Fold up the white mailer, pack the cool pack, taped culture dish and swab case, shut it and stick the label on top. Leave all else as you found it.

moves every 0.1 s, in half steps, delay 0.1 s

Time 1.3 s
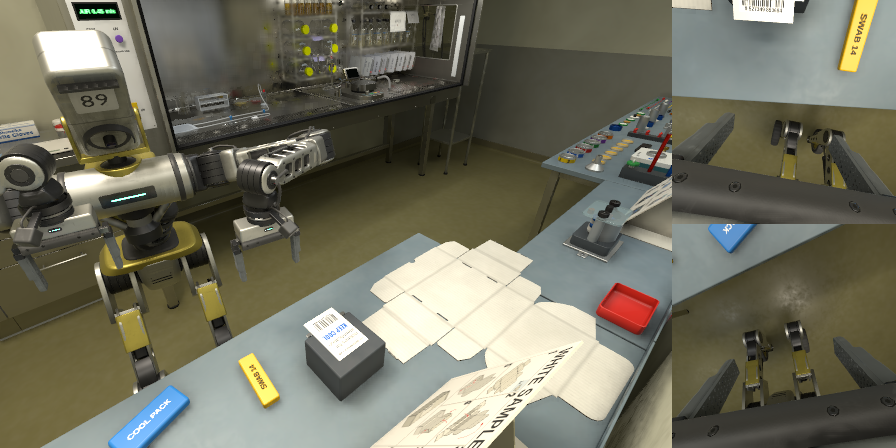C532 R378605372500600500414500449110e310562349 L460620394500600500414500450110e484575462

hold
B500500502
B500500507
B500500515
B500500523
L501500502 B500500531
B500500538
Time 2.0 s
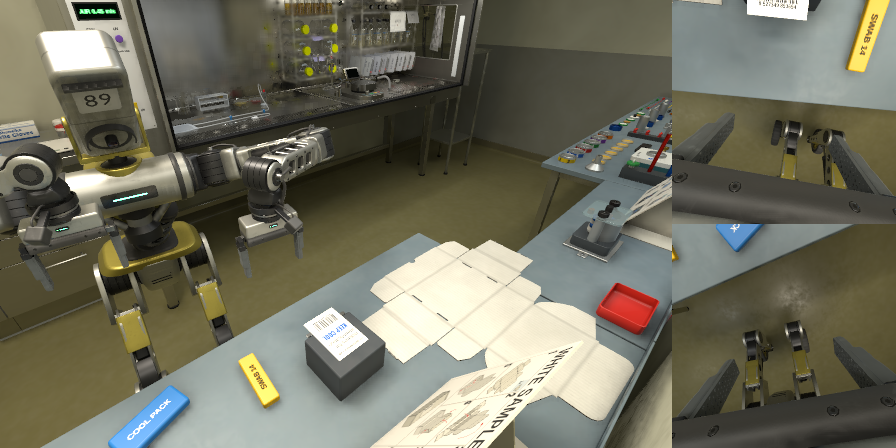C532 R381605373500600500416500446110e314562347 L463620399500600500416500446110e484575467

B500500545
R503500501 B500500552
B500500558
L501500502 B500500563
B500500567
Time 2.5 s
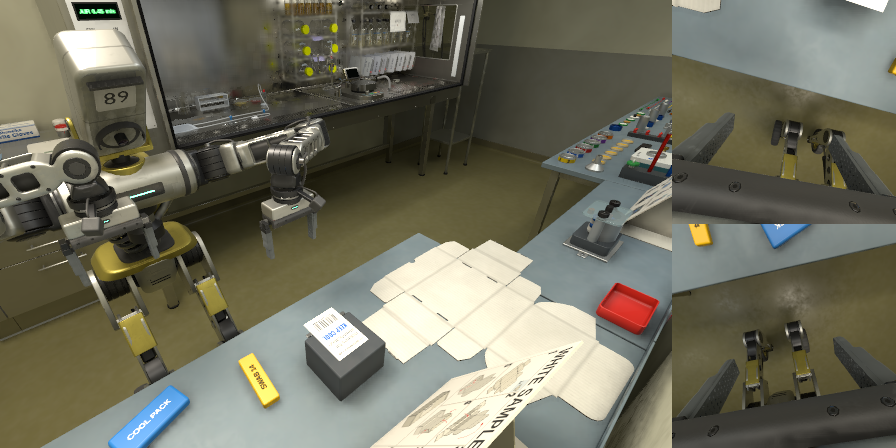C532 R395605378500600500427500432110e334562341 L471620418500600500427500432110e480575489

B500500572
B500500576
B500500579
B500500582
B500500584
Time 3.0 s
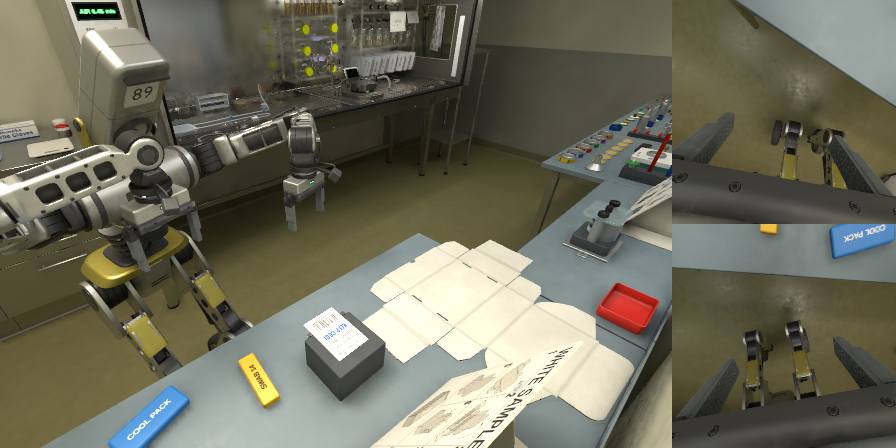C532 R415605391500600500448500415110e366562339 L477620450500600500448500415110e466575521

L501500502 B500500585
B500500585
L500500500 B500500584
B500500583
B500500581
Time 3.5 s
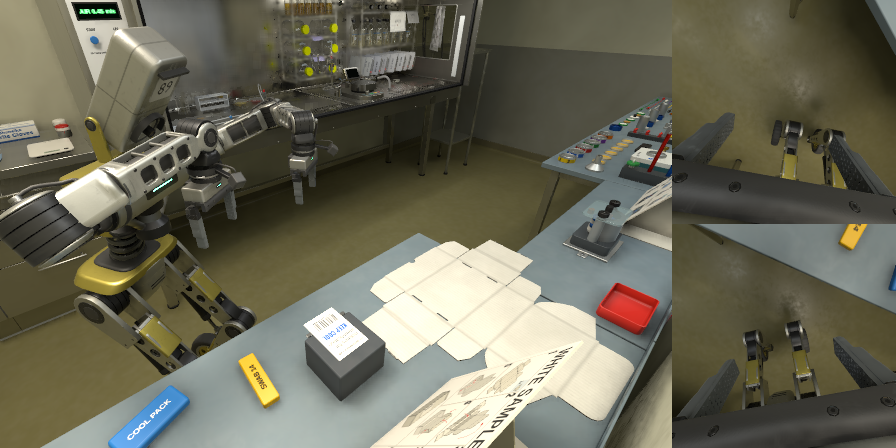C532 R432605412500600500477500403110e402562347 L473620487500600500477500403110e440575551

B500500579
B500500576
B500500572
B500500567
B500500562
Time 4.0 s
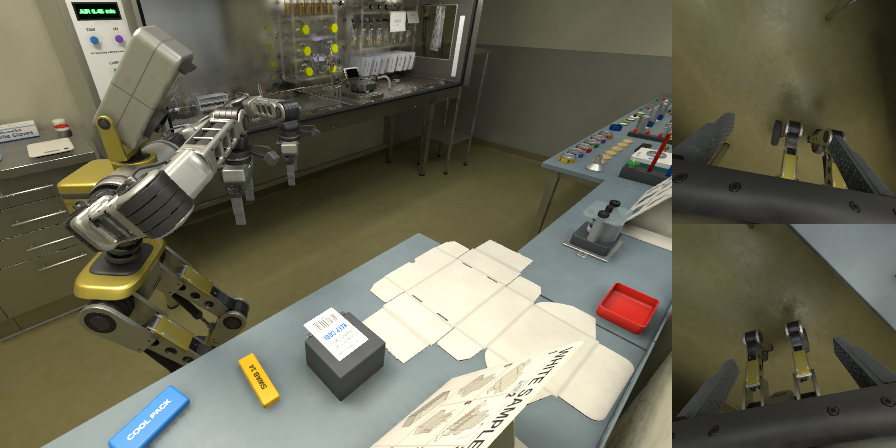C532 R442605437500600500508500400110e435562368 L457620521500600500508500400110e404575573

B500500557
B500500551
B500500545
L501500497 B500500537
B500500530
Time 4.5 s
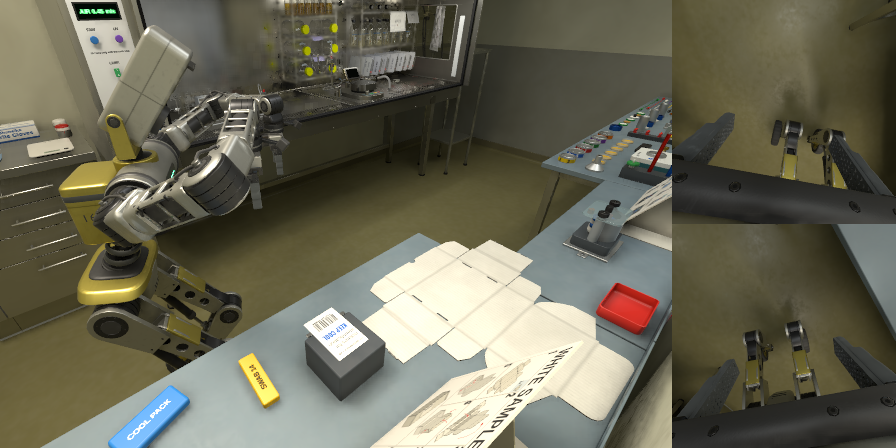C532 R444605453500600500528500404110e450562383 L442620539500600500527500404110e382575579

R499500498 B500500523
B500500515
R501500497 L502500499 B500500507
B503500502
B509500500
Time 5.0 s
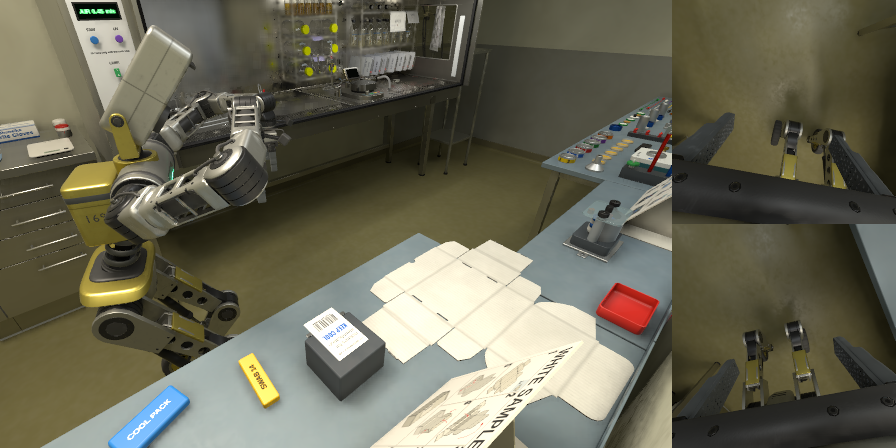C532 R444605458500600500533500406110e453562388 L437620544500600500533500406110e376575580

B517500499
B525500499
B533500500
B541500500
B547500499
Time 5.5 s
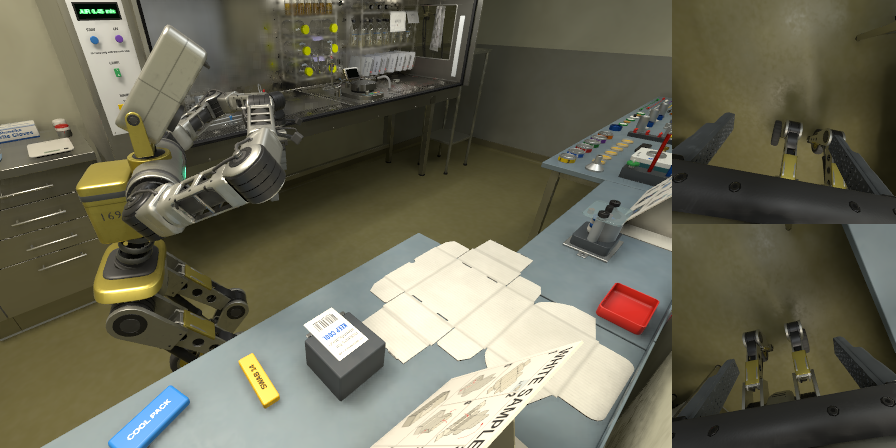C532 R453605461500600500533500406110e463562391 L447620547500600500533500406110e386575583

B553500499
B558500499
B563500499
B566500499
B569500499
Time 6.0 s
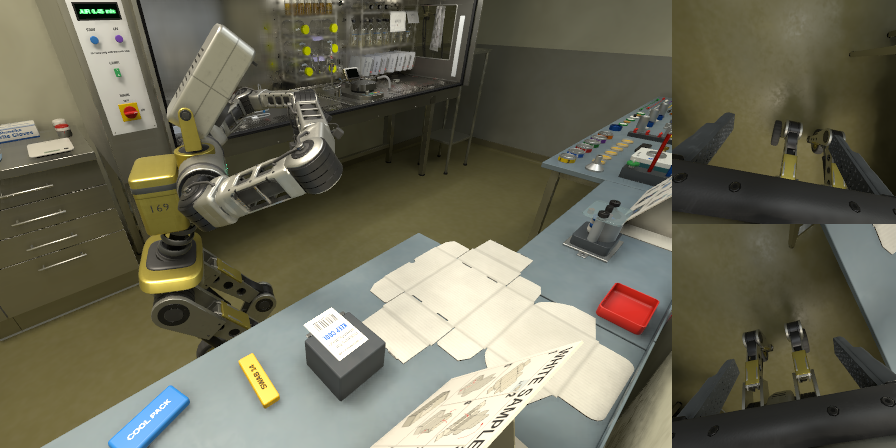C532 R484605472500600500533500406110e497562402 L479620557500600500533500406110e421575595

B571500499
B572500499
B572500499
B571500499
B568500499
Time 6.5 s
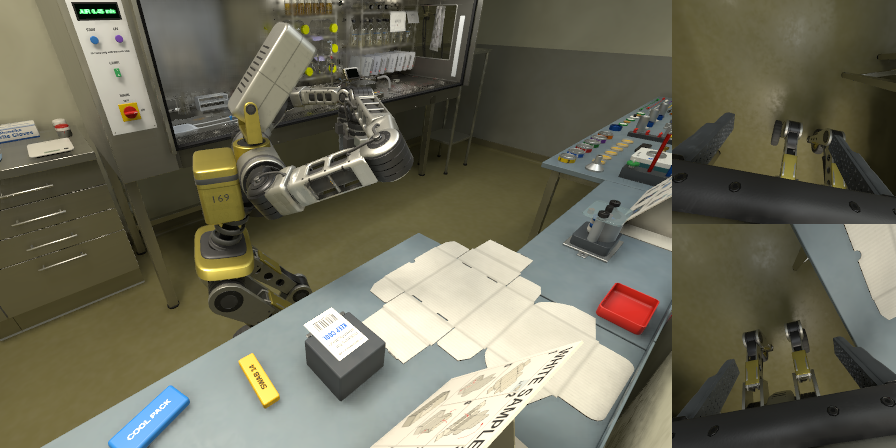C532 R521605484500600500533500405110e533562415 L515620570500600500532500405110e457575608

B565500500
B562500500
B557500499
B552500499
B545500499
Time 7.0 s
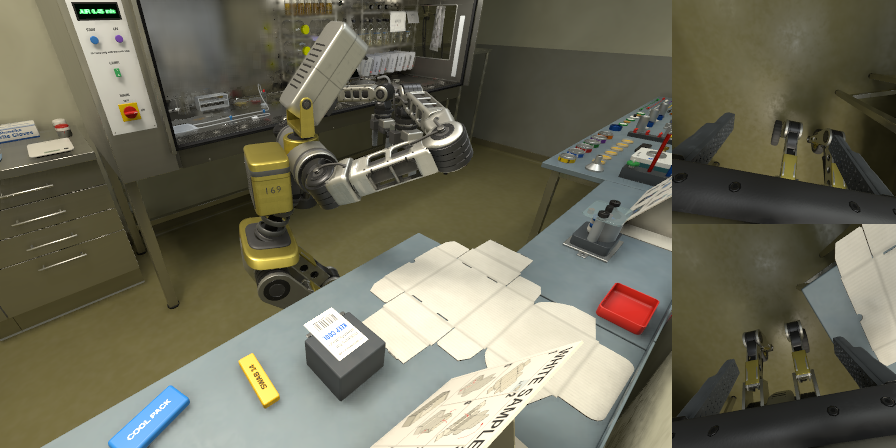C532 R550605494500600500532500405110e558562423 L544620580500600500532500405110e483575616

B539500500
B531500500
B524500500
B516500499
B508500499
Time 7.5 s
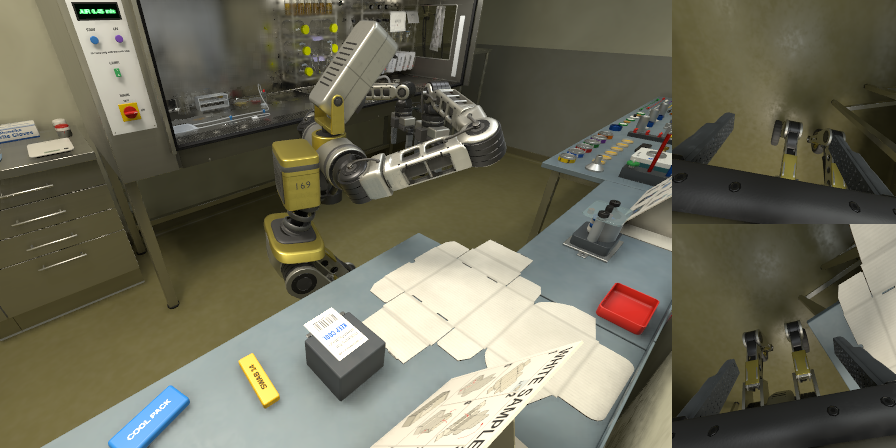C532 R569605501500600500532500405110e578562430 L564620586500600500532500405110e503575623

B502500497
B499500491
B499500483
R500500500 B500500474
B501500465
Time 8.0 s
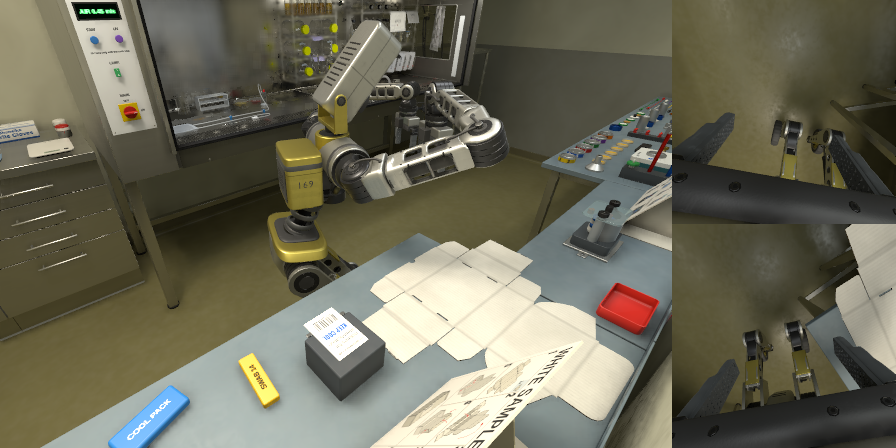C532 R570605498500600500529500404110e575562426 L568620583500600500529500404110e509575622

L501500497 B501500457
R499500498 B500500450
B500500443
R499500498 B500500437
B500500432
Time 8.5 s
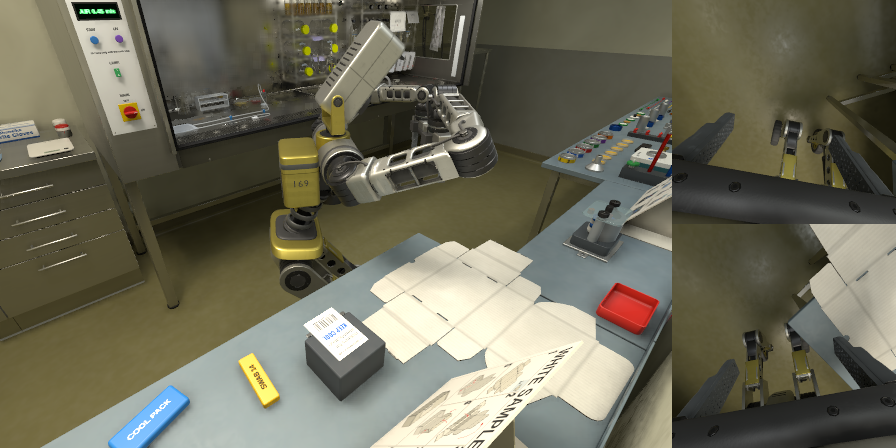C532 R568605482500600500511500401110e559562409 L582620567500600500511500401110e533575615

B500500427
B500500423
L502500499 B500500420
B500500418
B500500417
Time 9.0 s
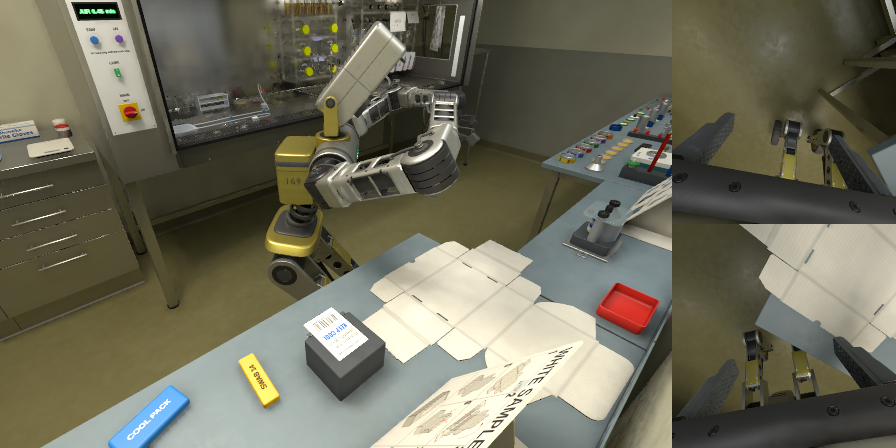C532 R560605460500600500483500401110e530562392 L597620537500600500483500402110e564575596

B500500416
B500500417
B500500418
B500500421
B500500424
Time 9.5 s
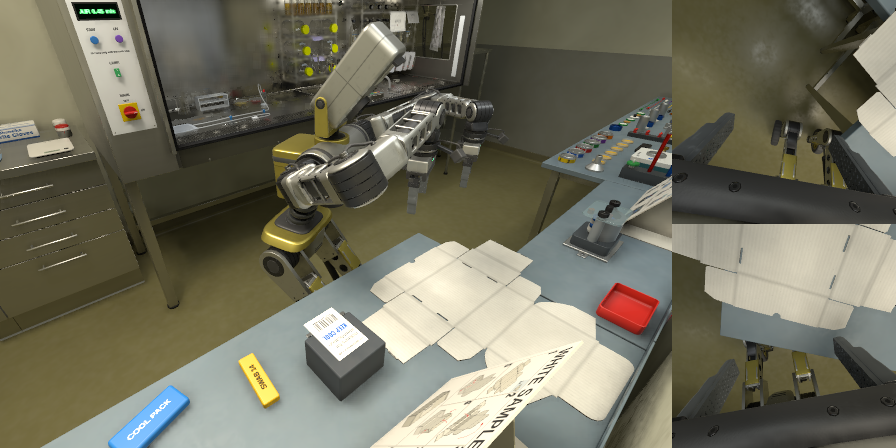C532 R546605440500600500456500410110e503562384 L603620504500600500456500410110e586575573

B500500428
B500500432
B500500438
B500500445
B500500452
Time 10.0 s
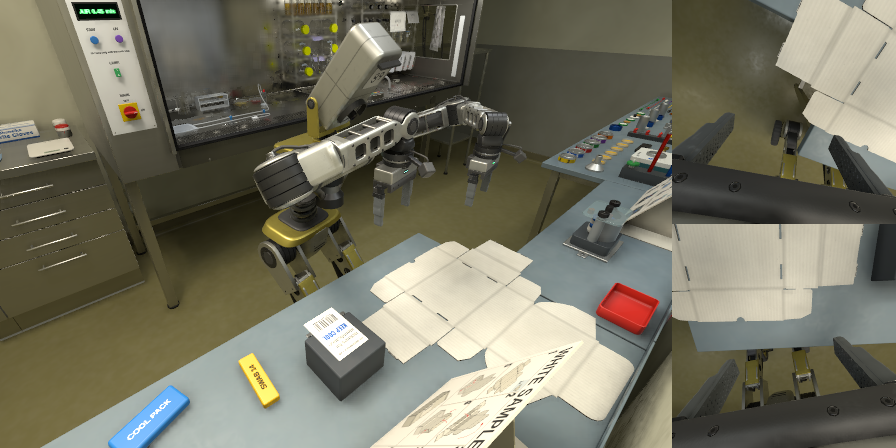C532 R527605425500600500433500426110e467562384 L600620470500600500432500426110e604575540

L501500502 B500500459
B500500466
B500500475
B500500483
R503500501 L501500502 B500500492
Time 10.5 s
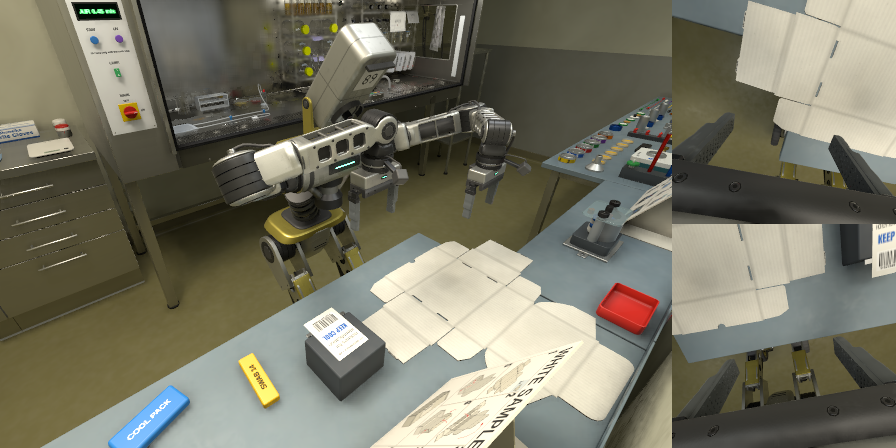C532 R517605420500600500424500435110e454562386 L595620456500600500423500436110e608575526

hold
L501500502
hold
hold
R522522465497500497500 L517508488497500497500
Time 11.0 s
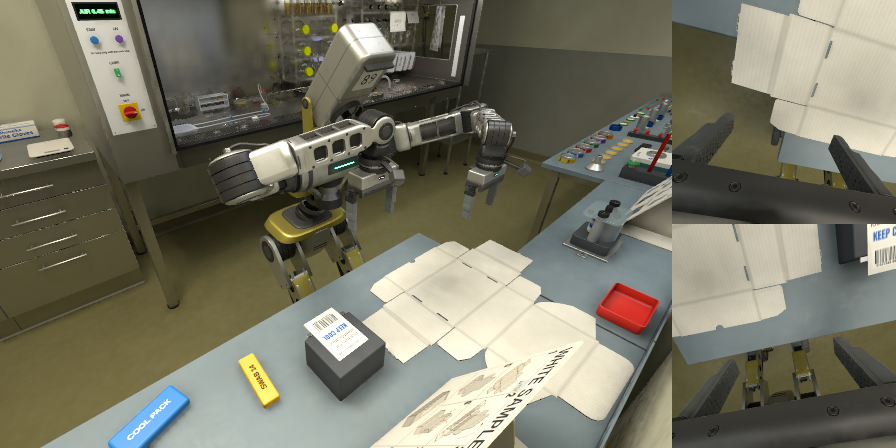C532 R517605420500600500423500436110e454562387 L595620455500600500423500436110e608575526

R544546432494502496500 L535516473494502496500
R553558414492504496500 L543522466494502494500
R554556416492502494500e516528490 L541522467492502494500
R552554418491502493500 L540518469492502494500
R552554417491502493500 L541520467492502494500
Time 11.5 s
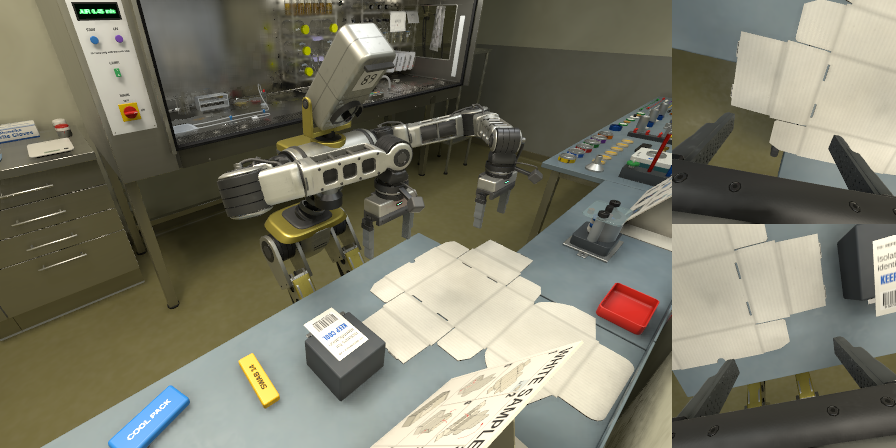C532 R529617402504600495422500437110e458570384 L604625449504600495422500437110e608578523

R554556416491502493500 L541520467492502494500
R549552422492502494500 L538518470494502494500
R530532452 L523510481
R511512482497500497500 L508504493
L500500500497500499500
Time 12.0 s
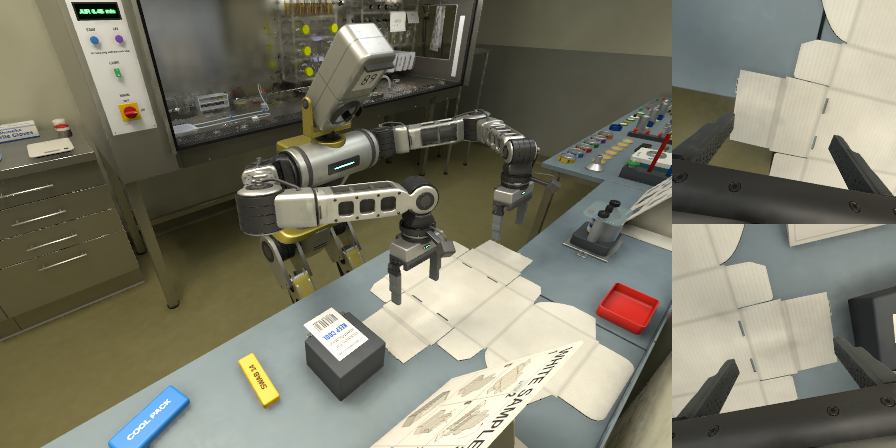C532 R540629385508599489421500439110e463576383 L613629442508599490421500438110e608580519

hold
hold
R514530474500500500460 L521530480500500500460e499504479
R529562448500500500460 L541562460500500500460
R535580437500500500460 L552578448500500500460
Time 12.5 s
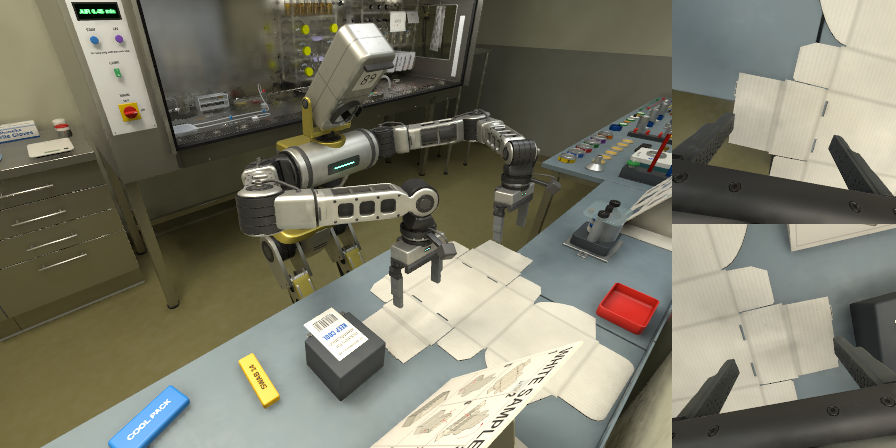C532 R542633382509599489421500439089e466579382 L616633439509599489421500438086e608582516

R536576439500500500460 L551576451500500500460
R534576444500500500460 L545578453500500500460
R532578451500500500463 L538580457500500500467
R525560468 L525560468
R514534485 L513534483
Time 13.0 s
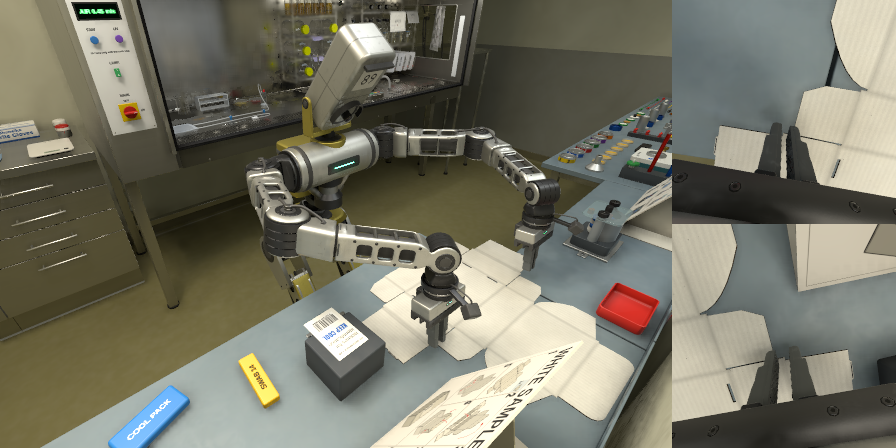C532 R550652368508599490421500439000e474589384 L627652428508599490421500438000e607590504

R504514494 L504514492
R501504497
hold
hold
R507504502 L494502494
R513500506 L488500489
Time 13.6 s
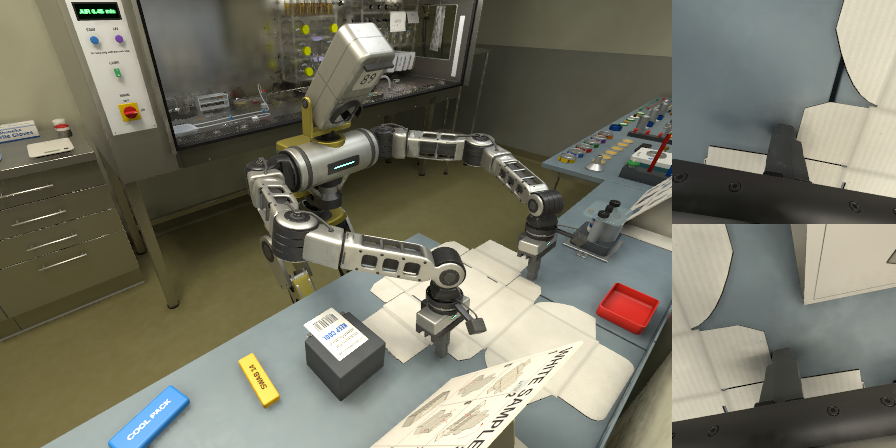C532 R552656366508599489421500439000e477592384 L629656426508599489421500438000e606592501

R513490508 L488490489e497486497
R511478507 L494478496
R511460509 L491460493
R512458511 L489460491
R501496502 L497496499
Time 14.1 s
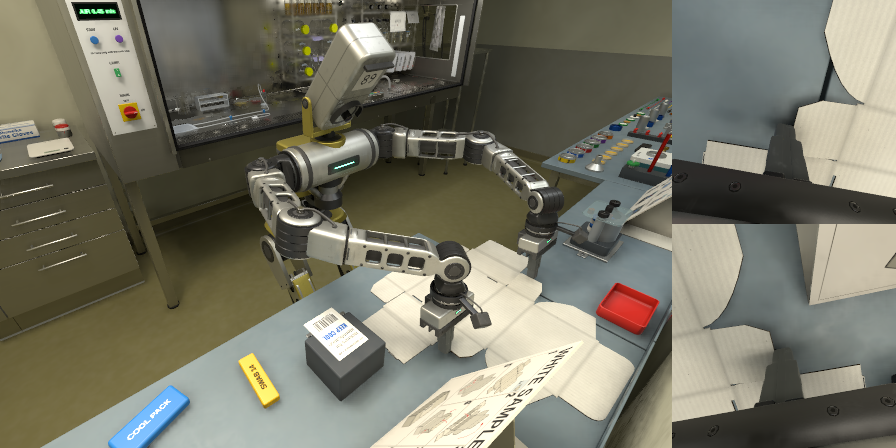C532 R554651367508599489421499439000e479588385 L627651424509599490421501438000e605589500

R487538492 L511538509
R492540494 L508540506
R505510502501500497500 L497512497
R517474511502500495500e503486503 L485474488495500504500
R522452516507500489500e503474501 L479452482493500509500
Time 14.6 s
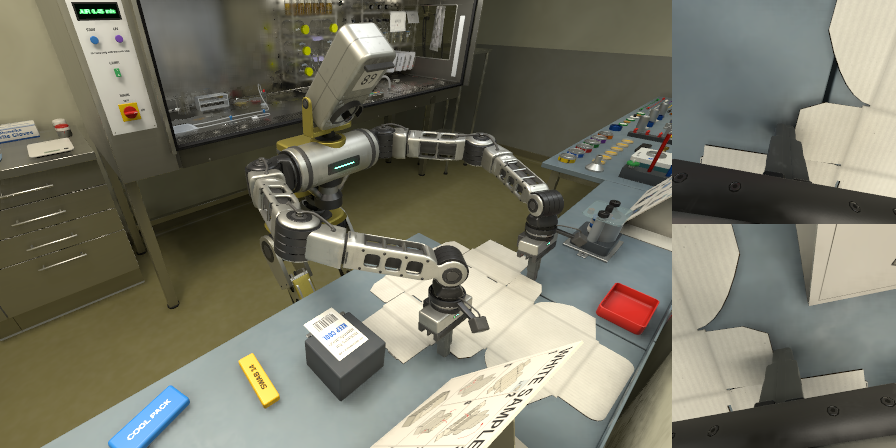C532 R553655367509599489421501439000e478590385 L627655424508599489421500438000e606591500

R540442531511500483500e510478503 L462442469488502515500
R555446542515498482500 L443446456486502520500
R567468553515498482500 L431468448486502520500
R567492553512500485500 L432492449489500517500
R565510554507500489500 L432510451e488506470
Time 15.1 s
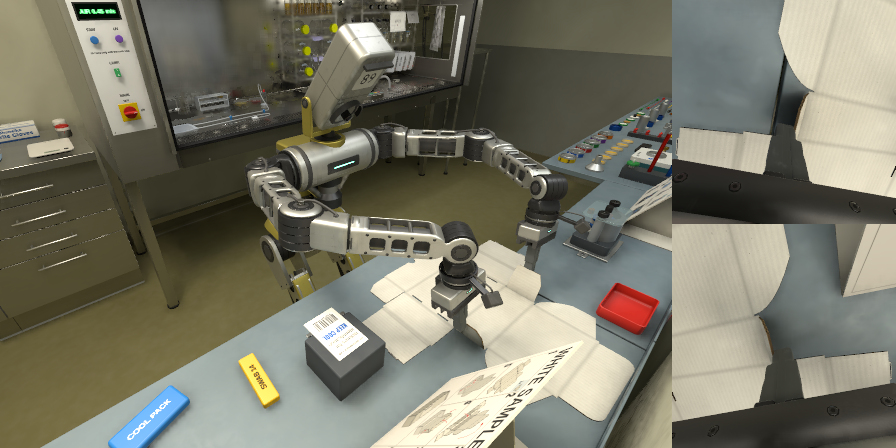C532 R563643374520598499422515439000e481587386 L617643416496598480422485440000e605588498

R563530548 L435530453497500503500e484510465
R548552536 L452554464e486520471
R531560523 L469562479e490526478
R514542510 L486542490e495518491
R505516502
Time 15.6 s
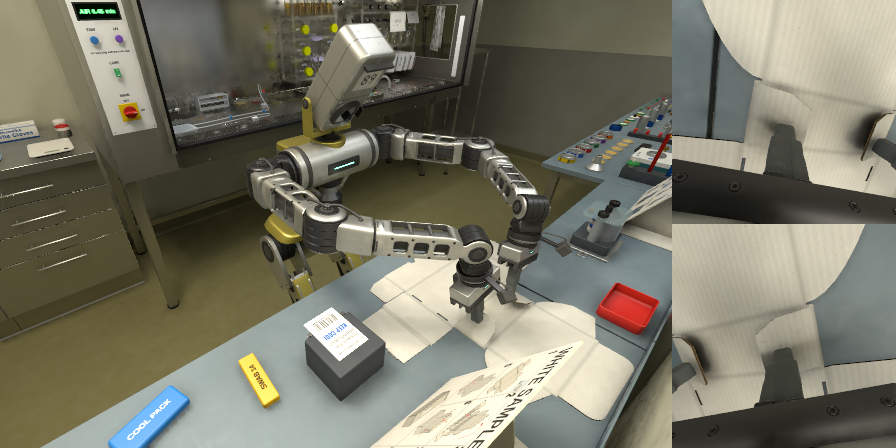C532 R577653386524597502423520440000e492594393 L603654406493597477423480440000e601593490

hold
hold
R492478496499500503500 L508478506502500499500
R481452488496500506500 L519454512504500494500
R462442469493500509500 L540446529507500489500
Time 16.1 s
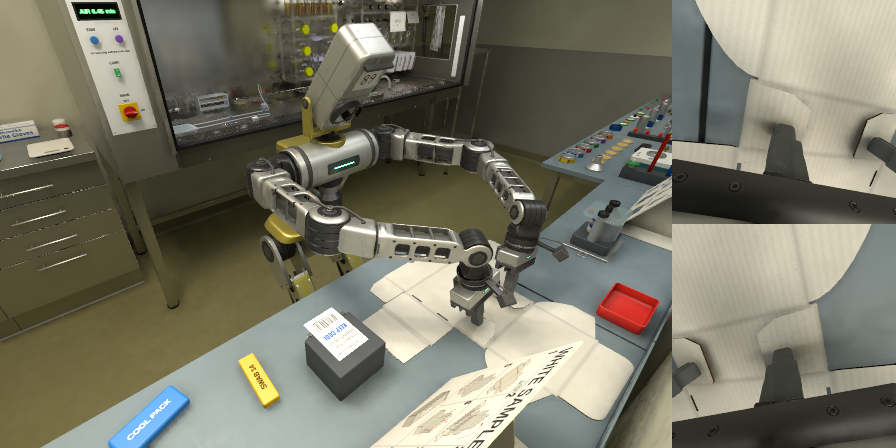C532 R576651385523597501423519440000e491591392 L604651406493597478423481440000e602591491

R443454458490500514500 L551458544511500488500
R422478457491500518500 L558478563515500488500
R407498471496500518500 L551494580518500490500e518482545
R400508511501500516500 L515504599515500495500e525482572
R402508553504500511500 L476506610511500501500
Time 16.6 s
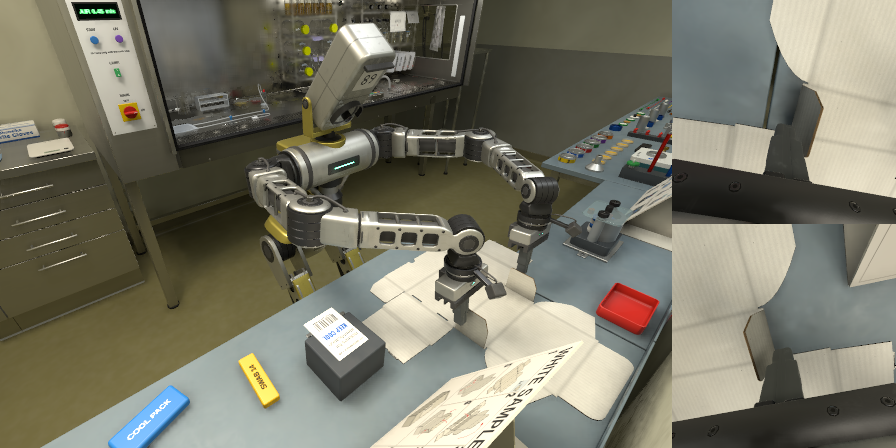C532 R558644376510599494421505439000e478585385 L616644422503599489421496438000e606585502

R403508574505500509500 L457506614510500503500
R401508574505500509500e426488483 L452508614510500503500
R401508574506500511500e430488488 L452510614512500504500
R405512575507500508500e438498492 L454512613510500505500
R420528568e449510494 L457526597
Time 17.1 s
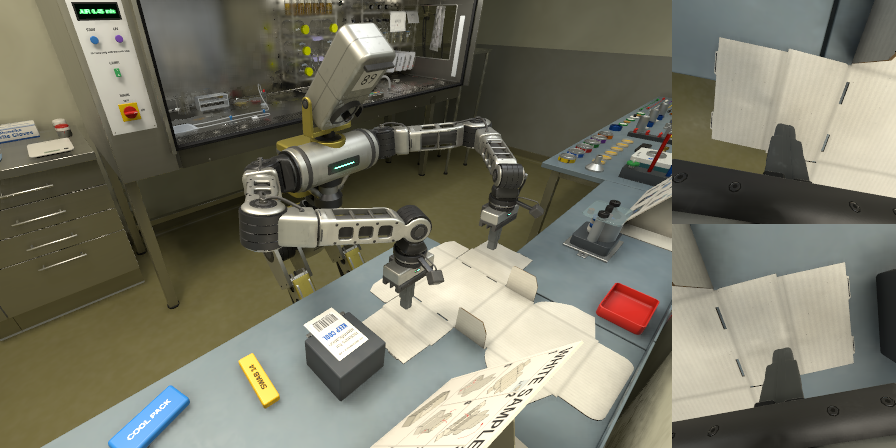C532 R534645393503600498421501439000e462583381 L606646449501600497421499438000e610585523

R437542558503500503500e467516497 L460542575503500501500
R464548536e484518497 L475550543
R488546515 L488544515
R508528510 L489528498
R515508514 L483506489
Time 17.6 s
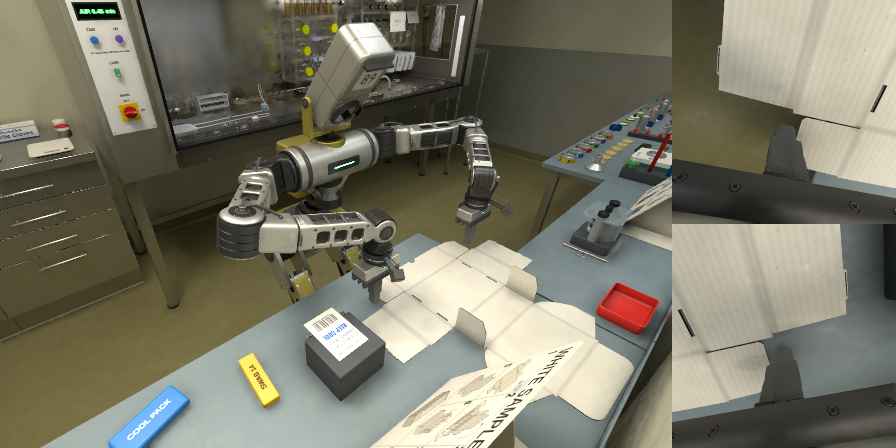C532 R520655405500600500421500439000e453586380 L598655466500600500421500438000e609589536

R515490512 L488486489
R510474505 L494472494
R511458507 L489460491
R511458509 L489460491
R500498500 L500500500
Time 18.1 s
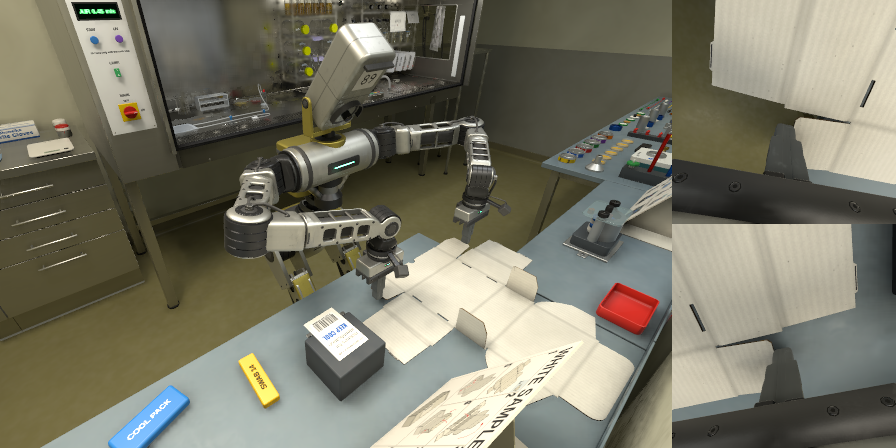C532 R522651407499600500421499439000e457584380 L595650464501600500421501438000e609587534

R488542489 L514542510e499508509
R493542492 L508542506e500506506
R505510502 L496510495e501504497
R515474512502500495500 L485476488498500505500e501494496
R523450517507500489500 L478452484493500511500
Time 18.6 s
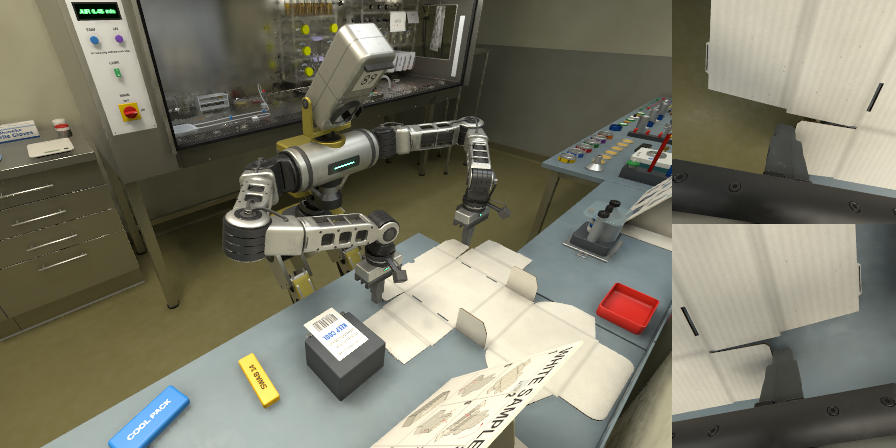C532 R522655407500600500421500439000e456586380 L595655464500600500421500438000e609588534

R540440529511500483500 L460440469488500515500
R554446541514500480500 L446446459485502518500
R568466551514500480500e535492505 L434468451486502520500
R568488551512500485500e546500505 L434488449487500517500
R566510551507500491500e560506509 L434510449
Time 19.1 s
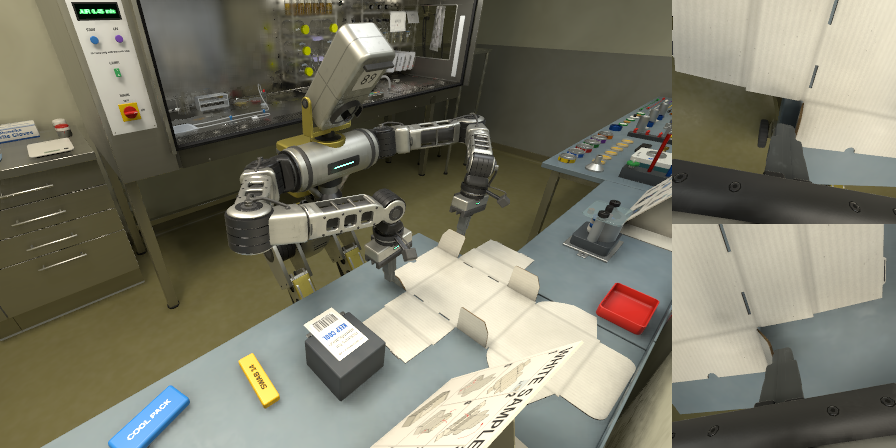C532 R534643416513599510422517439000e462583381 L584643455487599490422483440000e609586530

R563534548 L437534452
R548554534501500497500 L452554464
R529562522 L471560476e500518464
R512542511 L486540490e499510484
L497516497
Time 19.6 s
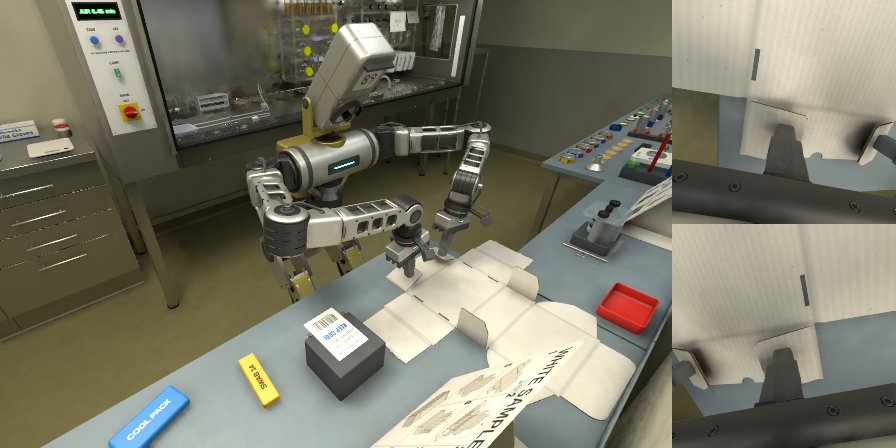C532 R546652425516598513423521440000e474588383 L572652446484598488423480440000e610589518

L500504500
hold
R500500500 L500500500
R494480496499500503500 L508478506502500499500
R485456486496498506500 L520452514504498494500
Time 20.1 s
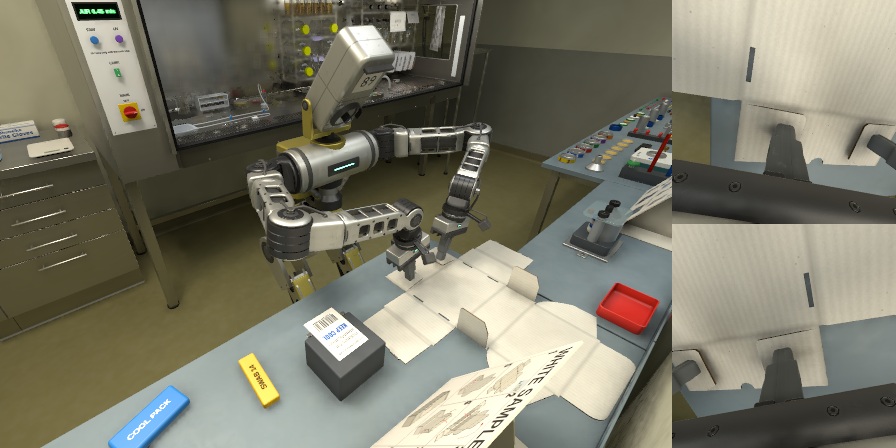C532 R546653425516598512423520440000e474589384 L572652446484598488423480440000e609588518

R465446472491498511500 L540442529507498489500
R450450464488500515500 L555452536510500486500
R447442476487500517500 L564478508515500482500
R456434494486500520540 L557500468517500481500
R480458509490500514540 L518516424511500488500e484488404
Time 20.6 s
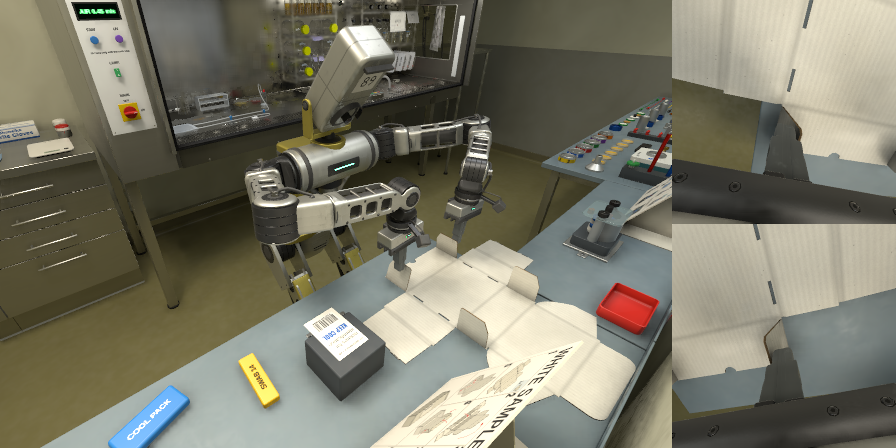C532 R535639419504600503422505438000e469581383 L584643449496600497422495438000e609584521

R501490516496500506540 L481524396504500494540
R506520511501500502517 L475532390501500497540
R503538503500500500500 L485542401498500501540
R503544501e506514498 L496542434498500501540
R503538501500500500460 L502538463497500499540
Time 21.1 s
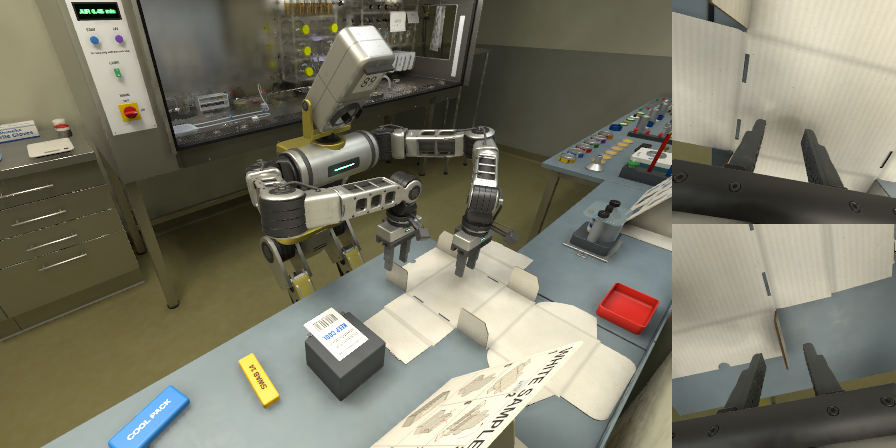C532 R535642422500600500422500438044e473579385 L582652424500600501422500438072e602587492

R501522502500500500460 L504536486497500499525
R500508500500500500476 L501534496
L500524500
hold
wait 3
R504496492497500499504 L499534503
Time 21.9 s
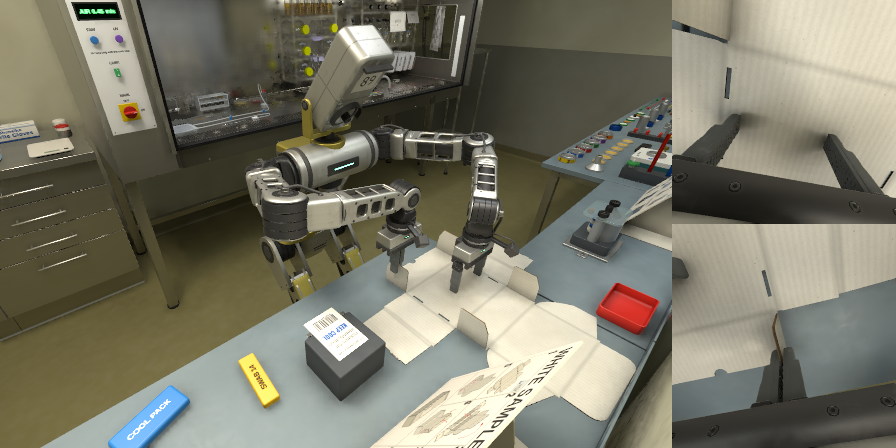C532 R535645422500600500422500438002e474580385 L583656422500600500422500438097e601589491

R509492484494500496500 L496542506
R520484472489502491500 L496544506
R531478460482502485500
R541480448476502481504
R549488439471504478500
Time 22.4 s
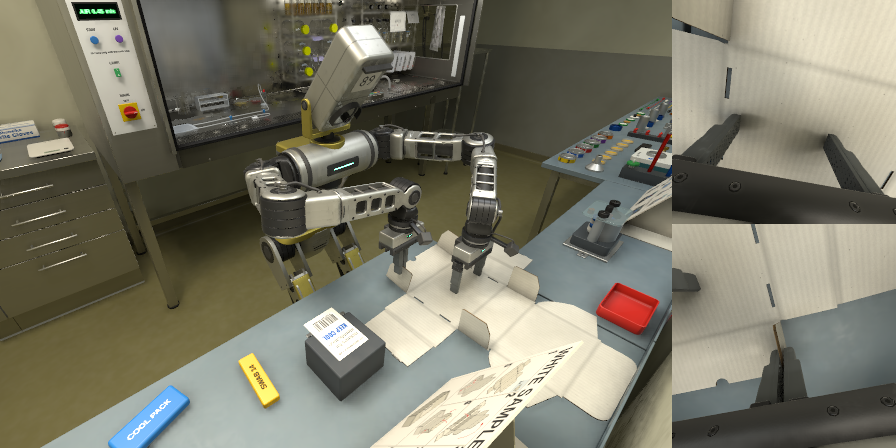C532 R539642416507599491422500437003e473578385 L583656422501600499422500437097e601589491

R551502434471504476500
R552518431471504476500
R550536436471504476500
R544544445472504480500
R528536465483502487500
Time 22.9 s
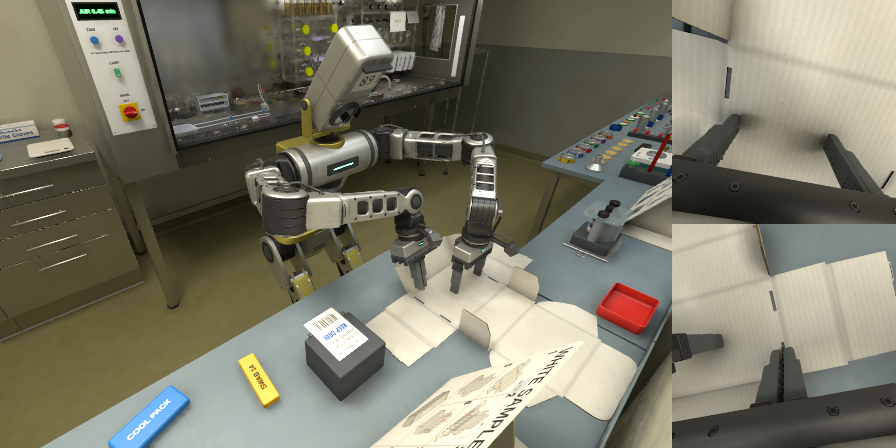C532 R550645403525592470422501437003e474580385 L583656422501600499423500437096e601589491

hold
hold
R506512494496502499500
hold
R504512492
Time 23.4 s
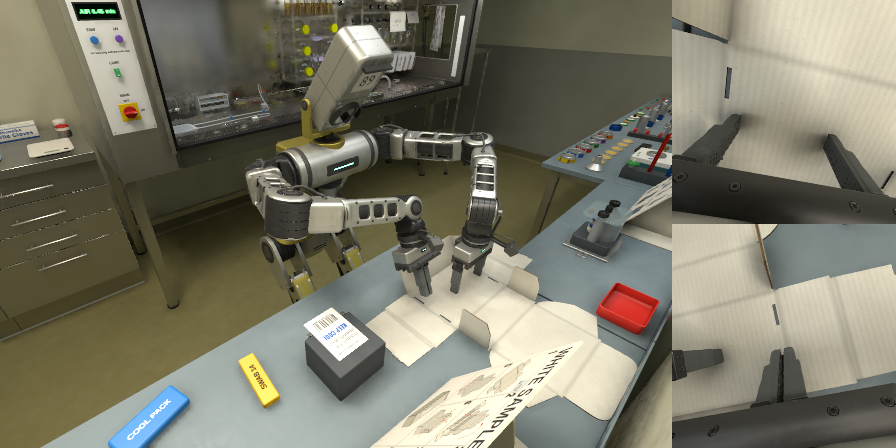C532 R551646402527591467422500437002e475580385 L583656422501600499423500437096e601589491

R505516490497502499506
R515530476497500499500
R526548464498498501500
R524556466
R516554473
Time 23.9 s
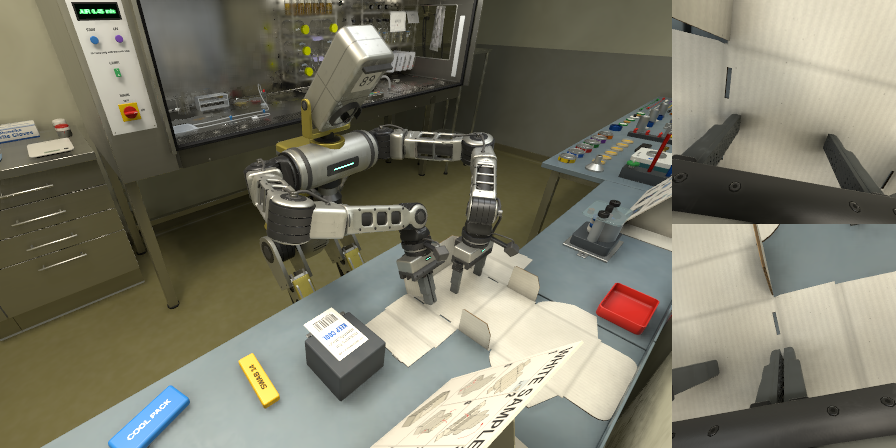C532 R554652397526591468422500437003e477584385 L583656422501600499423500437096e601589491

R509542484
R506538487
R505528490492500494500
R503520490
hold
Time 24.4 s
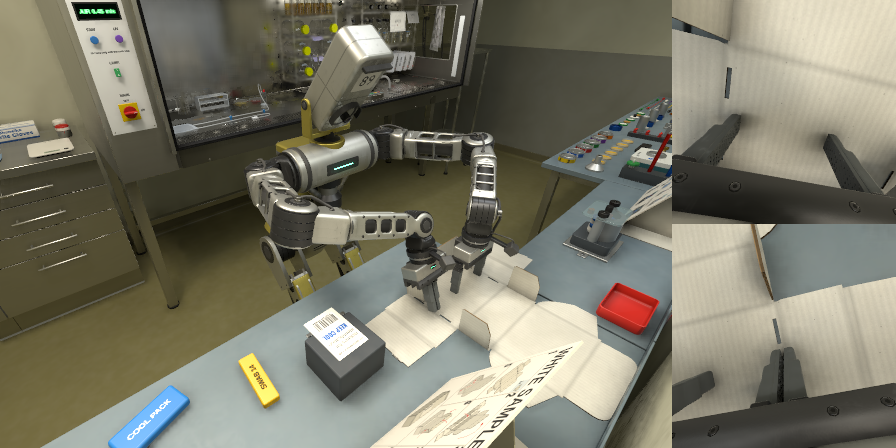C532 R555654396525592470423500437003e477585385 L583656422502600498423500437096e601589491

R503520490
hold
hold
R503518490494500496540 L494536508
R506516487494500496540 L496526508
R509516484497500499540 L496512501
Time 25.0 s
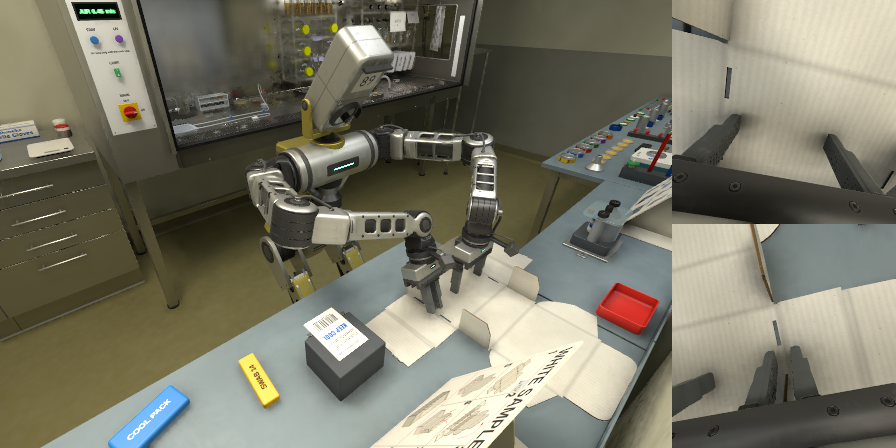C532 R556654395526591469422501437043e477585385 L583656422501600499423500437096e601589491

R511516483501498502540e508502504 L502492495503504501460e498492494
R510514486501498502540 L518458490500504500460e497476499
R503514490497500499535 L538424487495502498460e499458511
R502520495497500499500 L557418487495500498486e500462513
R499530498 L571430486497498497500
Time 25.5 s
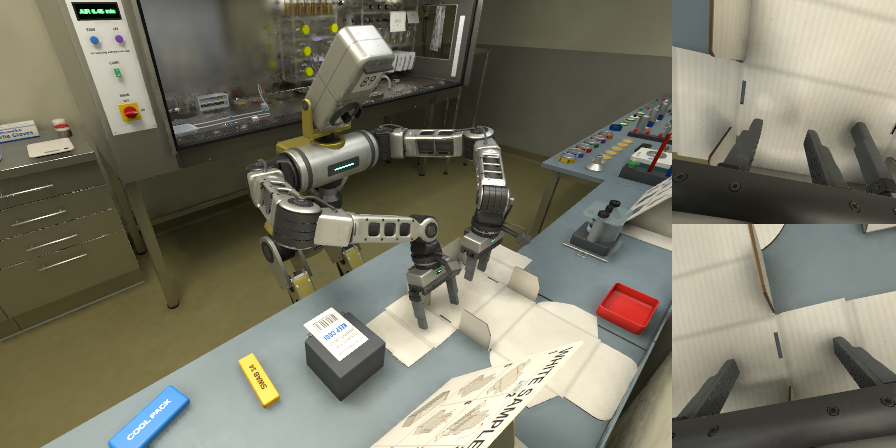C532 R558655392525592469422500437109e478585386 L590643420502600498422500438044e601582492

R501538497 L584446480495498498500
R501544497 L592464472494498496500
R501546497 L594488459
L584508450497500497500
L553534463
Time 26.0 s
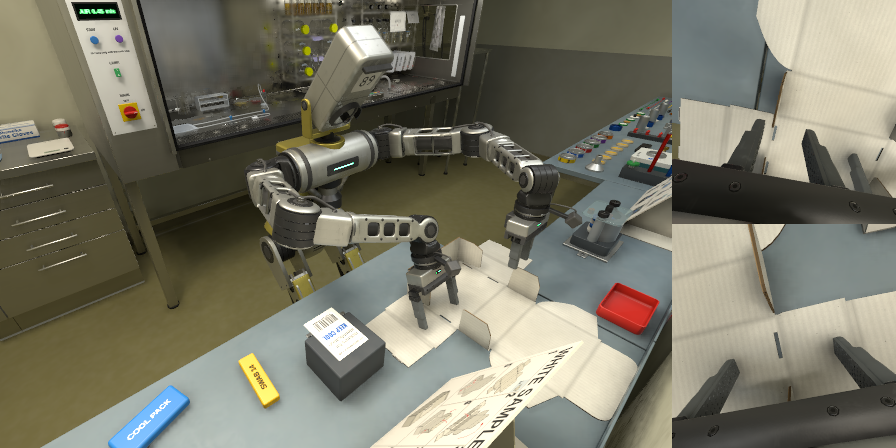C532 R558655392525592469422500437109e478586386 L612634412505600494423500437044e598582486

L523552481
L507554491e500518494
L504544494
L502528495
hold
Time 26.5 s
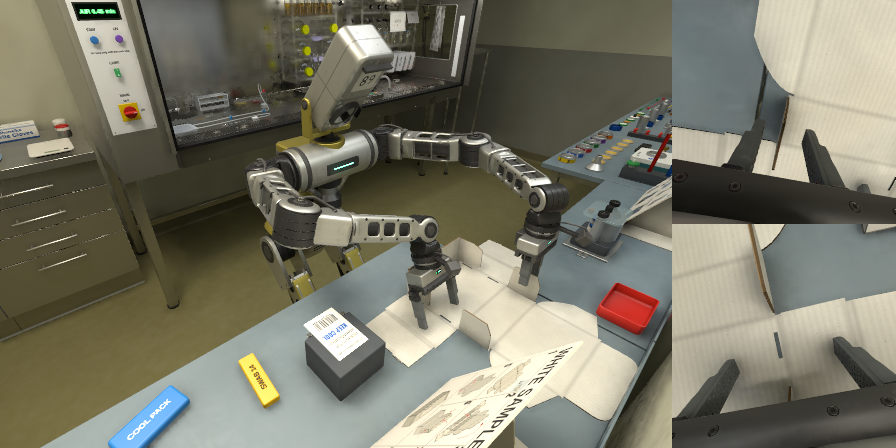C532 R558655392525592469422500437109e479586386 L615644410505600493423500437044e597587484

hold
L503504497500500500460
L503504497500500500460
L503504497500500500467
hold
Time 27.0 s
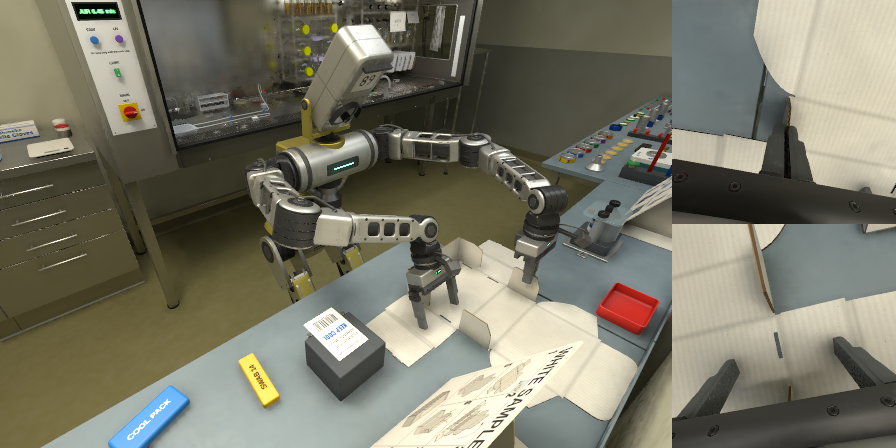C532 R558655392525592469422500437109e479586386 L615644410506600493423500437002e597587484

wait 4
L507506496
L509508495
hold
hold
L503504497492500490504
R501548497 L499498503481498481500
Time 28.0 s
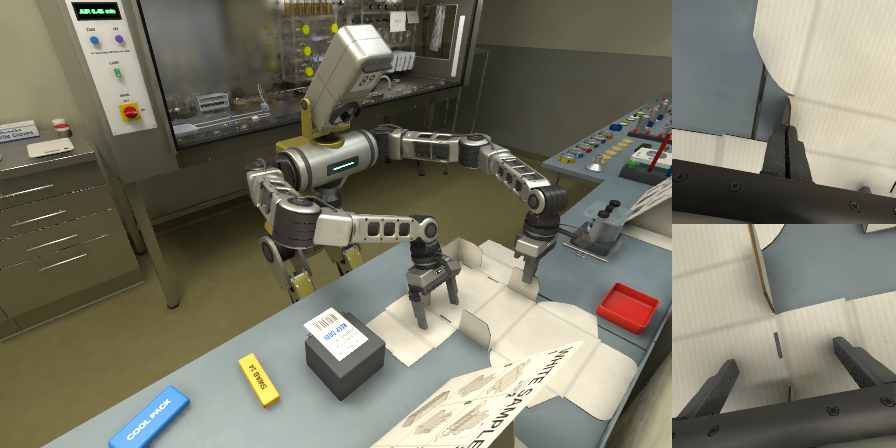C532 R558655392525592469422500437109e479586386 L615644410505600492423499437001e597587484

L494496508467498473500
L492496513460500469500
L486498520459500468500e531486583
L481500524459500468500e522488577
L474508530474500479500
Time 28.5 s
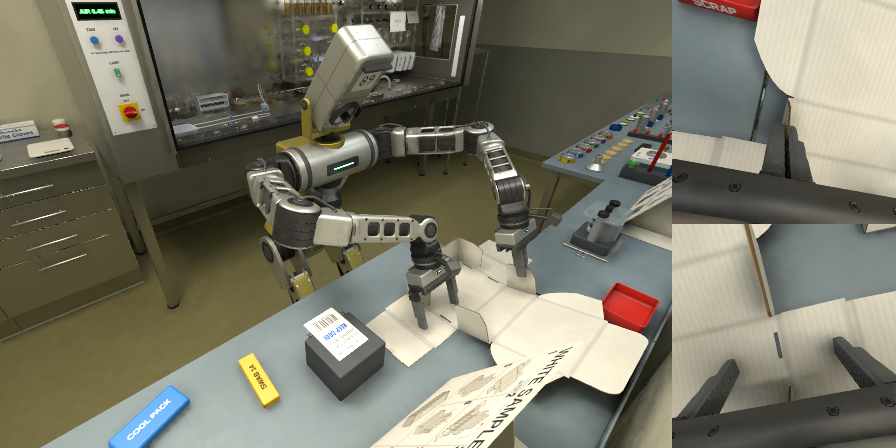C532 R558655392525592469422500437109e479586386 L612641413532586462423500436002e607583506

R501548497 L471518533492502494500
L473522526503502503500
L482522517506502506504
hold
hold
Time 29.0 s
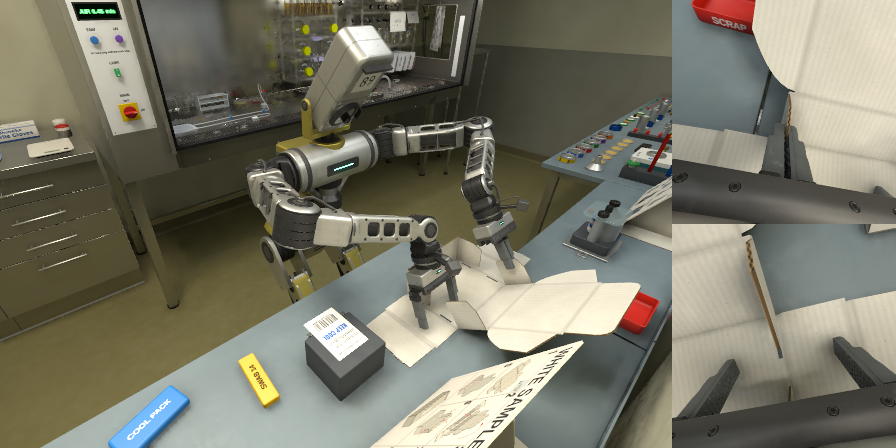C532 R558655393526592470423500436109e478586386 L608640418540578452423500436002e608583512

hold
hold
L481528519515500512500
L472536535524498519500
L469546538527498522500
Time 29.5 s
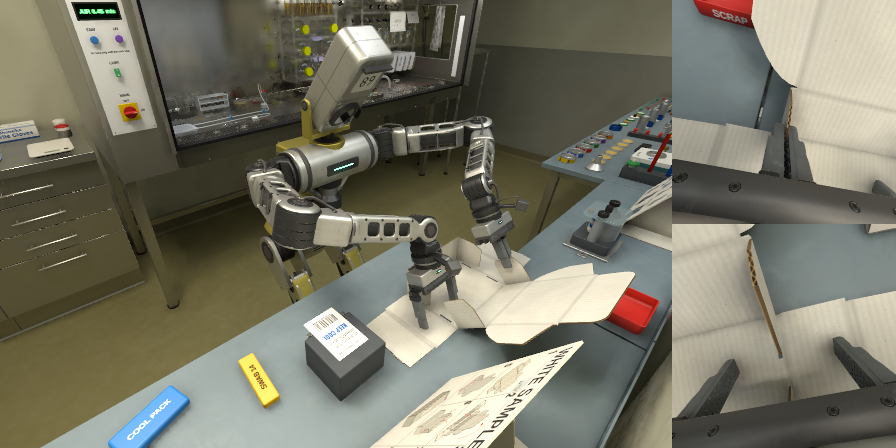C532 R558655393526592470423500436109e478586386 L606641421538581455424500436003e608583512

L472552535529498524500
L475560532531498528500
L478564527531500528500
L483564523527500524500e498510482
L487562517522500520500e499512484
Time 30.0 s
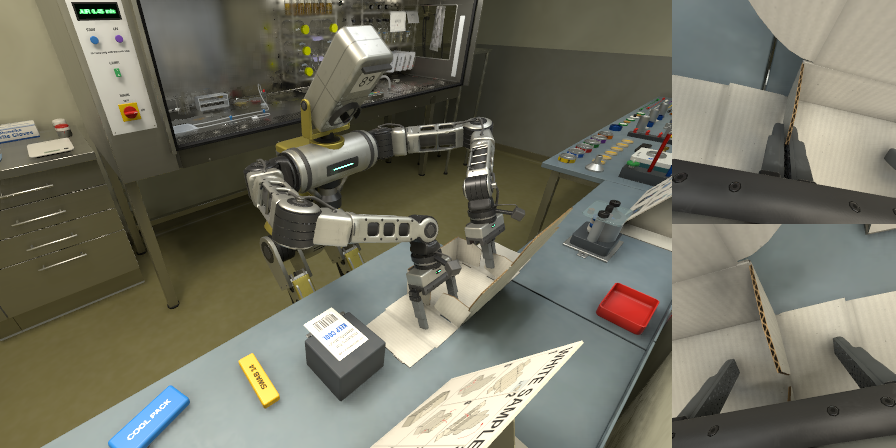C532 R558655393526592469423500436109e479586386 L599649429523594474424500435003e608583510

L493550511515500514500
hold
hold
L502526499506500506500
hold
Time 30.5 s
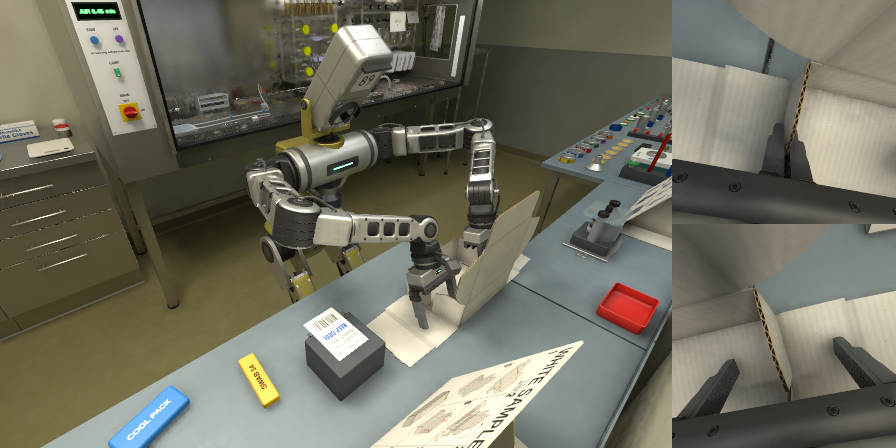C532 R558655393526592469423500436109e479586386 L598652430519596478424500435002e608584509

R499546496 L504524499506500504490
R501532497
R503518497500502500460
R504516499500502500460
R504516499500502500460
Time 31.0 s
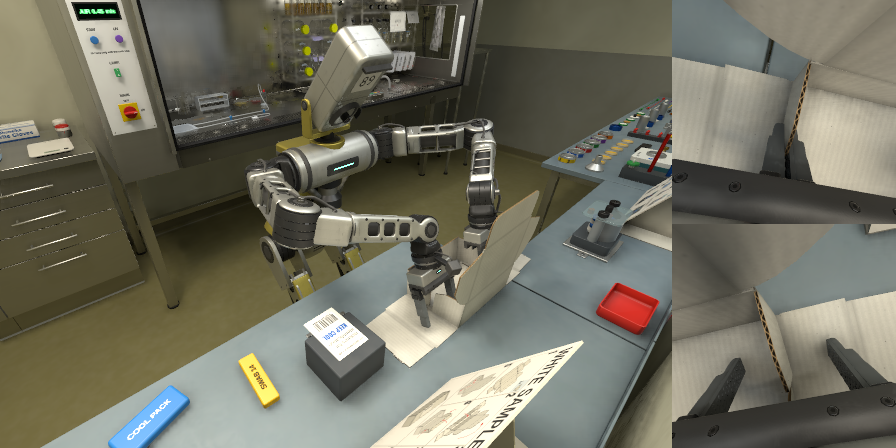C532 R558655392525592470423500436080e479586386 L598652430519596478424500435002e608584510

R502516499500502500460 L502524499
R500516500500500500460
R500516500500500500469
hold
hold
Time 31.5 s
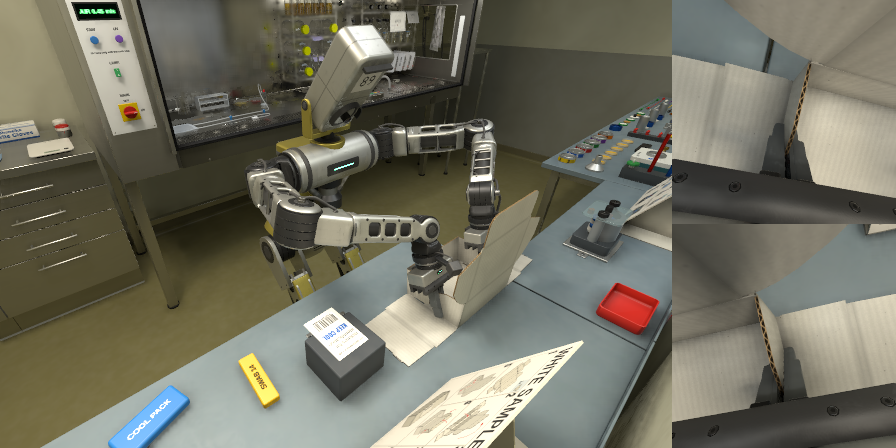C532 R558655392526592470423500436002e479586386 L598652430519596478424500435002e608584509

L501522502
R500518500 L501516502
R500522500 L501510502506500504520
R500526500 L501494502
R500530500 L500470500504500505500
L496438501504500505500
L494418506508500506500
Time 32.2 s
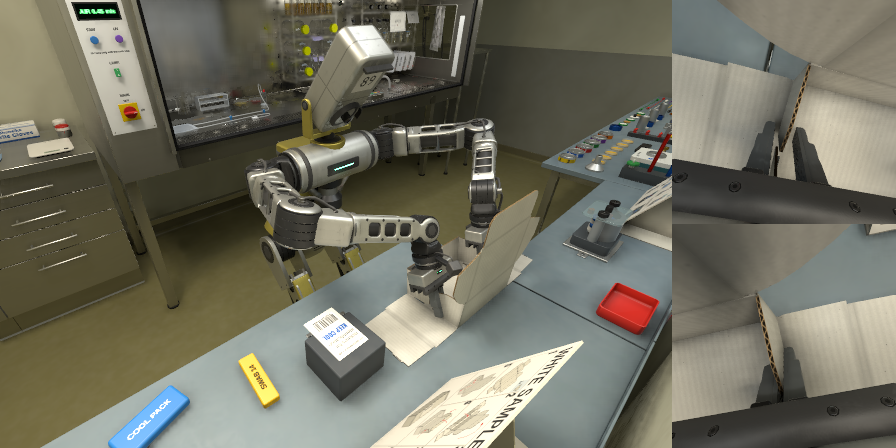C532 R558655392526592470423500436002e479586386 L598650430517596480424500435022e607583510

L499408515509500507500
L508418525509500507478e495462523
L535456545509500507500
L559494560509500507500
R500532500 L572524566509500507500
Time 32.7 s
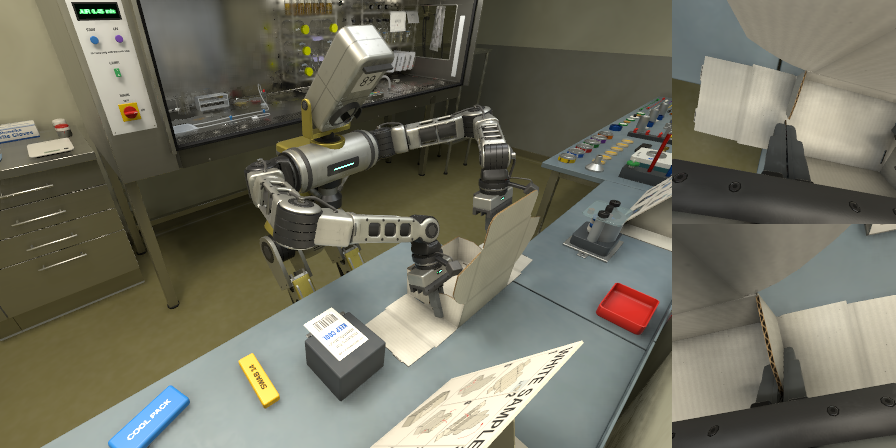C532 R558655392526592470423500436002e479586386 L600629437512598486424500435000e607575515

L570536563509500507500
L569546559508500506500
L570554554508498506500
L567558553508498506500e502520531
L564560550508500506500
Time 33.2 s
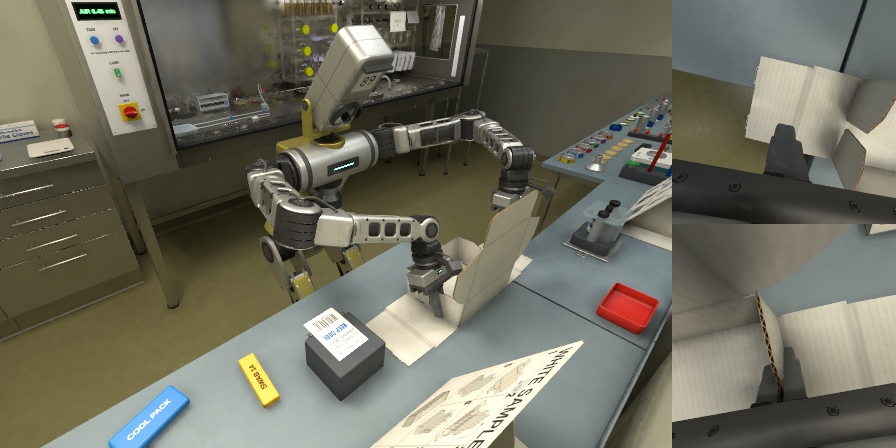C532 R558655392526592470423500436002e479586386 L618638454505600493424500435000e609583529

L551570537508500506500
L534580524508500506500
L518562511506500504500
L507534502
L501514497
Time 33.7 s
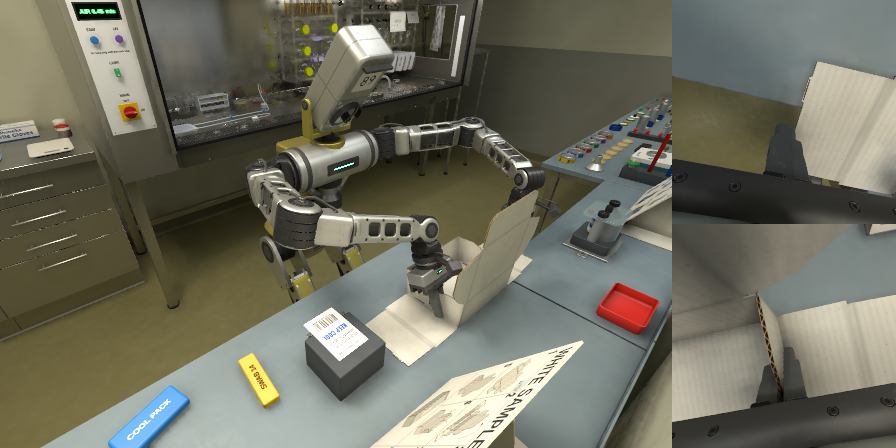C532 R558655392526592470423500436002e479586386 L629656463500600500424500435000e610589531

hold
hold
hold
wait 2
L500500500
hold
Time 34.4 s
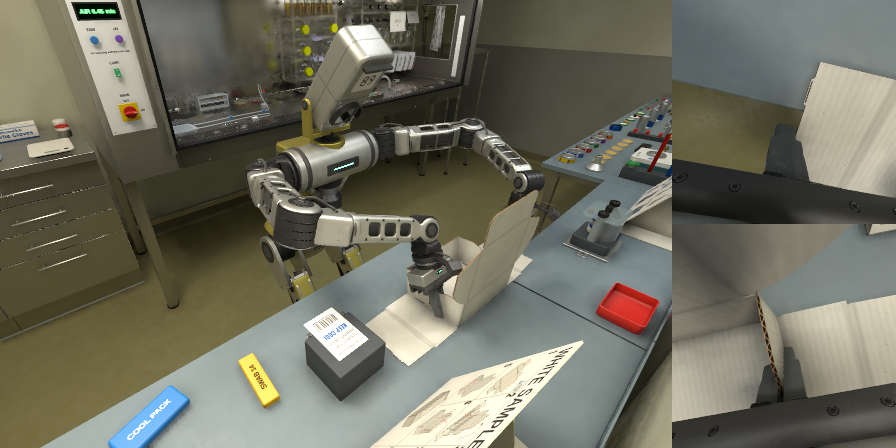C532 R558655392526592470423500436002e479586386 L629657463500600500424500435000e610589531

L501502497
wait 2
L502504487500504500500
L503500478500506500500
L504484482
L501462489499502503500
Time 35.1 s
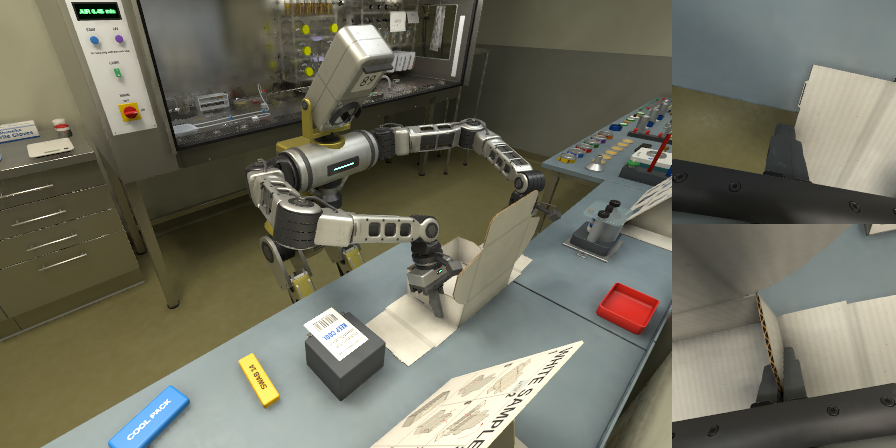C532 R558655392526592469423500436002e479586386 L629656461500600500423500436000e610589530

L491442486494502508500e498480505
L480434479488500515500e498478505
L462434464484500520500e497482503
L446446453483500523500e499490496
L434484442484500520500e501500485
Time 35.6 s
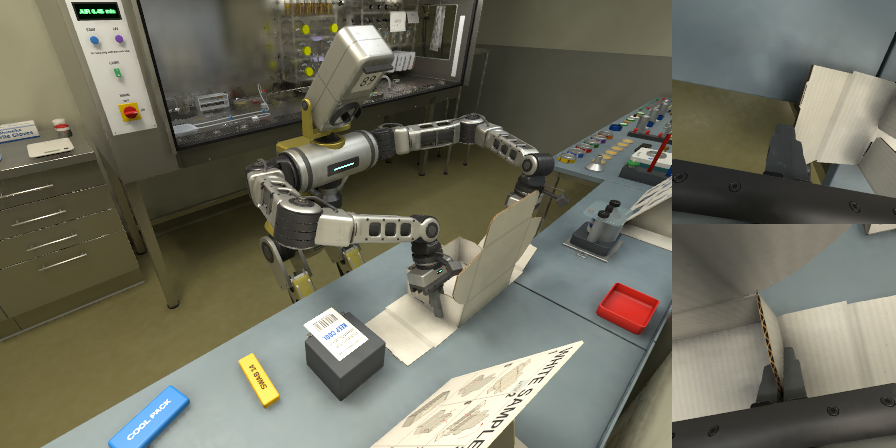C532 R558655392525592469423500437002e479586386 L624640456489599491423486437000e609584529

L434528442488500515500
L467572471499500503500
L508586504507500491500
L520576514507500491500
L510546503504500494500
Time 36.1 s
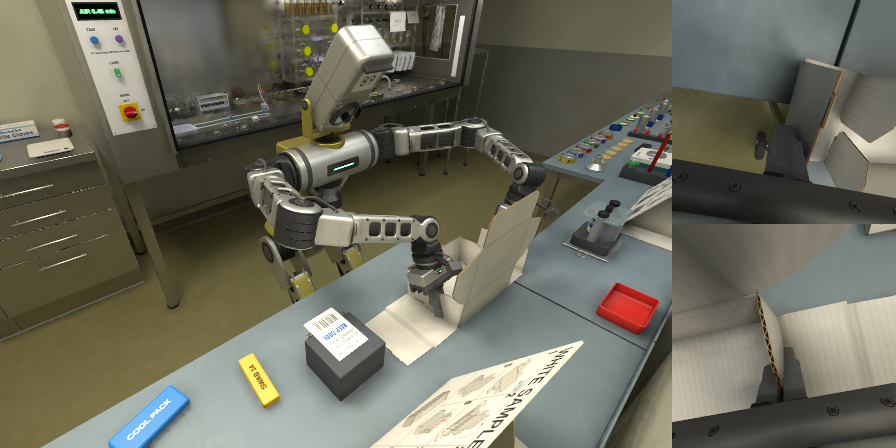C532 R558655392526592469423500437002e479586386 L616652450486598489424482438000e610589526

L494488489499500503500
L478442480494500508500e498480501
L470426474490500514500e497472499
L466436469487500517500e498484501
L460452465486500520500e499496498
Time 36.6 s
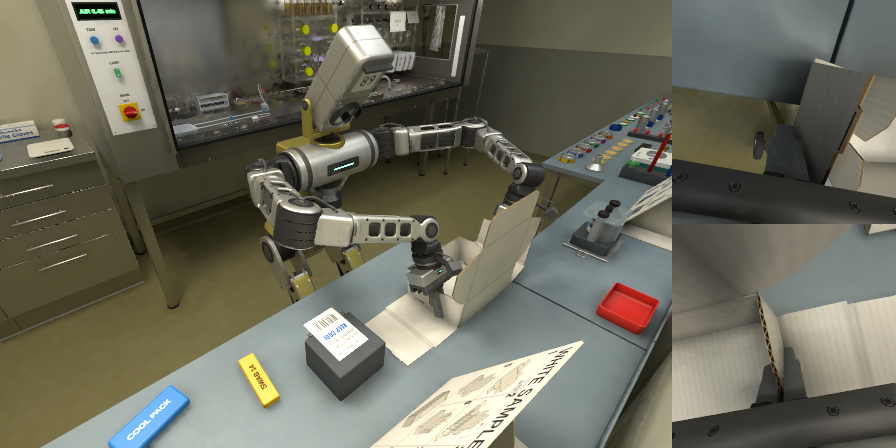C532 R558655392526592469423501437002e479586386 L612643446480597484425475439000e609586526

L457466462485500518514e500500494
L457480462488500515500e500498487
L460490463490500514537
L471498472491500511500
L481500481494500508514
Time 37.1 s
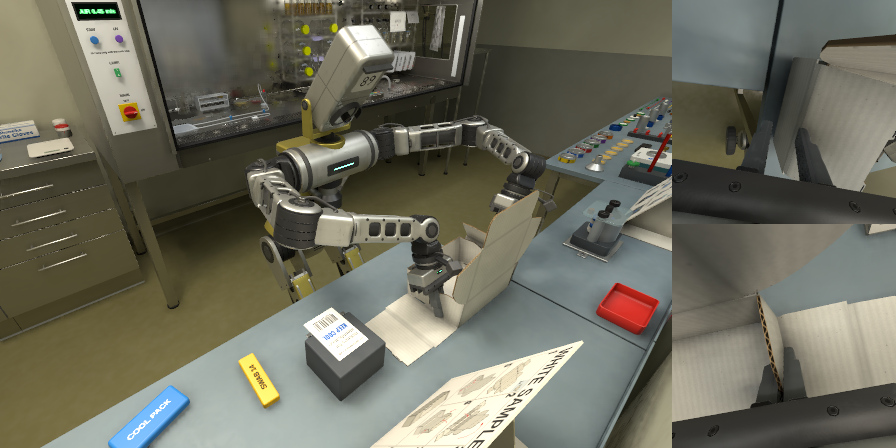C532 R558655392526592469423500437002e479586386 L600636437467591473430458443039e609586523

L481498481501500502500
L475496477504500494504
L471506472510500486500
L471522472515500482500
L484542484520500478500
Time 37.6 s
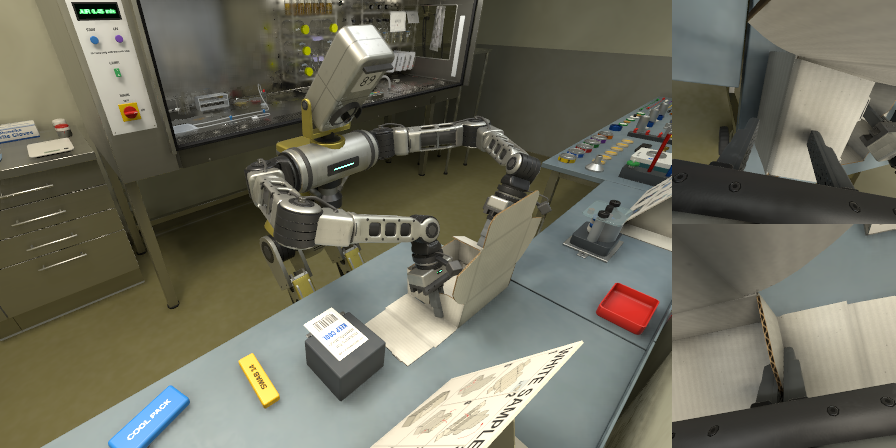C532 R558655392525592469423500437002e479586386 L594636432472593476428463442057e609584515

L502556499519500475494
L511560502513498470500
L514552497505496466491e493488481
L518534496500498462500
L522522497495498461478
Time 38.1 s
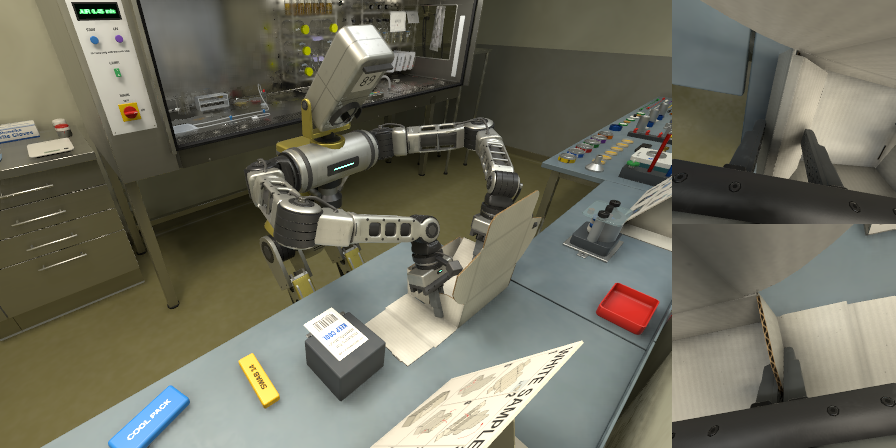C532 R558655392526592469423500437002e479586386 L594647431494599486423487438042e607582509

L521516493489498468500
L516516486479498476490
L519520487476498479490
L519526489476498481490
L518528492485498486490
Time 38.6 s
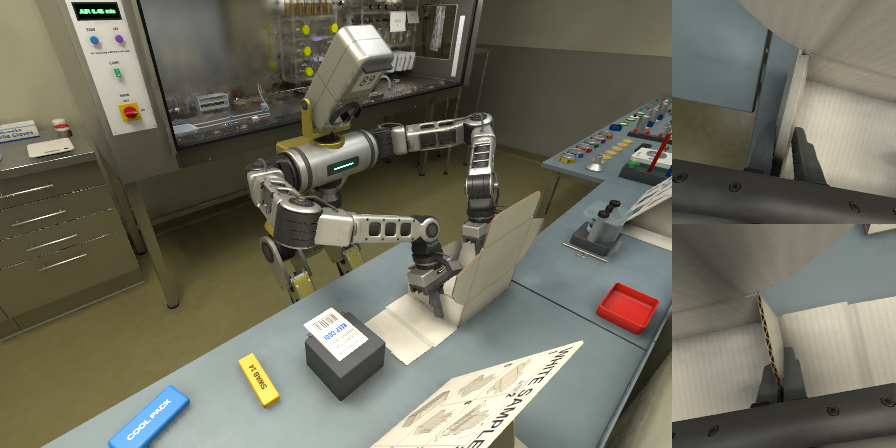C532 R558655392525592469422500437002e479586386 L597648430521594472422499437017e608580513

L514530493
hold
L511532494502498499500
L511542494502498499495
L509552495
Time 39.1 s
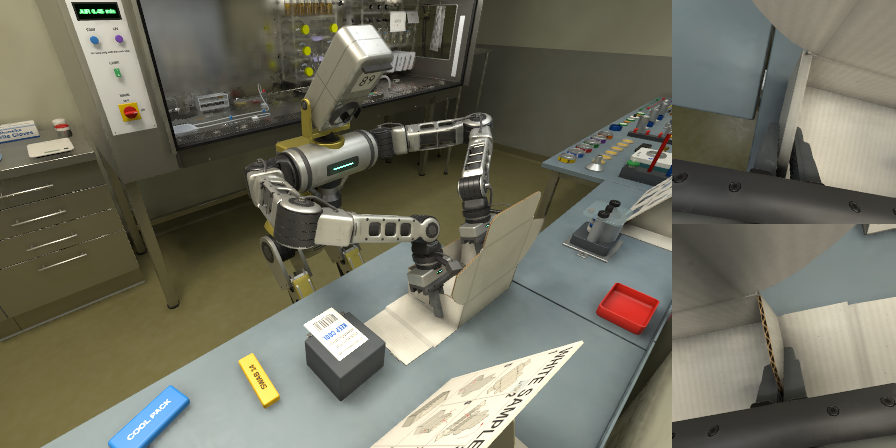C532 R558655392525592469422500437002e479586386 L598649430525591467422499438012e608581513

L507558496
L506562498
L504552499
hold
Le499510484
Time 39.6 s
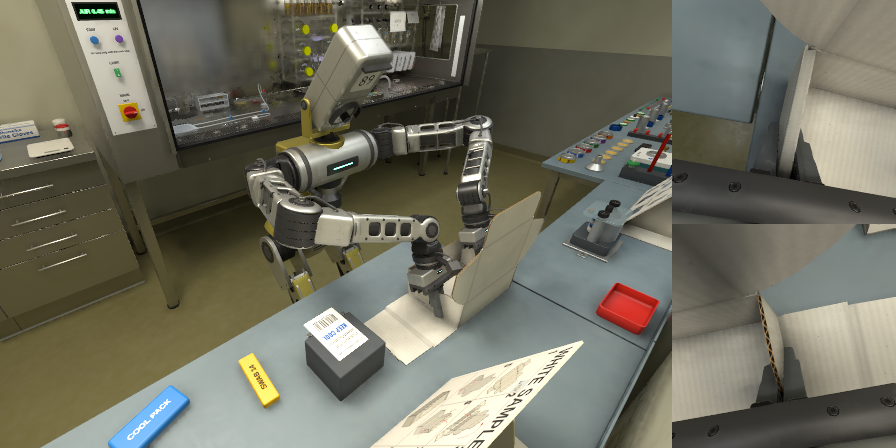C532 R558655392525592469422500437002e479586386 L599652429526590465421499438013e608583513

hold
L504548501
hold
hold
L504532501
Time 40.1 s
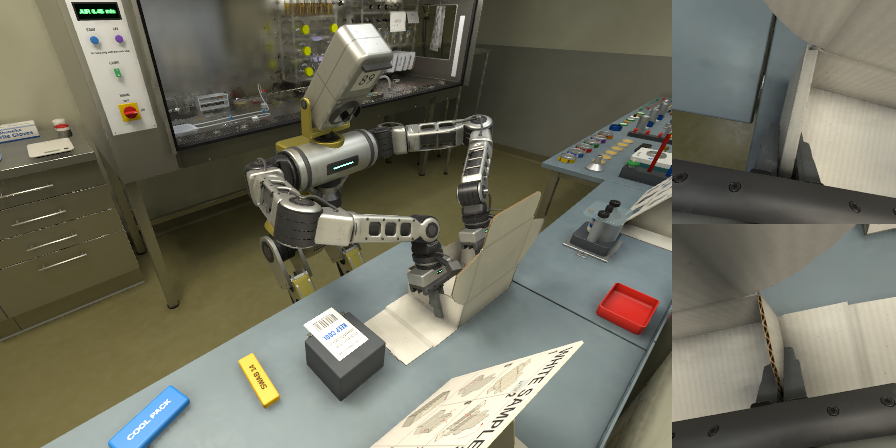C532 R558655392525592469422500437002e479586386 L599652429526590466422499438012e608582513

L504518501
L504506499
L504498499
L501496497
L501496497
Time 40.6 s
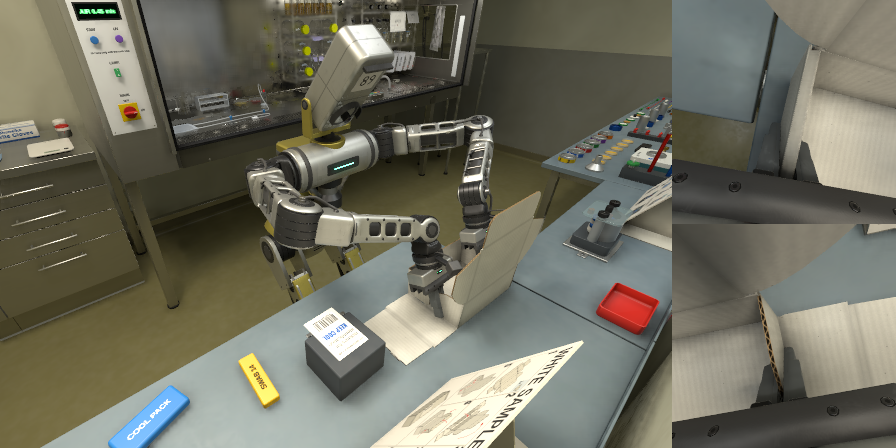C532 R558655392526592469422501437002e479586386 L599652429526591467422500438009e608582513

hold
L503502497501498502496
R498532501499498503500 L503514497501498502508
L503528497
L501534497
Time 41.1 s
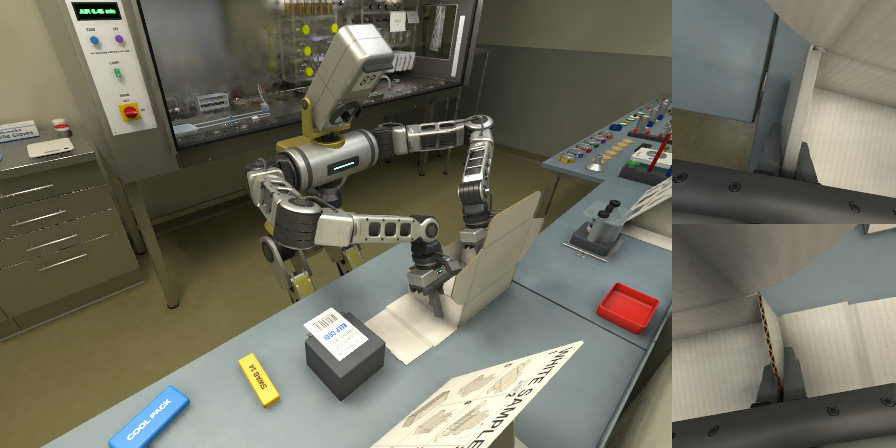C532 R558655392525592469422500437002e479585386 L599653429526591467422499437009e608583512

L502542499
L502544499
hold
hold
hold
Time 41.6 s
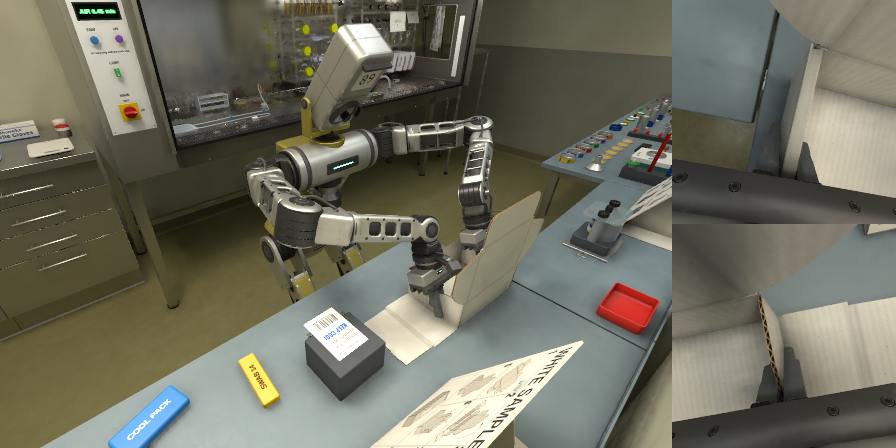C532 R558655392525592469422500437002e479586386 L599653429526591468422500437010e608583512

hold
R501516502
R501504502501498502520
R501500502
R501498502
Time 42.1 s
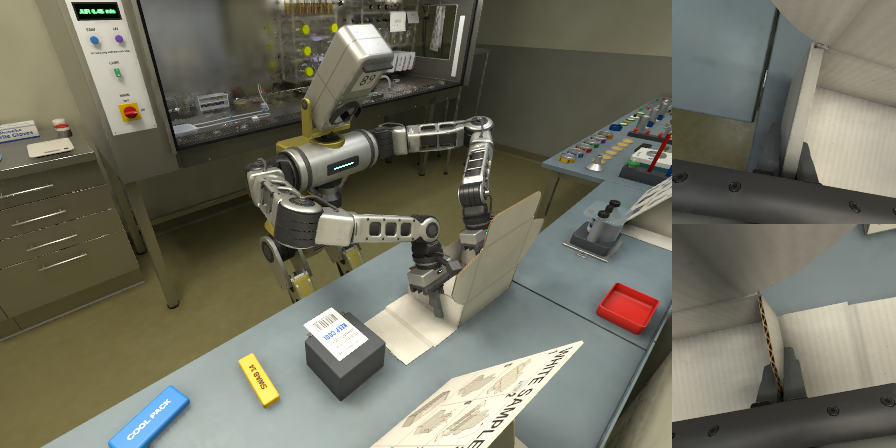C532 R558655393525592469422500437021e479585386 L599653430526591468422500437010e608583512

R502492499
R502490499
hold
hold
R501504497
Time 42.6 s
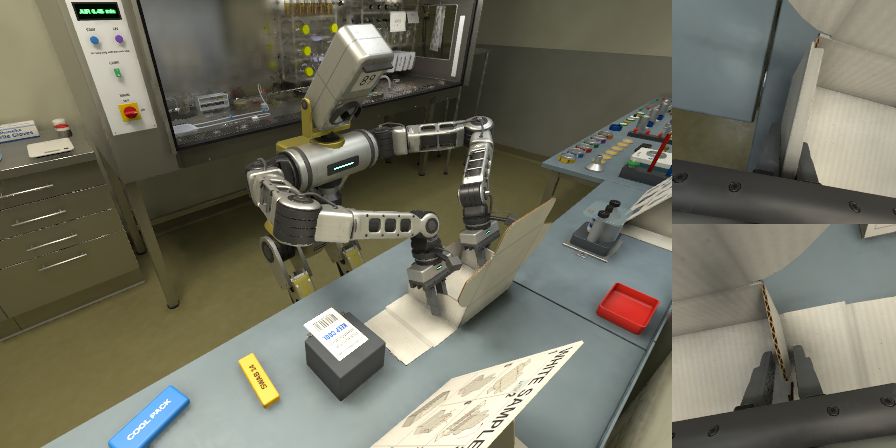C532 R558652393525592469423500436022e479584386 L599653430525591468422500437009e608583512

hold
hold
hold
hold
hold
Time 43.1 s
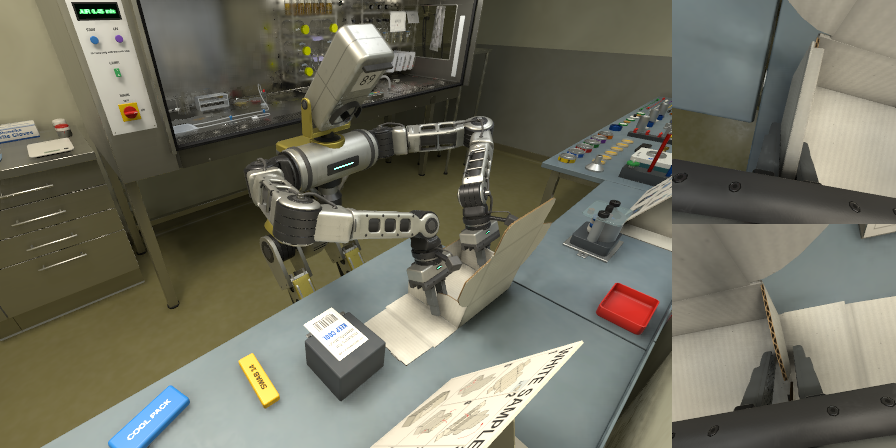C532 R558652393525592469423500436022e479584386 L599653430525591468422500437009e608583512

R505506496
R505508496
hold
hold
R503504497
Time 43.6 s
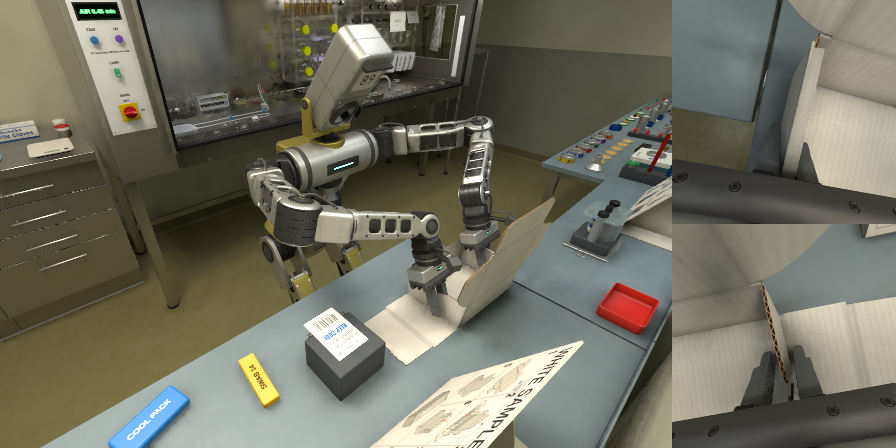C532 R558653393525592469423500436022e479584386 L599654430525591468422500437009e608583512

L503540497
L503542497
L503544497
L503548497
hold
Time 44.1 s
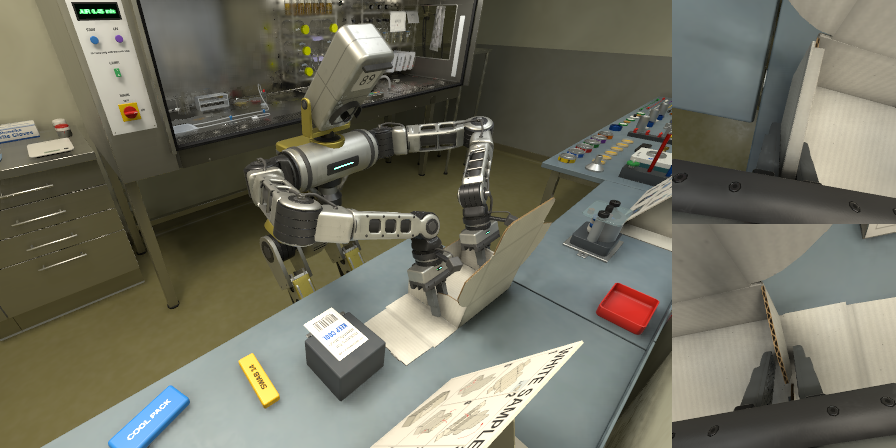C532 R558653393525592469423500436022e479584386 L599654430525591468422500437010e608583512

hold
hold
hold
hold
hold
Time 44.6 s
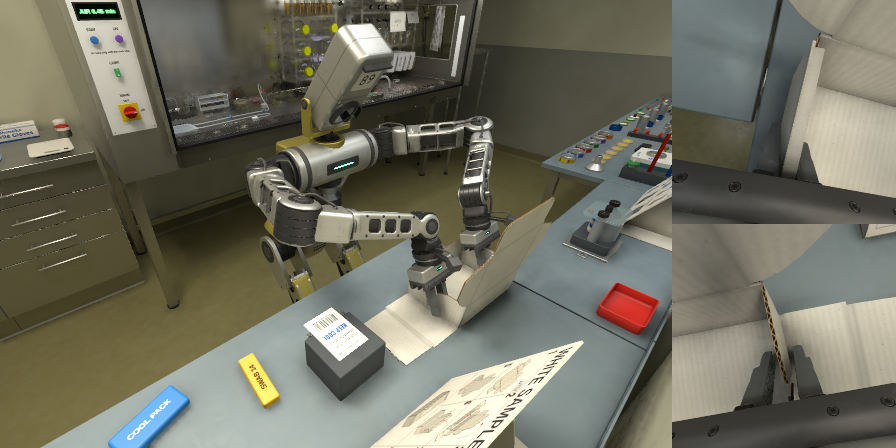C532 R558653393525592469423500436022e479584386 L599654430525591468422500437010e608583512

hold
hold
hold
hold
L502548499
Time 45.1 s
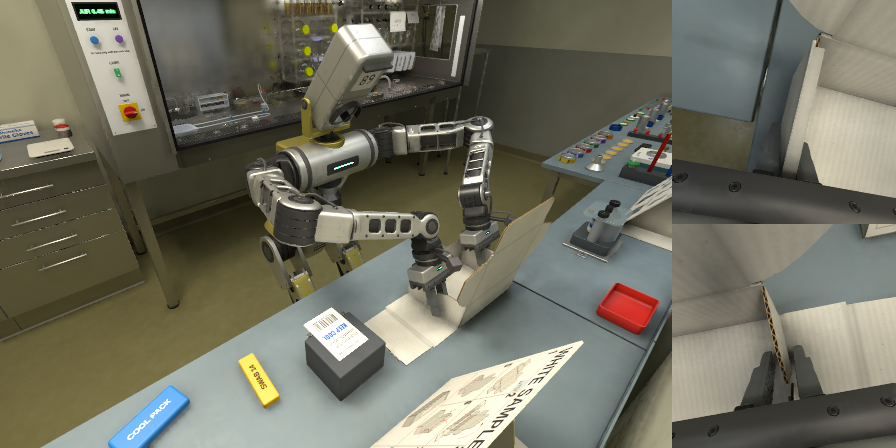C532 R558653393525592469423500436022e479584386 L599654430525591469422500437010e608583512

L502552499e499512492
L500554500e499512492
L501556502e502522493
hold
L501556502
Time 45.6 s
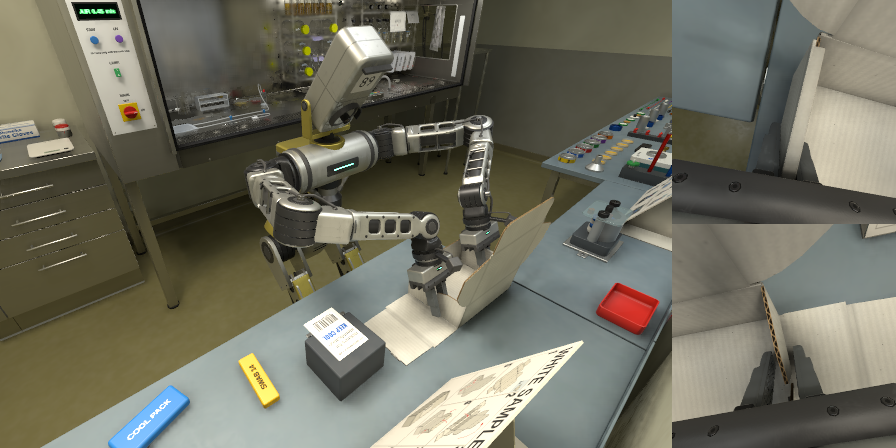C532 R558653393525592469423500436022e479585386 L599654430525592469422500437010e608582512

hold
hold
hold
R504506494500504500500
R506508492500506500478
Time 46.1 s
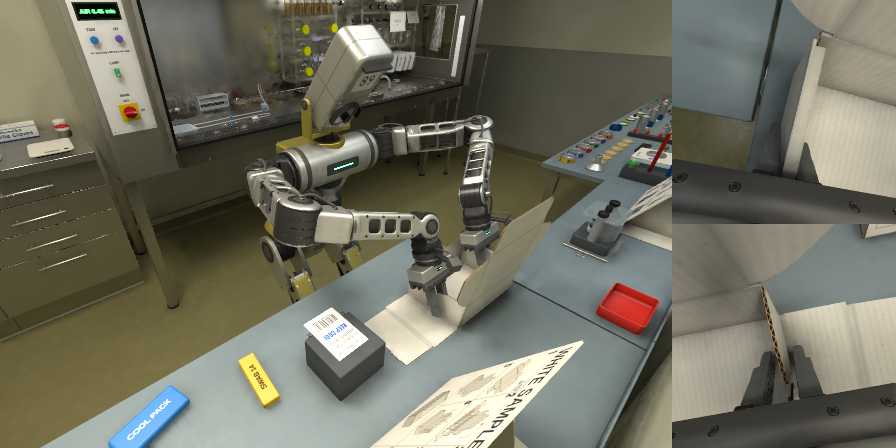C532 R558653393525592469423500437022e479585386 L599654430525592469422500437010e608583512

hold
hold
hold
R503506497
R501514497
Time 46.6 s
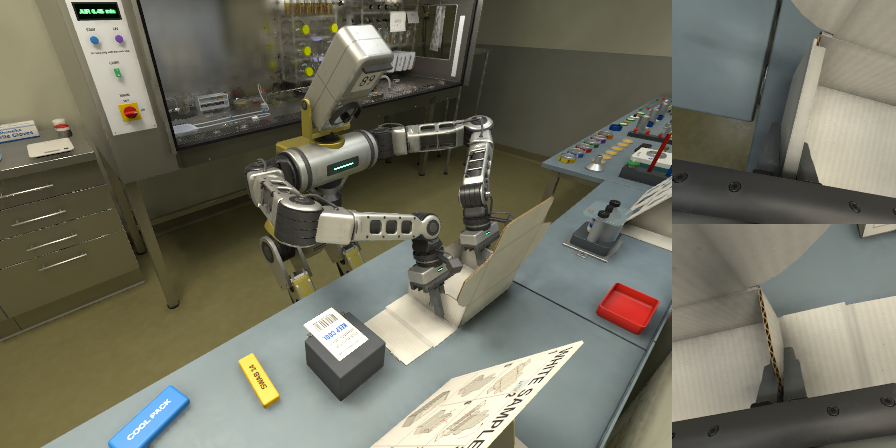C532 R558653392525592468421500438002e479585386 L599654430525592469422500437010e608583512

R502524499
R500534500
R498542501
R498542501
hold
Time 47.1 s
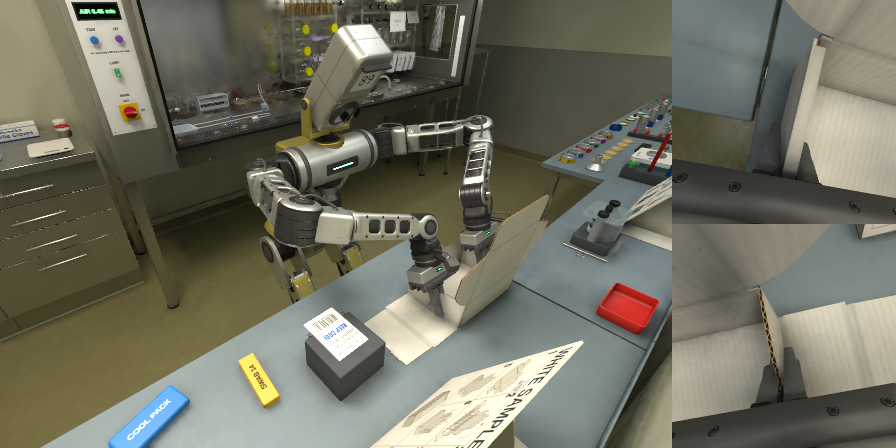C532 R558654392527590466421500439002e479585386 L599654430525592469422500437010e608583511

hold
L500556500497500497490
hold
hold
hold
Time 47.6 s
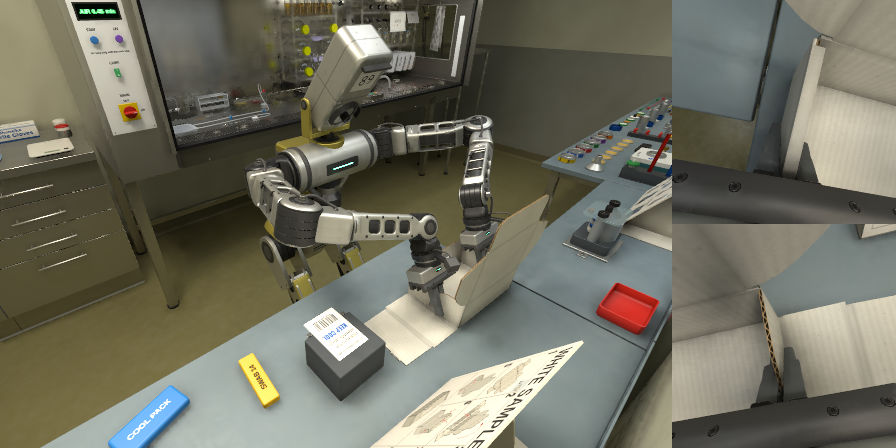C532 R558654392527590466421500439002e479585386 L599654430525592469422500437009e608583511

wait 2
L500548500497500499510
L502538499497500499507
L503526497496500495500
L507512496496502493500
L506500494
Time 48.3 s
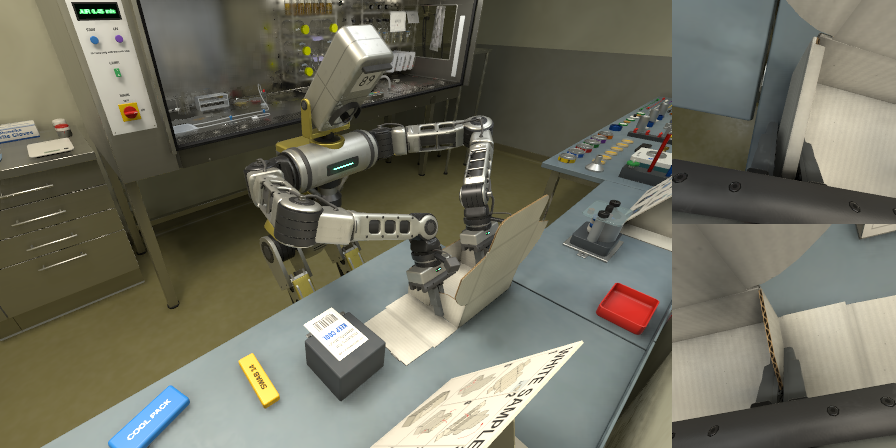C532 R558654393527590466421500439002e479585386 L599654430523592470422499438016e608583512

L508490493
L506492494497500497500
L505498496
hold
hold
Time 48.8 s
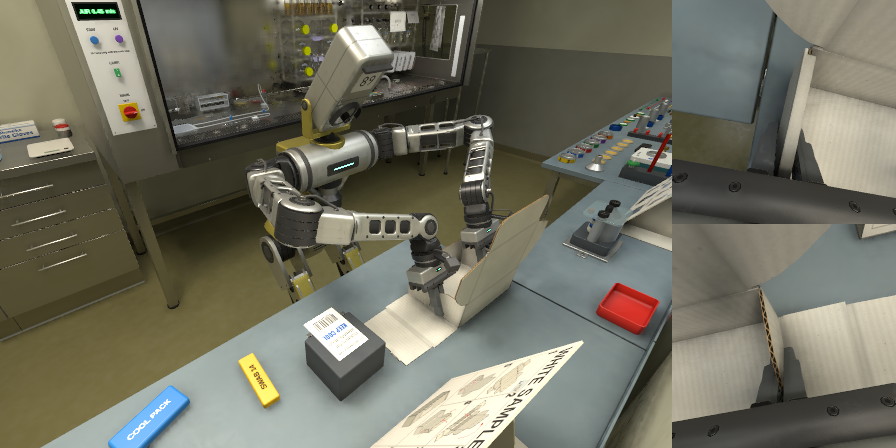C532 R559654393526590466421500439002e479585386 L599652429525591468421500438016e608582512

hold
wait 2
L503508497
hold
hold
L501504497
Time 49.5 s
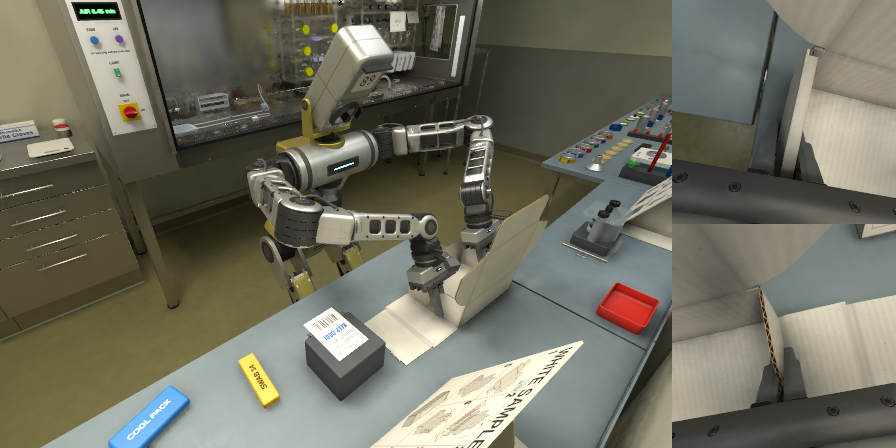C532 R559654393526590466421500439002e479585386 L600652429525591468421500438016e608582512

hold
L503504497500500500492
L504504494
L502508495
L502512495
L502520495
L503532497
R500534500 L501544497503500501500
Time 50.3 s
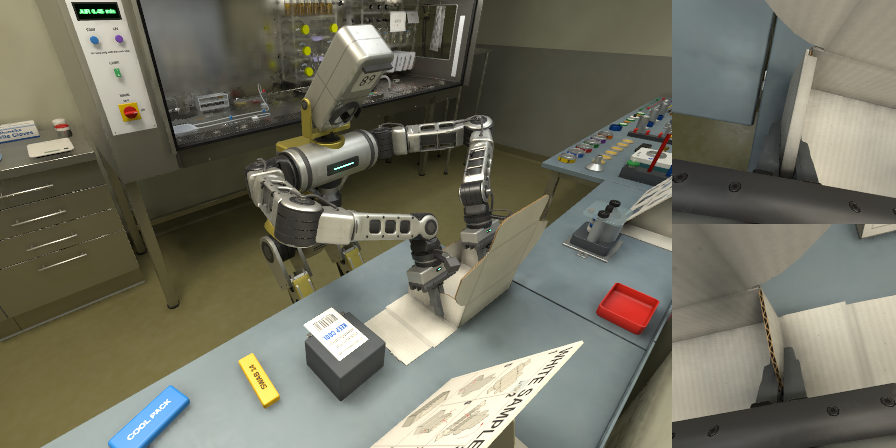C532 R559654393526590466421500439002e479585386 L600652429526591467421500439010e608583512

R499516498 L502552499e500516487
R499506498506498506520 L500554500e500516487
R500498500 L500554500e501518491
R498478505509500507500 L502552499e502520493
R491448511517502513500 Le501520491
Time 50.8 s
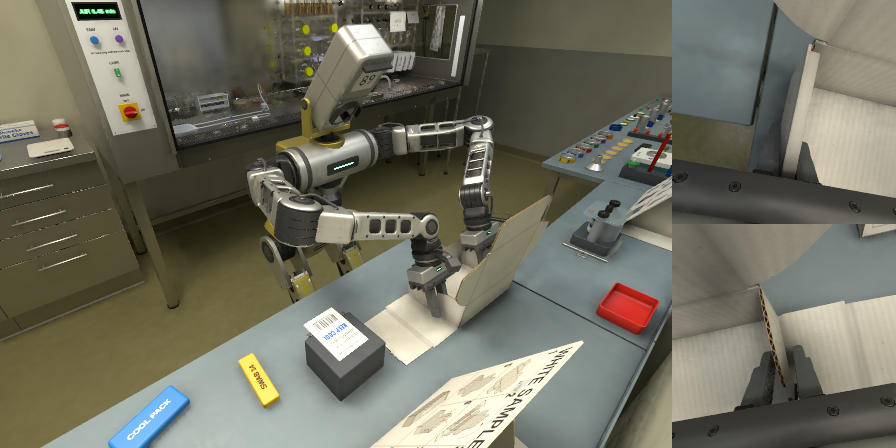C532 R558651393524592469421500438022e479584386 L600654429525591468421501439009e608583512

R489422517520500516500 L502548499
R491406518517500513500 L503542497
R477416502514500510500 L503538497
R450444479511500509500 L504532494
R427480455511500509478 L504528494
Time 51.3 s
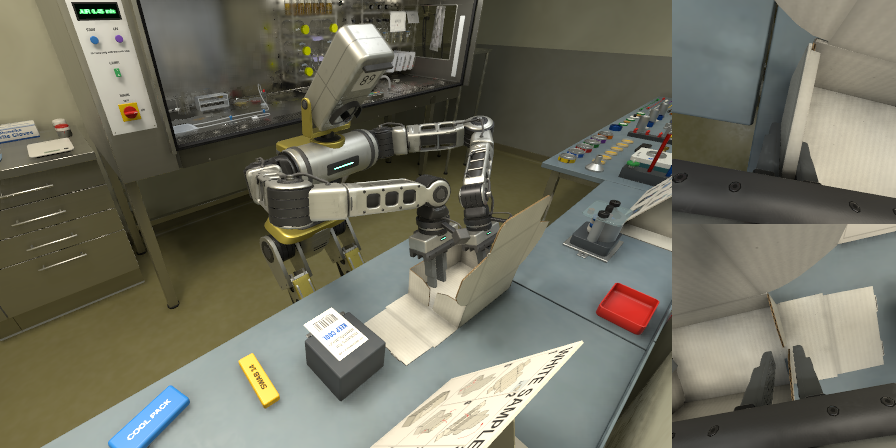C532 R550630395514597482421500438022e473575386 L599654429525592469421501439009e608583511

R418512446511500509500
R418536441511500509500
R422552440511500509500
R427560441511500509500e437526490
R427562443510500509500
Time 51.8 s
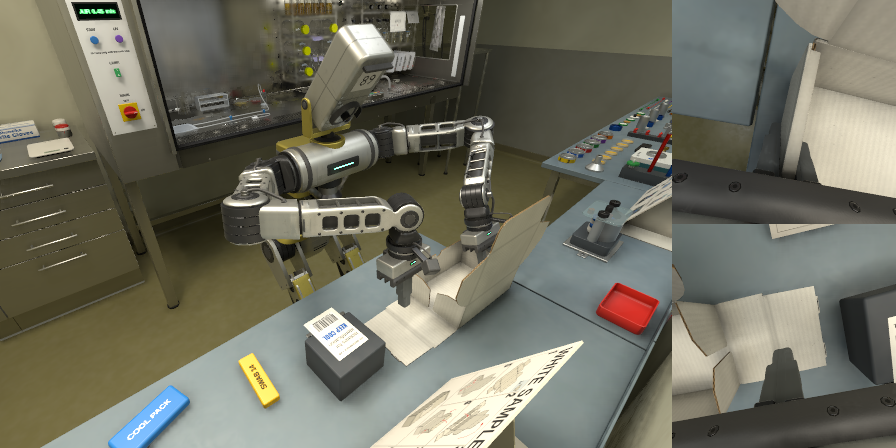C532 R529639380507600493421501438000e454581381 L599654429525592469421500439009e608583511

R438568449510500509500
R455584461510500509500
R473578476509500507500
R490550491
R501522496
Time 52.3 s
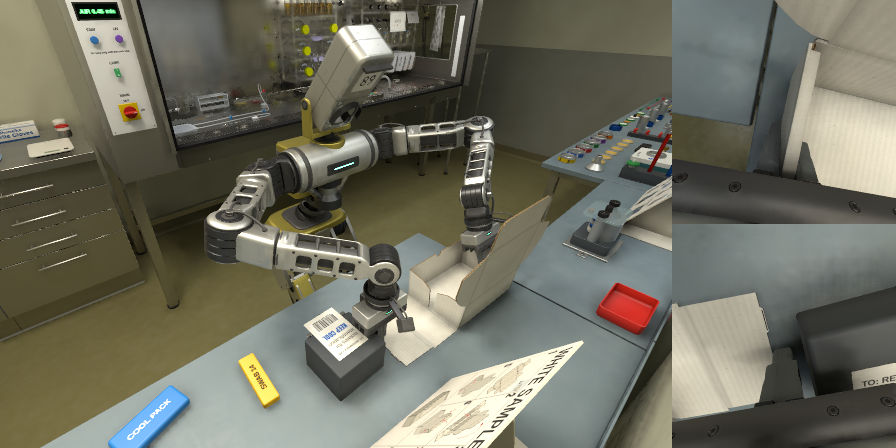C532 R518656371500600500421501438000e447589380 L599654429525592469421500439009e608583511

R504510499
hold
hold
R511506501
R516504503
R516486503
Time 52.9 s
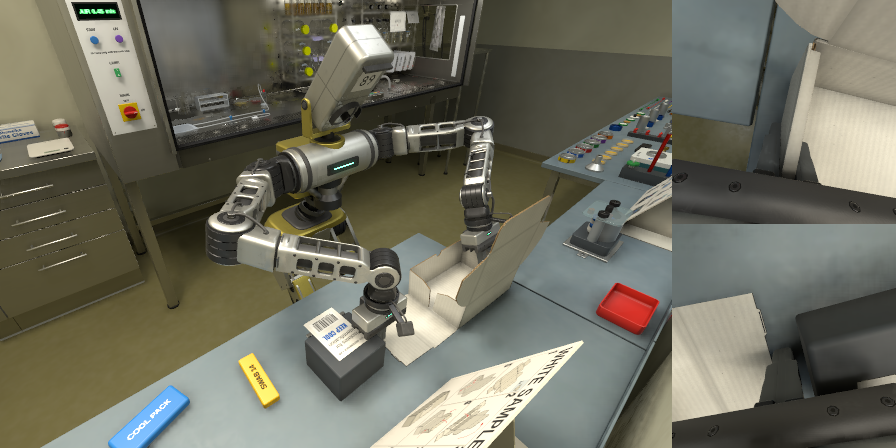C532 R519656372500600500421500438000e449589379 L599654429525592469421500439009e608583511

R510464503
R515442507506502492500
R527434516514502485500
R544434529516500480500
R559446541517498477500e507486502
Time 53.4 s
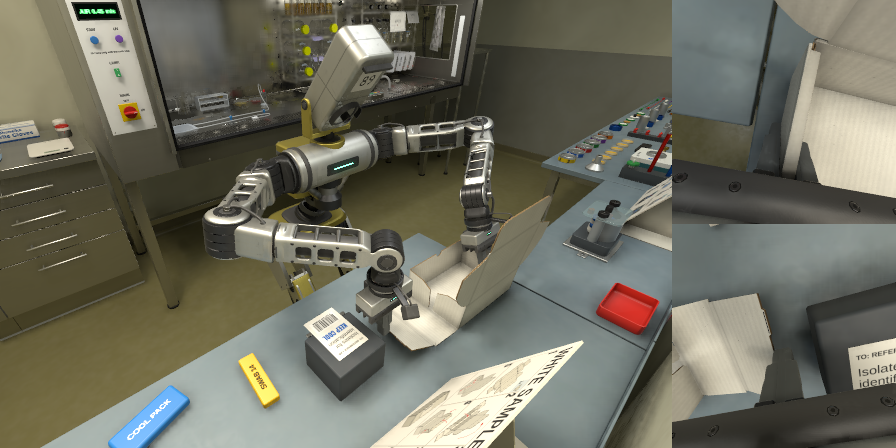C532 R523642375509599507421511439000e448586380 L599654429525592469421501439009e608583511

R573484553516498478500
R573526551512500485500
R538570525502500499500
R496584493493500509500
R482576485493500511500
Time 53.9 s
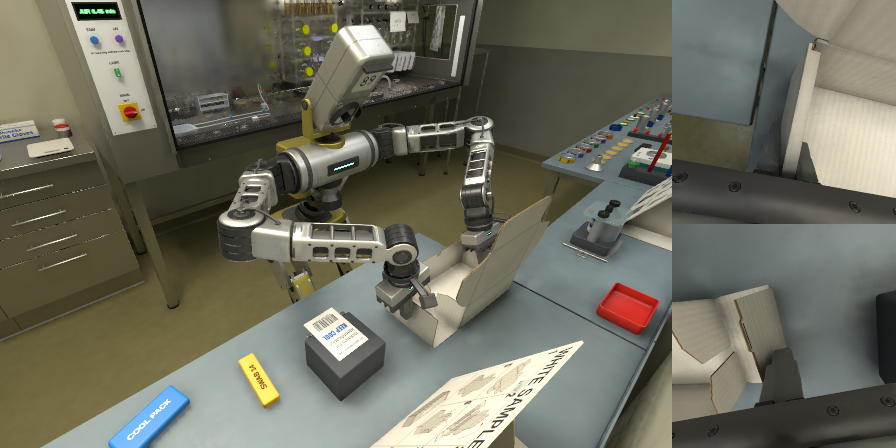C532 R534650383516598511423519440000e454589380 L599654429525592469421500439009e608583511

R494548494
R513488506501500497500
R527440516506500492500
R535426522510500486500e505470502
R539436527514500485500e505478502
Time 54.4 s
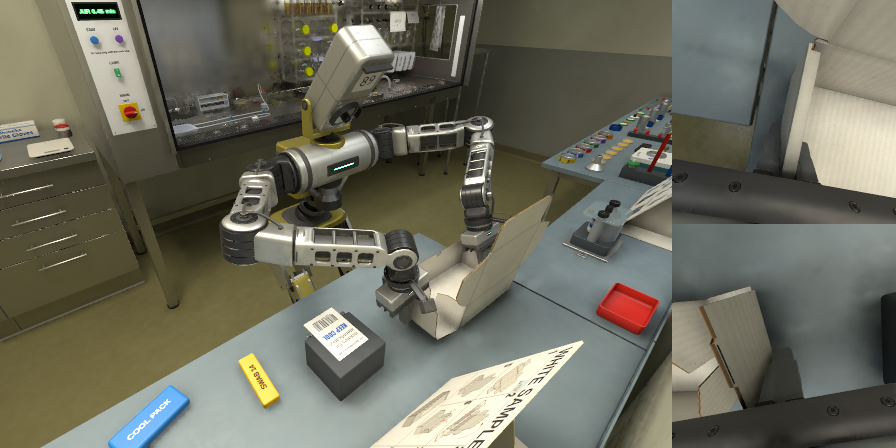C532 R537645385519597514423523440000e455588380 L600654429525592469421500439009e608583511

R544452529515500482500
R547466532515500482514
R547480532513500483500
R545492531511500488525
R536498524507500491500
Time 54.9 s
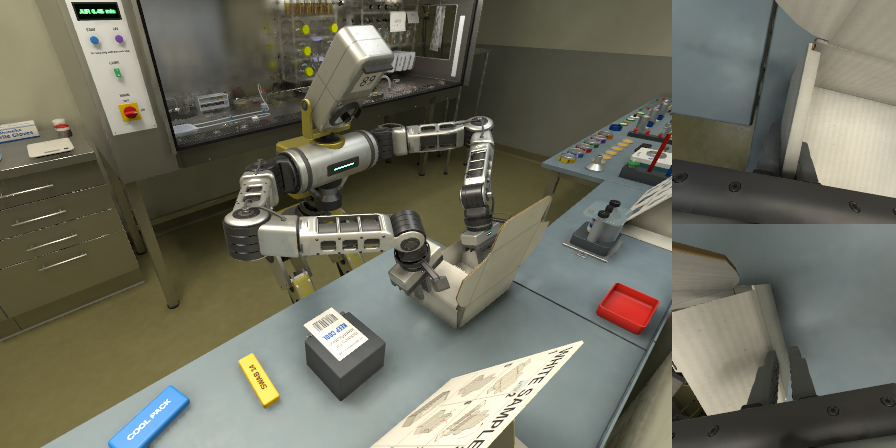C532 R548636394533591525428541444039e458588380 L600654429525592469421500439009e608583511

R526500514506500492514
R524498513501500497500
R527498518496500506504
R536506524490500514500
R536520524486500520500
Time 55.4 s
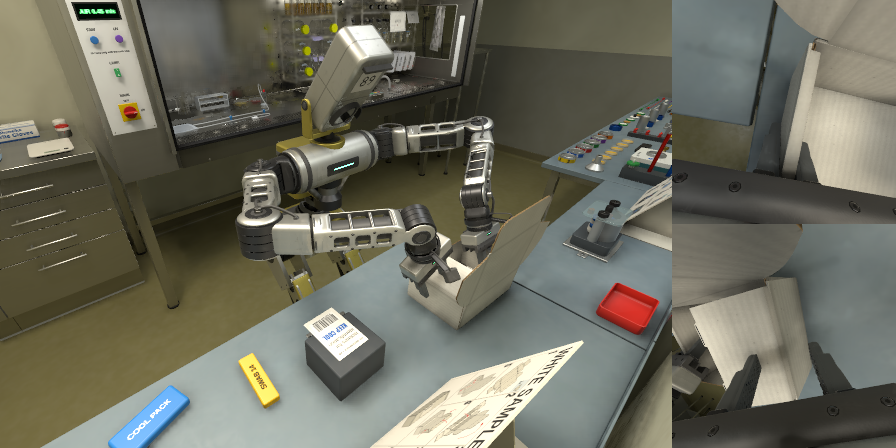C532 R555635399532592524427540444056e466587381 L599654429525592469421500439009e608583511

R521542512483500525500
R501558496479500526495
R495558487473502520500
R501550485467504514487e531482515
R500534483463502509500
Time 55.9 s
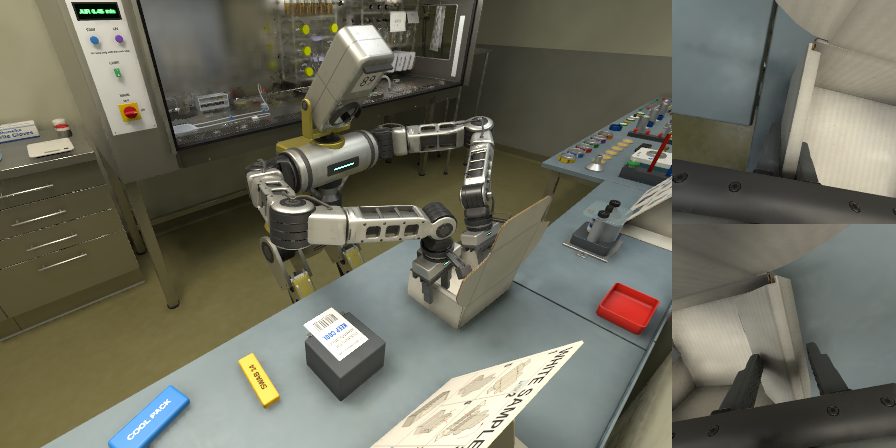C532 R556646400515599506422516439042e477585385 L599654429525592469421500439009e608583511

R500520481464502506478
R504512482467502497500
R512510485469500485492
R509514482475500481500
R506520485479500482493
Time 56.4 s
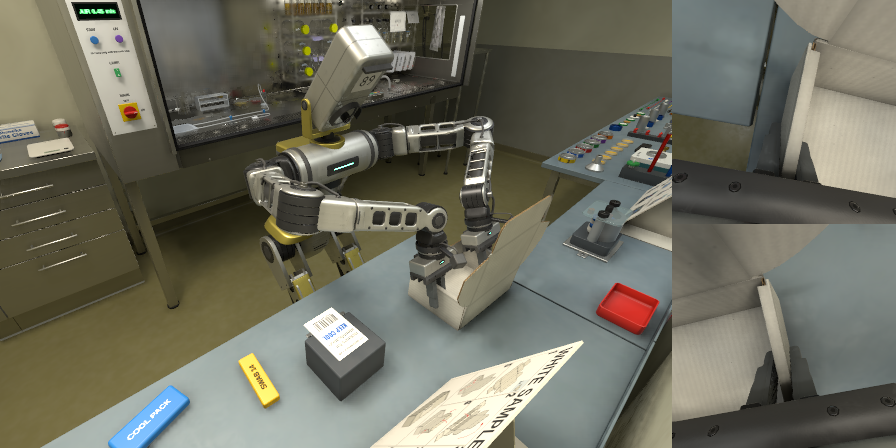C532 R557650395521594473421500439014e480579387 L600654429525592469421500438009e608583511

R502518489488500489500
R502518493
hold
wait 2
R502530495
R501542496
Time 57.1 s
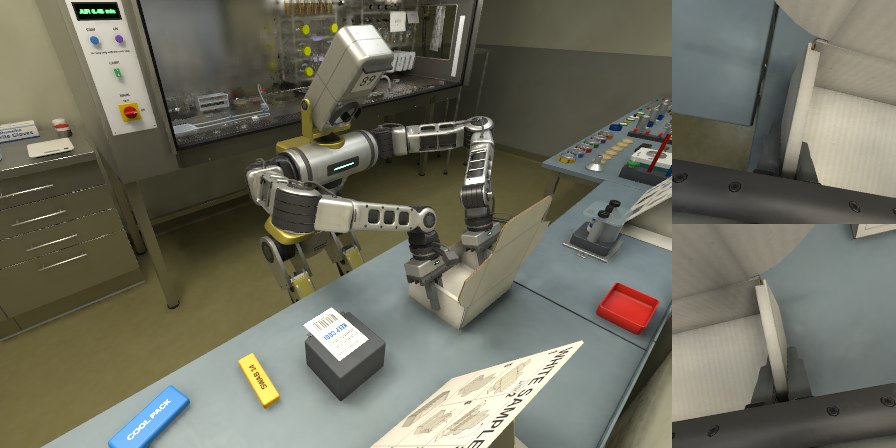C532 R557650394526591468421500438009e479579387 L600654429525592469422500438009e608583511

R499556498
R498562501
R498556501
hold
R498552501
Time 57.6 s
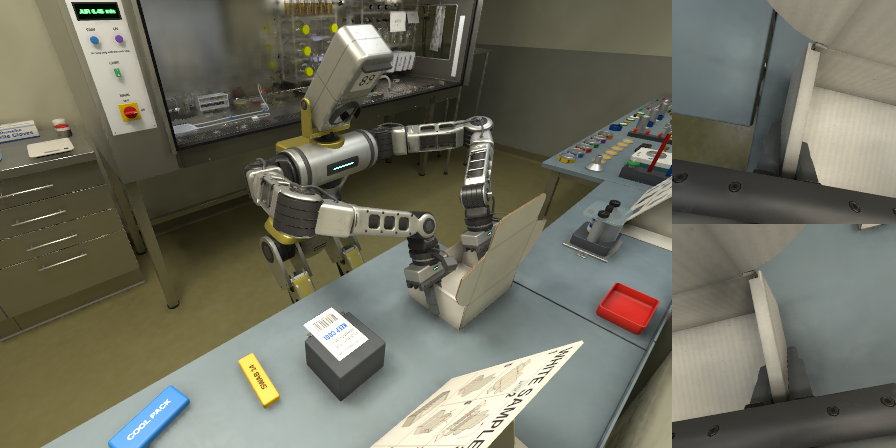C532 R557654394525591468421500438009e480581387 L600654429525592469421500438009e608583511

hold
hold
hold
hold
R499524498 L503534497
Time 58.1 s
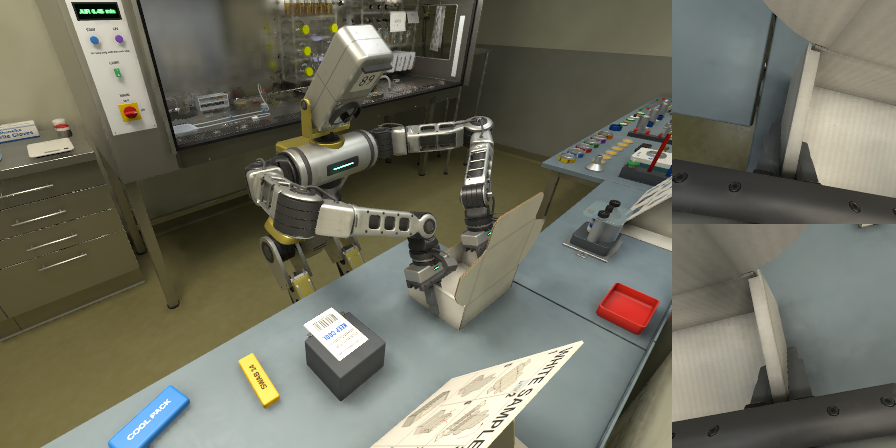C532 R557654394525592469421500438009e480581387 L600654429525592469421500438009e608583511

R497502499498500501519 L501542497
R498490501 L501546497
R498478505 L502550499
R491440511 L502552499
R484404520 L502550499
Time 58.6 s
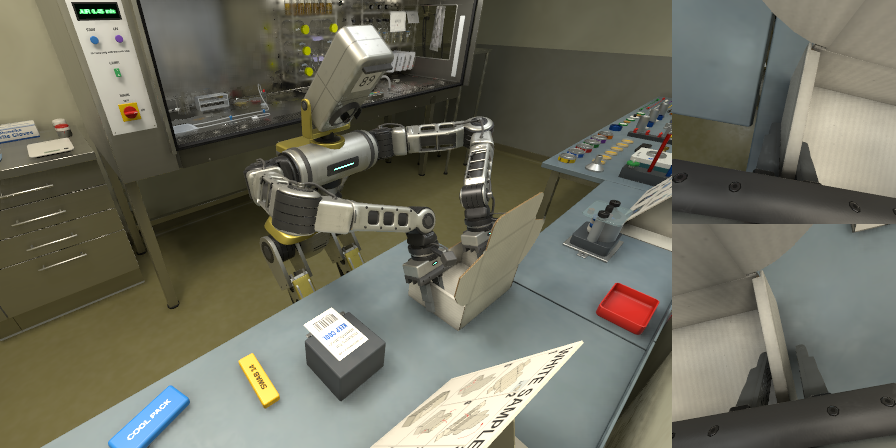C532 R555647396525591468421500438028e478577387 L600654429525592469421501438009e608583511

R467392516 L503538497
R448402501e434444499 L503524497e499504498
R423436472e408466490 L502512495e500498500
R404472449502502499540e386494482 L502498495496500499519e499496503
R392496438504508501540 L501490497
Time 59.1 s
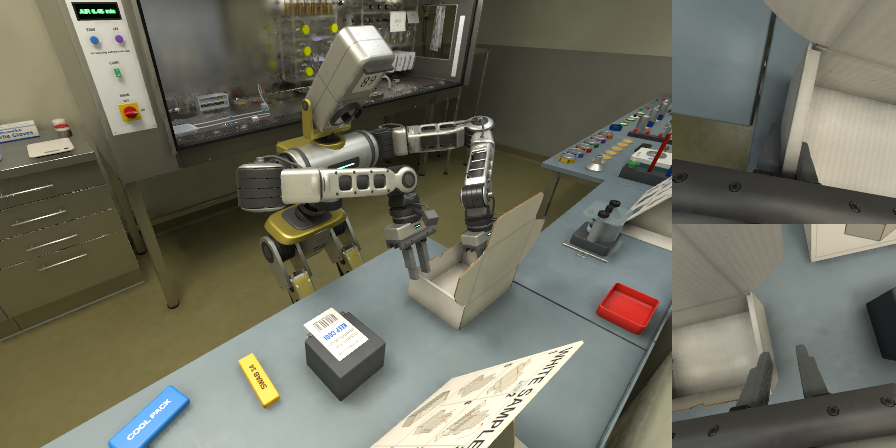C532 R538626393525591468421500439036e457567385 L600653428524592469421500438027e608582511

R388502439506514500540 L499480504
R385506442509522501517 L492448513
R384510445511530502500 L484418520499502498500
R384510445511534502500e397532521 L483404525501504497500
R386510444513536502500e402534528 L489404529501506497526e493458534
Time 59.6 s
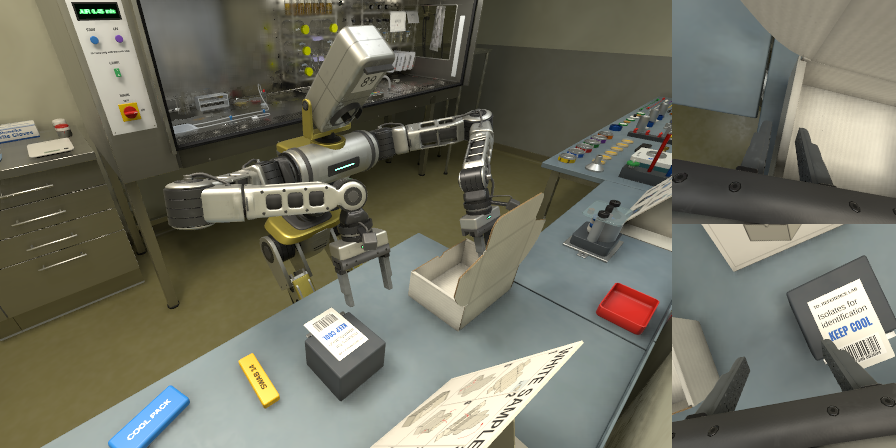C532 R511627378519594471411504455084e431574385 L597640431525591468421500439028e607578515

R386508444513536502500e409540531 L505408534504516494500e492464545
R386508446513534502500e418542537 L524414540507524489500e496476554
R386508446511534502500 L545426546508528487500e497492560
R386508446511534502500 L559432547508530487500e496496563
R386510446511534502500 L565436547507530489500
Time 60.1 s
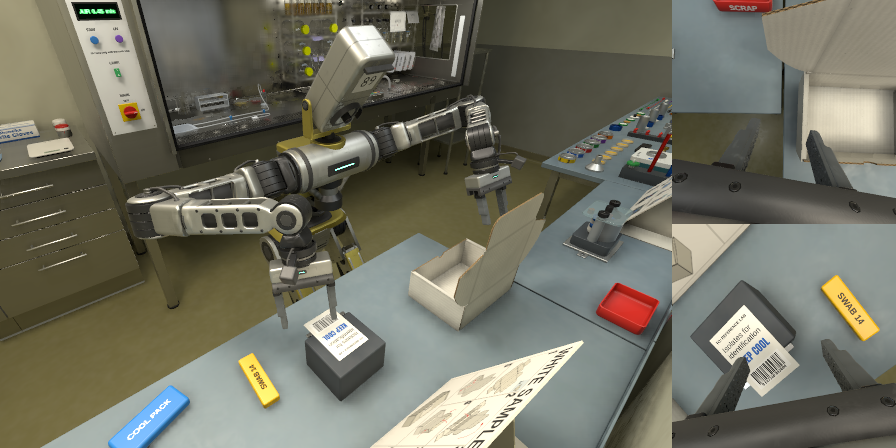C532 R477629362509597478401507489084e404587396 L605615443527591467410511458054e606570532

R386510444513534502500 L564436546506530487500
R386508444513534502500 L565436547508530487500
R386508446511534502500 L560440545508528487500
R386506446511534502500 L537464527504518492500
R386506444511534502500 L514490510
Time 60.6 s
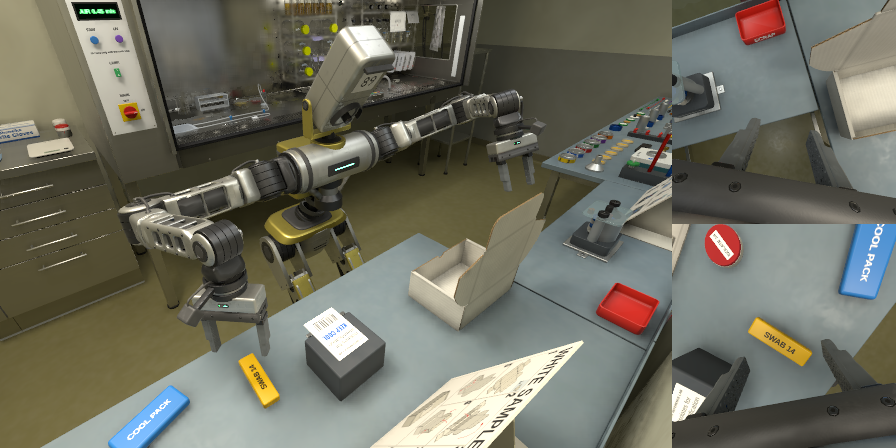C532 R450631349504599487402506518084e396593402 L619600454527590465404521480054e604572542

R387508444511532502500 L502500499
R388508446511532502500 L499502498502500499500
R388506446511534501500
R396506449509532501500
R436504467505520502500
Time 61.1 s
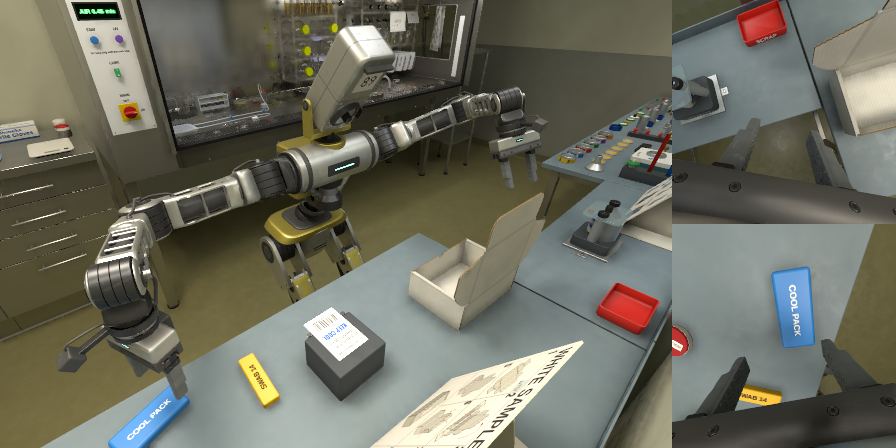C532 R419633334501600499412502547084e396594402 L620600455527590466404522482054e604572542

R478500486 L500500500
hold
hold
hold
hold
L498500501
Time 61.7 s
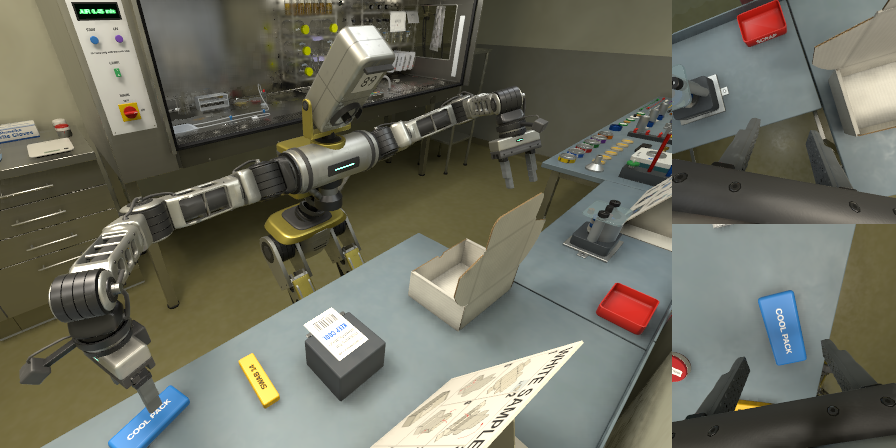C532 R414633331500600500415500552084e398592400 L620600455527590466404522482054e604572542

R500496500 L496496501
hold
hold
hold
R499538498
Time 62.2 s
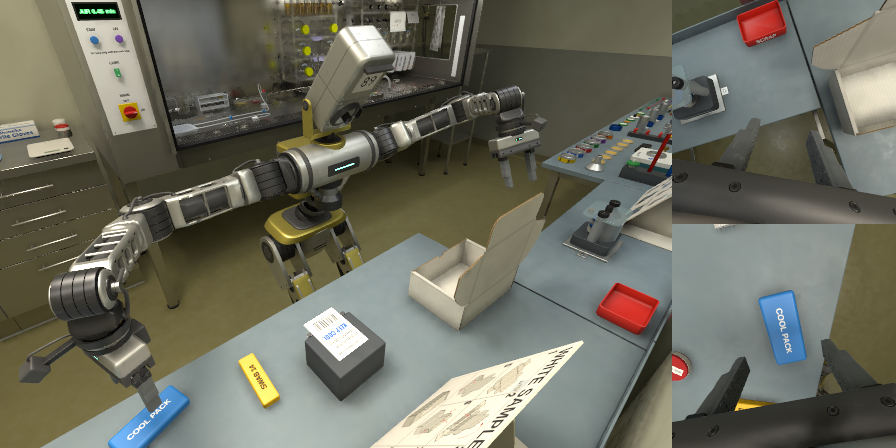C532 R414632331500600500415500552084e398592400 L619599455527590466404522482054e604572542

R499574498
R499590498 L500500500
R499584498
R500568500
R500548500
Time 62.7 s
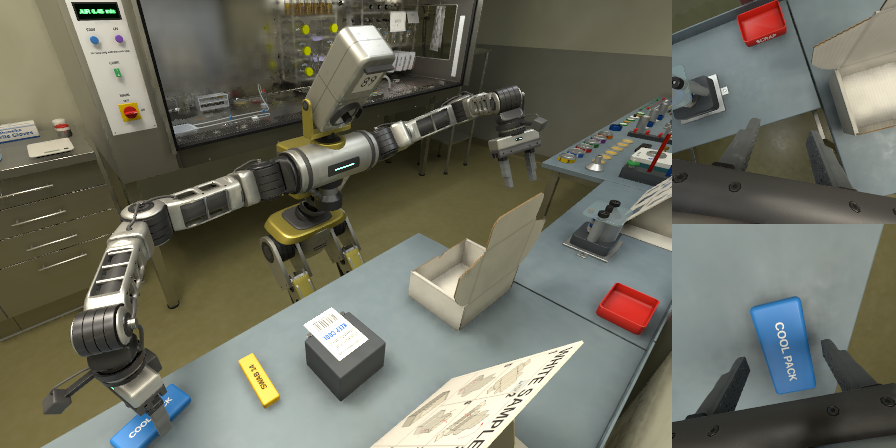C532 R414653331500600500415500552084e397595401 L619599455527590466404522482054e604572542

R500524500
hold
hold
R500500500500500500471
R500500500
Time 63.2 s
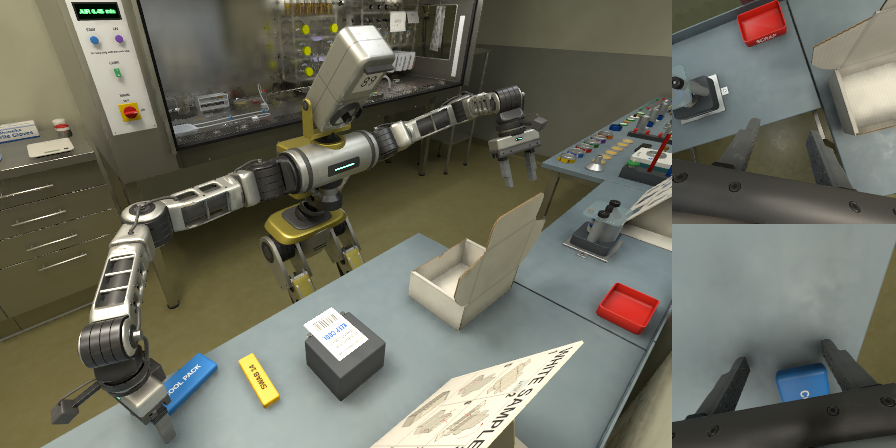C532 R414656331500600500415500552069e397595401 L619599455527590466404522482054e604572542

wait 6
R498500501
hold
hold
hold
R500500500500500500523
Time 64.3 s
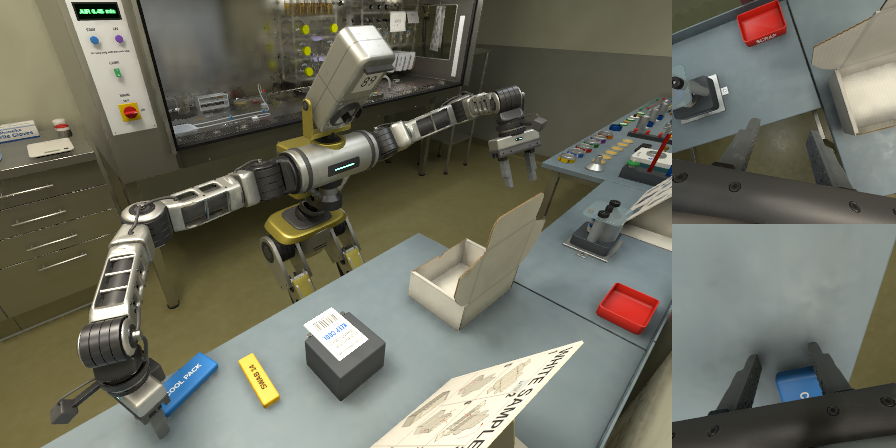C532 R414656331500600500415500552055e397595401 L619599455527590466404522482054e604572542

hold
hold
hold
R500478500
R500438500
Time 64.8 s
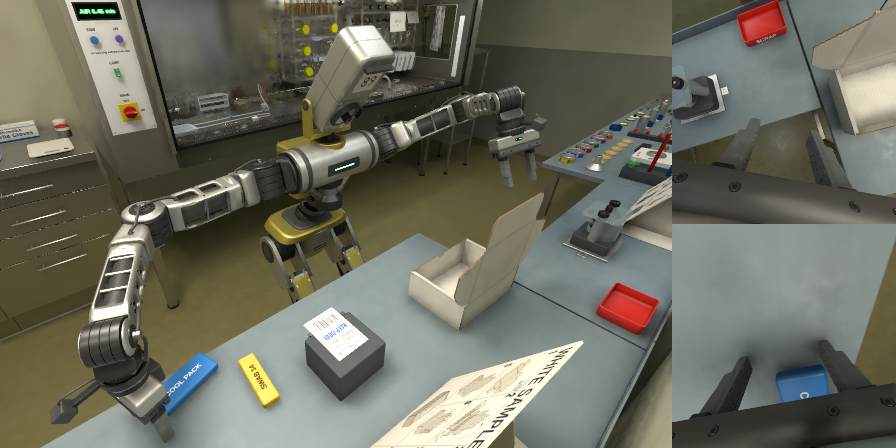C532 R414655331500600500415500552078e397595401 L619599455527590466404522482054e604572542

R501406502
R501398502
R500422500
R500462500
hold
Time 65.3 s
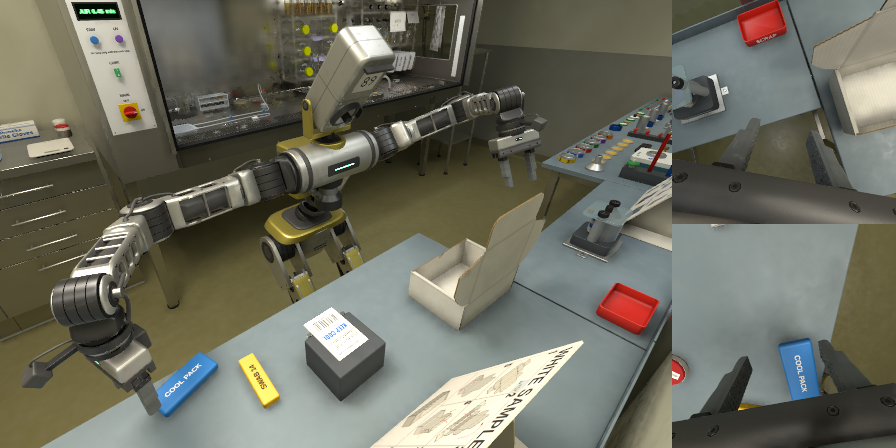C532 R414634331500600499415500552078e398593401 L619599455527590466404522482054e604572542

hold
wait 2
R514518529500500500506
R527536559
R532544574500502500500
R532546569e467530545
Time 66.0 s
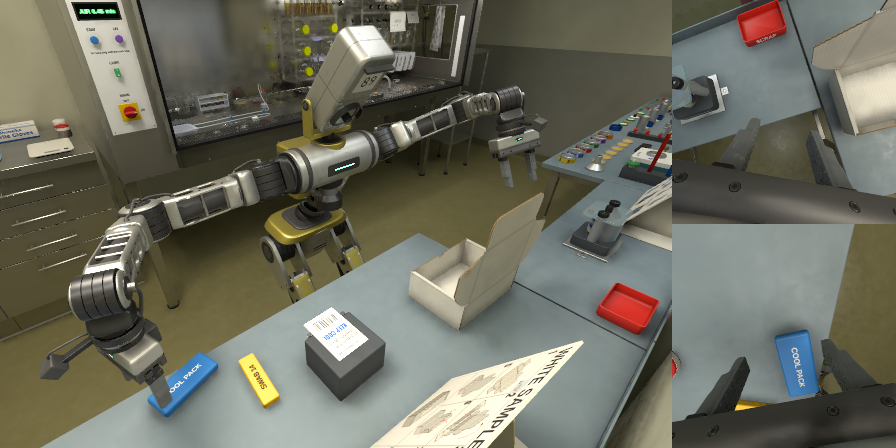C532 R417639339500600499415500552084e392596407 L619599455527590466404522482054e604572542

R526558557e475528538
R517568538e484520527
R509562520
R503546508
R500524500
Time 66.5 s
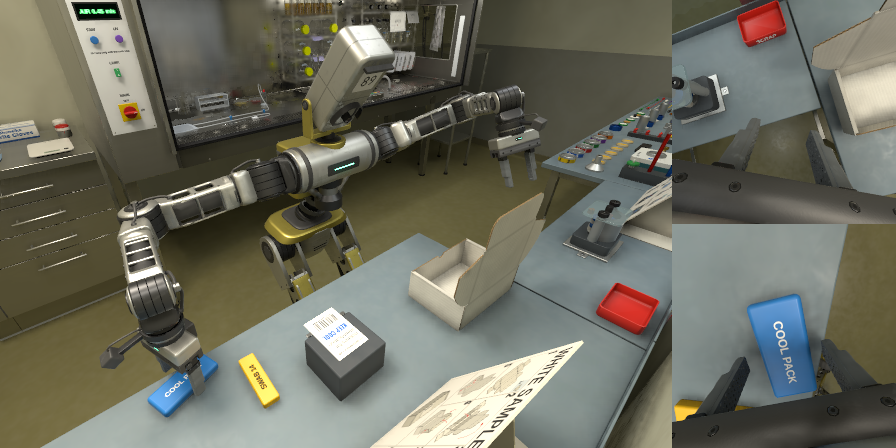C532 R422653350500600500415500553084e388601413 L619599455527590466404522482054e604572542

hold
R500500500
R500500500500500500471
R500500500
hold
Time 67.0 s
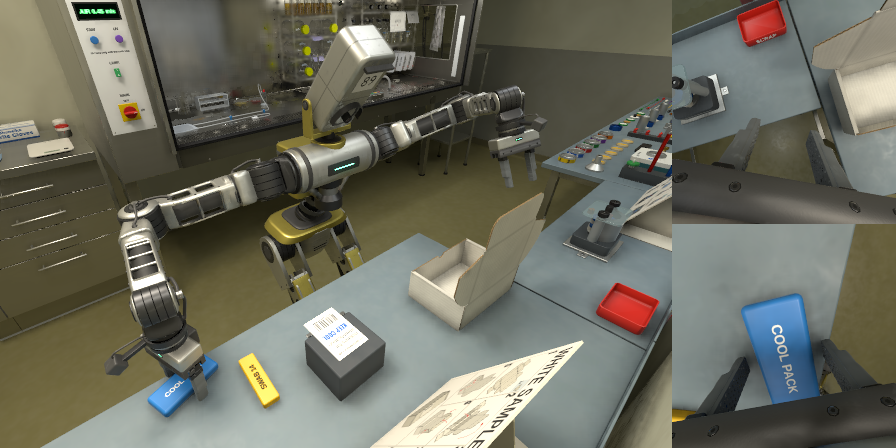C532 R422656350500600500415500553059e388601413 L619599455527590466404522482054e604572542

hold
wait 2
R508448497
R518396496500498500500
R541378496500486500500
R563394499500472500500
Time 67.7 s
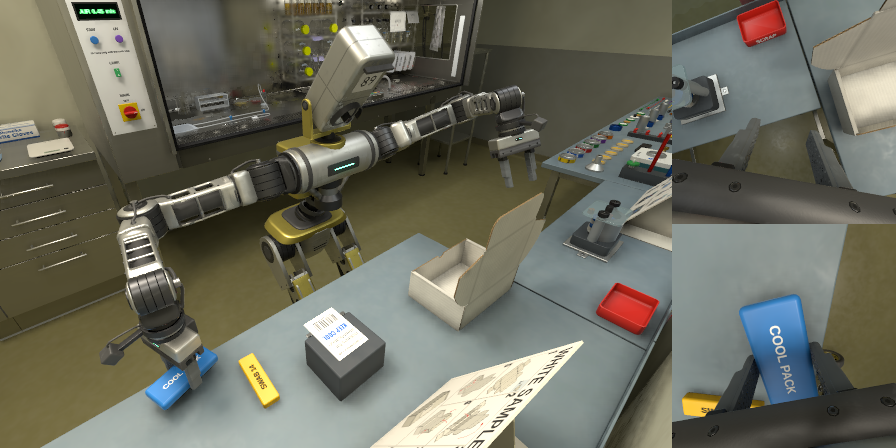C532 R424645349500600500415500552058e389599412 L619599455527590466404522482054e604572542

R590428516500464500500
R607462535500460500500
R616486547500460500500
R617496551502460499500
R619500552502458499500
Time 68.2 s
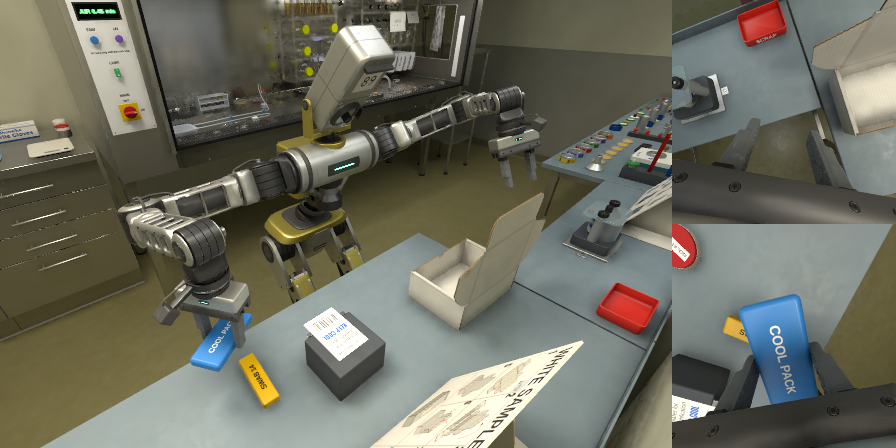C532 R448629356500600499403500523058e396593402 L619599455527590466404522482054e604572542

R619500552500458500500e550468460
R619500552499460498500e561464456
R617498551499460498500e570460457
R618502553502460499500
R619500550502460499500
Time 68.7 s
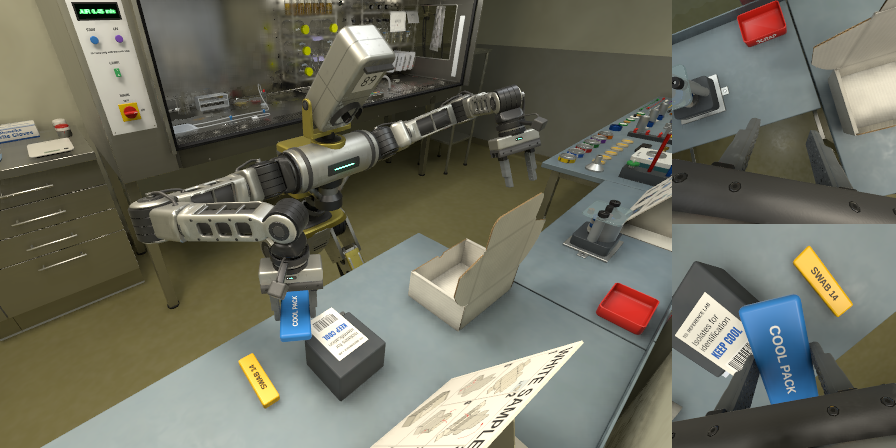C532 R479629370500600499401500485058e411585391 L619599455527590466404522482054e604572542

R619500550501460497500
R619500550499460498500
R619500552499460498500e613474478
R619498552500462500500e616476487
R617500551500472500500e620482497
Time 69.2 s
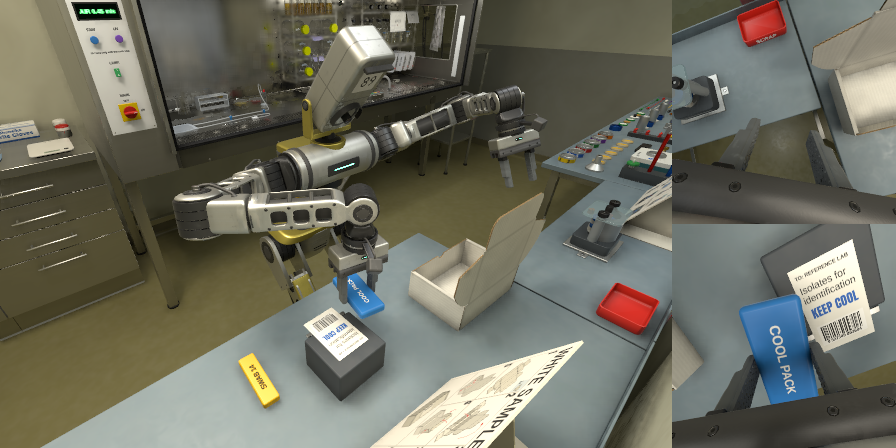C532 R514629386500600500415500447058e445576382 L619599455527590466404522482054e604572542

R619500550499486498500e618490506
R621498549e620488518
R620498547
R619498546
R618502542
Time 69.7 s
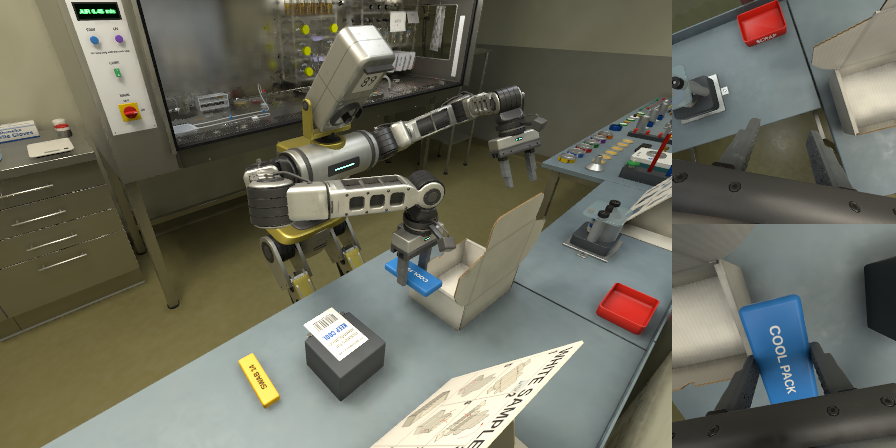C532 R545629400500600500421499439058e478574388 L619599455527590466404522482054e604572542

R614520537
R601542529
R563578512
R526606495
R505604490
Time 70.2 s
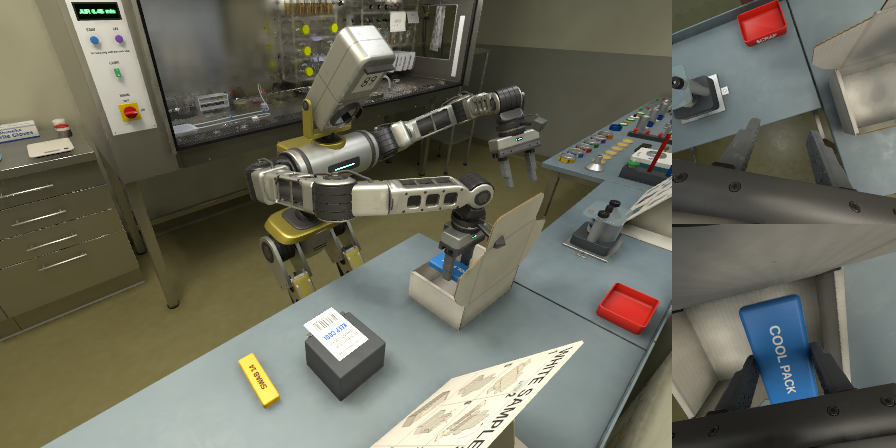C532 R569641408500600500421500439058e498584398 L620599455527590466404522482054e604572542

R501578491
R501540496500500500500
R499514498500500500509e498498501
hold
hold
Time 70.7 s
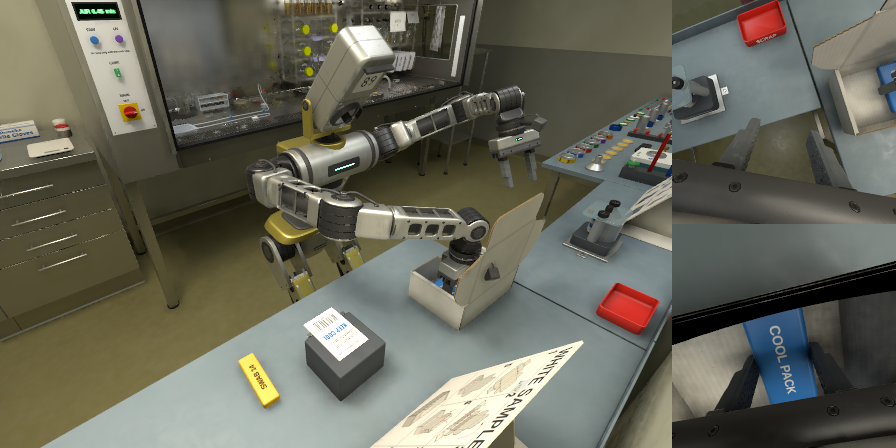C532 R569655406500600500421500439067e499588398 L619599455527590466404522482054e604572542

hold
hold
hold
R499450503
R495400504
R486378503
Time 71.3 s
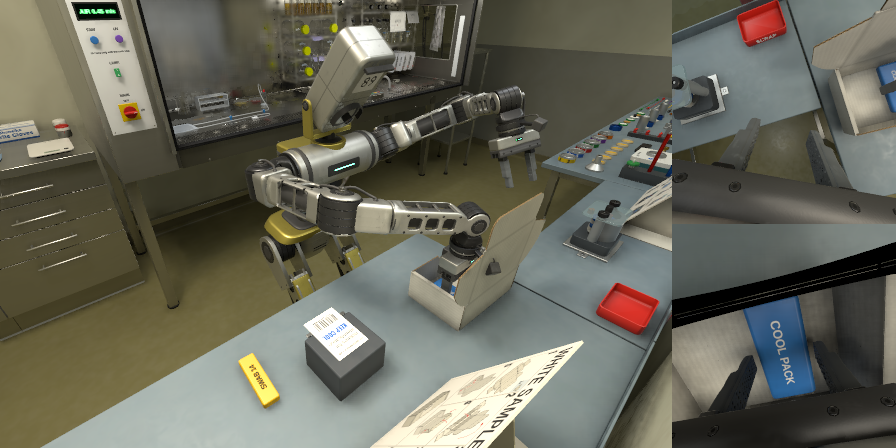C532 R569645407500600500421500439067e498583398 L620599455527590466404522482054e604572542

R472390497
R440420485
R409454470500500500517 L500500500
R393484459500504500500
R392500451500508500500
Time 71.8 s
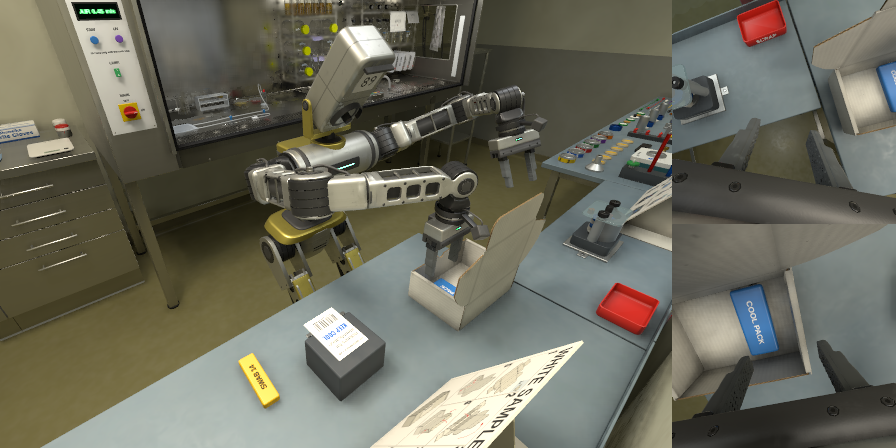C532 R551626401501600499420500440084e480573389 L619599455527590466404522482054e604572542

R396508438498512501500e395500464
R402508426498514501500e398502474
R411506419498516501500e405508482
R415508413496518499500e416512489
R416508410496518499500
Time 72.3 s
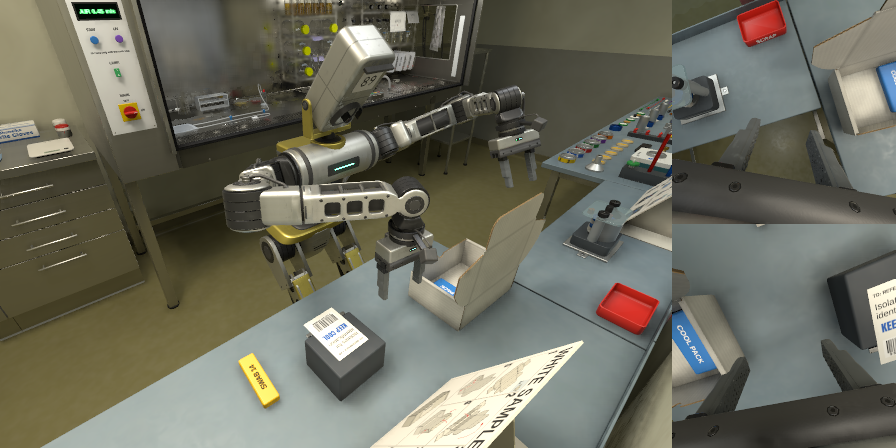C532 R529628384501600497414500449084e458574383 L619599455527590466404522482054e604572542

R416506410496518499500
R419506412496518499500
R419506412496516499500
R418506410496516499500
R418508410496518499500e452510508
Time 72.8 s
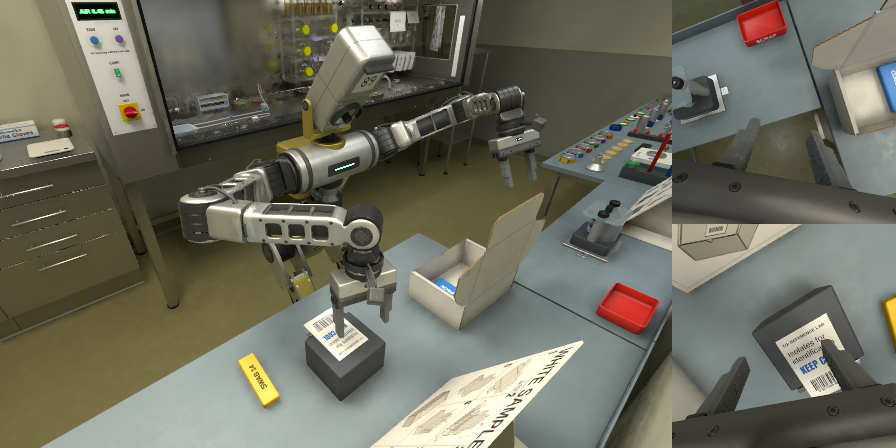C532 R504629357502600493406500465084e435580383 L619599455527590466404522482054e604572542

R419508412496518499500e459504510
R419504412496518499500e465506510
R418504410496518499500
R418506410496516499500
R419506412496516499500
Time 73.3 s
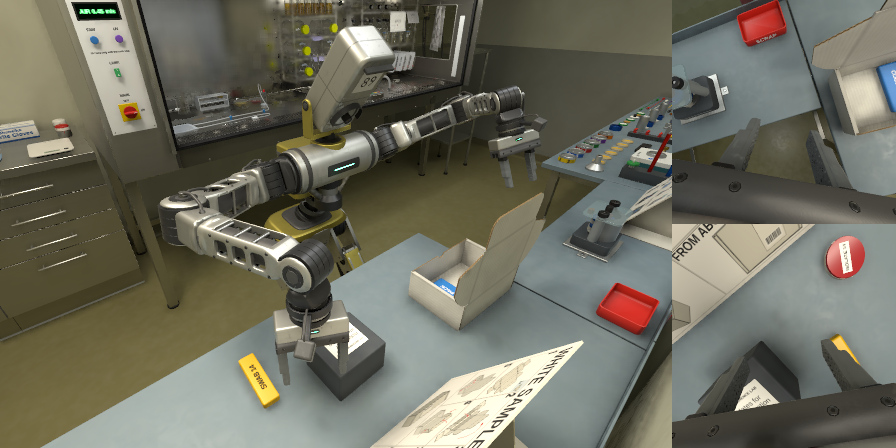C532 R483631333502599489402500481084e426582384 L619599455527590466404522482054e604572542

R419506412496518499500
R419506412496518499500
R424506416496516499500
R453502449
R485500482498504501500
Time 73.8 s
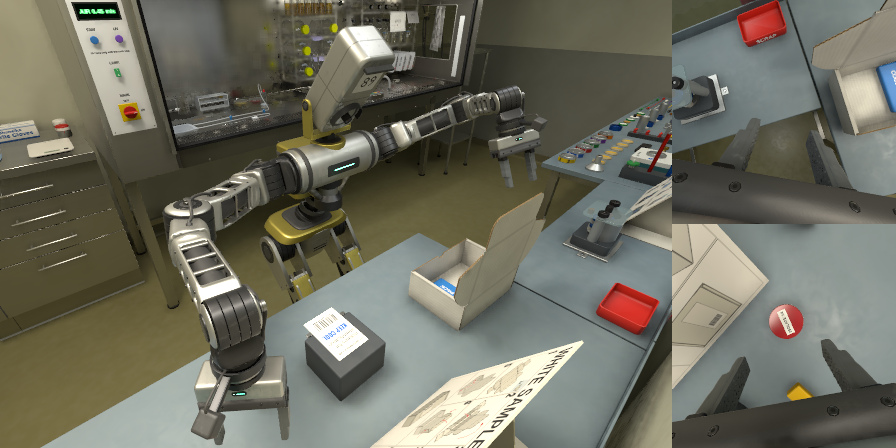C532 R464633312501599487400500495084e429584383 L619599455527590466404522482054e604572542

hold
hold
hold
hold
R503534490
R505570484
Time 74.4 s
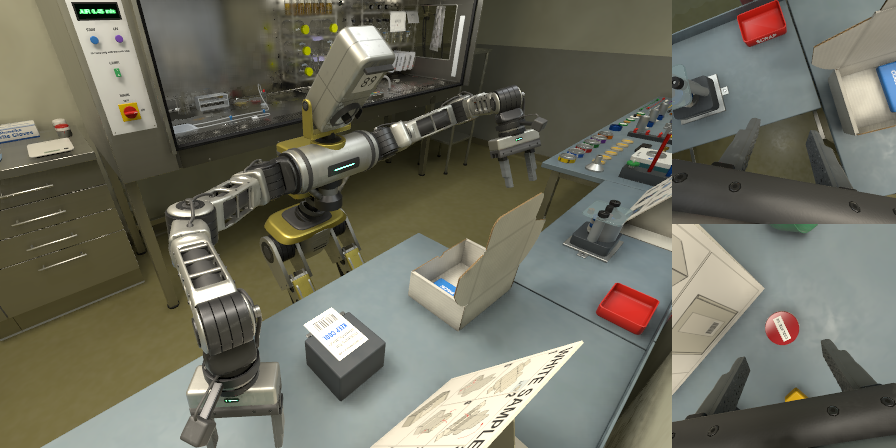C532 R464633311501599486400500495084e431585383 L619599455527590466404522482054e604572542

R504590482
R503584484
R501566489
R502544493
R501522496
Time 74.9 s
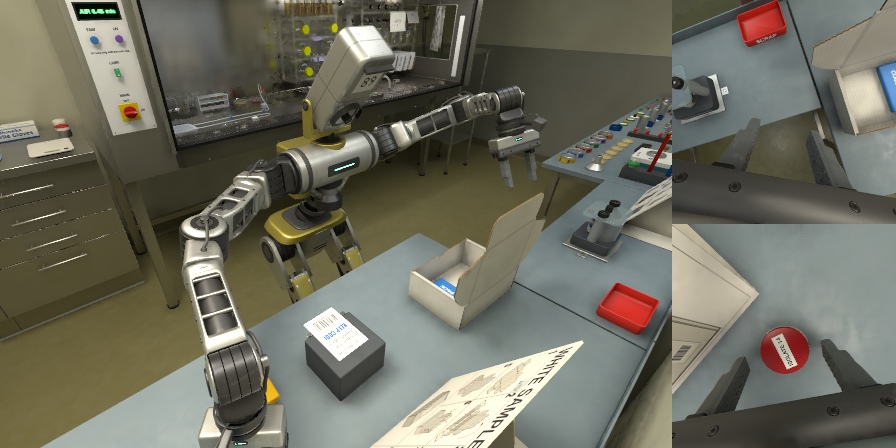C532 R464654307500599486400500495084e436593381 L620599455527590466404522482054e604572542

hold
R500500500
R500500500500500500471
hold
R500500500
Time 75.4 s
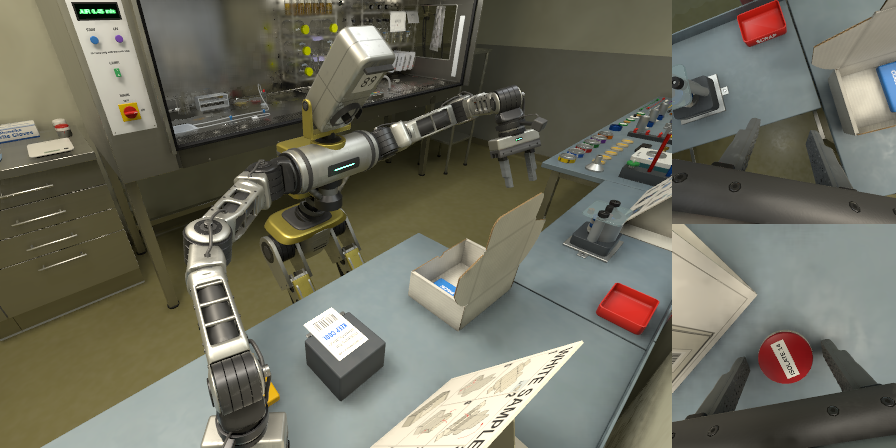C532 R464655307500599486400500495075e436594381 L619599455527590466404522482054e604572542

hold
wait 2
R502448506
R506396513500498500500e484448508
R518378528500494500500
R531396546500488500500
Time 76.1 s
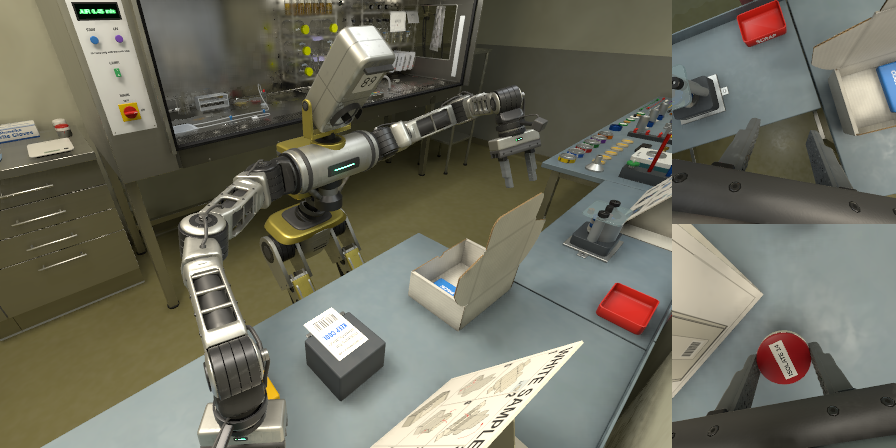C532 R465641309501599486400500494056e433585382 L619599455527590466404522482054e604572542

R553432568500484500500
R572466585500482500500
R583490592500480500500
R586498595502480499500
R584500596502482499500
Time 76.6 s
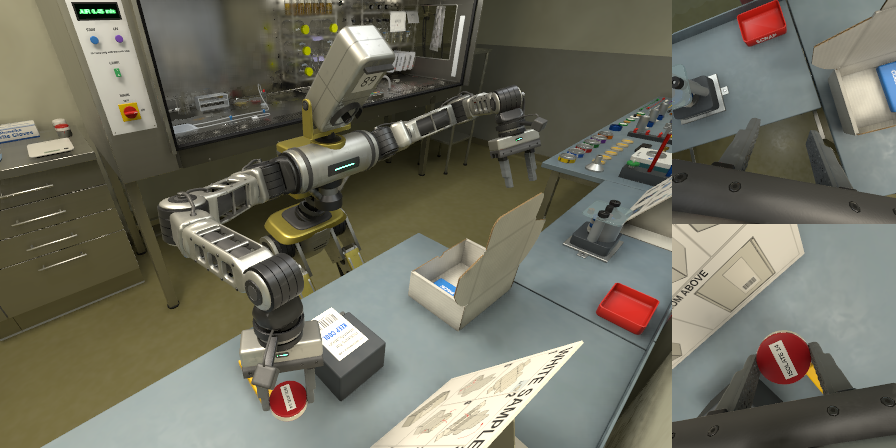C532 R480628327502599485402500480056e426582384 L620599455527590466404522482054e604572542

R586502595502482499500e518490496
R586502595502480499500e524484496
R586502595502480499500
R586500595502480499500
R586500595502480499500
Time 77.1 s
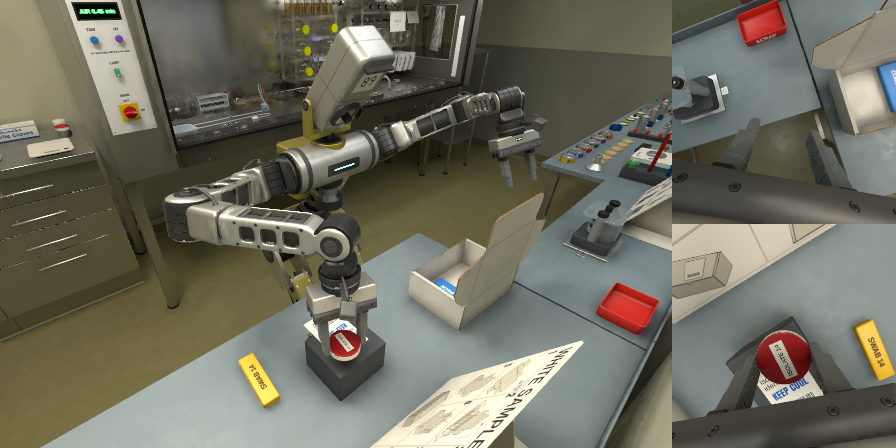C532 R504629355505599487408500462056e434578383 L619599455527590466404522482054e604572542

R586500595500480500500
R584502596500482500500e568482495
R584502596502482499500e576480499
R585500593502480499500e582482504
R585500593500482500500e587486508
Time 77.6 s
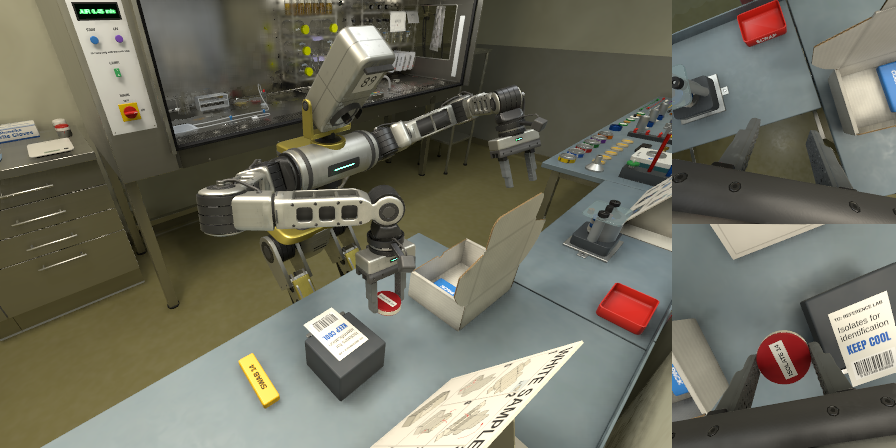C532 R527629381507599488416500446056e453574382 L619599455527590466404522482054e604572542

R588500590499486498500e594488514
R594498582501492497500e601486524
R601498573e609490534
R608500567
R610500561500500500500
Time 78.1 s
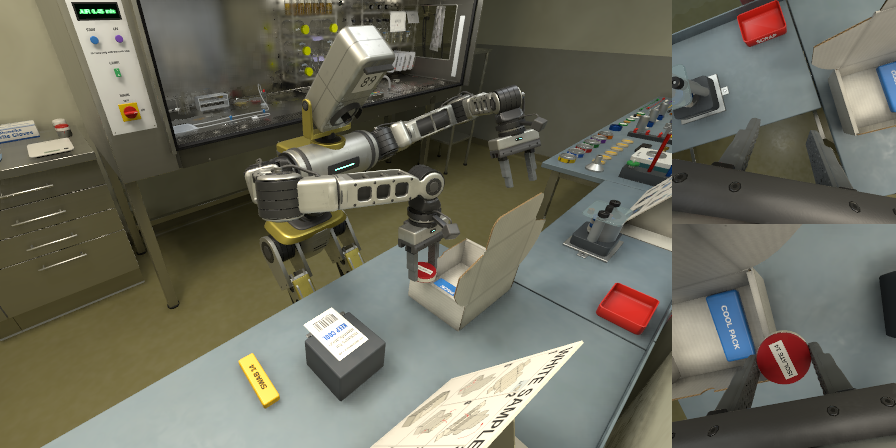C532 R552628404508599489421500439056e481571390 L619599455527590466404522482054e604572542

R609500560
R609504558
R604522551
R592544540
R557580518
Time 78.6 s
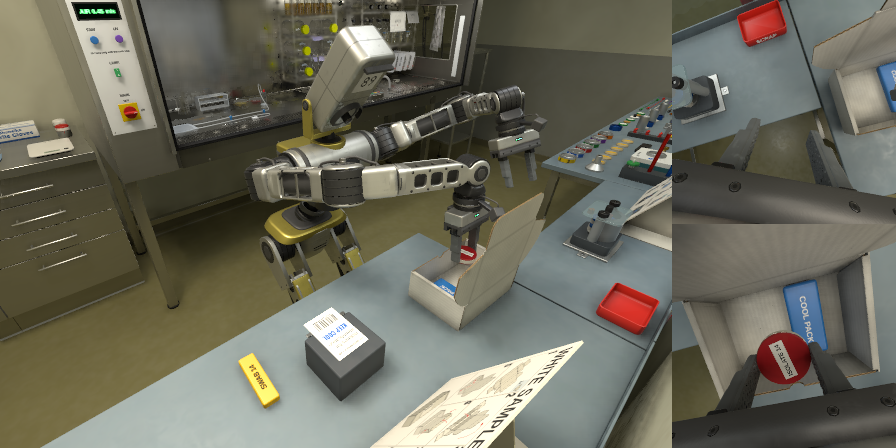C532 R580632420508599489421500439056e508577410 L620599455527590466404522482054e604572542

R523606498
R504602488
R502576493
R501538497
R499512498500500500511
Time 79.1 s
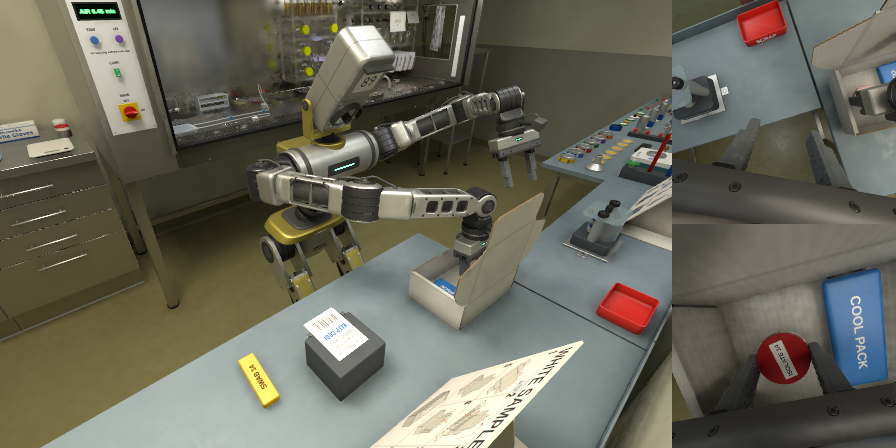C532 R585654420508599489421500439056e511589411 L620599455527590466404522482054e604572542

hold
hold
hold
R499450503
R495398504
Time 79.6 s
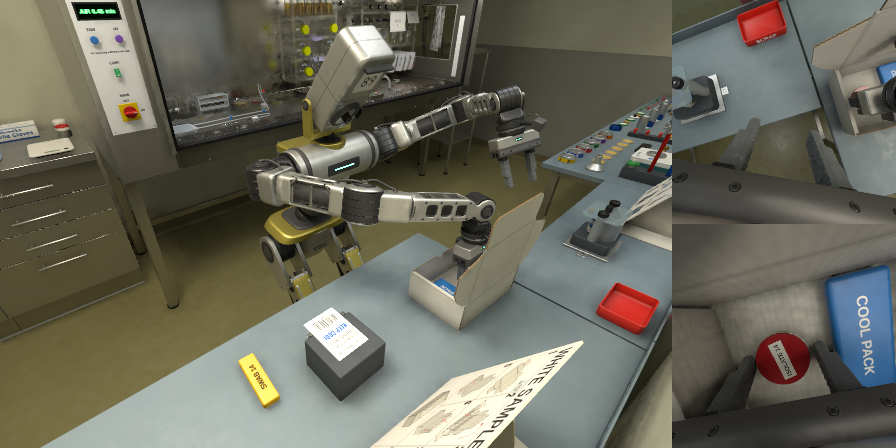C532 R585654420508599489421500439067e511589411 L620599455527590466404522482054e604572542

R485376501
R470390493
R440422474
R413456456500500500492e420458433
R397484447
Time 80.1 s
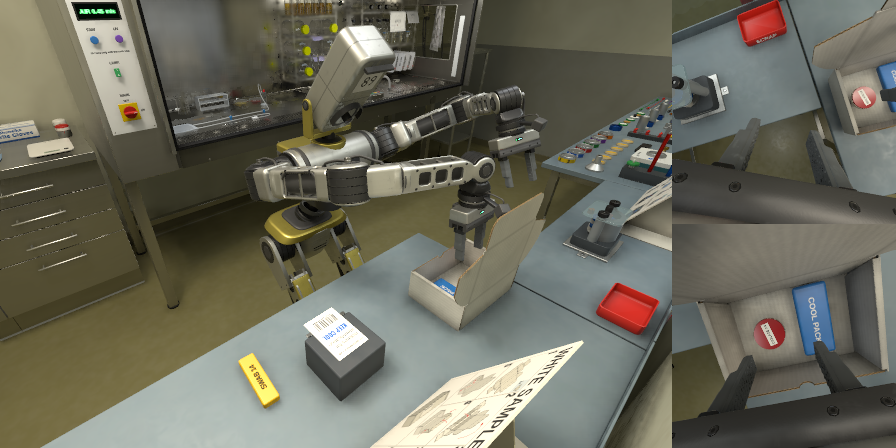C532 R573627416509599489421500439063e499572402 L620599455527590466404522482054e604572542

R394498444
R391506442503500503500
R391506440
R391506440504500505500
R391506440504500505500e392506468
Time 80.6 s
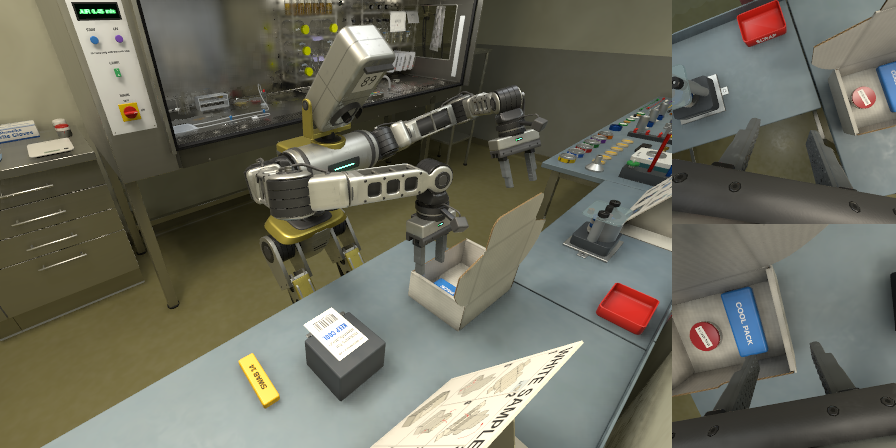C532 R548626402508599490421500439059e477571388 L620599455527590466404522482054e604572542

R391508442504500505500e390510476
R392510444503500503500e391516485
R391510442503502503500e387520492
R391508442503502503500e392522501
R392508444504500505500e395524509
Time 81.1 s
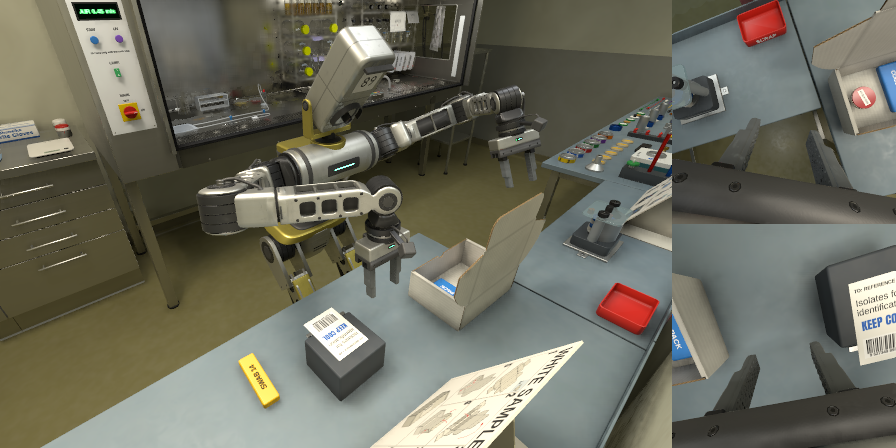C532 R516628384505600494420500440059e441576382 L619599455527590466404522482054e604572542

R392508444504500505500e404524516
R392506444
R392506444503500503500
R392508444503500503500
R394508444503502503500
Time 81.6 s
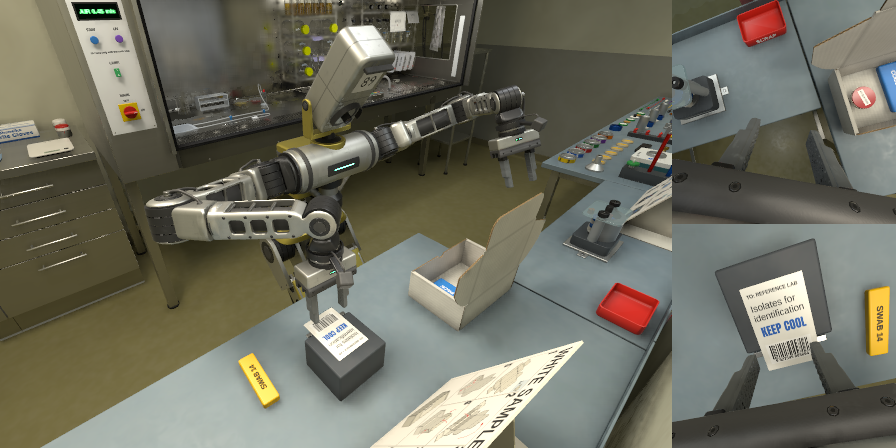C532 R487631369503600497421500439059e416584388 L619599455527590466404522482054e604572542

R394506444503502503500
R393506442503500503500
R392508444503500503500
R400508448501500504500
R436506467
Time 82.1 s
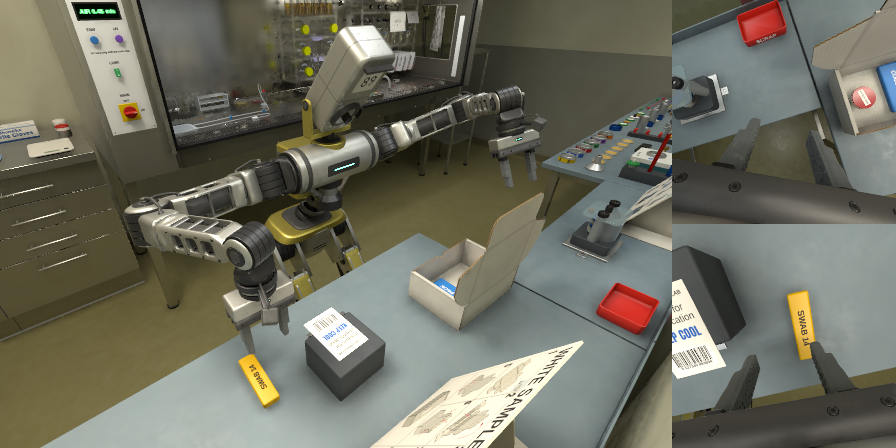C532 R461632355501600500420501440059e404590396 L619599455527590466404522482054e604572542

hold
hold
hold
hold
hold
R506534498500502500500
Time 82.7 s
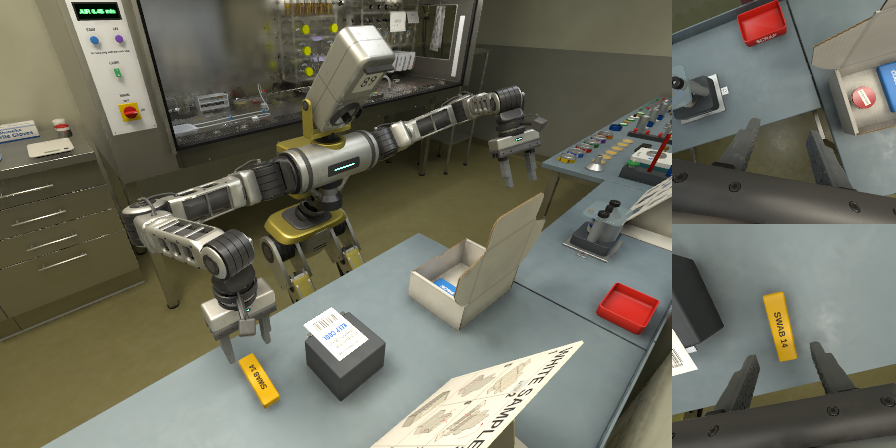C532 R456633352500600499420500440059e401591398 L619599455527590466404522482054e604572542

R509572495
R507590496
R504584499
R503566501500500500500
R500546500
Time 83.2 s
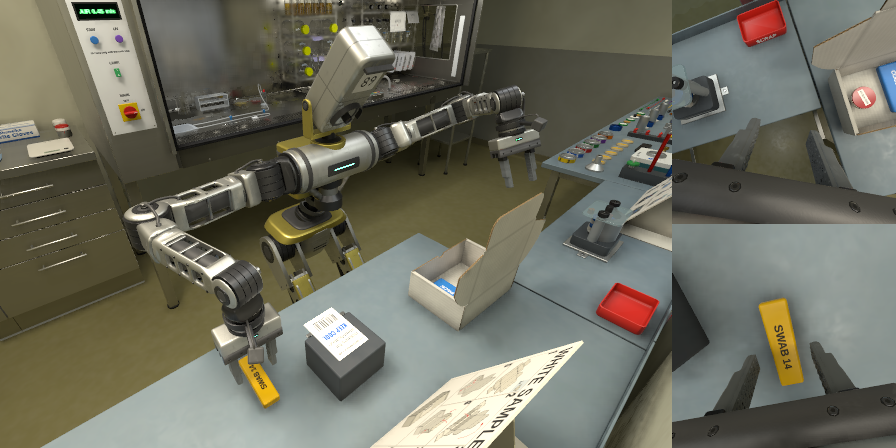C532 R457651351500600500420500441059e402594397 L619599455527590466404522482054e604572542

R500522500
R500508500
hold
R500500500500500500472
hold
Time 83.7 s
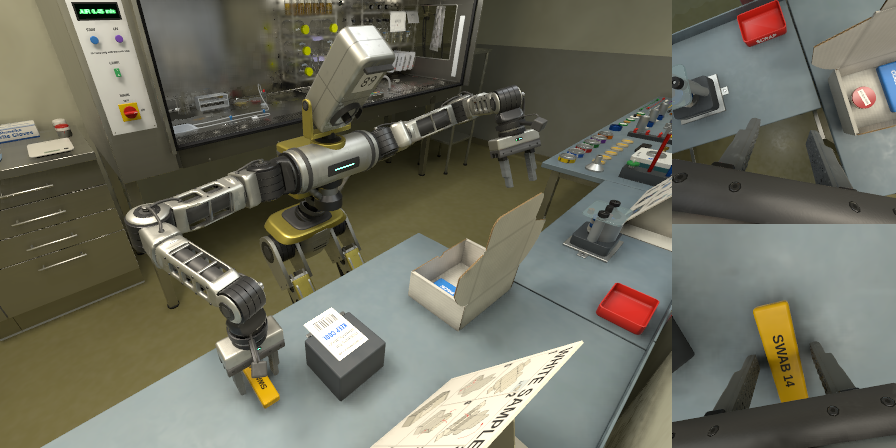C532 R457656351500600500420500441059e402594397 L620599455527590466404522482054e604572542

hold
hold
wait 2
R506448500
R513400500e507478496 Le500500500
R531382504
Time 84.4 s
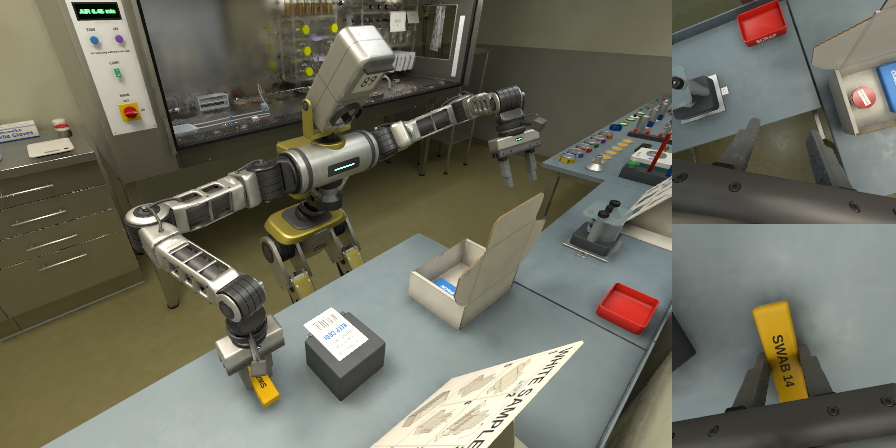C532 R458648351500600500420500441033e402592397 L619599455527590466404522482054e604572542

R549394513
R574428531
R595460548500498500500
R604486557
R605496559e562470470
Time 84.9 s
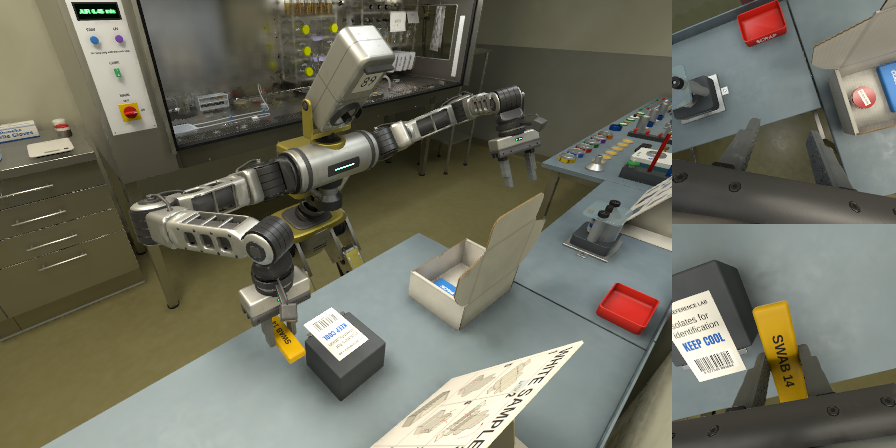C532 R476628359500600499420500440033e414585390 L619599455527590466404522482054e604572542

R606500561
R608500560
R608502562502498499500
R606500561
R606498561e595476486
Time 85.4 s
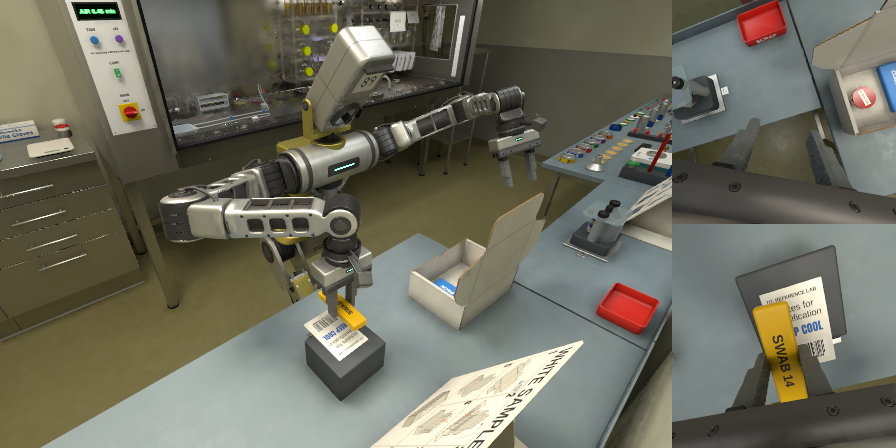C532 R505629376499600500421499439033e436578383 L619599455527590466404522482054e604572542

R606500561e599476493
R606500561499498498500e604482500
R606500561e606488508
R607500558e607490516
R608500556e610492525
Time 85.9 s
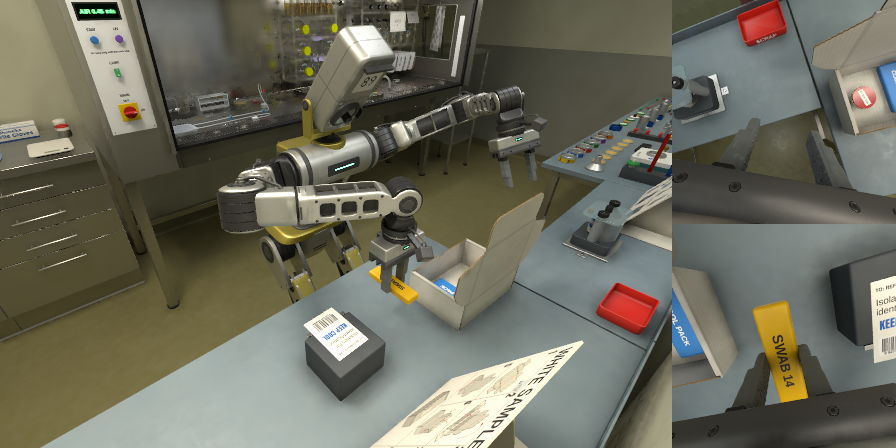C532 R530629391500600500421500439033e458574383 L620599455527590466404522482054e604572542

R612500548
R614502543
R613510539
R605526534
R571564516
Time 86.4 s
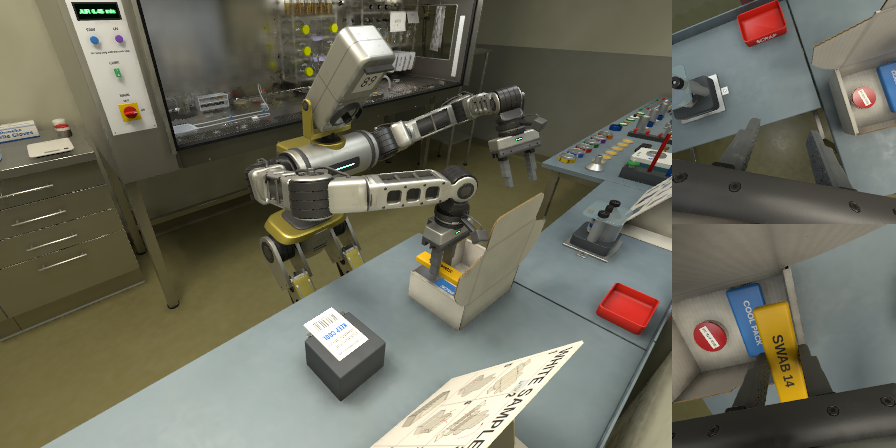C532 R563630406500600500421500439033e494576397 L620599455527590466404522482054e604572542

R534596499
R509594490
R504568492
R501536497
R499512498500500500510
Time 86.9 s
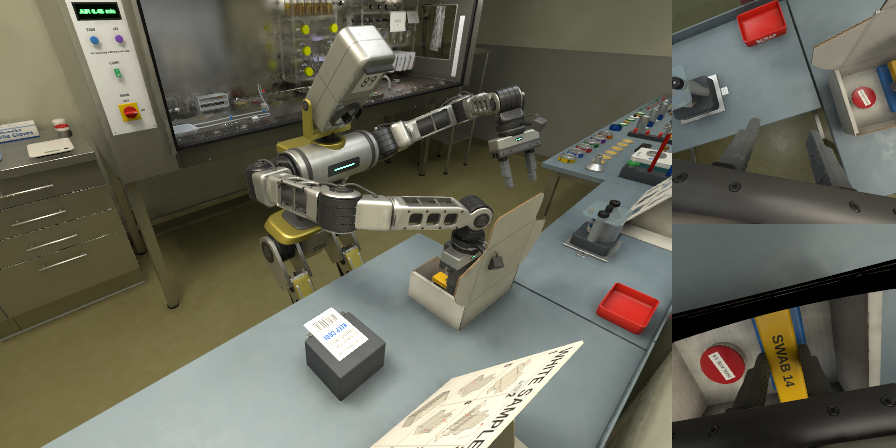C532 R570649406500600500421500439033e499586398 L619599455527590466404522482054e604572542

hold
hold
hold
hold
hold
R498456505
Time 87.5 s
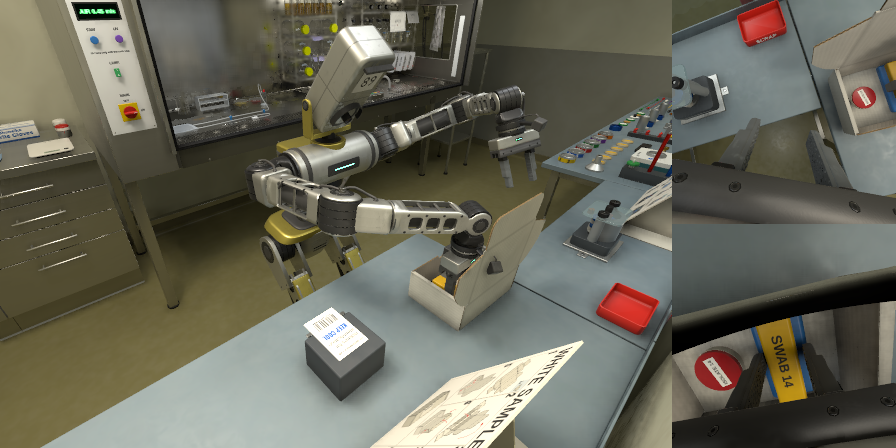C532 R570650406500600500421500439043e499587398 L620599455527590466404522482054e604572542

R494414508497498499500
R493398509492492496500e487434505
R489406506488484496526
R480412498484476495500
R471418489481472494500 L499500496500502500505
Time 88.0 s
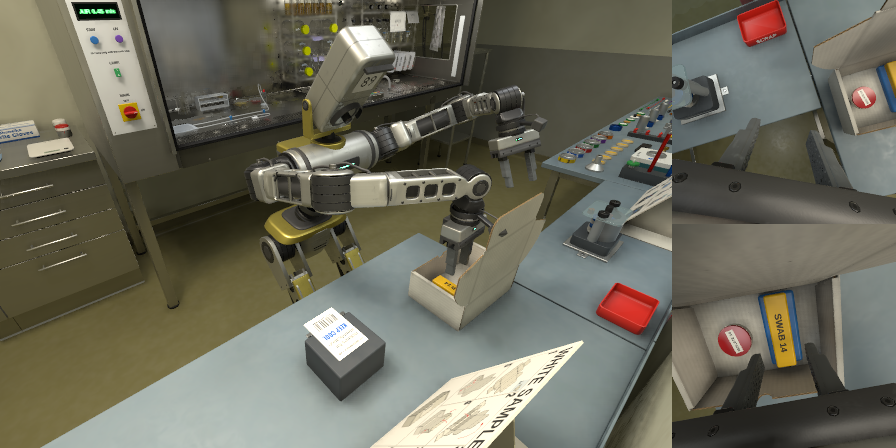C532 R567627407504600492428497430069e494572398 L620599455527590466404522482054e604572542

R459424478481472494500 L494502470501506497500
R452430472481472494500 L489504444504512494500
R452436464481470494500 L487506432506516494500
R455440456479470495500 L485506431504516494500
R470450443479472495500 L485506433502516493500
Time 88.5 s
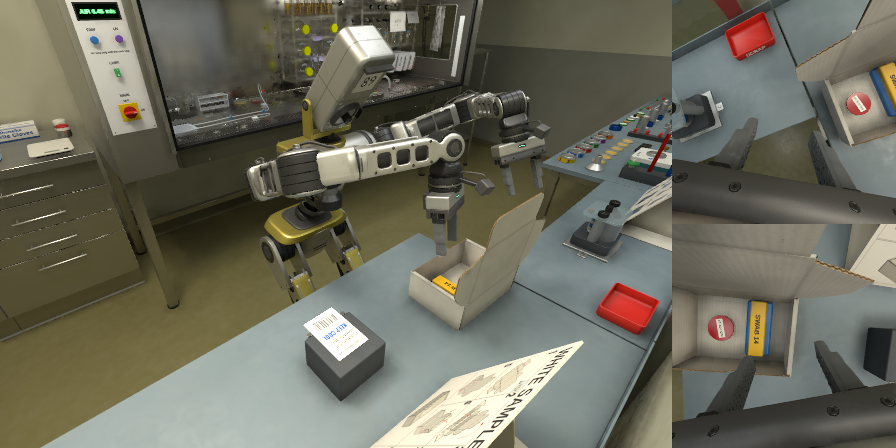C532 R556610400513597478447488416069e481563394 L617600443527590466404525492059e605569534

R488462428481472494500 L487506432504516492500
R504474418481472494500 L489506430504516494500e491484437
R512484420481474494500 L488504434504516494500
R510494448488484496500 L491502461
R504498482495494498500
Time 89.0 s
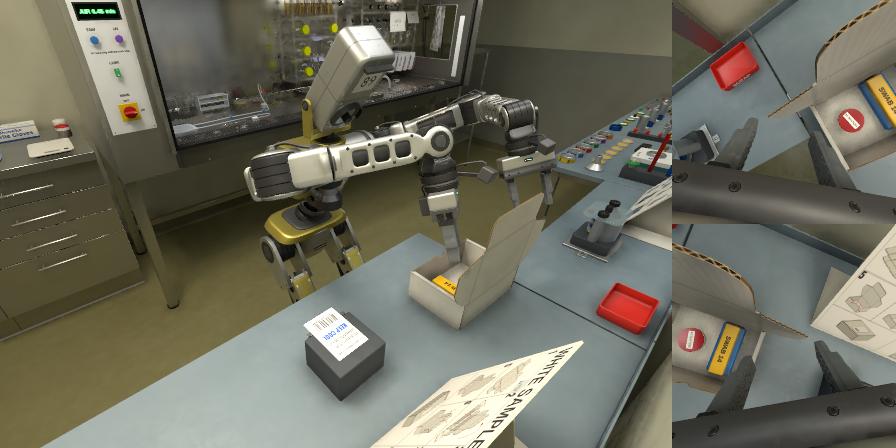C532 R555602380527590466468475409069e470563390 L614602425527590466405531507059e603565515

hold
hold
R509528489 L509526489
R518552479 L516550480
R519558476 L517558477
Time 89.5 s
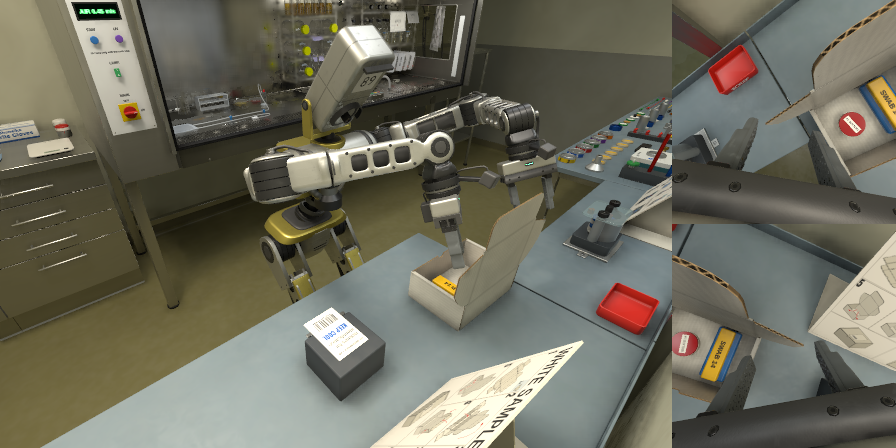C532 R557607378527590465468474409069e471565389 L616607423527590466405531506059e604567514

R513544483 L513544483
R506524492 L506522492
L503508497
hold
R500498500500500500478 L500500500500500500478
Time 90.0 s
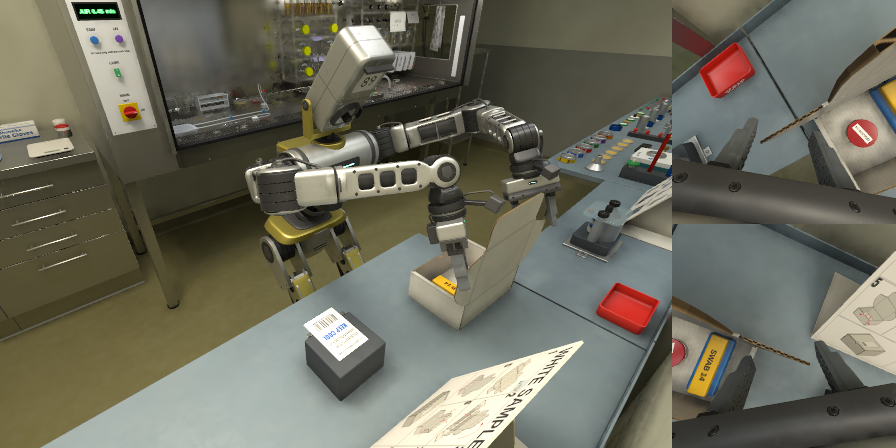C532 R559613376527590465468474409069e473569388 L617613421527590465405531506059e605570512

hold
R500500500
hold
R501502502 L498500501500498500500
R498502511503510497500 L490502508496488506500
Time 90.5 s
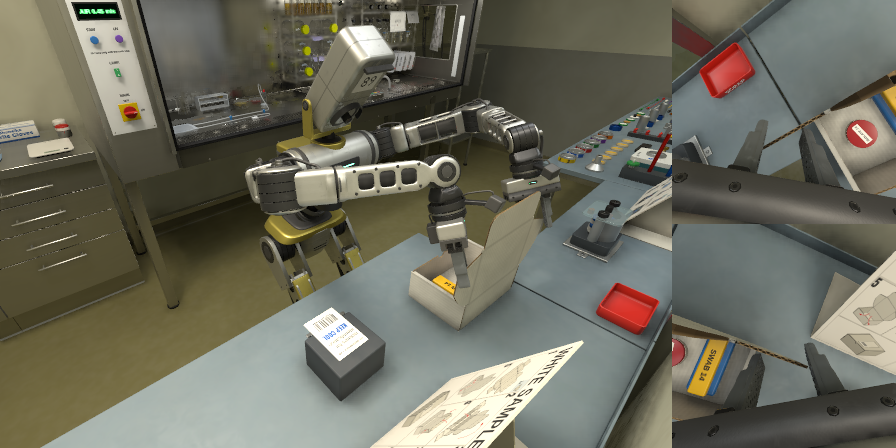C532 R559613376527590465468474409047e473569388 L617613421527590466405531506037e605570512

R493502523506520492500 L482502515493476509500e501494515
R490500527507526489500 L481500517491470511500e499490515
R491500524509526489490 L480500515492468513493
R495500523509526490500e497490503 L479502512490468514500
R501502527509526490493 L477500508489468512495
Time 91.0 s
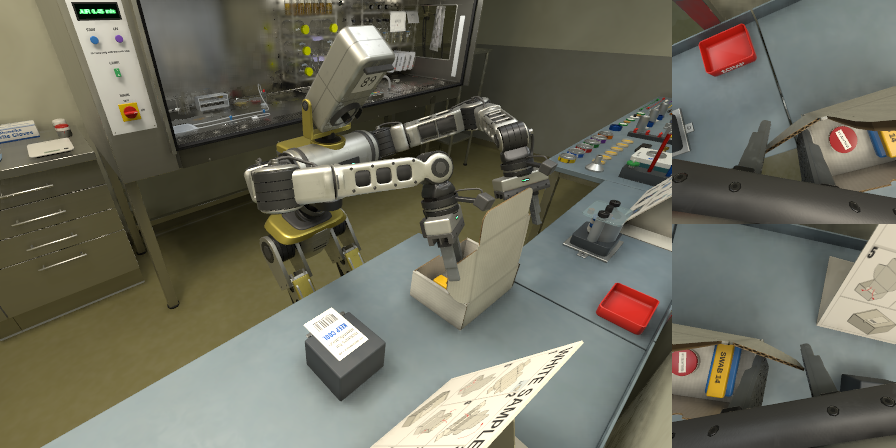C532 R557613381527590465449482416039e471568388 L613613425527590466404522482031e605569515

R503500528507526489500 L474500505489470512500
R503500528507526489490 L473500503490470514496
R507498527509524489492 L470500500492470513500
R511498526509524489497 L472502497491468511495
R513500525509526489500 L470502493491468511500
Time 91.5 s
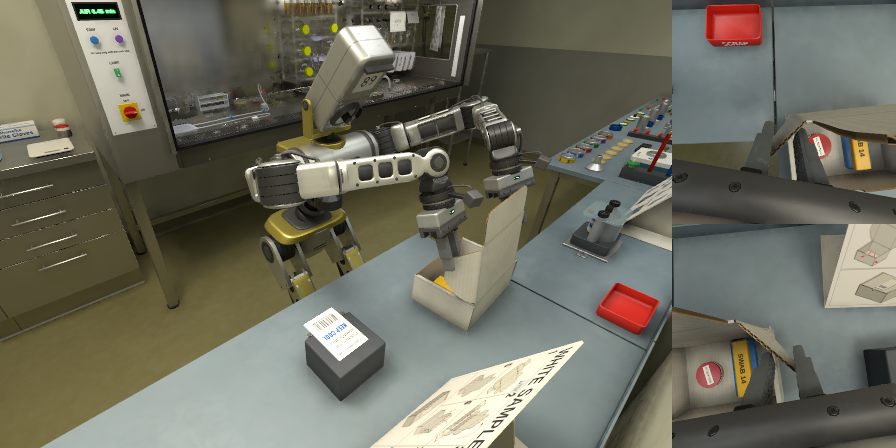C532 R558613387527590465430494429023e472566389 L607613426527590466412509454019e605568516

R517500524507526491491 L471502491490470514494
R520500523507526491500 L474502486490470514500
R522500520507524489500 L476502485491470511500e492488482
R513500513506516492500 L483500489494482508500
R503500503 L492500496
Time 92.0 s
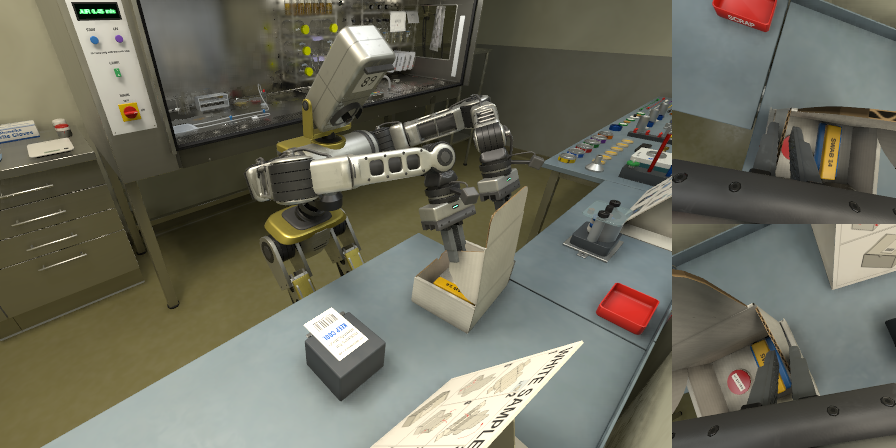C532 R562613393527590465415505448014e478565391 L600613423527590466428495430013e603566512

L500500500500500500500
hold
hold
R499500498500500500486 L499500498500500500486
hold
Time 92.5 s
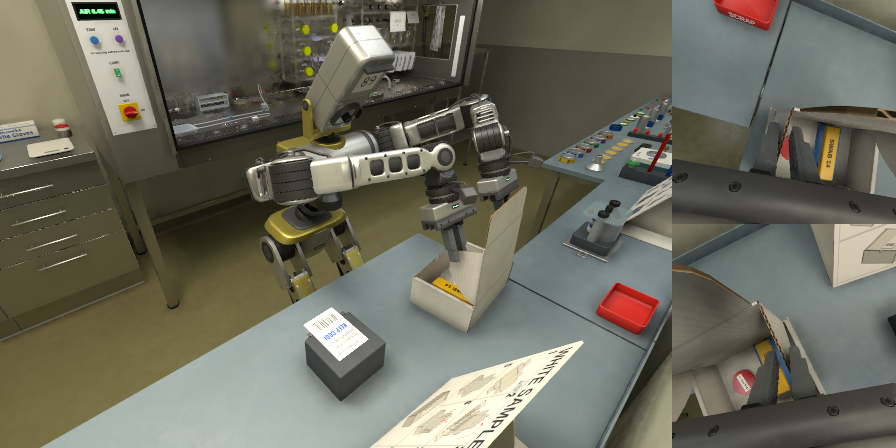C532 R562613393527590465415506448013e478566391 L600613423527590466428495430013e603566512

hold
R500500500500500500500
hold
hold
hold
hold
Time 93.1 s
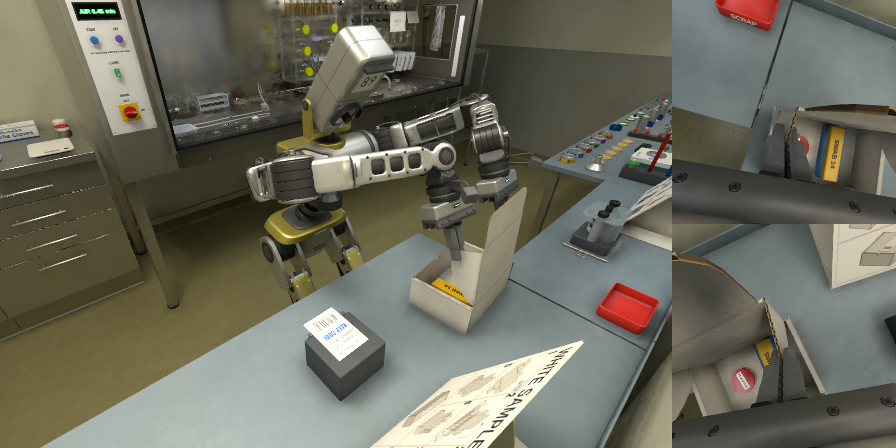C532 R562613393526590464415504447002e478565392 L600614423529590467428498430002e603566511

R494504508496502499508 L500500500495498498508
R488508519490504501500 L502502499493496492500
R484512527489502498500 L501506502490498489500
R484516527489500493500 L498508505485500488500
R481522525488498489500 L493512511480500484500
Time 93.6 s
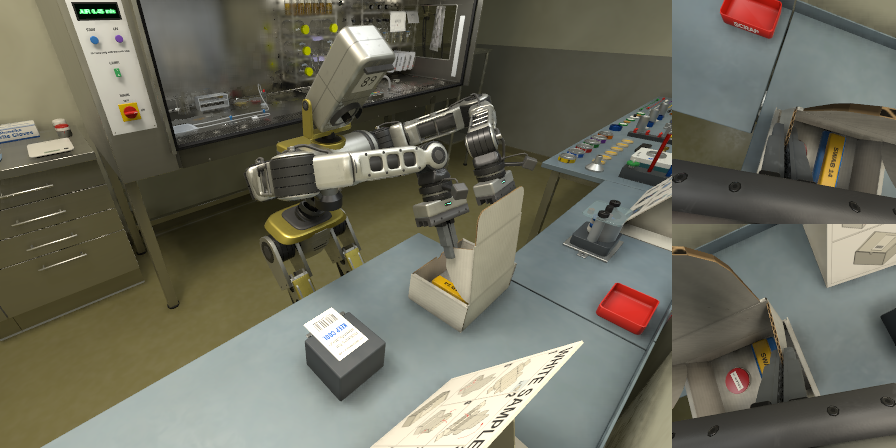C532 R559615398528586456414502449002e477564392 L600615423536585462429498429003e603566513

R482528527487498487500 L489516517477500483500
R485534524485500488500 L486520520475500483500
R486536520485498488500 L484524520477500483500
R484540514482492491500 L486528522478506480500
R482542510480488492500 L488530521482512479500e508520525
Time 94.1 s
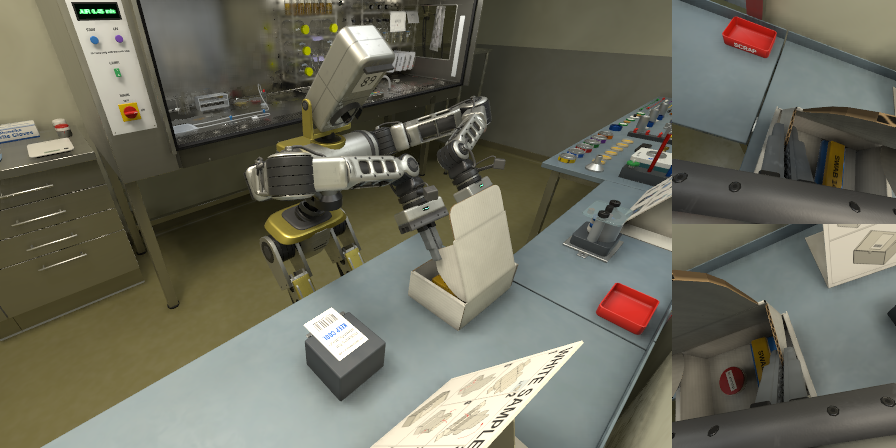C532 R555621403539575446415505447003e476564392 L597619428549568445428495431003e605569519

R486542509480490492500e511508502 L489532518482510479500
R492540507484496491500 L490530514481504483500
R498526505492500494500 L494520508487502492500
hold
hold
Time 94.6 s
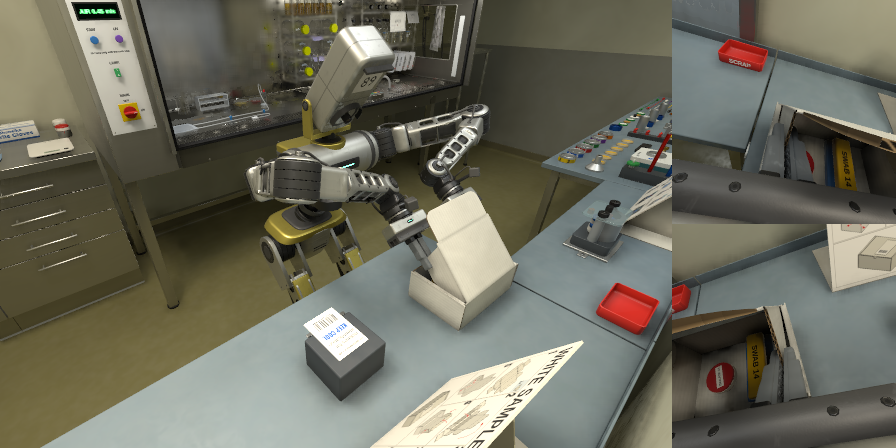C532 R552629405547563438419504442002e479566392 L594624432554550433424496436003e608576523

hold
R500504500501500502517
R496502506503500503500
R479496526513500513500
R467484545524500519500
R478462558529500522500
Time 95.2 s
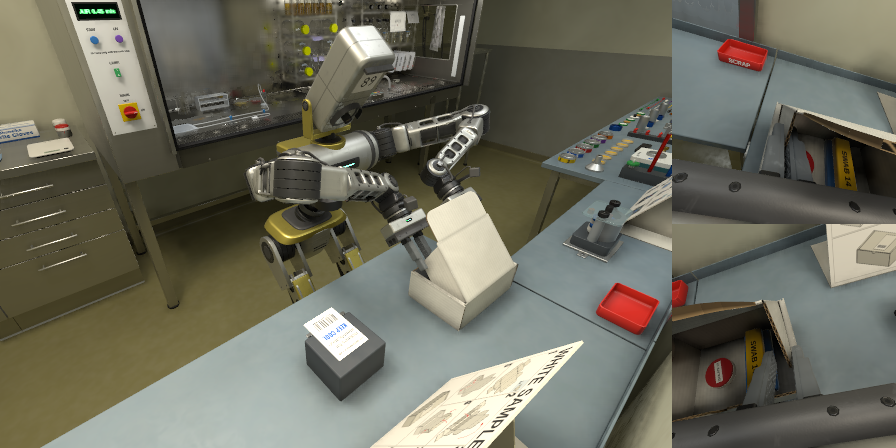C532 R549628409544569442419503442019e478564392 L594624432554551433424496436002e608576523

R496440563529498524500
R505428564529496524500
R510426560529498524500
R526428552529498524500
R543430544529498522500
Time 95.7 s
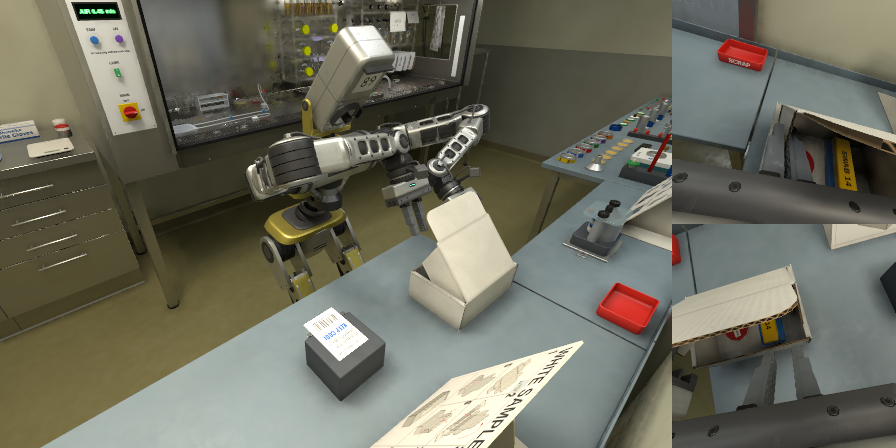C532 R548611425527589464419501441019e481557398 L594624432554551433424497436002e608576523

R553432537529498522500
R558434533529498522500
R560438528529498522500
R562444521525498519500
R560462509520498514500
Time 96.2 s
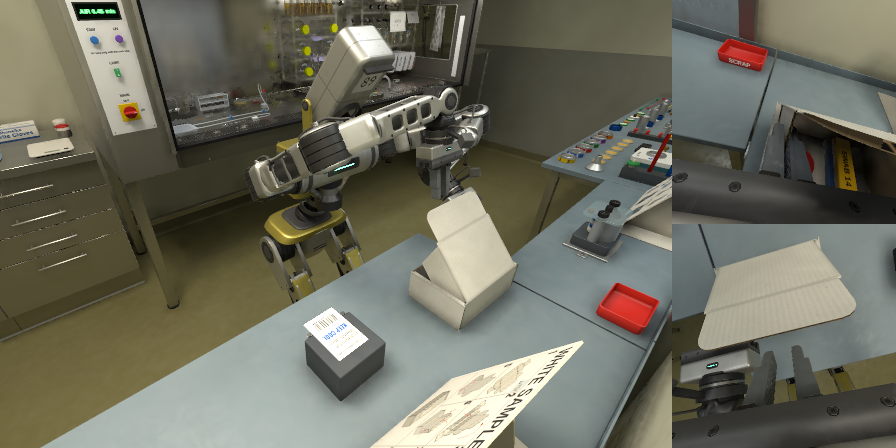C532 R563593435508599490421500439019e497556411 L594624432554551433424497436002e608576523

R559482494511500509500
R558494484508500506500
R549498483506500504500
R526500491
R509500495
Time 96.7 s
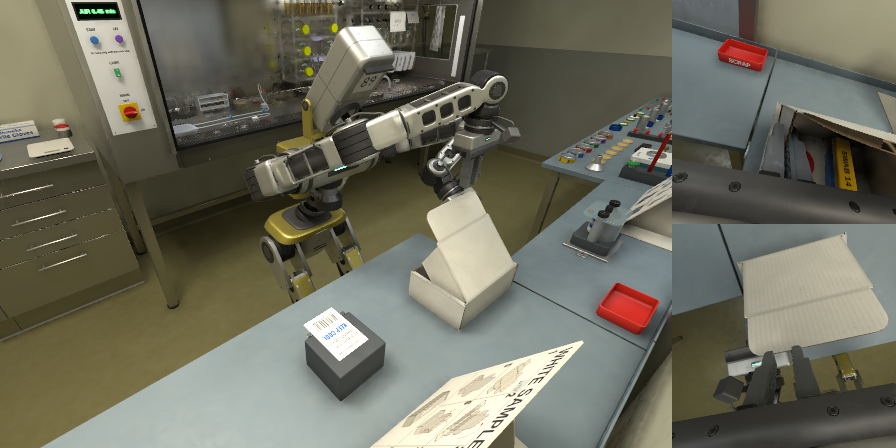C532 R577590434500600500421500438019e510560427 L594624432554551433423497436002e608576523

hold
hold
R494528508500498500500 L499504498500500500490
R487554517500494500500
R484550516
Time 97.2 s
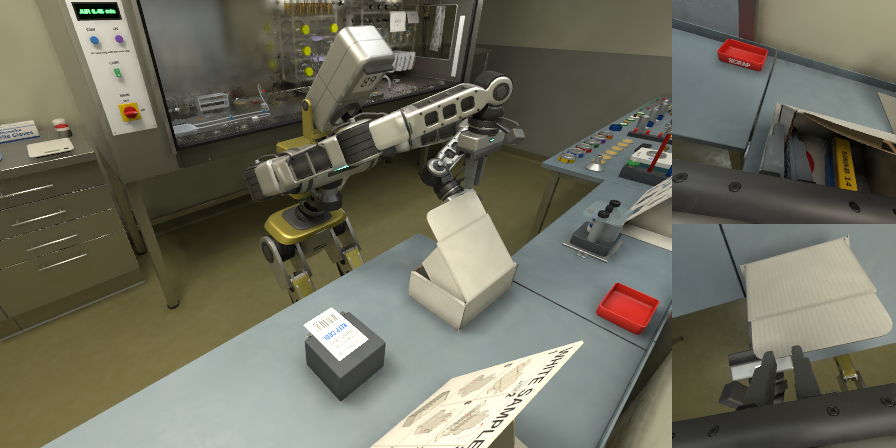C532 R576593435500600500422500437019e508562422 L594625432554550433424497436002e608576522

R487526513 L502502499501500502540
R494510508 L501500502501500502540
L498498505503500501534
L491494516509500507500
R500502500 L485494531518500515500
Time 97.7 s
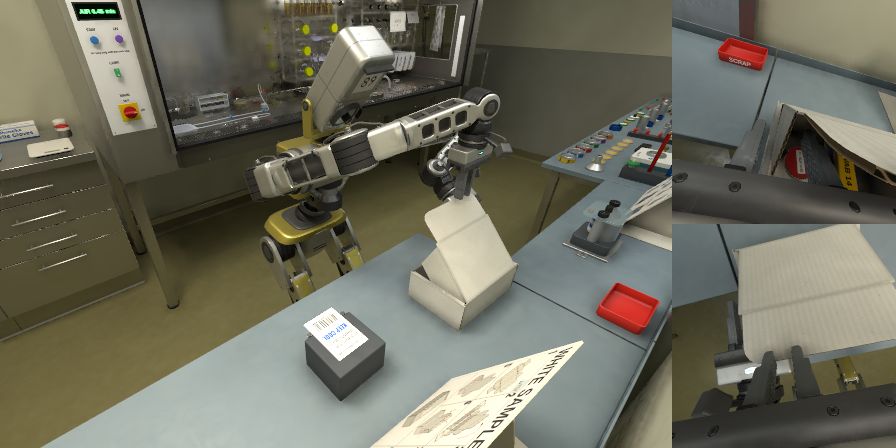C532 R574598437500600500423500436019e507563418 L594625432554552434424497435044e607575524

L481492536521500518500
L479492537521500518500
L479494537521500518500
L486496539521502518500
L515496543518508521500
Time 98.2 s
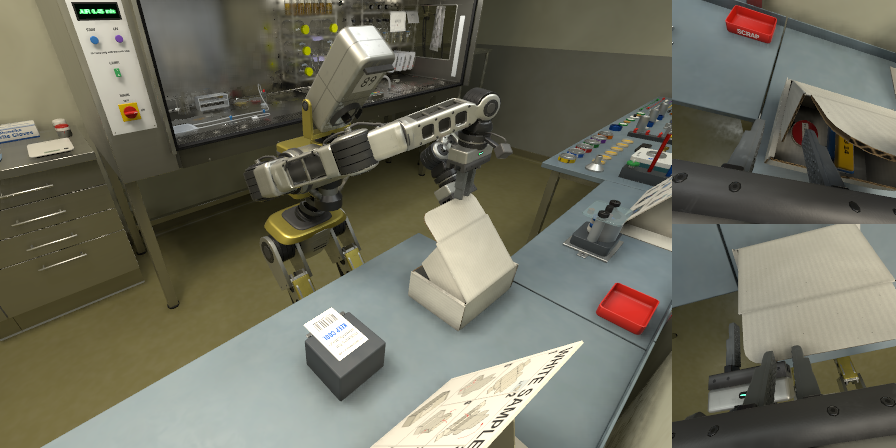C532 R574599437500600500423500436019e507563418 L588623442544572445424496435044e606572531

L547498549514516527500e493538608
L565502547510520528500
L569504535508522529500
L572506513508522529500
L570506495507520527500
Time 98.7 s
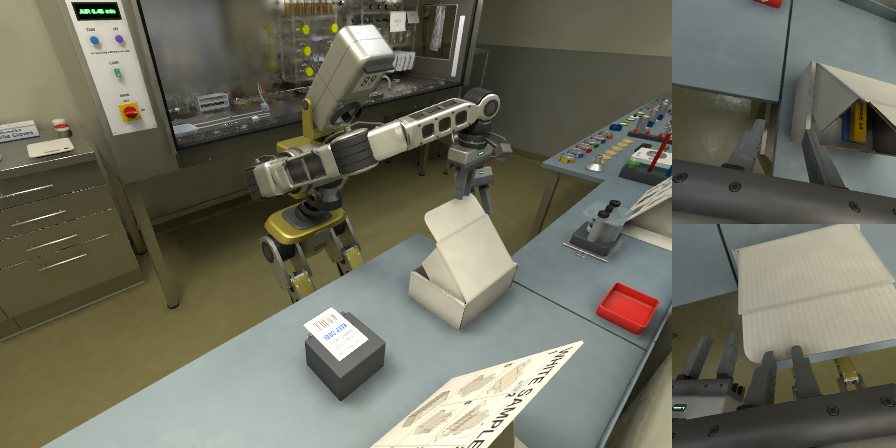C532 R574599437500600500423500436019e507562418 L602623453515584449417482447044e603582553

L543504489505512515500
L515502495
hold
hold
L517502464503510509500
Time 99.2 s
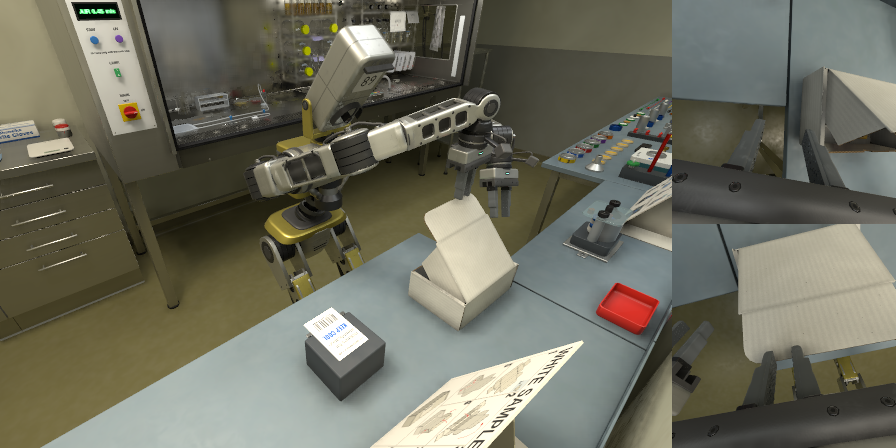C532 R574599437500600500423500436019e507562418 L610623452503587450416476452044e604582551

L537504428505520520540
L546504412506526523540e518476388
L542504414505526521540
L526504411505524521530
L505508410505524521500
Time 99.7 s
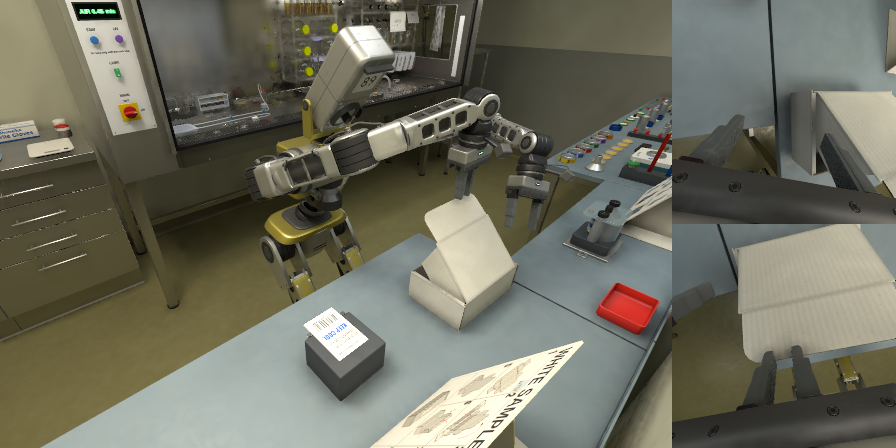C532 R574599437500600500423500436019e507563418 L618624436482588455413464465089e608578529

L472510419505524521500
R500502500 L444512430505524521500
R499504503 L430512439505524521500
R496510506 L425512441505522520500e468516418
R489520512497500497500 L419512443502514512500e473508440
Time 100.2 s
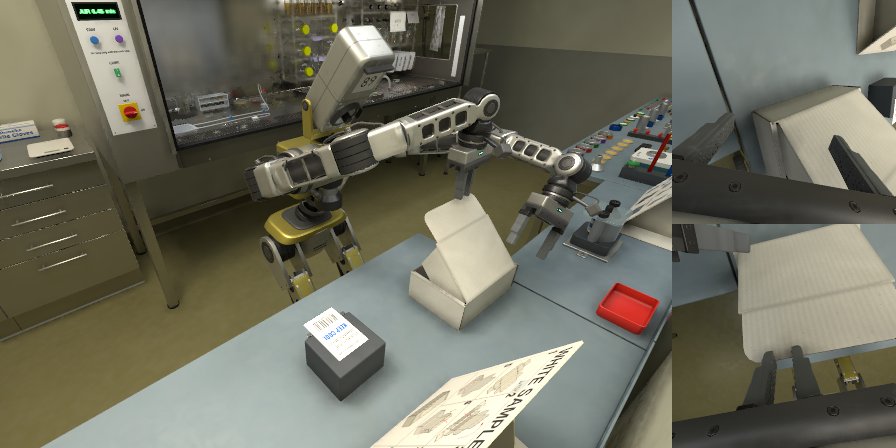C532 R574599437500600500423500436019e507563418 L610626415454583467417447483110e604584498

R487530517491500493500 L417514448e483504463
R482544521477500483500 L426518470499500503500e497502492
R480558522462500471500 L442520492
R483564519453500461500e475468494 L469518502
R493566509450500458500 L482520504
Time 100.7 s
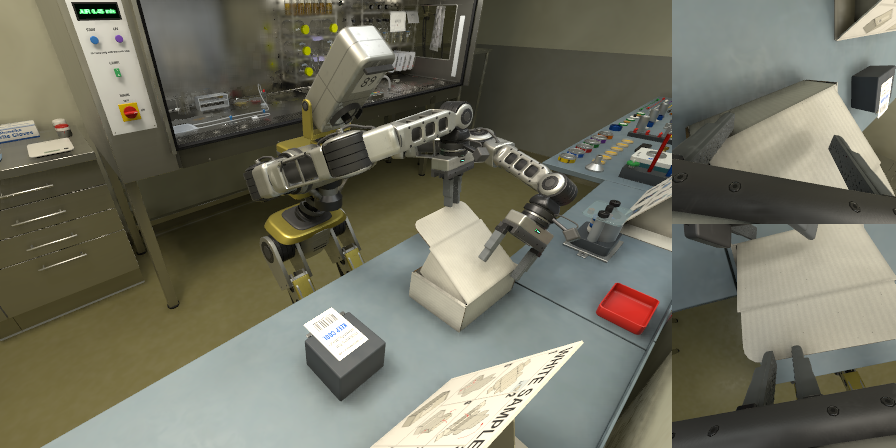C532 R570608442513598484423500436019e502561413 L591630404448580470419443488110e601585491

R503564497459500466500 L489522504
R512560485470498474500
R518552479483498487500
R517544477494500496500 L492512507506500504500
R521534476505500502500
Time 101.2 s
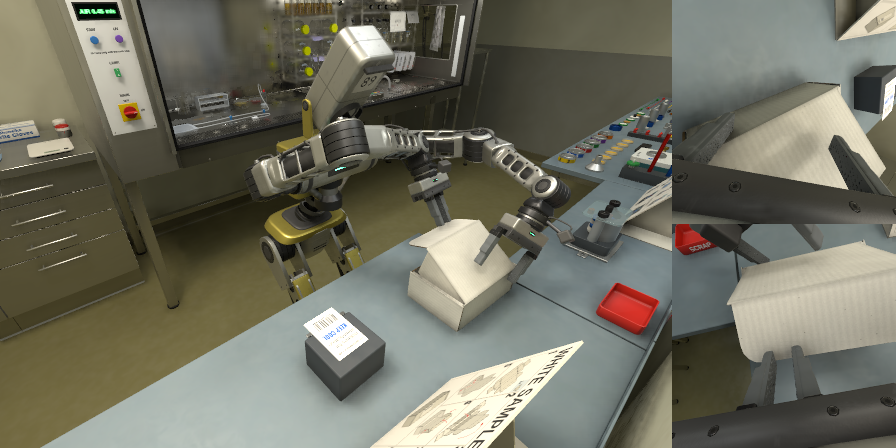C532 R569623442537581455423500436019e502558416 L589633404449580470418444489110e601585491

R521526474512500511500
R522518473524500519500
R521512476532500525500
R517508481537500527500 L499512503
R509508489535500528500 L499520504
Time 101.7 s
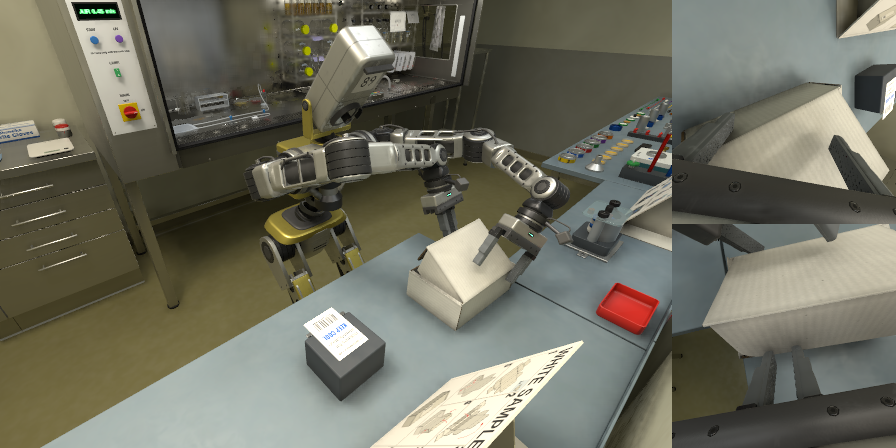C532 R574630437524593472423500436019e504568410 L589633404449580470418444489110e601586491

R503520497527500522500 L499528504
R497530503518500515500 L499534504
R497522503509500507500 L499534504
R500508500503500503500 L500532506
R501498497 L502534506
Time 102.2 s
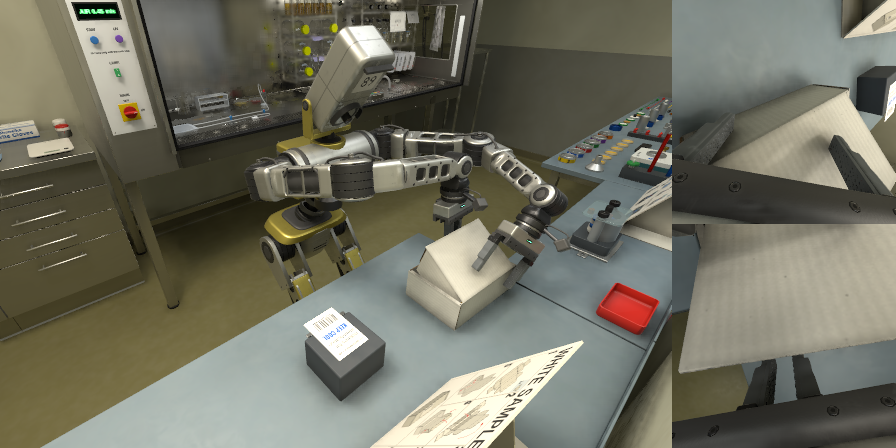C532 R574635437509599489423500436019e506574409 L588637404447579469420441488110e602588491

L500538506
hold
L501522504
hold
hold
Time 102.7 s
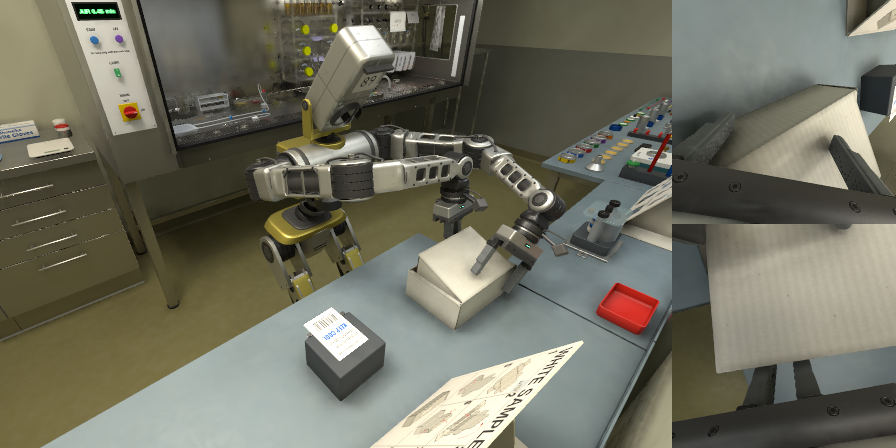C532 R574635437509599489423500436019e506574409 L588640404446579470420441489110e602590491

R496480506 L501528504
R484462510501504497500 L501538504
R459460487505524490500 L502544506
R433470458512550481500 L501538504
R422476446520570472500 L503530503
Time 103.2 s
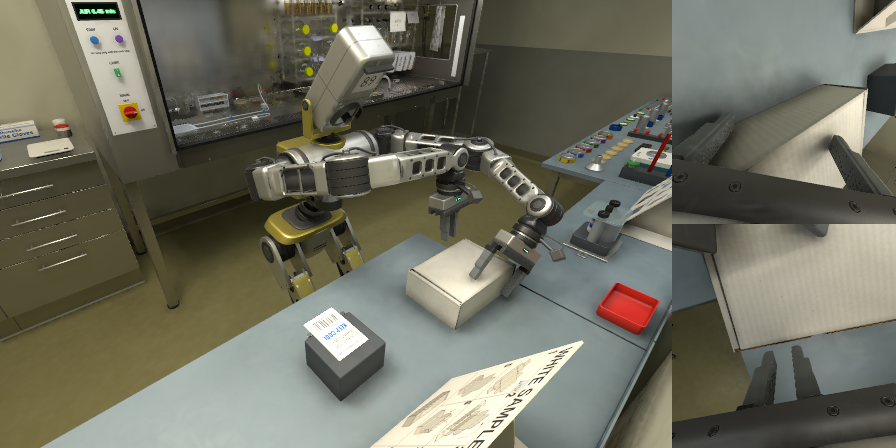C532 R568629435513599490416505446019e496569401 L588644404446579470420441489110e602593491

R426478445525580468514e378480430 L503532503
R432480443529584469500
R435484440534586471500 L506526504
R439488432537584472500 L512502504e499484496
R445490428539582472500 L523472505506498492500
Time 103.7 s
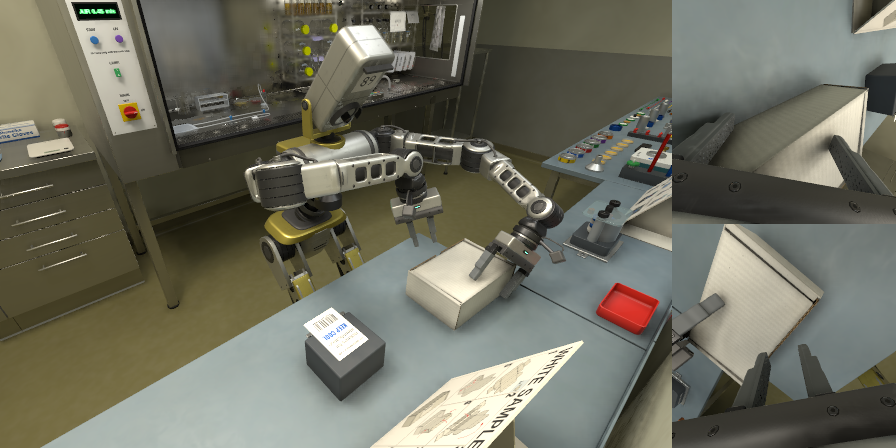C532 R549623420536593498409536522033e462569385 L588645404445578470421440489110e602592490

R452492423543580472500 L532446508506492487500
R456494420545580472500 L532434512509486482500
R457494418548578473500 L529440516513482476500
R456496420552574474500 L521446518515478476500
R445498428556572472500 L499458528513478476500e498436530
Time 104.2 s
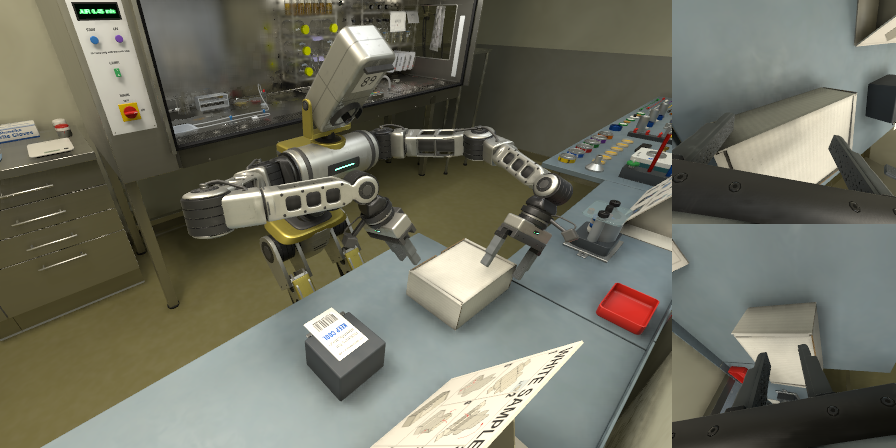C532 R536621399558581500461528588033e431581383 L595631407460587472415453476110e602580494

R435500440558570472500e384544538 L477474538513478476460
R423500455558568472500e383540553 L462488543513478476460
R417500467560566471500 L457496542513478476460
R411500480564564470500 L453500542516478478463
R408500485567560468500 L452500540516478478500
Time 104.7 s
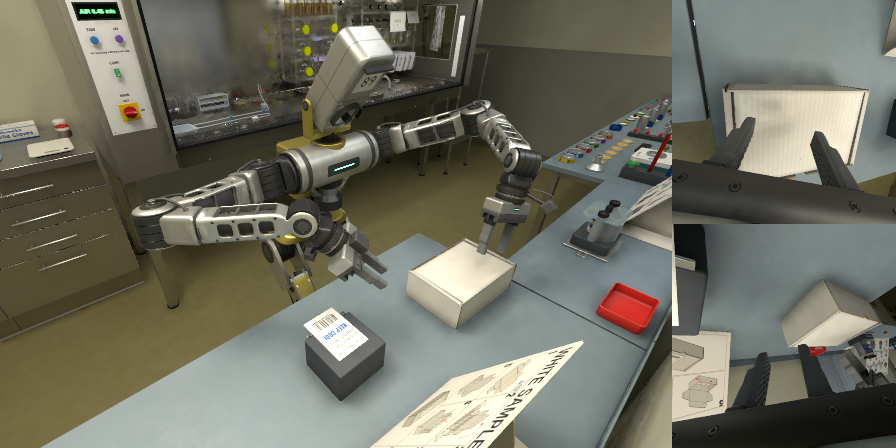C532 R517621386577563497523476594033e400593398 L588626417486596478415477453038e599565502

R409500489570556470500 L452502540513478476500
R409502489571554467500 L454506539514478478500e470452491
R409502489573552466500e437540617 L459528535511484483500e474466486
R409504487572548464500e452544618 L467548528507490489500
R413510488574544464500e465544614 L481554517504494494500
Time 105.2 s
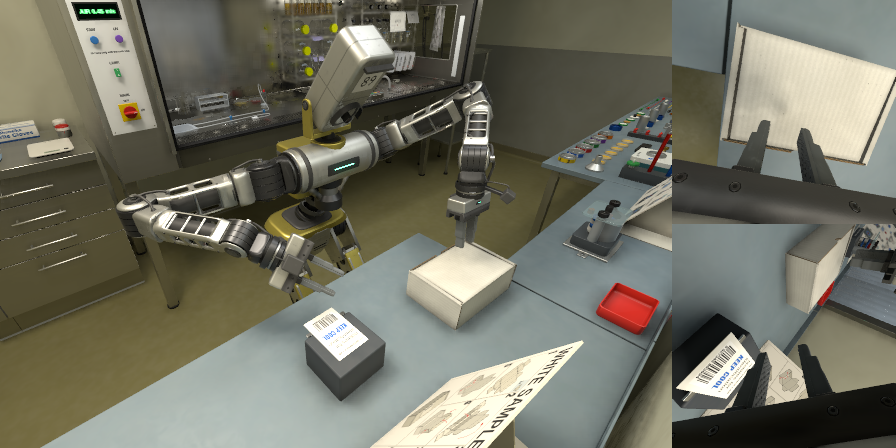C532 R493621382590542489543418538033e380603429 L576630427507599488422498438033e593555499

R418524490572540464500e480540602 L494542506
R442556492561532468500e494540574 L498524501
R469580496545522476500 L500510500
R489560499523510488500
hold
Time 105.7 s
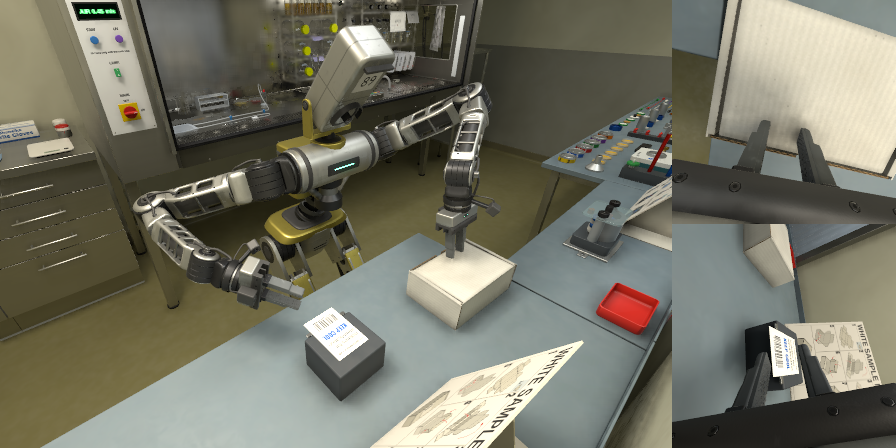C532 R477633380595525480520405478033e378613446 L574637429509599489423500436032e593556498

R500502500500500500500
hold
hold
R520508485 L522470497503508503500
R541514471501502502500 L547442494506516504500
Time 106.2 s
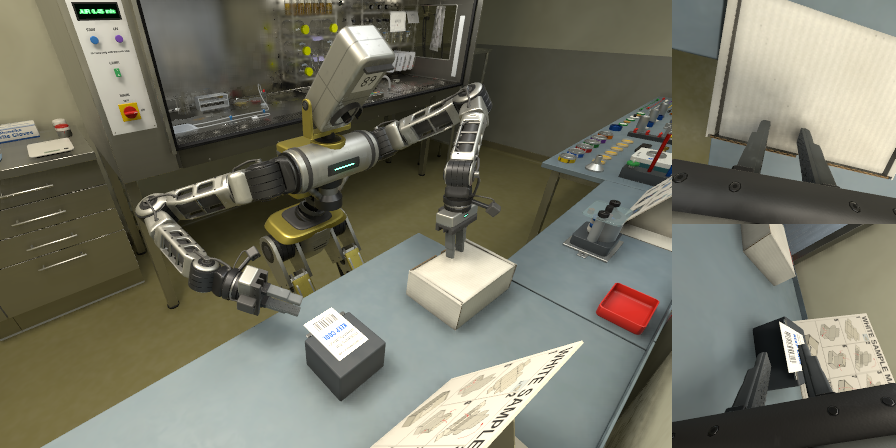C532 R477634380595524479520405477033e378613444 L574637429509599490423501437033e594557498

R548514473 L573442492506520504500
R541512484 L588460493506522504500
R529508492 L597470492506520504500
R516504497 L590474492506518504500e507516496
R506502500 L556482496504512501500
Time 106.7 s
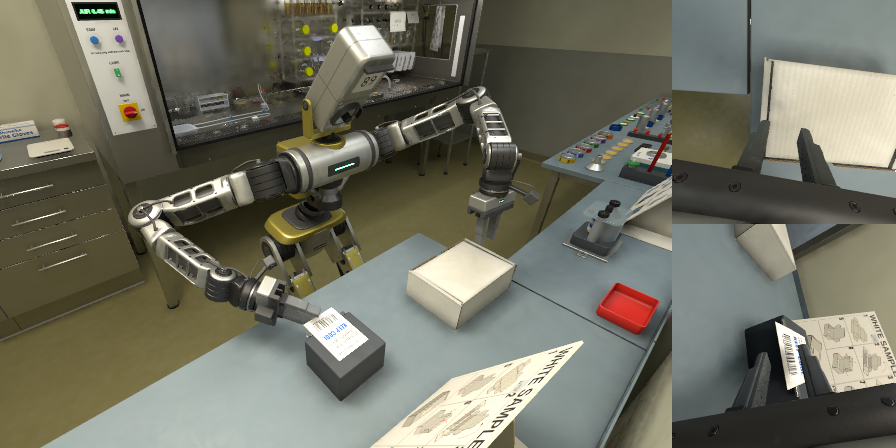C532 R487637375594525479520405476033e381612432 L594625427503600494413500450033e597560502

L519494500
hold
R500500500500500500467 L500500500500500500500
hold
hold
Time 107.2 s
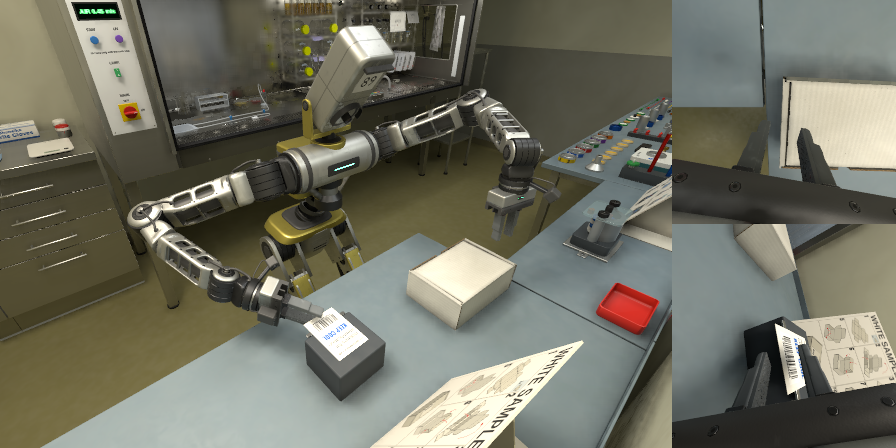C532 R488638375594525479520405476016e381611431 L601622427502600495411500455033e597561501

hold
R498514501
R498504501
R495490504
R491466510
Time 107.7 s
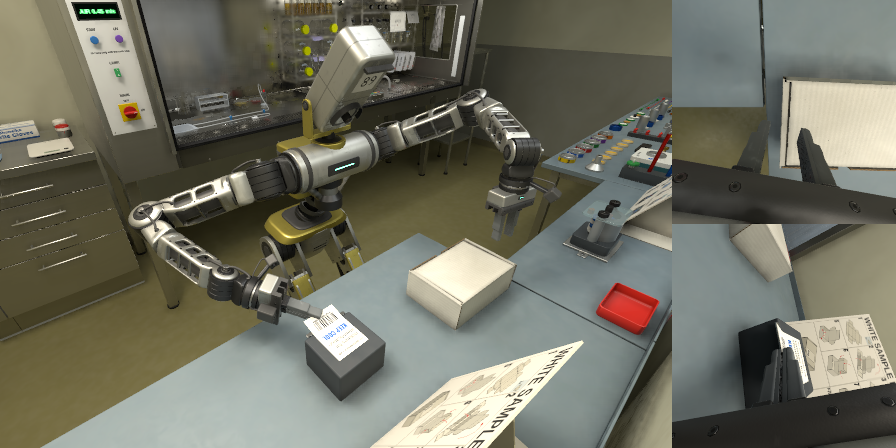C532 R488635375595524478519404478000e381611432 L601623427502600496411500455033e598561501

R489442517e490480520
R495424523495500498500e490484527
R500420525491500493500e491490529
R502446518494500494500
hold
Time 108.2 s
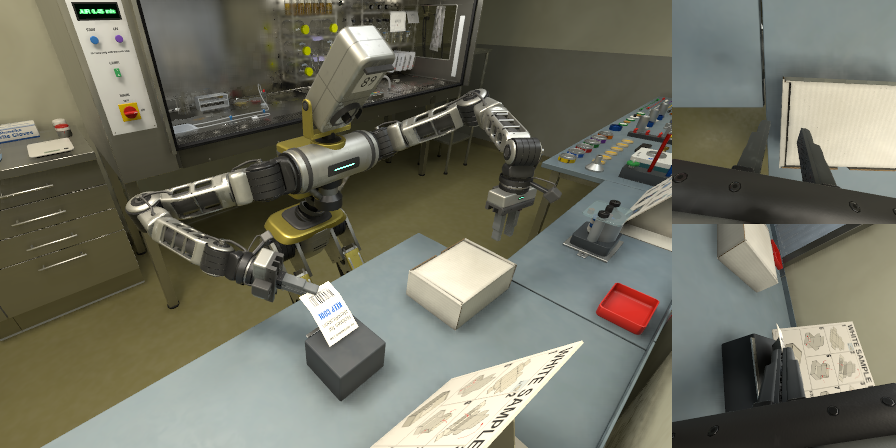C532 R487619380595521478517403481000e378607438 L601622427502600495411500455033e597561501

hold
R500500500
R509498501497500499500
R554496503489502491500
R597494505480506486500
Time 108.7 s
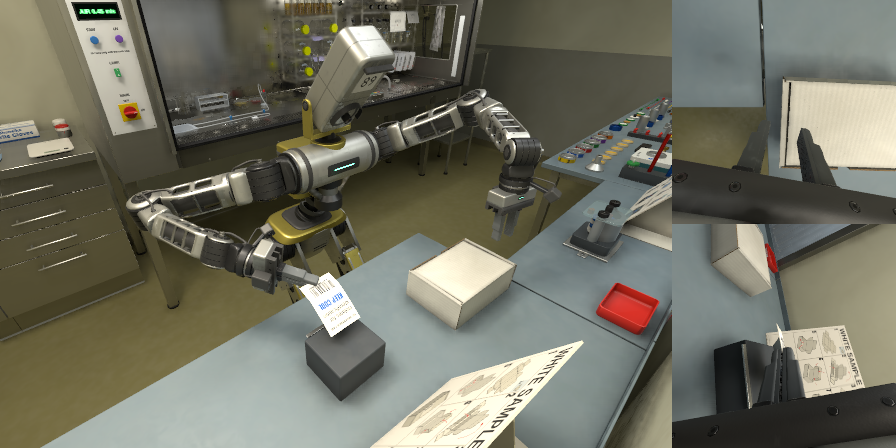C532 R487618380595520477516403481000e378607437 L601622427502600495411500455033e597561501

R599492506484508491500
R578494507492506496500
R568496508497502497500
R572494507499502496500
R594492510499504498500
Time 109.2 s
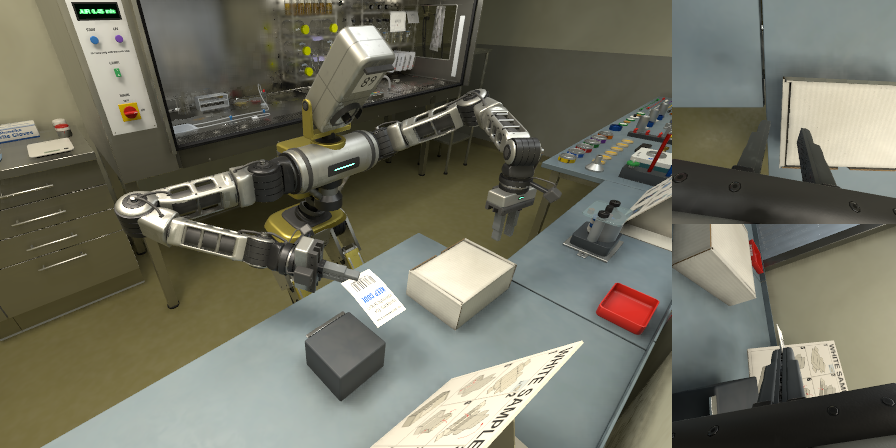C532 R510616382595511472508401491000e388596412 L601622427502600495411500455033e597561501

R616494517499504498500
R621496532500504500500e629520396
R614498549503502501500e640510414
R605500572506500504500e648504432
R596504583509500507500e647502447
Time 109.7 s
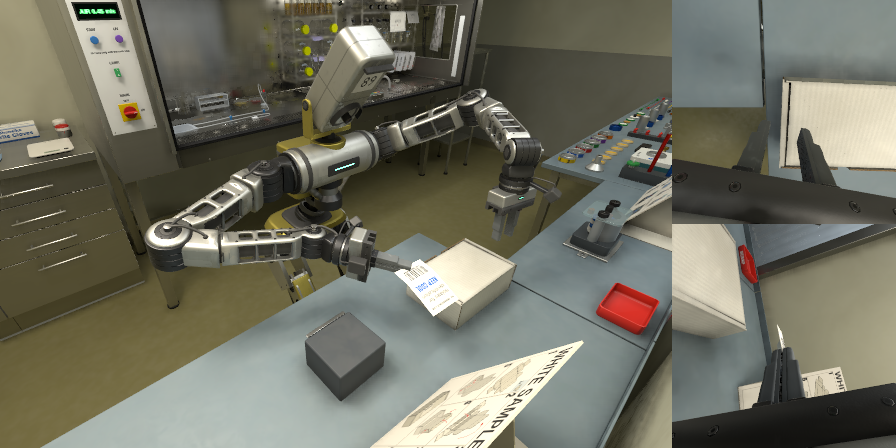C532 R538615389595510469507401490000e417599387 L601622427502600495411500455033e597561501

R592504589514498510500e653494466
R591506591517498511500
R589516592517498511500
R580526585513498508500
R553536556e586522517
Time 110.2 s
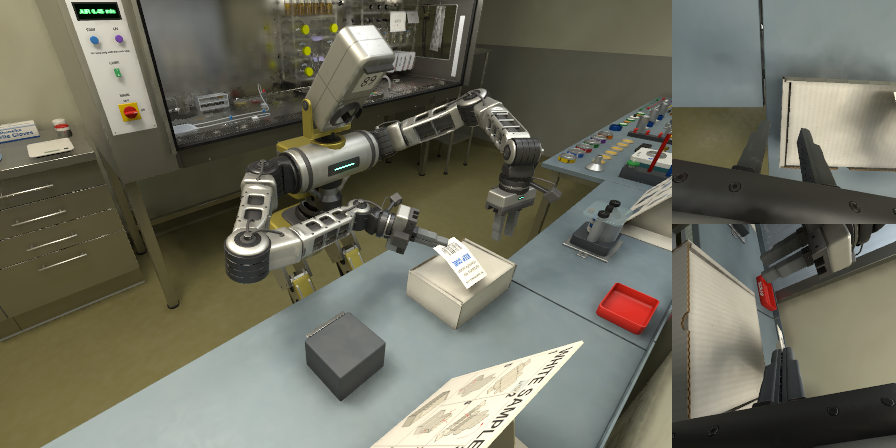C532 R563617413594522472516404478000e458600380 L601622427502600496411500455033e597561501

R524540528503498501500e537522510 L493502492500498500500
R504538511e511524507 L471510464503492501500
R495536510e504522505 L449516437506488504500
R493532509500500500500e501522504 L436520425508486506500
R493530509 L437528429508484504500
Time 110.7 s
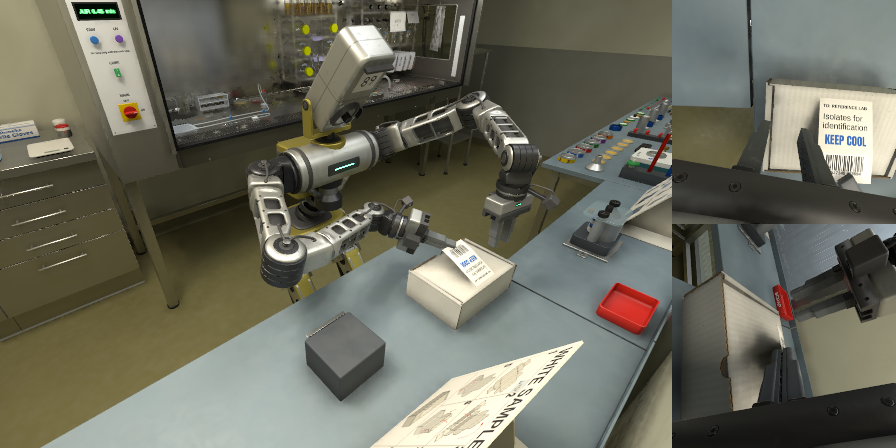C532 R570627422593525474518405475000e470606383 L595624420501600498413500450033e594562493

R494526506 L443546439508484504500
R497524503 L455558454506486504500
R499514503 L474548475
L493528492500498500500
hold
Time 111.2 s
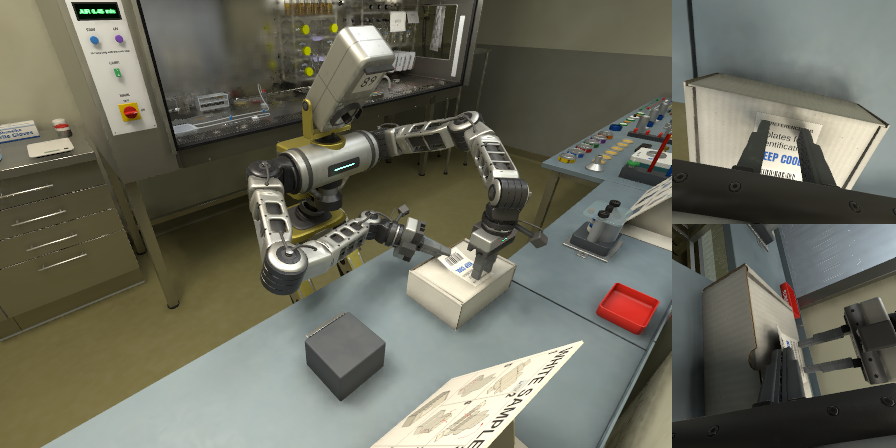C532 R569633423593525474518405475000e470611384 L582636405497600504420500440033e585571475

hold
R501498502500500500510
R498494505500500500509
R481492519
R468494530
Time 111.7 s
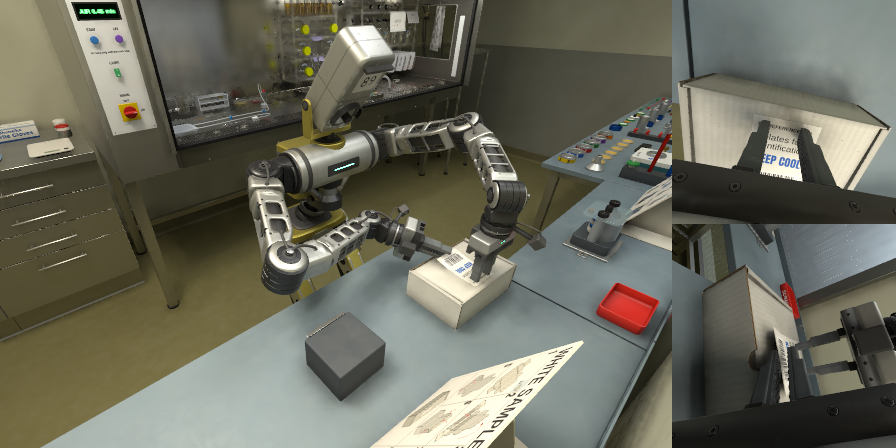C532 R568632424593525474518405476009e470611384 L582636405498600504420500440033e585571475

R468500541e513510506
R477510544503500501492e522514509
R495536529513500508500e516518509
R512558511522500516500 L499508504
R516548497517500513500 L488508519497500497500e510478522
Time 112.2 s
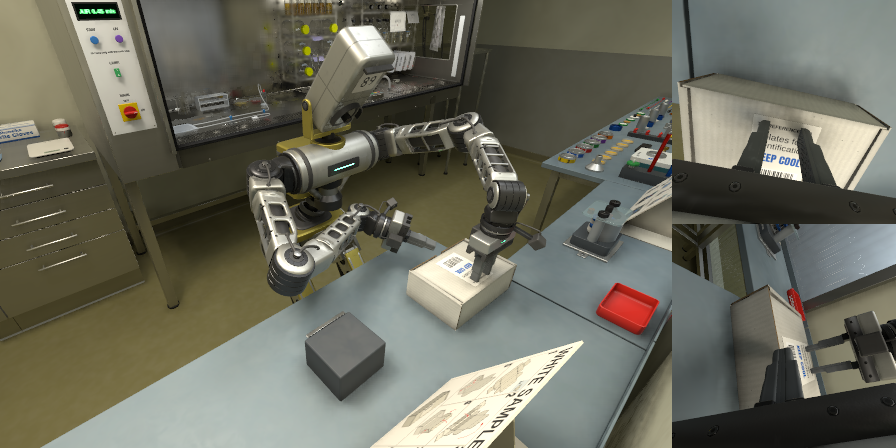C532 R562637433592530475522407470000e473615386 L582636405498600503420500440033e585570475

R509530495 L473508539492500496500
R502514495 L463510553492500494500
L463510553492500494500
L461508552492500494500
L461508554492500496500e507466538
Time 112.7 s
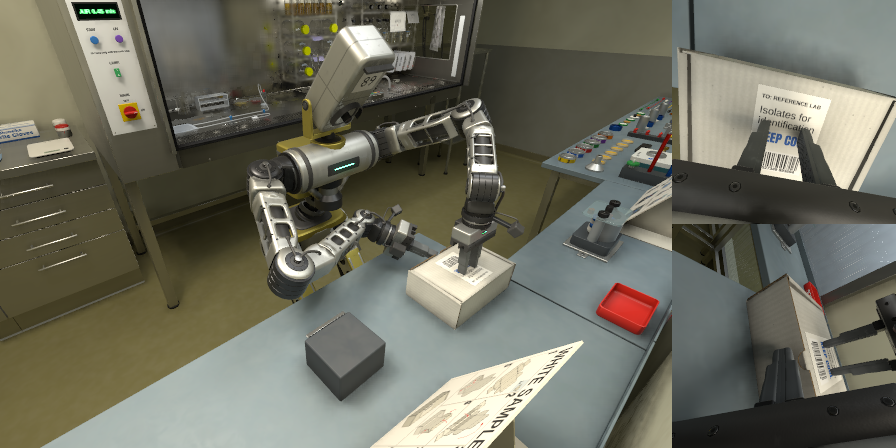C532 R564642433591535478526410465000e473617386 L576636414503600496420500440033e589563484

L462510555494500496500
L464510550494500496500
L476510534
L488510519500500500500
hold
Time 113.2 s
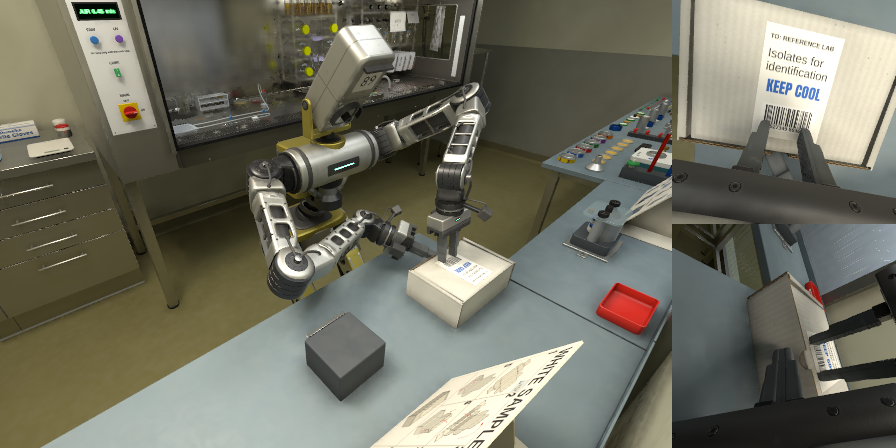C532 R564642433591535478526410465000e473616386 L568637425509599488420500440033e590555492

hold
hold
R496462499511500509500 L511466509
R484428501523500517500 L529428516501500502540
R468418492526500521500 L556420527498500501540e516480566
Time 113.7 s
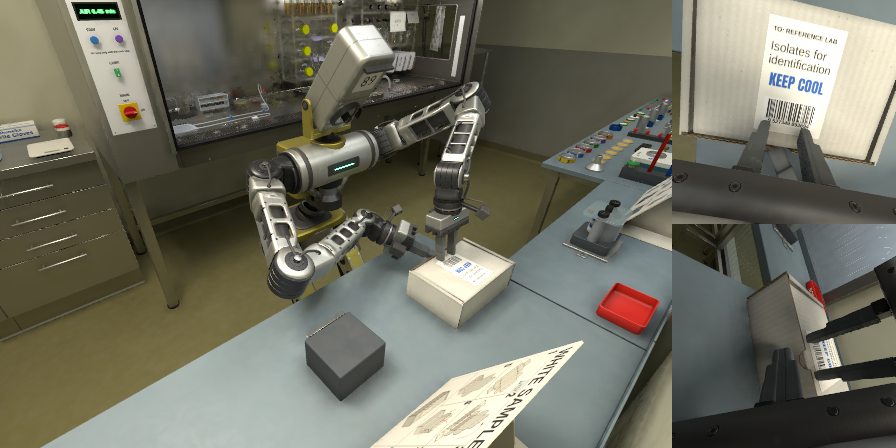C532 R564640433590538479528412462000e473614386 L568635426509599489420501440033e590555494

R458432470526500521500 L575442546500500500540e524490576
R451444451526500521500 L586454553503500501537e528500581
R449452444528500520540 L587458557e527508578
R448456442529500522540 L587460557e522512575
R448456440529500522540 L588460554e518512570
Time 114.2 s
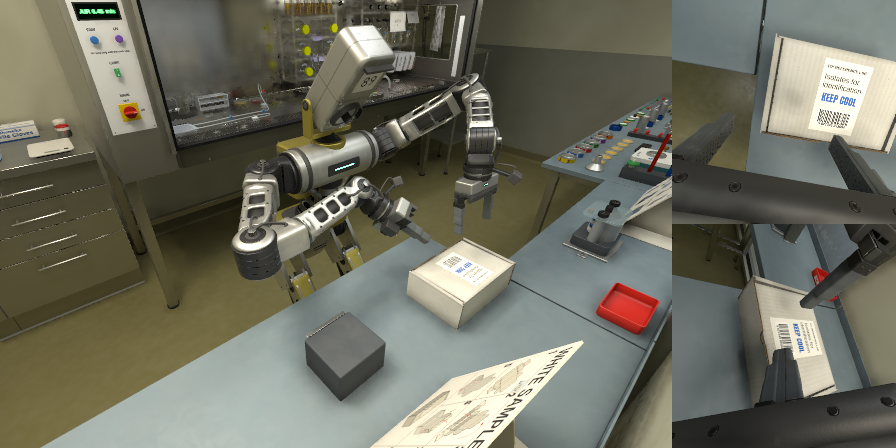C532 R552622424581559490544431443006e456596380 L587618437508599489420500440110e596553514

R448456440528500520540 L588458554499498498500e520524563
R448458440525500517540 L582462552e519530555
R446456440517500511535 L552478533
R448456442506500504500 L518492511
R465474461
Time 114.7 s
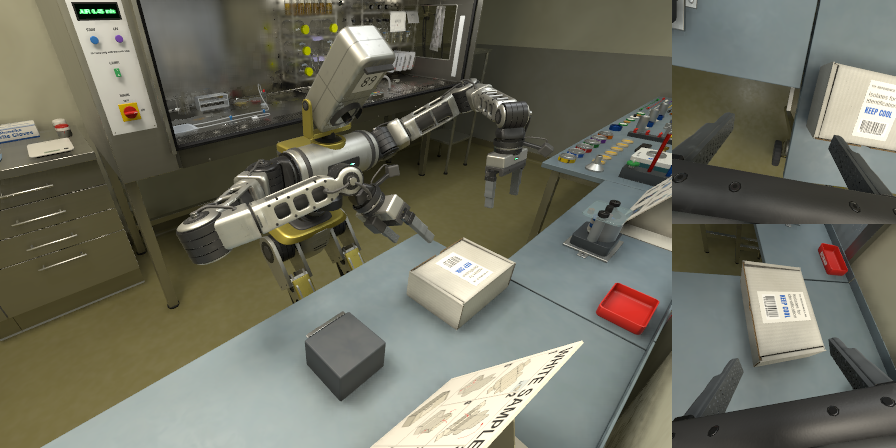C532 R539610407570571505553452430110e434589381 L608609451508599488420499440110e600559529

hold
hold
hold
R500500500
hold
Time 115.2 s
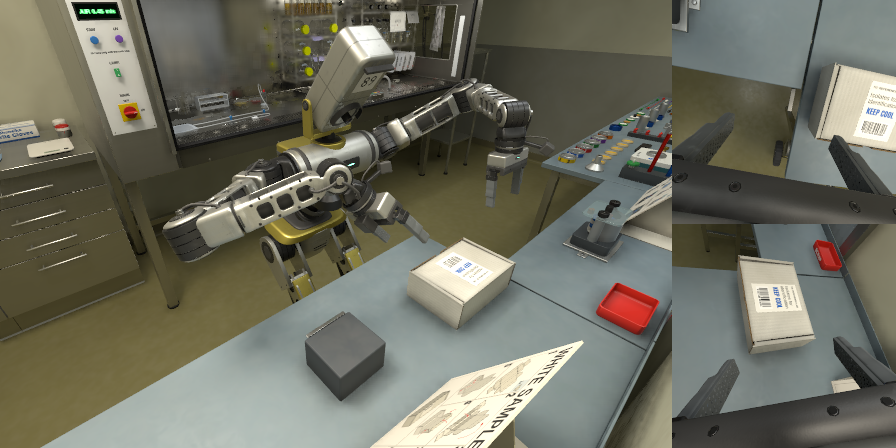C532 R534606402570571505553453430110e429589382 L608609451509599489420500440110e600558529

hold
hold
hold
hold
hold
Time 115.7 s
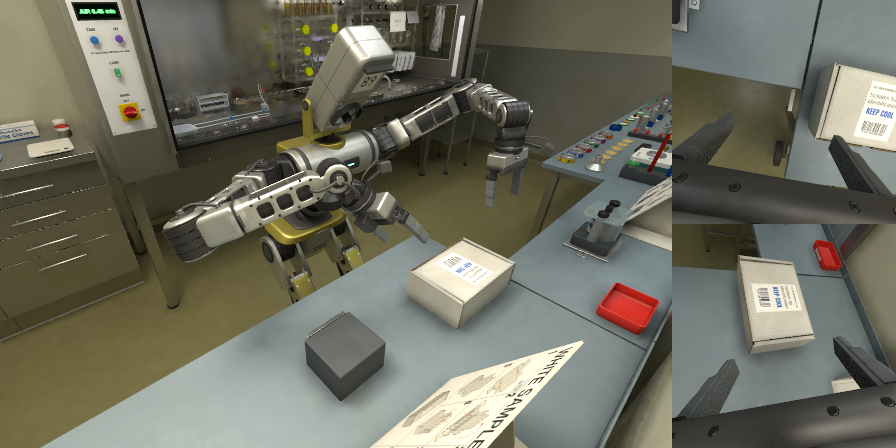C532 R534606402570571505553453430110e429589382 L608609451509599489420500440110e600558529

hold
hold
hold
hold
hold
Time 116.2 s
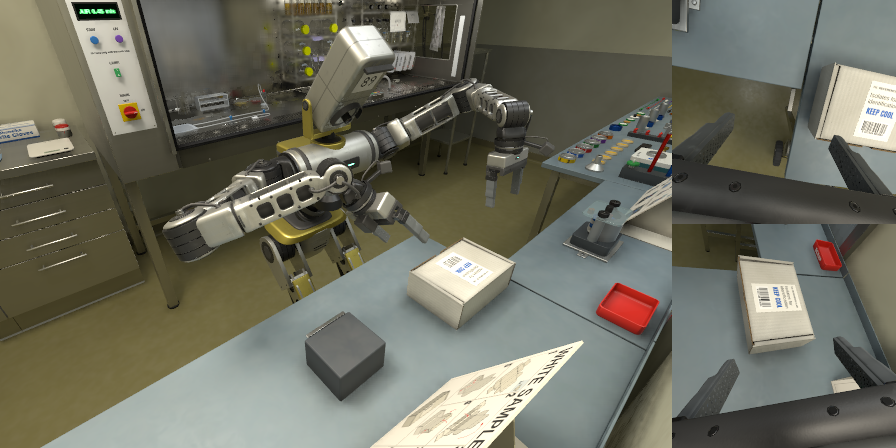C532 R534606402570571505553453430110e429589382 L608609451509599489420500440110e600558529

done
